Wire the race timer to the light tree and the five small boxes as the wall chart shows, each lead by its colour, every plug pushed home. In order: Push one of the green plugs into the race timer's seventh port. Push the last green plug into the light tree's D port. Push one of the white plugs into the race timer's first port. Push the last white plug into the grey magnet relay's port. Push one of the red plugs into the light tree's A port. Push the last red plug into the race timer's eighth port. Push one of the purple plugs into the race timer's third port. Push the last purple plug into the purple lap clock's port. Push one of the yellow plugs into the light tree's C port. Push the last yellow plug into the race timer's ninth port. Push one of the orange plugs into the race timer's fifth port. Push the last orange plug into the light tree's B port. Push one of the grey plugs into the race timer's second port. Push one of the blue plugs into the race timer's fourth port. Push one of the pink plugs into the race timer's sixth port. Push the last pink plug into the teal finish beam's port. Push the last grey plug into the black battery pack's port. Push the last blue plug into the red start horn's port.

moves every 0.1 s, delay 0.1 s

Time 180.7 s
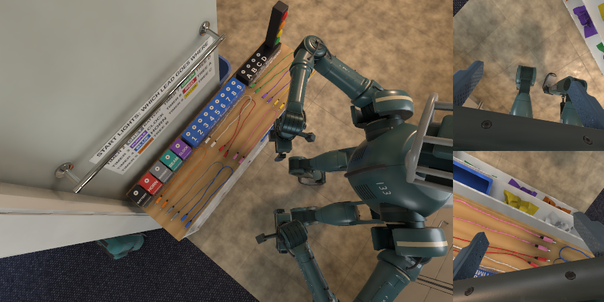C574 R549720315501600500502500400110e572677386 L548733237500600499498501600110e583688172

hold
B501501499
B502504496
B504509491
B506514486
B508518482
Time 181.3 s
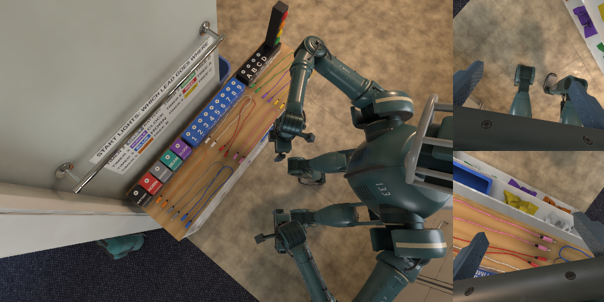C574 R549720315501600500501500400110e573677385 L547733237500600499499501600110e581688171

B510522478
B512525475
B514528471
B515531468
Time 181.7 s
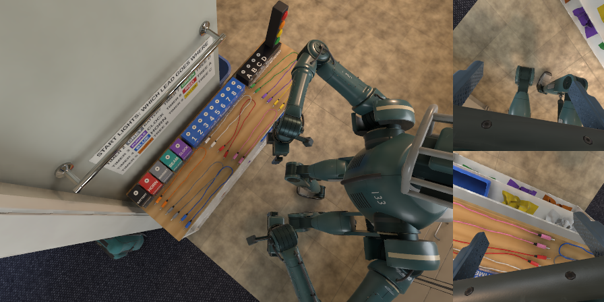C574 R547720312501600500494500400110e575677381 L540733234500600499505501600110e570688167

B516533465
B517535464
B518537463
B518538461
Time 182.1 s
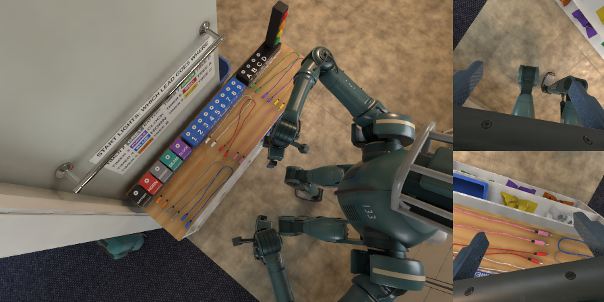C574 R543720308501600500484500401110e578677374 L529733232500600499515501599110e552688161

B518538460
B519538460
B518538462
B518537463
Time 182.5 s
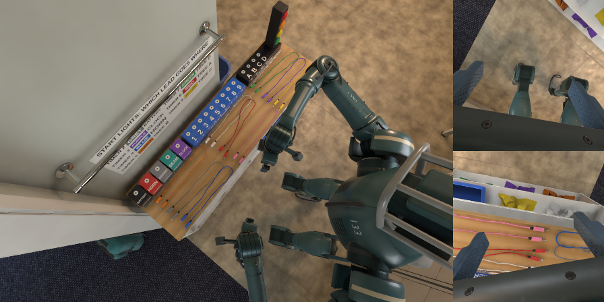C574 R539720304501600500473500404110e581677365 L516733230500600500527501596110e531688157

B517535464
B516532466
B514530469
B513527472
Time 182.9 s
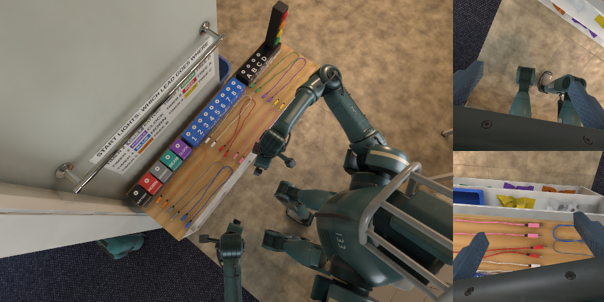C574 R534720300501600500463500407110e583677357 L503733229500600500537501593110e510688156

B511524476
B509520480
B507516484
B506512488
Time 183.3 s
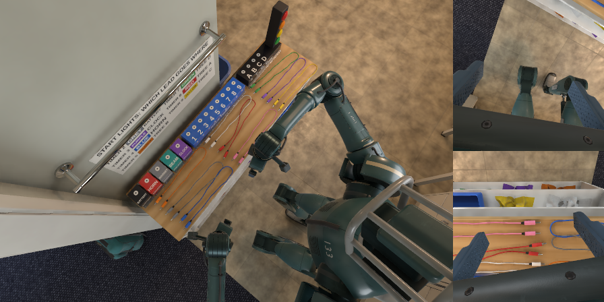C574 R531720298501600500456500410110e583677351 L495733230500600500543501590110e496688156

B504508492
hold
hold
hold
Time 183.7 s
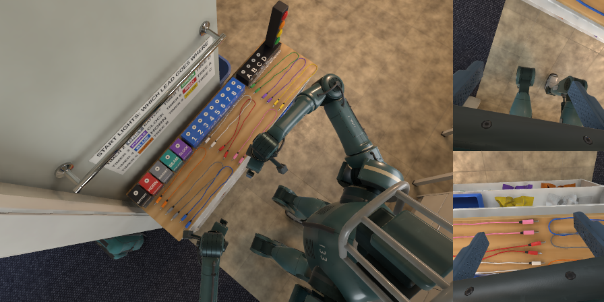C574 R529720298501600500454500411110e583677349 L491733230500600500546500589110e491688156

hold
hold
hold
R500500500500502500500
R499500501499505500500
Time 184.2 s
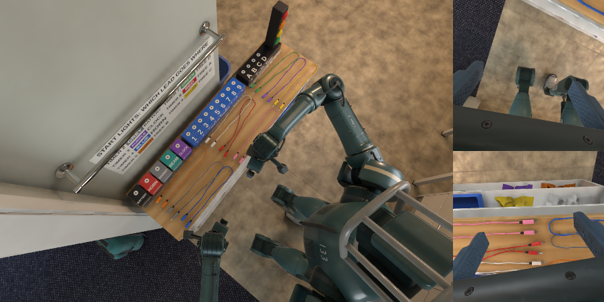C574 R530720298501600500454500411110e583677349 L492733230500600500546501589110e492688156

R498501502498508501500
R497501503497511501500
R497501504496514501500e505507504
R497501505495518500500e506510505
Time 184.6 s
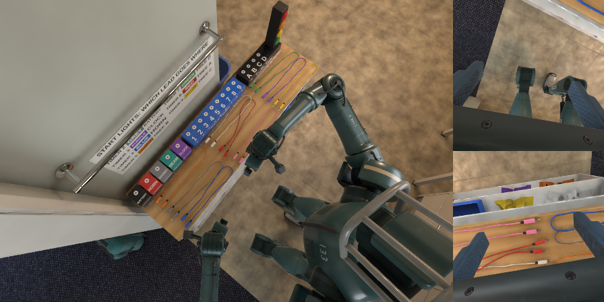C574 R529721299500600496443497418110e584677350 L492733230500600500546501589110e492688156

R496502506494521500500e506512505
R495502507493524500500e507512505
R495502509493527500500e510511506
R495503511492530499500e511512506
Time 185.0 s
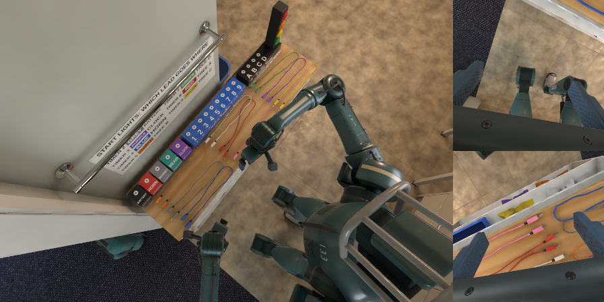C574 R527721301497599488420490441110e587682352 L492733230500600500546500589110e492688156

R494503513492533498500e512511506
R494503515491536498500e513513506
R494503517490538497500e514514506
R495504519489540496500e516513506
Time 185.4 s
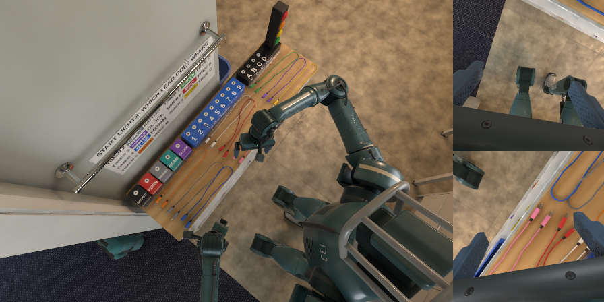C574 R524722307491597478401489488110e592687354 L492733230500600500546500589110e492688156

R496505521489542495500e517513506
R496505524488544494500e519513505
R497505526487545493500e519513505 Le499500500
R499506528486546492500e520512504
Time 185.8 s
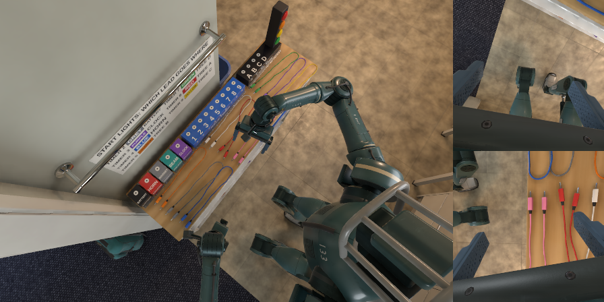C574 R523724316483594470413500549110e599692357 L492733230500600500546500589110e492689156

R500506530486546491500e522510504
R501507532486547490500e522512503
R502506534486548490500e522511502
R505507535485547490500e524506502
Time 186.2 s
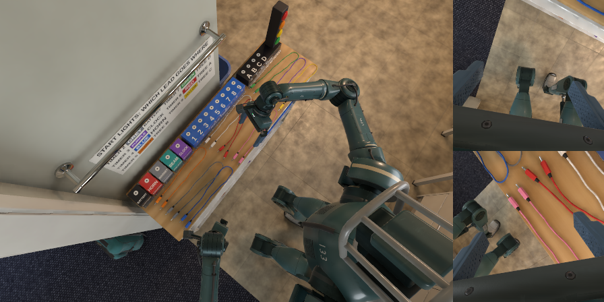C574 R523727329473590466464524590110e608697358 L492733230500600500546500589110e492689156

R507507536485547490500e523507501
R508506536485546490500e523507500
R510505537485545491500e521502500
R512506537485545491500e524503499
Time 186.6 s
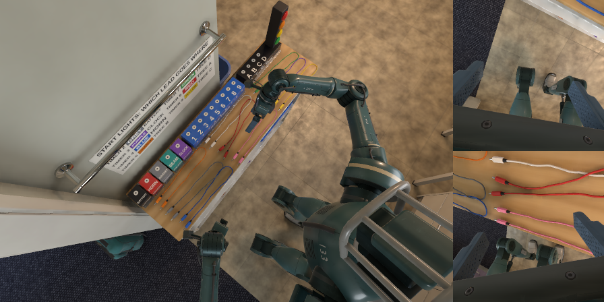C574 R526729344463587467531544584110e618700358 L492733230500600500546500589110e492689156

R513505537485544491500e520502499
R514504536485542492500e519499499
R515503534486540493500e521498498
R515502533487538494500e518497498
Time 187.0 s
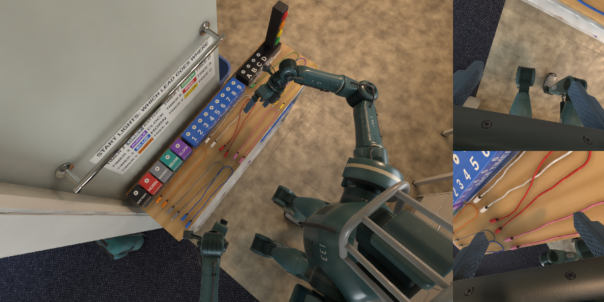C574 R531732359456586474577551538110e627701358 L492733230500600500546500589110e492689156

R516502532487536495500e516496498
R516502530488533495500e516499497
R516500527489531496500
R515499525490529497500
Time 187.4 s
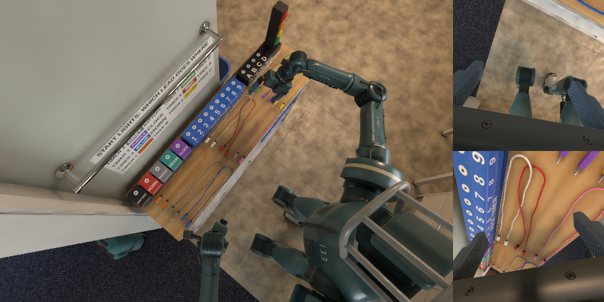C574 R538732372451585482587547485110e634700357 L492733230500600500546500589110e492689156

R513499522491526497500
R512499520492523498500
R511499517493520499500
R511499515494517499500
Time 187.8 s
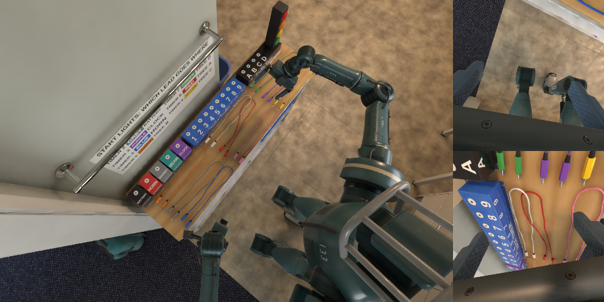C574 R544732382448585489576540449110e639697356 L492733230500600500546500589110e492689156

R509499512496514499500
R506499510497511499500
R504499506497507499500
R503499504498504500500
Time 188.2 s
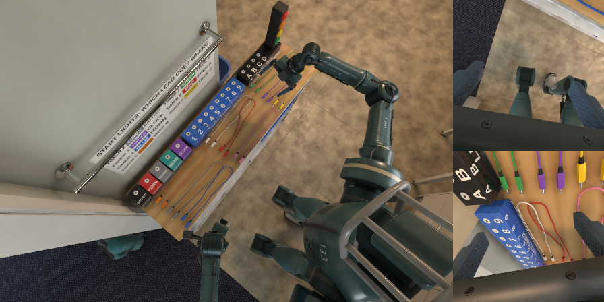C574 R547731386448585494565535433110e642696355 L492733230500600500546500589110e492689156

hold
R501500501500501500500
R500500500
hold
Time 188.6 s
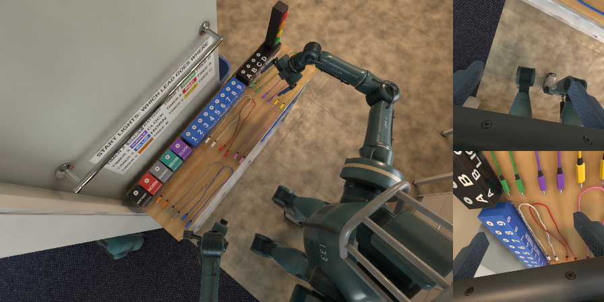C574 R548731387448585494563534430110e642695355 L492733230500600500546501589110e492689156

R499500500500500500460
R497501502500500500460
R494501504500500500460e492510501
R489503508500500500460e483513504
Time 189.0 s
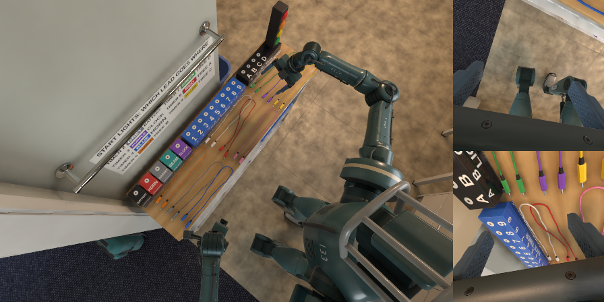C574 R547731388448585495563534430091e642696355 L492733230500600500546501589110e492689156

R484507513500500500460
R479513517500500500460
R478523517500500500460
R483527513501500500460
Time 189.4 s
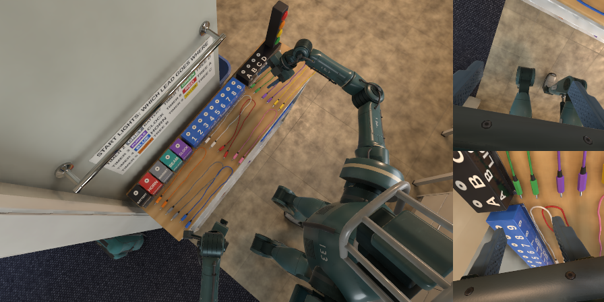C574 R540735393448585494563534430055e633702357 L492733230500600500546501589110e492689156

R490526508501500500500
R496520503
R499513501
R501507501
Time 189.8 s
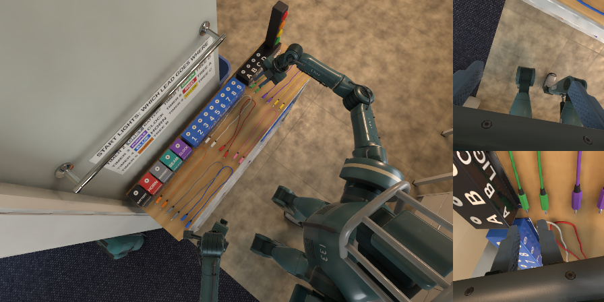C574 R536745396448585494563534431020e626707357 L492733230500600500546501589110e492689156

hold
R500500500
hold
R500500500500500500496
R496509503
R492521507
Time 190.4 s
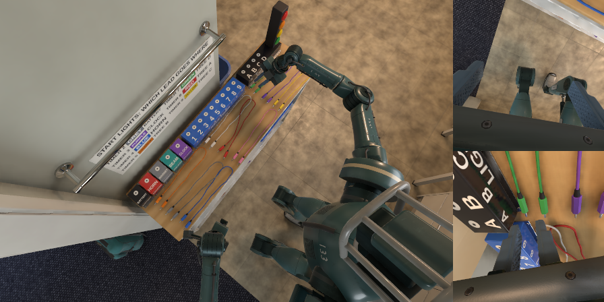C574 R536746396448585495563534431018e627707357 L492733230500600500546501589110e492689156

R491524507
R494517505
R497510503
R498507502
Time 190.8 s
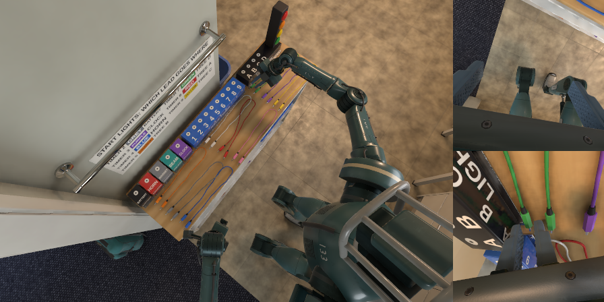C574 R533754399448585494563534431016e622710357 L492733230500600500546501589110e492689156

R500505500496500496500
R503503497491500492500
R504501496489501490500
R504503496489501489500
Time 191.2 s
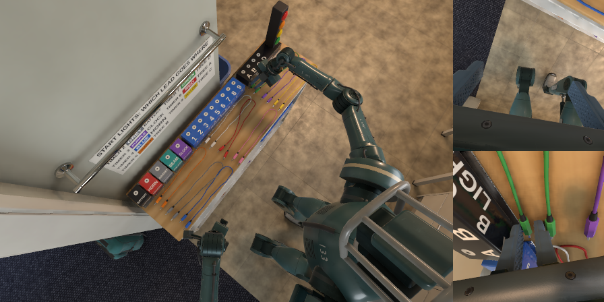C574 R533756399452587489565527429016e617711357 L492733230500600500546501589110e492689156

R503503497488500489500
R502503497488500489500
R501502498492500492500
hold
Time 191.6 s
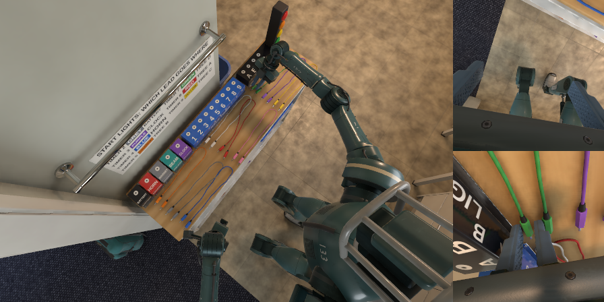C574 R534756398465590474567504426016e603708356 L492733230499600500546501589110e492689156

hold
R500500500500500500484
hold
hold
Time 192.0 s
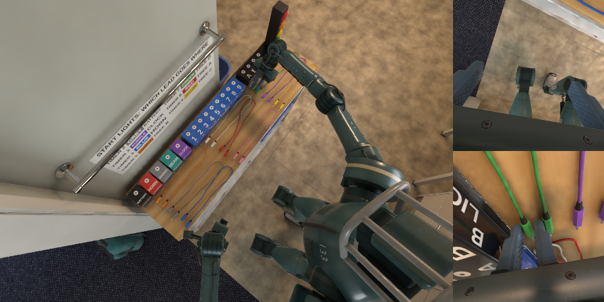C574 R535757398469591472567500426015e600707355 L492733230500600500546501589110e492689156

hold
hold
R500497499
R501493499
R502487499502498501500
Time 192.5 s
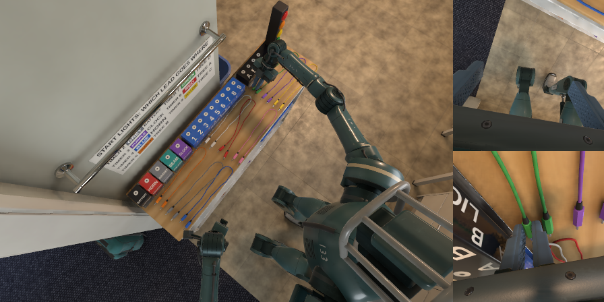C574 R534757397469591472567500426010e600707355 L492733230500600500546501589110e492689156

R502481498506495501500
R503473497512490502500
R503467496517485503500
R503463494520482504500
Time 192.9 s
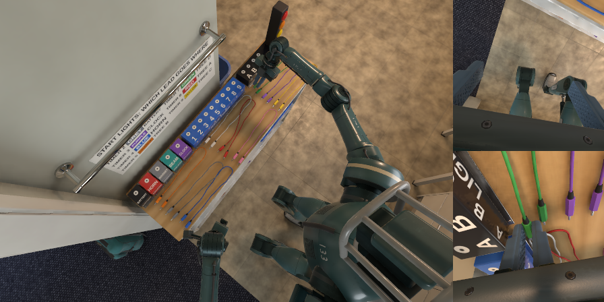C574 R535749397469593478572507431010e606706357 L492733230500600500546501589110e492689156

R502463493520482504500
R500464492520482504500
R498464491520483504500
R494464488520482504500
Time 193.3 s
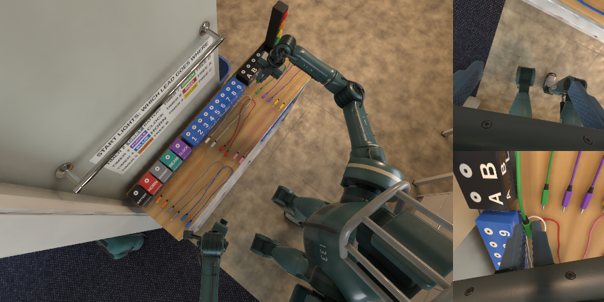C574 R536734394468595498586528458010e617702358 L492733230500600500546501589110e492689156

R491466487520482504500
R485470485521482504500
R480475484521483504500
R474481484520483503500
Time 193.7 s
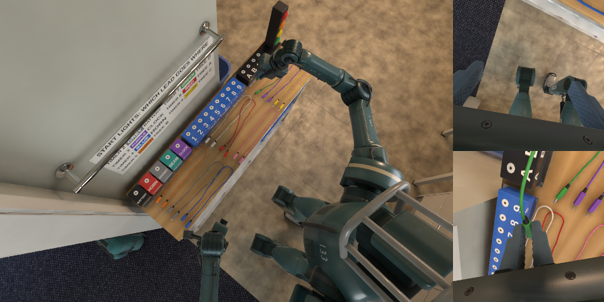C574 R532720388460590517591541492010e621699359 L492733230500600500546501589110e492689156

R469487484520482503500
R466494486520482504500
R466500489521482504500
R465506493521482504500
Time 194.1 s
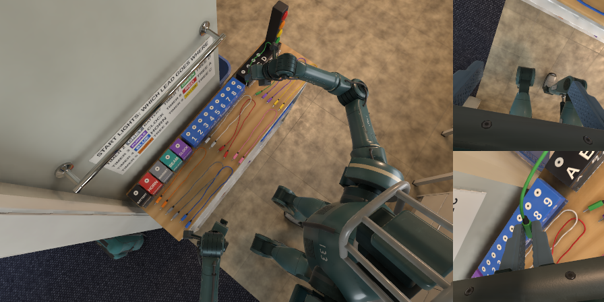C574 R520714382450581531586542528010e617699359 L492733230500600500546501589110e492689156

R466511496520482504500
R468517499520482504500
R471522501521483504500
R475528503521483504500
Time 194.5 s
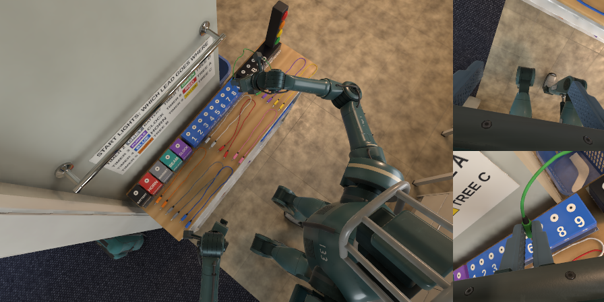C574 R506718380437567539572533560010e613703358 L492733230500600500546501589110e492689156

R481531504521482504500
R488529504520482504500
R493525503520482504500
R496518502516486503500
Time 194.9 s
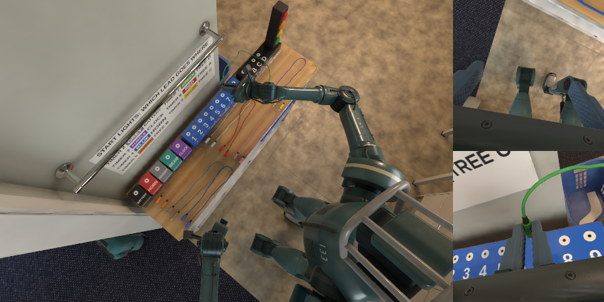C574 R497730381424551539552514584010e614709357 L492733230500600500546501589110e492689156

R498512501511491502500
R500506501505496501500
R501503500502498500500
hold
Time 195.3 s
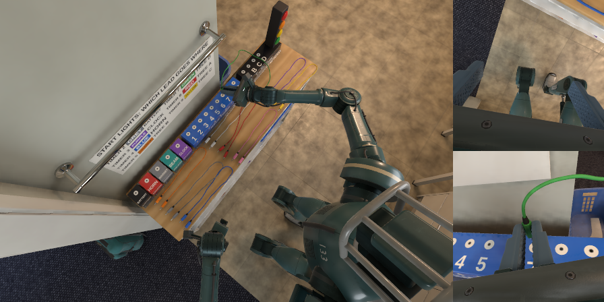C574 R496735382416542535539500592010e617711357 L492733230500600500546500589110e492689156

R500500500
hold
hold
R500505499
R501510499
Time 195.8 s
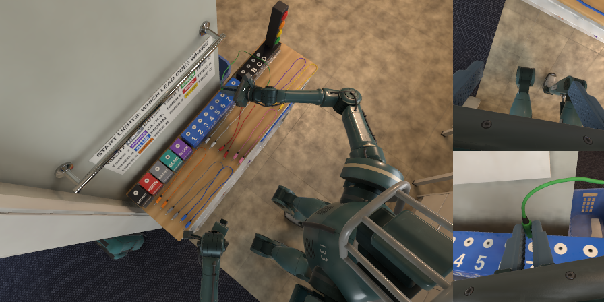C574 R496736382416542535538500592010e617711357 L492733230500600500546501589110e492689156

R501511499
R501508500
R500507500e500500500
R500506500e500499500
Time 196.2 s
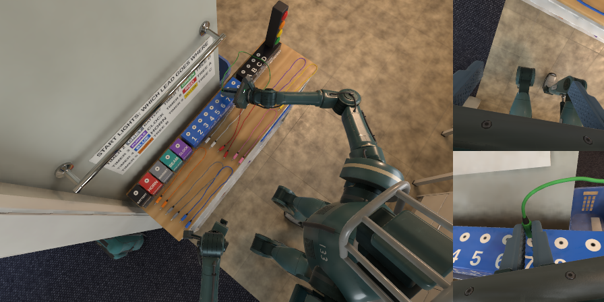C574 R497740381416542535538500592010e618712356 L492733230500600500546501589110e492689156

R500505500
R500504500
hold
hold
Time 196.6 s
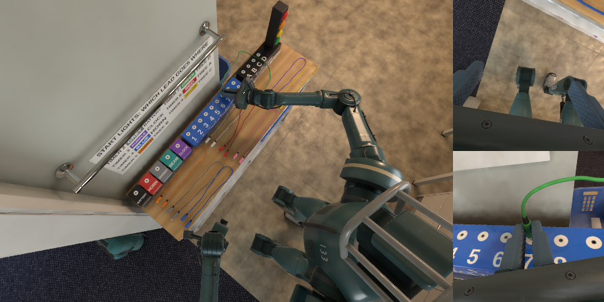C574 R497741382416542535538500592010e618712356 L492733230500600500546500589110e492689156

R501508500
R501513499
R502517499
R502518499
R502520499
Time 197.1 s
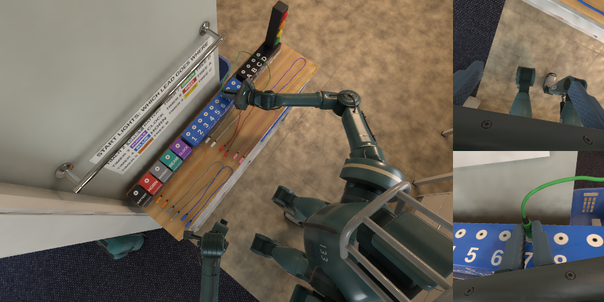C574 R497742381415540535538500592010e618714356 L492733230499600500546500589110e492689156

R502521499
hold
R501517499
R500510500
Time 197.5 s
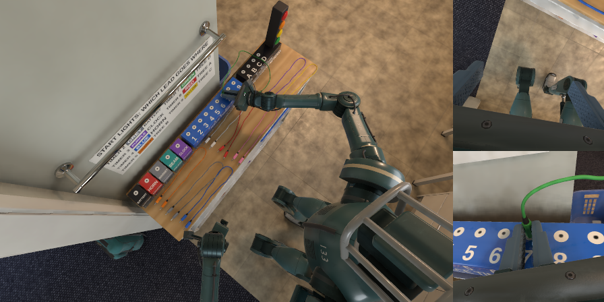C574 R497743381415539535538500592010e618715355 L492733230499600500546500589110e492689156

R499503500
R499501500
hold
hold
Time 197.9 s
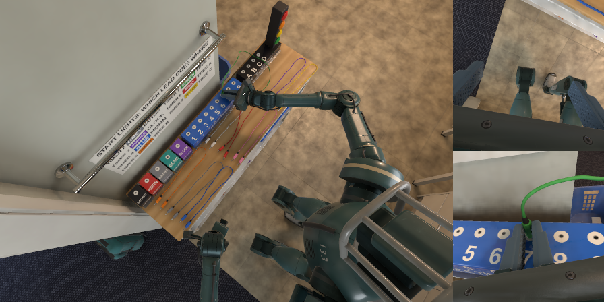C574 R497743382416542535538500592010e618714356 L492733230500600500546501589110e492689156

hold
R500501500500500500510
hold
hold
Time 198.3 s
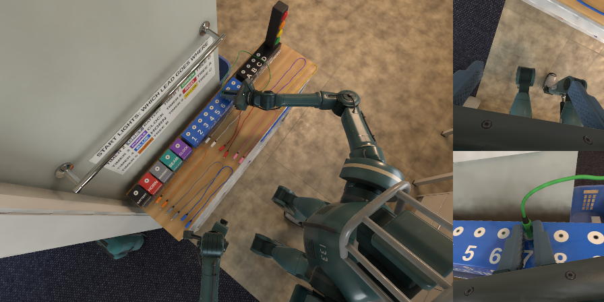C574 R497744381416542535538500592017e618714356 L492733230500600500546501589110e492689156

hold
R500499500
R502498499
R504497498
R508495497
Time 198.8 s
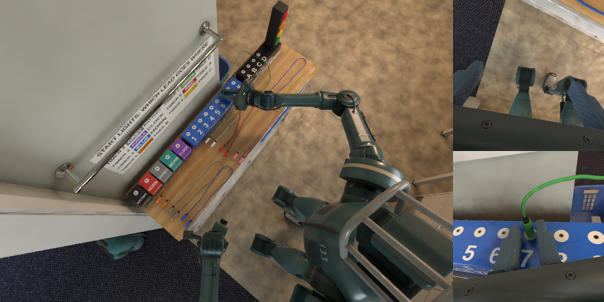C574 R497743381416542535538500592020e618714356 L492733230500600500546501589110e492689156

R512493496499501500500
R516489495496503499500
R518487494492506499500
R519484494486510498500
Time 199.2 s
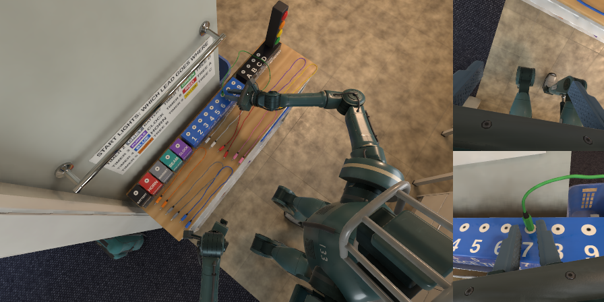C574 R502740380417543535540502592020e622711356 L492733230500600500546501589110e492689156

R519484495481515497500
R519482497478517497500e503486503
R518483498477517497500
R519483500477517497500
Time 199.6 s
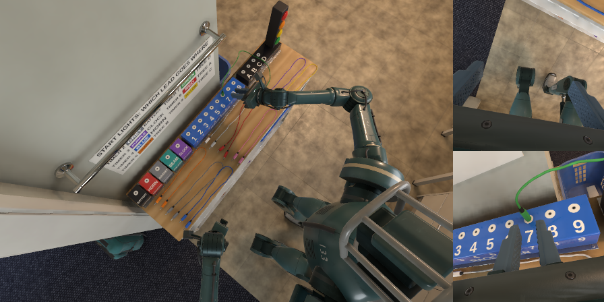C574 R510733377426555538557522579020e626707357 L492733230500600500546501589110e492689156

R519484501477517497500
R520485503477517496500
R521486505477518496500
R521489507478517496500
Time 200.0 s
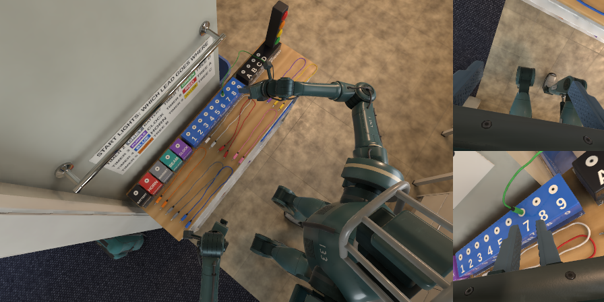C574 R517727377436569535573540556020e626703358 L492733230500600500546501589110e492689156

R522492509477517497500
R523497511477517497500
R523502512478517496500
R521508512478517496500
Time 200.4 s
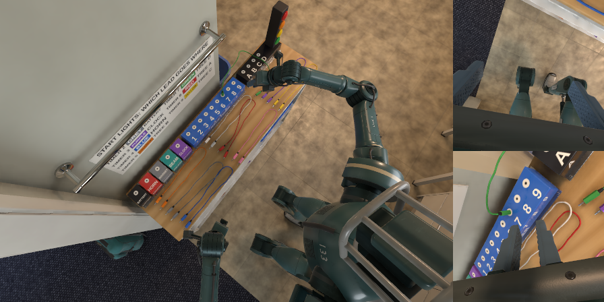C574 R527723381448583522586549516020e627700358 L492733230500600500546500589110e492689156

R517514512477518497500
R514519511477518497500
R512522509477517496500
R509523507478517496500
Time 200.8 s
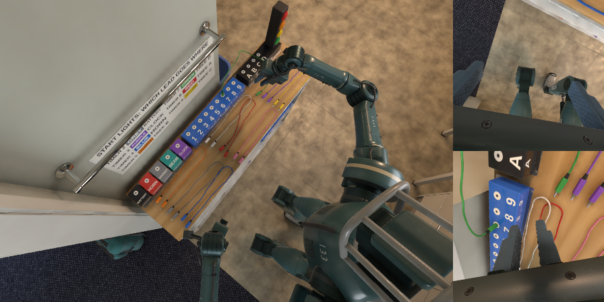C574 R535728386456590505587544477020e627701358 L492733230500600500546500589110e492689156

R507524506478517497500
R505525505478517497500
R504525505477517496500
R502521503478517496500
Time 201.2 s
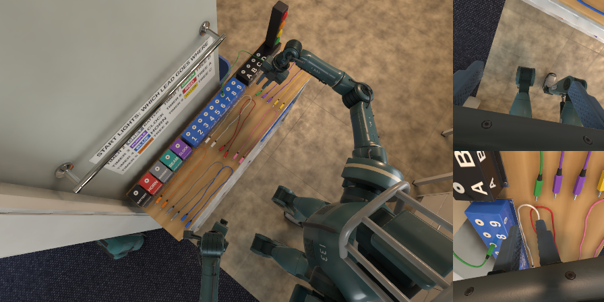C574 R538738388459590486579527444020e624704358 L492733230500600500546500589110e492689156

R502518502479517497500
R501512502484513498500
R501508501489508499500
hold
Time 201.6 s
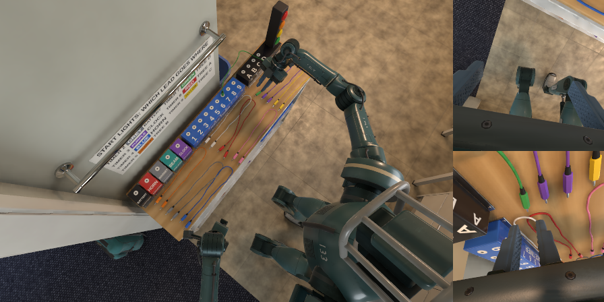C574 R539745390458585469564504423020e619707357 L492733230500600500546501589110e492689156

R500501500499501499500
hold
R500500500500500500500
R500500500
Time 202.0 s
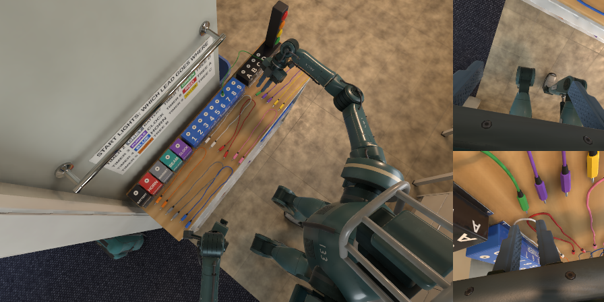C574 R539746390458584466562500421020e617707357 L492733230500600500546501589110e492689156

R500502500
R499514501
R499526501
R499526501
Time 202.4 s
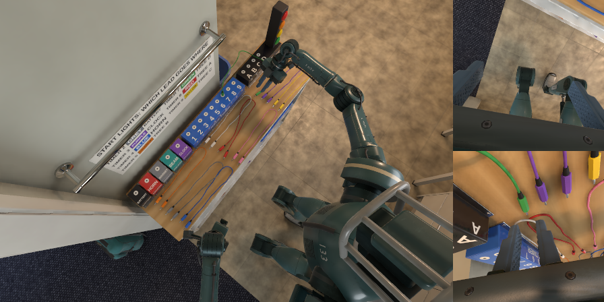C574 R539748390457584466562500421020e617708357 L492733230500600500546500589110e492689156

R500517500
R500510500
R500507500
hold
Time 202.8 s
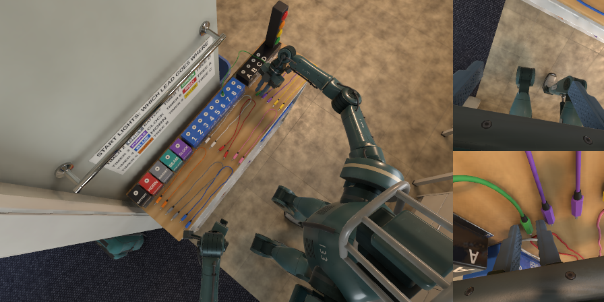C574 R538756390457584466562500421020e617711357 L492733230500600500546501589110e492689156

R500501500500499500500
hold
hold
R500500500500500500480
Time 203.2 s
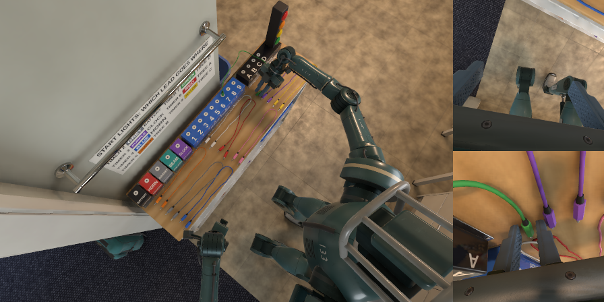C574 R538757390457584466562500422020e616711357 L492733230500600500546501589110e492689156

hold
hold
hold
R500499500
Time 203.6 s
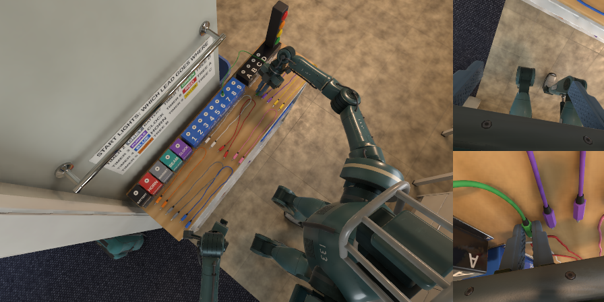C574 R538757390457584466562500422010e616711357 L492733230500600500546501589110e492689156

R500496500
R500490500501500500500
R500482500504498499500
R500474501508495499500
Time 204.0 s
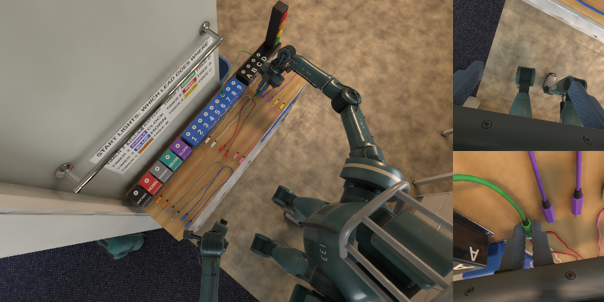C574 R538755390458584467563501422010e617710357 L492733230500600500546501589110e492689156

R501466502514490498500
R502459503520486497500
R503455505523483497500
R504455508523483497500
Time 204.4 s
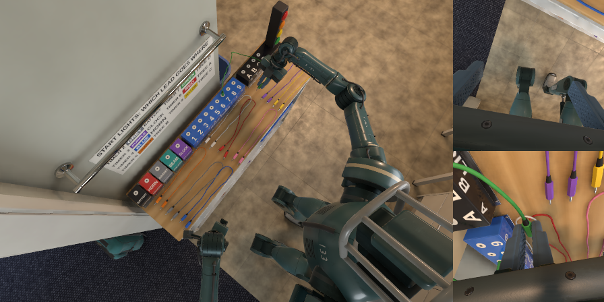C574 R539739391465592481574515435010e618705358 L492733230500600500546501589110e492689156

R504457512523484497500
R505459517524484497500
R507465524524484497500
R509471530523484496500
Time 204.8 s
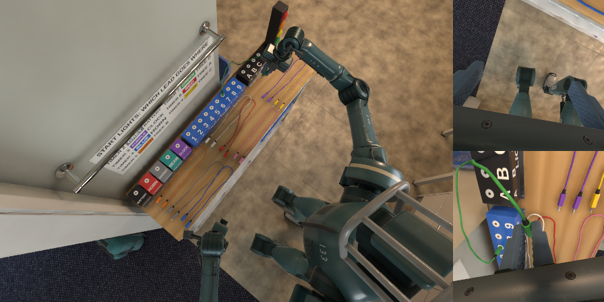C574 R541722397471595506588529463010e618698359 L492733230500600500546501589110e492689156

R509480537523484496500
R507487542524484497500
R503498543524484497500
R499505543524483497500
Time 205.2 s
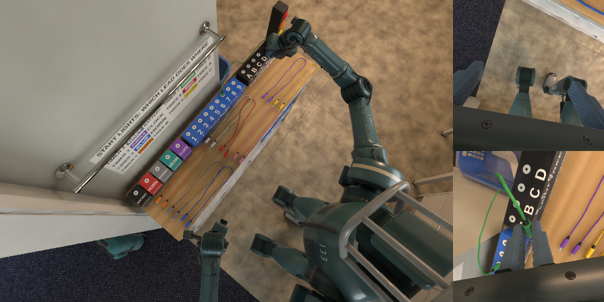C574 R544714410472592528594532491010e619694359 L492733230500600500546501589110e492689156

R495514541524483497500
R492522537524484497500
R490530531524484497500
R490535524524483497500
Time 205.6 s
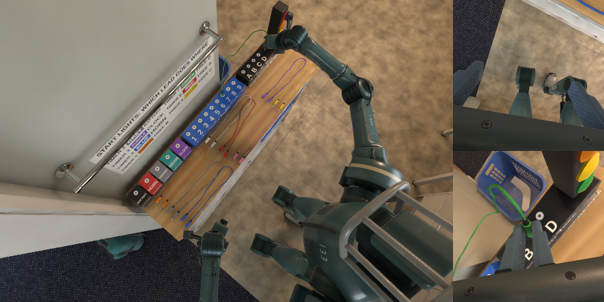C574 R542721429466578553593522528010e621697359 L492733230500600500546500589110e492689156

R492534516524483497500
R494528509523484498500
R496521503517487499500
R498514501511491499500
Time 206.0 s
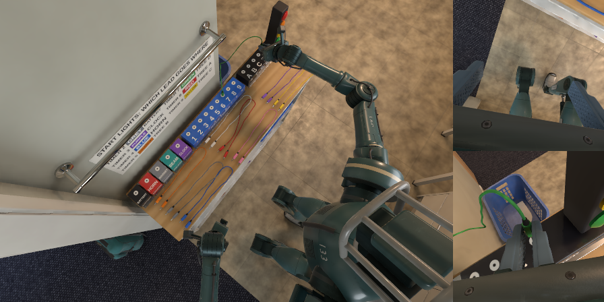C574 R540734435455559567585504553010e627702358 L492733230500600500546500589110e492689156

hold
R500502500
R500500500500500500500
hold
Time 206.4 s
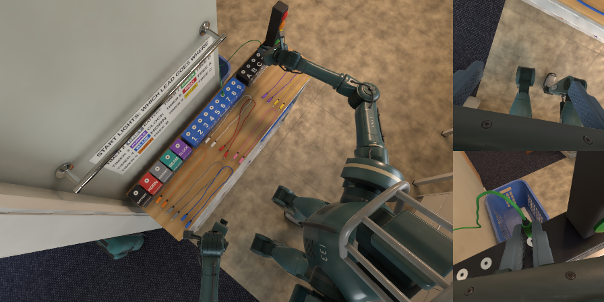C574 R539736436452555568581500558010e629703357 L492733230500600500546500589110e492689156

hold
R500506499501500501500
R499511499502500501500
R499511500
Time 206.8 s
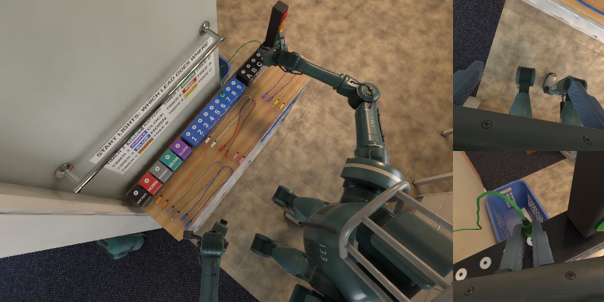C574 R539738435451554569581500558010e630703357 L492733230500600500546501589110e492689156

R499507500
R500506500
R500507500
R500505500
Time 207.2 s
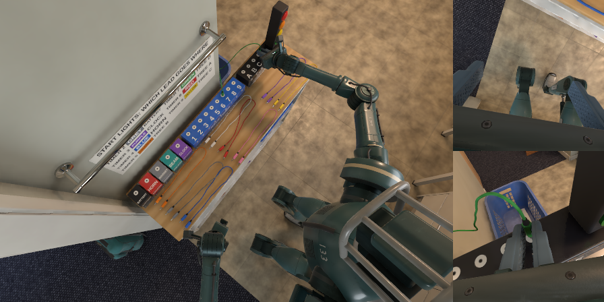C574 R539741435451553569581500558010e629704357 L492733230500600500546501589110e492689156

hold
hold
hold
R501508498
R502513498
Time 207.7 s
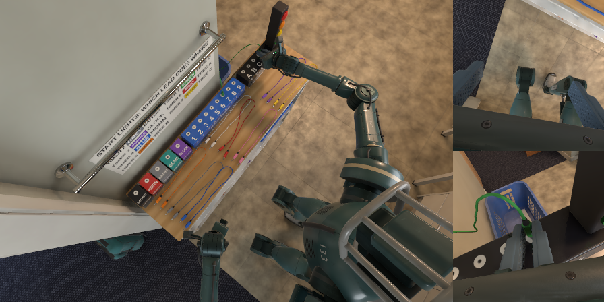C574 R539741436451552569581500558010e629705357 L492733230500600500546500589110e492689156

R502517497
R502518497
R502521497e498501500
R502524498e497501500
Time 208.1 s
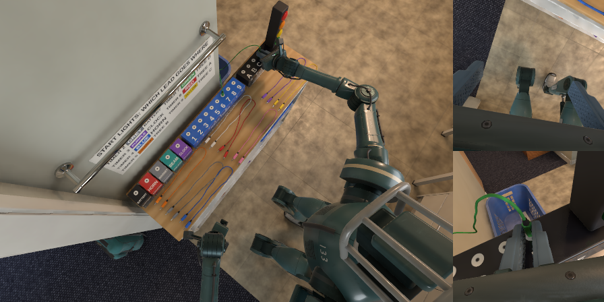C574 R539743435450550571581500558010e630705357 L492733230500600500546500589110e492689156

R502524498
R502523498
R501515499
R500507500
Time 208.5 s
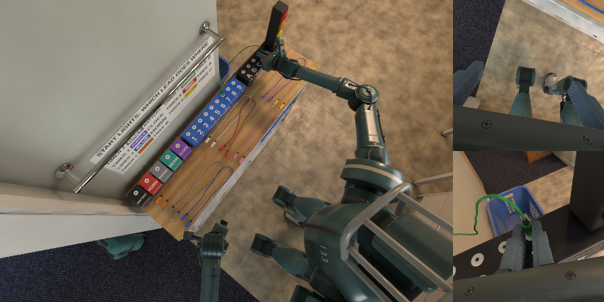C574 R539743435449548571581500558010e630705357 L492733229500600500546500589110e492689156

R500506500
hold
hold
R501505499
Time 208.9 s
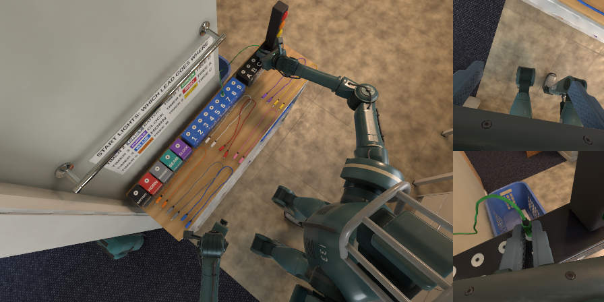C574 R539743435450552570581500558010e629704357 L492733230500600500546500589110e492689156

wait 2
R501507499
R501509498
R502514498
R502519497
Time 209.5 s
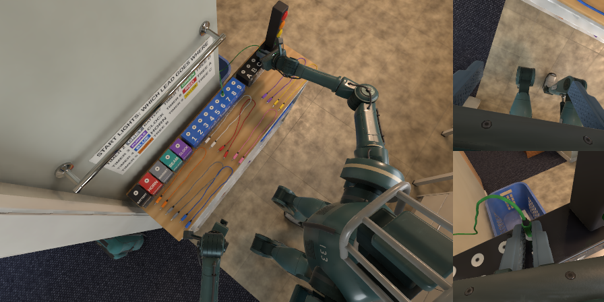C574 R539743435450551570581500558010e629704357 L492733230500600500546500589110e492689156

R502524497
R502527497
R502528497
R502526497
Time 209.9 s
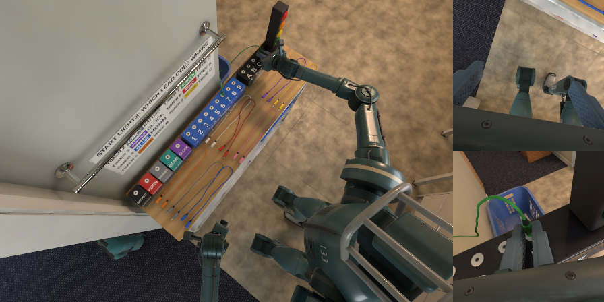C574 R539743435449548571581500558010e630705357 L492733229499600500546500589110e492689156

R501517499
R500507500
R500505500
hold
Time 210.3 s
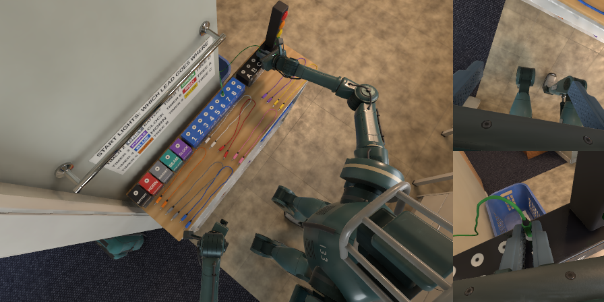C574 R539743435450551570581500558010e629705357 L492733230500600500546500589110e492689156

hold
hold
R501509499
R501512499
R502516499
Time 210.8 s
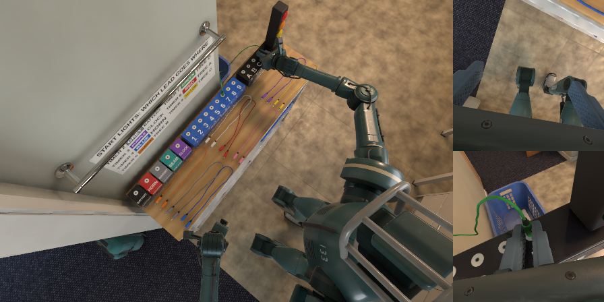C574 R539743435450552570581500558010e629705357 L492733230500600500546500589110e492689156

R502519498
R502521498
R502522498
hold
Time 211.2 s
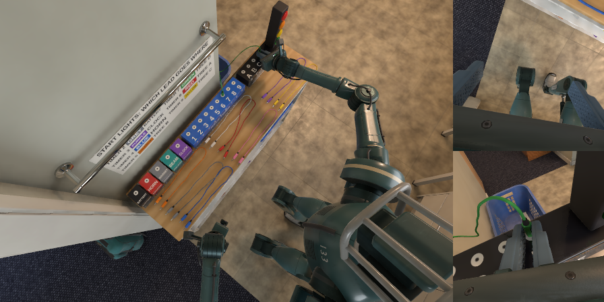C574 R539743435449549571581500558010e630705357 L492733230499600500546500589110e492689156

hold
hold
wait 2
R501522499494501495500
R501522499492501493500
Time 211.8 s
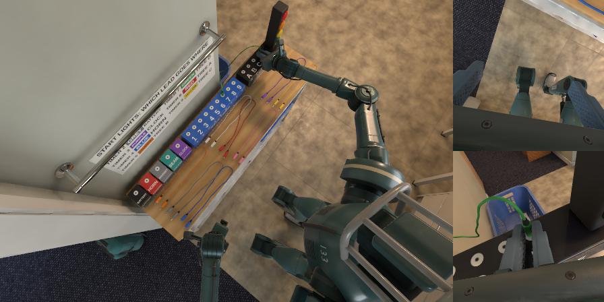C574 R539743435449549571581500558010e630705357 L492733230499600500546500589110e492689156

R501522499492500493500
R501518499494500494500
R501518499495500495500
hold
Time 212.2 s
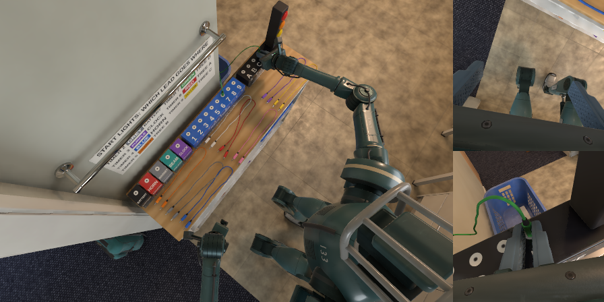C574 R539744436452555568582500558010e628705357 L492733230499600500546500589110e492689156

hold
R502510499499500498500
R501503499501500499500
R501502499
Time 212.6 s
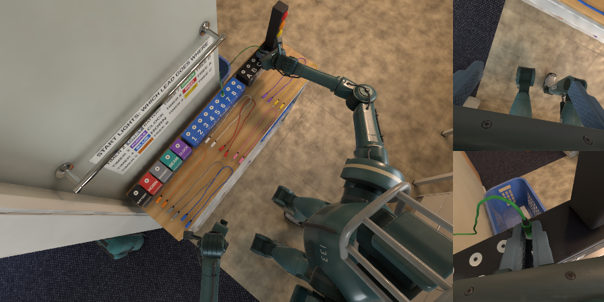C574 R539744436451554569581500558010e628705357 L492733230500600500546500589110e492689156

R501501499500500499500
hold
hold
R500500500500500500500
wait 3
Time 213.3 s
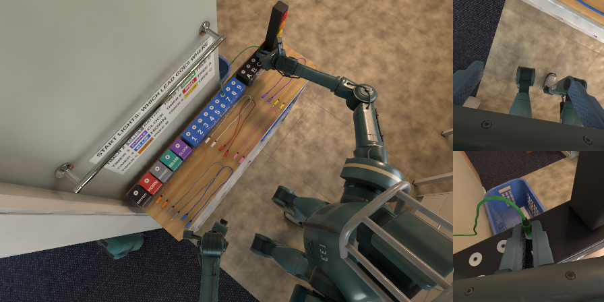C574 R539744436451554569581499558010e628705357 L492733230500600500546501589110e492689156

R500500500500500500510
hold
hold
hold
hold
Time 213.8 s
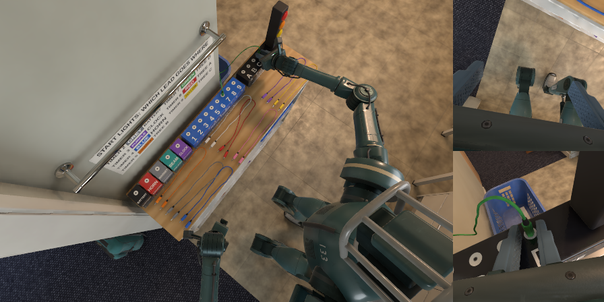C574 R539744436451554569581499558020e628705357 L492733230500600500546501589110e492689156

R503498496
R507496491
R510489483
R511481475
R507472464
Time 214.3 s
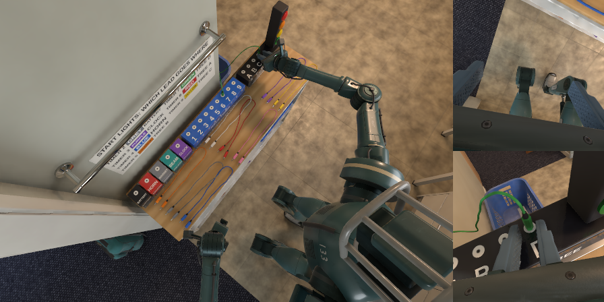C574 R541742432451554569581500558020e633703357 L492733230500600500546501589110e492689156

R501466455499500500500
R491466448496502500500
R483471446492504501500
R477477444486507503500
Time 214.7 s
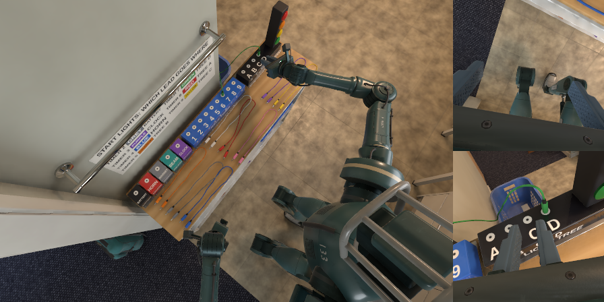C574 R542729414452555568582501557020e640697355 L492733230500600500546501589110e492689156

R474482445479510504500
R470487444475512504500e455509506
R467490443474513504500e448508504
R466494443474513504500e447506501
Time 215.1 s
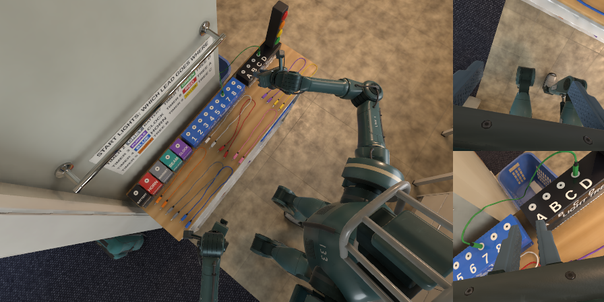C574 R531721391457570558588518543020e628700358 L492733230500600500546501589110e492689156

R466497444474512504500
R465500446474512504500
R465503446475512504500
R463507446475513505500
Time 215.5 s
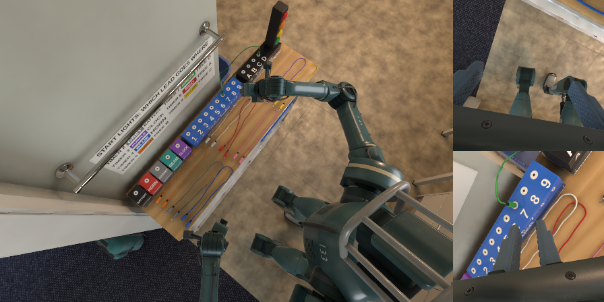C574 R517719368461585536592535517020e606703357 L492733230499600500546501589110e492689156

R463512448475513505500
R463518451474512504500
R463523454474512504500
R463530458475512505500
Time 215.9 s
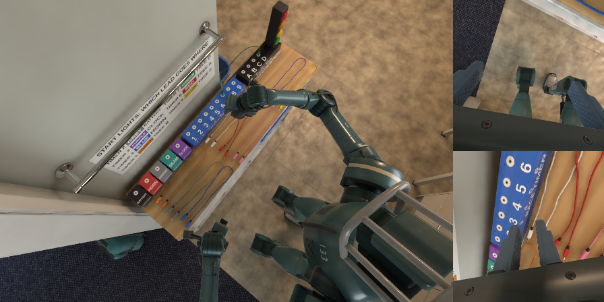C574 R501723346460591511590541485020e589708352 L492733230499600500546501589110e492689156

R465537463475512505500
R472539473475512505500
R479536483476512505500
R486527492481510504500
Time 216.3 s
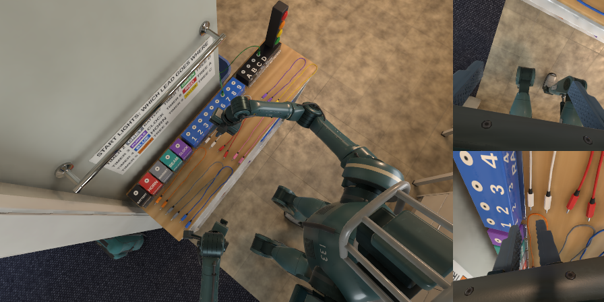C574 R486738330454587485582535455020e581718344 L492733230500600500546501589110e492689156

R492519497487507503500
R496509500493503502500
R499504500
hold
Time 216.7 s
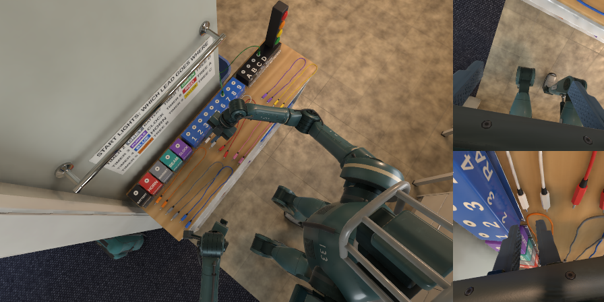C574 R482746328448581472575527440020e583725342 L492733230500600500546501589110e492689156

hold
R499511503502499501495
R498521506503499502500
R498522506502499502500
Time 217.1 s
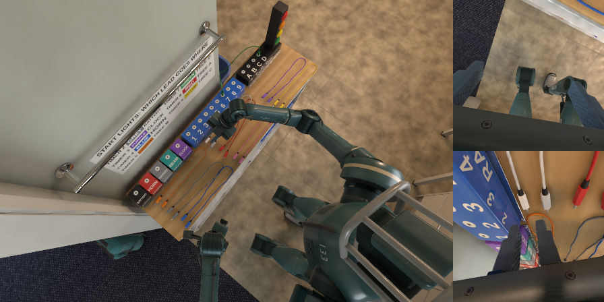C574 R482747328447580472575529440017e583726341 L492733230500600500546500589110e492689156

R497516504
R497510502
R498507501499500499500
R501504499496500495500
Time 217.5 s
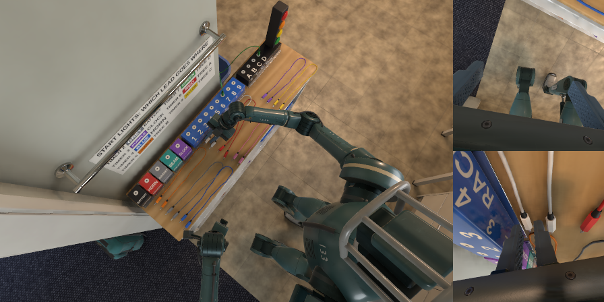C574 R481755330446580473575531441015e584728340 L492733230500600500546501589110e492689156

R503502497493500491500
R504501497492500489500
R504502497492500489500
R502503498491500488500
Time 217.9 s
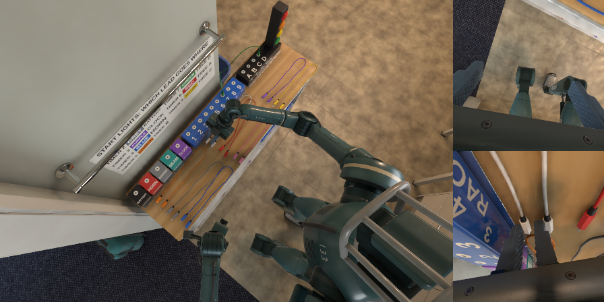C574 R482756330455583466577518439015e580726339 L492733230500600500546501589110e492689156

R502504498492500489500
R501504498495500492500
hold
R501505499
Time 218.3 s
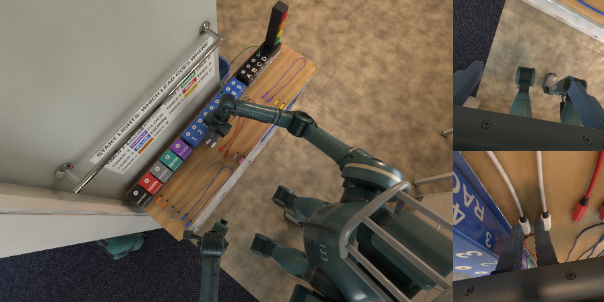C574 R482755329466584458579501438016e574722337 L492733230499600500546501589110e492689156

hold
R501503499
R501496499
R501490499500501500500
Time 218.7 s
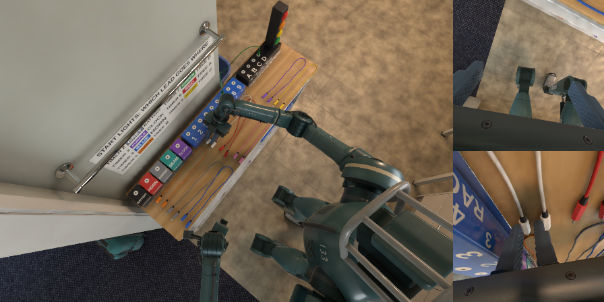C574 R482755329466584458579500438016e573722337 L492733230500600500546501589110e492689156

R498489500501504502500
R497495501502506503500
R497505501
R499510501500502501500
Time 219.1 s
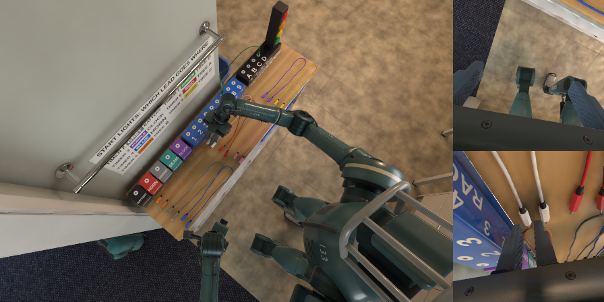C574 R482752329463584460576503435015e575722338 L492733230500600500546501589110e492689156

R499510501500501500500
R500507501
R500504500499500499500
R501502499498500497500
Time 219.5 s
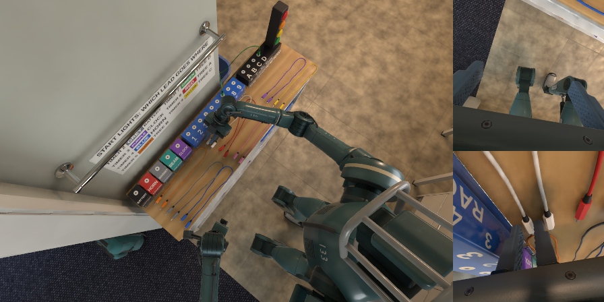C574 R481756329462584461574503433015e575724338 L492733230500600500546501589110e492689156

hold
hold
hold
R500500500499500500485
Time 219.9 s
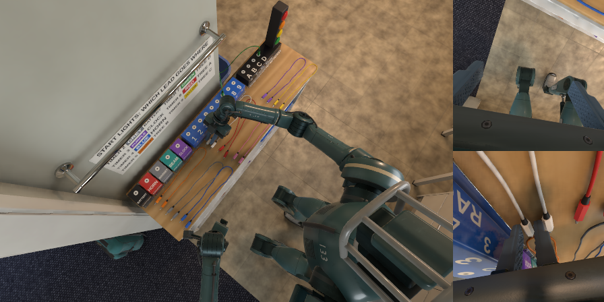C574 R481757329464584460574500433015e574723337 L492733230500600500546501589110e492689156

hold
hold
hold
R500498500
R500494499
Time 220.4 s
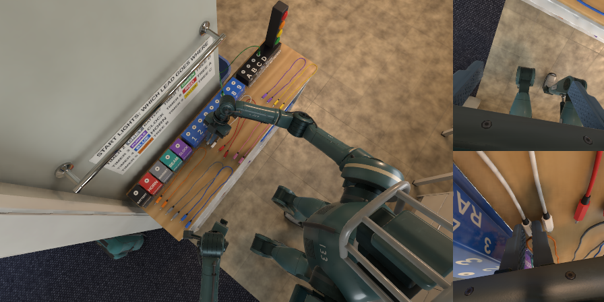C574 R481757329464584459574499433010e574723337 L492733230500600500546501589110e492689156

R501488499503499500500
R502482499506496500500
R502474498512493499500
R502466497519489497500
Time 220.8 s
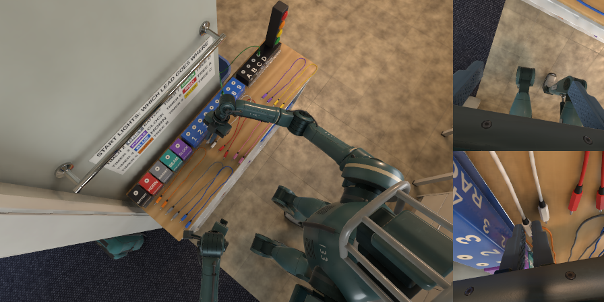C574 R482751329465586463577503436010e574721338 L492733230500600500546501589110e492689156

R503462496524486497500
R503461496526485497500
R501461496525486497500
R498461496525486496500
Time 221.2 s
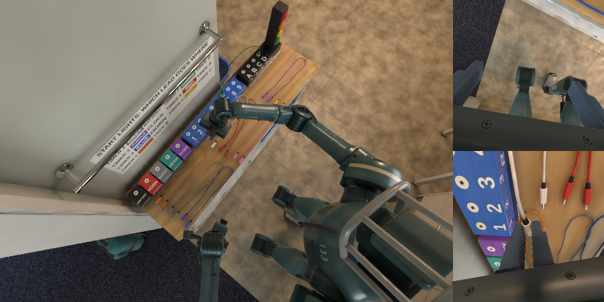C574 R483737327473595486587517453010e569710339 L492733230500600500546501589110e492689156

R493463497526485496500
R484467499526485497500
R475475503526485497500
R469486507525486497500
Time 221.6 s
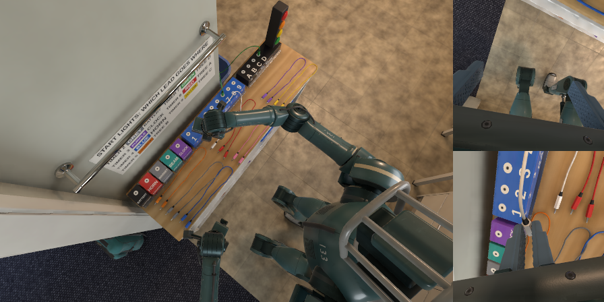C574 R479720327478595521596525485010e560696333 L492733230500600500546501589110e492689156

R466499510525486497500
R466510512526485498500
R471521512526485498500
R479530510526485498500
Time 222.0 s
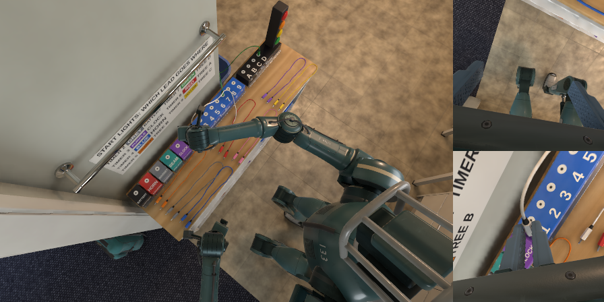C574 R465721331476583549597520514010e551689321 L492733230500600500546501589110e492689156

R486533508526484497500
R491529504525484497500
R496522503521487498500e504509506
R498516501515491499500e501501503
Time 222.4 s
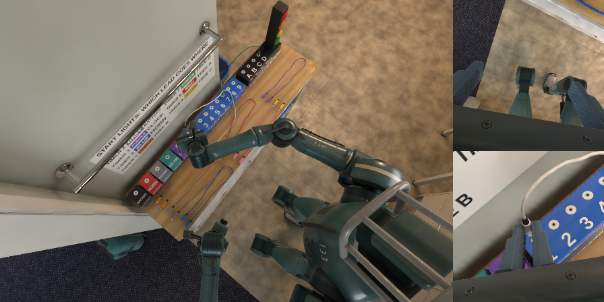C574 R460733334466562570591506540010e550696319 L492733230500600500546501589110e492689156

R499509501509495499500e501498501
hold
hold
hold
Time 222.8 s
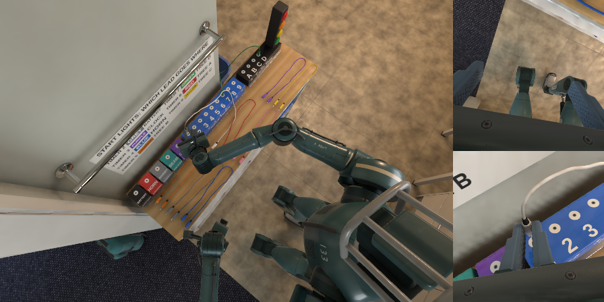C574 R459736335462554575589499546010e550696320 L492733230500600500546501589110e492689156

hold
R501505500
R501510499
R501511499
R500508499e500500499
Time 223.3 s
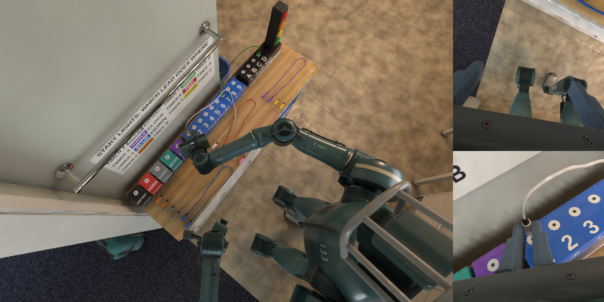C574 R460739334462555575589500546010e551697319 L492733230500600500546501589110e492689156

R500507500e500495499
R500506500
hold
hold
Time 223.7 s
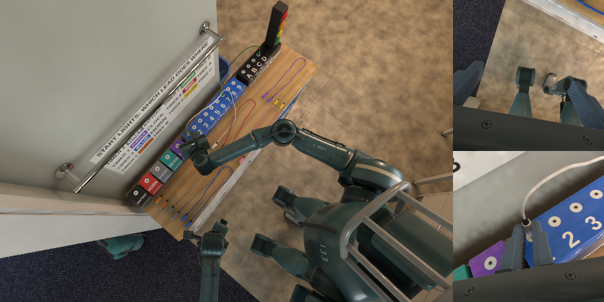C574 R460741334461554575589500546010e550696319 L492733230499600500546500589110e492689156

hold
R500509500498500499500
R500514500
R500517500497500498500
R500519499496500497500
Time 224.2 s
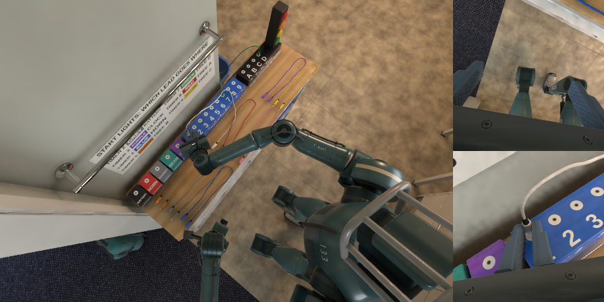C574 R460742334461554575589500546010e550697319 L492733230499600500546500589110e492689156

R500520499
R501519499496499497500
hold
R500518499
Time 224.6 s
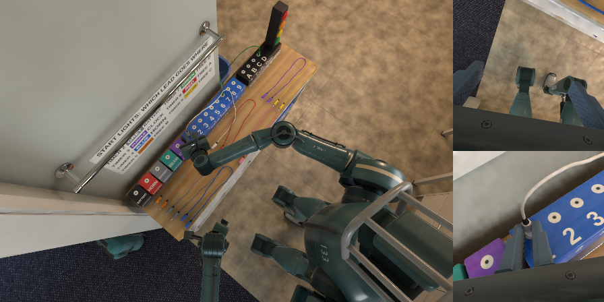C574 R460743334462555575589500545010e550698318 L492733230499600500546500589110e492689156

R500511499498500498500
R500504499500500499500
R500503500
R500502500499499499500
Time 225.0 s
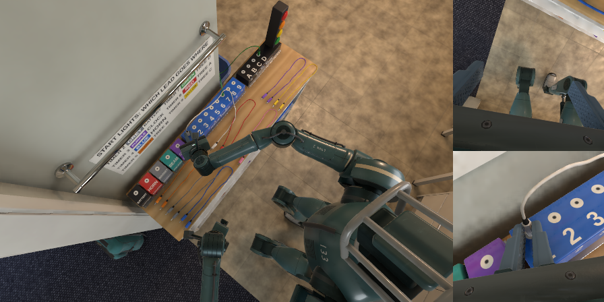C574 R460743334462554575589500545010e550698318 L492733230500600500546501589110e492689156

hold
hold
R500500500500500500500
hold
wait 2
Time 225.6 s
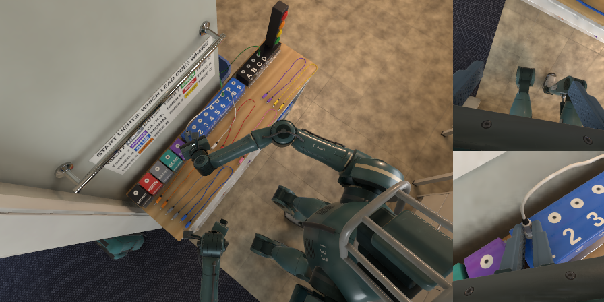C574 R460743334461554575589500546010e550698319 L492733230500600500546501589110e492689156

R500500500500500500510
hold
hold
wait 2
R501500498
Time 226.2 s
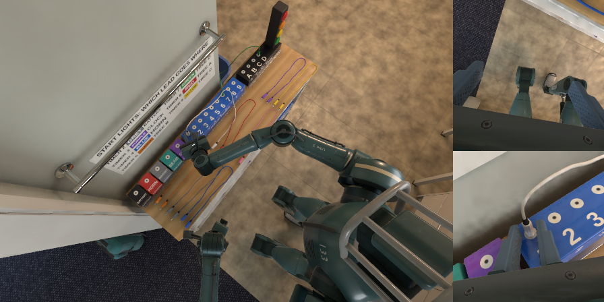C574 R460743334461554575589500546020e550698319 L492733230500600500546501589110e492689156

R502500495
R504497492
R507493488499500500500
R510488484496501500500
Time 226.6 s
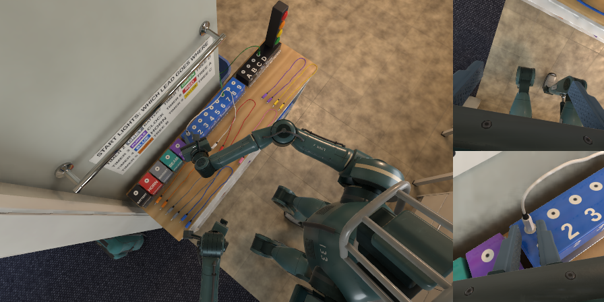C574 R461742332461554575589500546020e550697319 L492733230500600500546501589110e492689156

R512484482493504500500
R513482482486507500500
R514481483479510499500
R517481486475512499500
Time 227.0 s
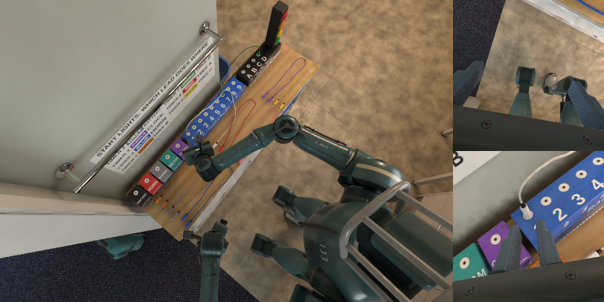C574 R466736324466565568592507539020e551694321 L492733230500600500546500589110e492689156

R518481488475512500500
R521483491475512500500
R524486494474512500500
R528491498474512500500
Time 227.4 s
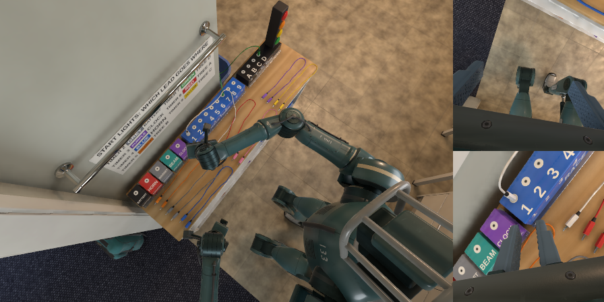C574 R474728319476586545597518518020e554690326 L492733230500600500546500589110e492689156

R529497501474512500500
R528505503474512499500
R526513504475512499500
R523520504475512499500
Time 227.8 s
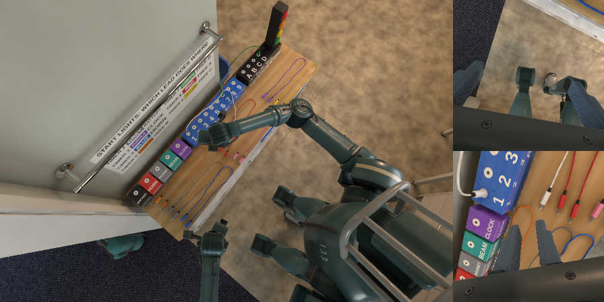C574 R486727319481597514598520494020e563694336 L492733230500600500546500589110e492689156

R519524503475512500500
R514527502475512500500
R511528501474511500500
R508526500474511500500
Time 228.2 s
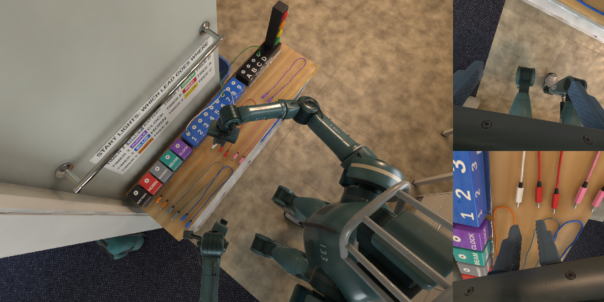C574 R493737320480596481594514470020e574704344 L492733230500600500546500589110e492689156

R505521500475511500500
R503515500480510499500
R502510500487507500500
R501505500493503500500
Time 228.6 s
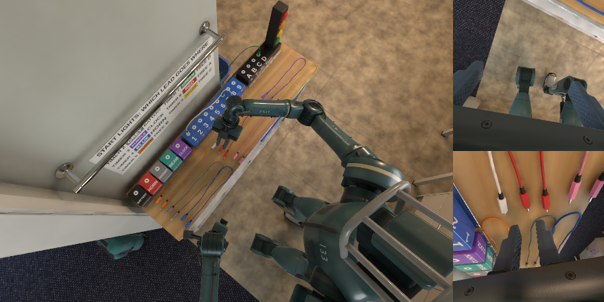C574 R495745320475586455589501454020e582714346 L492733230500600500546500589110e492689156

hold
R500500499
hold
R500501500
R500512500
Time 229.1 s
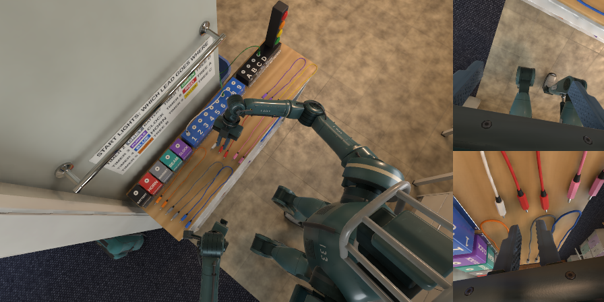C574 R495746320475584452588500453020e583716346 L492733230500600500546501589110e492689156

R499525500500499500500
R499527500
R500519500
R501511500
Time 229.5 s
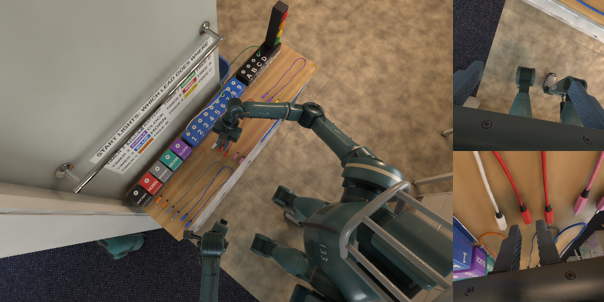C574 R495754320475584451589499454020e583719345 L492733230500600500546501589110e492689156

R500507500
R500504500
R500502500
hold
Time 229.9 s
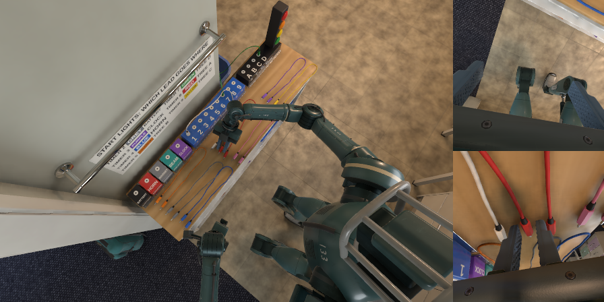C574 R495757320475584451589500454020e584720345 L492733230500600500546501589110e492689156

hold
R500500500500500500480
hold
hold
hold
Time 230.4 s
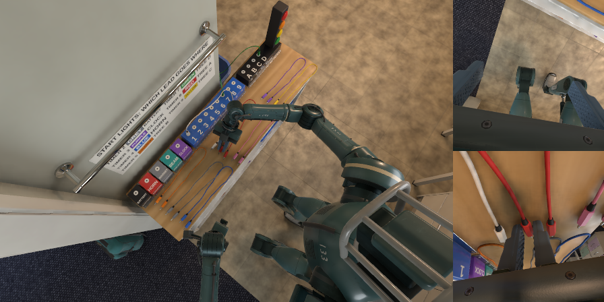C574 R495757320475584451589500454011e584720345 L492733230500600500546501589110e492689156

R500497501
R499489502
R497480508500501500500
R494472521500504500500
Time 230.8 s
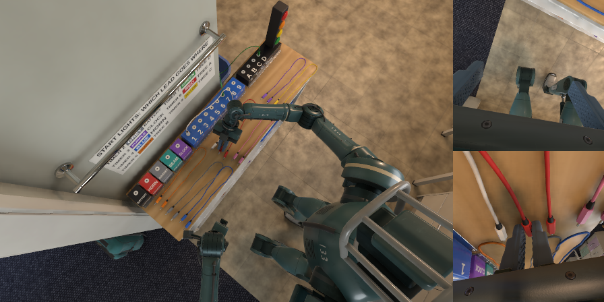C574 R495755320475584451589500454010e584719345 L492733230500600500546501589110e492689156

R491476533500507500500
R488495541500512500500
R489513536500514500500
R494520522501511500500
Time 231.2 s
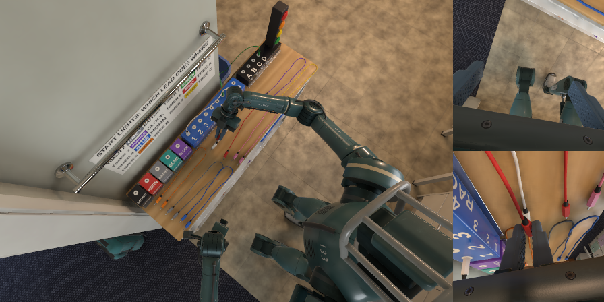C574 R492748332470584454583499445010e582714346 L492733230500600500546500589110e492689156

R498518509501507500500
R499516502
R500512501
R500507500
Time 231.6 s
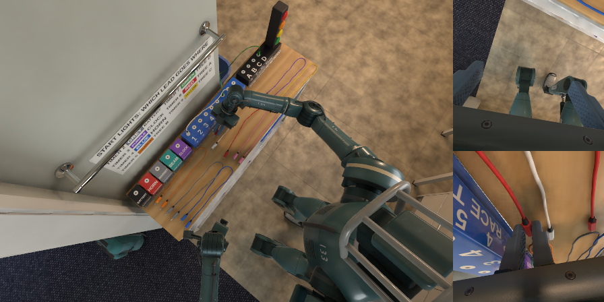C574 R490754338465584458576500436010e583716346 L492733230500600500546500589110e492689156

hold
hold
hold
R500499500500500500510
hold
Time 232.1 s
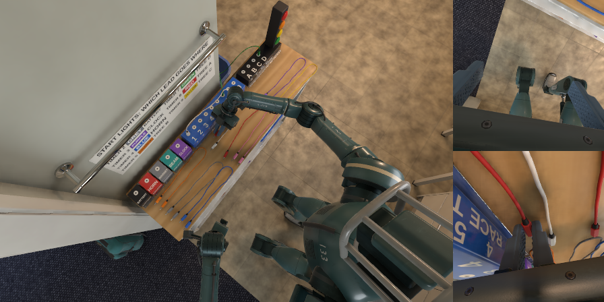C574 R490757338465584458576500436010e583717345 L492733230500600500546501589110e492689156

hold
hold
R500498500
R500492500
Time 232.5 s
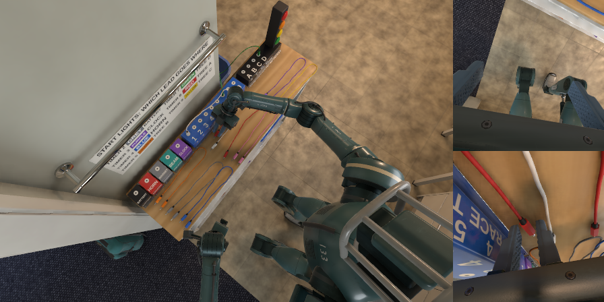C574 R490757338465584458576500436020e583717345 L492733230500600500546501589110e492689156

R500484500
R500473500
R500472500
R500482500
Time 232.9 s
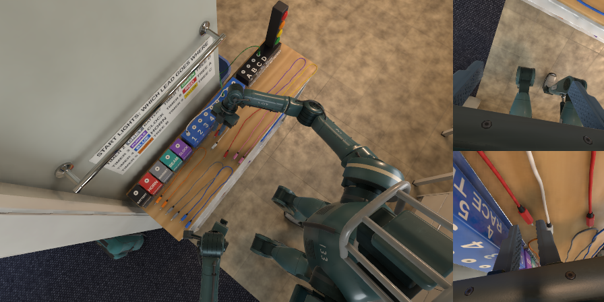C574 R490750338465584458576500436020e582714346 L492733230500600500546501589110e492689156

hold
hold
R497497485
R495495470
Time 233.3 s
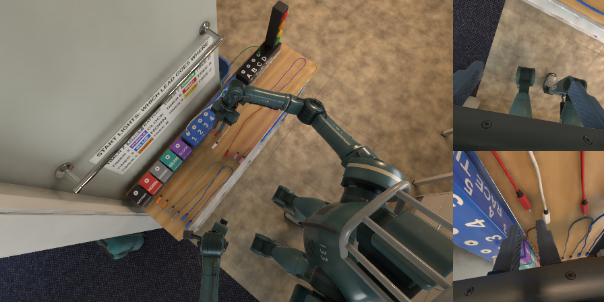C574 R490746339465584458576500436020e582712347 L492733230500600500546501589110e492689156

R494499463
R494504468500501500500
R496504480
hold
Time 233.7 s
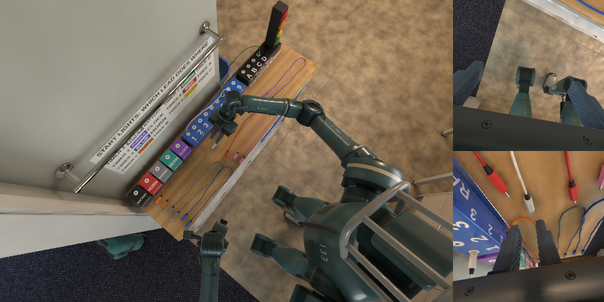C574 R488745326465584459576500435020e581714345 L492733230500600500546501589110e492689156

hold
hold
R501514501500499500500
R501527501
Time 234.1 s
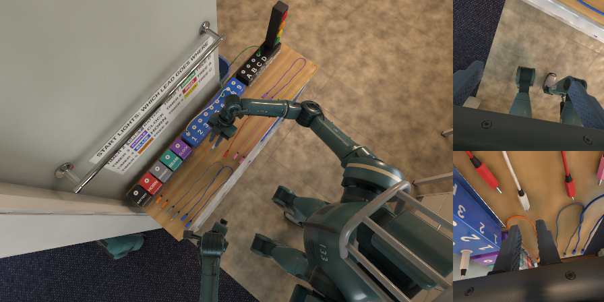C574 R487746324465584459576500435020e580715345 L492733230500600500546501589110e492689156

R501527501500499500500
R501517500
R500510500
R500507500
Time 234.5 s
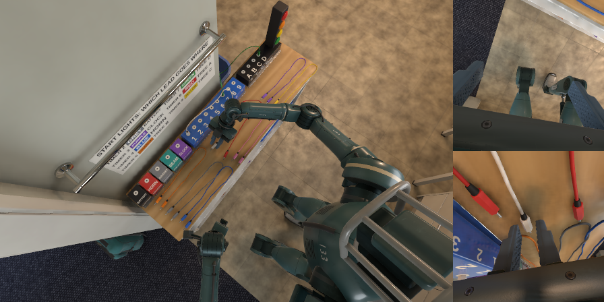C574 R488755324465584458577500436020e581718344 L492733230500600500546501589110e492689156

R500504500
hold
hold
hold
R500500500500500500480
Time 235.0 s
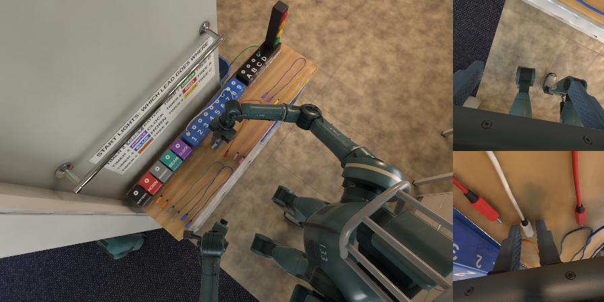C574 R488757324465584458577500436020e582719344 L492733230500600500546501589110e492689156

hold
hold
hold
R500498500
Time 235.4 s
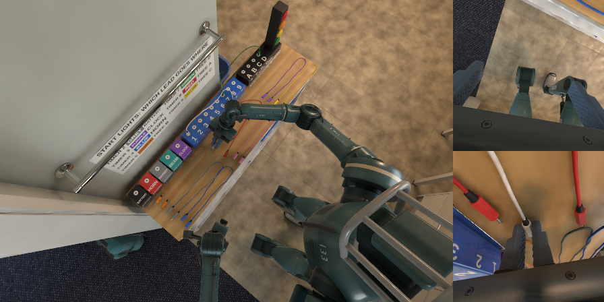C574 R488757324465584458577500436010e582719344 L492733230500600500546501589110e492689156

R500494500
R500486500502499501500
R499478500504496502500
R498469499509491503500
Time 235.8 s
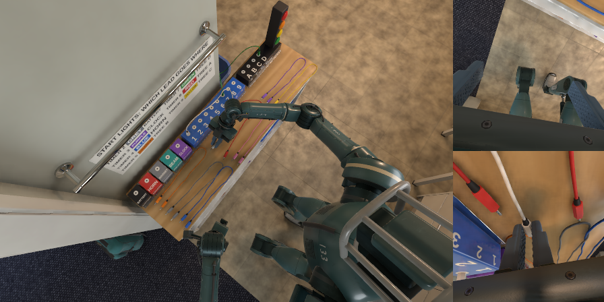C574 R488753324465585459578502437010e582718344 L492733230500600500546501589110e492689156

R496461497515486505500
R494456495519484506500
R492455494520483506500
R490458492520482506500
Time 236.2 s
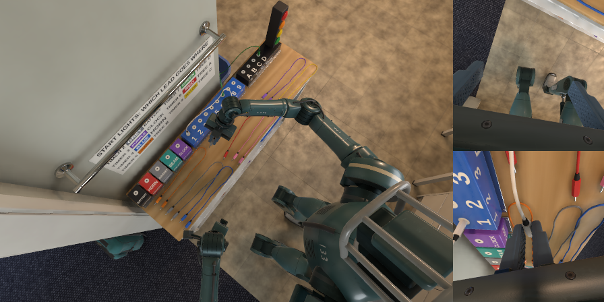C574 R486737323466590472588520456010e578709345 L492733230500600500546501589110e492689156

R486458489520482507500
R482462485519483507500
R478466481520483506500
R473472478520482506500
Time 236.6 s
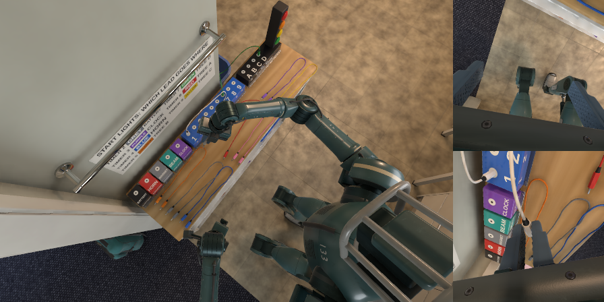C574 R479720317463592489592536488010e570698342 L492733230500600500546501589110e492689156

R469477476520482507500
R467485475519483507500
R465490474520483507500
R463496474520482507500
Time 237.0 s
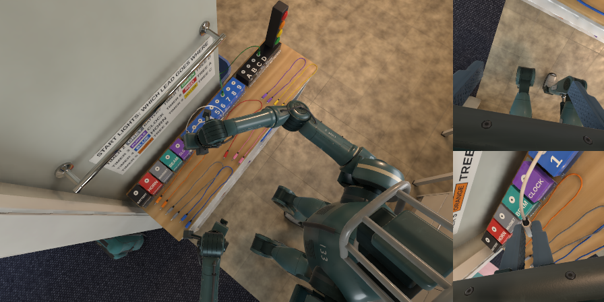C574 R466712307455589505587543524010e559689331 L492733230500600500546501589110e492689156

R462501476520482507500
R461507481520482507500
R460512485520482507500
R460518489519482507500
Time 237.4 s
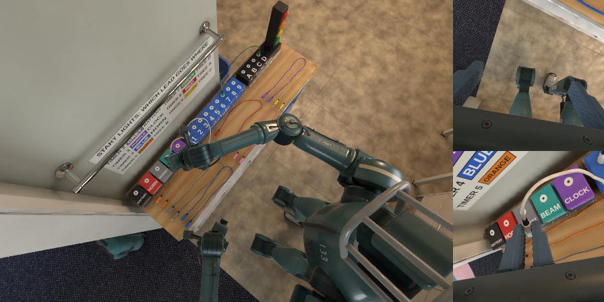C574 R450713298444581517573538557010e550685318 L492733230500600500546501589110e492689156

R462524492519482507500
R466530496520482508500
R471535499520482508500
R477536502519482507500
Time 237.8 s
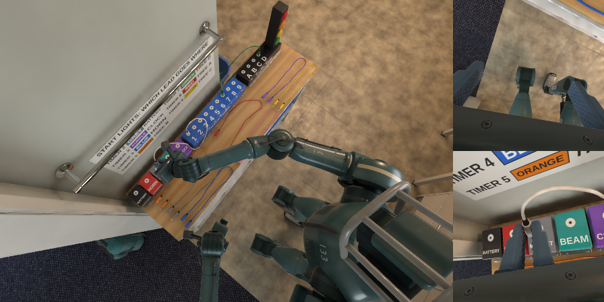C574 R436721296433571523554526580010e544690306 L492733230500600500546501589110e492689156

R485532502519482507500
R492525502517485506500
R497518501512489504500
R499510499506494502500
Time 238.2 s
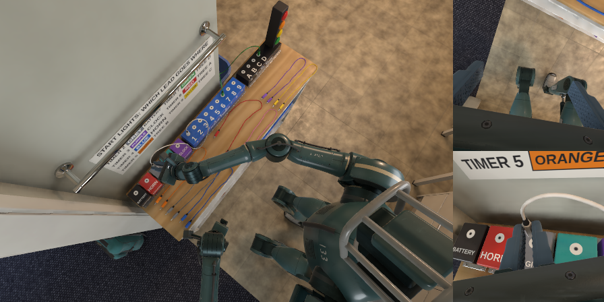C574 R429734297421557523531505595010e544698306 L492733230500600500546501589110e492689156

R500505500502498501500
hold
hold
hold
R501505500
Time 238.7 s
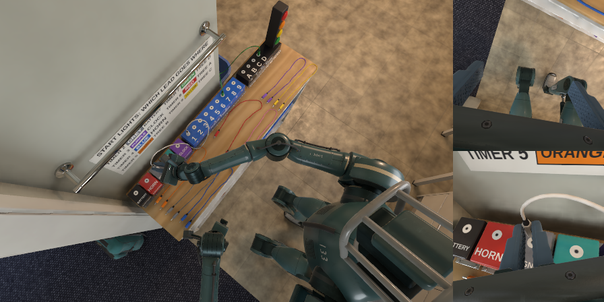C574 R429736296419555521525500597010e545699307 L492733230500600500546501589110e492689156

R501509499
R501510499
R501507499
R501507500
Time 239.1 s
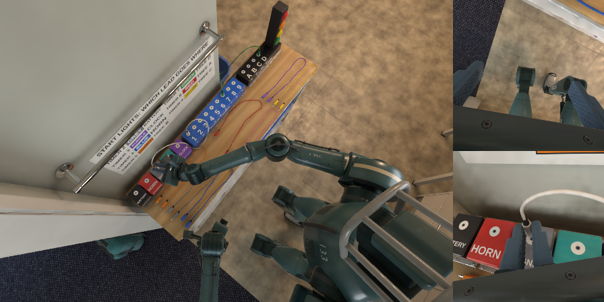C574 R429739296419555521526500597010e545701307 L492733230500600500546501589110e492689156

R500507500
R500506501
hold
hold
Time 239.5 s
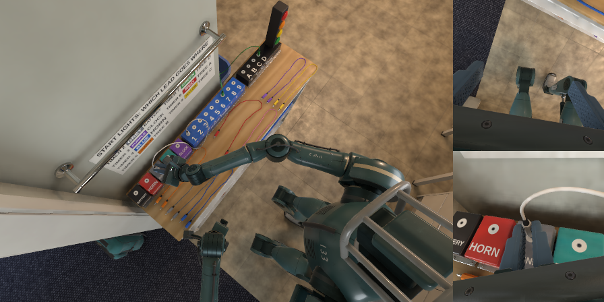C574 R429741296419554521525500597010e545702306 L492733230499600500546501589110e492689156

R500504501500500499500
hold
R500509500500500498500
R500512500500500497500
R501517500499500497500
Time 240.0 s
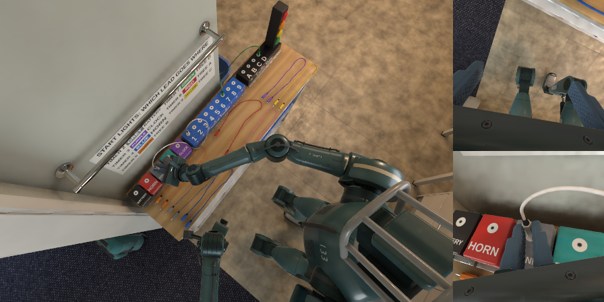C574 R429741296419554521525500597010e545702306 L492733230500600500546501589110e492689156

R501520500499500496500
R501520500499500495500
R501520500
hold
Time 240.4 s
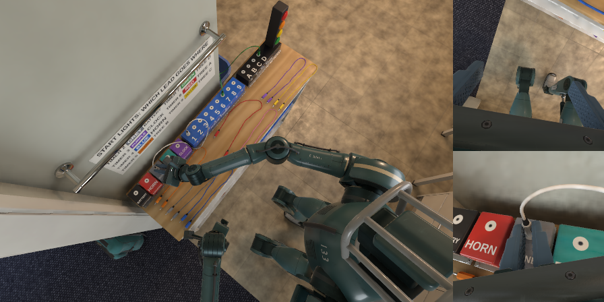C574 R429743296419555521525500597010e545703305 L492733230499600500546501589110e492689156

R501519500
R501512500499500497500
R501505500499500500500
R501503500
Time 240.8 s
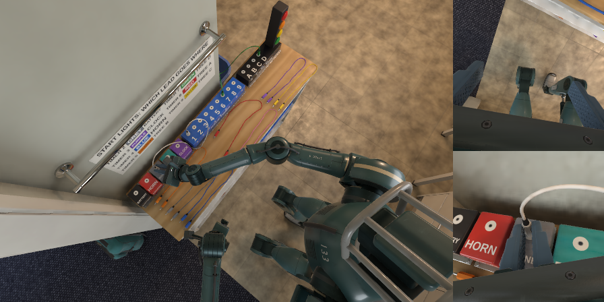C574 R429743296419555521525500597010e545703305 L492733230499600500546501589110e492689156

R500503500500500499500
hold
hold
R500501500500500500500
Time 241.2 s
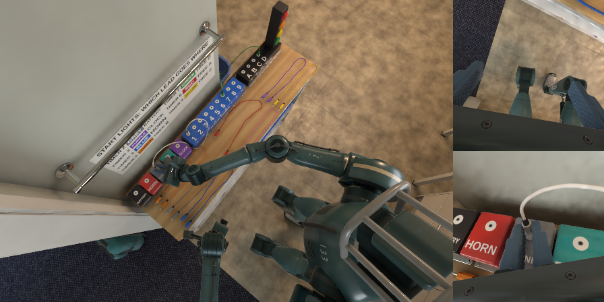C574 R429743296419554521525500597010e545703306 L492733230499600500546501589110e492689156

hold
hold
hold
R500501500500500500510
hold
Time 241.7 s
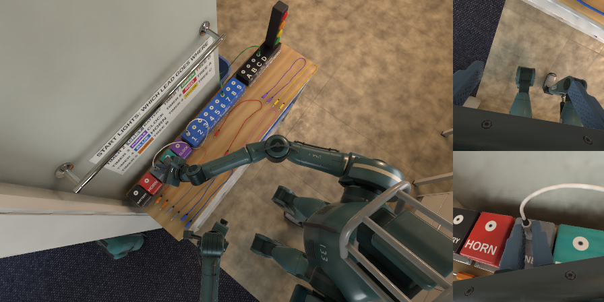C574 R429743296418554521525500597010e545703306 L492733230500600500546501589110e492689156

hold
hold
hold
R502499500
R506498499500500499500
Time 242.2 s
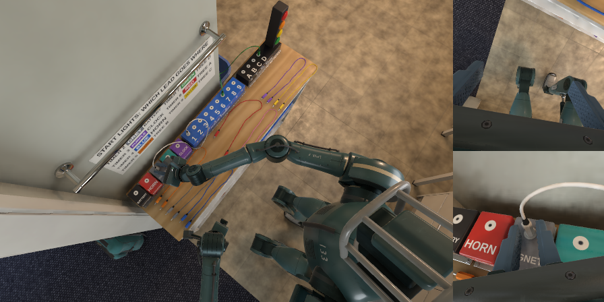C574 R429743296418554521525500597020e545703306 L492733230500600500546501589110e492689156

R512494498
R517489496499501500500
R522483497497503499500
R527477497494505497500
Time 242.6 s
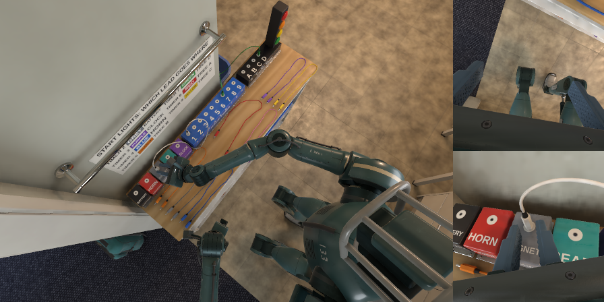C574 R434741295419555521525500597020e547702312 L492733230500600500546500589110e492689156

R530474498489510495500
R530474500483514493500
R530476503480517491500
R531477506479518490500
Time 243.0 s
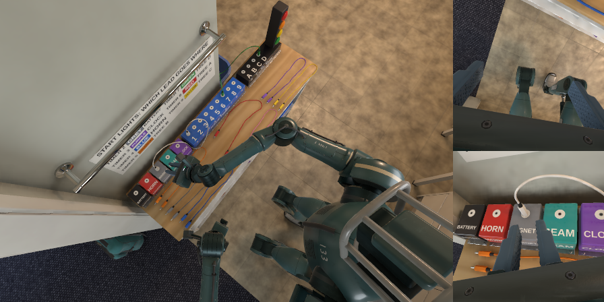C574 R446731294425563522538513592020e551697321 L492733230500600500546500589110e492689156

R532480508479518490500
R534483510479518490500
R535487513479518490500
R536490514479518490500
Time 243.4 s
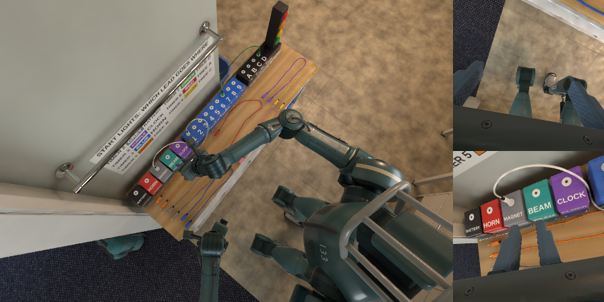C574 R459722297440578519562531572020e555693327 L492733230500600500546500589110e492689156

R536494515479518490500e516499520
R536497516479518490500e518500521
R536502516479517490500
R536507516479517490500
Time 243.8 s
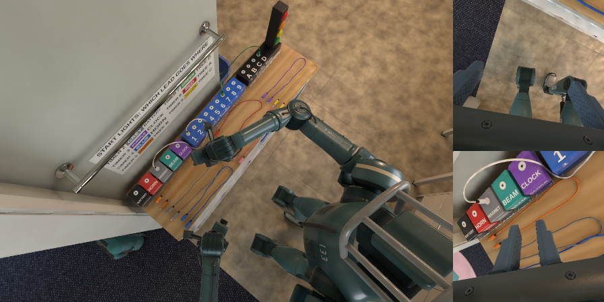C574 R475719303455589507582538543020e562692335 L492733230500600500546500589110e492689156

R534514515479518490500
R532519514479518490500
R528525513479517490500
R525529511479517490500
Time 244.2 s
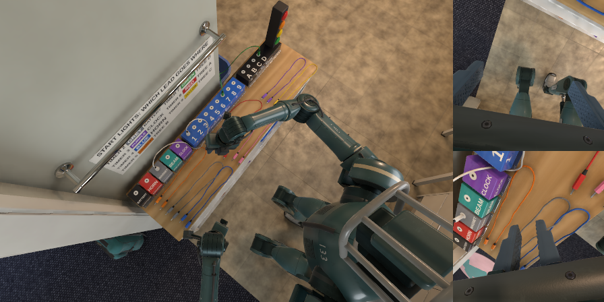C574 R489724309466594489593535509020e572699344 L492733230500600500546500589110e492689156

R521533509479518490500
R517534507480518491500
R513532505480517491500
R509526504480517491500
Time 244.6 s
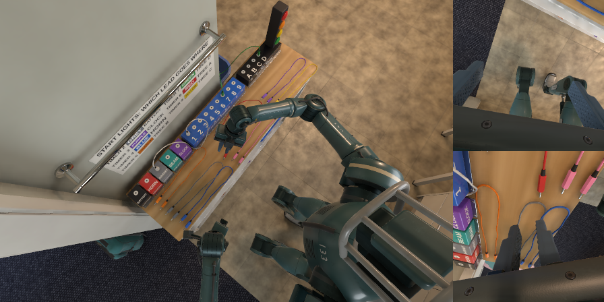C574 R498737313474591469595519476020e583709348 L492733230500600500546500589110e492689156

R505519502484513493500
R503513501489509495500
R501506500495505497500
R500502500
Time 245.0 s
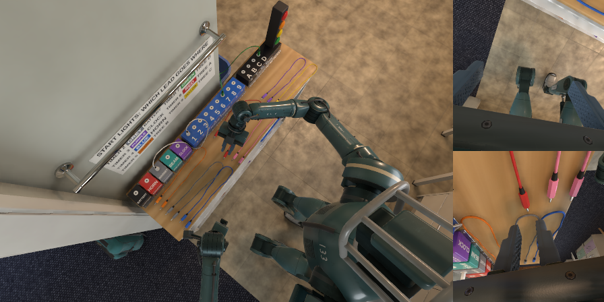C574 R501746314475584453589501455020e588715349 L492733230500600500546500589110e492689156

R500500500500500500500
hold
R500501500
R500512500
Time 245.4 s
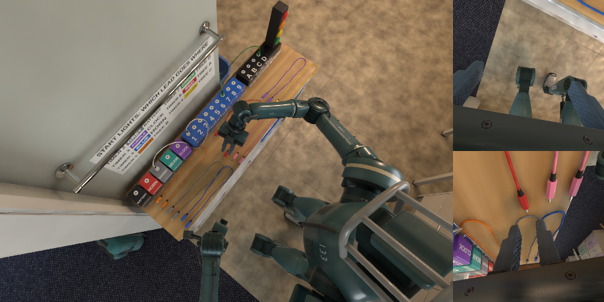C574 R501746314475584452589500454020e588715349 L492733230500600500546501589110e492689156

R499525500500499500500
R499526500
R500518500
R500511500
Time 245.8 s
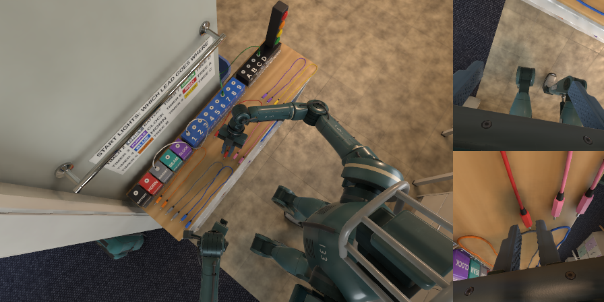C574 R501754314475584451589500454020e589718348 L492733230500600500546501589110e492689156

R500508501
R500505500
hold
hold
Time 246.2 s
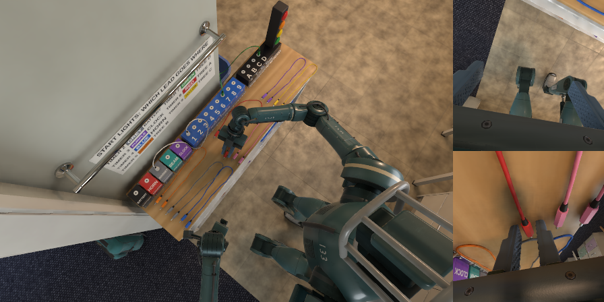C574 R501757314475584452589500454020e589720348 L492733230500600500546501589110e492689156

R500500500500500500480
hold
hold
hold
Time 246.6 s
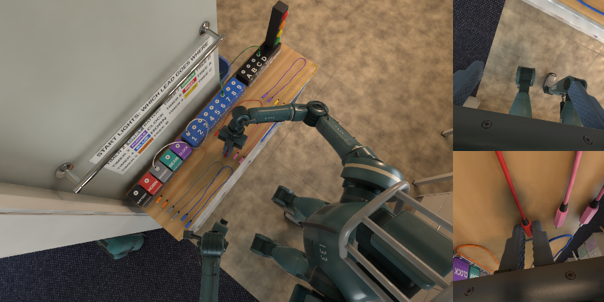C574 R501757314475584452589500454011e589720348 L492733230500600500546501589110e492689156

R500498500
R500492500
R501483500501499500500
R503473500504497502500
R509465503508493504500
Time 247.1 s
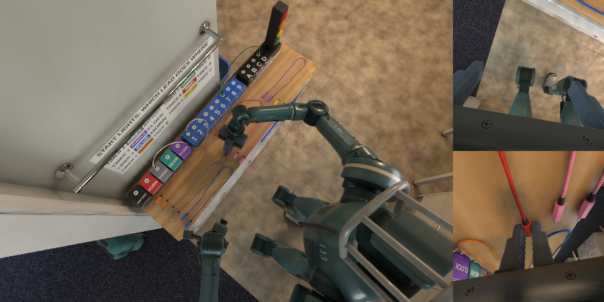C574 R501754314475584452589500455010e589718348 L492733230500600500546501589110e492689156

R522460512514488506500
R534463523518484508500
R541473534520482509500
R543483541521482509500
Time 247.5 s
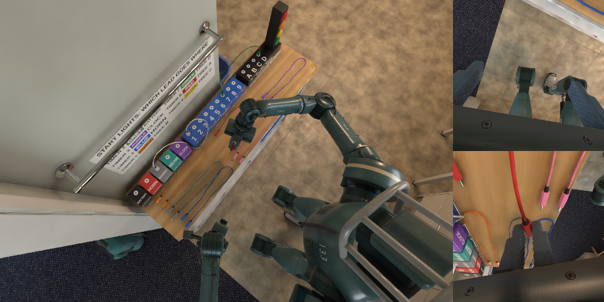C574 R509739319474590464594515471012e595710353 L492733230500600500546500589110e492689156

R542487546521482508500
R540488547520482508500
R538487548520482508500
R537487550520483509500
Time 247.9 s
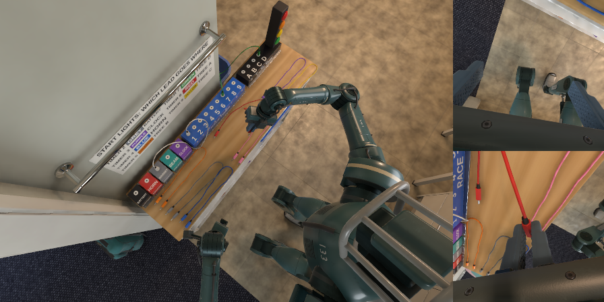C574 R527732337469594485595532503009e615704358 L492733230500600500546500589110e492689156

R534485551520483509500
R530483552521483508500
R525480553521482508500
R520480555520482509500
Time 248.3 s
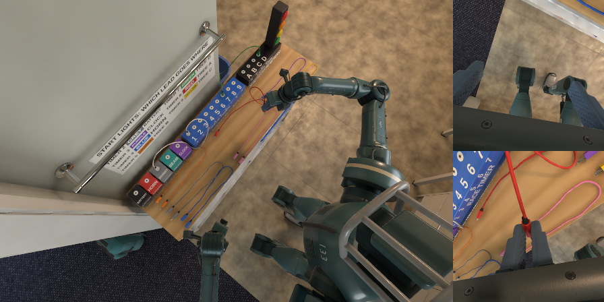C574 R542726358458591503585538536009e637696356 L492733230500600500546500589110e492689156

R512480557520482509500
R502482558521483509500
R489487557521483509500
R476495555521482509500
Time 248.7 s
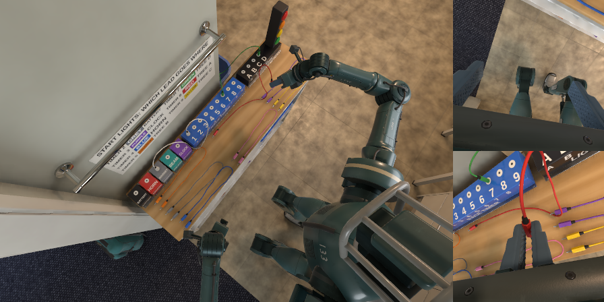C574 R547718382444581516567533567009e648691353 L492733230500600500546500589110e492689156

R465506548520482509500
R458517541520483509500e470517508
R456527534521483510500e468519507
R459534527519484509500e469522504
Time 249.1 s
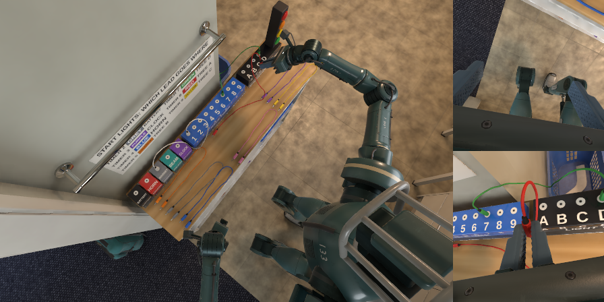C574 R535719403429567522543517588009e639696356 L492733230500600500546501589110e492689156

R469536518514488506500
R480531509508493504500
R488523503504497502500
R494515501
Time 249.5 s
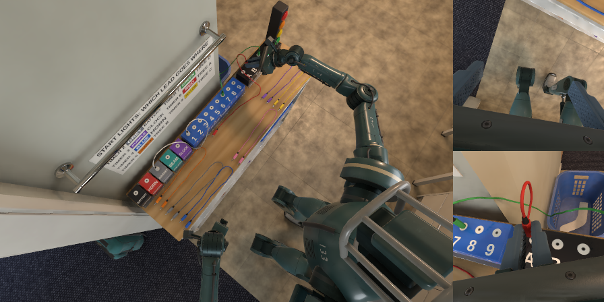C574 R522732412420555521526501596009e628705357 L492733230500600500546501589110e492689156

hold
R499502499
hold
hold
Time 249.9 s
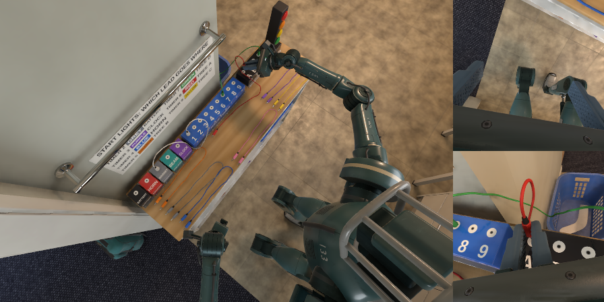C574 R520736412419555522526500597009e627707357 L492733230500600500546501589110e492689156

R500503499501499506500
R500505499503499511500
R501506500502500509500
R500505500
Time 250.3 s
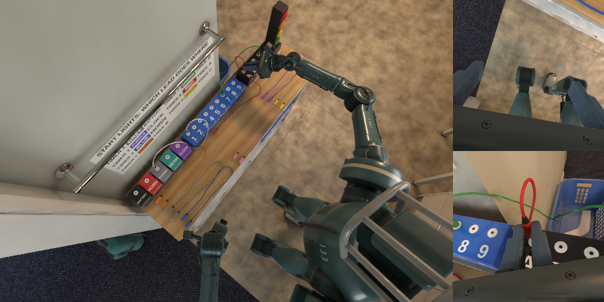C574 R520737412415548522525500597009e629708356 L492733230500600500546500589110e492689156

R500505500
R500506500
R500506500
R500506500
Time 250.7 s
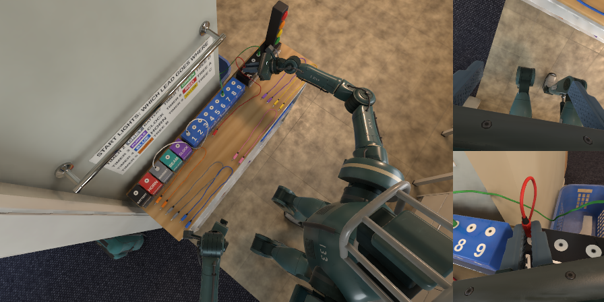C574 R520739412414545523525500597009e629709356 L492733230500600500546500589110e492689156

R500505500
hold
hold
R500502499
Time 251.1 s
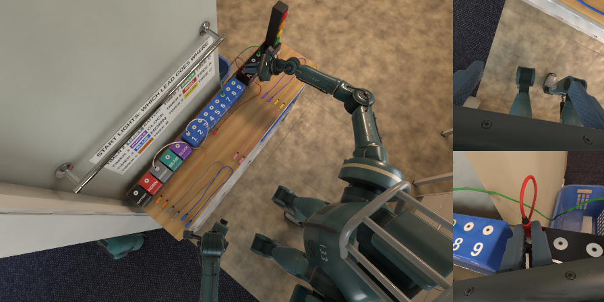C574 R520741412413544523526500597009e629710356 L492733230500600500546500589110e492689156

R500503499
R500507499500500498500
R500513500499500497500
R500517500499499496500
R501518499499499496500
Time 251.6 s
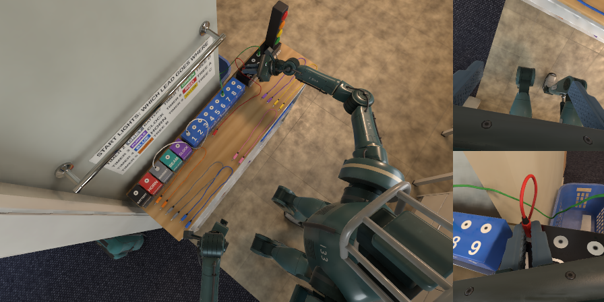C574 R520742412414545523526500597009e629711356 L492733230500600500546500589110e492689156

R501520499499500496500
R501521500498500495500
R501518499
R501517499
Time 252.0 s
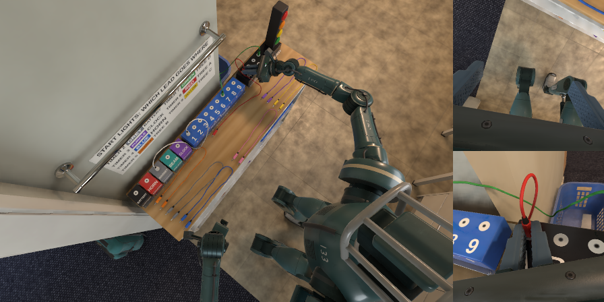C574 R520744412414546523526500597009e628711356 L492733230499600500546500589110e492689156

R501509499499500498500
R500501499500499501500
R500500499
hold
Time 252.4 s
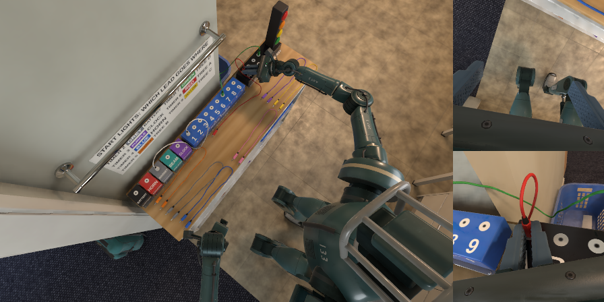C574 R520744412413544523525500597009e629712356 L492733230500600500546501589110e492689156

R500499500
hold
R500499499500500500511
hold
hold
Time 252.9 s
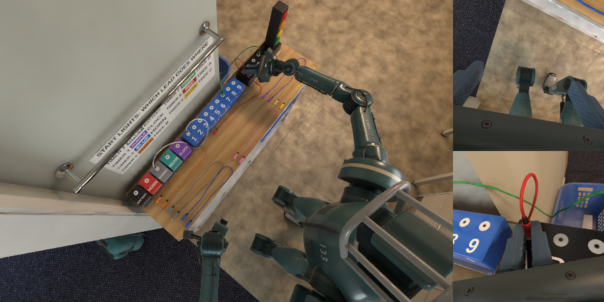C574 R520744412414545522525500597013e628711356 L492733230500600500546501589110e492689156

hold
R501500501
R504498500
R508496498
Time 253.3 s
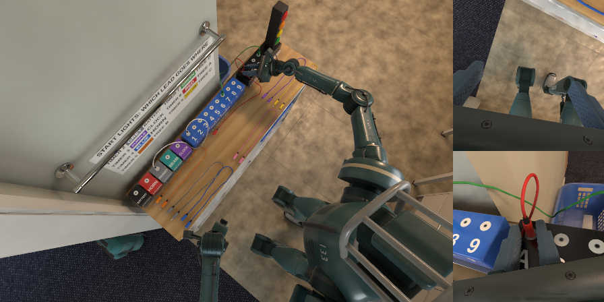C574 R521743412414545523525500597020e629711356 L492733230500600500546501589110e492689156

R514490495
R518484492
R520475486497503499500
R517470479492505498500
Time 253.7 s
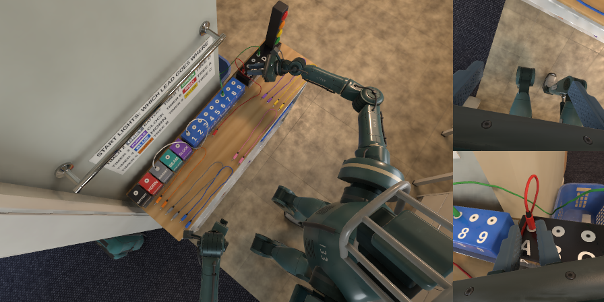C574 R527738409414545523526500597020e635707355 L492733230500600500546501589110e492689156

R510469474487508497500
R503474471483511495500
R496477468480514494500
R490479465478516494500
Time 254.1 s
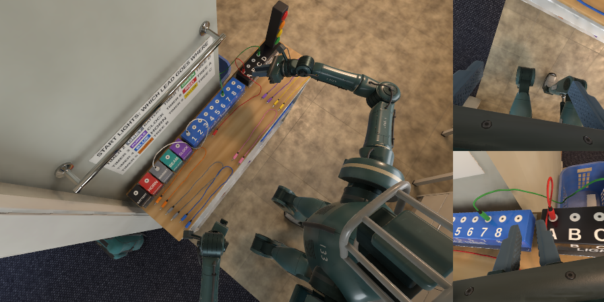C574 R530726398420555524539517591020e643697355 L492733230500600500546501589110e492689156

R485484462477517495500
R483487460477517494500
R481491460477516494500
R479494460477516494500
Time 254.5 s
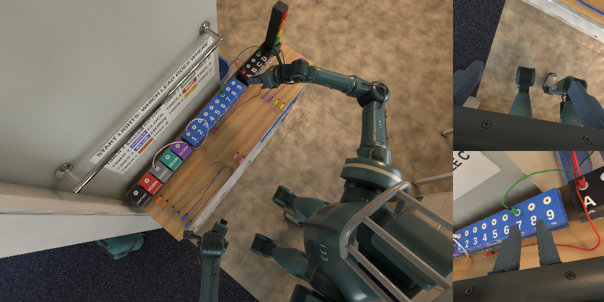C574 R524720382431569521560539570020e636699356 L492733230500600500546501589110e492689156

R478498459477516494500
R477500460477516494500e457506501
R477504461477516494500e459504499
R476507461477516494500e460503497
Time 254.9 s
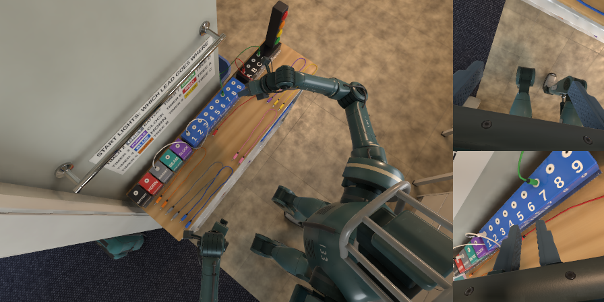C574 R514719365441580511577551538020e619703358 L492733230499600500546501589110e492689156

R476511462477515494500e461507494
R475514463477516494500e463509492
R475520467477516494500
R475525470477516494500
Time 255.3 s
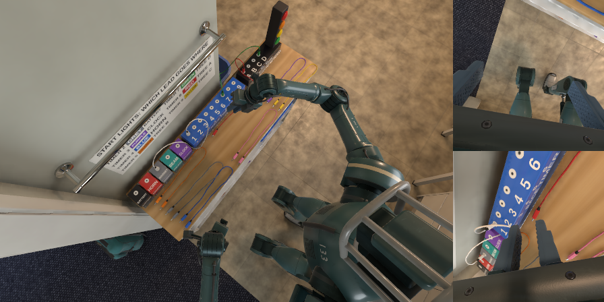C574 R504724349449586496586551502020e603706356 L492733230499600500546501589110e492689156

R477531474477516494500
R479535479478515494500
R483535485478515494500
R488531492478516494500
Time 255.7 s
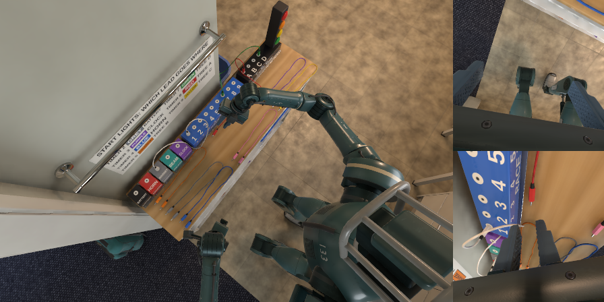C574 R494737339455586478587537468020e592712352 L492733230500600500546501589110e492689156

R492523496481513495500
R495515498487509497500
R497508499493505498500
hold
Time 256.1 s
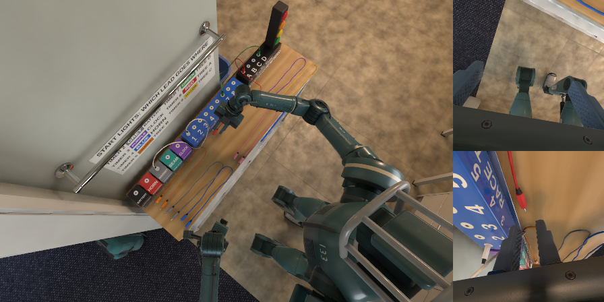C574 R491745338455582465581521446020e589717348 L492733230500600500546501589110e492689156

hold
R500502501500500501495
R498512503501499502500
R495523505502499503500
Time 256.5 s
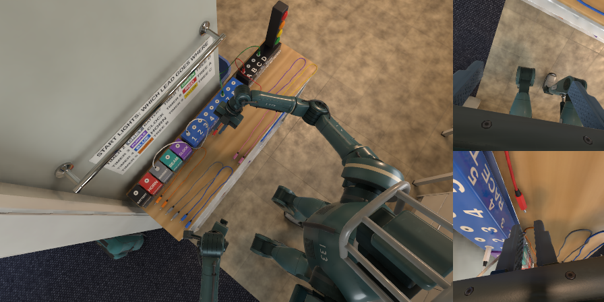C574 R491747338455582465581521445015e589718348 L492733230500600500546500589110e492689156

R495523504
R496516503
R498510502
R498507501500500499500
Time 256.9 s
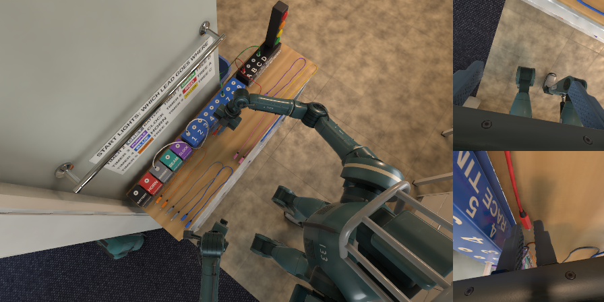C574 R489755339453581466581524446015e589721347 L492733230500600500546501589110e492689156

R501504499497500494500
R504502497493500489500
R505503497491500486500
R504504497491500487500
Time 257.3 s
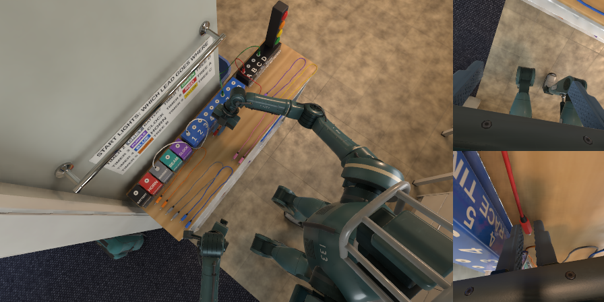C574 R489756339460583462582515445015e585720346 L492733230500600500546501589110e492689156

R502503498494500491500
hold
hold
hold
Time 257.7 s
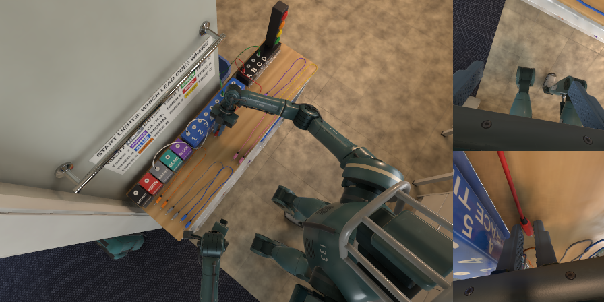C574 R490757338470584454583499445015e579718343 L492733230500600500546501589110e492689156

hold
R500499500500500500485
hold
R500500500
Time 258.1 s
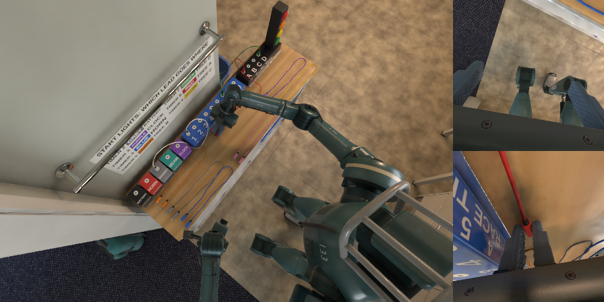C574 R490757338470584454583499445011e579718343 L492733230500600500546501589110e492689156

hold
R500499500
R500495500
R500490501501500500500
R500481501504497501500
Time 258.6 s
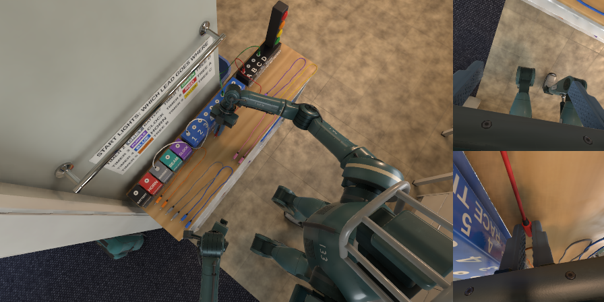C574 R490755338470584455583499445010e579717343 L492733230500600500546501589110e492689156

R501473501508494502500
R501462503514490502500
R501456505520487503500
R502452508523484504500
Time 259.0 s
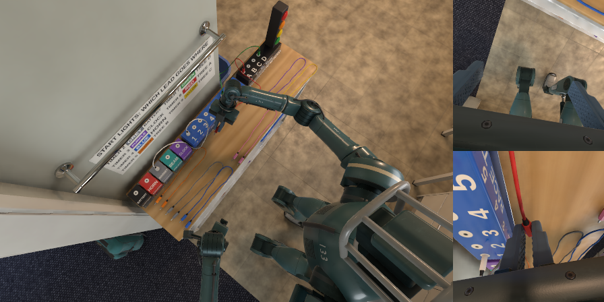C574 R491743339472589465589510455010e579712345 L492733230500600500546501589110e492689156

R504454512523484504500
R505455518523484503500
R507459523523484503500
R509465529523484504500
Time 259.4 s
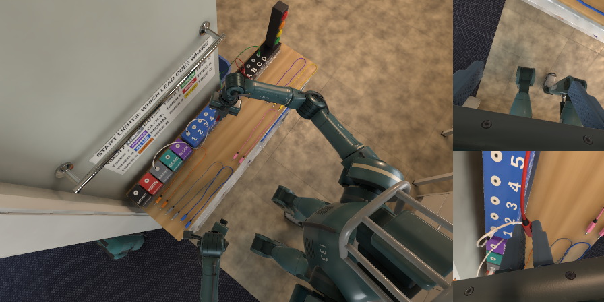C574 R492726344473595487595524479010e578700347 L492733230500600500546501589110e492689156

R512472536524484504500
R514481541524484504500
R514488544523484504500
R514496546523484504500
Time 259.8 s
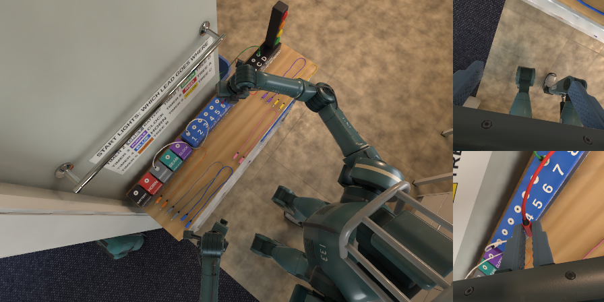C574 R498713361466593516594531516010e584693351 L492733230500600500546500589110e492689156

R513504545523485503500
R510515543524485503500
R507523540524484504500
R503533533524483504500
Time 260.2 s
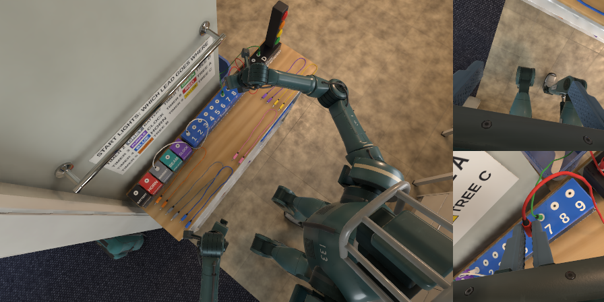C574 R503716379456581538585525546010e597695356 L492733230500600500546500589110e492689156

R500537525523484504500
R498536516523484504500
R498529509522484504500
R498521503517487503500
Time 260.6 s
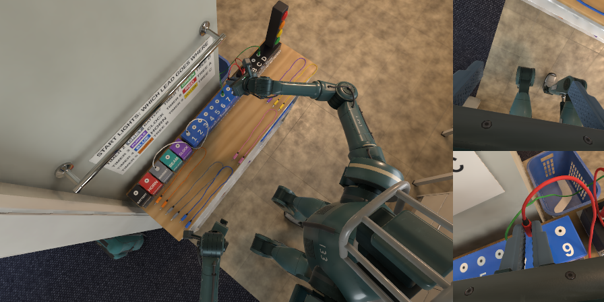C574 R503731389441564550570509571010e609702358 L492733230500600500546500589110e492689156

R499514501511492502500
R499506500505497501500
hold
hold
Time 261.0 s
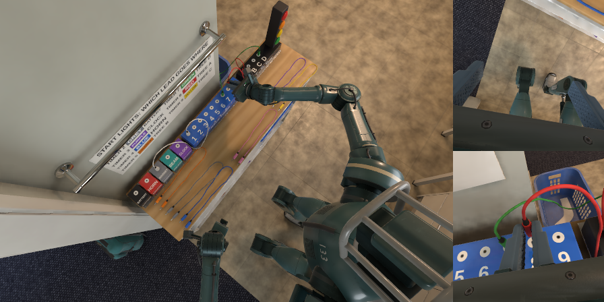C574 R503736390435555552563500578010e614705358 L492733230500600500546501589110e492689156

R500500500500500500500
hold
R501505499
R501510499
R501511499
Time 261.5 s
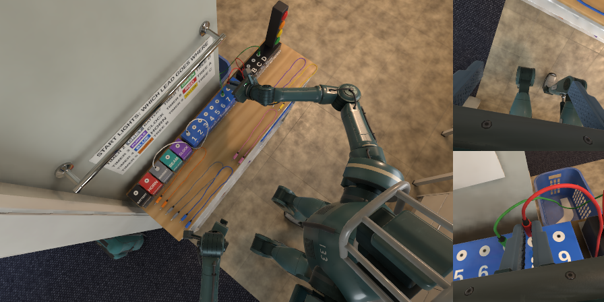C574 R503737389435555552563500578010e614706358 L492733230500600500546501589110e492689156

R500508500
R500507500
R500507500
hold
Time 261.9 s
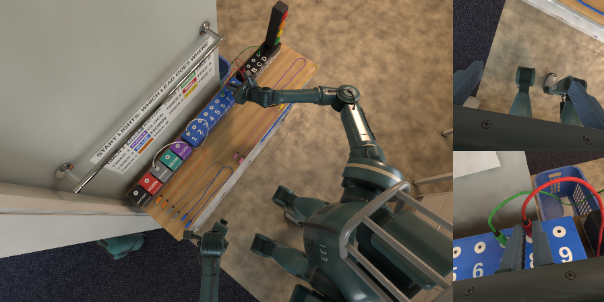C574 R503741389435555552563500578010e614707357 L492733230500600500546500589110e492689156

hold
hold
R501509500499500499500
R501514500498500498500
R501518500498500497500
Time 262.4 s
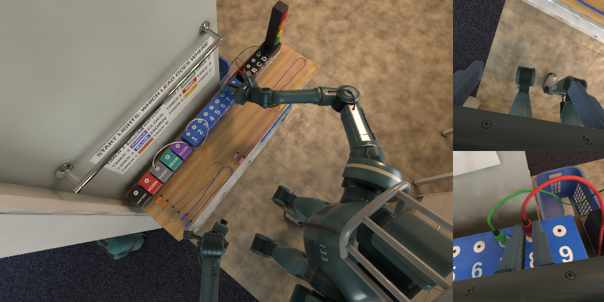C574 R503742389434554552562500578010e614707357 L492733230500600500546500589110e492689156

R501519500498500496500
R501520500497500496500
R501518499497500496500
hold
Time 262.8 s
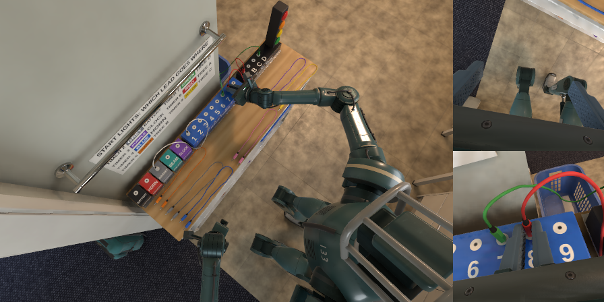C574 R503744389434555552562500578010e614708357 L492733230499600500546500589110e492689156

hold
R501510500499500498500
R501503500500500500500
R501502500
hold
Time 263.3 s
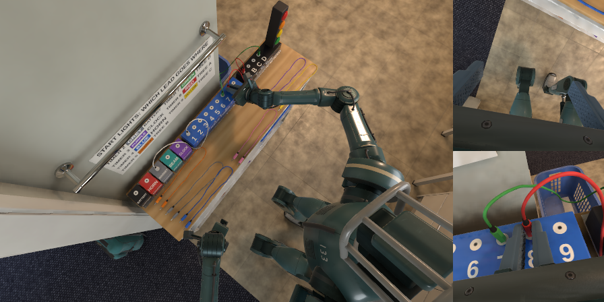C574 R503744389434554552562500578010e614709357 L492733230500600500546500589110e492689156

hold
hold
R500502500500500499510
hold
hold
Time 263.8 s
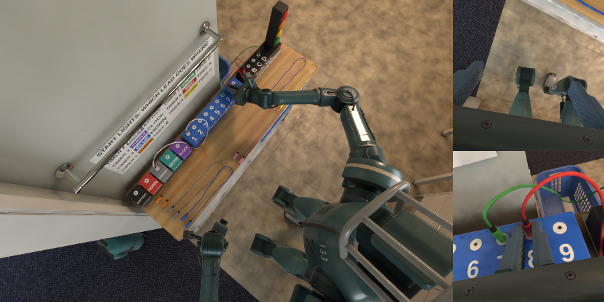C574 R503744389434554552562500578014e614709357 L492733230500600500546500589110e492689156

hold
R501499499
R502498498
R504497497
R507495495
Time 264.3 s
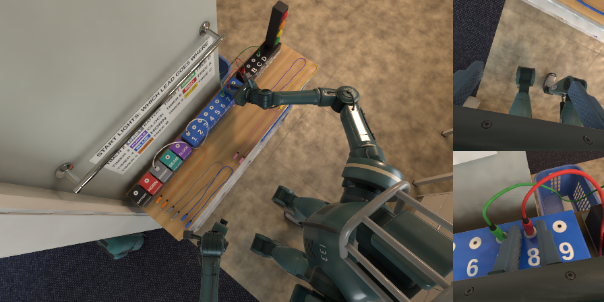C574 R503744389434555552562500578020e614708357 L492733230500600500546501589110e492689156

R511493492499501500500
R515489490497503500500
R517486489493506500500
R517483490486510499500e505488502
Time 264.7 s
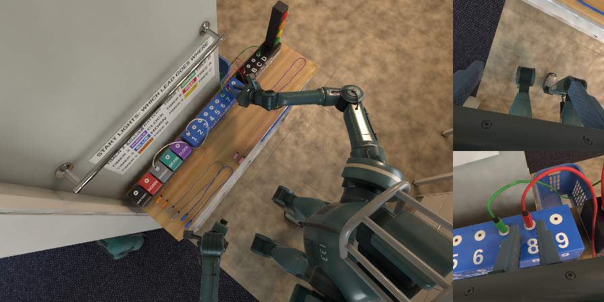C574 R507741386435556552564501577020e618707357 L492733230500600500546501589110e492689156

R518482490481514499500e501486502
R518481492478516498500
R519482493478517498500
R520483496478517498500
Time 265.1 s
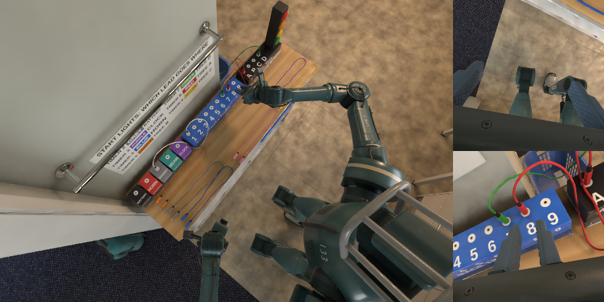C574 R515733381445569548576517562020e620702358 L492733230500600500546500589110e492689156

R521484498478516499500
R522486501478516499500
R524488503478517498500
R525493505478517498500
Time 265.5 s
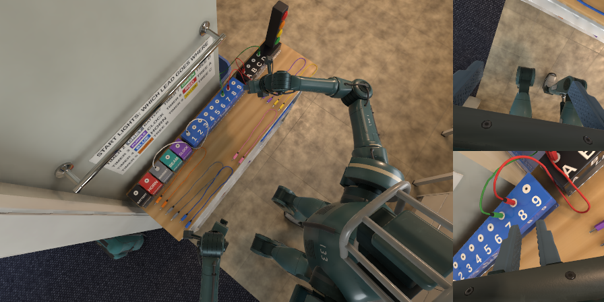C574 R524726380457583535589532534020e621699359 L492733230500600500546501589110e492689156

R525497507478516498500
R525504508478516499500
R523509508478516499500
R521515507478516498500
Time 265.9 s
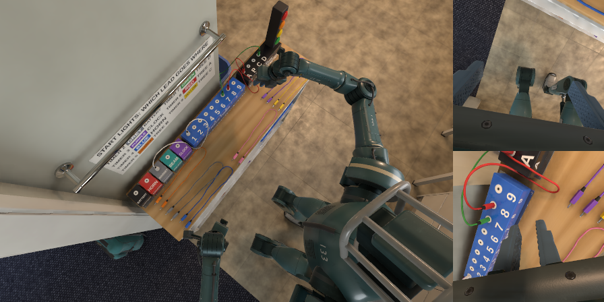C574 R534725383465592516593536501020e624697359 L492733230500600500546500589110e492689156

R517519506478516498500
R514523505479516498500
R512525504479516498500
R510526503478517498500
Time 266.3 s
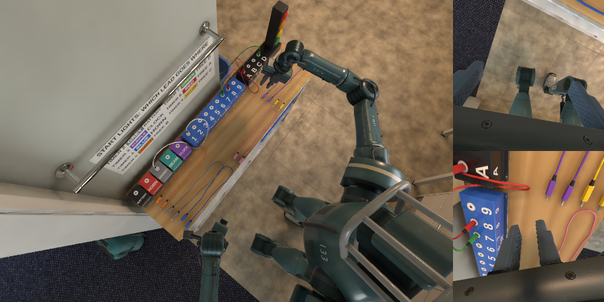C574 R542732385468594493590529468020e626698358 L492733230500600500546500589110e492689156

R508526502478517498500
R506523501478516499500
R504518500479515499500
R502512500485512499500
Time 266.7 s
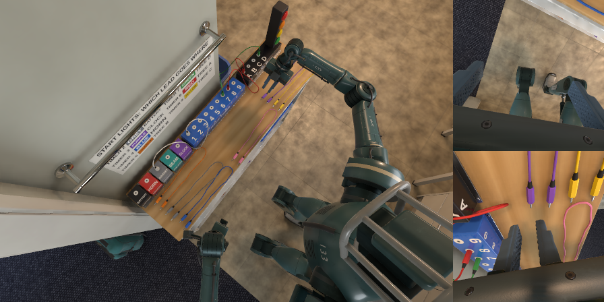C574 R545742386465589471580511440020e625702358 L492733230500600500546500589110e492689156

R501508500490508499500
hold
R500501499499501500500
R500500499500500500500
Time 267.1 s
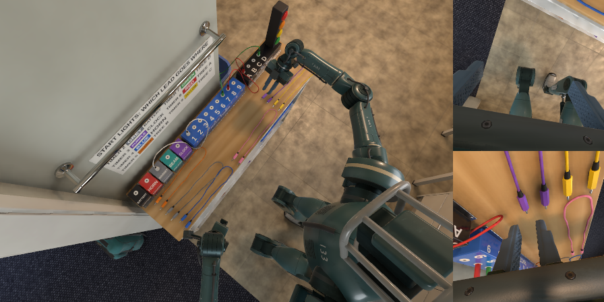C574 R546746386462584461571500430020e623704358 L492733230500600500546501589110e492689156

R500500500
hold
R500502500
R499513501
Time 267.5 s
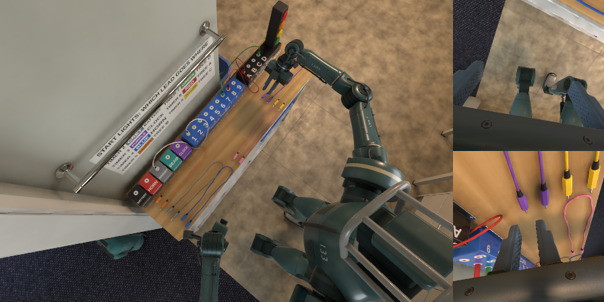C574 R546746386462584461571500430020e624704358 L492733230500600500546501589110e492689156

R499524502
R499525502
R500517501
R500511500
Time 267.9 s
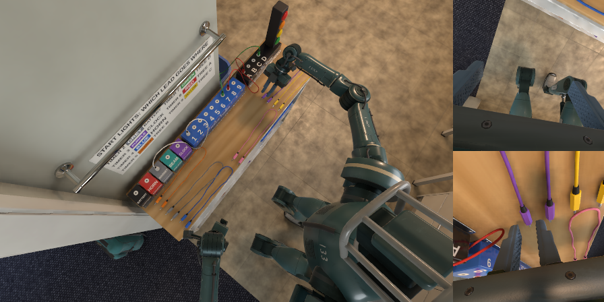C574 R546754387462584461571500430020e622706357 L492733230500600500546501589110e492689156

R500507500
hold
hold
hold
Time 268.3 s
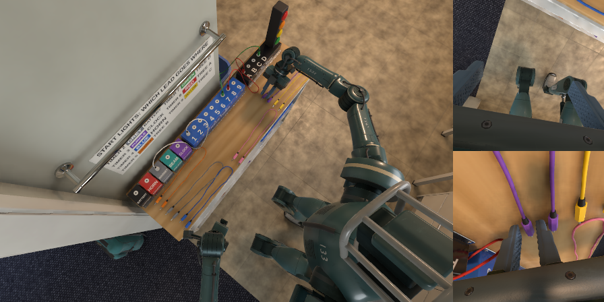C574 R546757387462584461571500430020e622707357 L492733230500600500546501589110e492689156

R500500500500499500480
hold
hold
hold
hold
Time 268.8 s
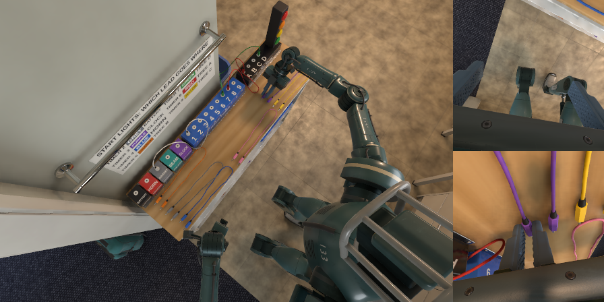C574 R546757387462584461572500431010e622707357 L492733230500600500546501589110e492689156

hold
R500497500
R500491500
R500481500502499500500
R498471500505497499500
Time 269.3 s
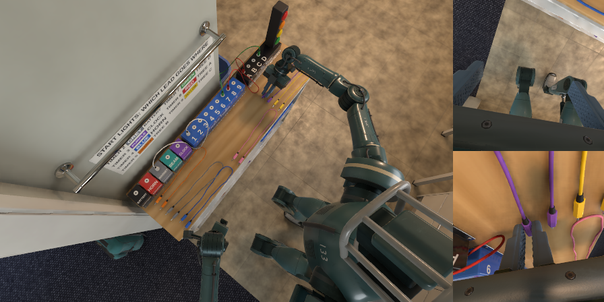C574 R546755387462584461572500431010e622707357 L492733230500600500546501589110e492689156

R495459498511494498500
R491448495517490497500
R486443490521488497500
R479443485523486497500
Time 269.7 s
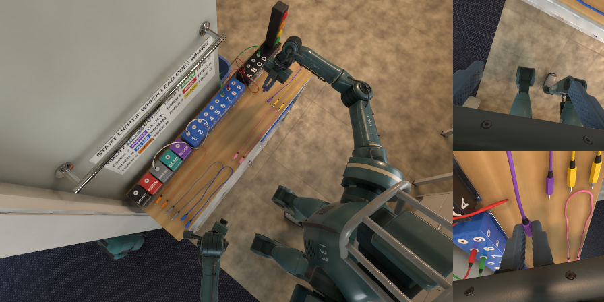C574 R543736385469591474579510440010e622701358 L492733230500600500546501589110e492689156

R471450480523486497500
R464457475523486497500
R458467469523486497500e462485497
R454475466523486497500
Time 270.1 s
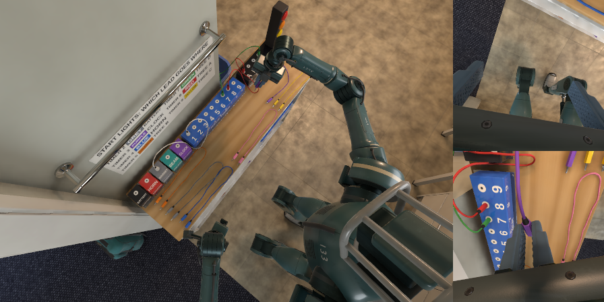C574 R530716376476597501590522463010e612695359 L492733230500600500546501589110e492689156

R451484465522487497500
R450492465522487497500
R447499466523486497500
R446504469523486498500
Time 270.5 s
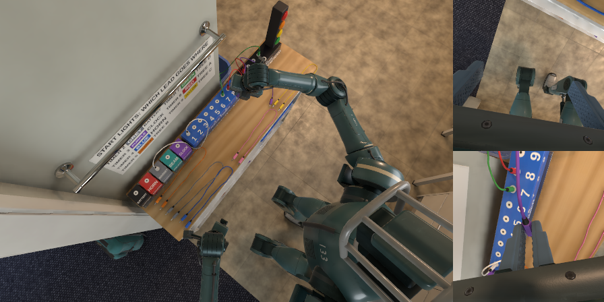C574 R509710362479593528596525490010e593689355 L492733230499600500546501589110e492689156

R446512474523486498500
R446518478523486497500
R447527483523486497500
R451537490523486497500
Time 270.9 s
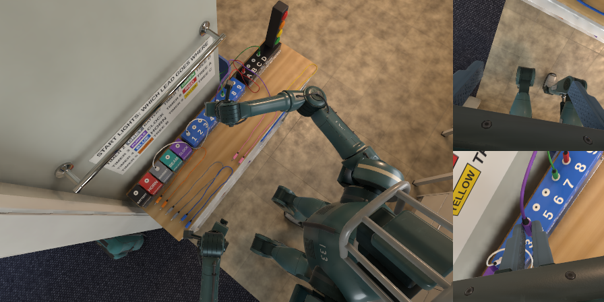C574 R486716351475581553597519517010e573688345 L492733230499600500546501589110e492689156

R463541496523486497500
R475540500523486498500
R487533502519488498500
R495524502514491498500
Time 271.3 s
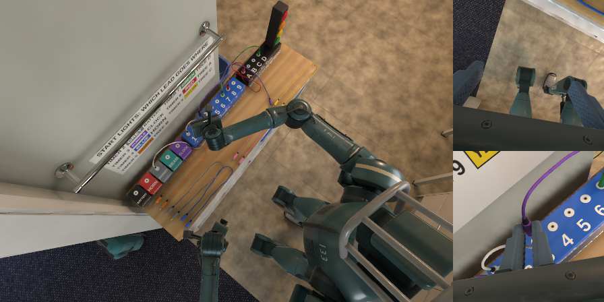C574 R472731350465561571591505540010e563694336 L492733230500600500546501589110e492689156

R498514502508495499500
hold
hold
hold
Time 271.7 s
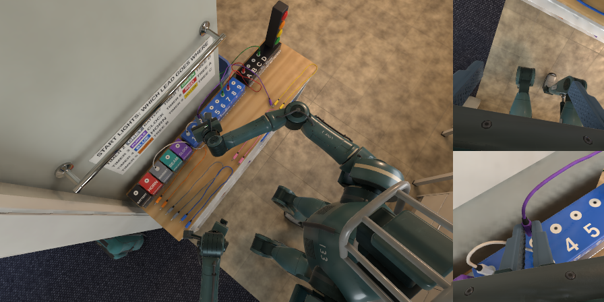C574 R471736350461554575589500546010e563698336 L492733230500600500546501589110e492689156

hold
hold
hold
hold
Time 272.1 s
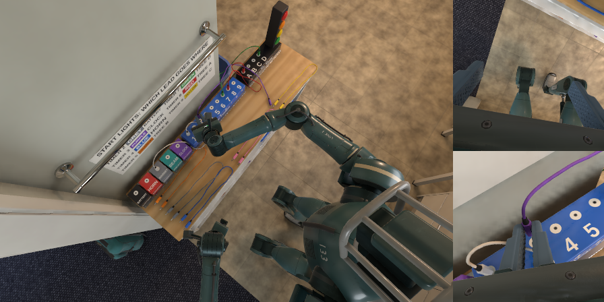C574 R471736350462555574589500546010e563698336 L492733230500600500546501589110e492689156

hold
hold
hold
hold
R501506499e500497500
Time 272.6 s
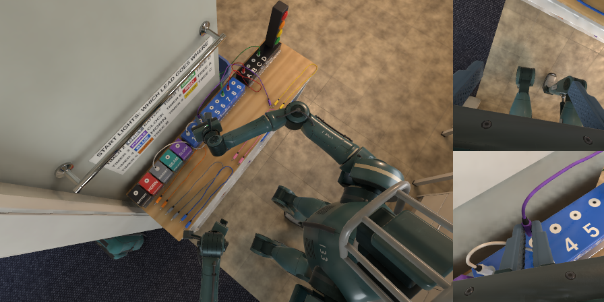C574 R471736351462555574589500546010e563698336 L492733230500600500546501589110e492689156

R502511498e500497500
R502510498e500498500
R501507499e500498500
R500506500e499498499
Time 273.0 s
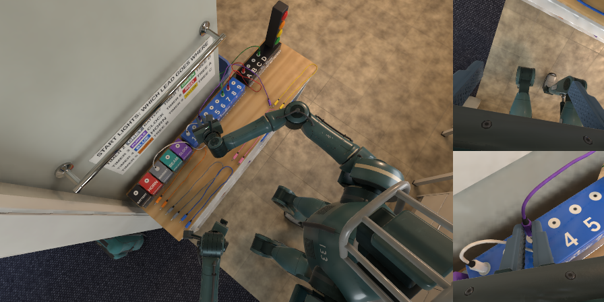C574 R472740350462554575589500546010e563697336 L492733230500600500546501589110e492689156

R500507500e499501499
R500506500e501503500
hold
hold
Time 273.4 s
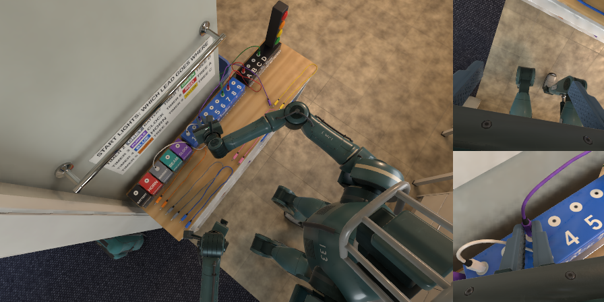C574 R472741350461554575589500546010e562697335 L492733230500600500546501589110e492689156

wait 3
R500509500498500498500
R500514500
R501517500497500498500
R501519500496499498500
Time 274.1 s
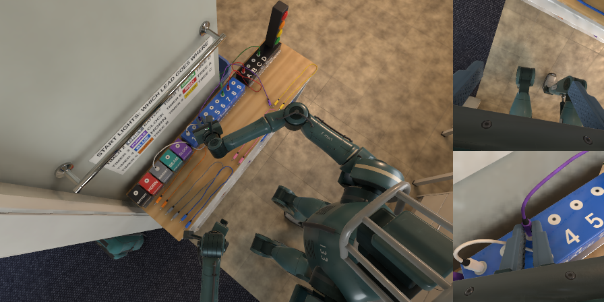C574 R472743350462554575589500546010e562698335 L492733230499600500546500589110e492689156

R501520500496499497500
R501519499496500497500
hold
R501518500
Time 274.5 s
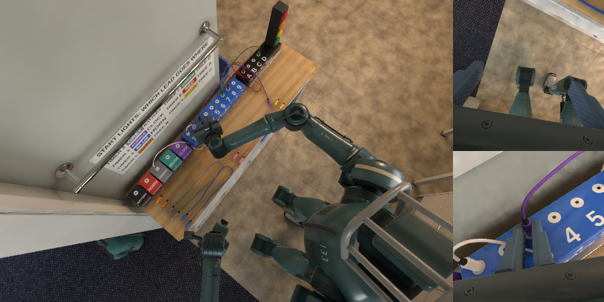C574 R472744350462555574589501546010e562699335 L492733230499600500546500589110e492689156

R501511500498499498500
R501504500500499499500
R501502500500500499500
hold
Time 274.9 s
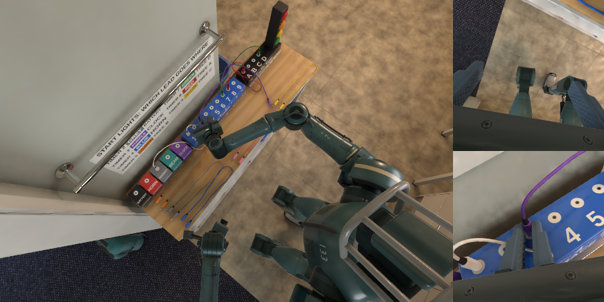C574 R472744350461554575589500546010e563699335 L492733230500600500546501589110e492689156

hold
hold
R500502500500500499510
hold
hold
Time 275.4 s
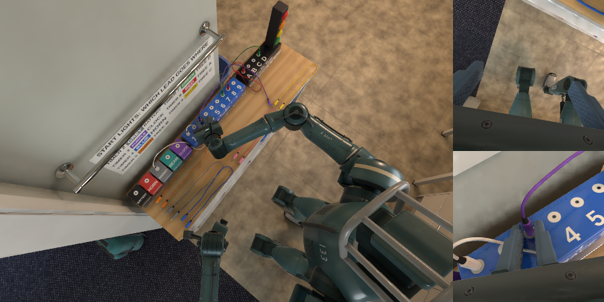C574 R472744350461554575589500546020e562699335 L492733230500600500546501589110e492689156

hold
R501500499
R503498496
R505494492
R509487486
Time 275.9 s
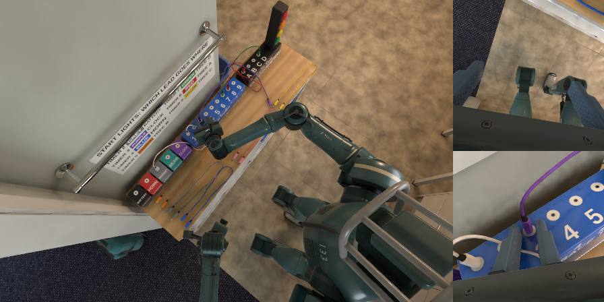C574 R473744349462555575589499546020e562699335 L492733230500600500546501589110e492689156

R515480482
R524470482499501502500
R532464487497501503500
R539464498494501505500
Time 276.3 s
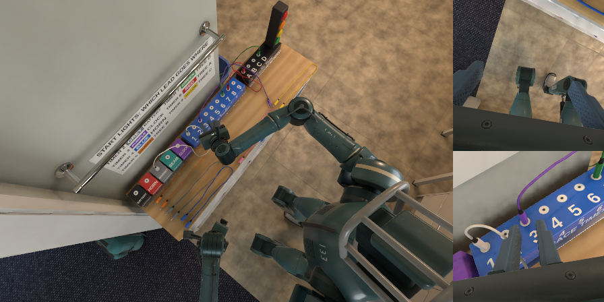C574 R479736343461555574589500546020e565695338 L492733230500600500546500589110e492689156

R544468509492501507500e541484530
R547475518490501507500
R548480524489500505500
R548487527487499502500
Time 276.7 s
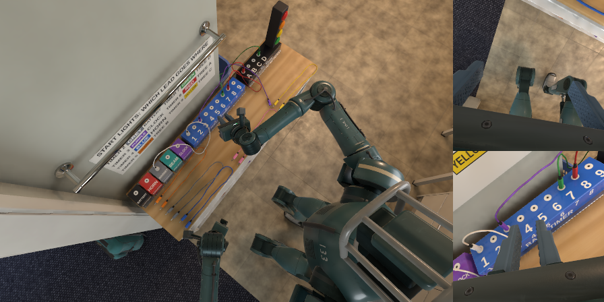C574 R499722346456559567588515544020e582689350 L492733230500600500546500589110e492689156

R548492529486499500500
R548497530484498498500
R547502531481498495500
R547508531478498491500
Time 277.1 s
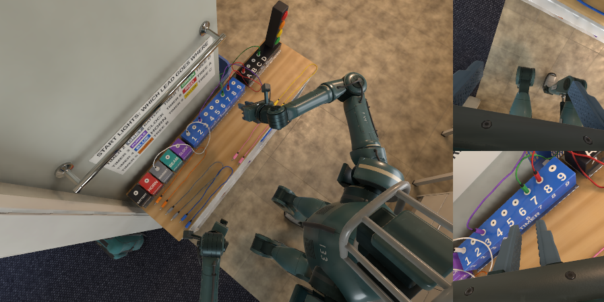C574 R519719357455573552587524542020e609688358 L492733230500600500546500589110e492689156

R546513531476498488500
R544520529474498485500
R541527526472498483500
R536536522470499480500
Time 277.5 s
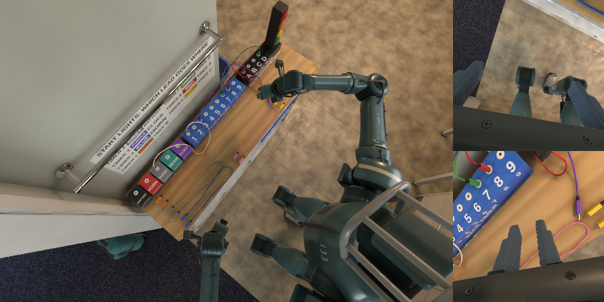C574 R538725370469593520591523536020e629689358 L492733230500600500546500589110e492689156

R531540518468499478500e481503502 Le501500500
R522537511469500478500
R513529507471501479500
R508523504475501482500
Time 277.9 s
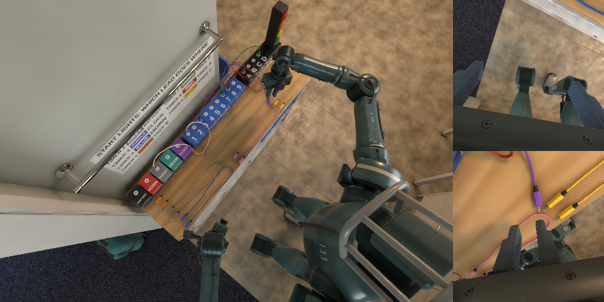C574 R550740376497597476595510529020e623691359 L492733230499600500546501589110e492689156

R505518502481501486500
R504511501489501491500
hold
hold
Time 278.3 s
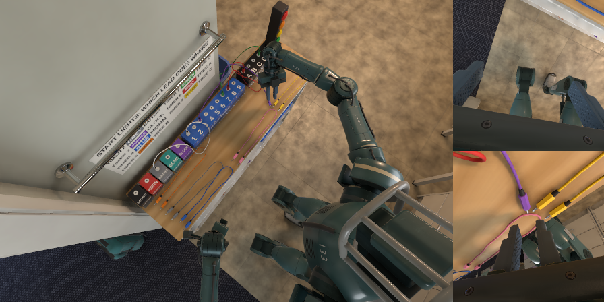C574 R552746377513587453596500527020e605695358 L492733230499600500546501589110e492689156

hold
R499513502
R498525504
R499526503
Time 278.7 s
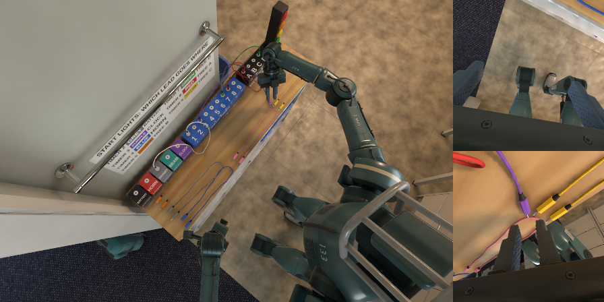C574 R552750378513587453596500527020e605696358 L492733230500600500546500589110e492689156

R500517501
R500510500
R500507500
hold
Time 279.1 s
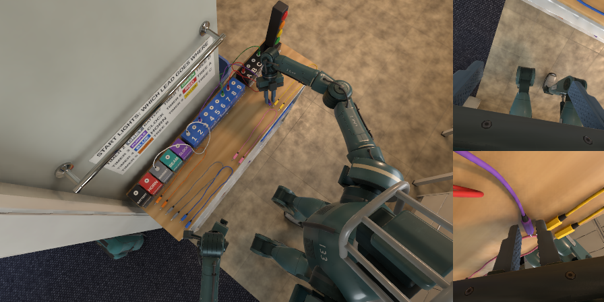C574 R551756378513587453596500527020e603699357 L492733230500600500546501589110e492689156

hold
hold
R500500500500500500480
hold
hold
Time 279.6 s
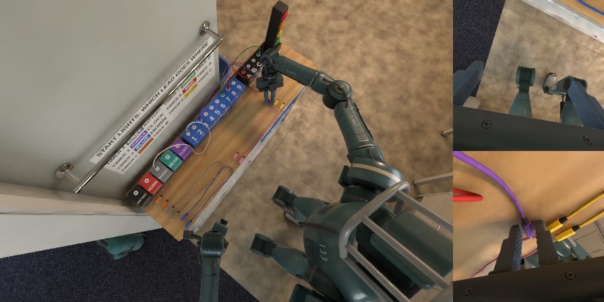C574 R551757378513588453596500527014e603699357 L492733230500600500546501589110e492689156

hold
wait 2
R500497500
R500491500
R499482500502499501500
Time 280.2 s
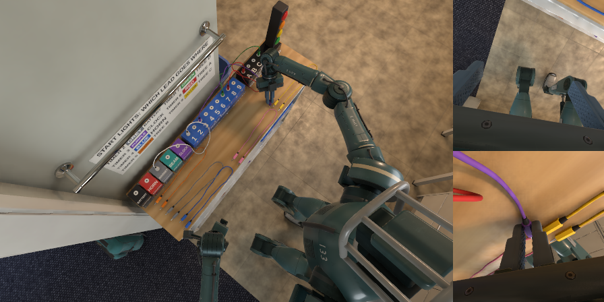C574 R551757378513587453596500527010e603699357 L492733230500600500546501589110e492689156

R497472499506499503500
R493460497512498506500
R489449494519496509500
R482445489523495511500
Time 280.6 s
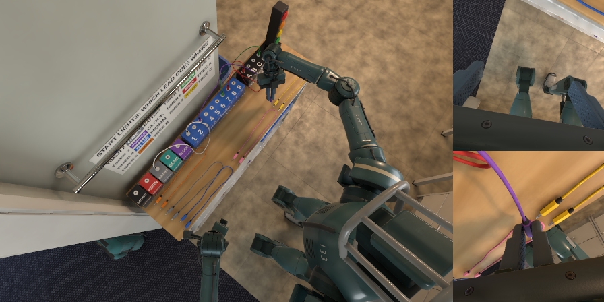C574 R550746378510592462596501529010e608694358 L492733230500600500546501589110e492689156

R475446483524495512500
R467453478524495513500
R461461474524495513500
R456468470525495513500e482483497
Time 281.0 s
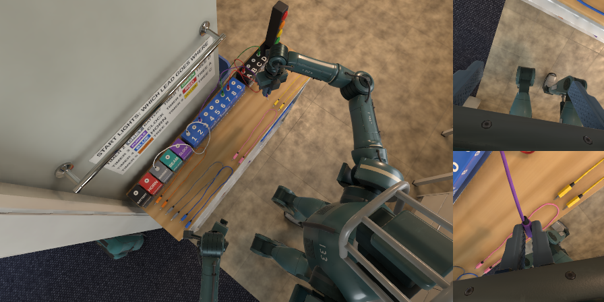C574 R540724371496600496593505537010e615686359 L492733230500600500546501589110e492689156

R454475468525495512500
R452481466525495513500
R451486465524495513500
R450488465525495513500
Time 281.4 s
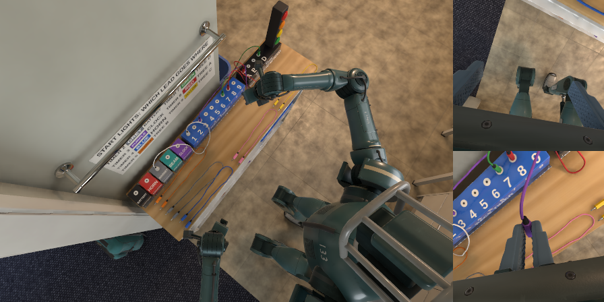C574 R521713358478592531589506545010e605680357 L492733230500600500546501589110e492689156

R449491465525495512500
R449494466525495513500
R449496467524495513500
R447497468521495511500
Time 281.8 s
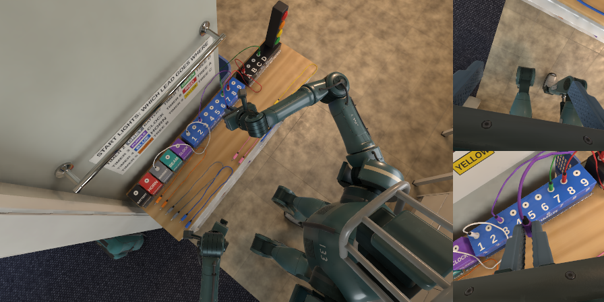C574 R500709344460570559585503553010e586678351 L492733230500600500546501589110e492689156

R447498470515497507500e453497466
R446500473509498504500
R445502477
R443509482
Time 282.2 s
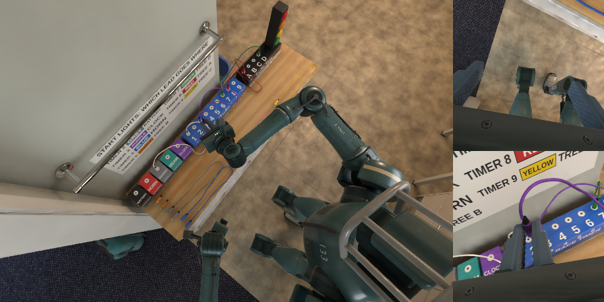C574 R477708331450550571582500558010e566677337 L492733230499600500546501589110e492688156

R444516486
R454529491500500500500
R471546496
R486553500
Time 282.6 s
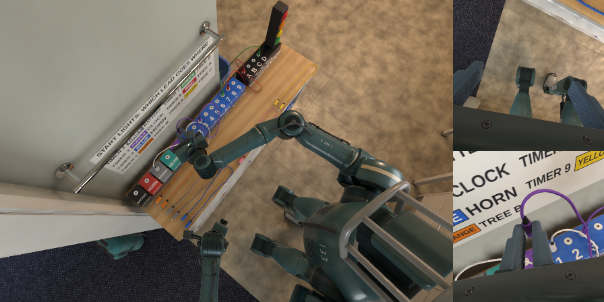C574 R455714325450549571582500558010e550683318 L492733230500600500546501589110e492688156

R496547502
R500535502
R501524501e500508498
R500513501e499500497
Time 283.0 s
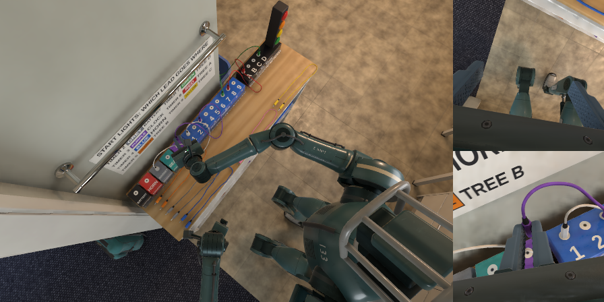C574 R451733324449548571581500558010e548694314 L492733230500600500546501589110e492689156

Re500499499
R500502501
R501500501
hold
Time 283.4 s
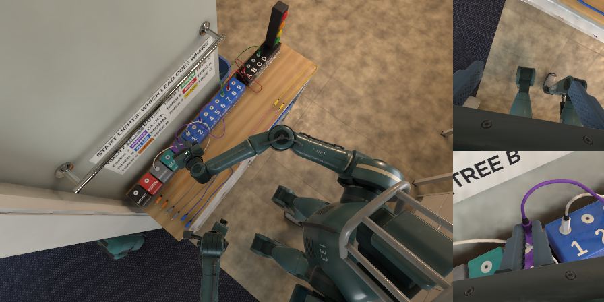C574 R451736325449549571582500558010e547694313 L492733230500600500546501589110e492689156

hold
hold
hold
hold
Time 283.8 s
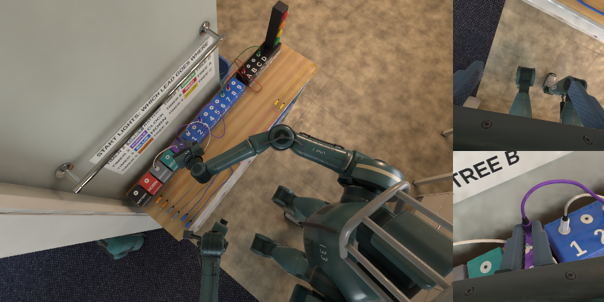C574 R451736325450549571582500558010e547694313 L492733230500600500546501589110e492689156

R499503498
R498505495
R496506492
R495505491
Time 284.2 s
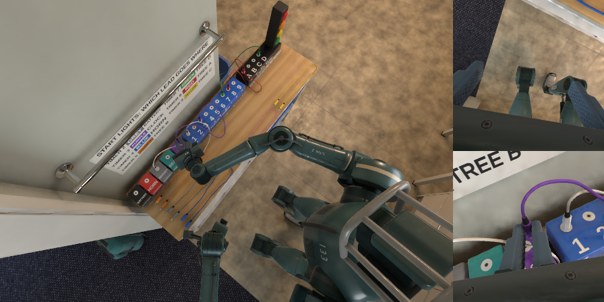C574 R451738324450549571582500558010e547695312 L492733230500600500546501589110e492689156

R496504493
R497503496
R499504499
R500505500
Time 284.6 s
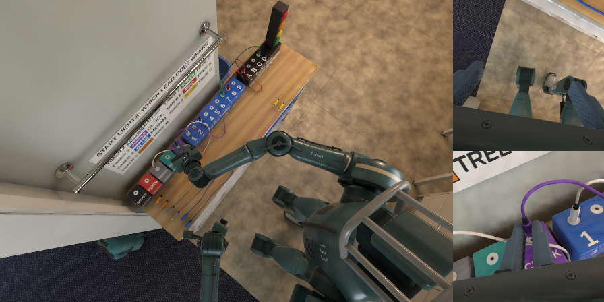C574 R449739321450549571582500558010e545696309 L492733230500600500546501589110e492689156

R500506500
R500506500
R500505500e498500497
Re499498498
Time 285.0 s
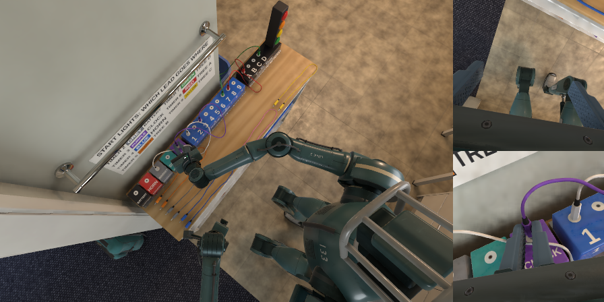C574 R449741321449548571582500558010e545697308 L492733230500600500546501589110e492689156

hold
hold
R500509500499500499500
R500514500498500498500
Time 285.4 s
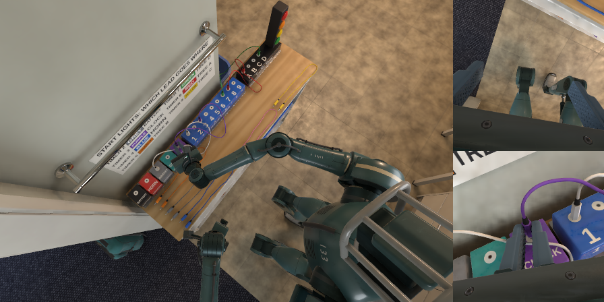C574 R449741321449548572582500558010e545697308 L492733230500600500546501589110e492688156

R500516500497500497500
R501519500
R501520500497499497500
R501519500496499497500
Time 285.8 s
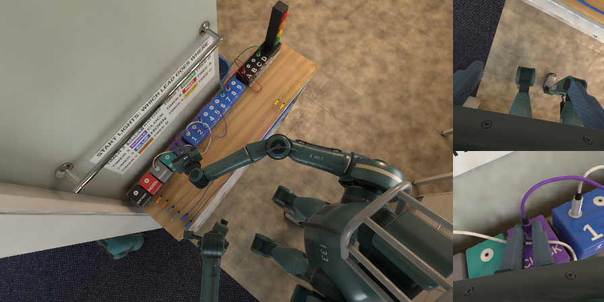C574 R449743321450549571582500558010e545698307 L492733230499600500546500589110e492688156

hold
R501518500
R500511500498500498500
R500504500500500499500
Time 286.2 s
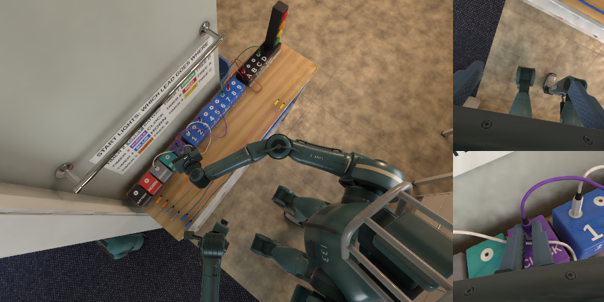C574 R449743321449549571581500558010e545698307 L492733230499600500546500589110e492688156

R500502500500500499500
hold
hold
hold
R500502500500500500510
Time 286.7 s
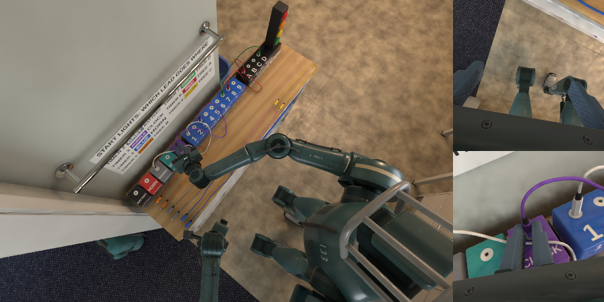C574 R449743321449548572582500558010e545698307 L492733230500600500546501589110e492688156

hold
hold
hold
R501499499
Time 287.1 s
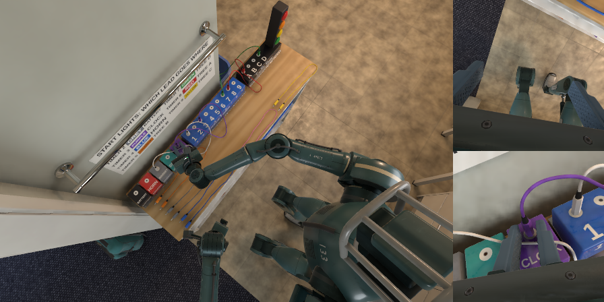C574 R449744321449548572582500558020e545698307 L492733230500600500546501589110e492688156

R503497496
R507493492
R514487487
R521480485
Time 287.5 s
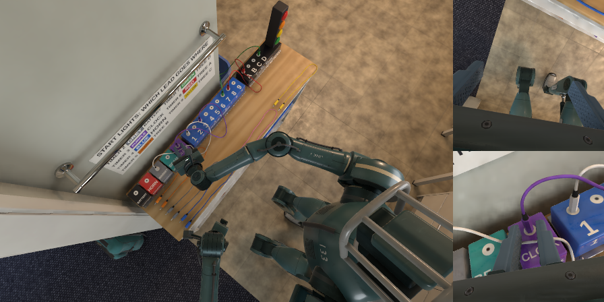C574 R451742319449548571581500558020e545697308 L492733230500600500546500589110e492688156

R532471489
R542466496499501500500
R549467508496503500500
R552472517491505500500
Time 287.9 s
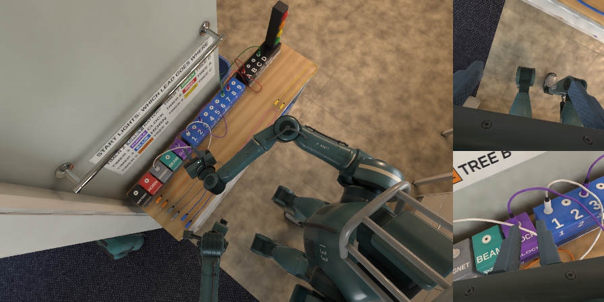C574 R466730315449549571582501558020e550688319 L492733230500600500546500589110e492688156

R553478524485509500500e536482544
R553483528479512500500
R553487531476514499500
R553490533475514499500
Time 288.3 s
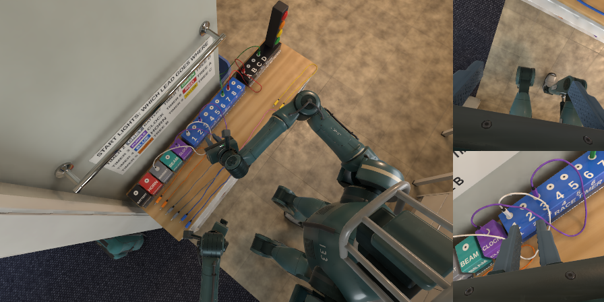C574 R488721324458565563588513545020e565681337 L492733230500600500546500589110e492689156

R553494533476514500500
R553496534476515500500
R553499535475515499500
R553501535475514499500e564507522
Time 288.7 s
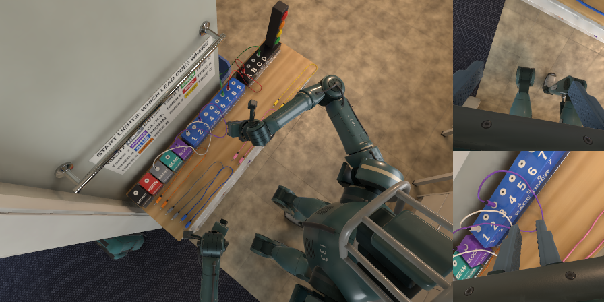C574 R510718338468584545595525519020e587683352 L492733230500600500546500589110e492689156

R553505535475514500500e566507516
R551506535475514500500
R551510534475514500500
R551514534476514500500
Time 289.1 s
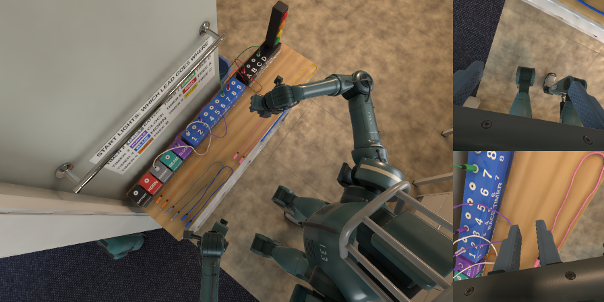C574 R532720352474595517596528490020e614686359 L492733230500600500546500589110e492689156

R549519532476513500500
R547524531476513500500
R545531529476514499500
R541536525476513499500
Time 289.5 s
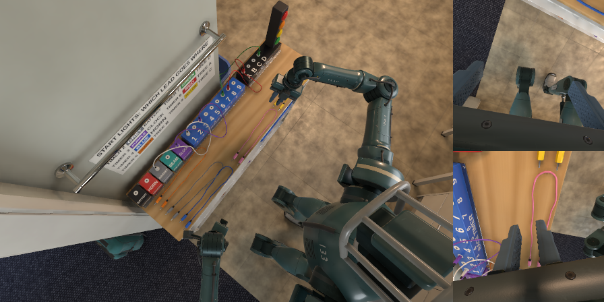C574 R552729365474596488591520463020e637690357 L492733230500600500546500589110e492689156

R531536518476513500500
R521533513477513500500
R512525507483510500500
R507516503489507500500
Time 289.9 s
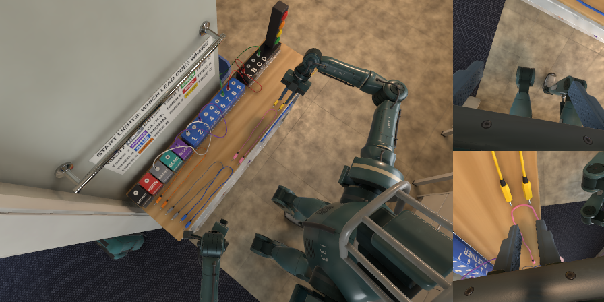C574 R564743372469587462581504442020e646692354 L492733230500600500546500589110e492689156

R503507501495503500500
hold
hold
hold
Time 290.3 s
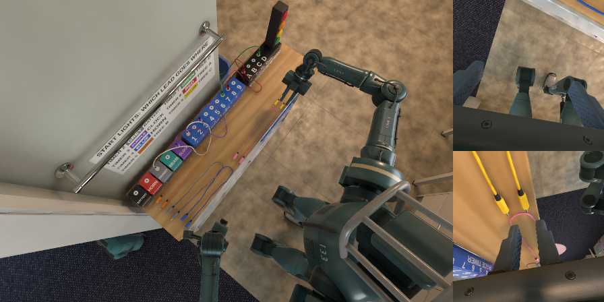C574 R565746372467584457579500439020e646693354 L492733230500600500546501589110e492689156

R500514500
R500527501
R500528501
R500518501
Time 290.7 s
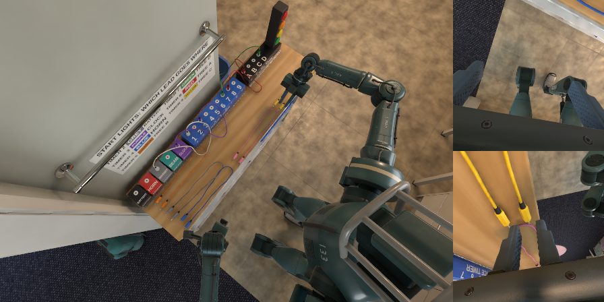C574 R565753373467584457579500439020e645693354 L492733230500600500546501589110e492689156

R500510500
R500507500500500500500
hold
hold
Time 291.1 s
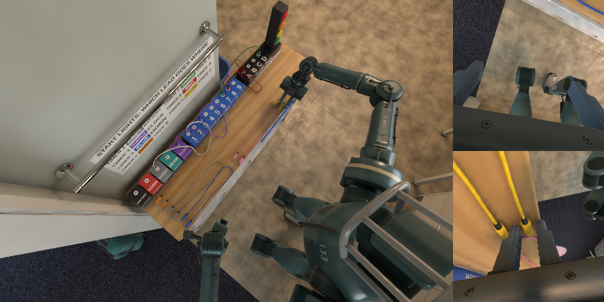C574 R565757373467584457579500439020e644694354 L492733230500600500546501589110e492689156

hold
R500500500500500500480
hold
hold
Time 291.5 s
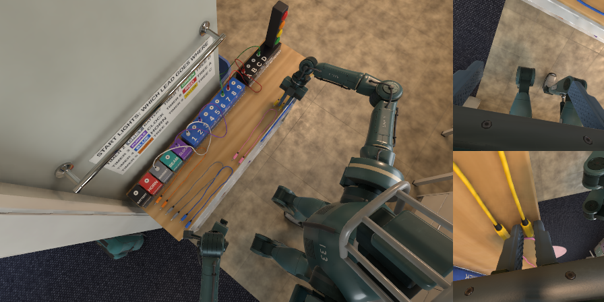C574 R565757373467584457579500439012e644694354 L492733230500600500546501589110e492689156

hold
R500497500
R500493500
R499485500502499500500
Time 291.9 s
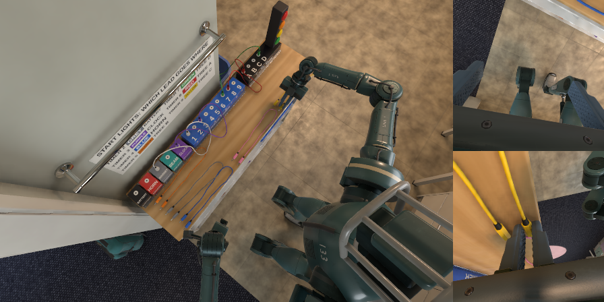C574 R565757373467584457579500439010e644694354 L492733230500600500546501589110e492689156

R499477501505497500500
R498467503511493501500
R497457506518488501500
R495453509522485501500
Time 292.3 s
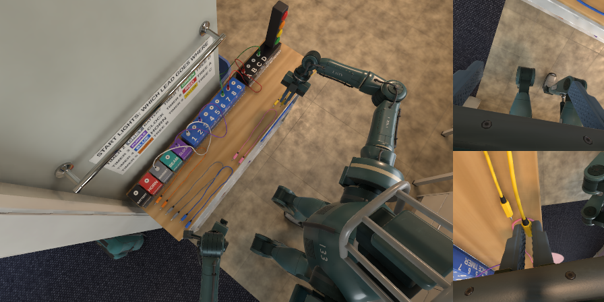C574 R565745374469588465583507445010e646693354 L492733230500600500546501589110e492689156

R491453514523485501500
R487457520523485501500
R484462527523485501500
R481470532523485501500e479493506 Le501500500
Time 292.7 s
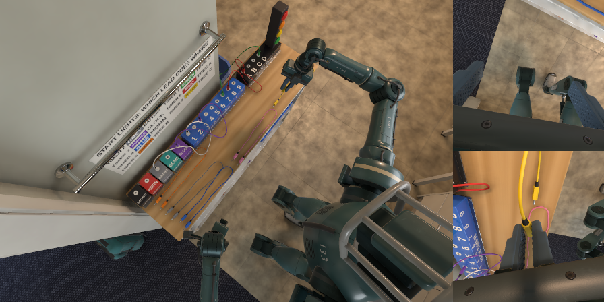C574 R561726380473596490593523470010e643691355 L492733230500600500546501589110e492689156

R478476537524484501500e478492504
R476483540524484502500
R475489542524485502500
R475495543524485502500
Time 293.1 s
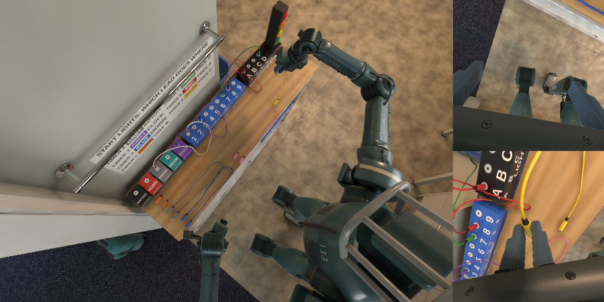C574 R552717396471594516596529501010e634688357 L492733230500600500546501589110e492689156

R474500543524484501500
R474506542524484501500
R474512542524484502500
R477521538524485502500
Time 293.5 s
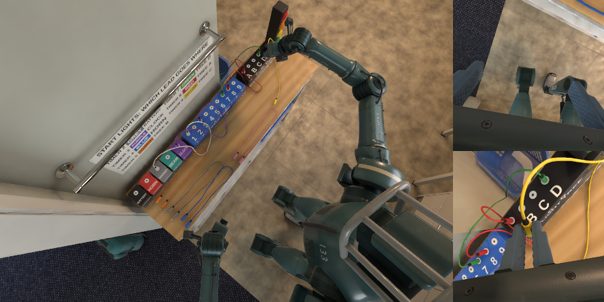C574 R541717414463584539591525532010e627689358 L492733230500600500546501589110e492689156

R479531532524484502500
R484536524525484502500
R490534515525484502500
R495528507521486502500
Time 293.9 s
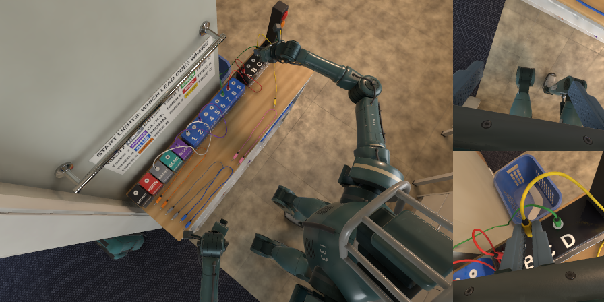C574 R533729427451566557581510558010e625694359 L492733230500600500546500589110e492689156

R497520502514490501500
R499512500507494501500
hold
hold
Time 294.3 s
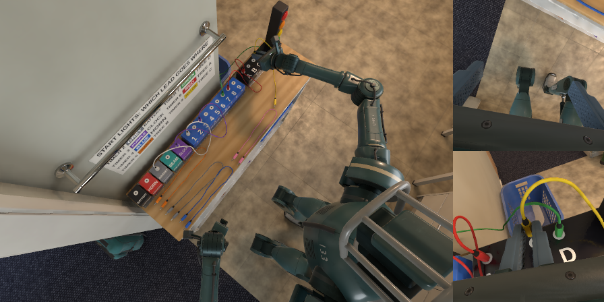C574 R532736428442555561573500569010e629697358 L492733230500600500546500589110e492689156

hold
hold
hold
R501506500502500501500
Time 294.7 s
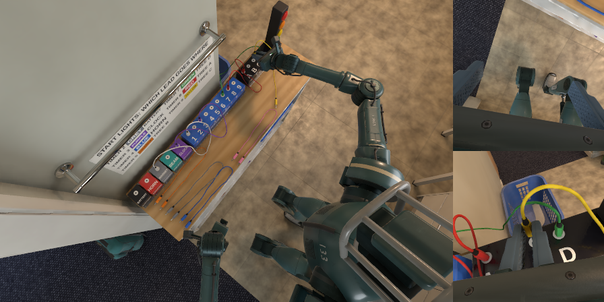C574 R532736428442555561573500569010e629697358 L492733230500600500546501589110e492689156

R502511500
R502511500502500501500
R501507500
R500507499
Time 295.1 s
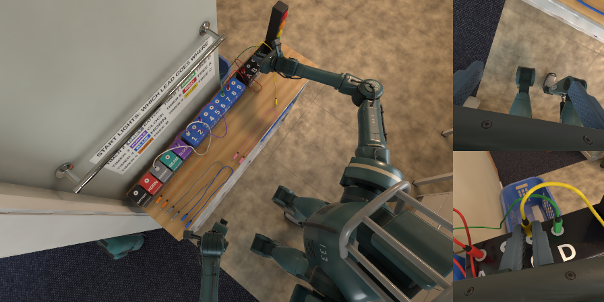C574 R533740428442552562573499569010e630698358 L492733230500600500546501589110e492689156

R499507500
R500505500
R501503500499500499500
hold
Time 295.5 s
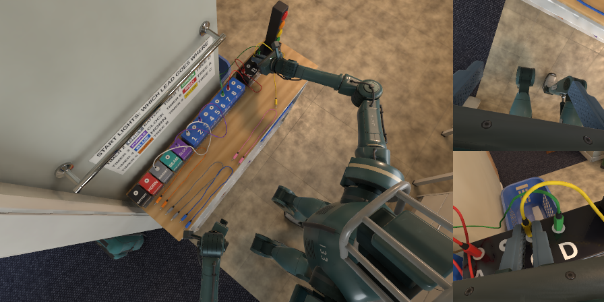C574 R533741428441552562573500569010e630699358 L492733230500600500546500589110e492689156

hold
R500508500499501499500
R500514500498501498500
R501518500497500497500
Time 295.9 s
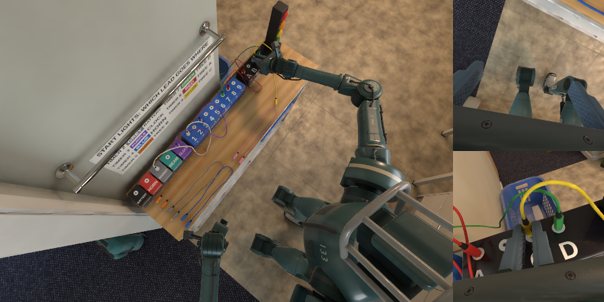C574 R533742428442552562573500568010e630699358 L492733230500600500546500589110e492689156

R501519500497500496500
R501521499497500496500
R501519499497500496500e494500501
Re494500501
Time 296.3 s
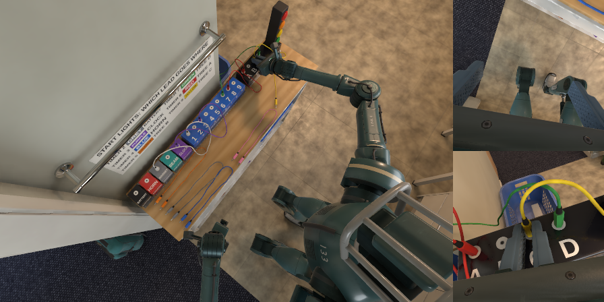C574 R533744428442553562573500569010e629699358 L492733230499600500546500589110e492689156

R501518499
R501510499499500498500
R501503499501500500500
R501501499
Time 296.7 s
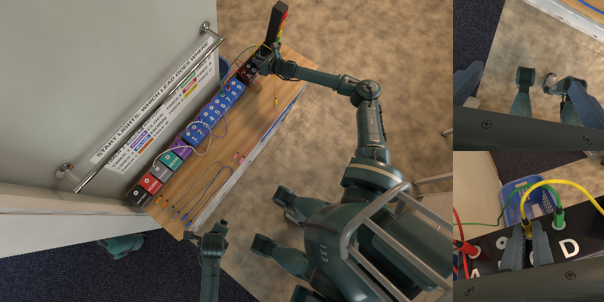C574 R533744428442552562573500569010e629699358 L492733230500600500546500589110e492689156

hold
hold
hold
R500501500500500500510
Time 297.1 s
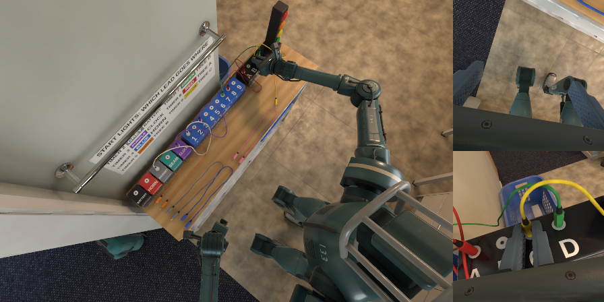C574 R533744428442552562573500569010e629699358 L492733230500600500546501589110e492689156

hold
hold
R500499499
R501499498
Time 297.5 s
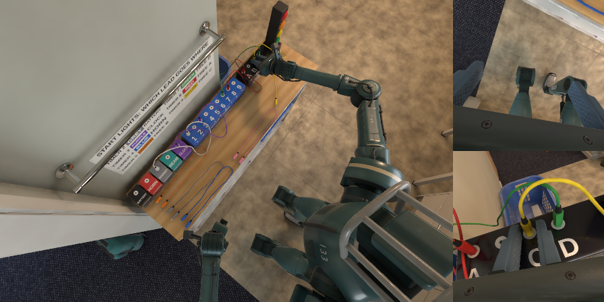C574 R533744428442552562573500569020e629699358 L492733230500600500546501589110e492689156

R503497497
R507495493
R511491490
R514487485498501499500
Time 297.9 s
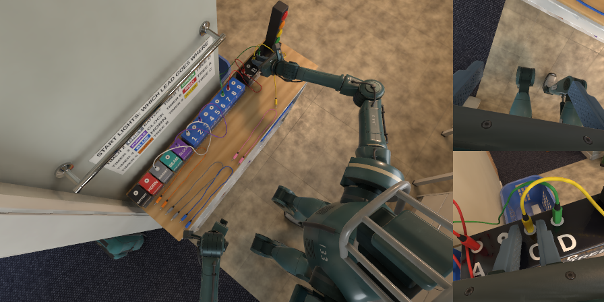C574 R534743426442552562573500569020e631698357 L492733230500600500546501589110e492689156

R516483481495502498500
R518479479489505496500
R518478478482509494500
R517479477478510492500
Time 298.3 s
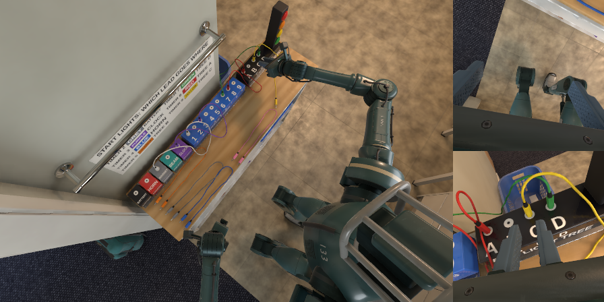C574 R542735418447561559576504564020e639695356 L492733230500600500546501589110e492689156

R515481474477510491500
R515483471476510491500
R514486469476510491500
R514490468476510491500
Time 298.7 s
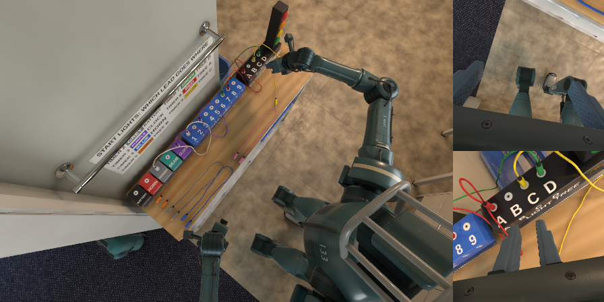C574 R548727406463583541586513550020e639692356 L492733230500600500546501589110e492689156

R513495467476511491500
R513501467476511491500
R512509468477510491500
R511516469476510491500e492498502 Le501500500
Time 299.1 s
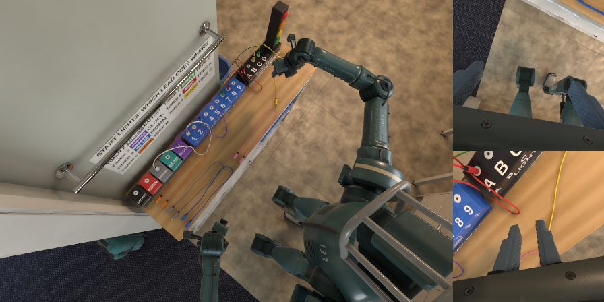C574 R554725393478596515594516531020e634691357 L492733230500600500546501589110e492689156

R510522473476511491500
R508527478477511491500
R507532482477510491500
R505531487477510491500
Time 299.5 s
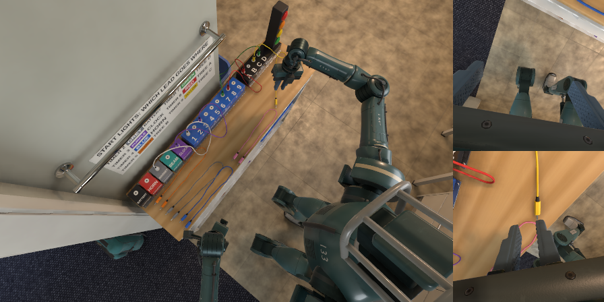C574 R558735382491598484599511512020e631691358 L492733230500600500546500589110e492689156

R504527491477510491500
R503520495480509493500
R502513497486506495500
R501507498493503497500
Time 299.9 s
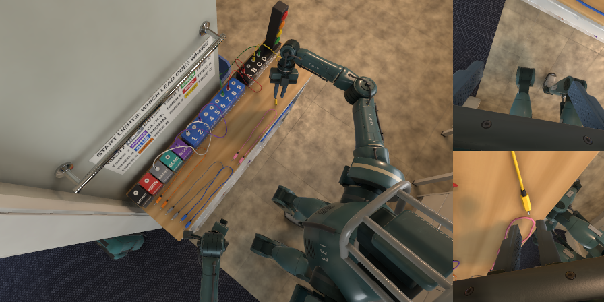C574 R559745379497589455600502496020e623695359 L492733230500600500546501589110e492689156

R500503499497501499500
hold
hold
hold
R500513502
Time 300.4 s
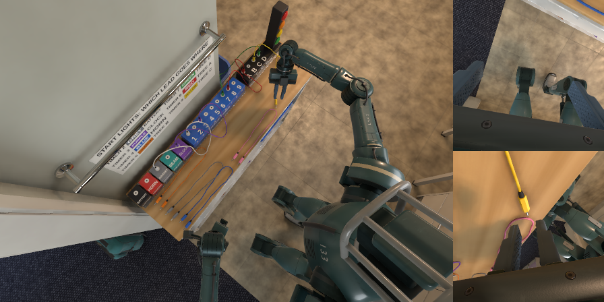C574 R559746378498587451600500494020e620697359 L492733230500600500546501589110e492689156

R499525503
R499525502
R500517500
R500510500
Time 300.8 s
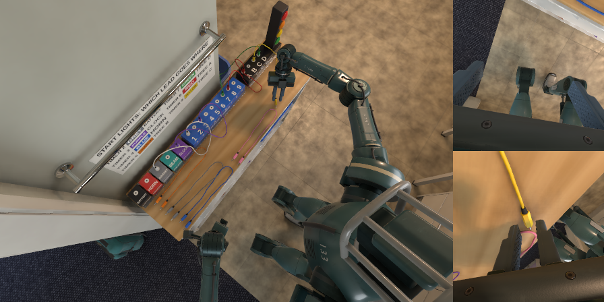C574 R559754379498587451600500494020e619699359 L492733230500600500546501589110e492689156

R500507500
hold
hold
hold
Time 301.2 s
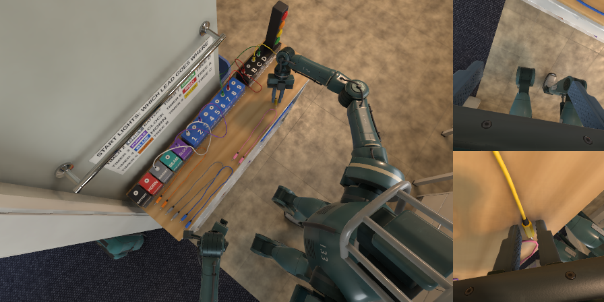C574 R559757379498587451600500494020e619700358 L492733230500600500546501589110e492689156

R500500500500500500480
hold
hold
hold
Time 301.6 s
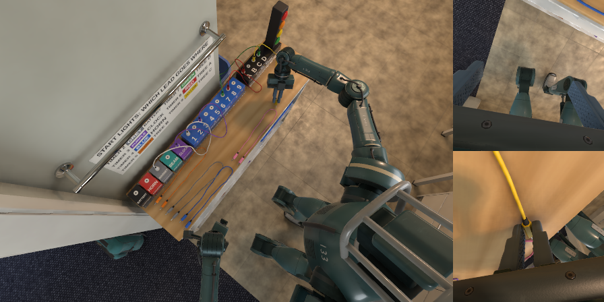C574 R559757379497587451600500494011e619700358 L492733230500600500546501589110e492689156

R500497500
R500493500
R500485500502499501500
R499476500506497503500
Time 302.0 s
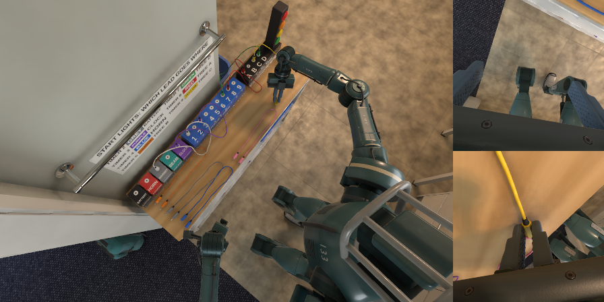C574 R559755379498587452600500495010e619700358 L492733230500600500546501589110e492689156

R497466501511494506500
R495457502517490509500
R490452504520488511500
R485452505521487512500
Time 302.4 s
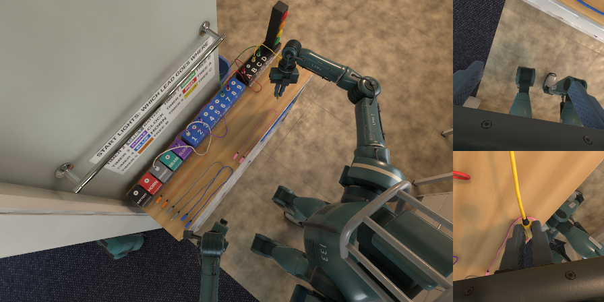C574 R558740379493595469599510507010e625695359 L492733230500600500546501589110e492689156

R478456507522486512500
R470462509522487512500
R463470512522487512500
R458478514522487513500e487493500
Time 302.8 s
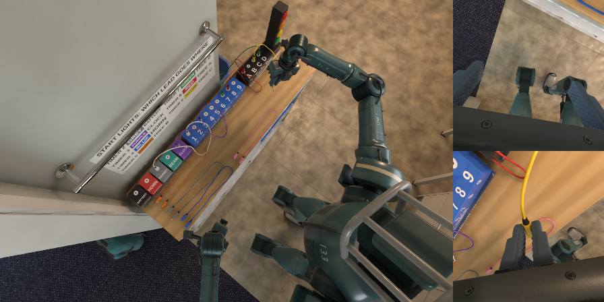C574 R547722383479598498593521530010e627690358 L492733230500600500546501589110e492689156

R454486515523486513500
R453492516523486513500
R453500516523486512500
R454508516522487512500
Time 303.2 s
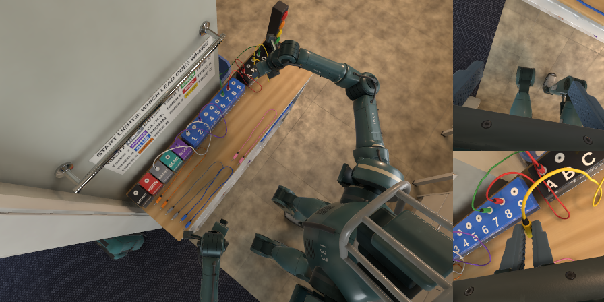C574 R528717389460589523581522555010e621689359 L492733230500600500546501589110e492689156

R457518516523487513500
R464530515523487513500
R474536512523486513500
R485534507522486513500
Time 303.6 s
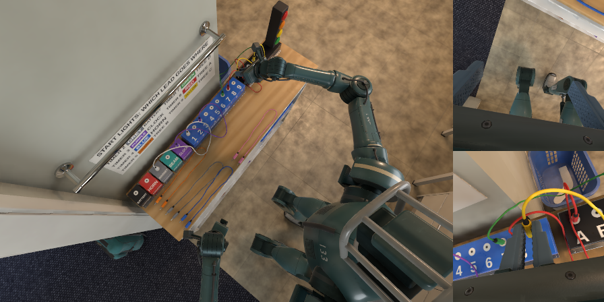C574 R513723395443572539567514573010e617694359 L492733230500600500546500589110e492689156

R493527503519488511500
R497520501514491507500
R499513500508495504500
hold
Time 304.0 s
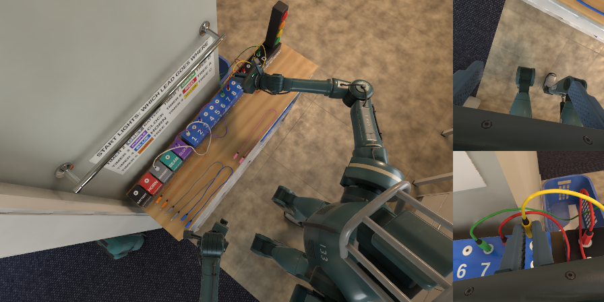C574 R508735398426550544551500586010e622700358 L492733230500600500546500589110e492689156

hold
hold
hold
R502505500
R503509500
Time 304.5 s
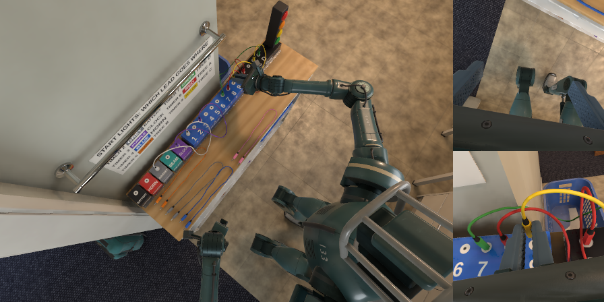C574 R508736397425549545551500586010e623701358 L492733230500600500546501589110e492689156

R502510500
R501508500
R500507499
R500507500
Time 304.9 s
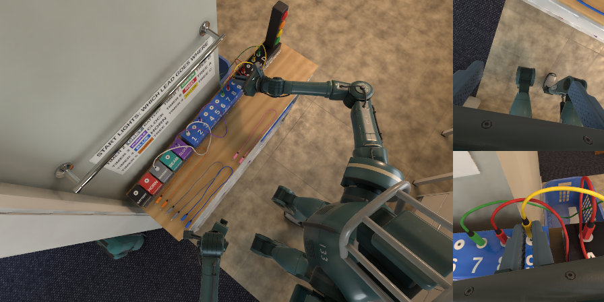C574 R509740397425549545551500586010e623702358 L492733230500600500546501589110e492689156

R500505500
hold
hold
R501509500499500499500
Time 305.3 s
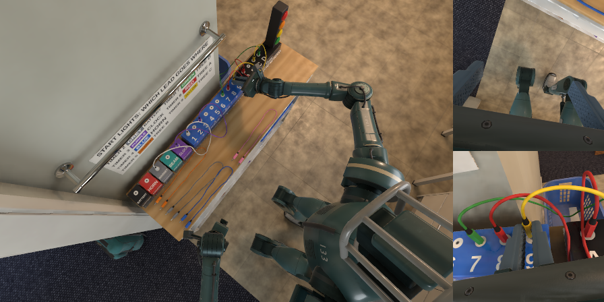C574 R509741397425548545551500586010e623702358 L492733230500600500546500589110e492689156

R501514500499500498500
R501518500498500496500e496500500
R501519500498500495500e493497501
R501520500e496501500
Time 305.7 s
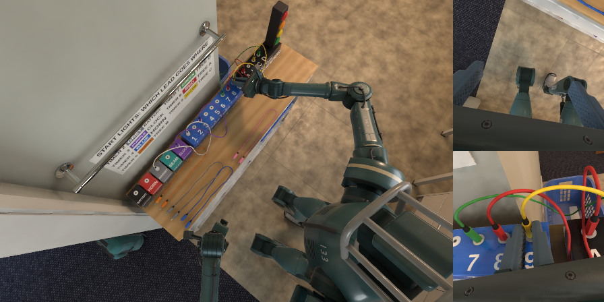C574 R509743397425549544551500586010e623703358 L492733230499600500546500589110e492689156

R501518500498500496500
R502519500
R502518500
R501510500499501498500
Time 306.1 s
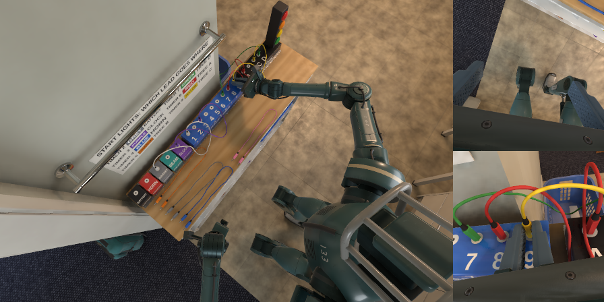C574 R509743397425549544550500586010e622702358 L492733230499600500546500589110e492689156

R501503500500501500500
R501502500
hold
hold
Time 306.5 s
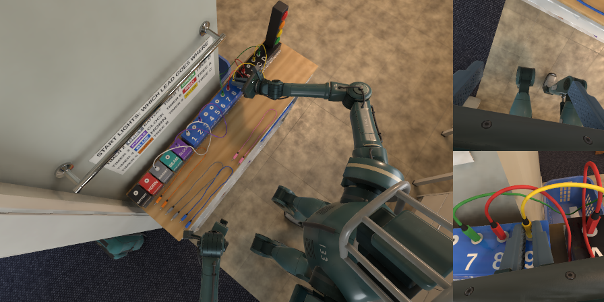C574 R509743397425548545551500586010e623703358 L492733230500600500546501589110e492689156

hold
R501501500500500499510
hold
hold
hold
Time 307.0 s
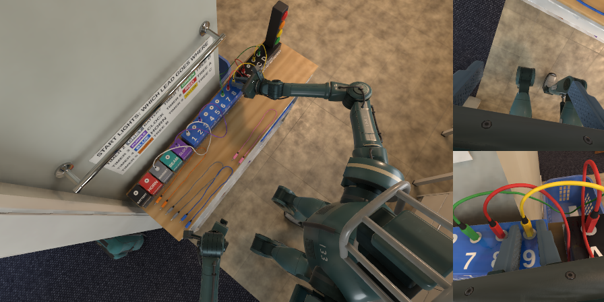C574 R509744397425549545551500586020e623703358 L492733230500600500546501589110e492689156

R501499498
R505497496
R510492493
R515486489
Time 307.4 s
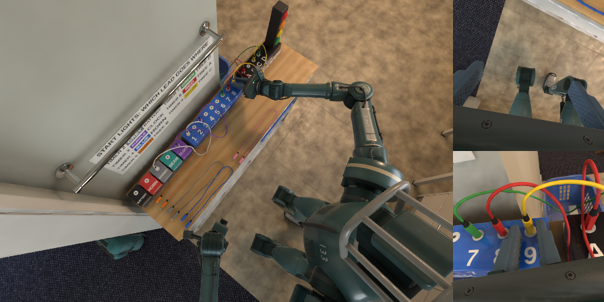C574 R511743396425549545551500586020e624702358 L492733230500600500546501589110e492689156

R516479481498501500500
R514471473495503500500
R507468466489507499500
R499470462483512497500
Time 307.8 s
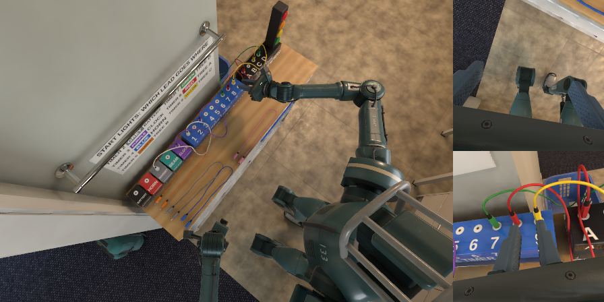C574 R517733387427551545554504584020e632699357 L492733230500600500546501589110e492689156

R491475458479515496500e473494504
R485479455477515496500e463493504
R482482455477515496500e456494502
R479486456477515496500
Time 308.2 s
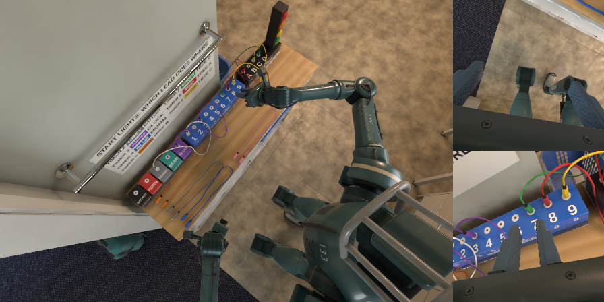C574 R513723370438567541570524567020e623696359 L492733230500600500546501589110e492689156

R477488455477516496500
R476491456477516496500
R475493457477515496500
R474494456477515496500
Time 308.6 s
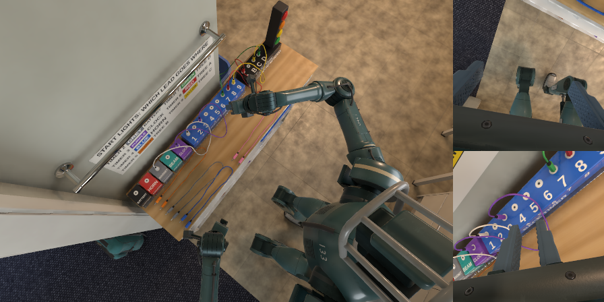C574 R503718351451582528584537539020e602694357 L492733230499600500546501589110e492690156

R475496456478515496500
R474497456478515497500
R474498457478515497500
R474498457478515496500
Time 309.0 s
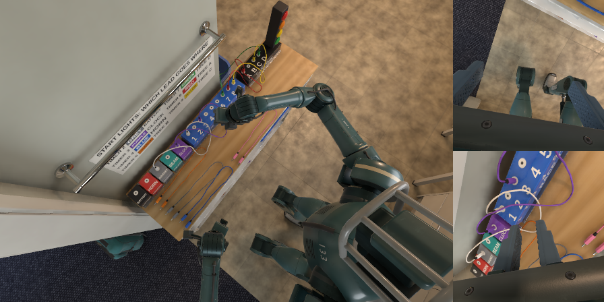C574 R492716333460591509591540506020e583693351 L492733230499600500546501589110e492690156

R474500458478515496500
R474501457477515497500
R474504457477515497500
R475506457478515497500
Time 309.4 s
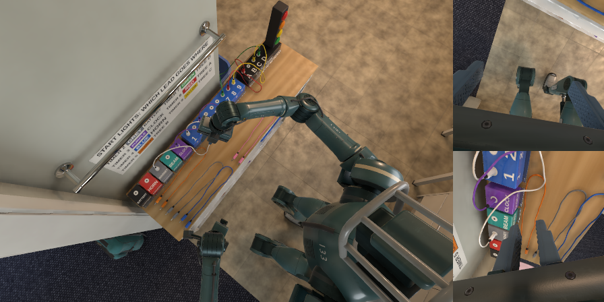C574 R482716317464593490592533477020e569694341 L492733230500600500546501589110e492690156

R477508461478515496500
R482509468478515496500
R487509477481513497500
R493507485486510499500
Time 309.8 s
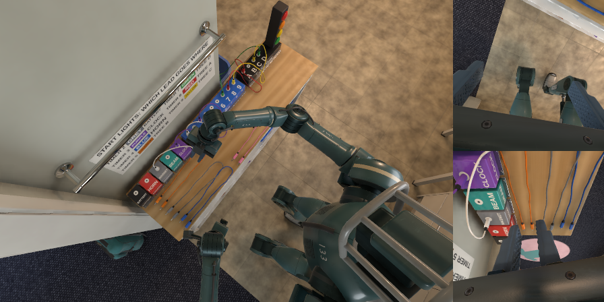C574 R472719299465587466584513447020e560698333 L492733230500600500546501589110e492690156

R497505492492505500500
R499502497497502500500
hold
hold
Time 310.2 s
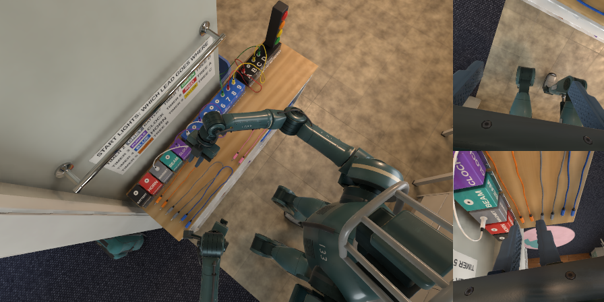C574 R470721296463584460580507440020e560702332 L492733230500600500546501589110e492690156

hold
B500501500
B501505500
B502511500
B504517500
B505522500
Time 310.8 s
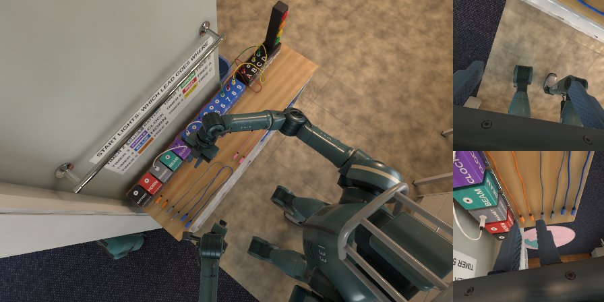C574 R469721295463584460580507440020e559702331 L490733228499600500546501589110e490690154

B505527500
B506531500
B507534500
B507536500
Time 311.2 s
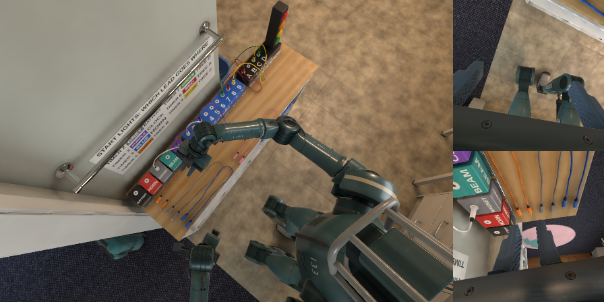C574 R462721286463584460580507440020e552702322 L484733220499600500546501589110e483690146

B507536500
B507537500
B508537500
B507535500
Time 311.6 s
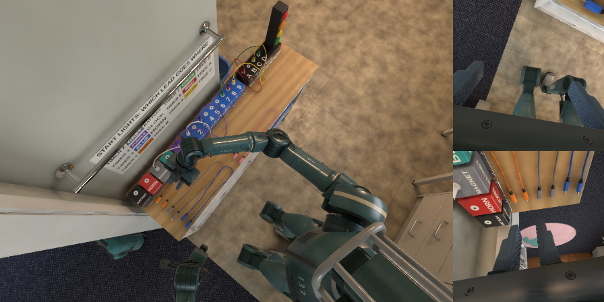C574 R452721274463584460580507440020e542702310 L474733208500600500546501589110e474690134

B506532500
B505528500
B505524500
B504520500
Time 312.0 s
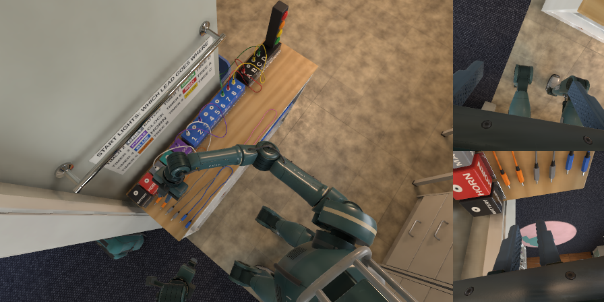C574 R444721263463584460580507440020e533701299 L465733196500600500546500589110e465690123

B503514500
B502509500
hold
hold
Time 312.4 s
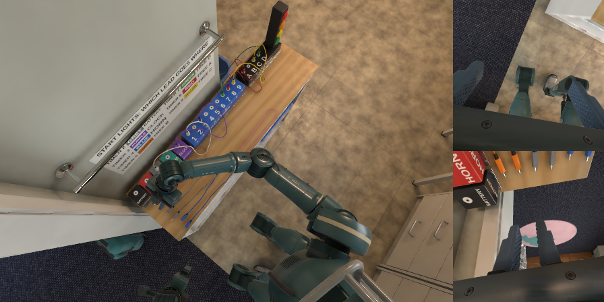C574 R440721258463584460580507440020e529701293 L461733191500600500546500589110e461690117

hold
hold
hold
R497506502
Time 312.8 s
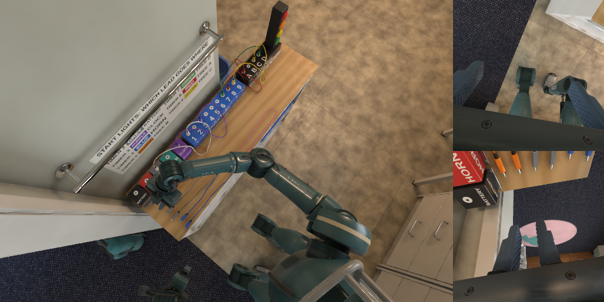C574 R439721257463584460580507440020e529701293 L461733191500600500546501589110e461690117

R493514505
R487526509
R483536511
R484542511
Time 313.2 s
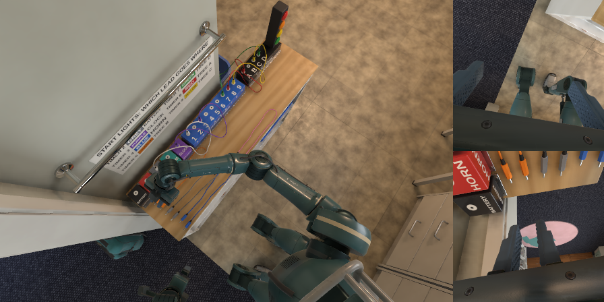C574 R435728260463584460580507440020e528703292 L461733191500600500546501589110e461690117

R488542509
R493533505
R497522502
R499510501
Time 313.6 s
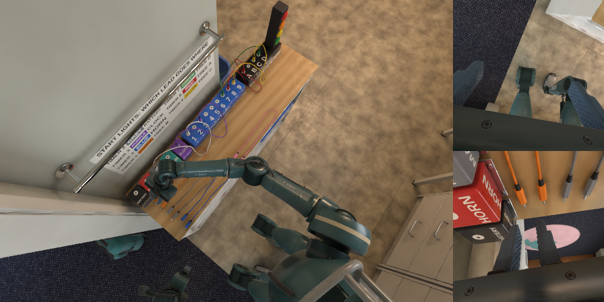C574 R431744263463584460580507440020e526709288 L461733191500600500546501589110e461690117

hold
hold
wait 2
R499513501501499502495
R498525502502499503500
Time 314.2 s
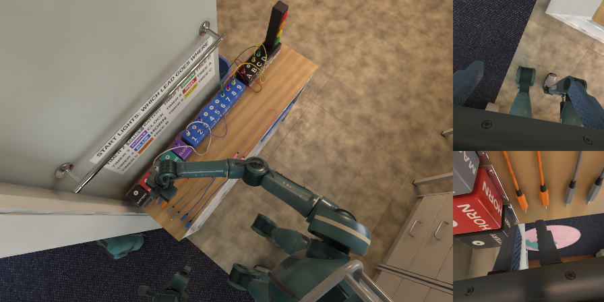C574 R431746264462584460580507440020e526710288 L461733191500600500546501589110e461690117

R498526502502499502500
R498517501
R499511500
R500507501499500499500
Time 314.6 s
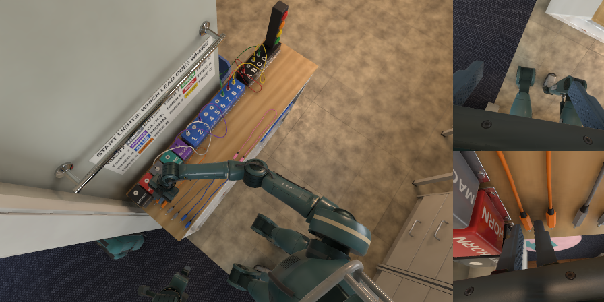C574 R430755264461583461580511441015e527714287 L461733191500600500546501589110e461690117

R501504500497500495500
R503502498494500492500
R502500497495500494500
hold
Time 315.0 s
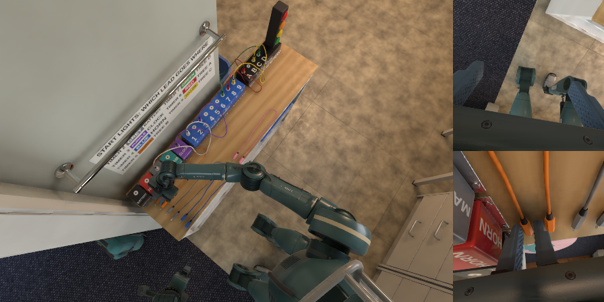C574 R431757264467584457581501441015e525713284 L461733191500600500546501589110e461690117

hold
hold
R500500501500500500485
hold
R500500500
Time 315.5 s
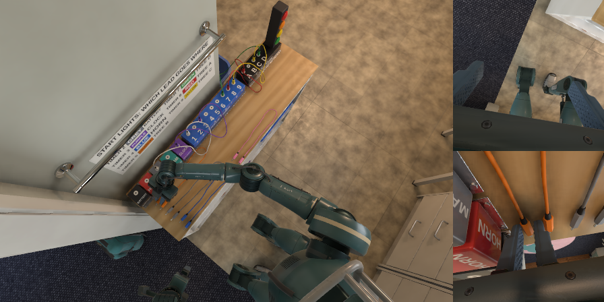C574 R431757264467584456581500441013e524712283 L461733191500600500546501589110e461690117

hold
hold
R500495500
R501489500
R502478500503498500500
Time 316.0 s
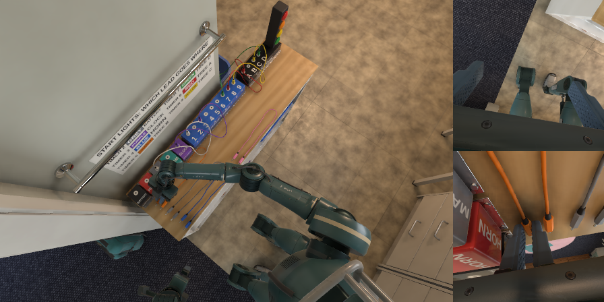C574 R431756264468584456581500441010e524712283 L461733191500600500546501589110e461690117

R506468501506495501500
R517462508512491503500
R532463519518487504500
R541472530521484504500
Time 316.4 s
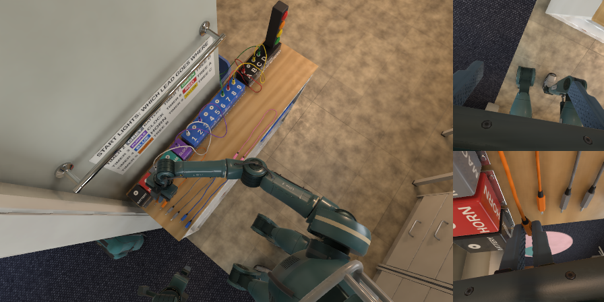C574 R434744265468587462584507447010e526707288 L461733191500600500546500589110e461690117

R544482538521483504500
R544488543521484504500
R543490546522484504500
R541491547522483503500
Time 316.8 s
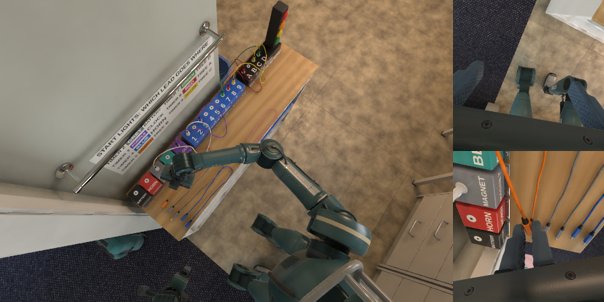C574 R452735279469593483593526472010e540703304 L461733191500600500546500589110e461690117

R540492548522483503500
R540491549522484504500
R540491548522484504500
R539490548521484504500
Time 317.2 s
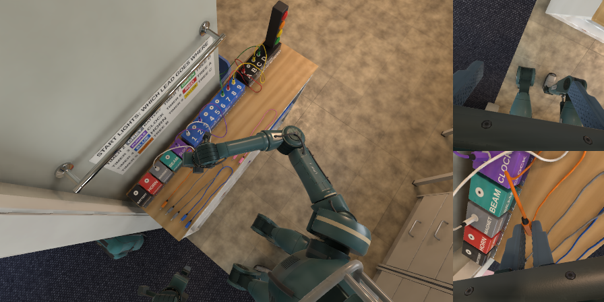C574 R469731299464593505593535505010e559700315 L461733191500600500546500589110e461690117

R537489549521484504500
R536486549521484504500
R535485549522484504500
R534483550522484504500
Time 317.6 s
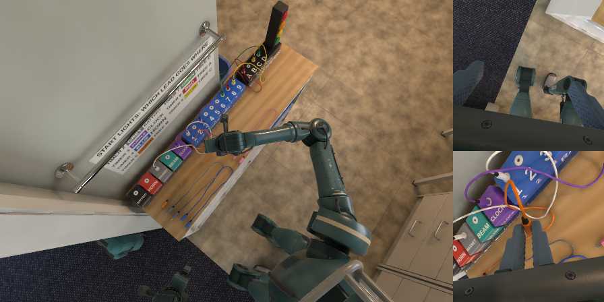C574 R485726319455586524586534538010e582698320 L461733191500600500546500589110e461690117

R532481550522484504500
R528478552522484504500
R523477553522484504500
R511477554521484504500
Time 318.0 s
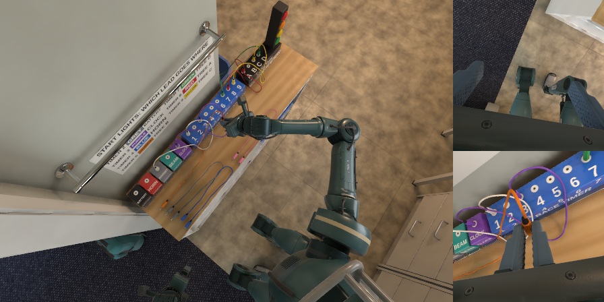C574 R499719341443573538572522566010e604695318 L461733191500600500546500589110e461690117

R496479553521484504500
R477490547517487503500
R461505537512491503500
R463528523507495502500
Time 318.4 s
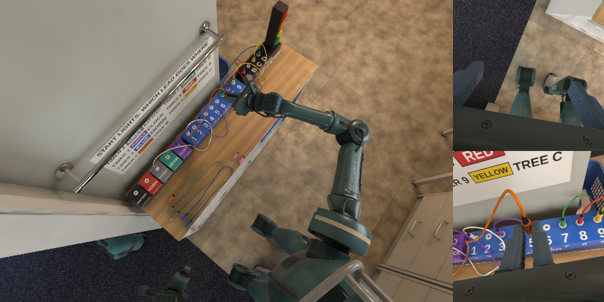C574 R498711363430558542555504584010e607694317 L461733191500600500546500589110e461690117

R475548512e481512502
R488552504e492510500
R495545500
R499533498
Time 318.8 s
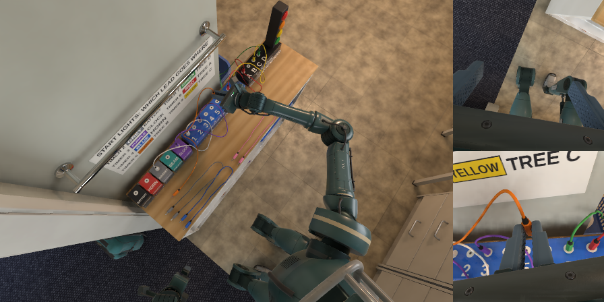C574 R487726370427554543551500586010e598699319 L461733191499600500546501589110e461690117

R500521499
R500510500
hold
hold
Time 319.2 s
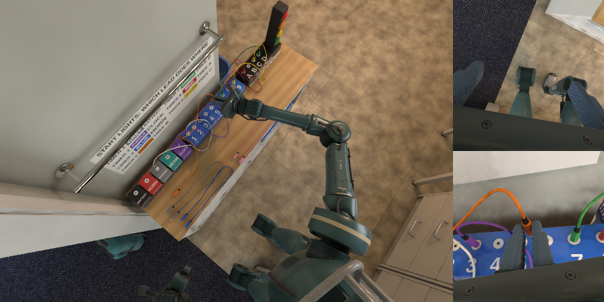C574 R487736370428554543551500586010e597702319 L461733191500600500546501589110e461690117

R500500499
hold
R499502499
R498505497
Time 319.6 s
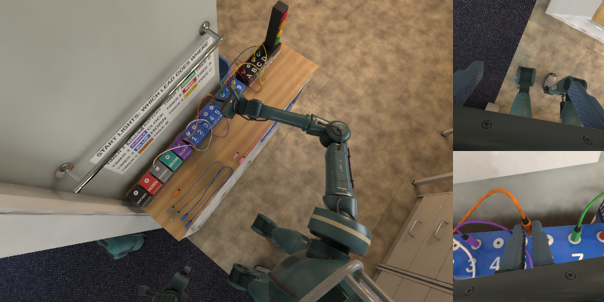C574 R487736369428554543551500586010e597702319 L461733191500600500546501589110e461690117

R495507493
R493506490
R493504491
R495503494
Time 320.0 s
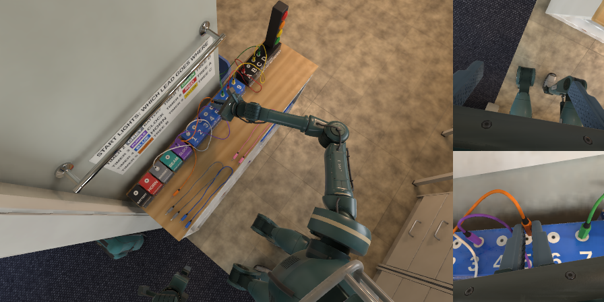C574 R485739367428554543551500586010e596703319 L461733191500600500546501589110e461690117

R498503497
R499504499
R500505500
R500507501
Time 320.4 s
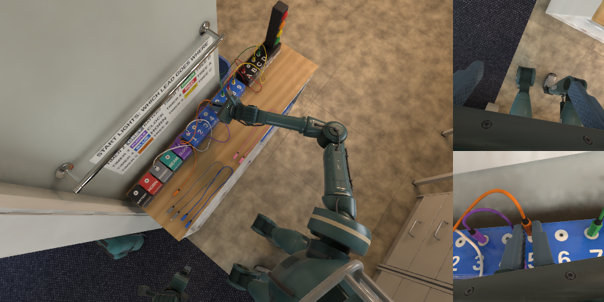C574 R484740365428554543551500586010e595703319 L461733191500600500546501589110e461690117

R500506500
R500505499
hold
hold
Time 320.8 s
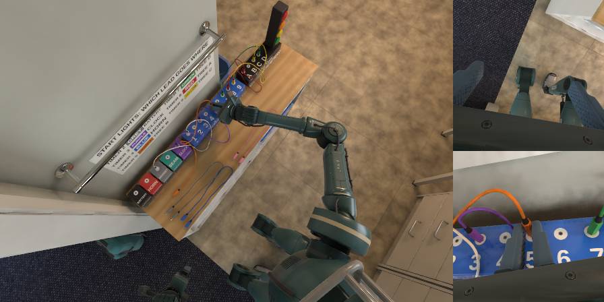C574 R484741366428554543551500586010e595704319 L461733191500600500546501589110e461690117

R500509500499499498500
R500514500498499497500
R500517500498500497500
R500518499498500496500
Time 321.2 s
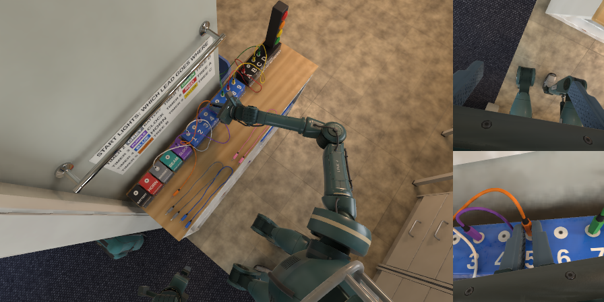C574 R484743366428554542551500586010e595704319 L461733191499600500546500589110e461690117

R500520499497500496500
R501522499497500495500
hold
R501517499498500496500
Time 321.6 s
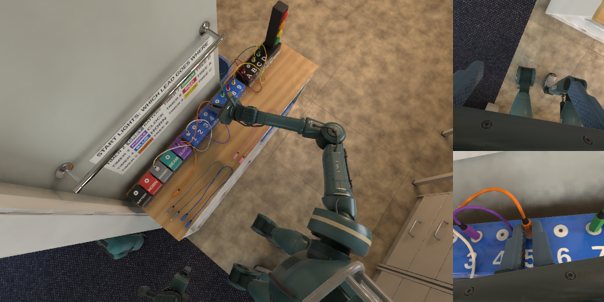C574 R484744366428555543551500586010e594705319 L461733191499600500546500589110e461690117

R500510499499500498500
R500503499500500500500
R500502499
hold
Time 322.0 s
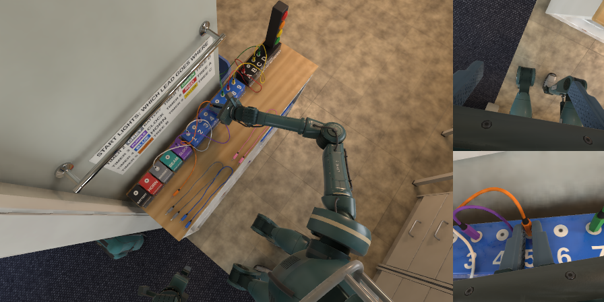C574 R484744366428554543551500586010e595705319 L461733191500600500546501589110e461690117

hold
hold
R500501499500500500510
hold
hold
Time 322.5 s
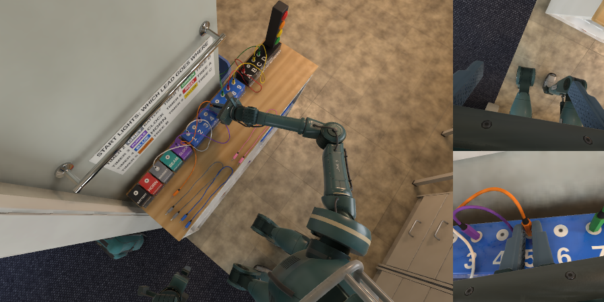C574 R484744366428554543551500586013e595705319 L461733191500600500546501589110e461690117

R500500500
hold
R504498498
R508495495
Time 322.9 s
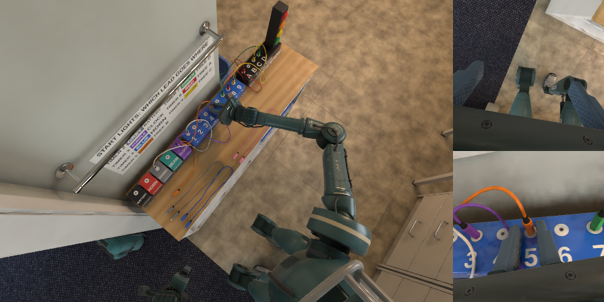C574 R484744365428554543551500586020e595705319 L461733191500600500546501589110e461690117

R514488490
R517482485499500500500
R516473477497502499500
R511468469493506499500
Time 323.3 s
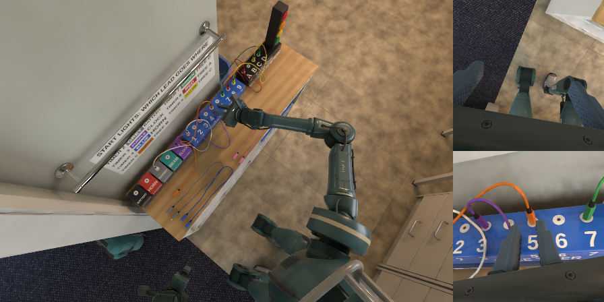C574 R490738360428555543551501586020e601702318 L461733191500600500546501589110e461690117

R503467462486511498500
R495471458480515497500e482495504
R487476455478517497500e467499505
R482481455478518497500e458499505
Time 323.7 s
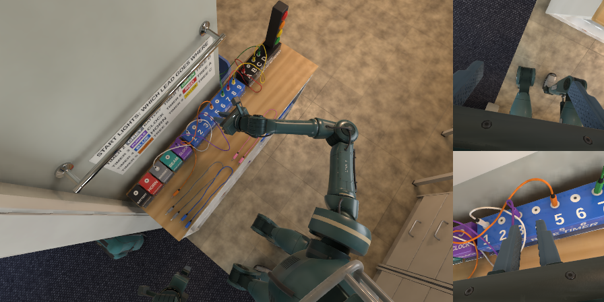C574 R490726344437566541565516574020e602698318 L461733191500600500546501589110e461690117

R478486454477518497500e449501502
R476488454477517496500e447501499
R475492454477517496500e446499495
R474495455478517497500e449498492
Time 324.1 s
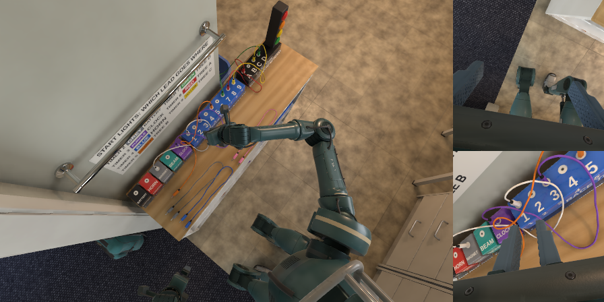C574 R481720325450581531582533547020e582699320 L461733191499600500546501589110e461689117

R473498455478518497500
R473501455478518497500
R473504456478517497500
R472507455477517497500
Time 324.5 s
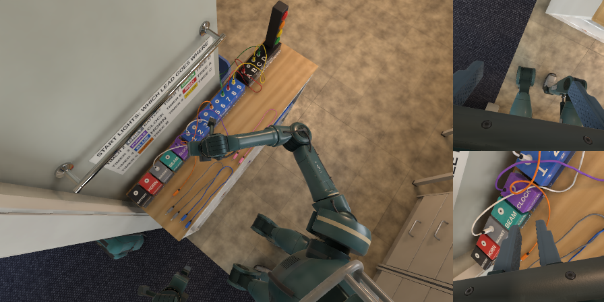C574 R470719306460590515592538512020e562698316 L461733191500600500546501589110e461690117

R473511456478517497500
R474516457478517497500
R475521459478517497500
R476525462478517497500
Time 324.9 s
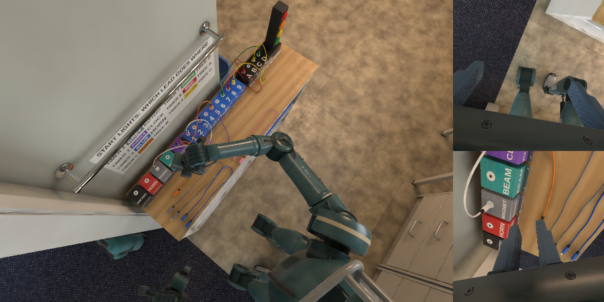C574 R458724288466594494592532477020e546701308 L461733191500600500546501589110e461690117

R478532466478517497500
R481537471478517497500
R487535478478517497500
R492530486479517498500
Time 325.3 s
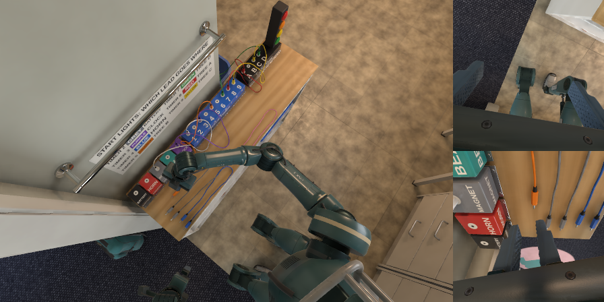C574 R450738274467590473584515447020e539710301 L461733191500600500546501589110e461690117

R496521492484513499500
R498514496490508499500
R499506498495504499500
hold
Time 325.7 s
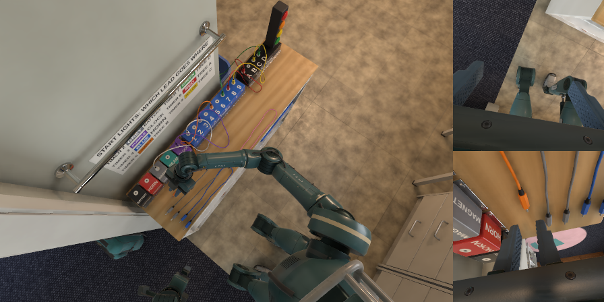C574 R448746271463584461573501432020e541718299 L461733191500600500546501589110e461690117

hold
R500513501500499501500
R499526502
R500527502500499500500
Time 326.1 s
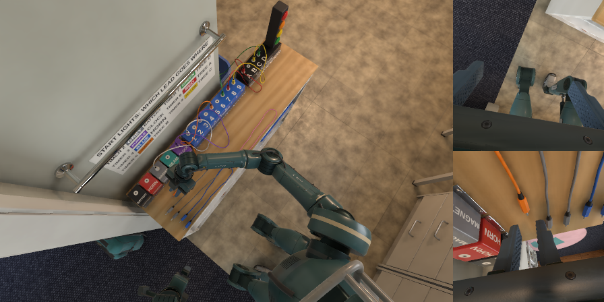C574 R448749271463584460573500432020e541719299 L461733191500600500546500589110e461690117

R500517500
R500510500
R500507500
hold
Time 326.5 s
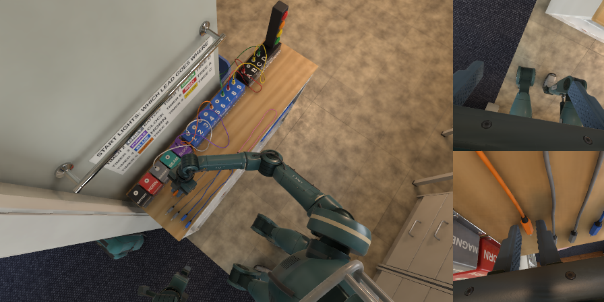C574 R448756271463584460574500433020e542723298 L461733191500600500546501589110e461690117

R500501500
hold
hold
R500500500500500500480
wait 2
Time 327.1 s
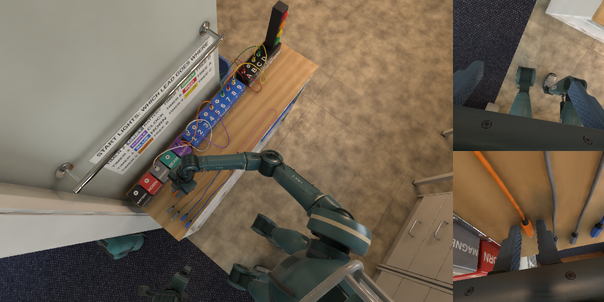C574 R448757271463584460574500433018e542723298 L461733191500600500546501589110e461690117

hold
hold
hold
R500497500
R500491500
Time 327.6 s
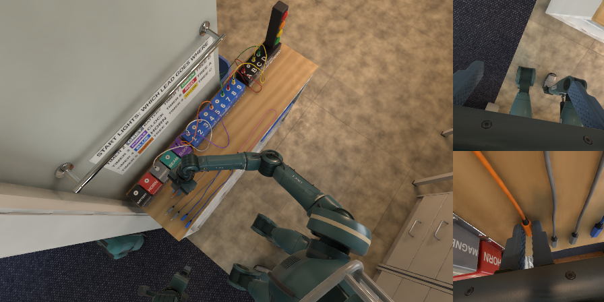C574 R448757271463584460574500433010e542723298 L461733191500600500546501589110e461690117

R501480502502499500500
R502470504506496500500
R505459509511492500500
R509449517518488500500
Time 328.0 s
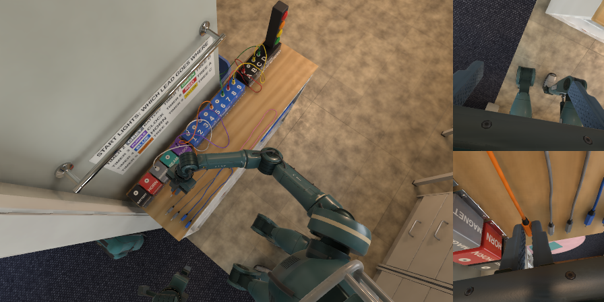C574 R448747273464586463576504436010e541719299 L461733191500600500546501589110e461690117

R514447527522485500500
R519452536524484500500
R523459543524484500500
R526466547524484500500
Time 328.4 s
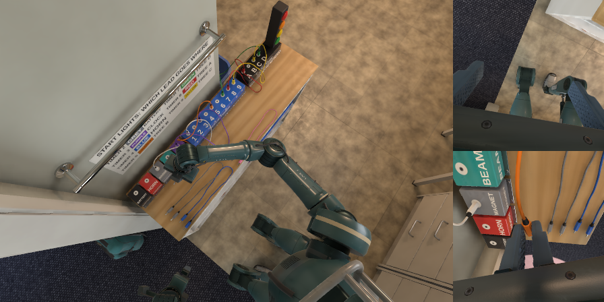C574 R455726285470594485588522458010e540704303 L461733191500600500546501589110e461690117

R528473550524484500500
R529479553524485500500
R530482555524484500500
R530485555524484500500
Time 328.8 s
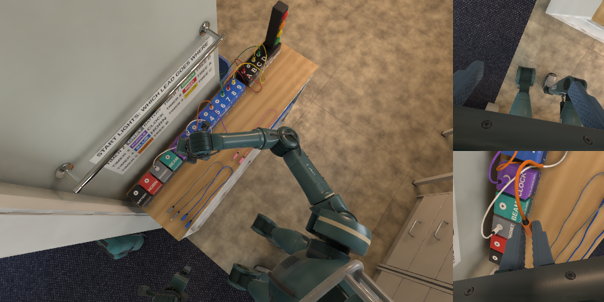C574 R467716307470595512594532489010e550695311 L461733191500600500546500589110e461690117

R530488555524484500500
R530490556524484500500
R530492556523484500500
R531494557524484500500
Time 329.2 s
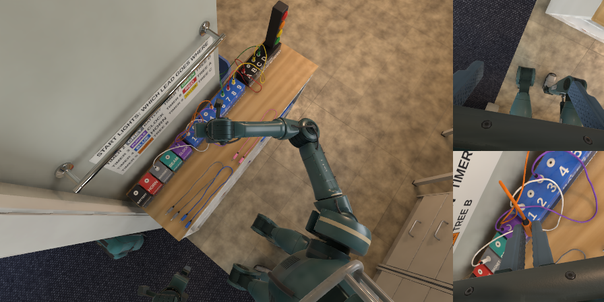C574 R480711330464586536593530523010e567693317 L461733191500600500546500589110e461690117

R531495556524485500500
R531495556524484500500
R530496556524484500500
R530496556524484500500
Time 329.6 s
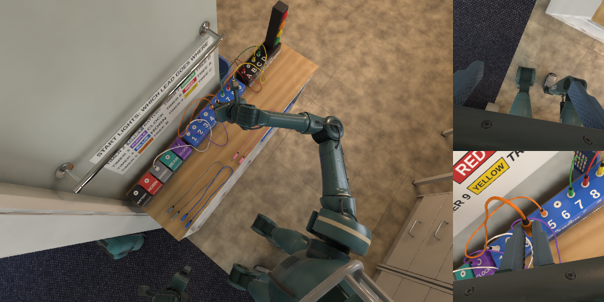C574 R493709353453571553584517552010e588694320 L461733191500600500546500589110e461690117

R531497557521486500500
R530498557515490500500
R529499558509494500500
R529500557
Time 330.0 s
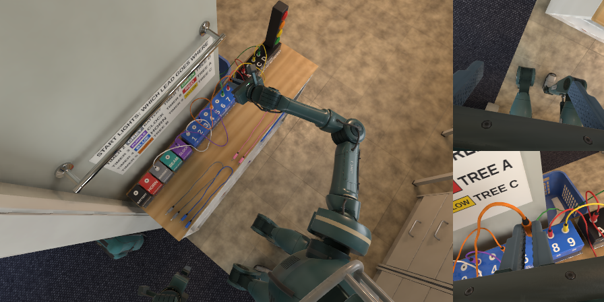C574 R506708378443556561573501568010e605694318 L461733191500600500546500589110e461690117

R529501557
R527502557
R524506556500500500500
R522512552
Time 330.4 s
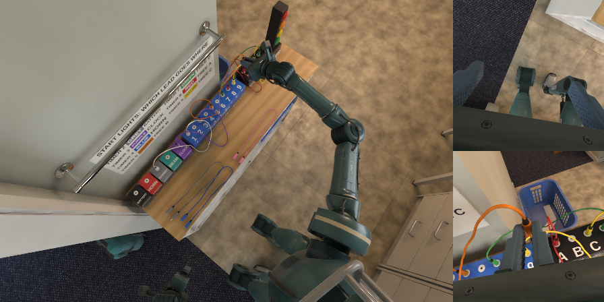C574 R518708402442554561573500569010e605694318 L461733191500600500546500589110e461690117

R519521546e472503505
R512538533500500500500e476507502
R507550520
R502551509
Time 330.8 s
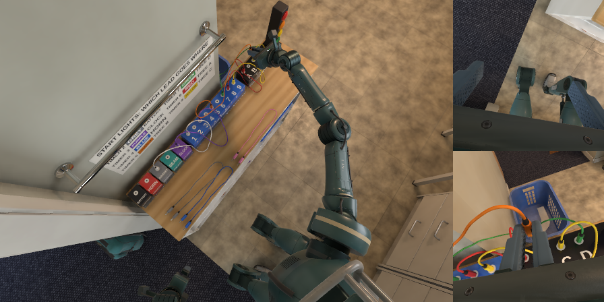C574 R525717418442554561572500569010e595696320 L461733191500600500546501589110e461690117

R500540502
R499527499
R500516500
R500507500
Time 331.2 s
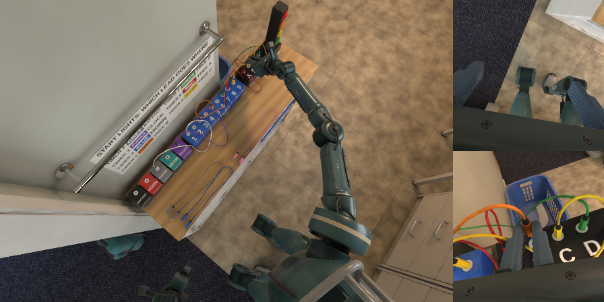C574 R526735420442554561573500569010e592702319 L461733191500600500546501589110e461690117

hold
hold
R500505499
R500509499
R500509499
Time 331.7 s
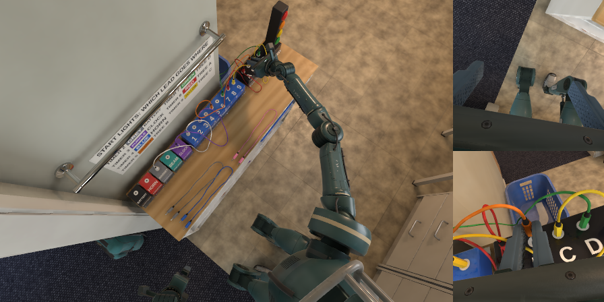C574 R526737420442554561573500569010e591703319 L461733191500600500546500589110e461690117

R500507499
R500507500
R500507500
hold
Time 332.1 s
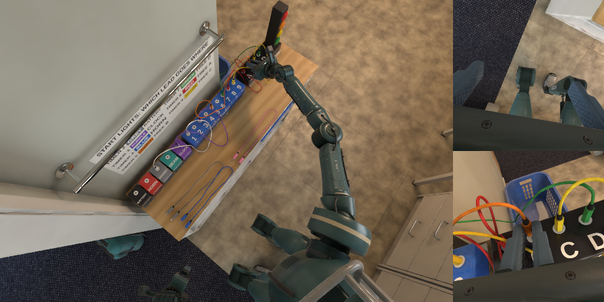C574 R526740420442554561573500569010e591704319 L461733191500600500546501589110e461690117

hold
hold
R500508499498500499500
R500514499497500498500
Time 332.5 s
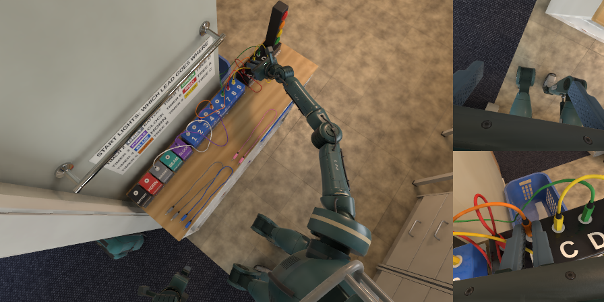C574 R526741420442553562573500569010e591705319 L461733191500600500546500589110e461690117

R500518499497499497500
R500518499497499496500
R500520499
R500518499496500496500
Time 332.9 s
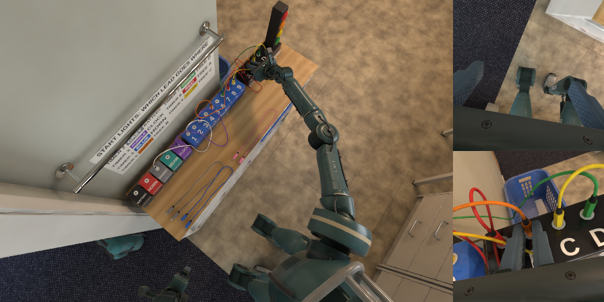C574 R526743420443555561573500569010e588706319 L461733191500600500546500589110e461690117

hold
R500517499497500496500
R500510499499499498500
R500502499500499500500
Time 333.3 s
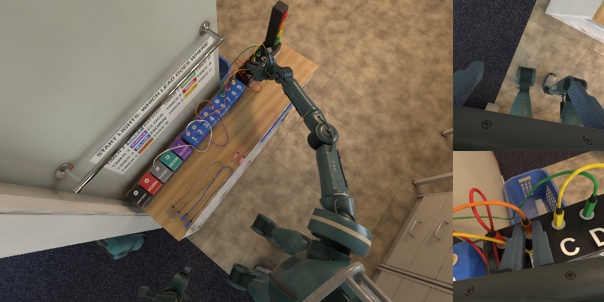C574 R526743420443555561573500568010e588706319 L461733191500600500546500589110e461690117

R500501499500499500500
hold
hold
hold
R499500499500500499510
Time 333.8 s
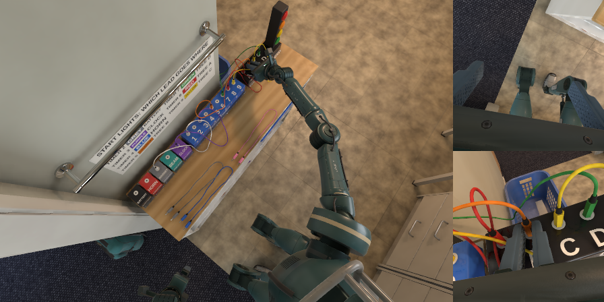C574 R526743420442554561572500569010e590706319 L461733191500600500546501589110e461690117

hold
R500500500
hold
R502498498
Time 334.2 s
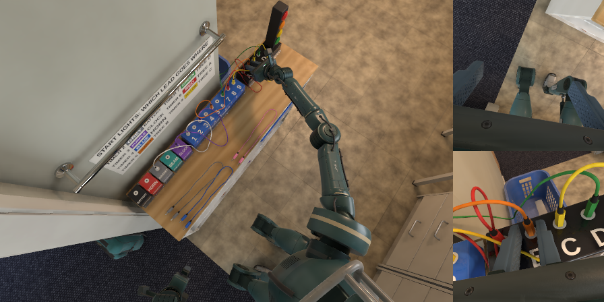C574 R526744420442554561572500569020e590706319 L461733191500600500546501589110e461690117

R505495494
R509489487
R512482478
R509475466
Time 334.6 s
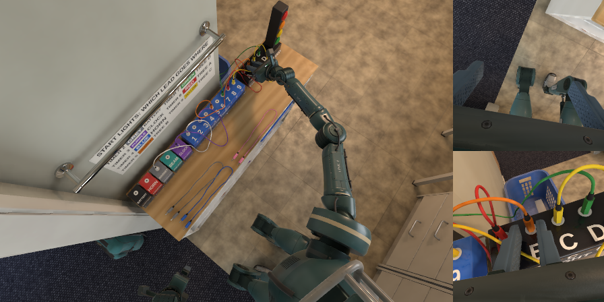C574 R528741417442555561573500569020e597704319 L461733191500600500546501589110e461690117

R501471453
R490471445500500501500
R482474442
R476479442
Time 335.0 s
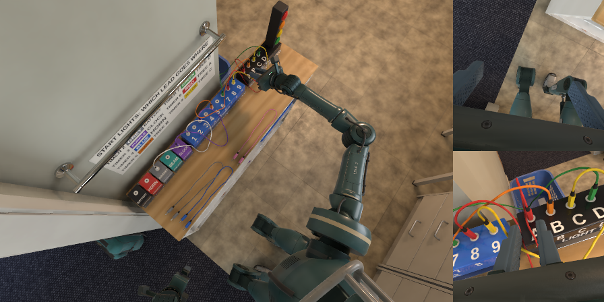C574 R529730399443554561573500569020e616694315 L461733191500600500546501589110e461690117

R473483442
R470485442
R468488442
R467490444498501501500
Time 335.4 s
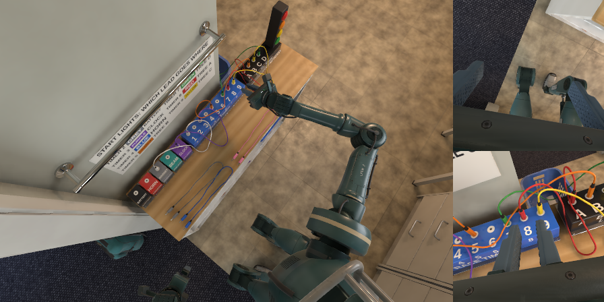C574 R518723375443555561573500569020e620691313 L461733191500600500546501589110e461690117

R467492444495504501500
R466494444489508500500
R465496444482512500500e447514513
R465497444477515500500e438511510
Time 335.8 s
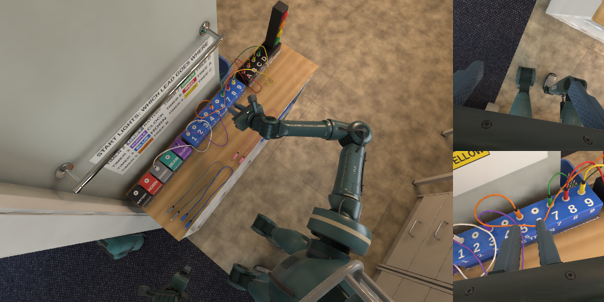C574 R504719351446559560577506564020e609696317 L461733191500600500546501589110e461690117

R465497443476517500500
R465501443475517500500
R466502444475516500500
R465503444475516500500
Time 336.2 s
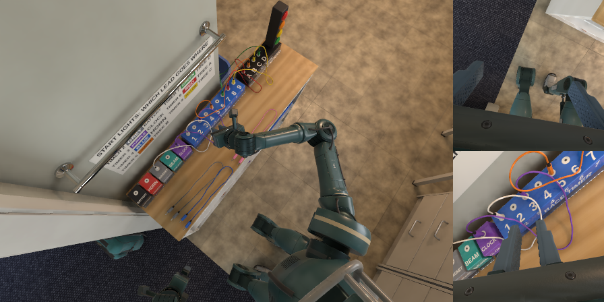C574 R489718327458577548589524540020e581701319 L461733191499600500546501589110e461690117

R465505445476517500500
R465507444476517500500
R465508444476516500500e455500479
R465511445476516500500e461496479
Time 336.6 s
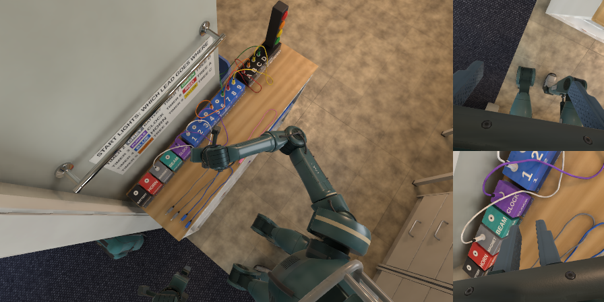C574 R474720304467591527594532507020e556703313 L461733191499600500546501589110e461690117

R465513445476516500500
R467516446476516501500
R467520447476516501500
R468525449476517501500
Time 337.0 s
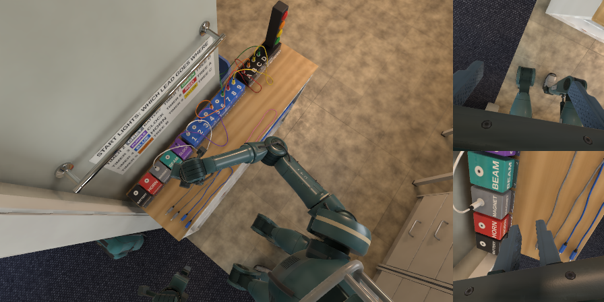C574 R459725280471596501592529474020e540704303 L461733191500600500546501589110e461690117

R470531450476517500500
R475534457476516500500e490532477
R481533468476516501500e499536482
R487528480480514501500
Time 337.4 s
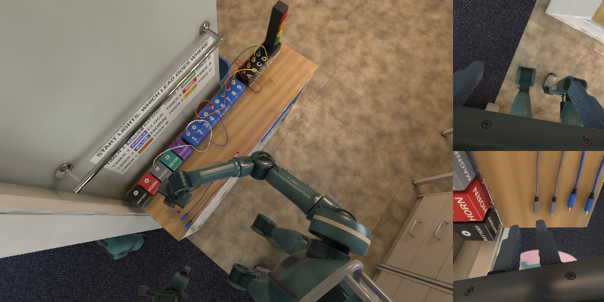C574 R447737260468592476582514445020e532714292 L461733191500600500546501589110e461690117

R493519489486510501500
R497511494492506501500
hold
hold
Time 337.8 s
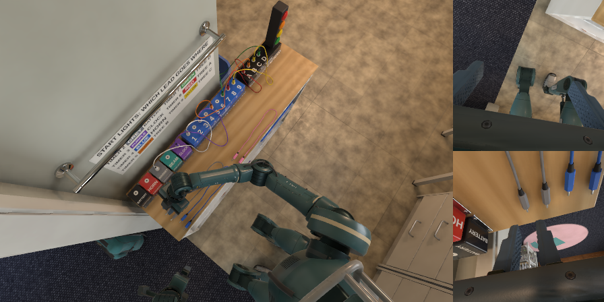C574 R443746253462584461572500431020e534724289 L461733191500600500546501589110e461690117

hold
hold
hold
R500514501500499500500
R500526502
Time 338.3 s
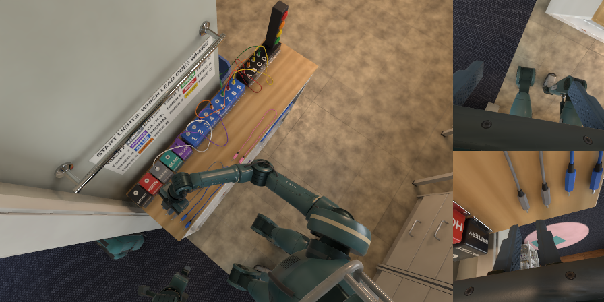C574 R443746253462584461572501430020e534724289 L461733191500600500546501589110e461690117

R500527502500499500500
R500517501
R500510500
R501507499
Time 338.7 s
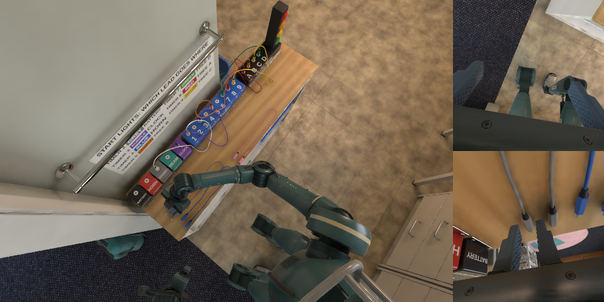C574 R443756254462584461573500431020e535728288 L461733191500600500546501589110e461690117

R500504500
R500501500
hold
hold
R500500500500500500480
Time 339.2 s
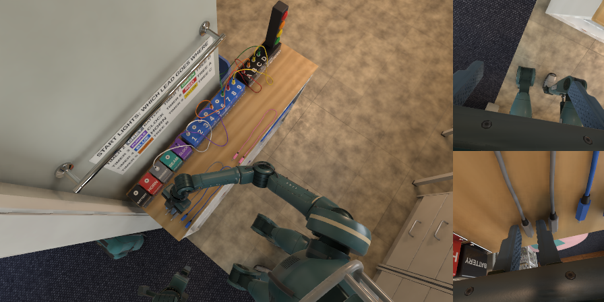C574 R443757254462584461572500431020e536729288 L461733191500600500546501589110e461690117

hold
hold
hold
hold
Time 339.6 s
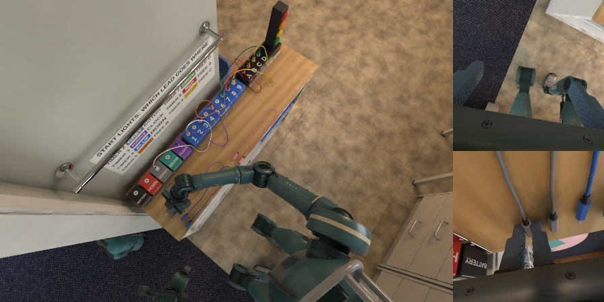C574 R443757254462584461572500431010e536729288 L461733191500600500546501589110e461690117

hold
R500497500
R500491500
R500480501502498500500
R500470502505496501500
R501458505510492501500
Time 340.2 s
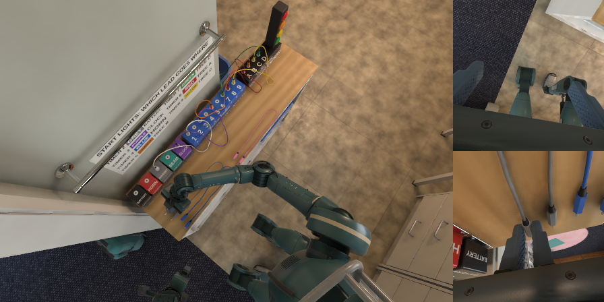C574 R443753254463584461573501432011e535727289 L461733191500600500546501589110e461690117

R503448511516487502500
R505442519521483503500
R508445527522483503500
R510451537522483503500
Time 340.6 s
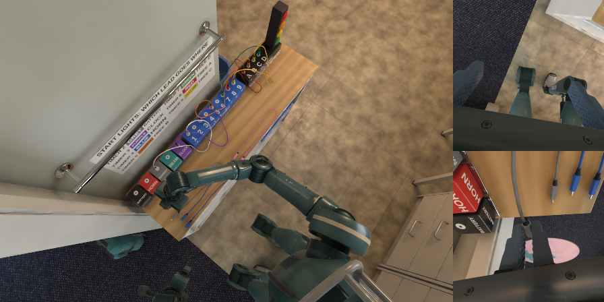C574 R444733259465590474583517447010e530713291 L461733191500600500546501589110e461690117

R512459545522483503500
R513468552522483503500
R515475556522483503500
R516482559523483503500
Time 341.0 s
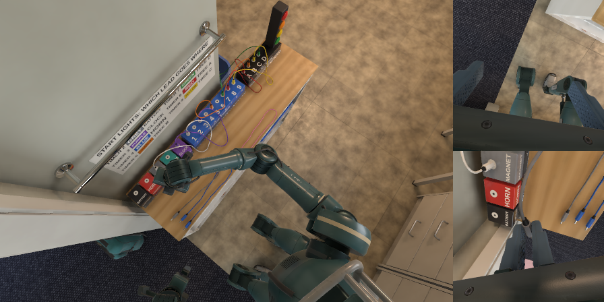C574 R449715277465593495592533478010e533699298 L461733191500600500546500589110e461690117

R516487560523483503500
R515491559522482502500
R515493560522483502500
R516496562522483503500
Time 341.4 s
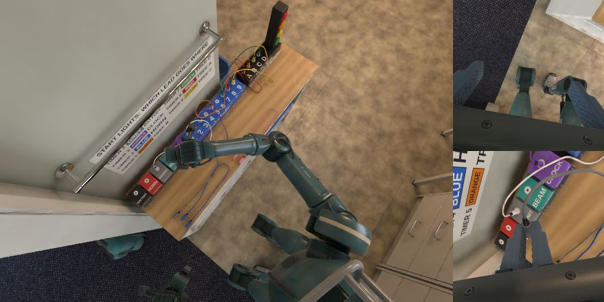C574 R456709302460590516591539514009e544694307 L461733191500600500546500589110e461690117

R516498561522483503500
R516504561523482503500
R516512558523482503500
R513527547522482503500
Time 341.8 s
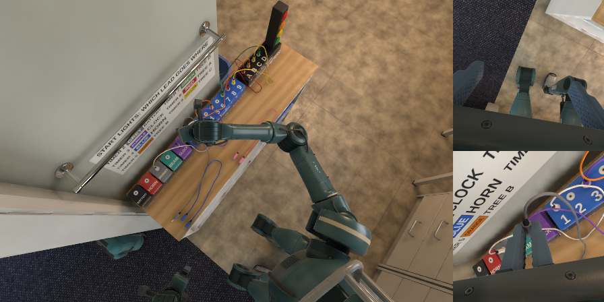C574 R463708327450580532582532547009e559695315 L461733191500600500546500589110e461690117

R507545529522482504500
R503552513523483504500
R501547504523483503500
R500534499519485503500
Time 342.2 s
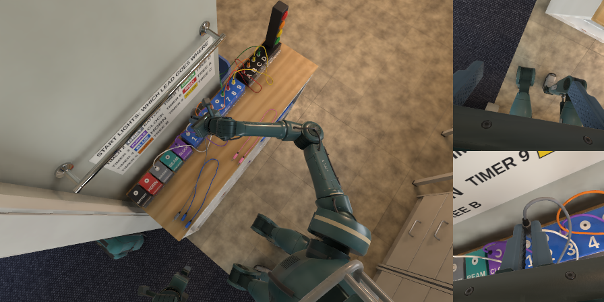C574 R467725341437565542565515574009e575704318 L461733191500600500546500589110e461690117

R500523498513489502500
R500513499507494501500
hold
R500501500500499500500
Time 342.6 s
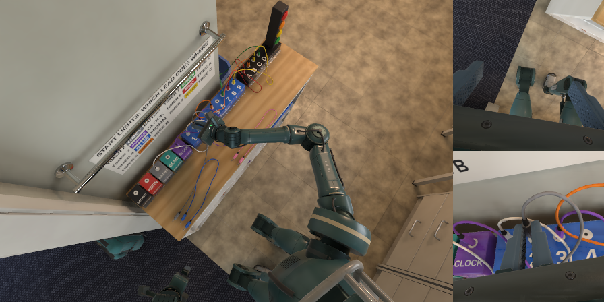C574 R467735341428555543552501585009e582708318 L461733191500600500546500589110e461690117

hold
hold
R500503501502500502500
R499506501504500504500
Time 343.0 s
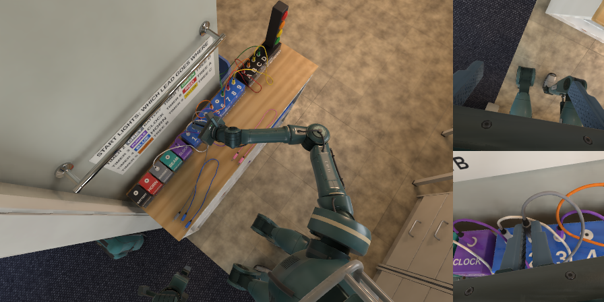C574 R467736341428554542551500586009e582708318 L461733191500600500546501589110e461690117

R498507502
R497505503
R497504502
R498503501
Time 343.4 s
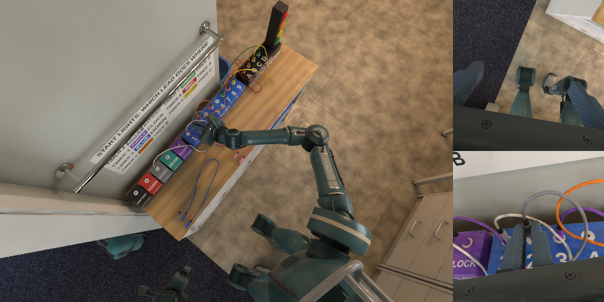C574 R466738342426550544551499586009e582710318 L461733191500600500546501589110e461690117

R499503501
R500504501
R500506500
R500506500
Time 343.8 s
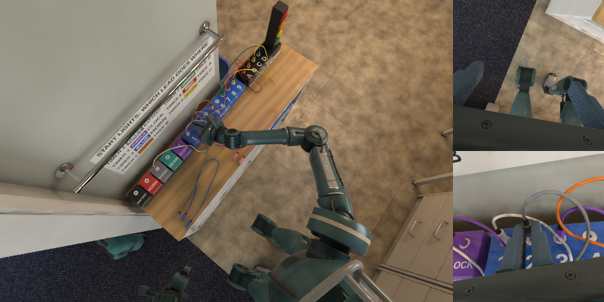C574 R465740343426550544551499586009e582711318 L461733191500600500546501589110e461690117

R500506500
hold
hold
hold
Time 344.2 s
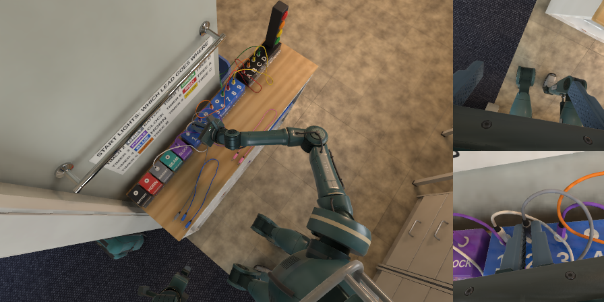C574 R465741342425550544551499586009e582711318 L461733191500600500546500589110e461690117

R501509501499501499500
R501514500499501498500
R501518500498500496500
R501519500
R501520500498500495500
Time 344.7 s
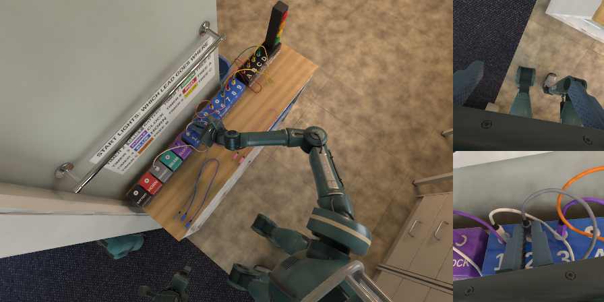C574 R465742342426550544551499586009e581712317 L461733191499600500546500589110e461690117

R501518500
R501519500
R501518500
R501511500498500498500
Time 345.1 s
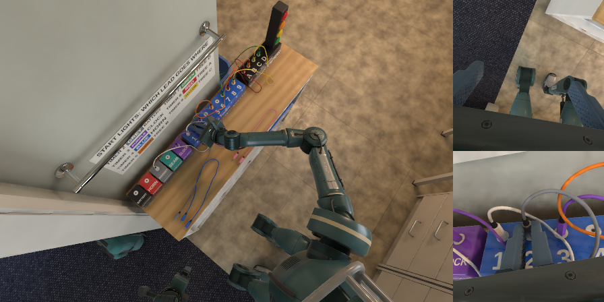C574 R465743342426550544551499586009e581712317 L461733191499600500546500589110e461690117

R501504500500500500500
R501502500
hold
hold
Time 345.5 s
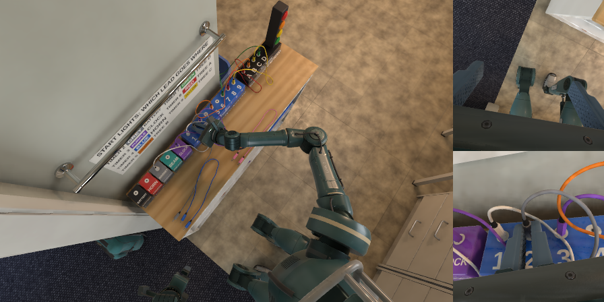C574 R465743342426550544551499586009e582713317 L461733191500600500546501589110e461690117

hold
R501502500500500499511
hold
hold
hold
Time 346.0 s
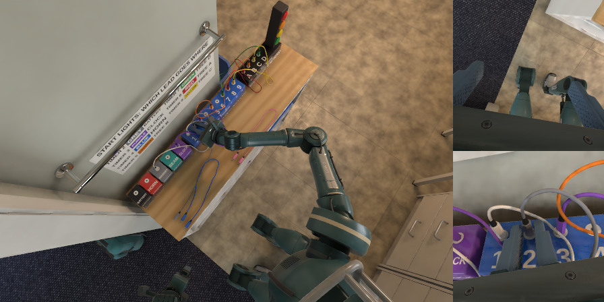C574 R466744342426550544551498586020e582712317 L461733191500600500546501589110e461690117

R500499500
R503498498
R508495495
R514489490
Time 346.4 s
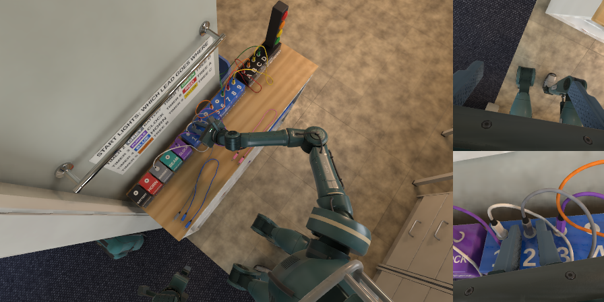C574 R467743342426551544551498586020e582712317 L461733191500600500546501589110e461690117

R517483485499501500500
R519476477496503500500
R518470470493506499500e508487503
R514469463486510498500e493488502
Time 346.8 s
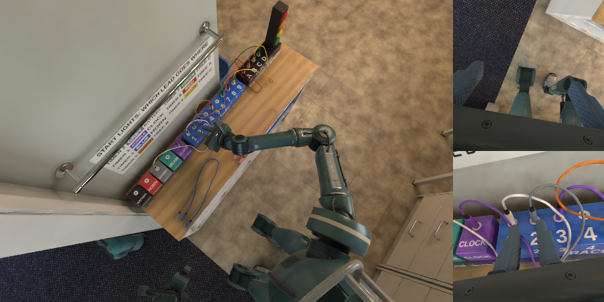C574 R474735334427552545553501585020e588709318 L461733191500600500546501589110e461690117

R508472458480514497500e478492501
R502477454477516496500e463496498
R498480452477517495500e456497496
R495484450477517495500
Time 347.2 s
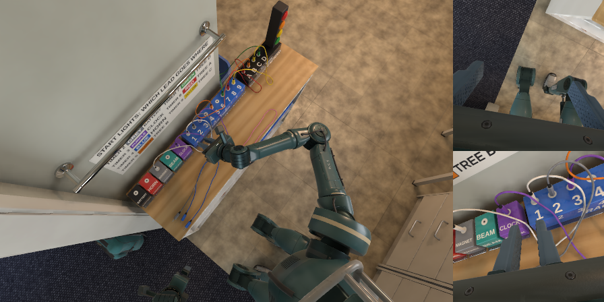C574 R477724316439567542569520569020e581706319 L461733191500600500546501589110e461690117

R493488449477516496500
R491491448477517496500
R490494449477517496500
R489497449477516496500e460494483
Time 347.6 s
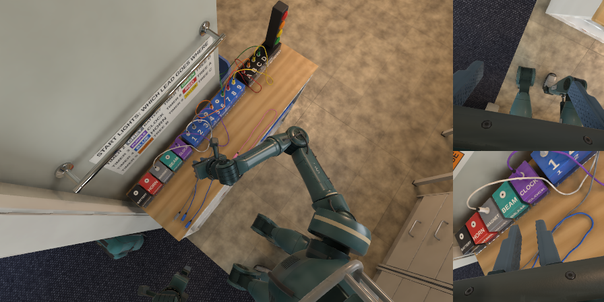C574 R474719295452582530584534541020e561705315 L461733191500600500546501589110e461690117

R489501449477516496500e467485485
R490504449477516496500e473488486
R490507449477516496500e475498484
R490512451477516496500
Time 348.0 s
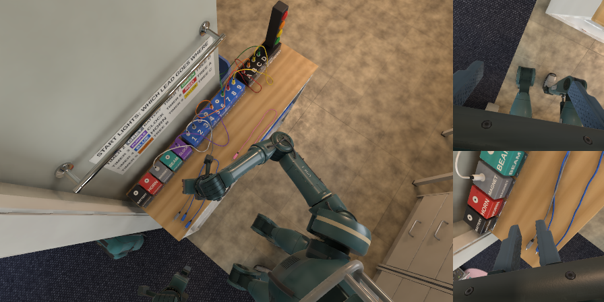C574 R469720273462592511593537508020e547701308 L461733191500600500546501589110e461690117

R489516452477516496500
R490521454477516496500
R491526457478516496500
R492533461478516496500
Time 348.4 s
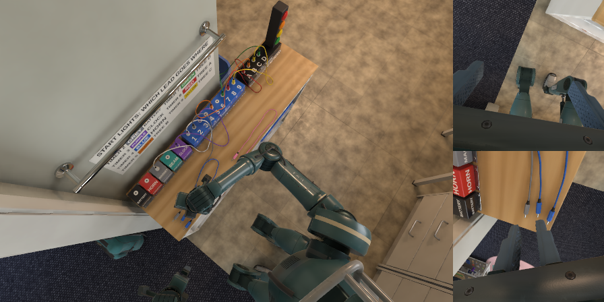C574 R465727253468594488592528475020e538707301 L461733191500600500546501589110e461690117

R493536467478516496500e503540486
R496535476477516496500e510542489
R498531484478516496500
R499522492484512497500
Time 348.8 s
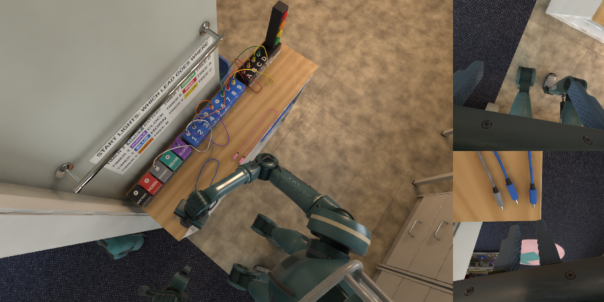C574 R462741241468588466584510447020e538723295 L461733191500600500546501589110e461690117

R500514496490508499500
R500506498495504500500
R500502499498501500500
R500500500
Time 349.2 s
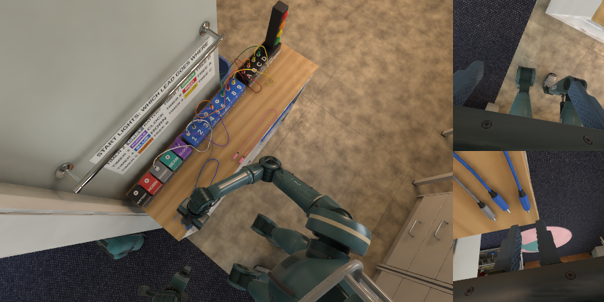C574 R462746239466584458578500438020e543730294 L461733191500600500546501589110e461690117

hold
R501502500
R501513501500499500500
R501524501
R501524501500499500500
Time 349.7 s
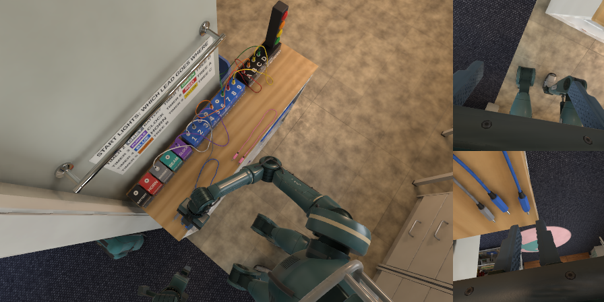C574 R462748239466584457579500438020e543731294 L461733191500600500546501589110e461690117

R500517501
R500511500
R500507500
hold
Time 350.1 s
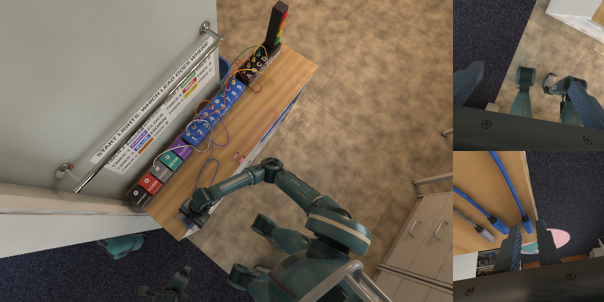C574 R462756239466584457579500439020e546734293 L461733191500600500546501589110e461690117

R500501500
hold
hold
R500500500500500500480
hold
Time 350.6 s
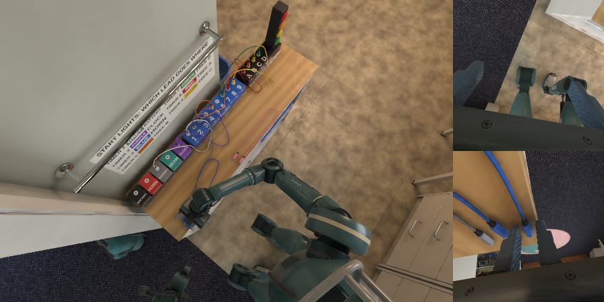C574 R462757239466584457579500439020e546735293 L461733191500600500546501589110e461690117

hold
hold
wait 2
R500497500
R500491500
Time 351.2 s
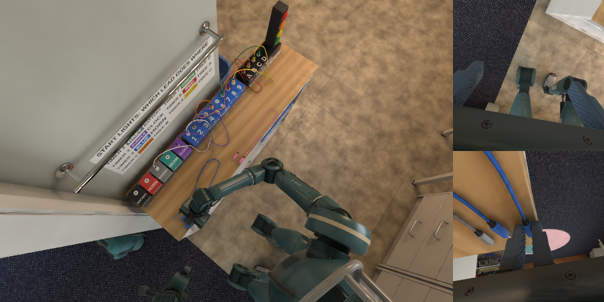C574 R462757239466584457579500439010e546735293 L461733191500600500546501589110e461690117

R503481499502499500500
R507472497505496501500
R517465498510491504500
R533463501516485506500
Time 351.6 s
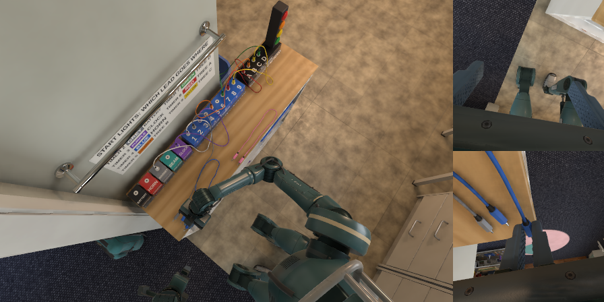C574 R463752239467585458580502440010e544731294 L461733191500600500546501589110e461690117

R546468509520482507500
R551478520522481507500
R551485532522481507500
R548488539522481506500
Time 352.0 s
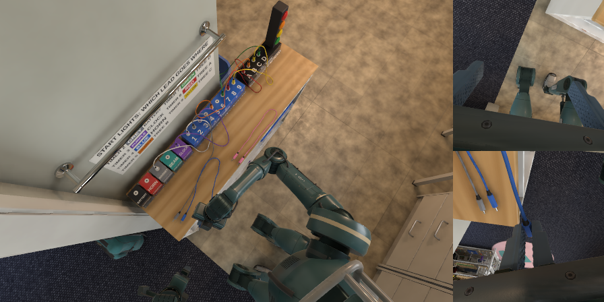C574 R478738241466590472590522461010e548723302 L461733191500600500546500589110e461690117

R544489544522481506500
R541490547522481507500
R539490549522480507500
R536490551523480506500
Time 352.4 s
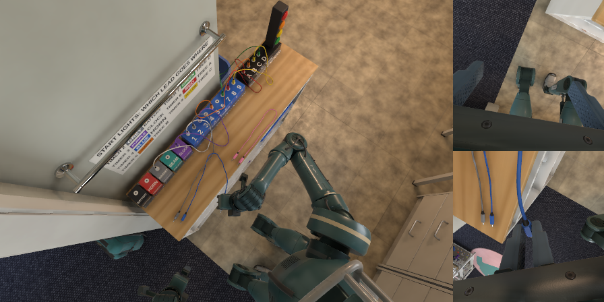C574 R500732260460592494592540501010e567715314 L461733191500600500546500589110e461690117

R533489553523481506500
R530487554522481507500
R525485555522481507500
R520484556522481507500
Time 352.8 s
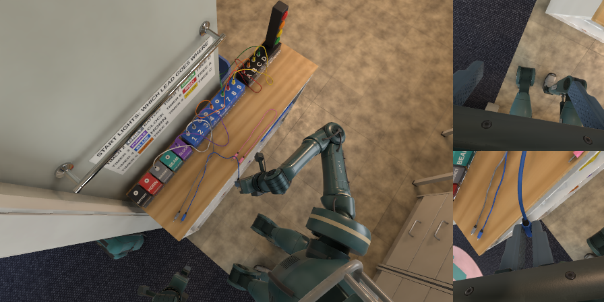C574 R514728282451586510582542539010e599703318 L461733191500600500546500589110e461690117

R514482558522481507500
R509480559522481507500e554455468
R501480559522481507500e534474476
R493480559522480507500
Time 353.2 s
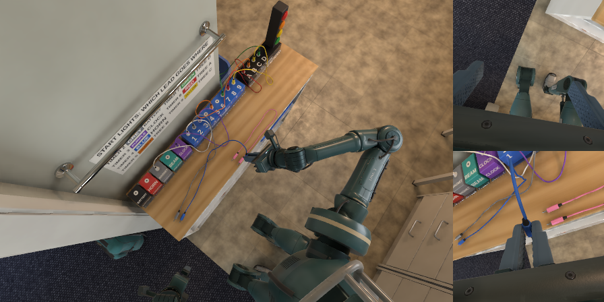C574 R520720306438576520562532571010e629682307 L461733191500600500546500589110e461690117

R485482557522480507500
R477484555522481508500
R469487551519484507500
R462491547514489505500
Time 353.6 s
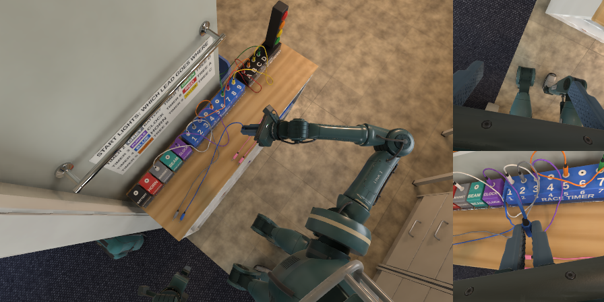C574 R515713330424561522536512592010e631680305 L461733191500600500546500589110e461690117

R456495543508494503500
R451499540
R449504536
R448510533
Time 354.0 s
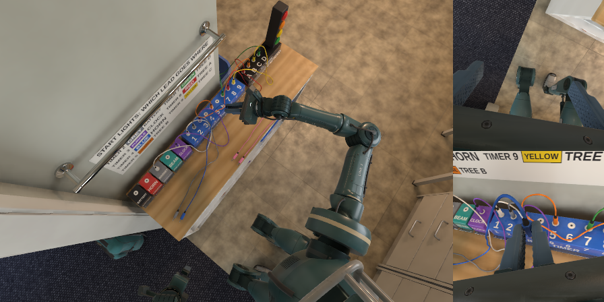C574 R498710349419554521525500597010e613695316 L461733191499600500546501589110e461690117

R454524526e445522506
R466541517
R480549509500500500500
R491546503
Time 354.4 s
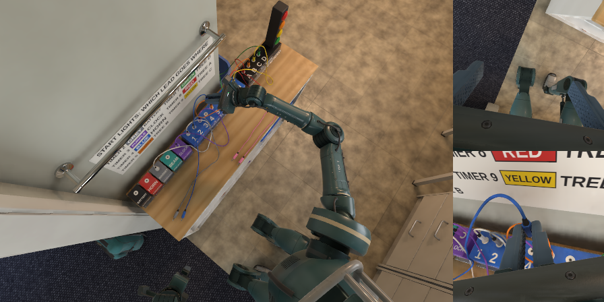C574 R480719361419554521526500597010e592705319 L461733191500600500546501589110e461690117

R497535499
R499524499
R499514499
hold
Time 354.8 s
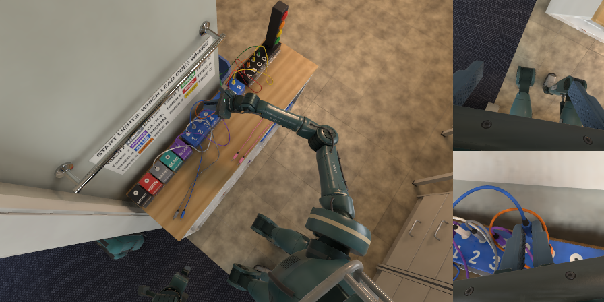C574 R478734362419554522526500597010e590710318 L461733191500600500546501589110e461690117

R500502499
hold
hold
hold
R500502497
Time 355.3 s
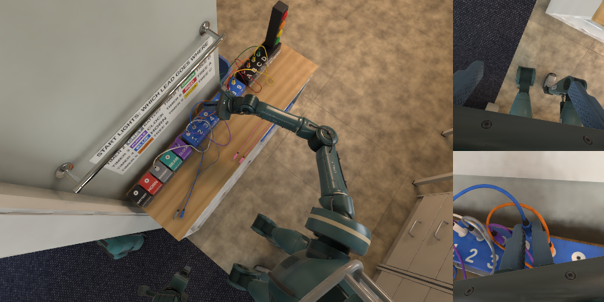C574 R478736362419554521526500597010e590711318 L461733191500600500546501589110e461690117

R500505495
R500506492
R500505490
R500504492
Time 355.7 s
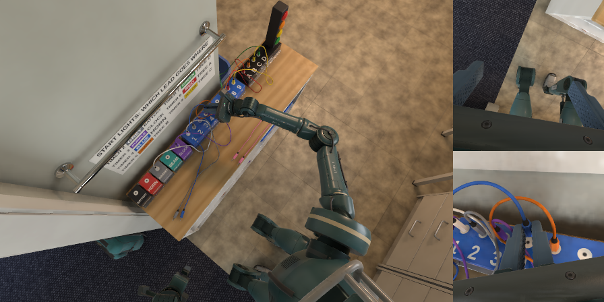C574 R478738360419554521526500597010e591711318 L461733191500600500546501589110e461690117

R500503496
R500504499
R500505500
R500506500
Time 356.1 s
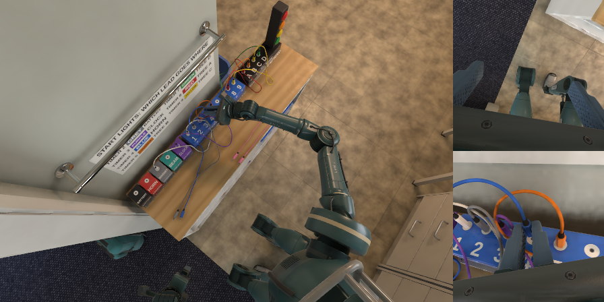C574 R478740358419554521526500597010e592712318 L461733191500600500546501589110e461690117

R500506500
R500505500
hold
hold
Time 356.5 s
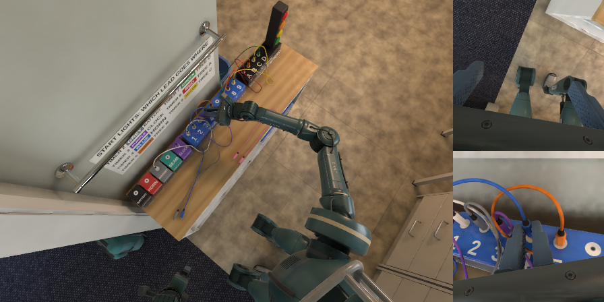C574 R478741358418554521526500597010e592712317 L461733191500600500546500589110e461690117

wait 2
R500508500500500498500
R500514500500500497500
R501518500499500496500
R501518500499500496500
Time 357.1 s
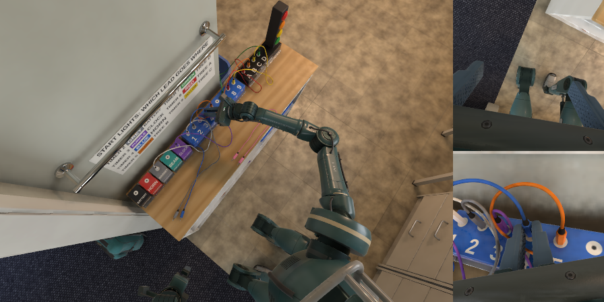C574 R478742358419554522526499597010e592712317 L461733191499600500546500589110e461690117

R501520500498500495500
R501521500
R501518499
R501517499
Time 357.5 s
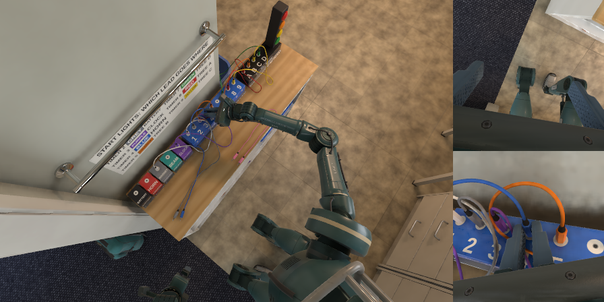C574 R478744358419555521526500597010e591713317 L461733191499600500546500589110e461690117

R501510499500499497500
R501503499500499500500
R500501499
hold
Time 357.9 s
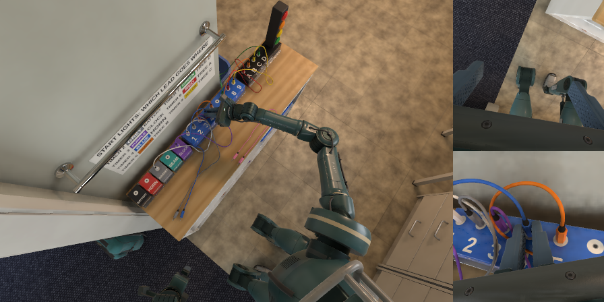C574 R478744358418554521525500597010e592713317 L461733191500600500546501589110e461690117

hold
hold
hold
hold
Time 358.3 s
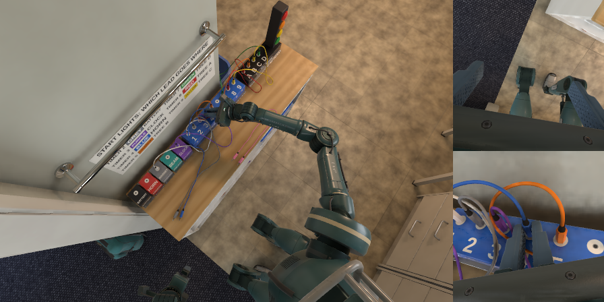C574 R478744358419554521525500597010e592713317 L461733191500600500546501589110e461690117

hold
hold
hold
hold
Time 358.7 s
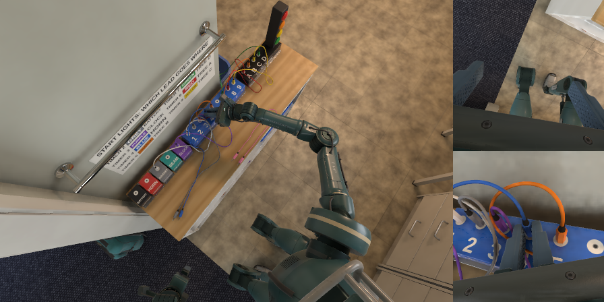C574 R478744358419554521525500597010e592713317 L461733191500600500546501589110e461690117

hold
R500501500500500500510
hold
hold
hold
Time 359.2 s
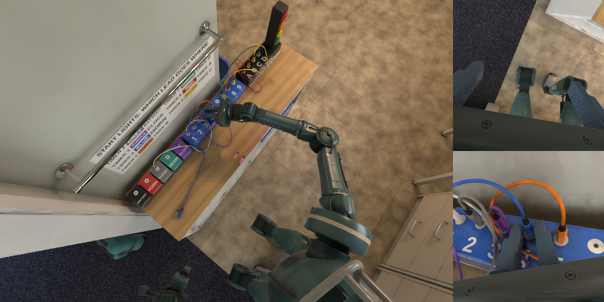C574 R478744358419554521525500597020e592713317 L461733191500600500546501589110e461690117

R501499500
R503498499
R506497498
R511494497
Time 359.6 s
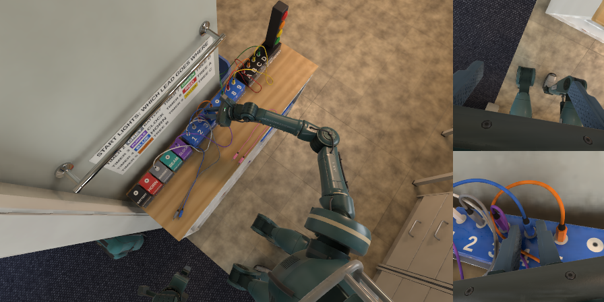C574 R478744358419554521525500597020e592713317 L461733191500600500546501589110e461690117

R516491496
R521486493497503499500
R523482490492506497500
R524480488486512495500
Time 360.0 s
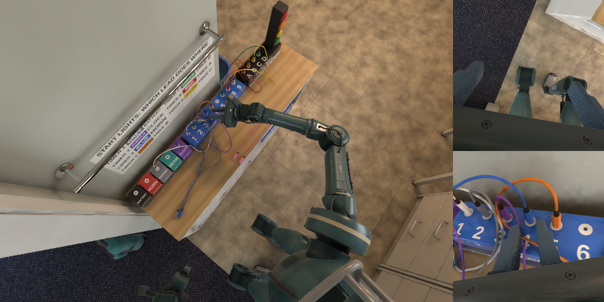C574 R486739355420556522528502596020e599709317 L461733191500600500546501589110e461690117

R523481486482516494500
R522482484479519493500
R520483481478519492500
R519485477478519492500
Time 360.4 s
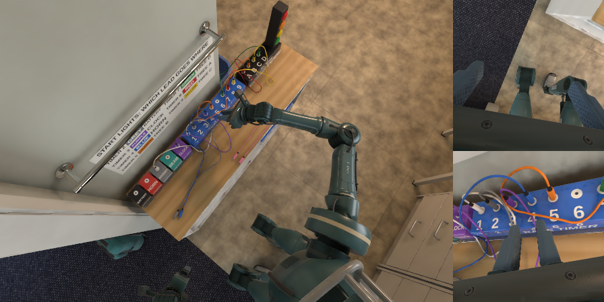C574 R495731349431569523551523583020e606702317 L461733191500600500546501589110e461690117

R518488475478519492500
R517491473478519492500
R516493471478519492500
R515496470478519492500
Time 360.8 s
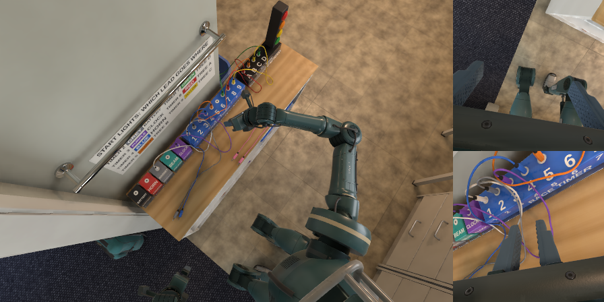C574 R503726338445582516573538556020e605700318 L461733191500600500546501589110e461690117

R514499470478519493500
R513503470478519493500
R514506469478519492500
R513510470478519492500
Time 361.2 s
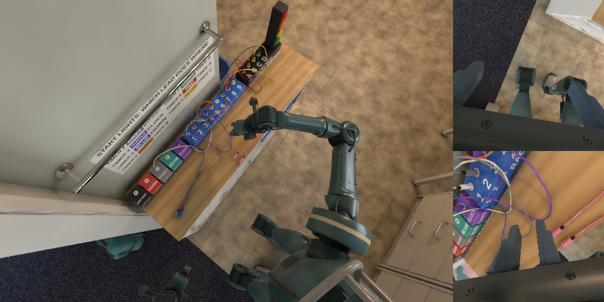C574 R509726326457590503589542520020e604700318 L461733191500600500546501589110e461690117

R512514472478519492500
R511519475478519492500
R511522477478519493500
R510525481478519493500
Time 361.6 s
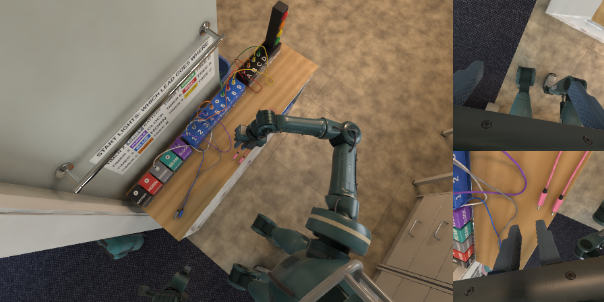C574 R514732314465592484593532482020e605700318 L461733191500600500546501589110e461690117

R508526484478518493500
R506525489478518492500
R505521493479518492500
R503515496484514494500
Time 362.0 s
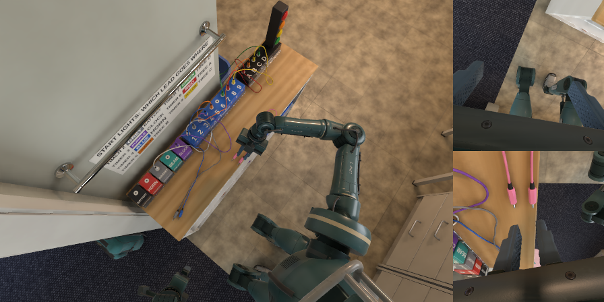C574 R517743308468588464586511451020e609700317 L461733191500600500546500589110e461690117

R502510498490509497500
R501504499496504499500
R500501500
R500500500500500500500
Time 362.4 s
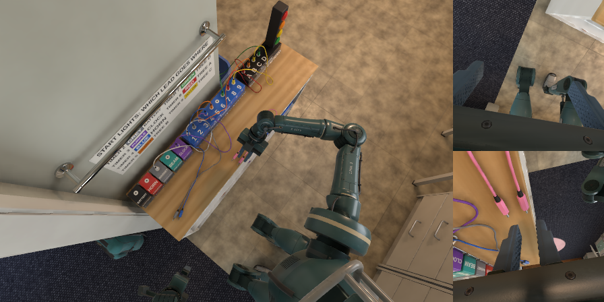C574 R518746307467584457580500440020e610701316 L461733191500600500546501589110e461690117

hold
R500502500
R499514501
R499525501
R499525501
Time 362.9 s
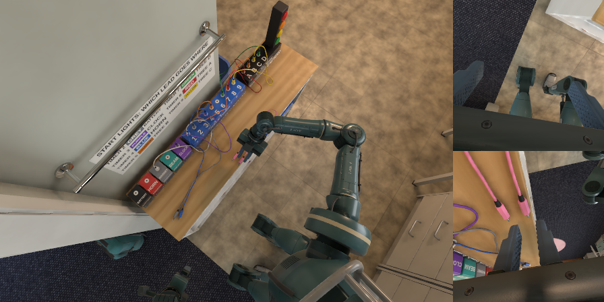C574 R517750307467584457580500440020e609701316 L461733191500600500546500589110e461690117

R500517501
R500510501
R500507500
hold
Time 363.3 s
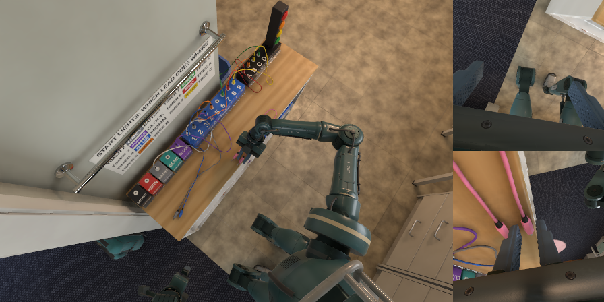C574 R517757308467584457580500440020e609703316 L461733191500600500546501589110e461690117

hold
hold
R500500500500499500480
hold
hold
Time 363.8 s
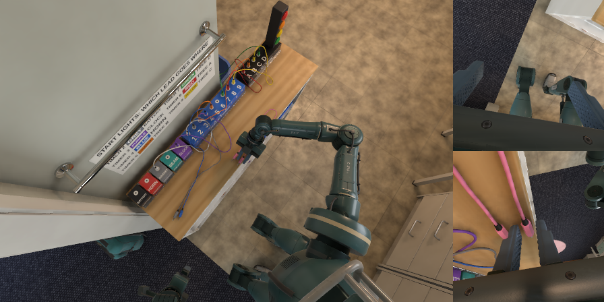C574 R517757308467584457580500440020e609703316 L461733191500600500546501589110e461690117

hold
hold
hold
R500497500
R500492500
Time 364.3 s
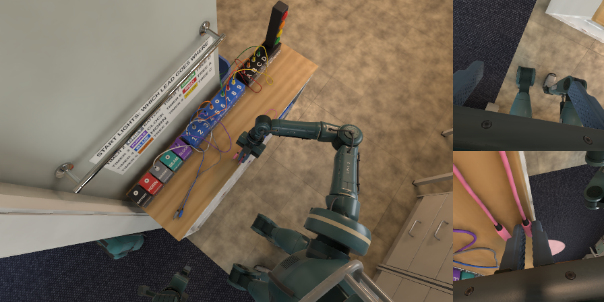C574 R517757308467584456580500441010e609704316 L461733191500600500546501589110e461690117

R500483501502499500500
R499474501505497500500
R498464504511492501500
R497455507518487502500
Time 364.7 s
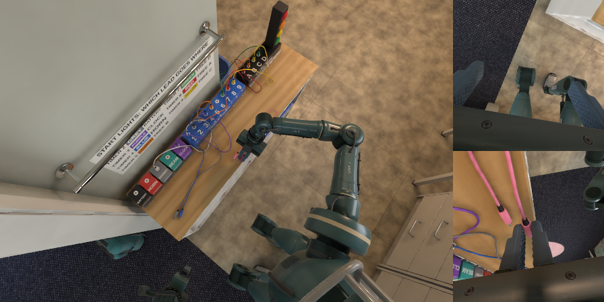C574 R517749308469586460582503443010e609702316 L461733191500600500546501589110e461690117

R495449512522485503500e488493504
R493450518523484503500
R490455526523484503500
R487461533524484503500
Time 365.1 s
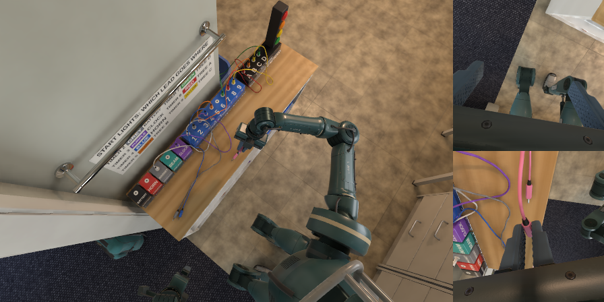C574 R515728314471594482592522467010e603700318 L461733191500600500546501589110e461690117

R484468540524483503500
R483477545524483503500
R482485548524484503500
R480490550524484504500
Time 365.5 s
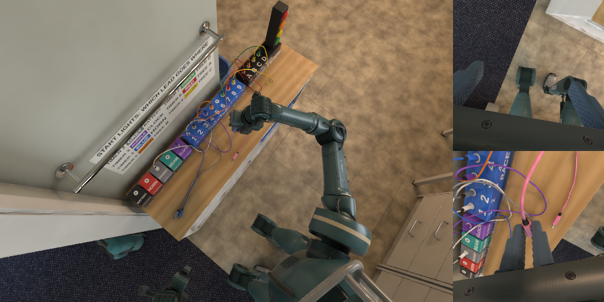C574 R508716331469595507595531500010e593699320 L461733191500600500546501589110e461690117

R479495551524483504500
R480501552525483503500
R479507551525483503500
R479514549524483504500
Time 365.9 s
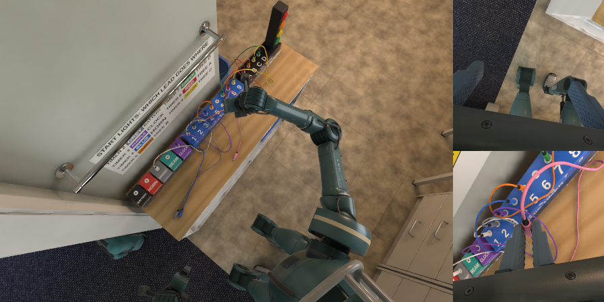C574 R500714353460586530589530534010e588699320 L461733191500600500546501589110e461690117

R480523544524483504500
R482533539525483504500
R485538530525483504500
R490537518524483504500
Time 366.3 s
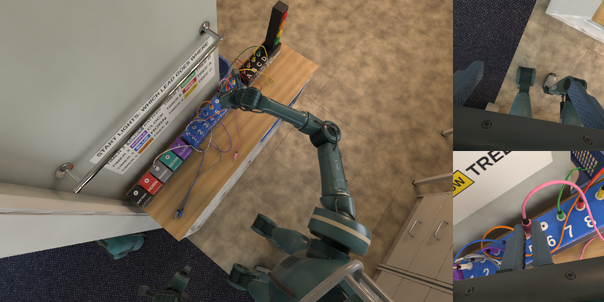C574 R492725370447571546576517562009e589703319 L461733191500600500546500589110e461690117

R494529509521485503500
R497521503515489502500
R498512501508494502500
R500506500
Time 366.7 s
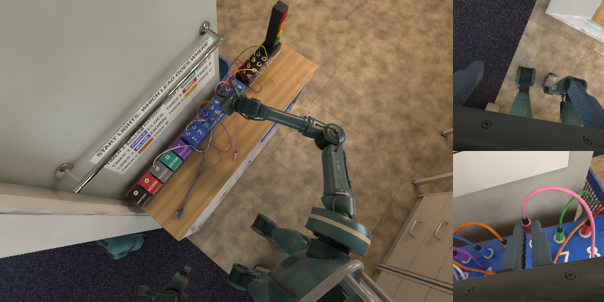C574 R490735374435556552563501578009e595707318 L461733191500600500546500589110e461690117

hold
R500500500500500500500
R500500500
hold
R501504499501500501500
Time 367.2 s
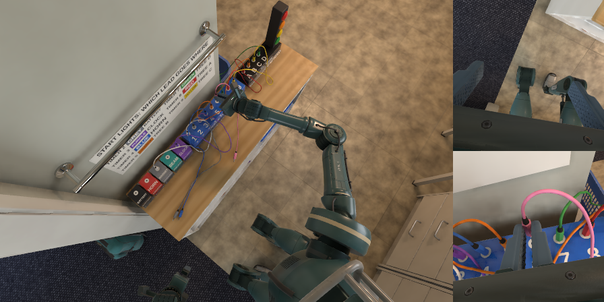C574 R490736374434554552562500578009e596707318 L461733191500600500546501589110e461690117

R501511499502500501500
R501513499502500501500
R501511499
R501507499
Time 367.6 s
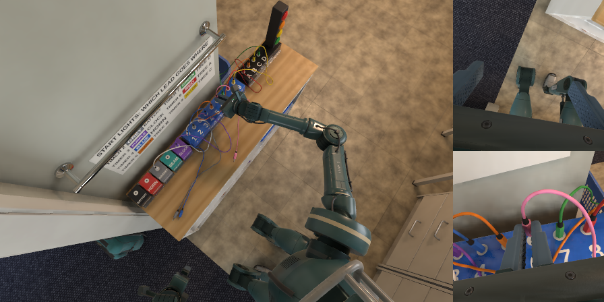C574 R490739374434553554562499578009e597708318 L461733191500600500546501589110e461690117

R500507500
R499506500
R500505500500500500500
hold
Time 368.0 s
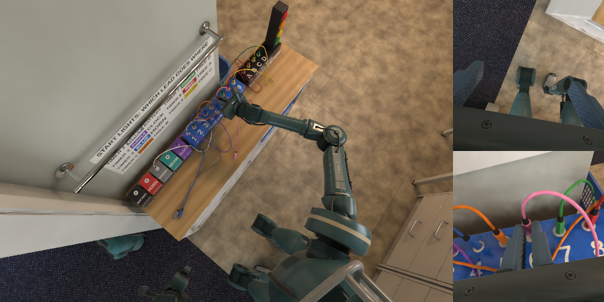C574 R490741374434552554563499578009e597709318 L461733191500600500546500589110e461690117

hold
R500510500499500498500
R500515500498500497500
R500518500497500497500
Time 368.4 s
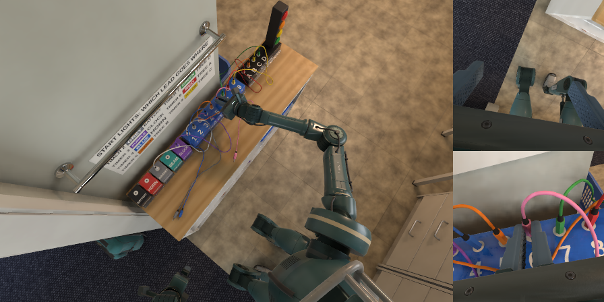C574 R490742374433552554562499578009e597709317 L461733191500600500546500589110e461690117

R500520500497500497500
R500522500497500496500
R501520499
R501520499497500495500
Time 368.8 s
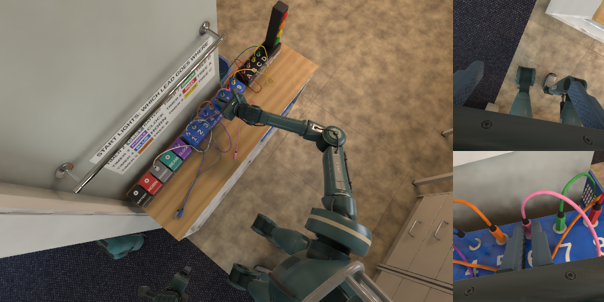C574 R490744374433552554562499578009e597710317 L461733191499600500546500589110e461690117

R501519499
R500512499498500497500
R500505500500500500500e501497501
R500503500
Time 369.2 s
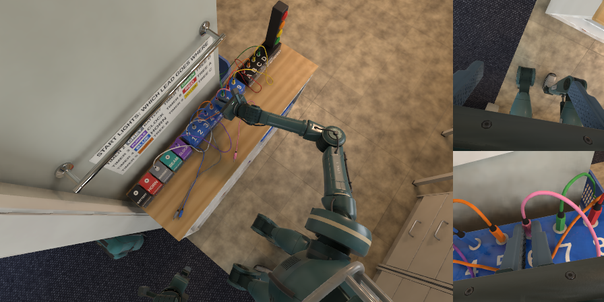C574 R490744374434552554562499578009e597710317 L461733191499600500546500589110e461690117

hold
hold
hold
R500503500500500499511
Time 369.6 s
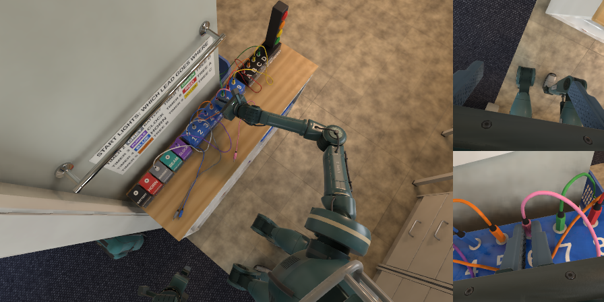C574 R490744374433551554562499578009e597709318 L461733191500600500546500589110e461690117

hold
hold
hold
R500499499
R503498497
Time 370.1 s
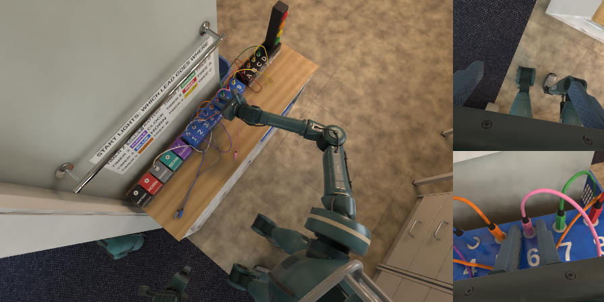C574 R490745374434552554562499578020e597709318 L461733191500600500546501589110e461690117

R506496495
R511492492
R515487487499500500500
R518481482496502499500
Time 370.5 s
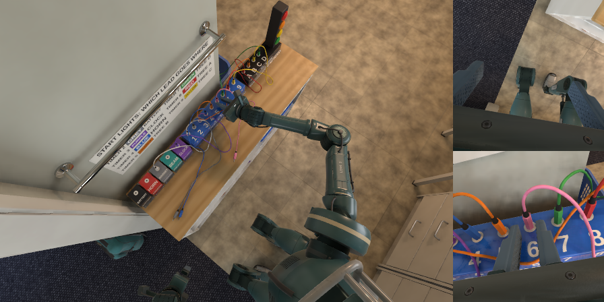C574 R493742371434552554562499578020e600708317 L461733191500600500546501589110e461690117

R520477478492505497500
R519474475485509495500
R517474472478512493500
R515477468475513491500
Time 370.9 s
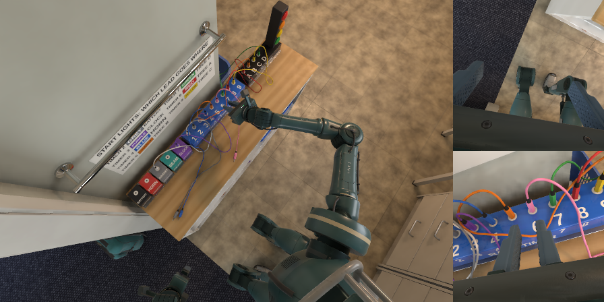C574 R502732361441563551569507572020e607701317 L461733191500600500546501589110e461690117

R512480465474513491500
R510484462474514491500
R508488461475514491500
R506493459475514491500
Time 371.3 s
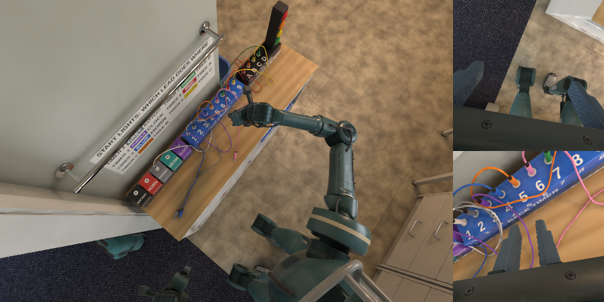C574 R506724346459585533583521551020e602700318 L461733191500600500546501589110e461690117

R505498458474514491500
R505506459474513491500
R504512460475513491500
R504519463475513490500
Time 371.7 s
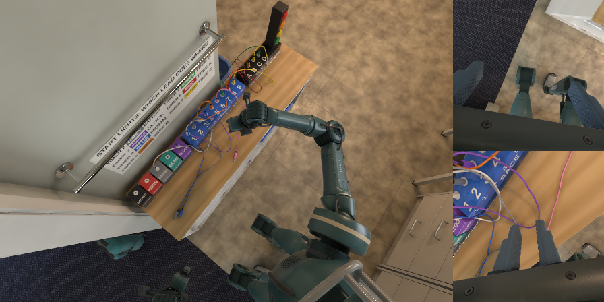C574 R509725329474596506594524526020e593702319 L461733191500600500546501589110e461690117

R503525467475513491500
R503532473475513491500
R503535478475514491500e500510498
R503532484475514491500
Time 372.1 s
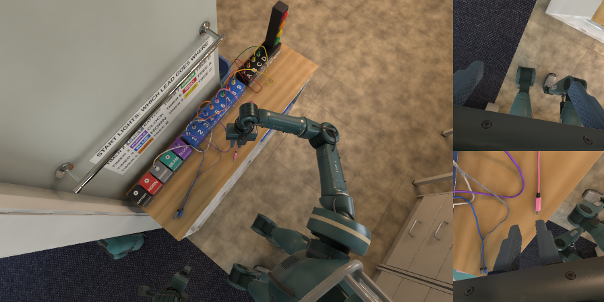C574 R510736316485596475599515499020e589706319 L461733191500600500546501589110e461690117

R502526491477513492500
R501519495482510494500
R501512497488506496500
R501505499494503498500
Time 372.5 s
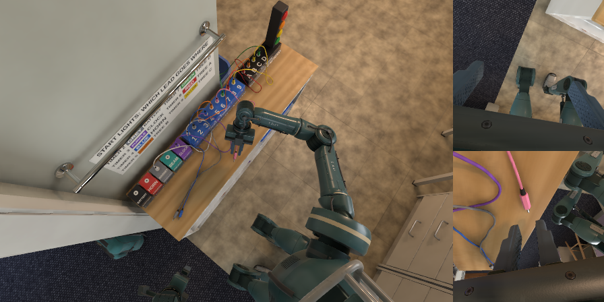C574 R511746312488585449598502480020e588710318 L461733191500600500546501589110e461690117

hold
hold
R499513500
R498525501500499500500
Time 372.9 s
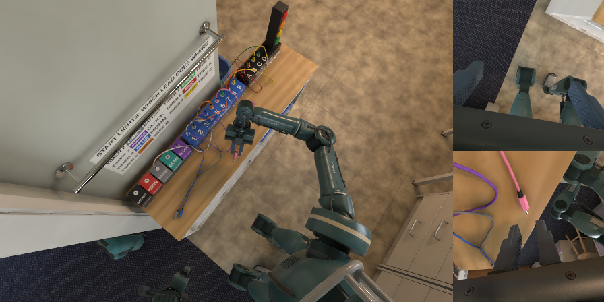C574 R511747312488584447598500478020e588711318 L461733191500600500546501589110e461690117

R499525501
R500516501
R501510500501500500500
R500508500
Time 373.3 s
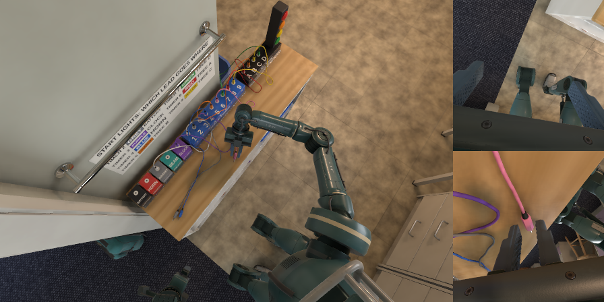C574 R510756312489584446598500479020e588714317 L461733191500600500546501589110e461690117

hold
hold
hold
R500500500500500500480
hold
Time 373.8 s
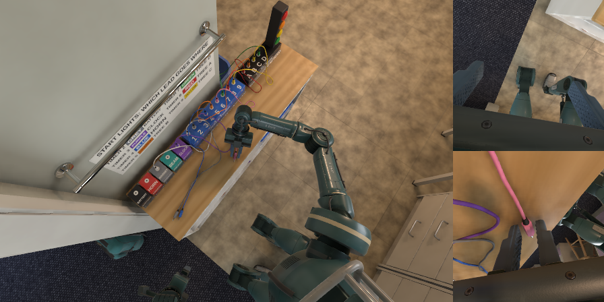C574 R510757312489584447598500479020e588714317 L461733191500600500546501589110e461690117

hold
hold
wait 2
R500497500
R500492500
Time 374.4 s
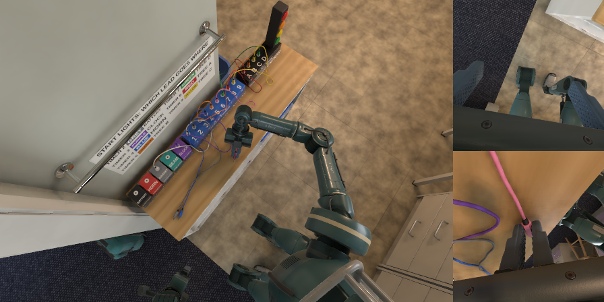C574 R510757312489584447598500479010e588714317 L461733191500600500546501589110e461690117

R500483500502498501500
R499473500505496503500
R496463499509492506500
R492453499515488510500
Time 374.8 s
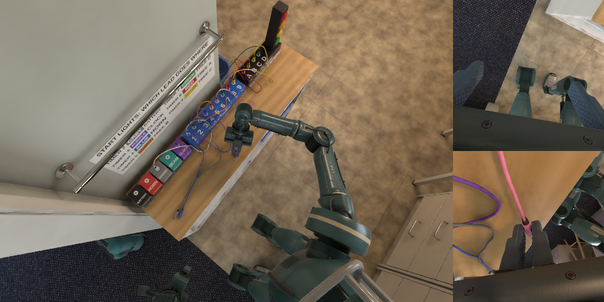C574 R510750312488586450598503482010e588712318 L461733191500600500546501589110e461690117

R487448498519485512500
R481448498520484512500
R473453496519483512500
R465459495519483512500
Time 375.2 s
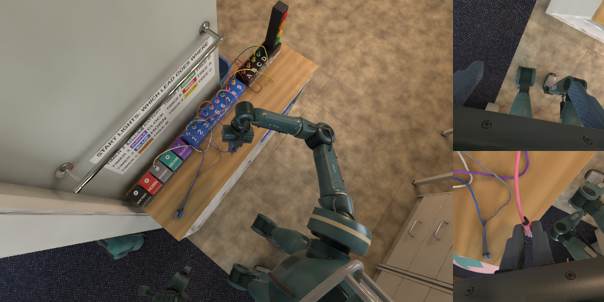C574 R505730312483594470598520505010e584706319 L461733191500600500546501589110e461690117

R458466493520484513500
R452474492520484513500
R448482492520484513500
R446489493520483513500
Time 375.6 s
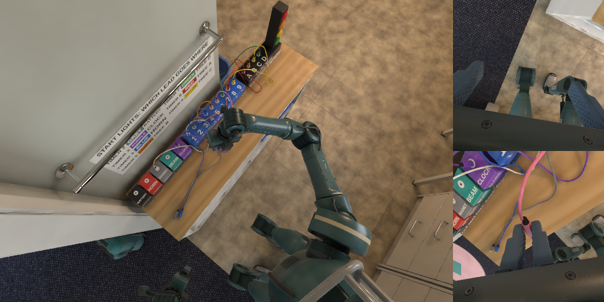C574 R488715309471595491588531535010e569701318 L461733191500600500546501589110e461690117

R445496494520483514500
R445503495521484514500
R445510497521484513500
R447517499520483513500
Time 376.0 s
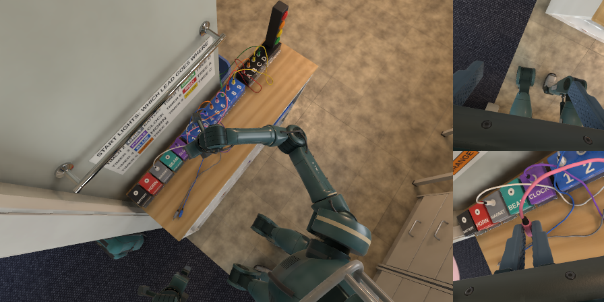C574 R465712307453588510570530564010e556700313 L461733191499600500546501589110e461690117

R451526502520483513500
R458535503520483514500
R468539504520483514500
R479538503520484513500
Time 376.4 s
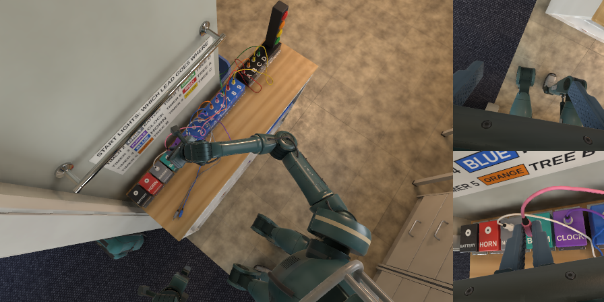C574 R445722307435573520547519586010e551706310 L461733191500600500546501589110e461690117

R489531503517486511500
R496522501512489508500
R499513501507494505500
hold
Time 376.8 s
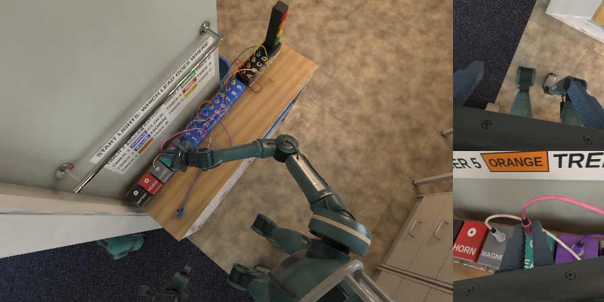C574 R438734308420557521527502596010e556714310 L461733191500600500546501589110e461690117

hold
R500500500500500500500
hold
R501503500500500501500
R502509500501500502500
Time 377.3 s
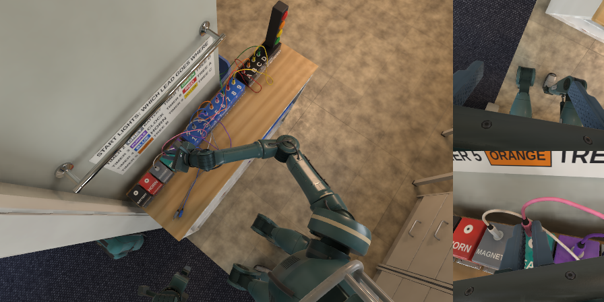C574 R438736308419554521525500597010e557715310 L461733191500600500546501589110e461690117

R502512500
R502511500
R501507500
R500507500
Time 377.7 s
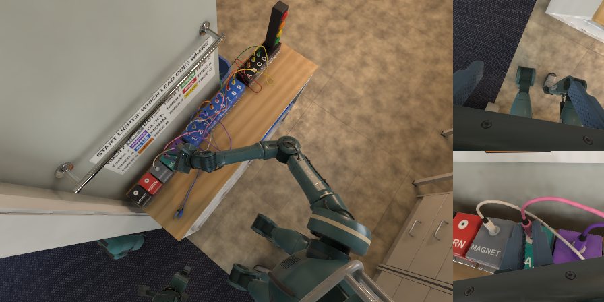C574 R439740308418553522525500597010e558718310 L461733191500600500546501589110e461690117

R500506500
hold
hold
hold
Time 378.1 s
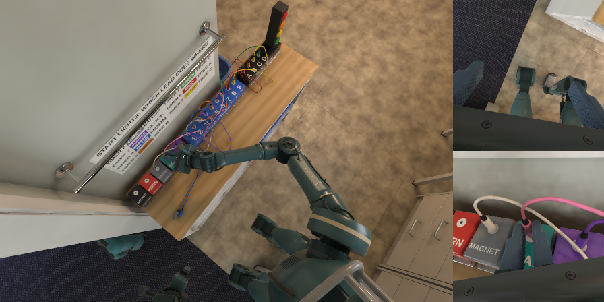C574 R439741308417552522525500597010e558719310 L461733191500600500546501589110e461690117

hold
R500509500499500498500
R500514500499500497500
R501518500499500496500
R501519500499500496500
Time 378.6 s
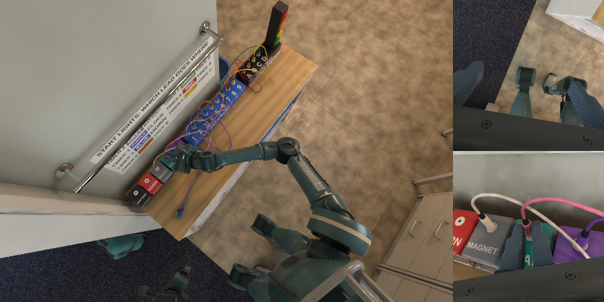C574 R439742308418553521525500597010e558719309 L461733191499600500546500589110e461690117

R501521500499500495500
R501519500
hold
R501517500
R501510500499501497500
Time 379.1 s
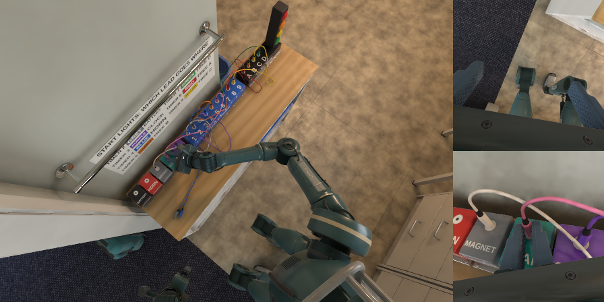C574 R439744308418553521525500597010e558720309 L461733191499600500546500589110e461690117

R501503500500501500500
R501502500
hold
hold
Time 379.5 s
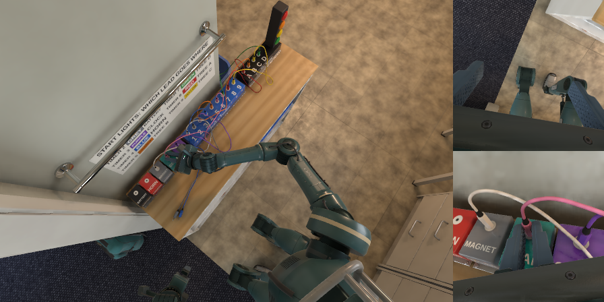C574 R439744308417552522525500597010e559720309 L461733191500600500546501589110e461690117

hold
R500502500500500499510
hold
hold
hold
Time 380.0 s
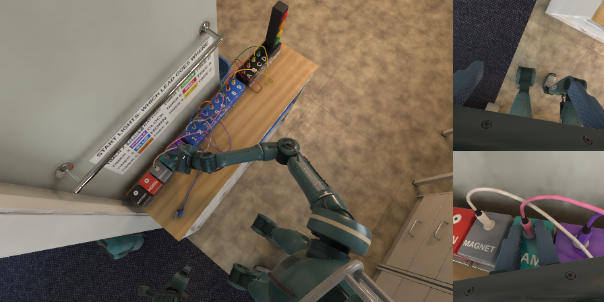C574 R439744308418553522525500597020e559720309 L461733191500600500546501589110e461690117

R502498499
R505497499
R509495498
R513492496e511494507
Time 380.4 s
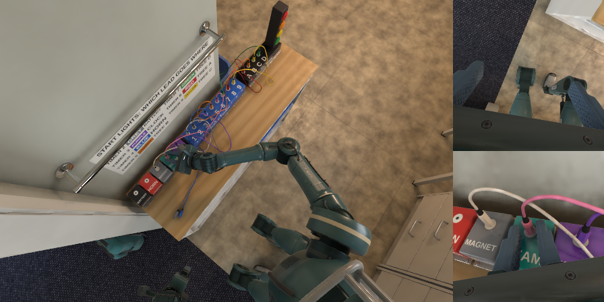C574 R440744308418553522525500597020e559720309 L461733191500600500546501589110e461690117

R518486494498501500500
R521481491495504498500
R521478487490508495500
R518476483485513493500
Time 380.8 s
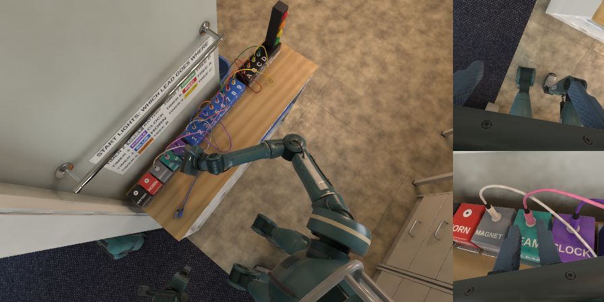C574 R447738305419554522528502596020e564717312 L461733191500600500546501589110e461690117

R514476479481516491500
R511477475479517490500
R507480472479517490500
R503484469479517490500
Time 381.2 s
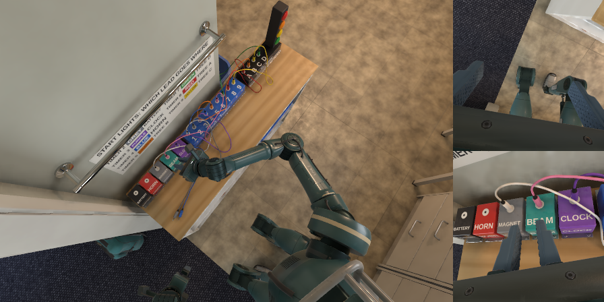C574 R453730298429567523545518587020e558714311 L461733191500600500546501589110e461690117

R500488466479517490500
R498491465480517490500
R497494465480517490500
R496498465479517490500
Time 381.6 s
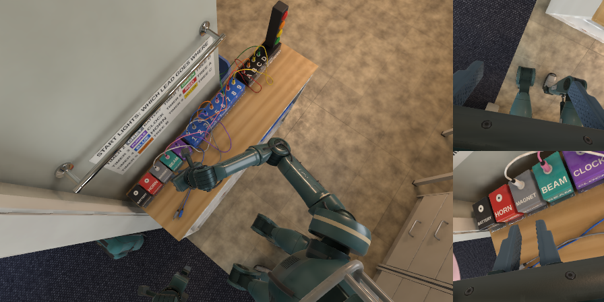C574 R454723283446583515571535562020e544710305 L461733191500600500546501589110e461690117

R495503465479517490500
R495506466480517491500
R495510467480517491500
R495516468480517490500
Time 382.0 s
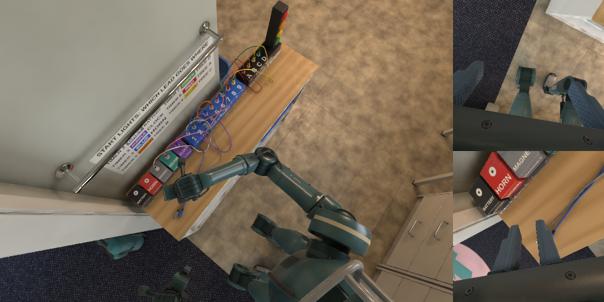C574 R452723268460592500587538531020e533710296 L461733191500600500546501589110e461690117

R495520471479517490500
R496524474480517491500
R497528478480517491500
R498531482480516491500
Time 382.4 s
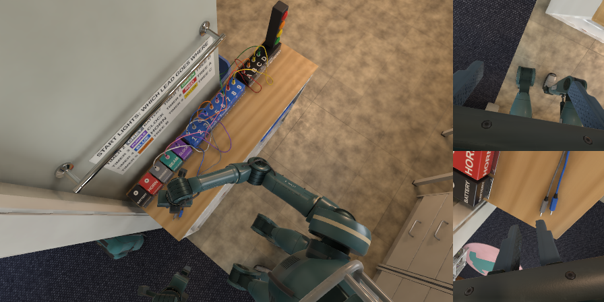C574 R450731256471594480596529497020e529715288 L461733191500600500546501589110e461690117

R499529487479516491500
R500526491479517490500
R501520494483515492500
R501513497488510495500
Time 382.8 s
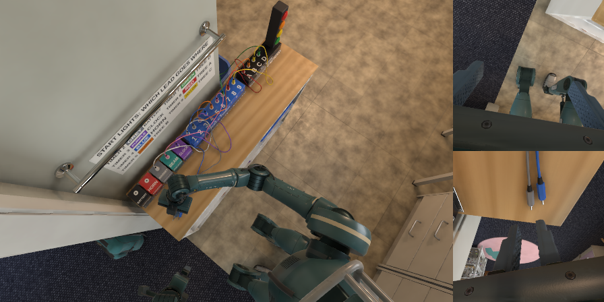C574 R449743250477588459594510468020e530725284 L461733191500600500546501589110e461690117

R500507499493506497500
hold
hold
hold
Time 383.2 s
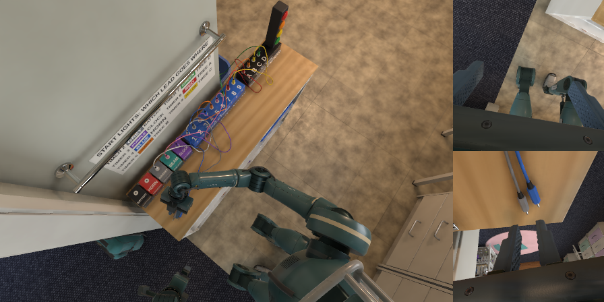C574 R449746249477584451590500457020e532728283 L461733191500600500546501589110e461690117

R499511504500499500510
R498522506500498500500
R499524505
R500516502
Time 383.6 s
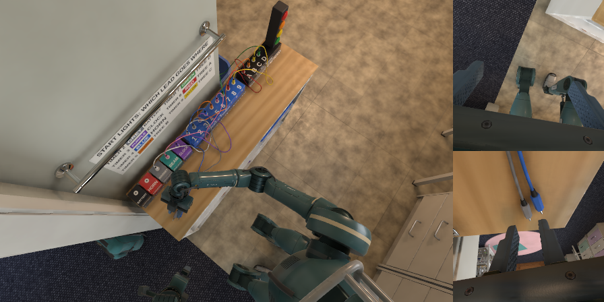C574 R449751250477584450591500458030e532729283 L461733191500600500546501589110e461690117

R502508500
R504503498
R507503497
R509503496
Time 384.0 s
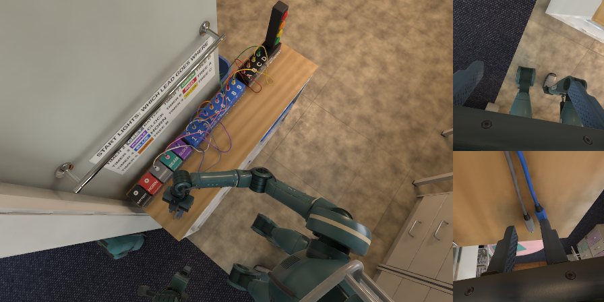C574 R449754251477584450591501459030e534731283 L461733191500600500546501589110e461690117

R510504496
R508503496
R505497497
R502492498
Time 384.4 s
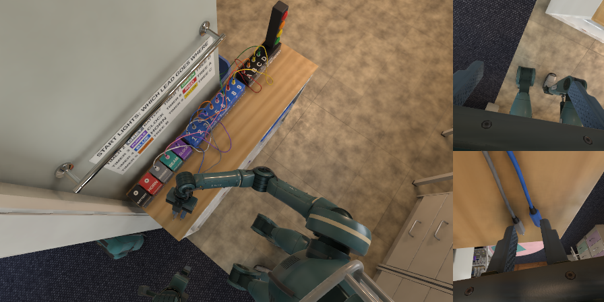C574 R453755249477584450591500459030e536733284 L461733191500600500546501589110e461690117

R500491500
hold
hold
hold
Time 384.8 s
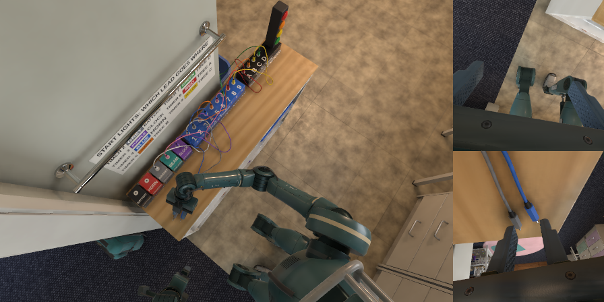C574 R453752249478584450591500459030e536732285 L461733191500600500546501589110e461690117

hold
hold
hold
hold
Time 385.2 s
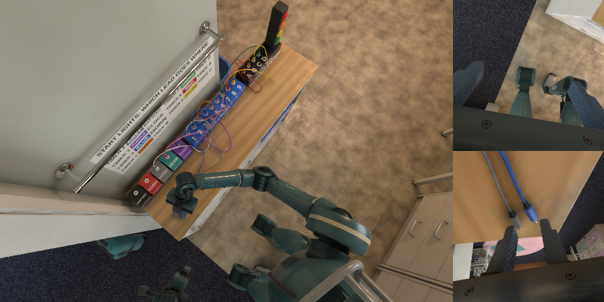C574 R453752249478584450591500459030e536732285 L461733191500600500546501589110e461690117

hold
hold
hold
R493500503
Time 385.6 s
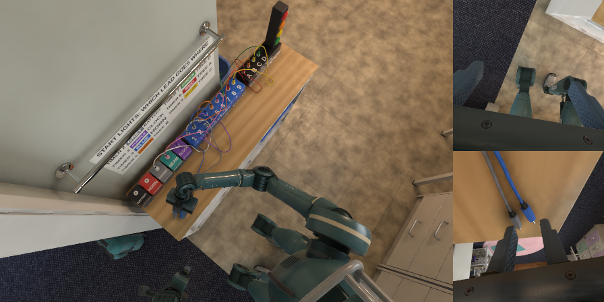C574 R453752249478584450591500459030e536732285 L461733191500600500546501589110e461690117

R487501506
R489506504500501500500
R496510501
R502508499
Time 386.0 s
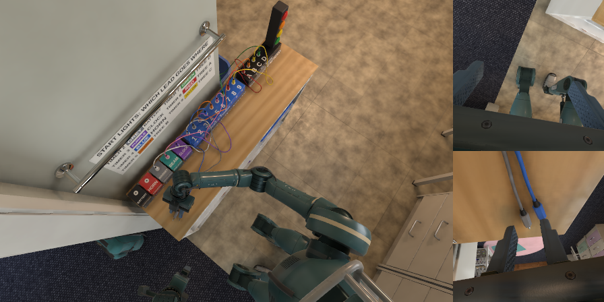C574 R450753250477584450591500459030e534731284 L461733191500600500546501589110e461690117

R505504499
R507503497
R509503496
R510504496
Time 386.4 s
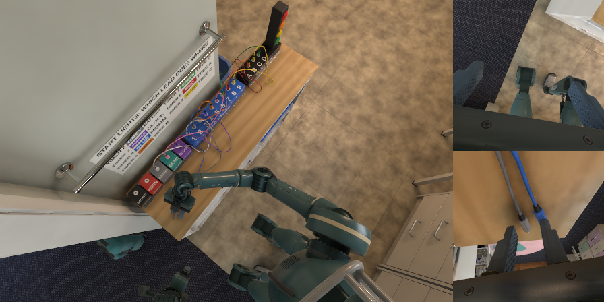C574 R451754250476584451591501458030e535732284 L461733191500600500546501589110e461690117

R508503496
R505497497
R502491498
R500491500
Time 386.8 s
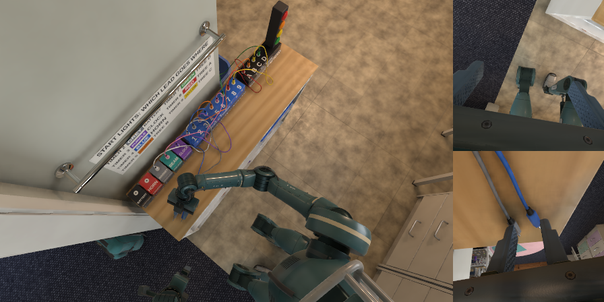C574 R454754248477584451591500458030e537734285 L461733191500600500546501589110e461690117

hold
hold
hold
hold
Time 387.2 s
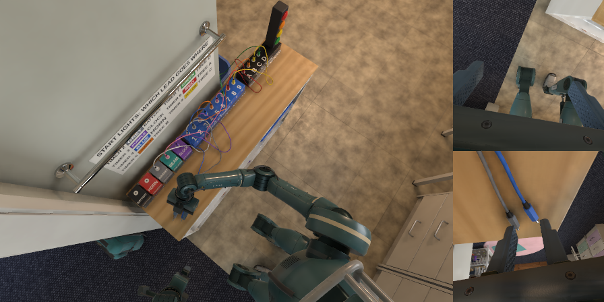C574 R454752248477584451591500458030e537733285 L461733191500600500546501589110e461690117

hold
hold
hold
hold
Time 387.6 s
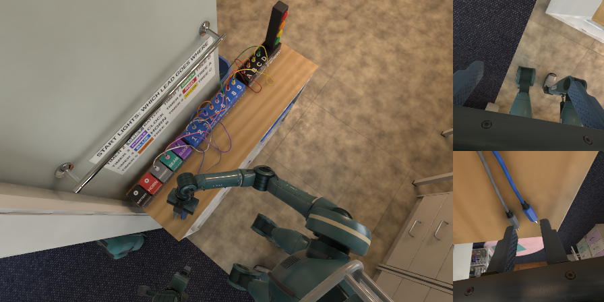C574 R454752248477584451591500458030e537733285 L461733191500600500546501589110e461690117

hold
hold
hold
R490501502500500500486
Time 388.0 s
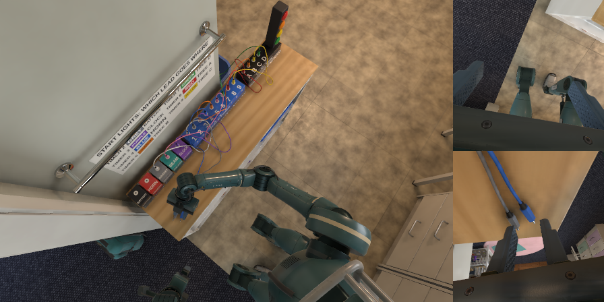C574 R454752248477584451591500458030e537733285 L461733191500600500546501589110e461690117

R481503504
R485507503
R495511501
R500510501
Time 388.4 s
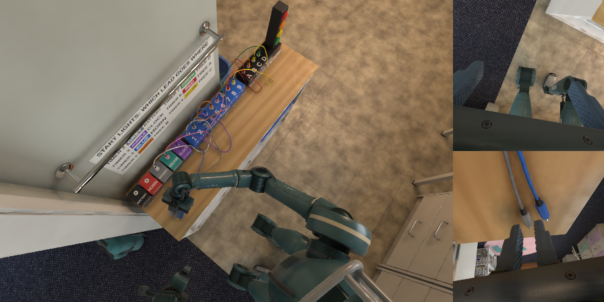C574 R449754249477584451591500458016e533730283 L461733191500600500546501589110e461690117

R500507500
hold
R500502500
hold
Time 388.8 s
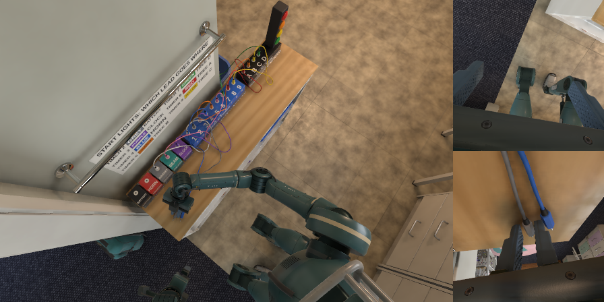C574 R449757250477584451591500458016e534732283 L461733191500600500546501589110e461690117

hold
R500500500500500500484
hold
hold
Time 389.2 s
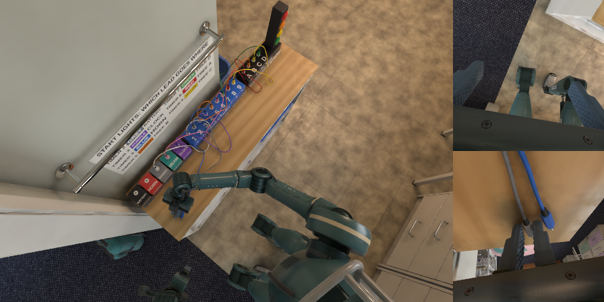C574 R449757250477584451591500458011e534731283 L461733191500600500546501589110e461690117

hold
R500499500
R500496500
R500491500501499500500
R500484500504497502500
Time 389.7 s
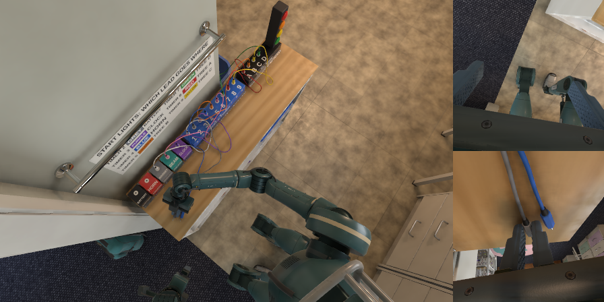C574 R449756250477584451591500458010e534731283 L461733191500600500546501589110e461690117

R499477500507494503500
R498469501513490505500
R496462501519485508500
R494459503522483509500
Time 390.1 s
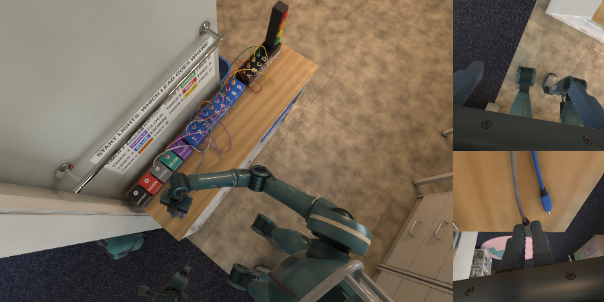C574 R449747250477588458594508467010e531726284 L461733191500600500546501589110e461690117

R491460504522483508500
R487462507523483508500
R482465509523483509500
R476470511522483509500
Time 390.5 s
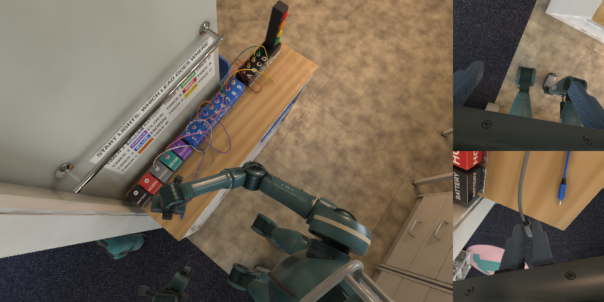C574 R445731252474595482596526497010e524711284 L461733191500600500546501589110e461690117

R471475514522483509500
R468481516522482509500
R466487517522482510500
R465494518522483510500
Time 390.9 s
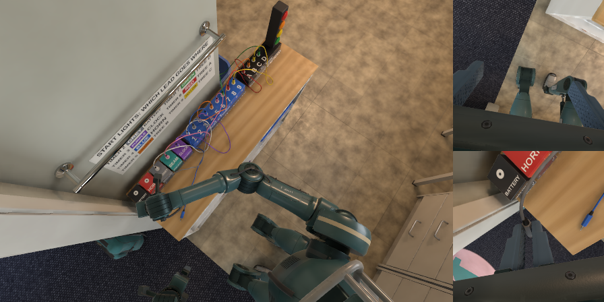C574 R434720258463593505589533531010e519698279 L461733191500600500546501589110e461690117

R464499519523483510500
R465506519523483510500
R467514518523483510500
R473525515522482509500e502519502
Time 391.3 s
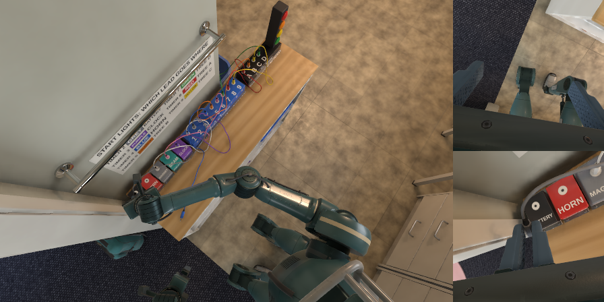C574 R419719266448582523573529562010e517694275 L461733191500600500546501589110e461690117

R480532511522482509500e506527508
R487532507522482510500e509528514
R492527503521483509500e511523515
R496519501516487507500e509516512
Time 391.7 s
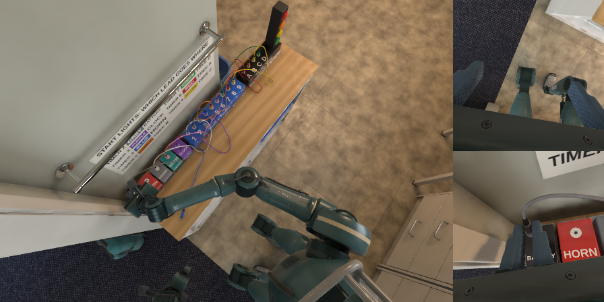C574 R410730271431565532551512585010e519703278 L461733191500600500546501589110e461690117

R498512500510492505500e506508508
R500506500505496502500e504503505
hold
R500501500
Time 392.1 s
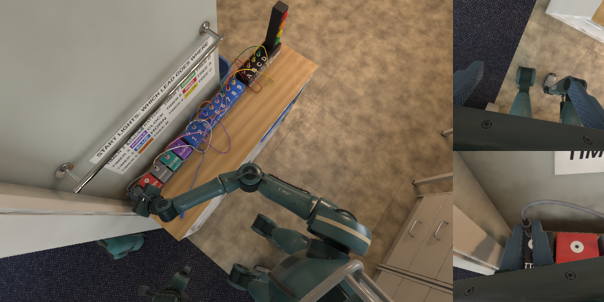C574 R409735271422554532538500592010e521707281 L461733191500600500546500589110e461690117

hold
hold
R501505499
R501511498e501502500
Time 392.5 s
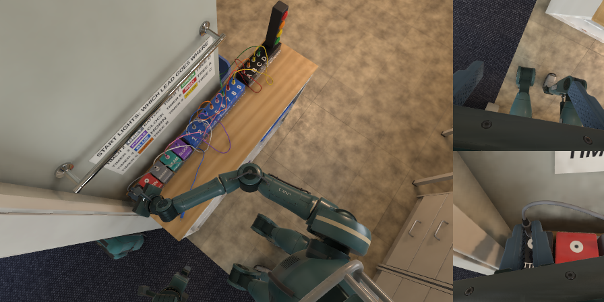C574 R409736271423554532538500592010e521707281 L461733191500600500546501589110e461690117

R501512498e501499501
R500508499e501497501
R500506500e500499500
R500506500
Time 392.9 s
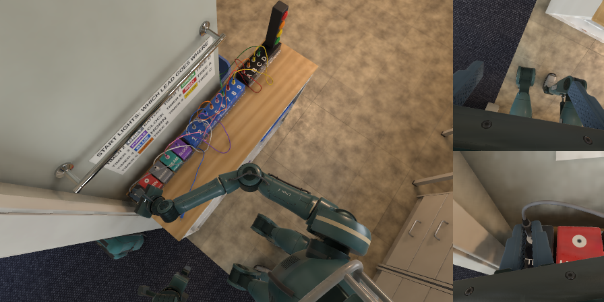C574 R409740270423554532538500592010e521707281 L461733191500600500546501589110e461690117

R500507500
hold
hold
R499503500
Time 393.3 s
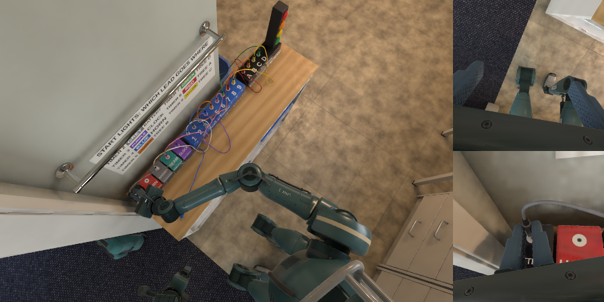C574 R409740271422553533539500592010e522707282 L461733191499600500546501589110e461690117

R499497500
R499493500
R499492500
R500495500
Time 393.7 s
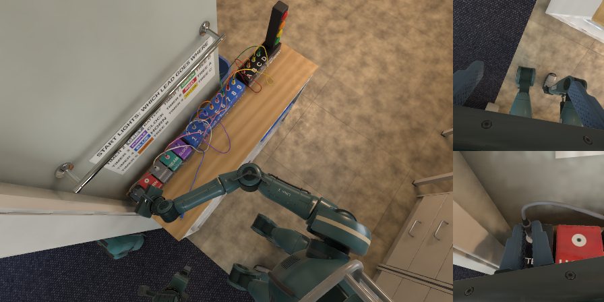C574 R409740271423555532538500592010e521706281 L461733191500600500546501589110e461690117

hold
hold
hold
R500501500
R500503500
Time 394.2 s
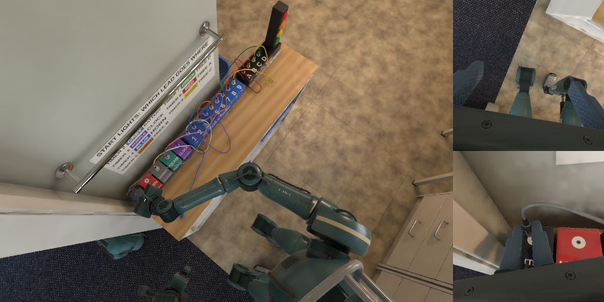C574 R409738271423554532539500592010e521706282 L461733191500600500546501589110e461690117

R500505500
R501506500
R501506500
R500506501
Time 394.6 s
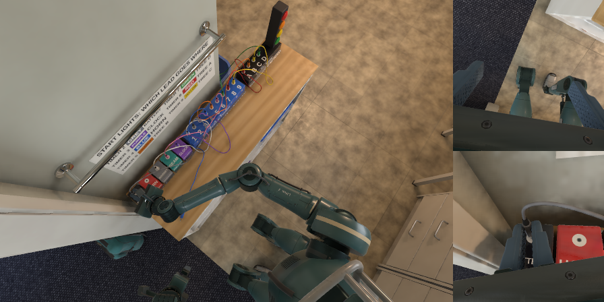C574 R409740271423554532539500592010e521707282 L461733191500600500546501589110e461690117

R500505500
hold
R500504500
hold
R500505500
R500509500
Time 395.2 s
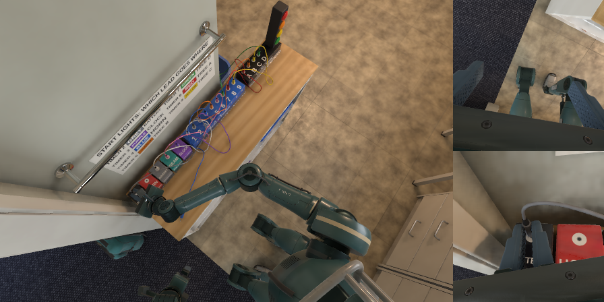C574 R409741271422554533539500592010e522707282 L461733191499600500546501589110e461690117

R500515500499500497500
R500516500499500496500
R500519500498500496500
R501521500498500496500
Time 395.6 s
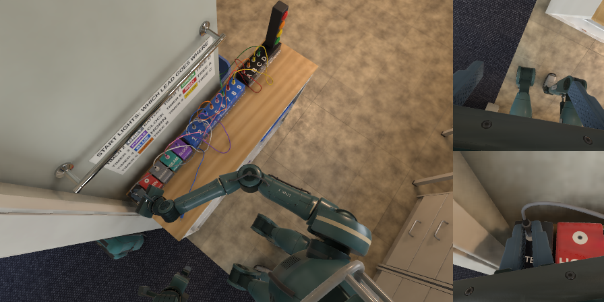C574 R409742271423554533539499592010e521708281 L461733191499600500546501589110e461690117

R501519500498500495500
R501520500498500495500
R501519500
R501512500499500498500
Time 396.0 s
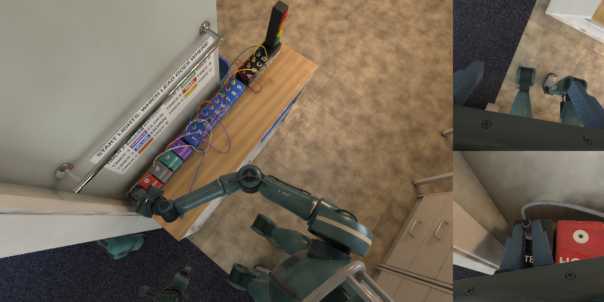C574 R409743271423555532539500592010e521709281 L461733191499600500546501589110e461690117

R500505500500500500500
R500503500
hold
hold
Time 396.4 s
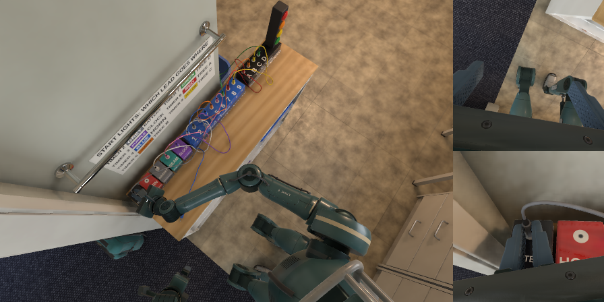C574 R409743271422553533539500592010e522709281 L461733191500600500546501589110e461690117

R500500500500500500500
hold
hold
hold
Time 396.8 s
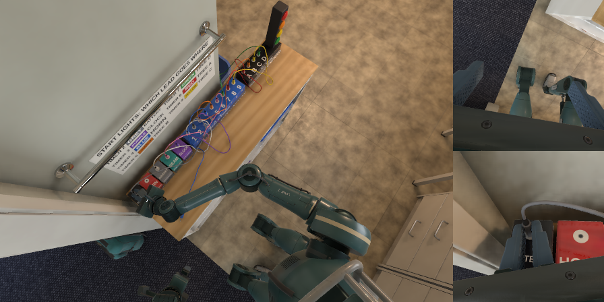C574 R409743271422554533539500592010e522709281 L461733191500600500546501589110e461690117

R500500500500500500510
hold
hold
hold
R501500500
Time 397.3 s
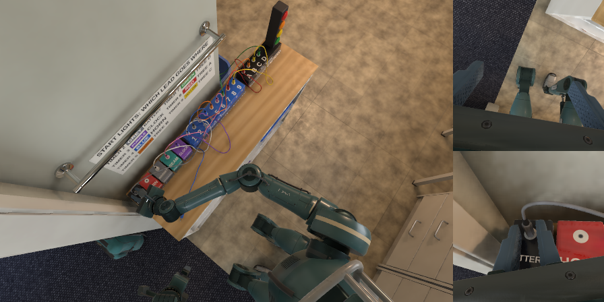C574 R409743271422554533539500592020e522709281 L461733191500600500546501589110e461690117

R503500499
R507499498500500499500
R511496496
R515491495499501499500
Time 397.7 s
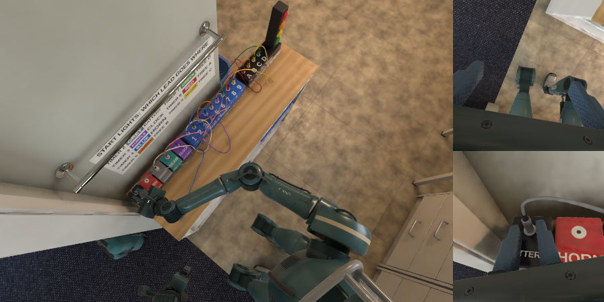C574 R411743270422554532538500592020e523709282 L461733191500600500546501589110e461690117

R519486492496503498500
R522483491491507496500
R522482490485511493500
R522483491480514490500
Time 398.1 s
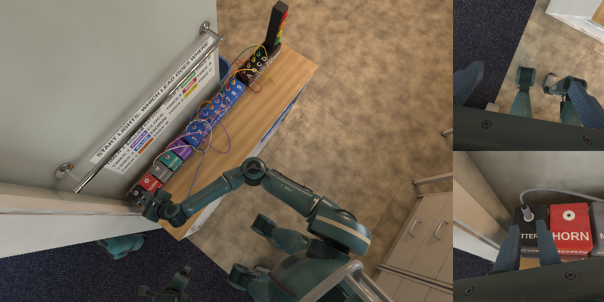C574 R420737266427560532545506589020e525707287 L461733191500600500546500589110e461690117

R523483490478516489500
R523484490478516489500
R524485489478516489500
R524487489478516489500
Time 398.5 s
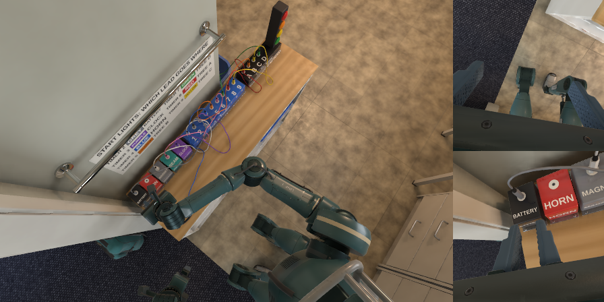C574 R429730262444579525565524572020e524703286 L461733191500600500546501589110e461690117

R525490488479516489500
R526494487479516489500
R527499487479516489500
R526505488478516489500
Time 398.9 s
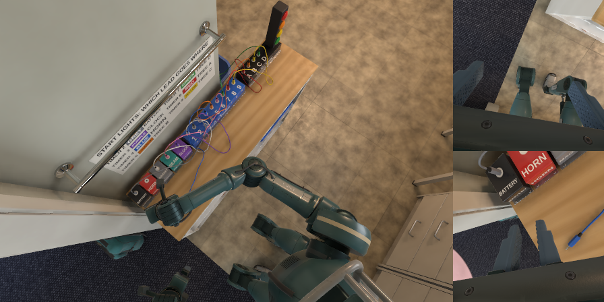C574 R440726257461592509583531546020e523702286 L461733191500600500546500589110e461690117

R524511489478516490500
R523517489479516489500
R520521491479516489500
R516525492479516489500
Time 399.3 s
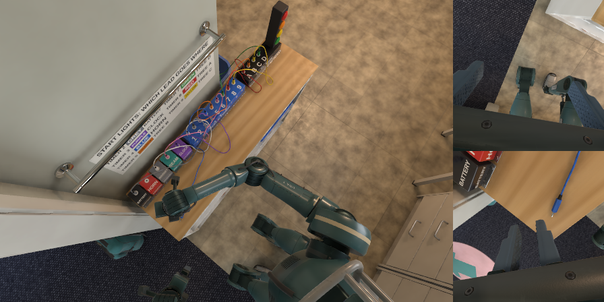C574 R450731252475596487595527516020e526709287 L461733191500600500546500589110e461690117

R512528494479515490500
R509527495479515490500
R507523497478516490500
R505518498480514490500
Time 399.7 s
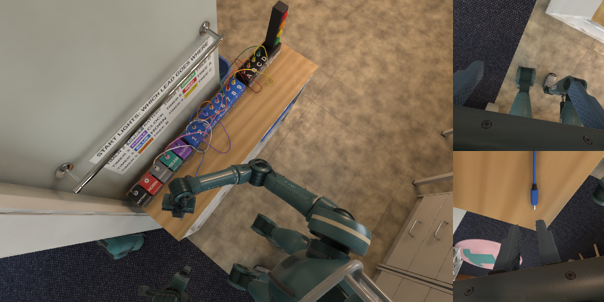C574 R455742249483591462598513487020e531720289 L461733191500600500546500589110e461690117

R503513499486510493500
R501507499492506496500
hold
hold
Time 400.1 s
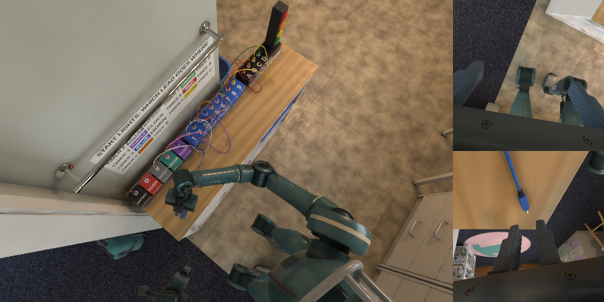C574 R456746249485584448596500472020e534726288 L461733191500600500546501589110e461690117

R500500500500500500500
hold
R500505501
R500517501500499500500
R500525501
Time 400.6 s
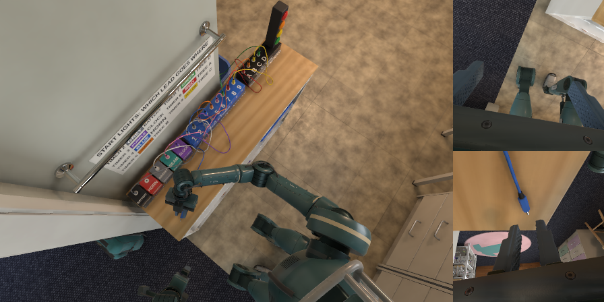C574 R456748249485584448596500472020e535727288 L461733191500600500546501589110e461690117

R500523500
R500515500
R500509500
R500506500
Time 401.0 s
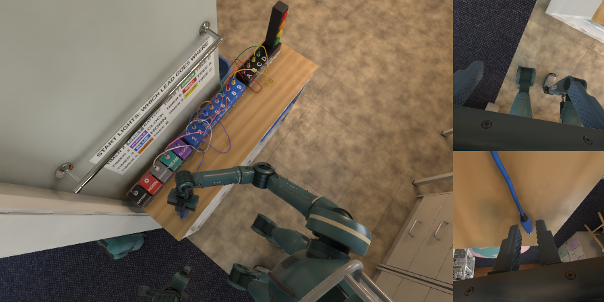C574 R456756249485584448596500473020e536730288 L461733191500600500546501589110e461690117

hold
hold
R500500501500500500480
hold
hold
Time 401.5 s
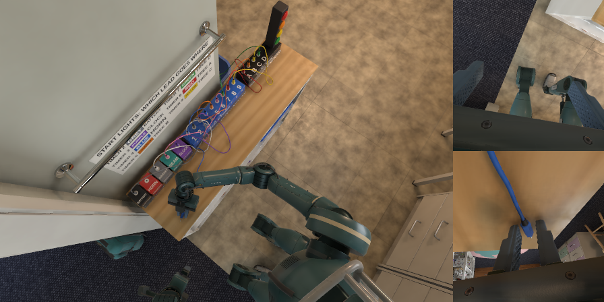C574 R456757249485584448596500473020e537730287 L461733191500600500546501589110e461690117

hold
hold
R500496499
R500491499
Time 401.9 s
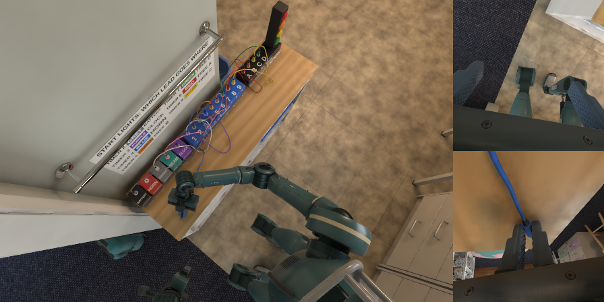C574 R456757249485584448596500473010e537730287 L461733191500600500546501589110e461690117

R499482500503498502500
R499475501506495504500
R497465502512490506500
R495456504517486509500
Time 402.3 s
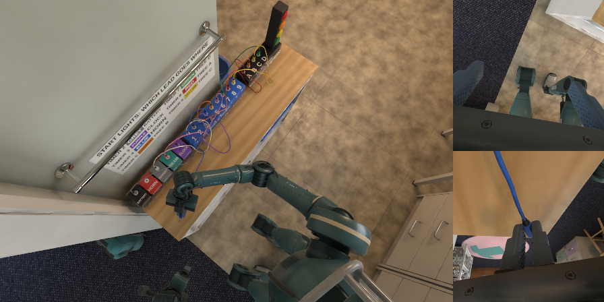C574 R456749249484586452597505478010e535727288 L461733191500600500546501589110e461690117

R492452506520483512500
R489454510520483512500
R483458515521483512500
R477462520521483512500
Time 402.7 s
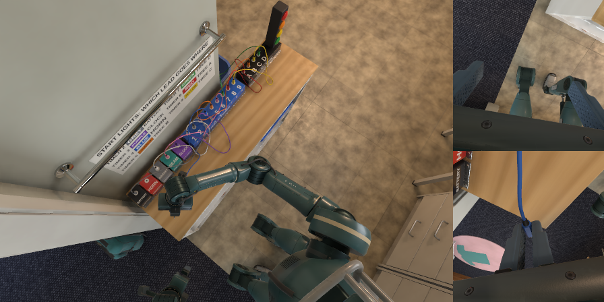C574 R452729253478594474597524506010e529713289 L461733191500600500546501589110e461690117

R473467524521483512500
R470472526520483512500
R467477528521483513500
R466480530521483513500
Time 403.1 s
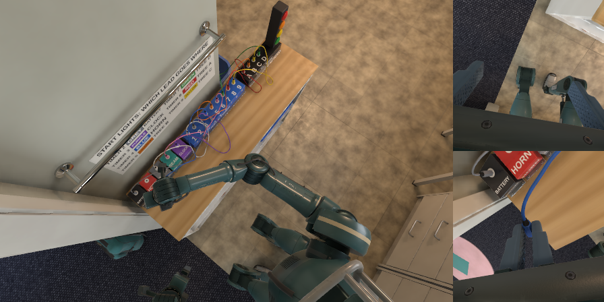C574 R440716263466594496586533538010e524698288 L461733191500600500546501589110e461690117

R465484530521483513500
R465488530521483513500
R469504526521483513500
R476523521521483513500
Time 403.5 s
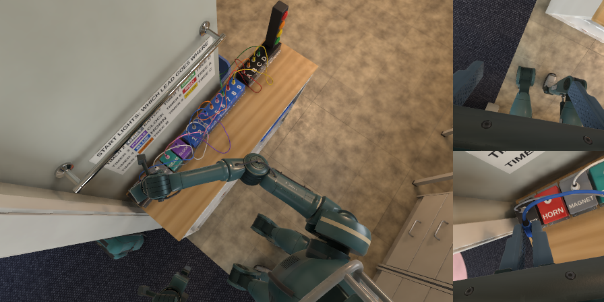C574 R426710276449585513567530568010e522691286 L461733191500600500546501589110e461690117

R486539513521483513500
R494546506521482513500e519538521
R499543501520483512500e521535519
R500536500520483512500e521530516
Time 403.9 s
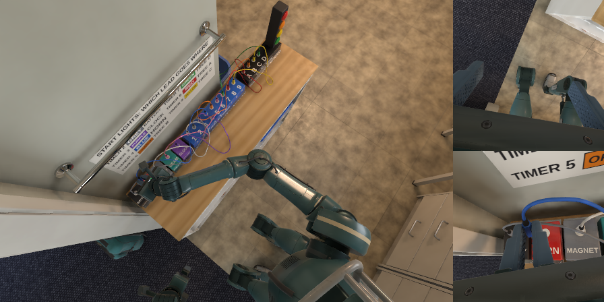C574 R421726281430568522543516589010e528702292 L461733191500600500546500589110e461690117

R500524499516486509500
R501516499511490506500
R500507499505495503500
hold
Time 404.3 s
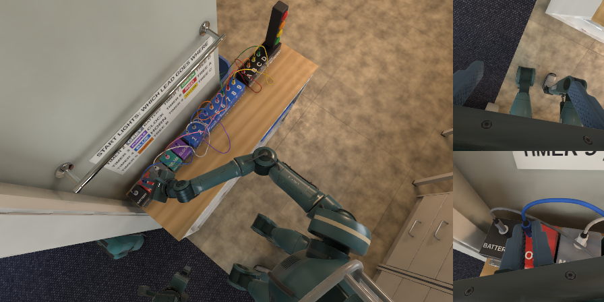C574 R421736281419555521525500597010e535711297 L461733191500600500546500589110e461690117

R500501500
hold
hold
R499503501
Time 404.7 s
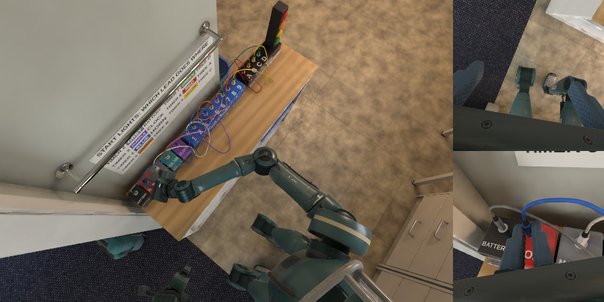C574 R421736280419555521525500597010e535711297 L461733191500600500546501589110e461690117

R498507503
R497508505
R495506507
R496503506500500501500
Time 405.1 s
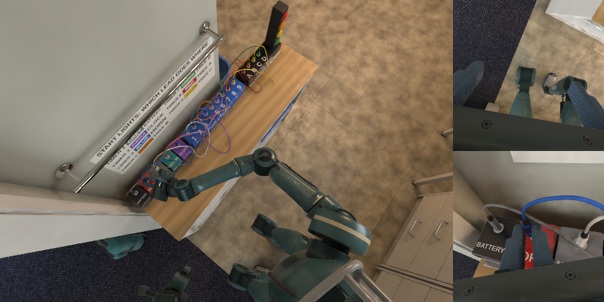C574 R420738282419555521525500597010e535712297 L461733191500600500546501589110e461690117

R498503503
R499503501
R500504500
R500506500
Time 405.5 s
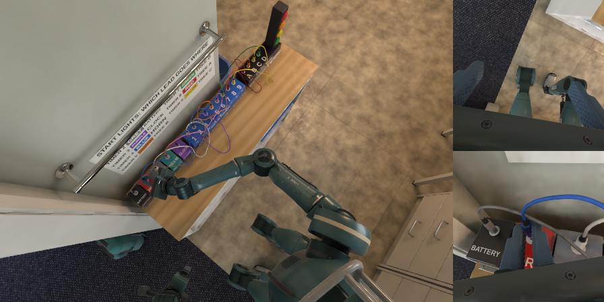C574 R419740283418554521525500597010e535713296 L461733191500600500546501589110e461690117

R500507500
hold
hold
hold
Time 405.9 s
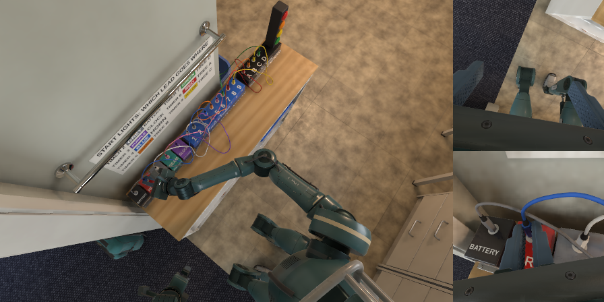C574 R419741283418553521525500597010e535714296 L461733191499600500546501589110e461690117

R500510500500500498500
R501515500500500497500
R501518500499500496500
R501519500499500495500
R501521500
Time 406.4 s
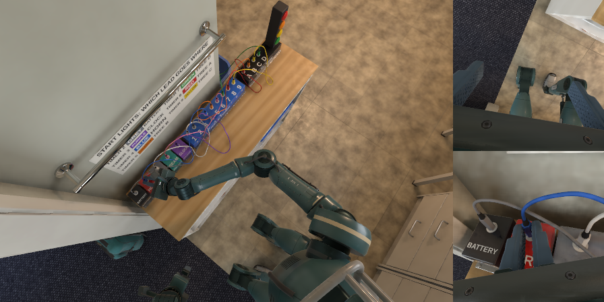C574 R419742283418554521525500597010e535715296 L461733191499600500546501589110e461690117

R501519500499501495500
R501520500
R501518500
R501512500499500498500
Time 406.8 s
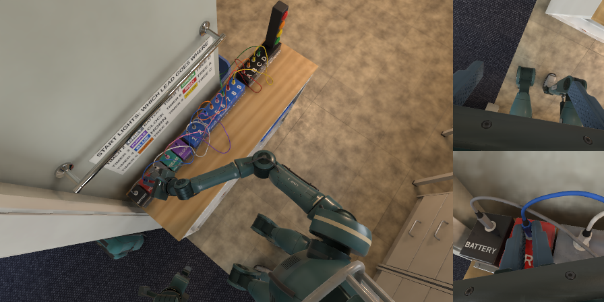C574 R419743283419555521525500597010e535715295 L461733191499600500546501589110e461690117

R501505500500500500500
R501503500
R501503500500500499500
hold
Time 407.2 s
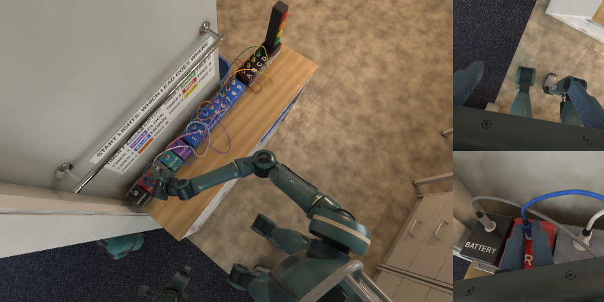C574 R419743283418554521525500597010e535715296 L461733191500600500546501589110e461690117

hold
R500500500500500500500
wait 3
R500500500500500500510
hold
hold
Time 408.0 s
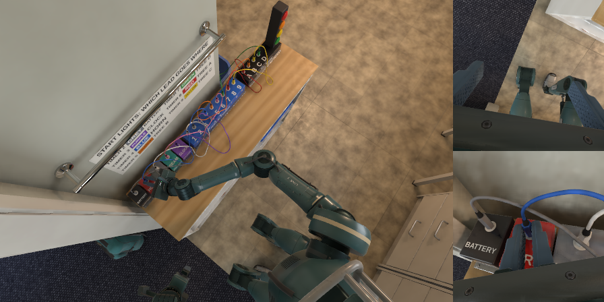C574 R419743283418553521525500597011e535715296 L461733191500600500546501589110e461690117

hold
hold
R504499499
R510497498500500499500
R518490495
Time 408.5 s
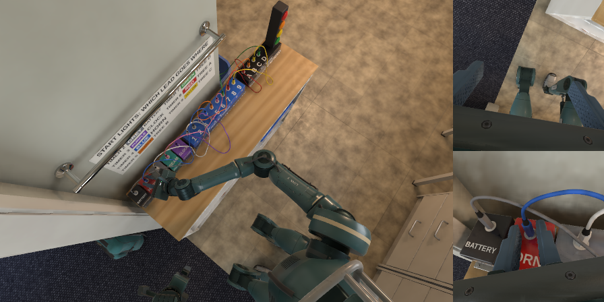C574 R420743283418553522525500597020e536716296 L461733191500600500546501589110e461690117

R525482492
R533472486
R539465481
R542462475e514487515
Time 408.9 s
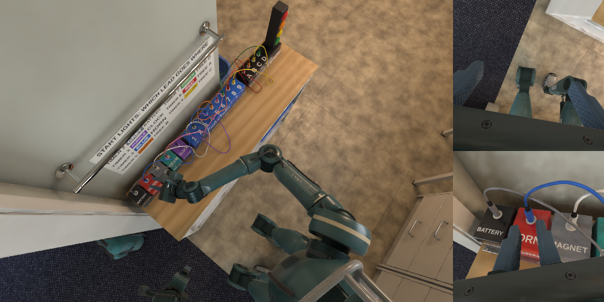C574 R430736279419554521525500597020e542714302 L461733191500600500546500589110e461690117

R542464470e507484510
R541468464
R539472460
R533479461499500500500
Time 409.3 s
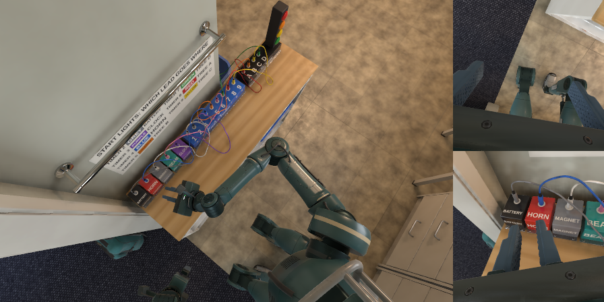C574 R447722267419554521525499597020e545709306 L461733191500600500546500589110e461690117

R526486466
R517492475
R510496483
R505498491
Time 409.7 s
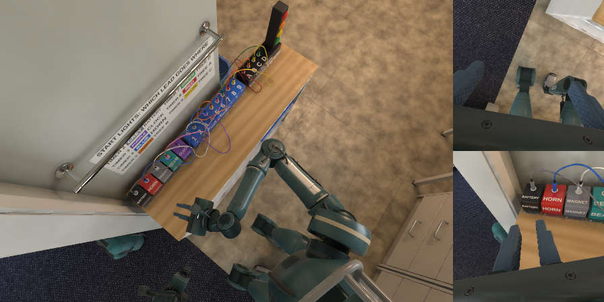C574 R459715253419554521525500597020e541707303 L461733191500600500546501589110e461690117

hold
hold
R500500500
hold
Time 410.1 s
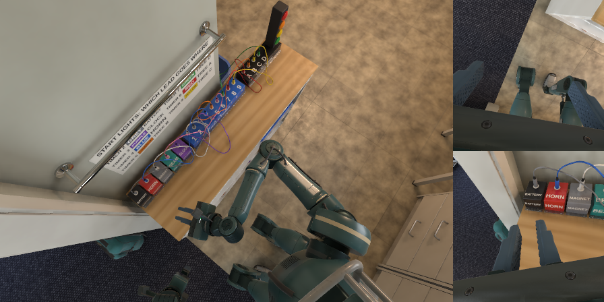C574 R460714251419554521525500597020e540707302 L461733191500600500546501589110e461690117

hold
hold
hold
hold
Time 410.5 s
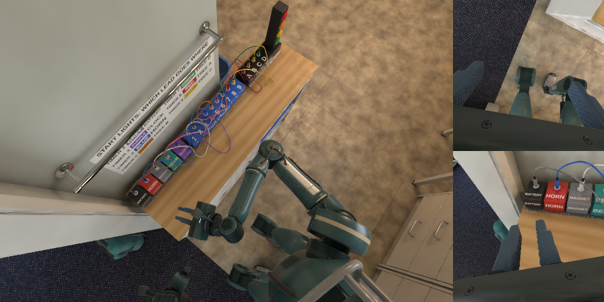C574 R460714251419554521525500597020e540707302 L461733191500600500546501589110e461690117

hold
hold
hold
hold
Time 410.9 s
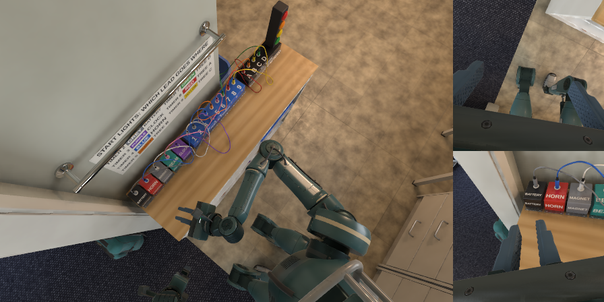C574 R460714251419554521525500597020e540707302 L461733191500600500546501589110e461690117

done
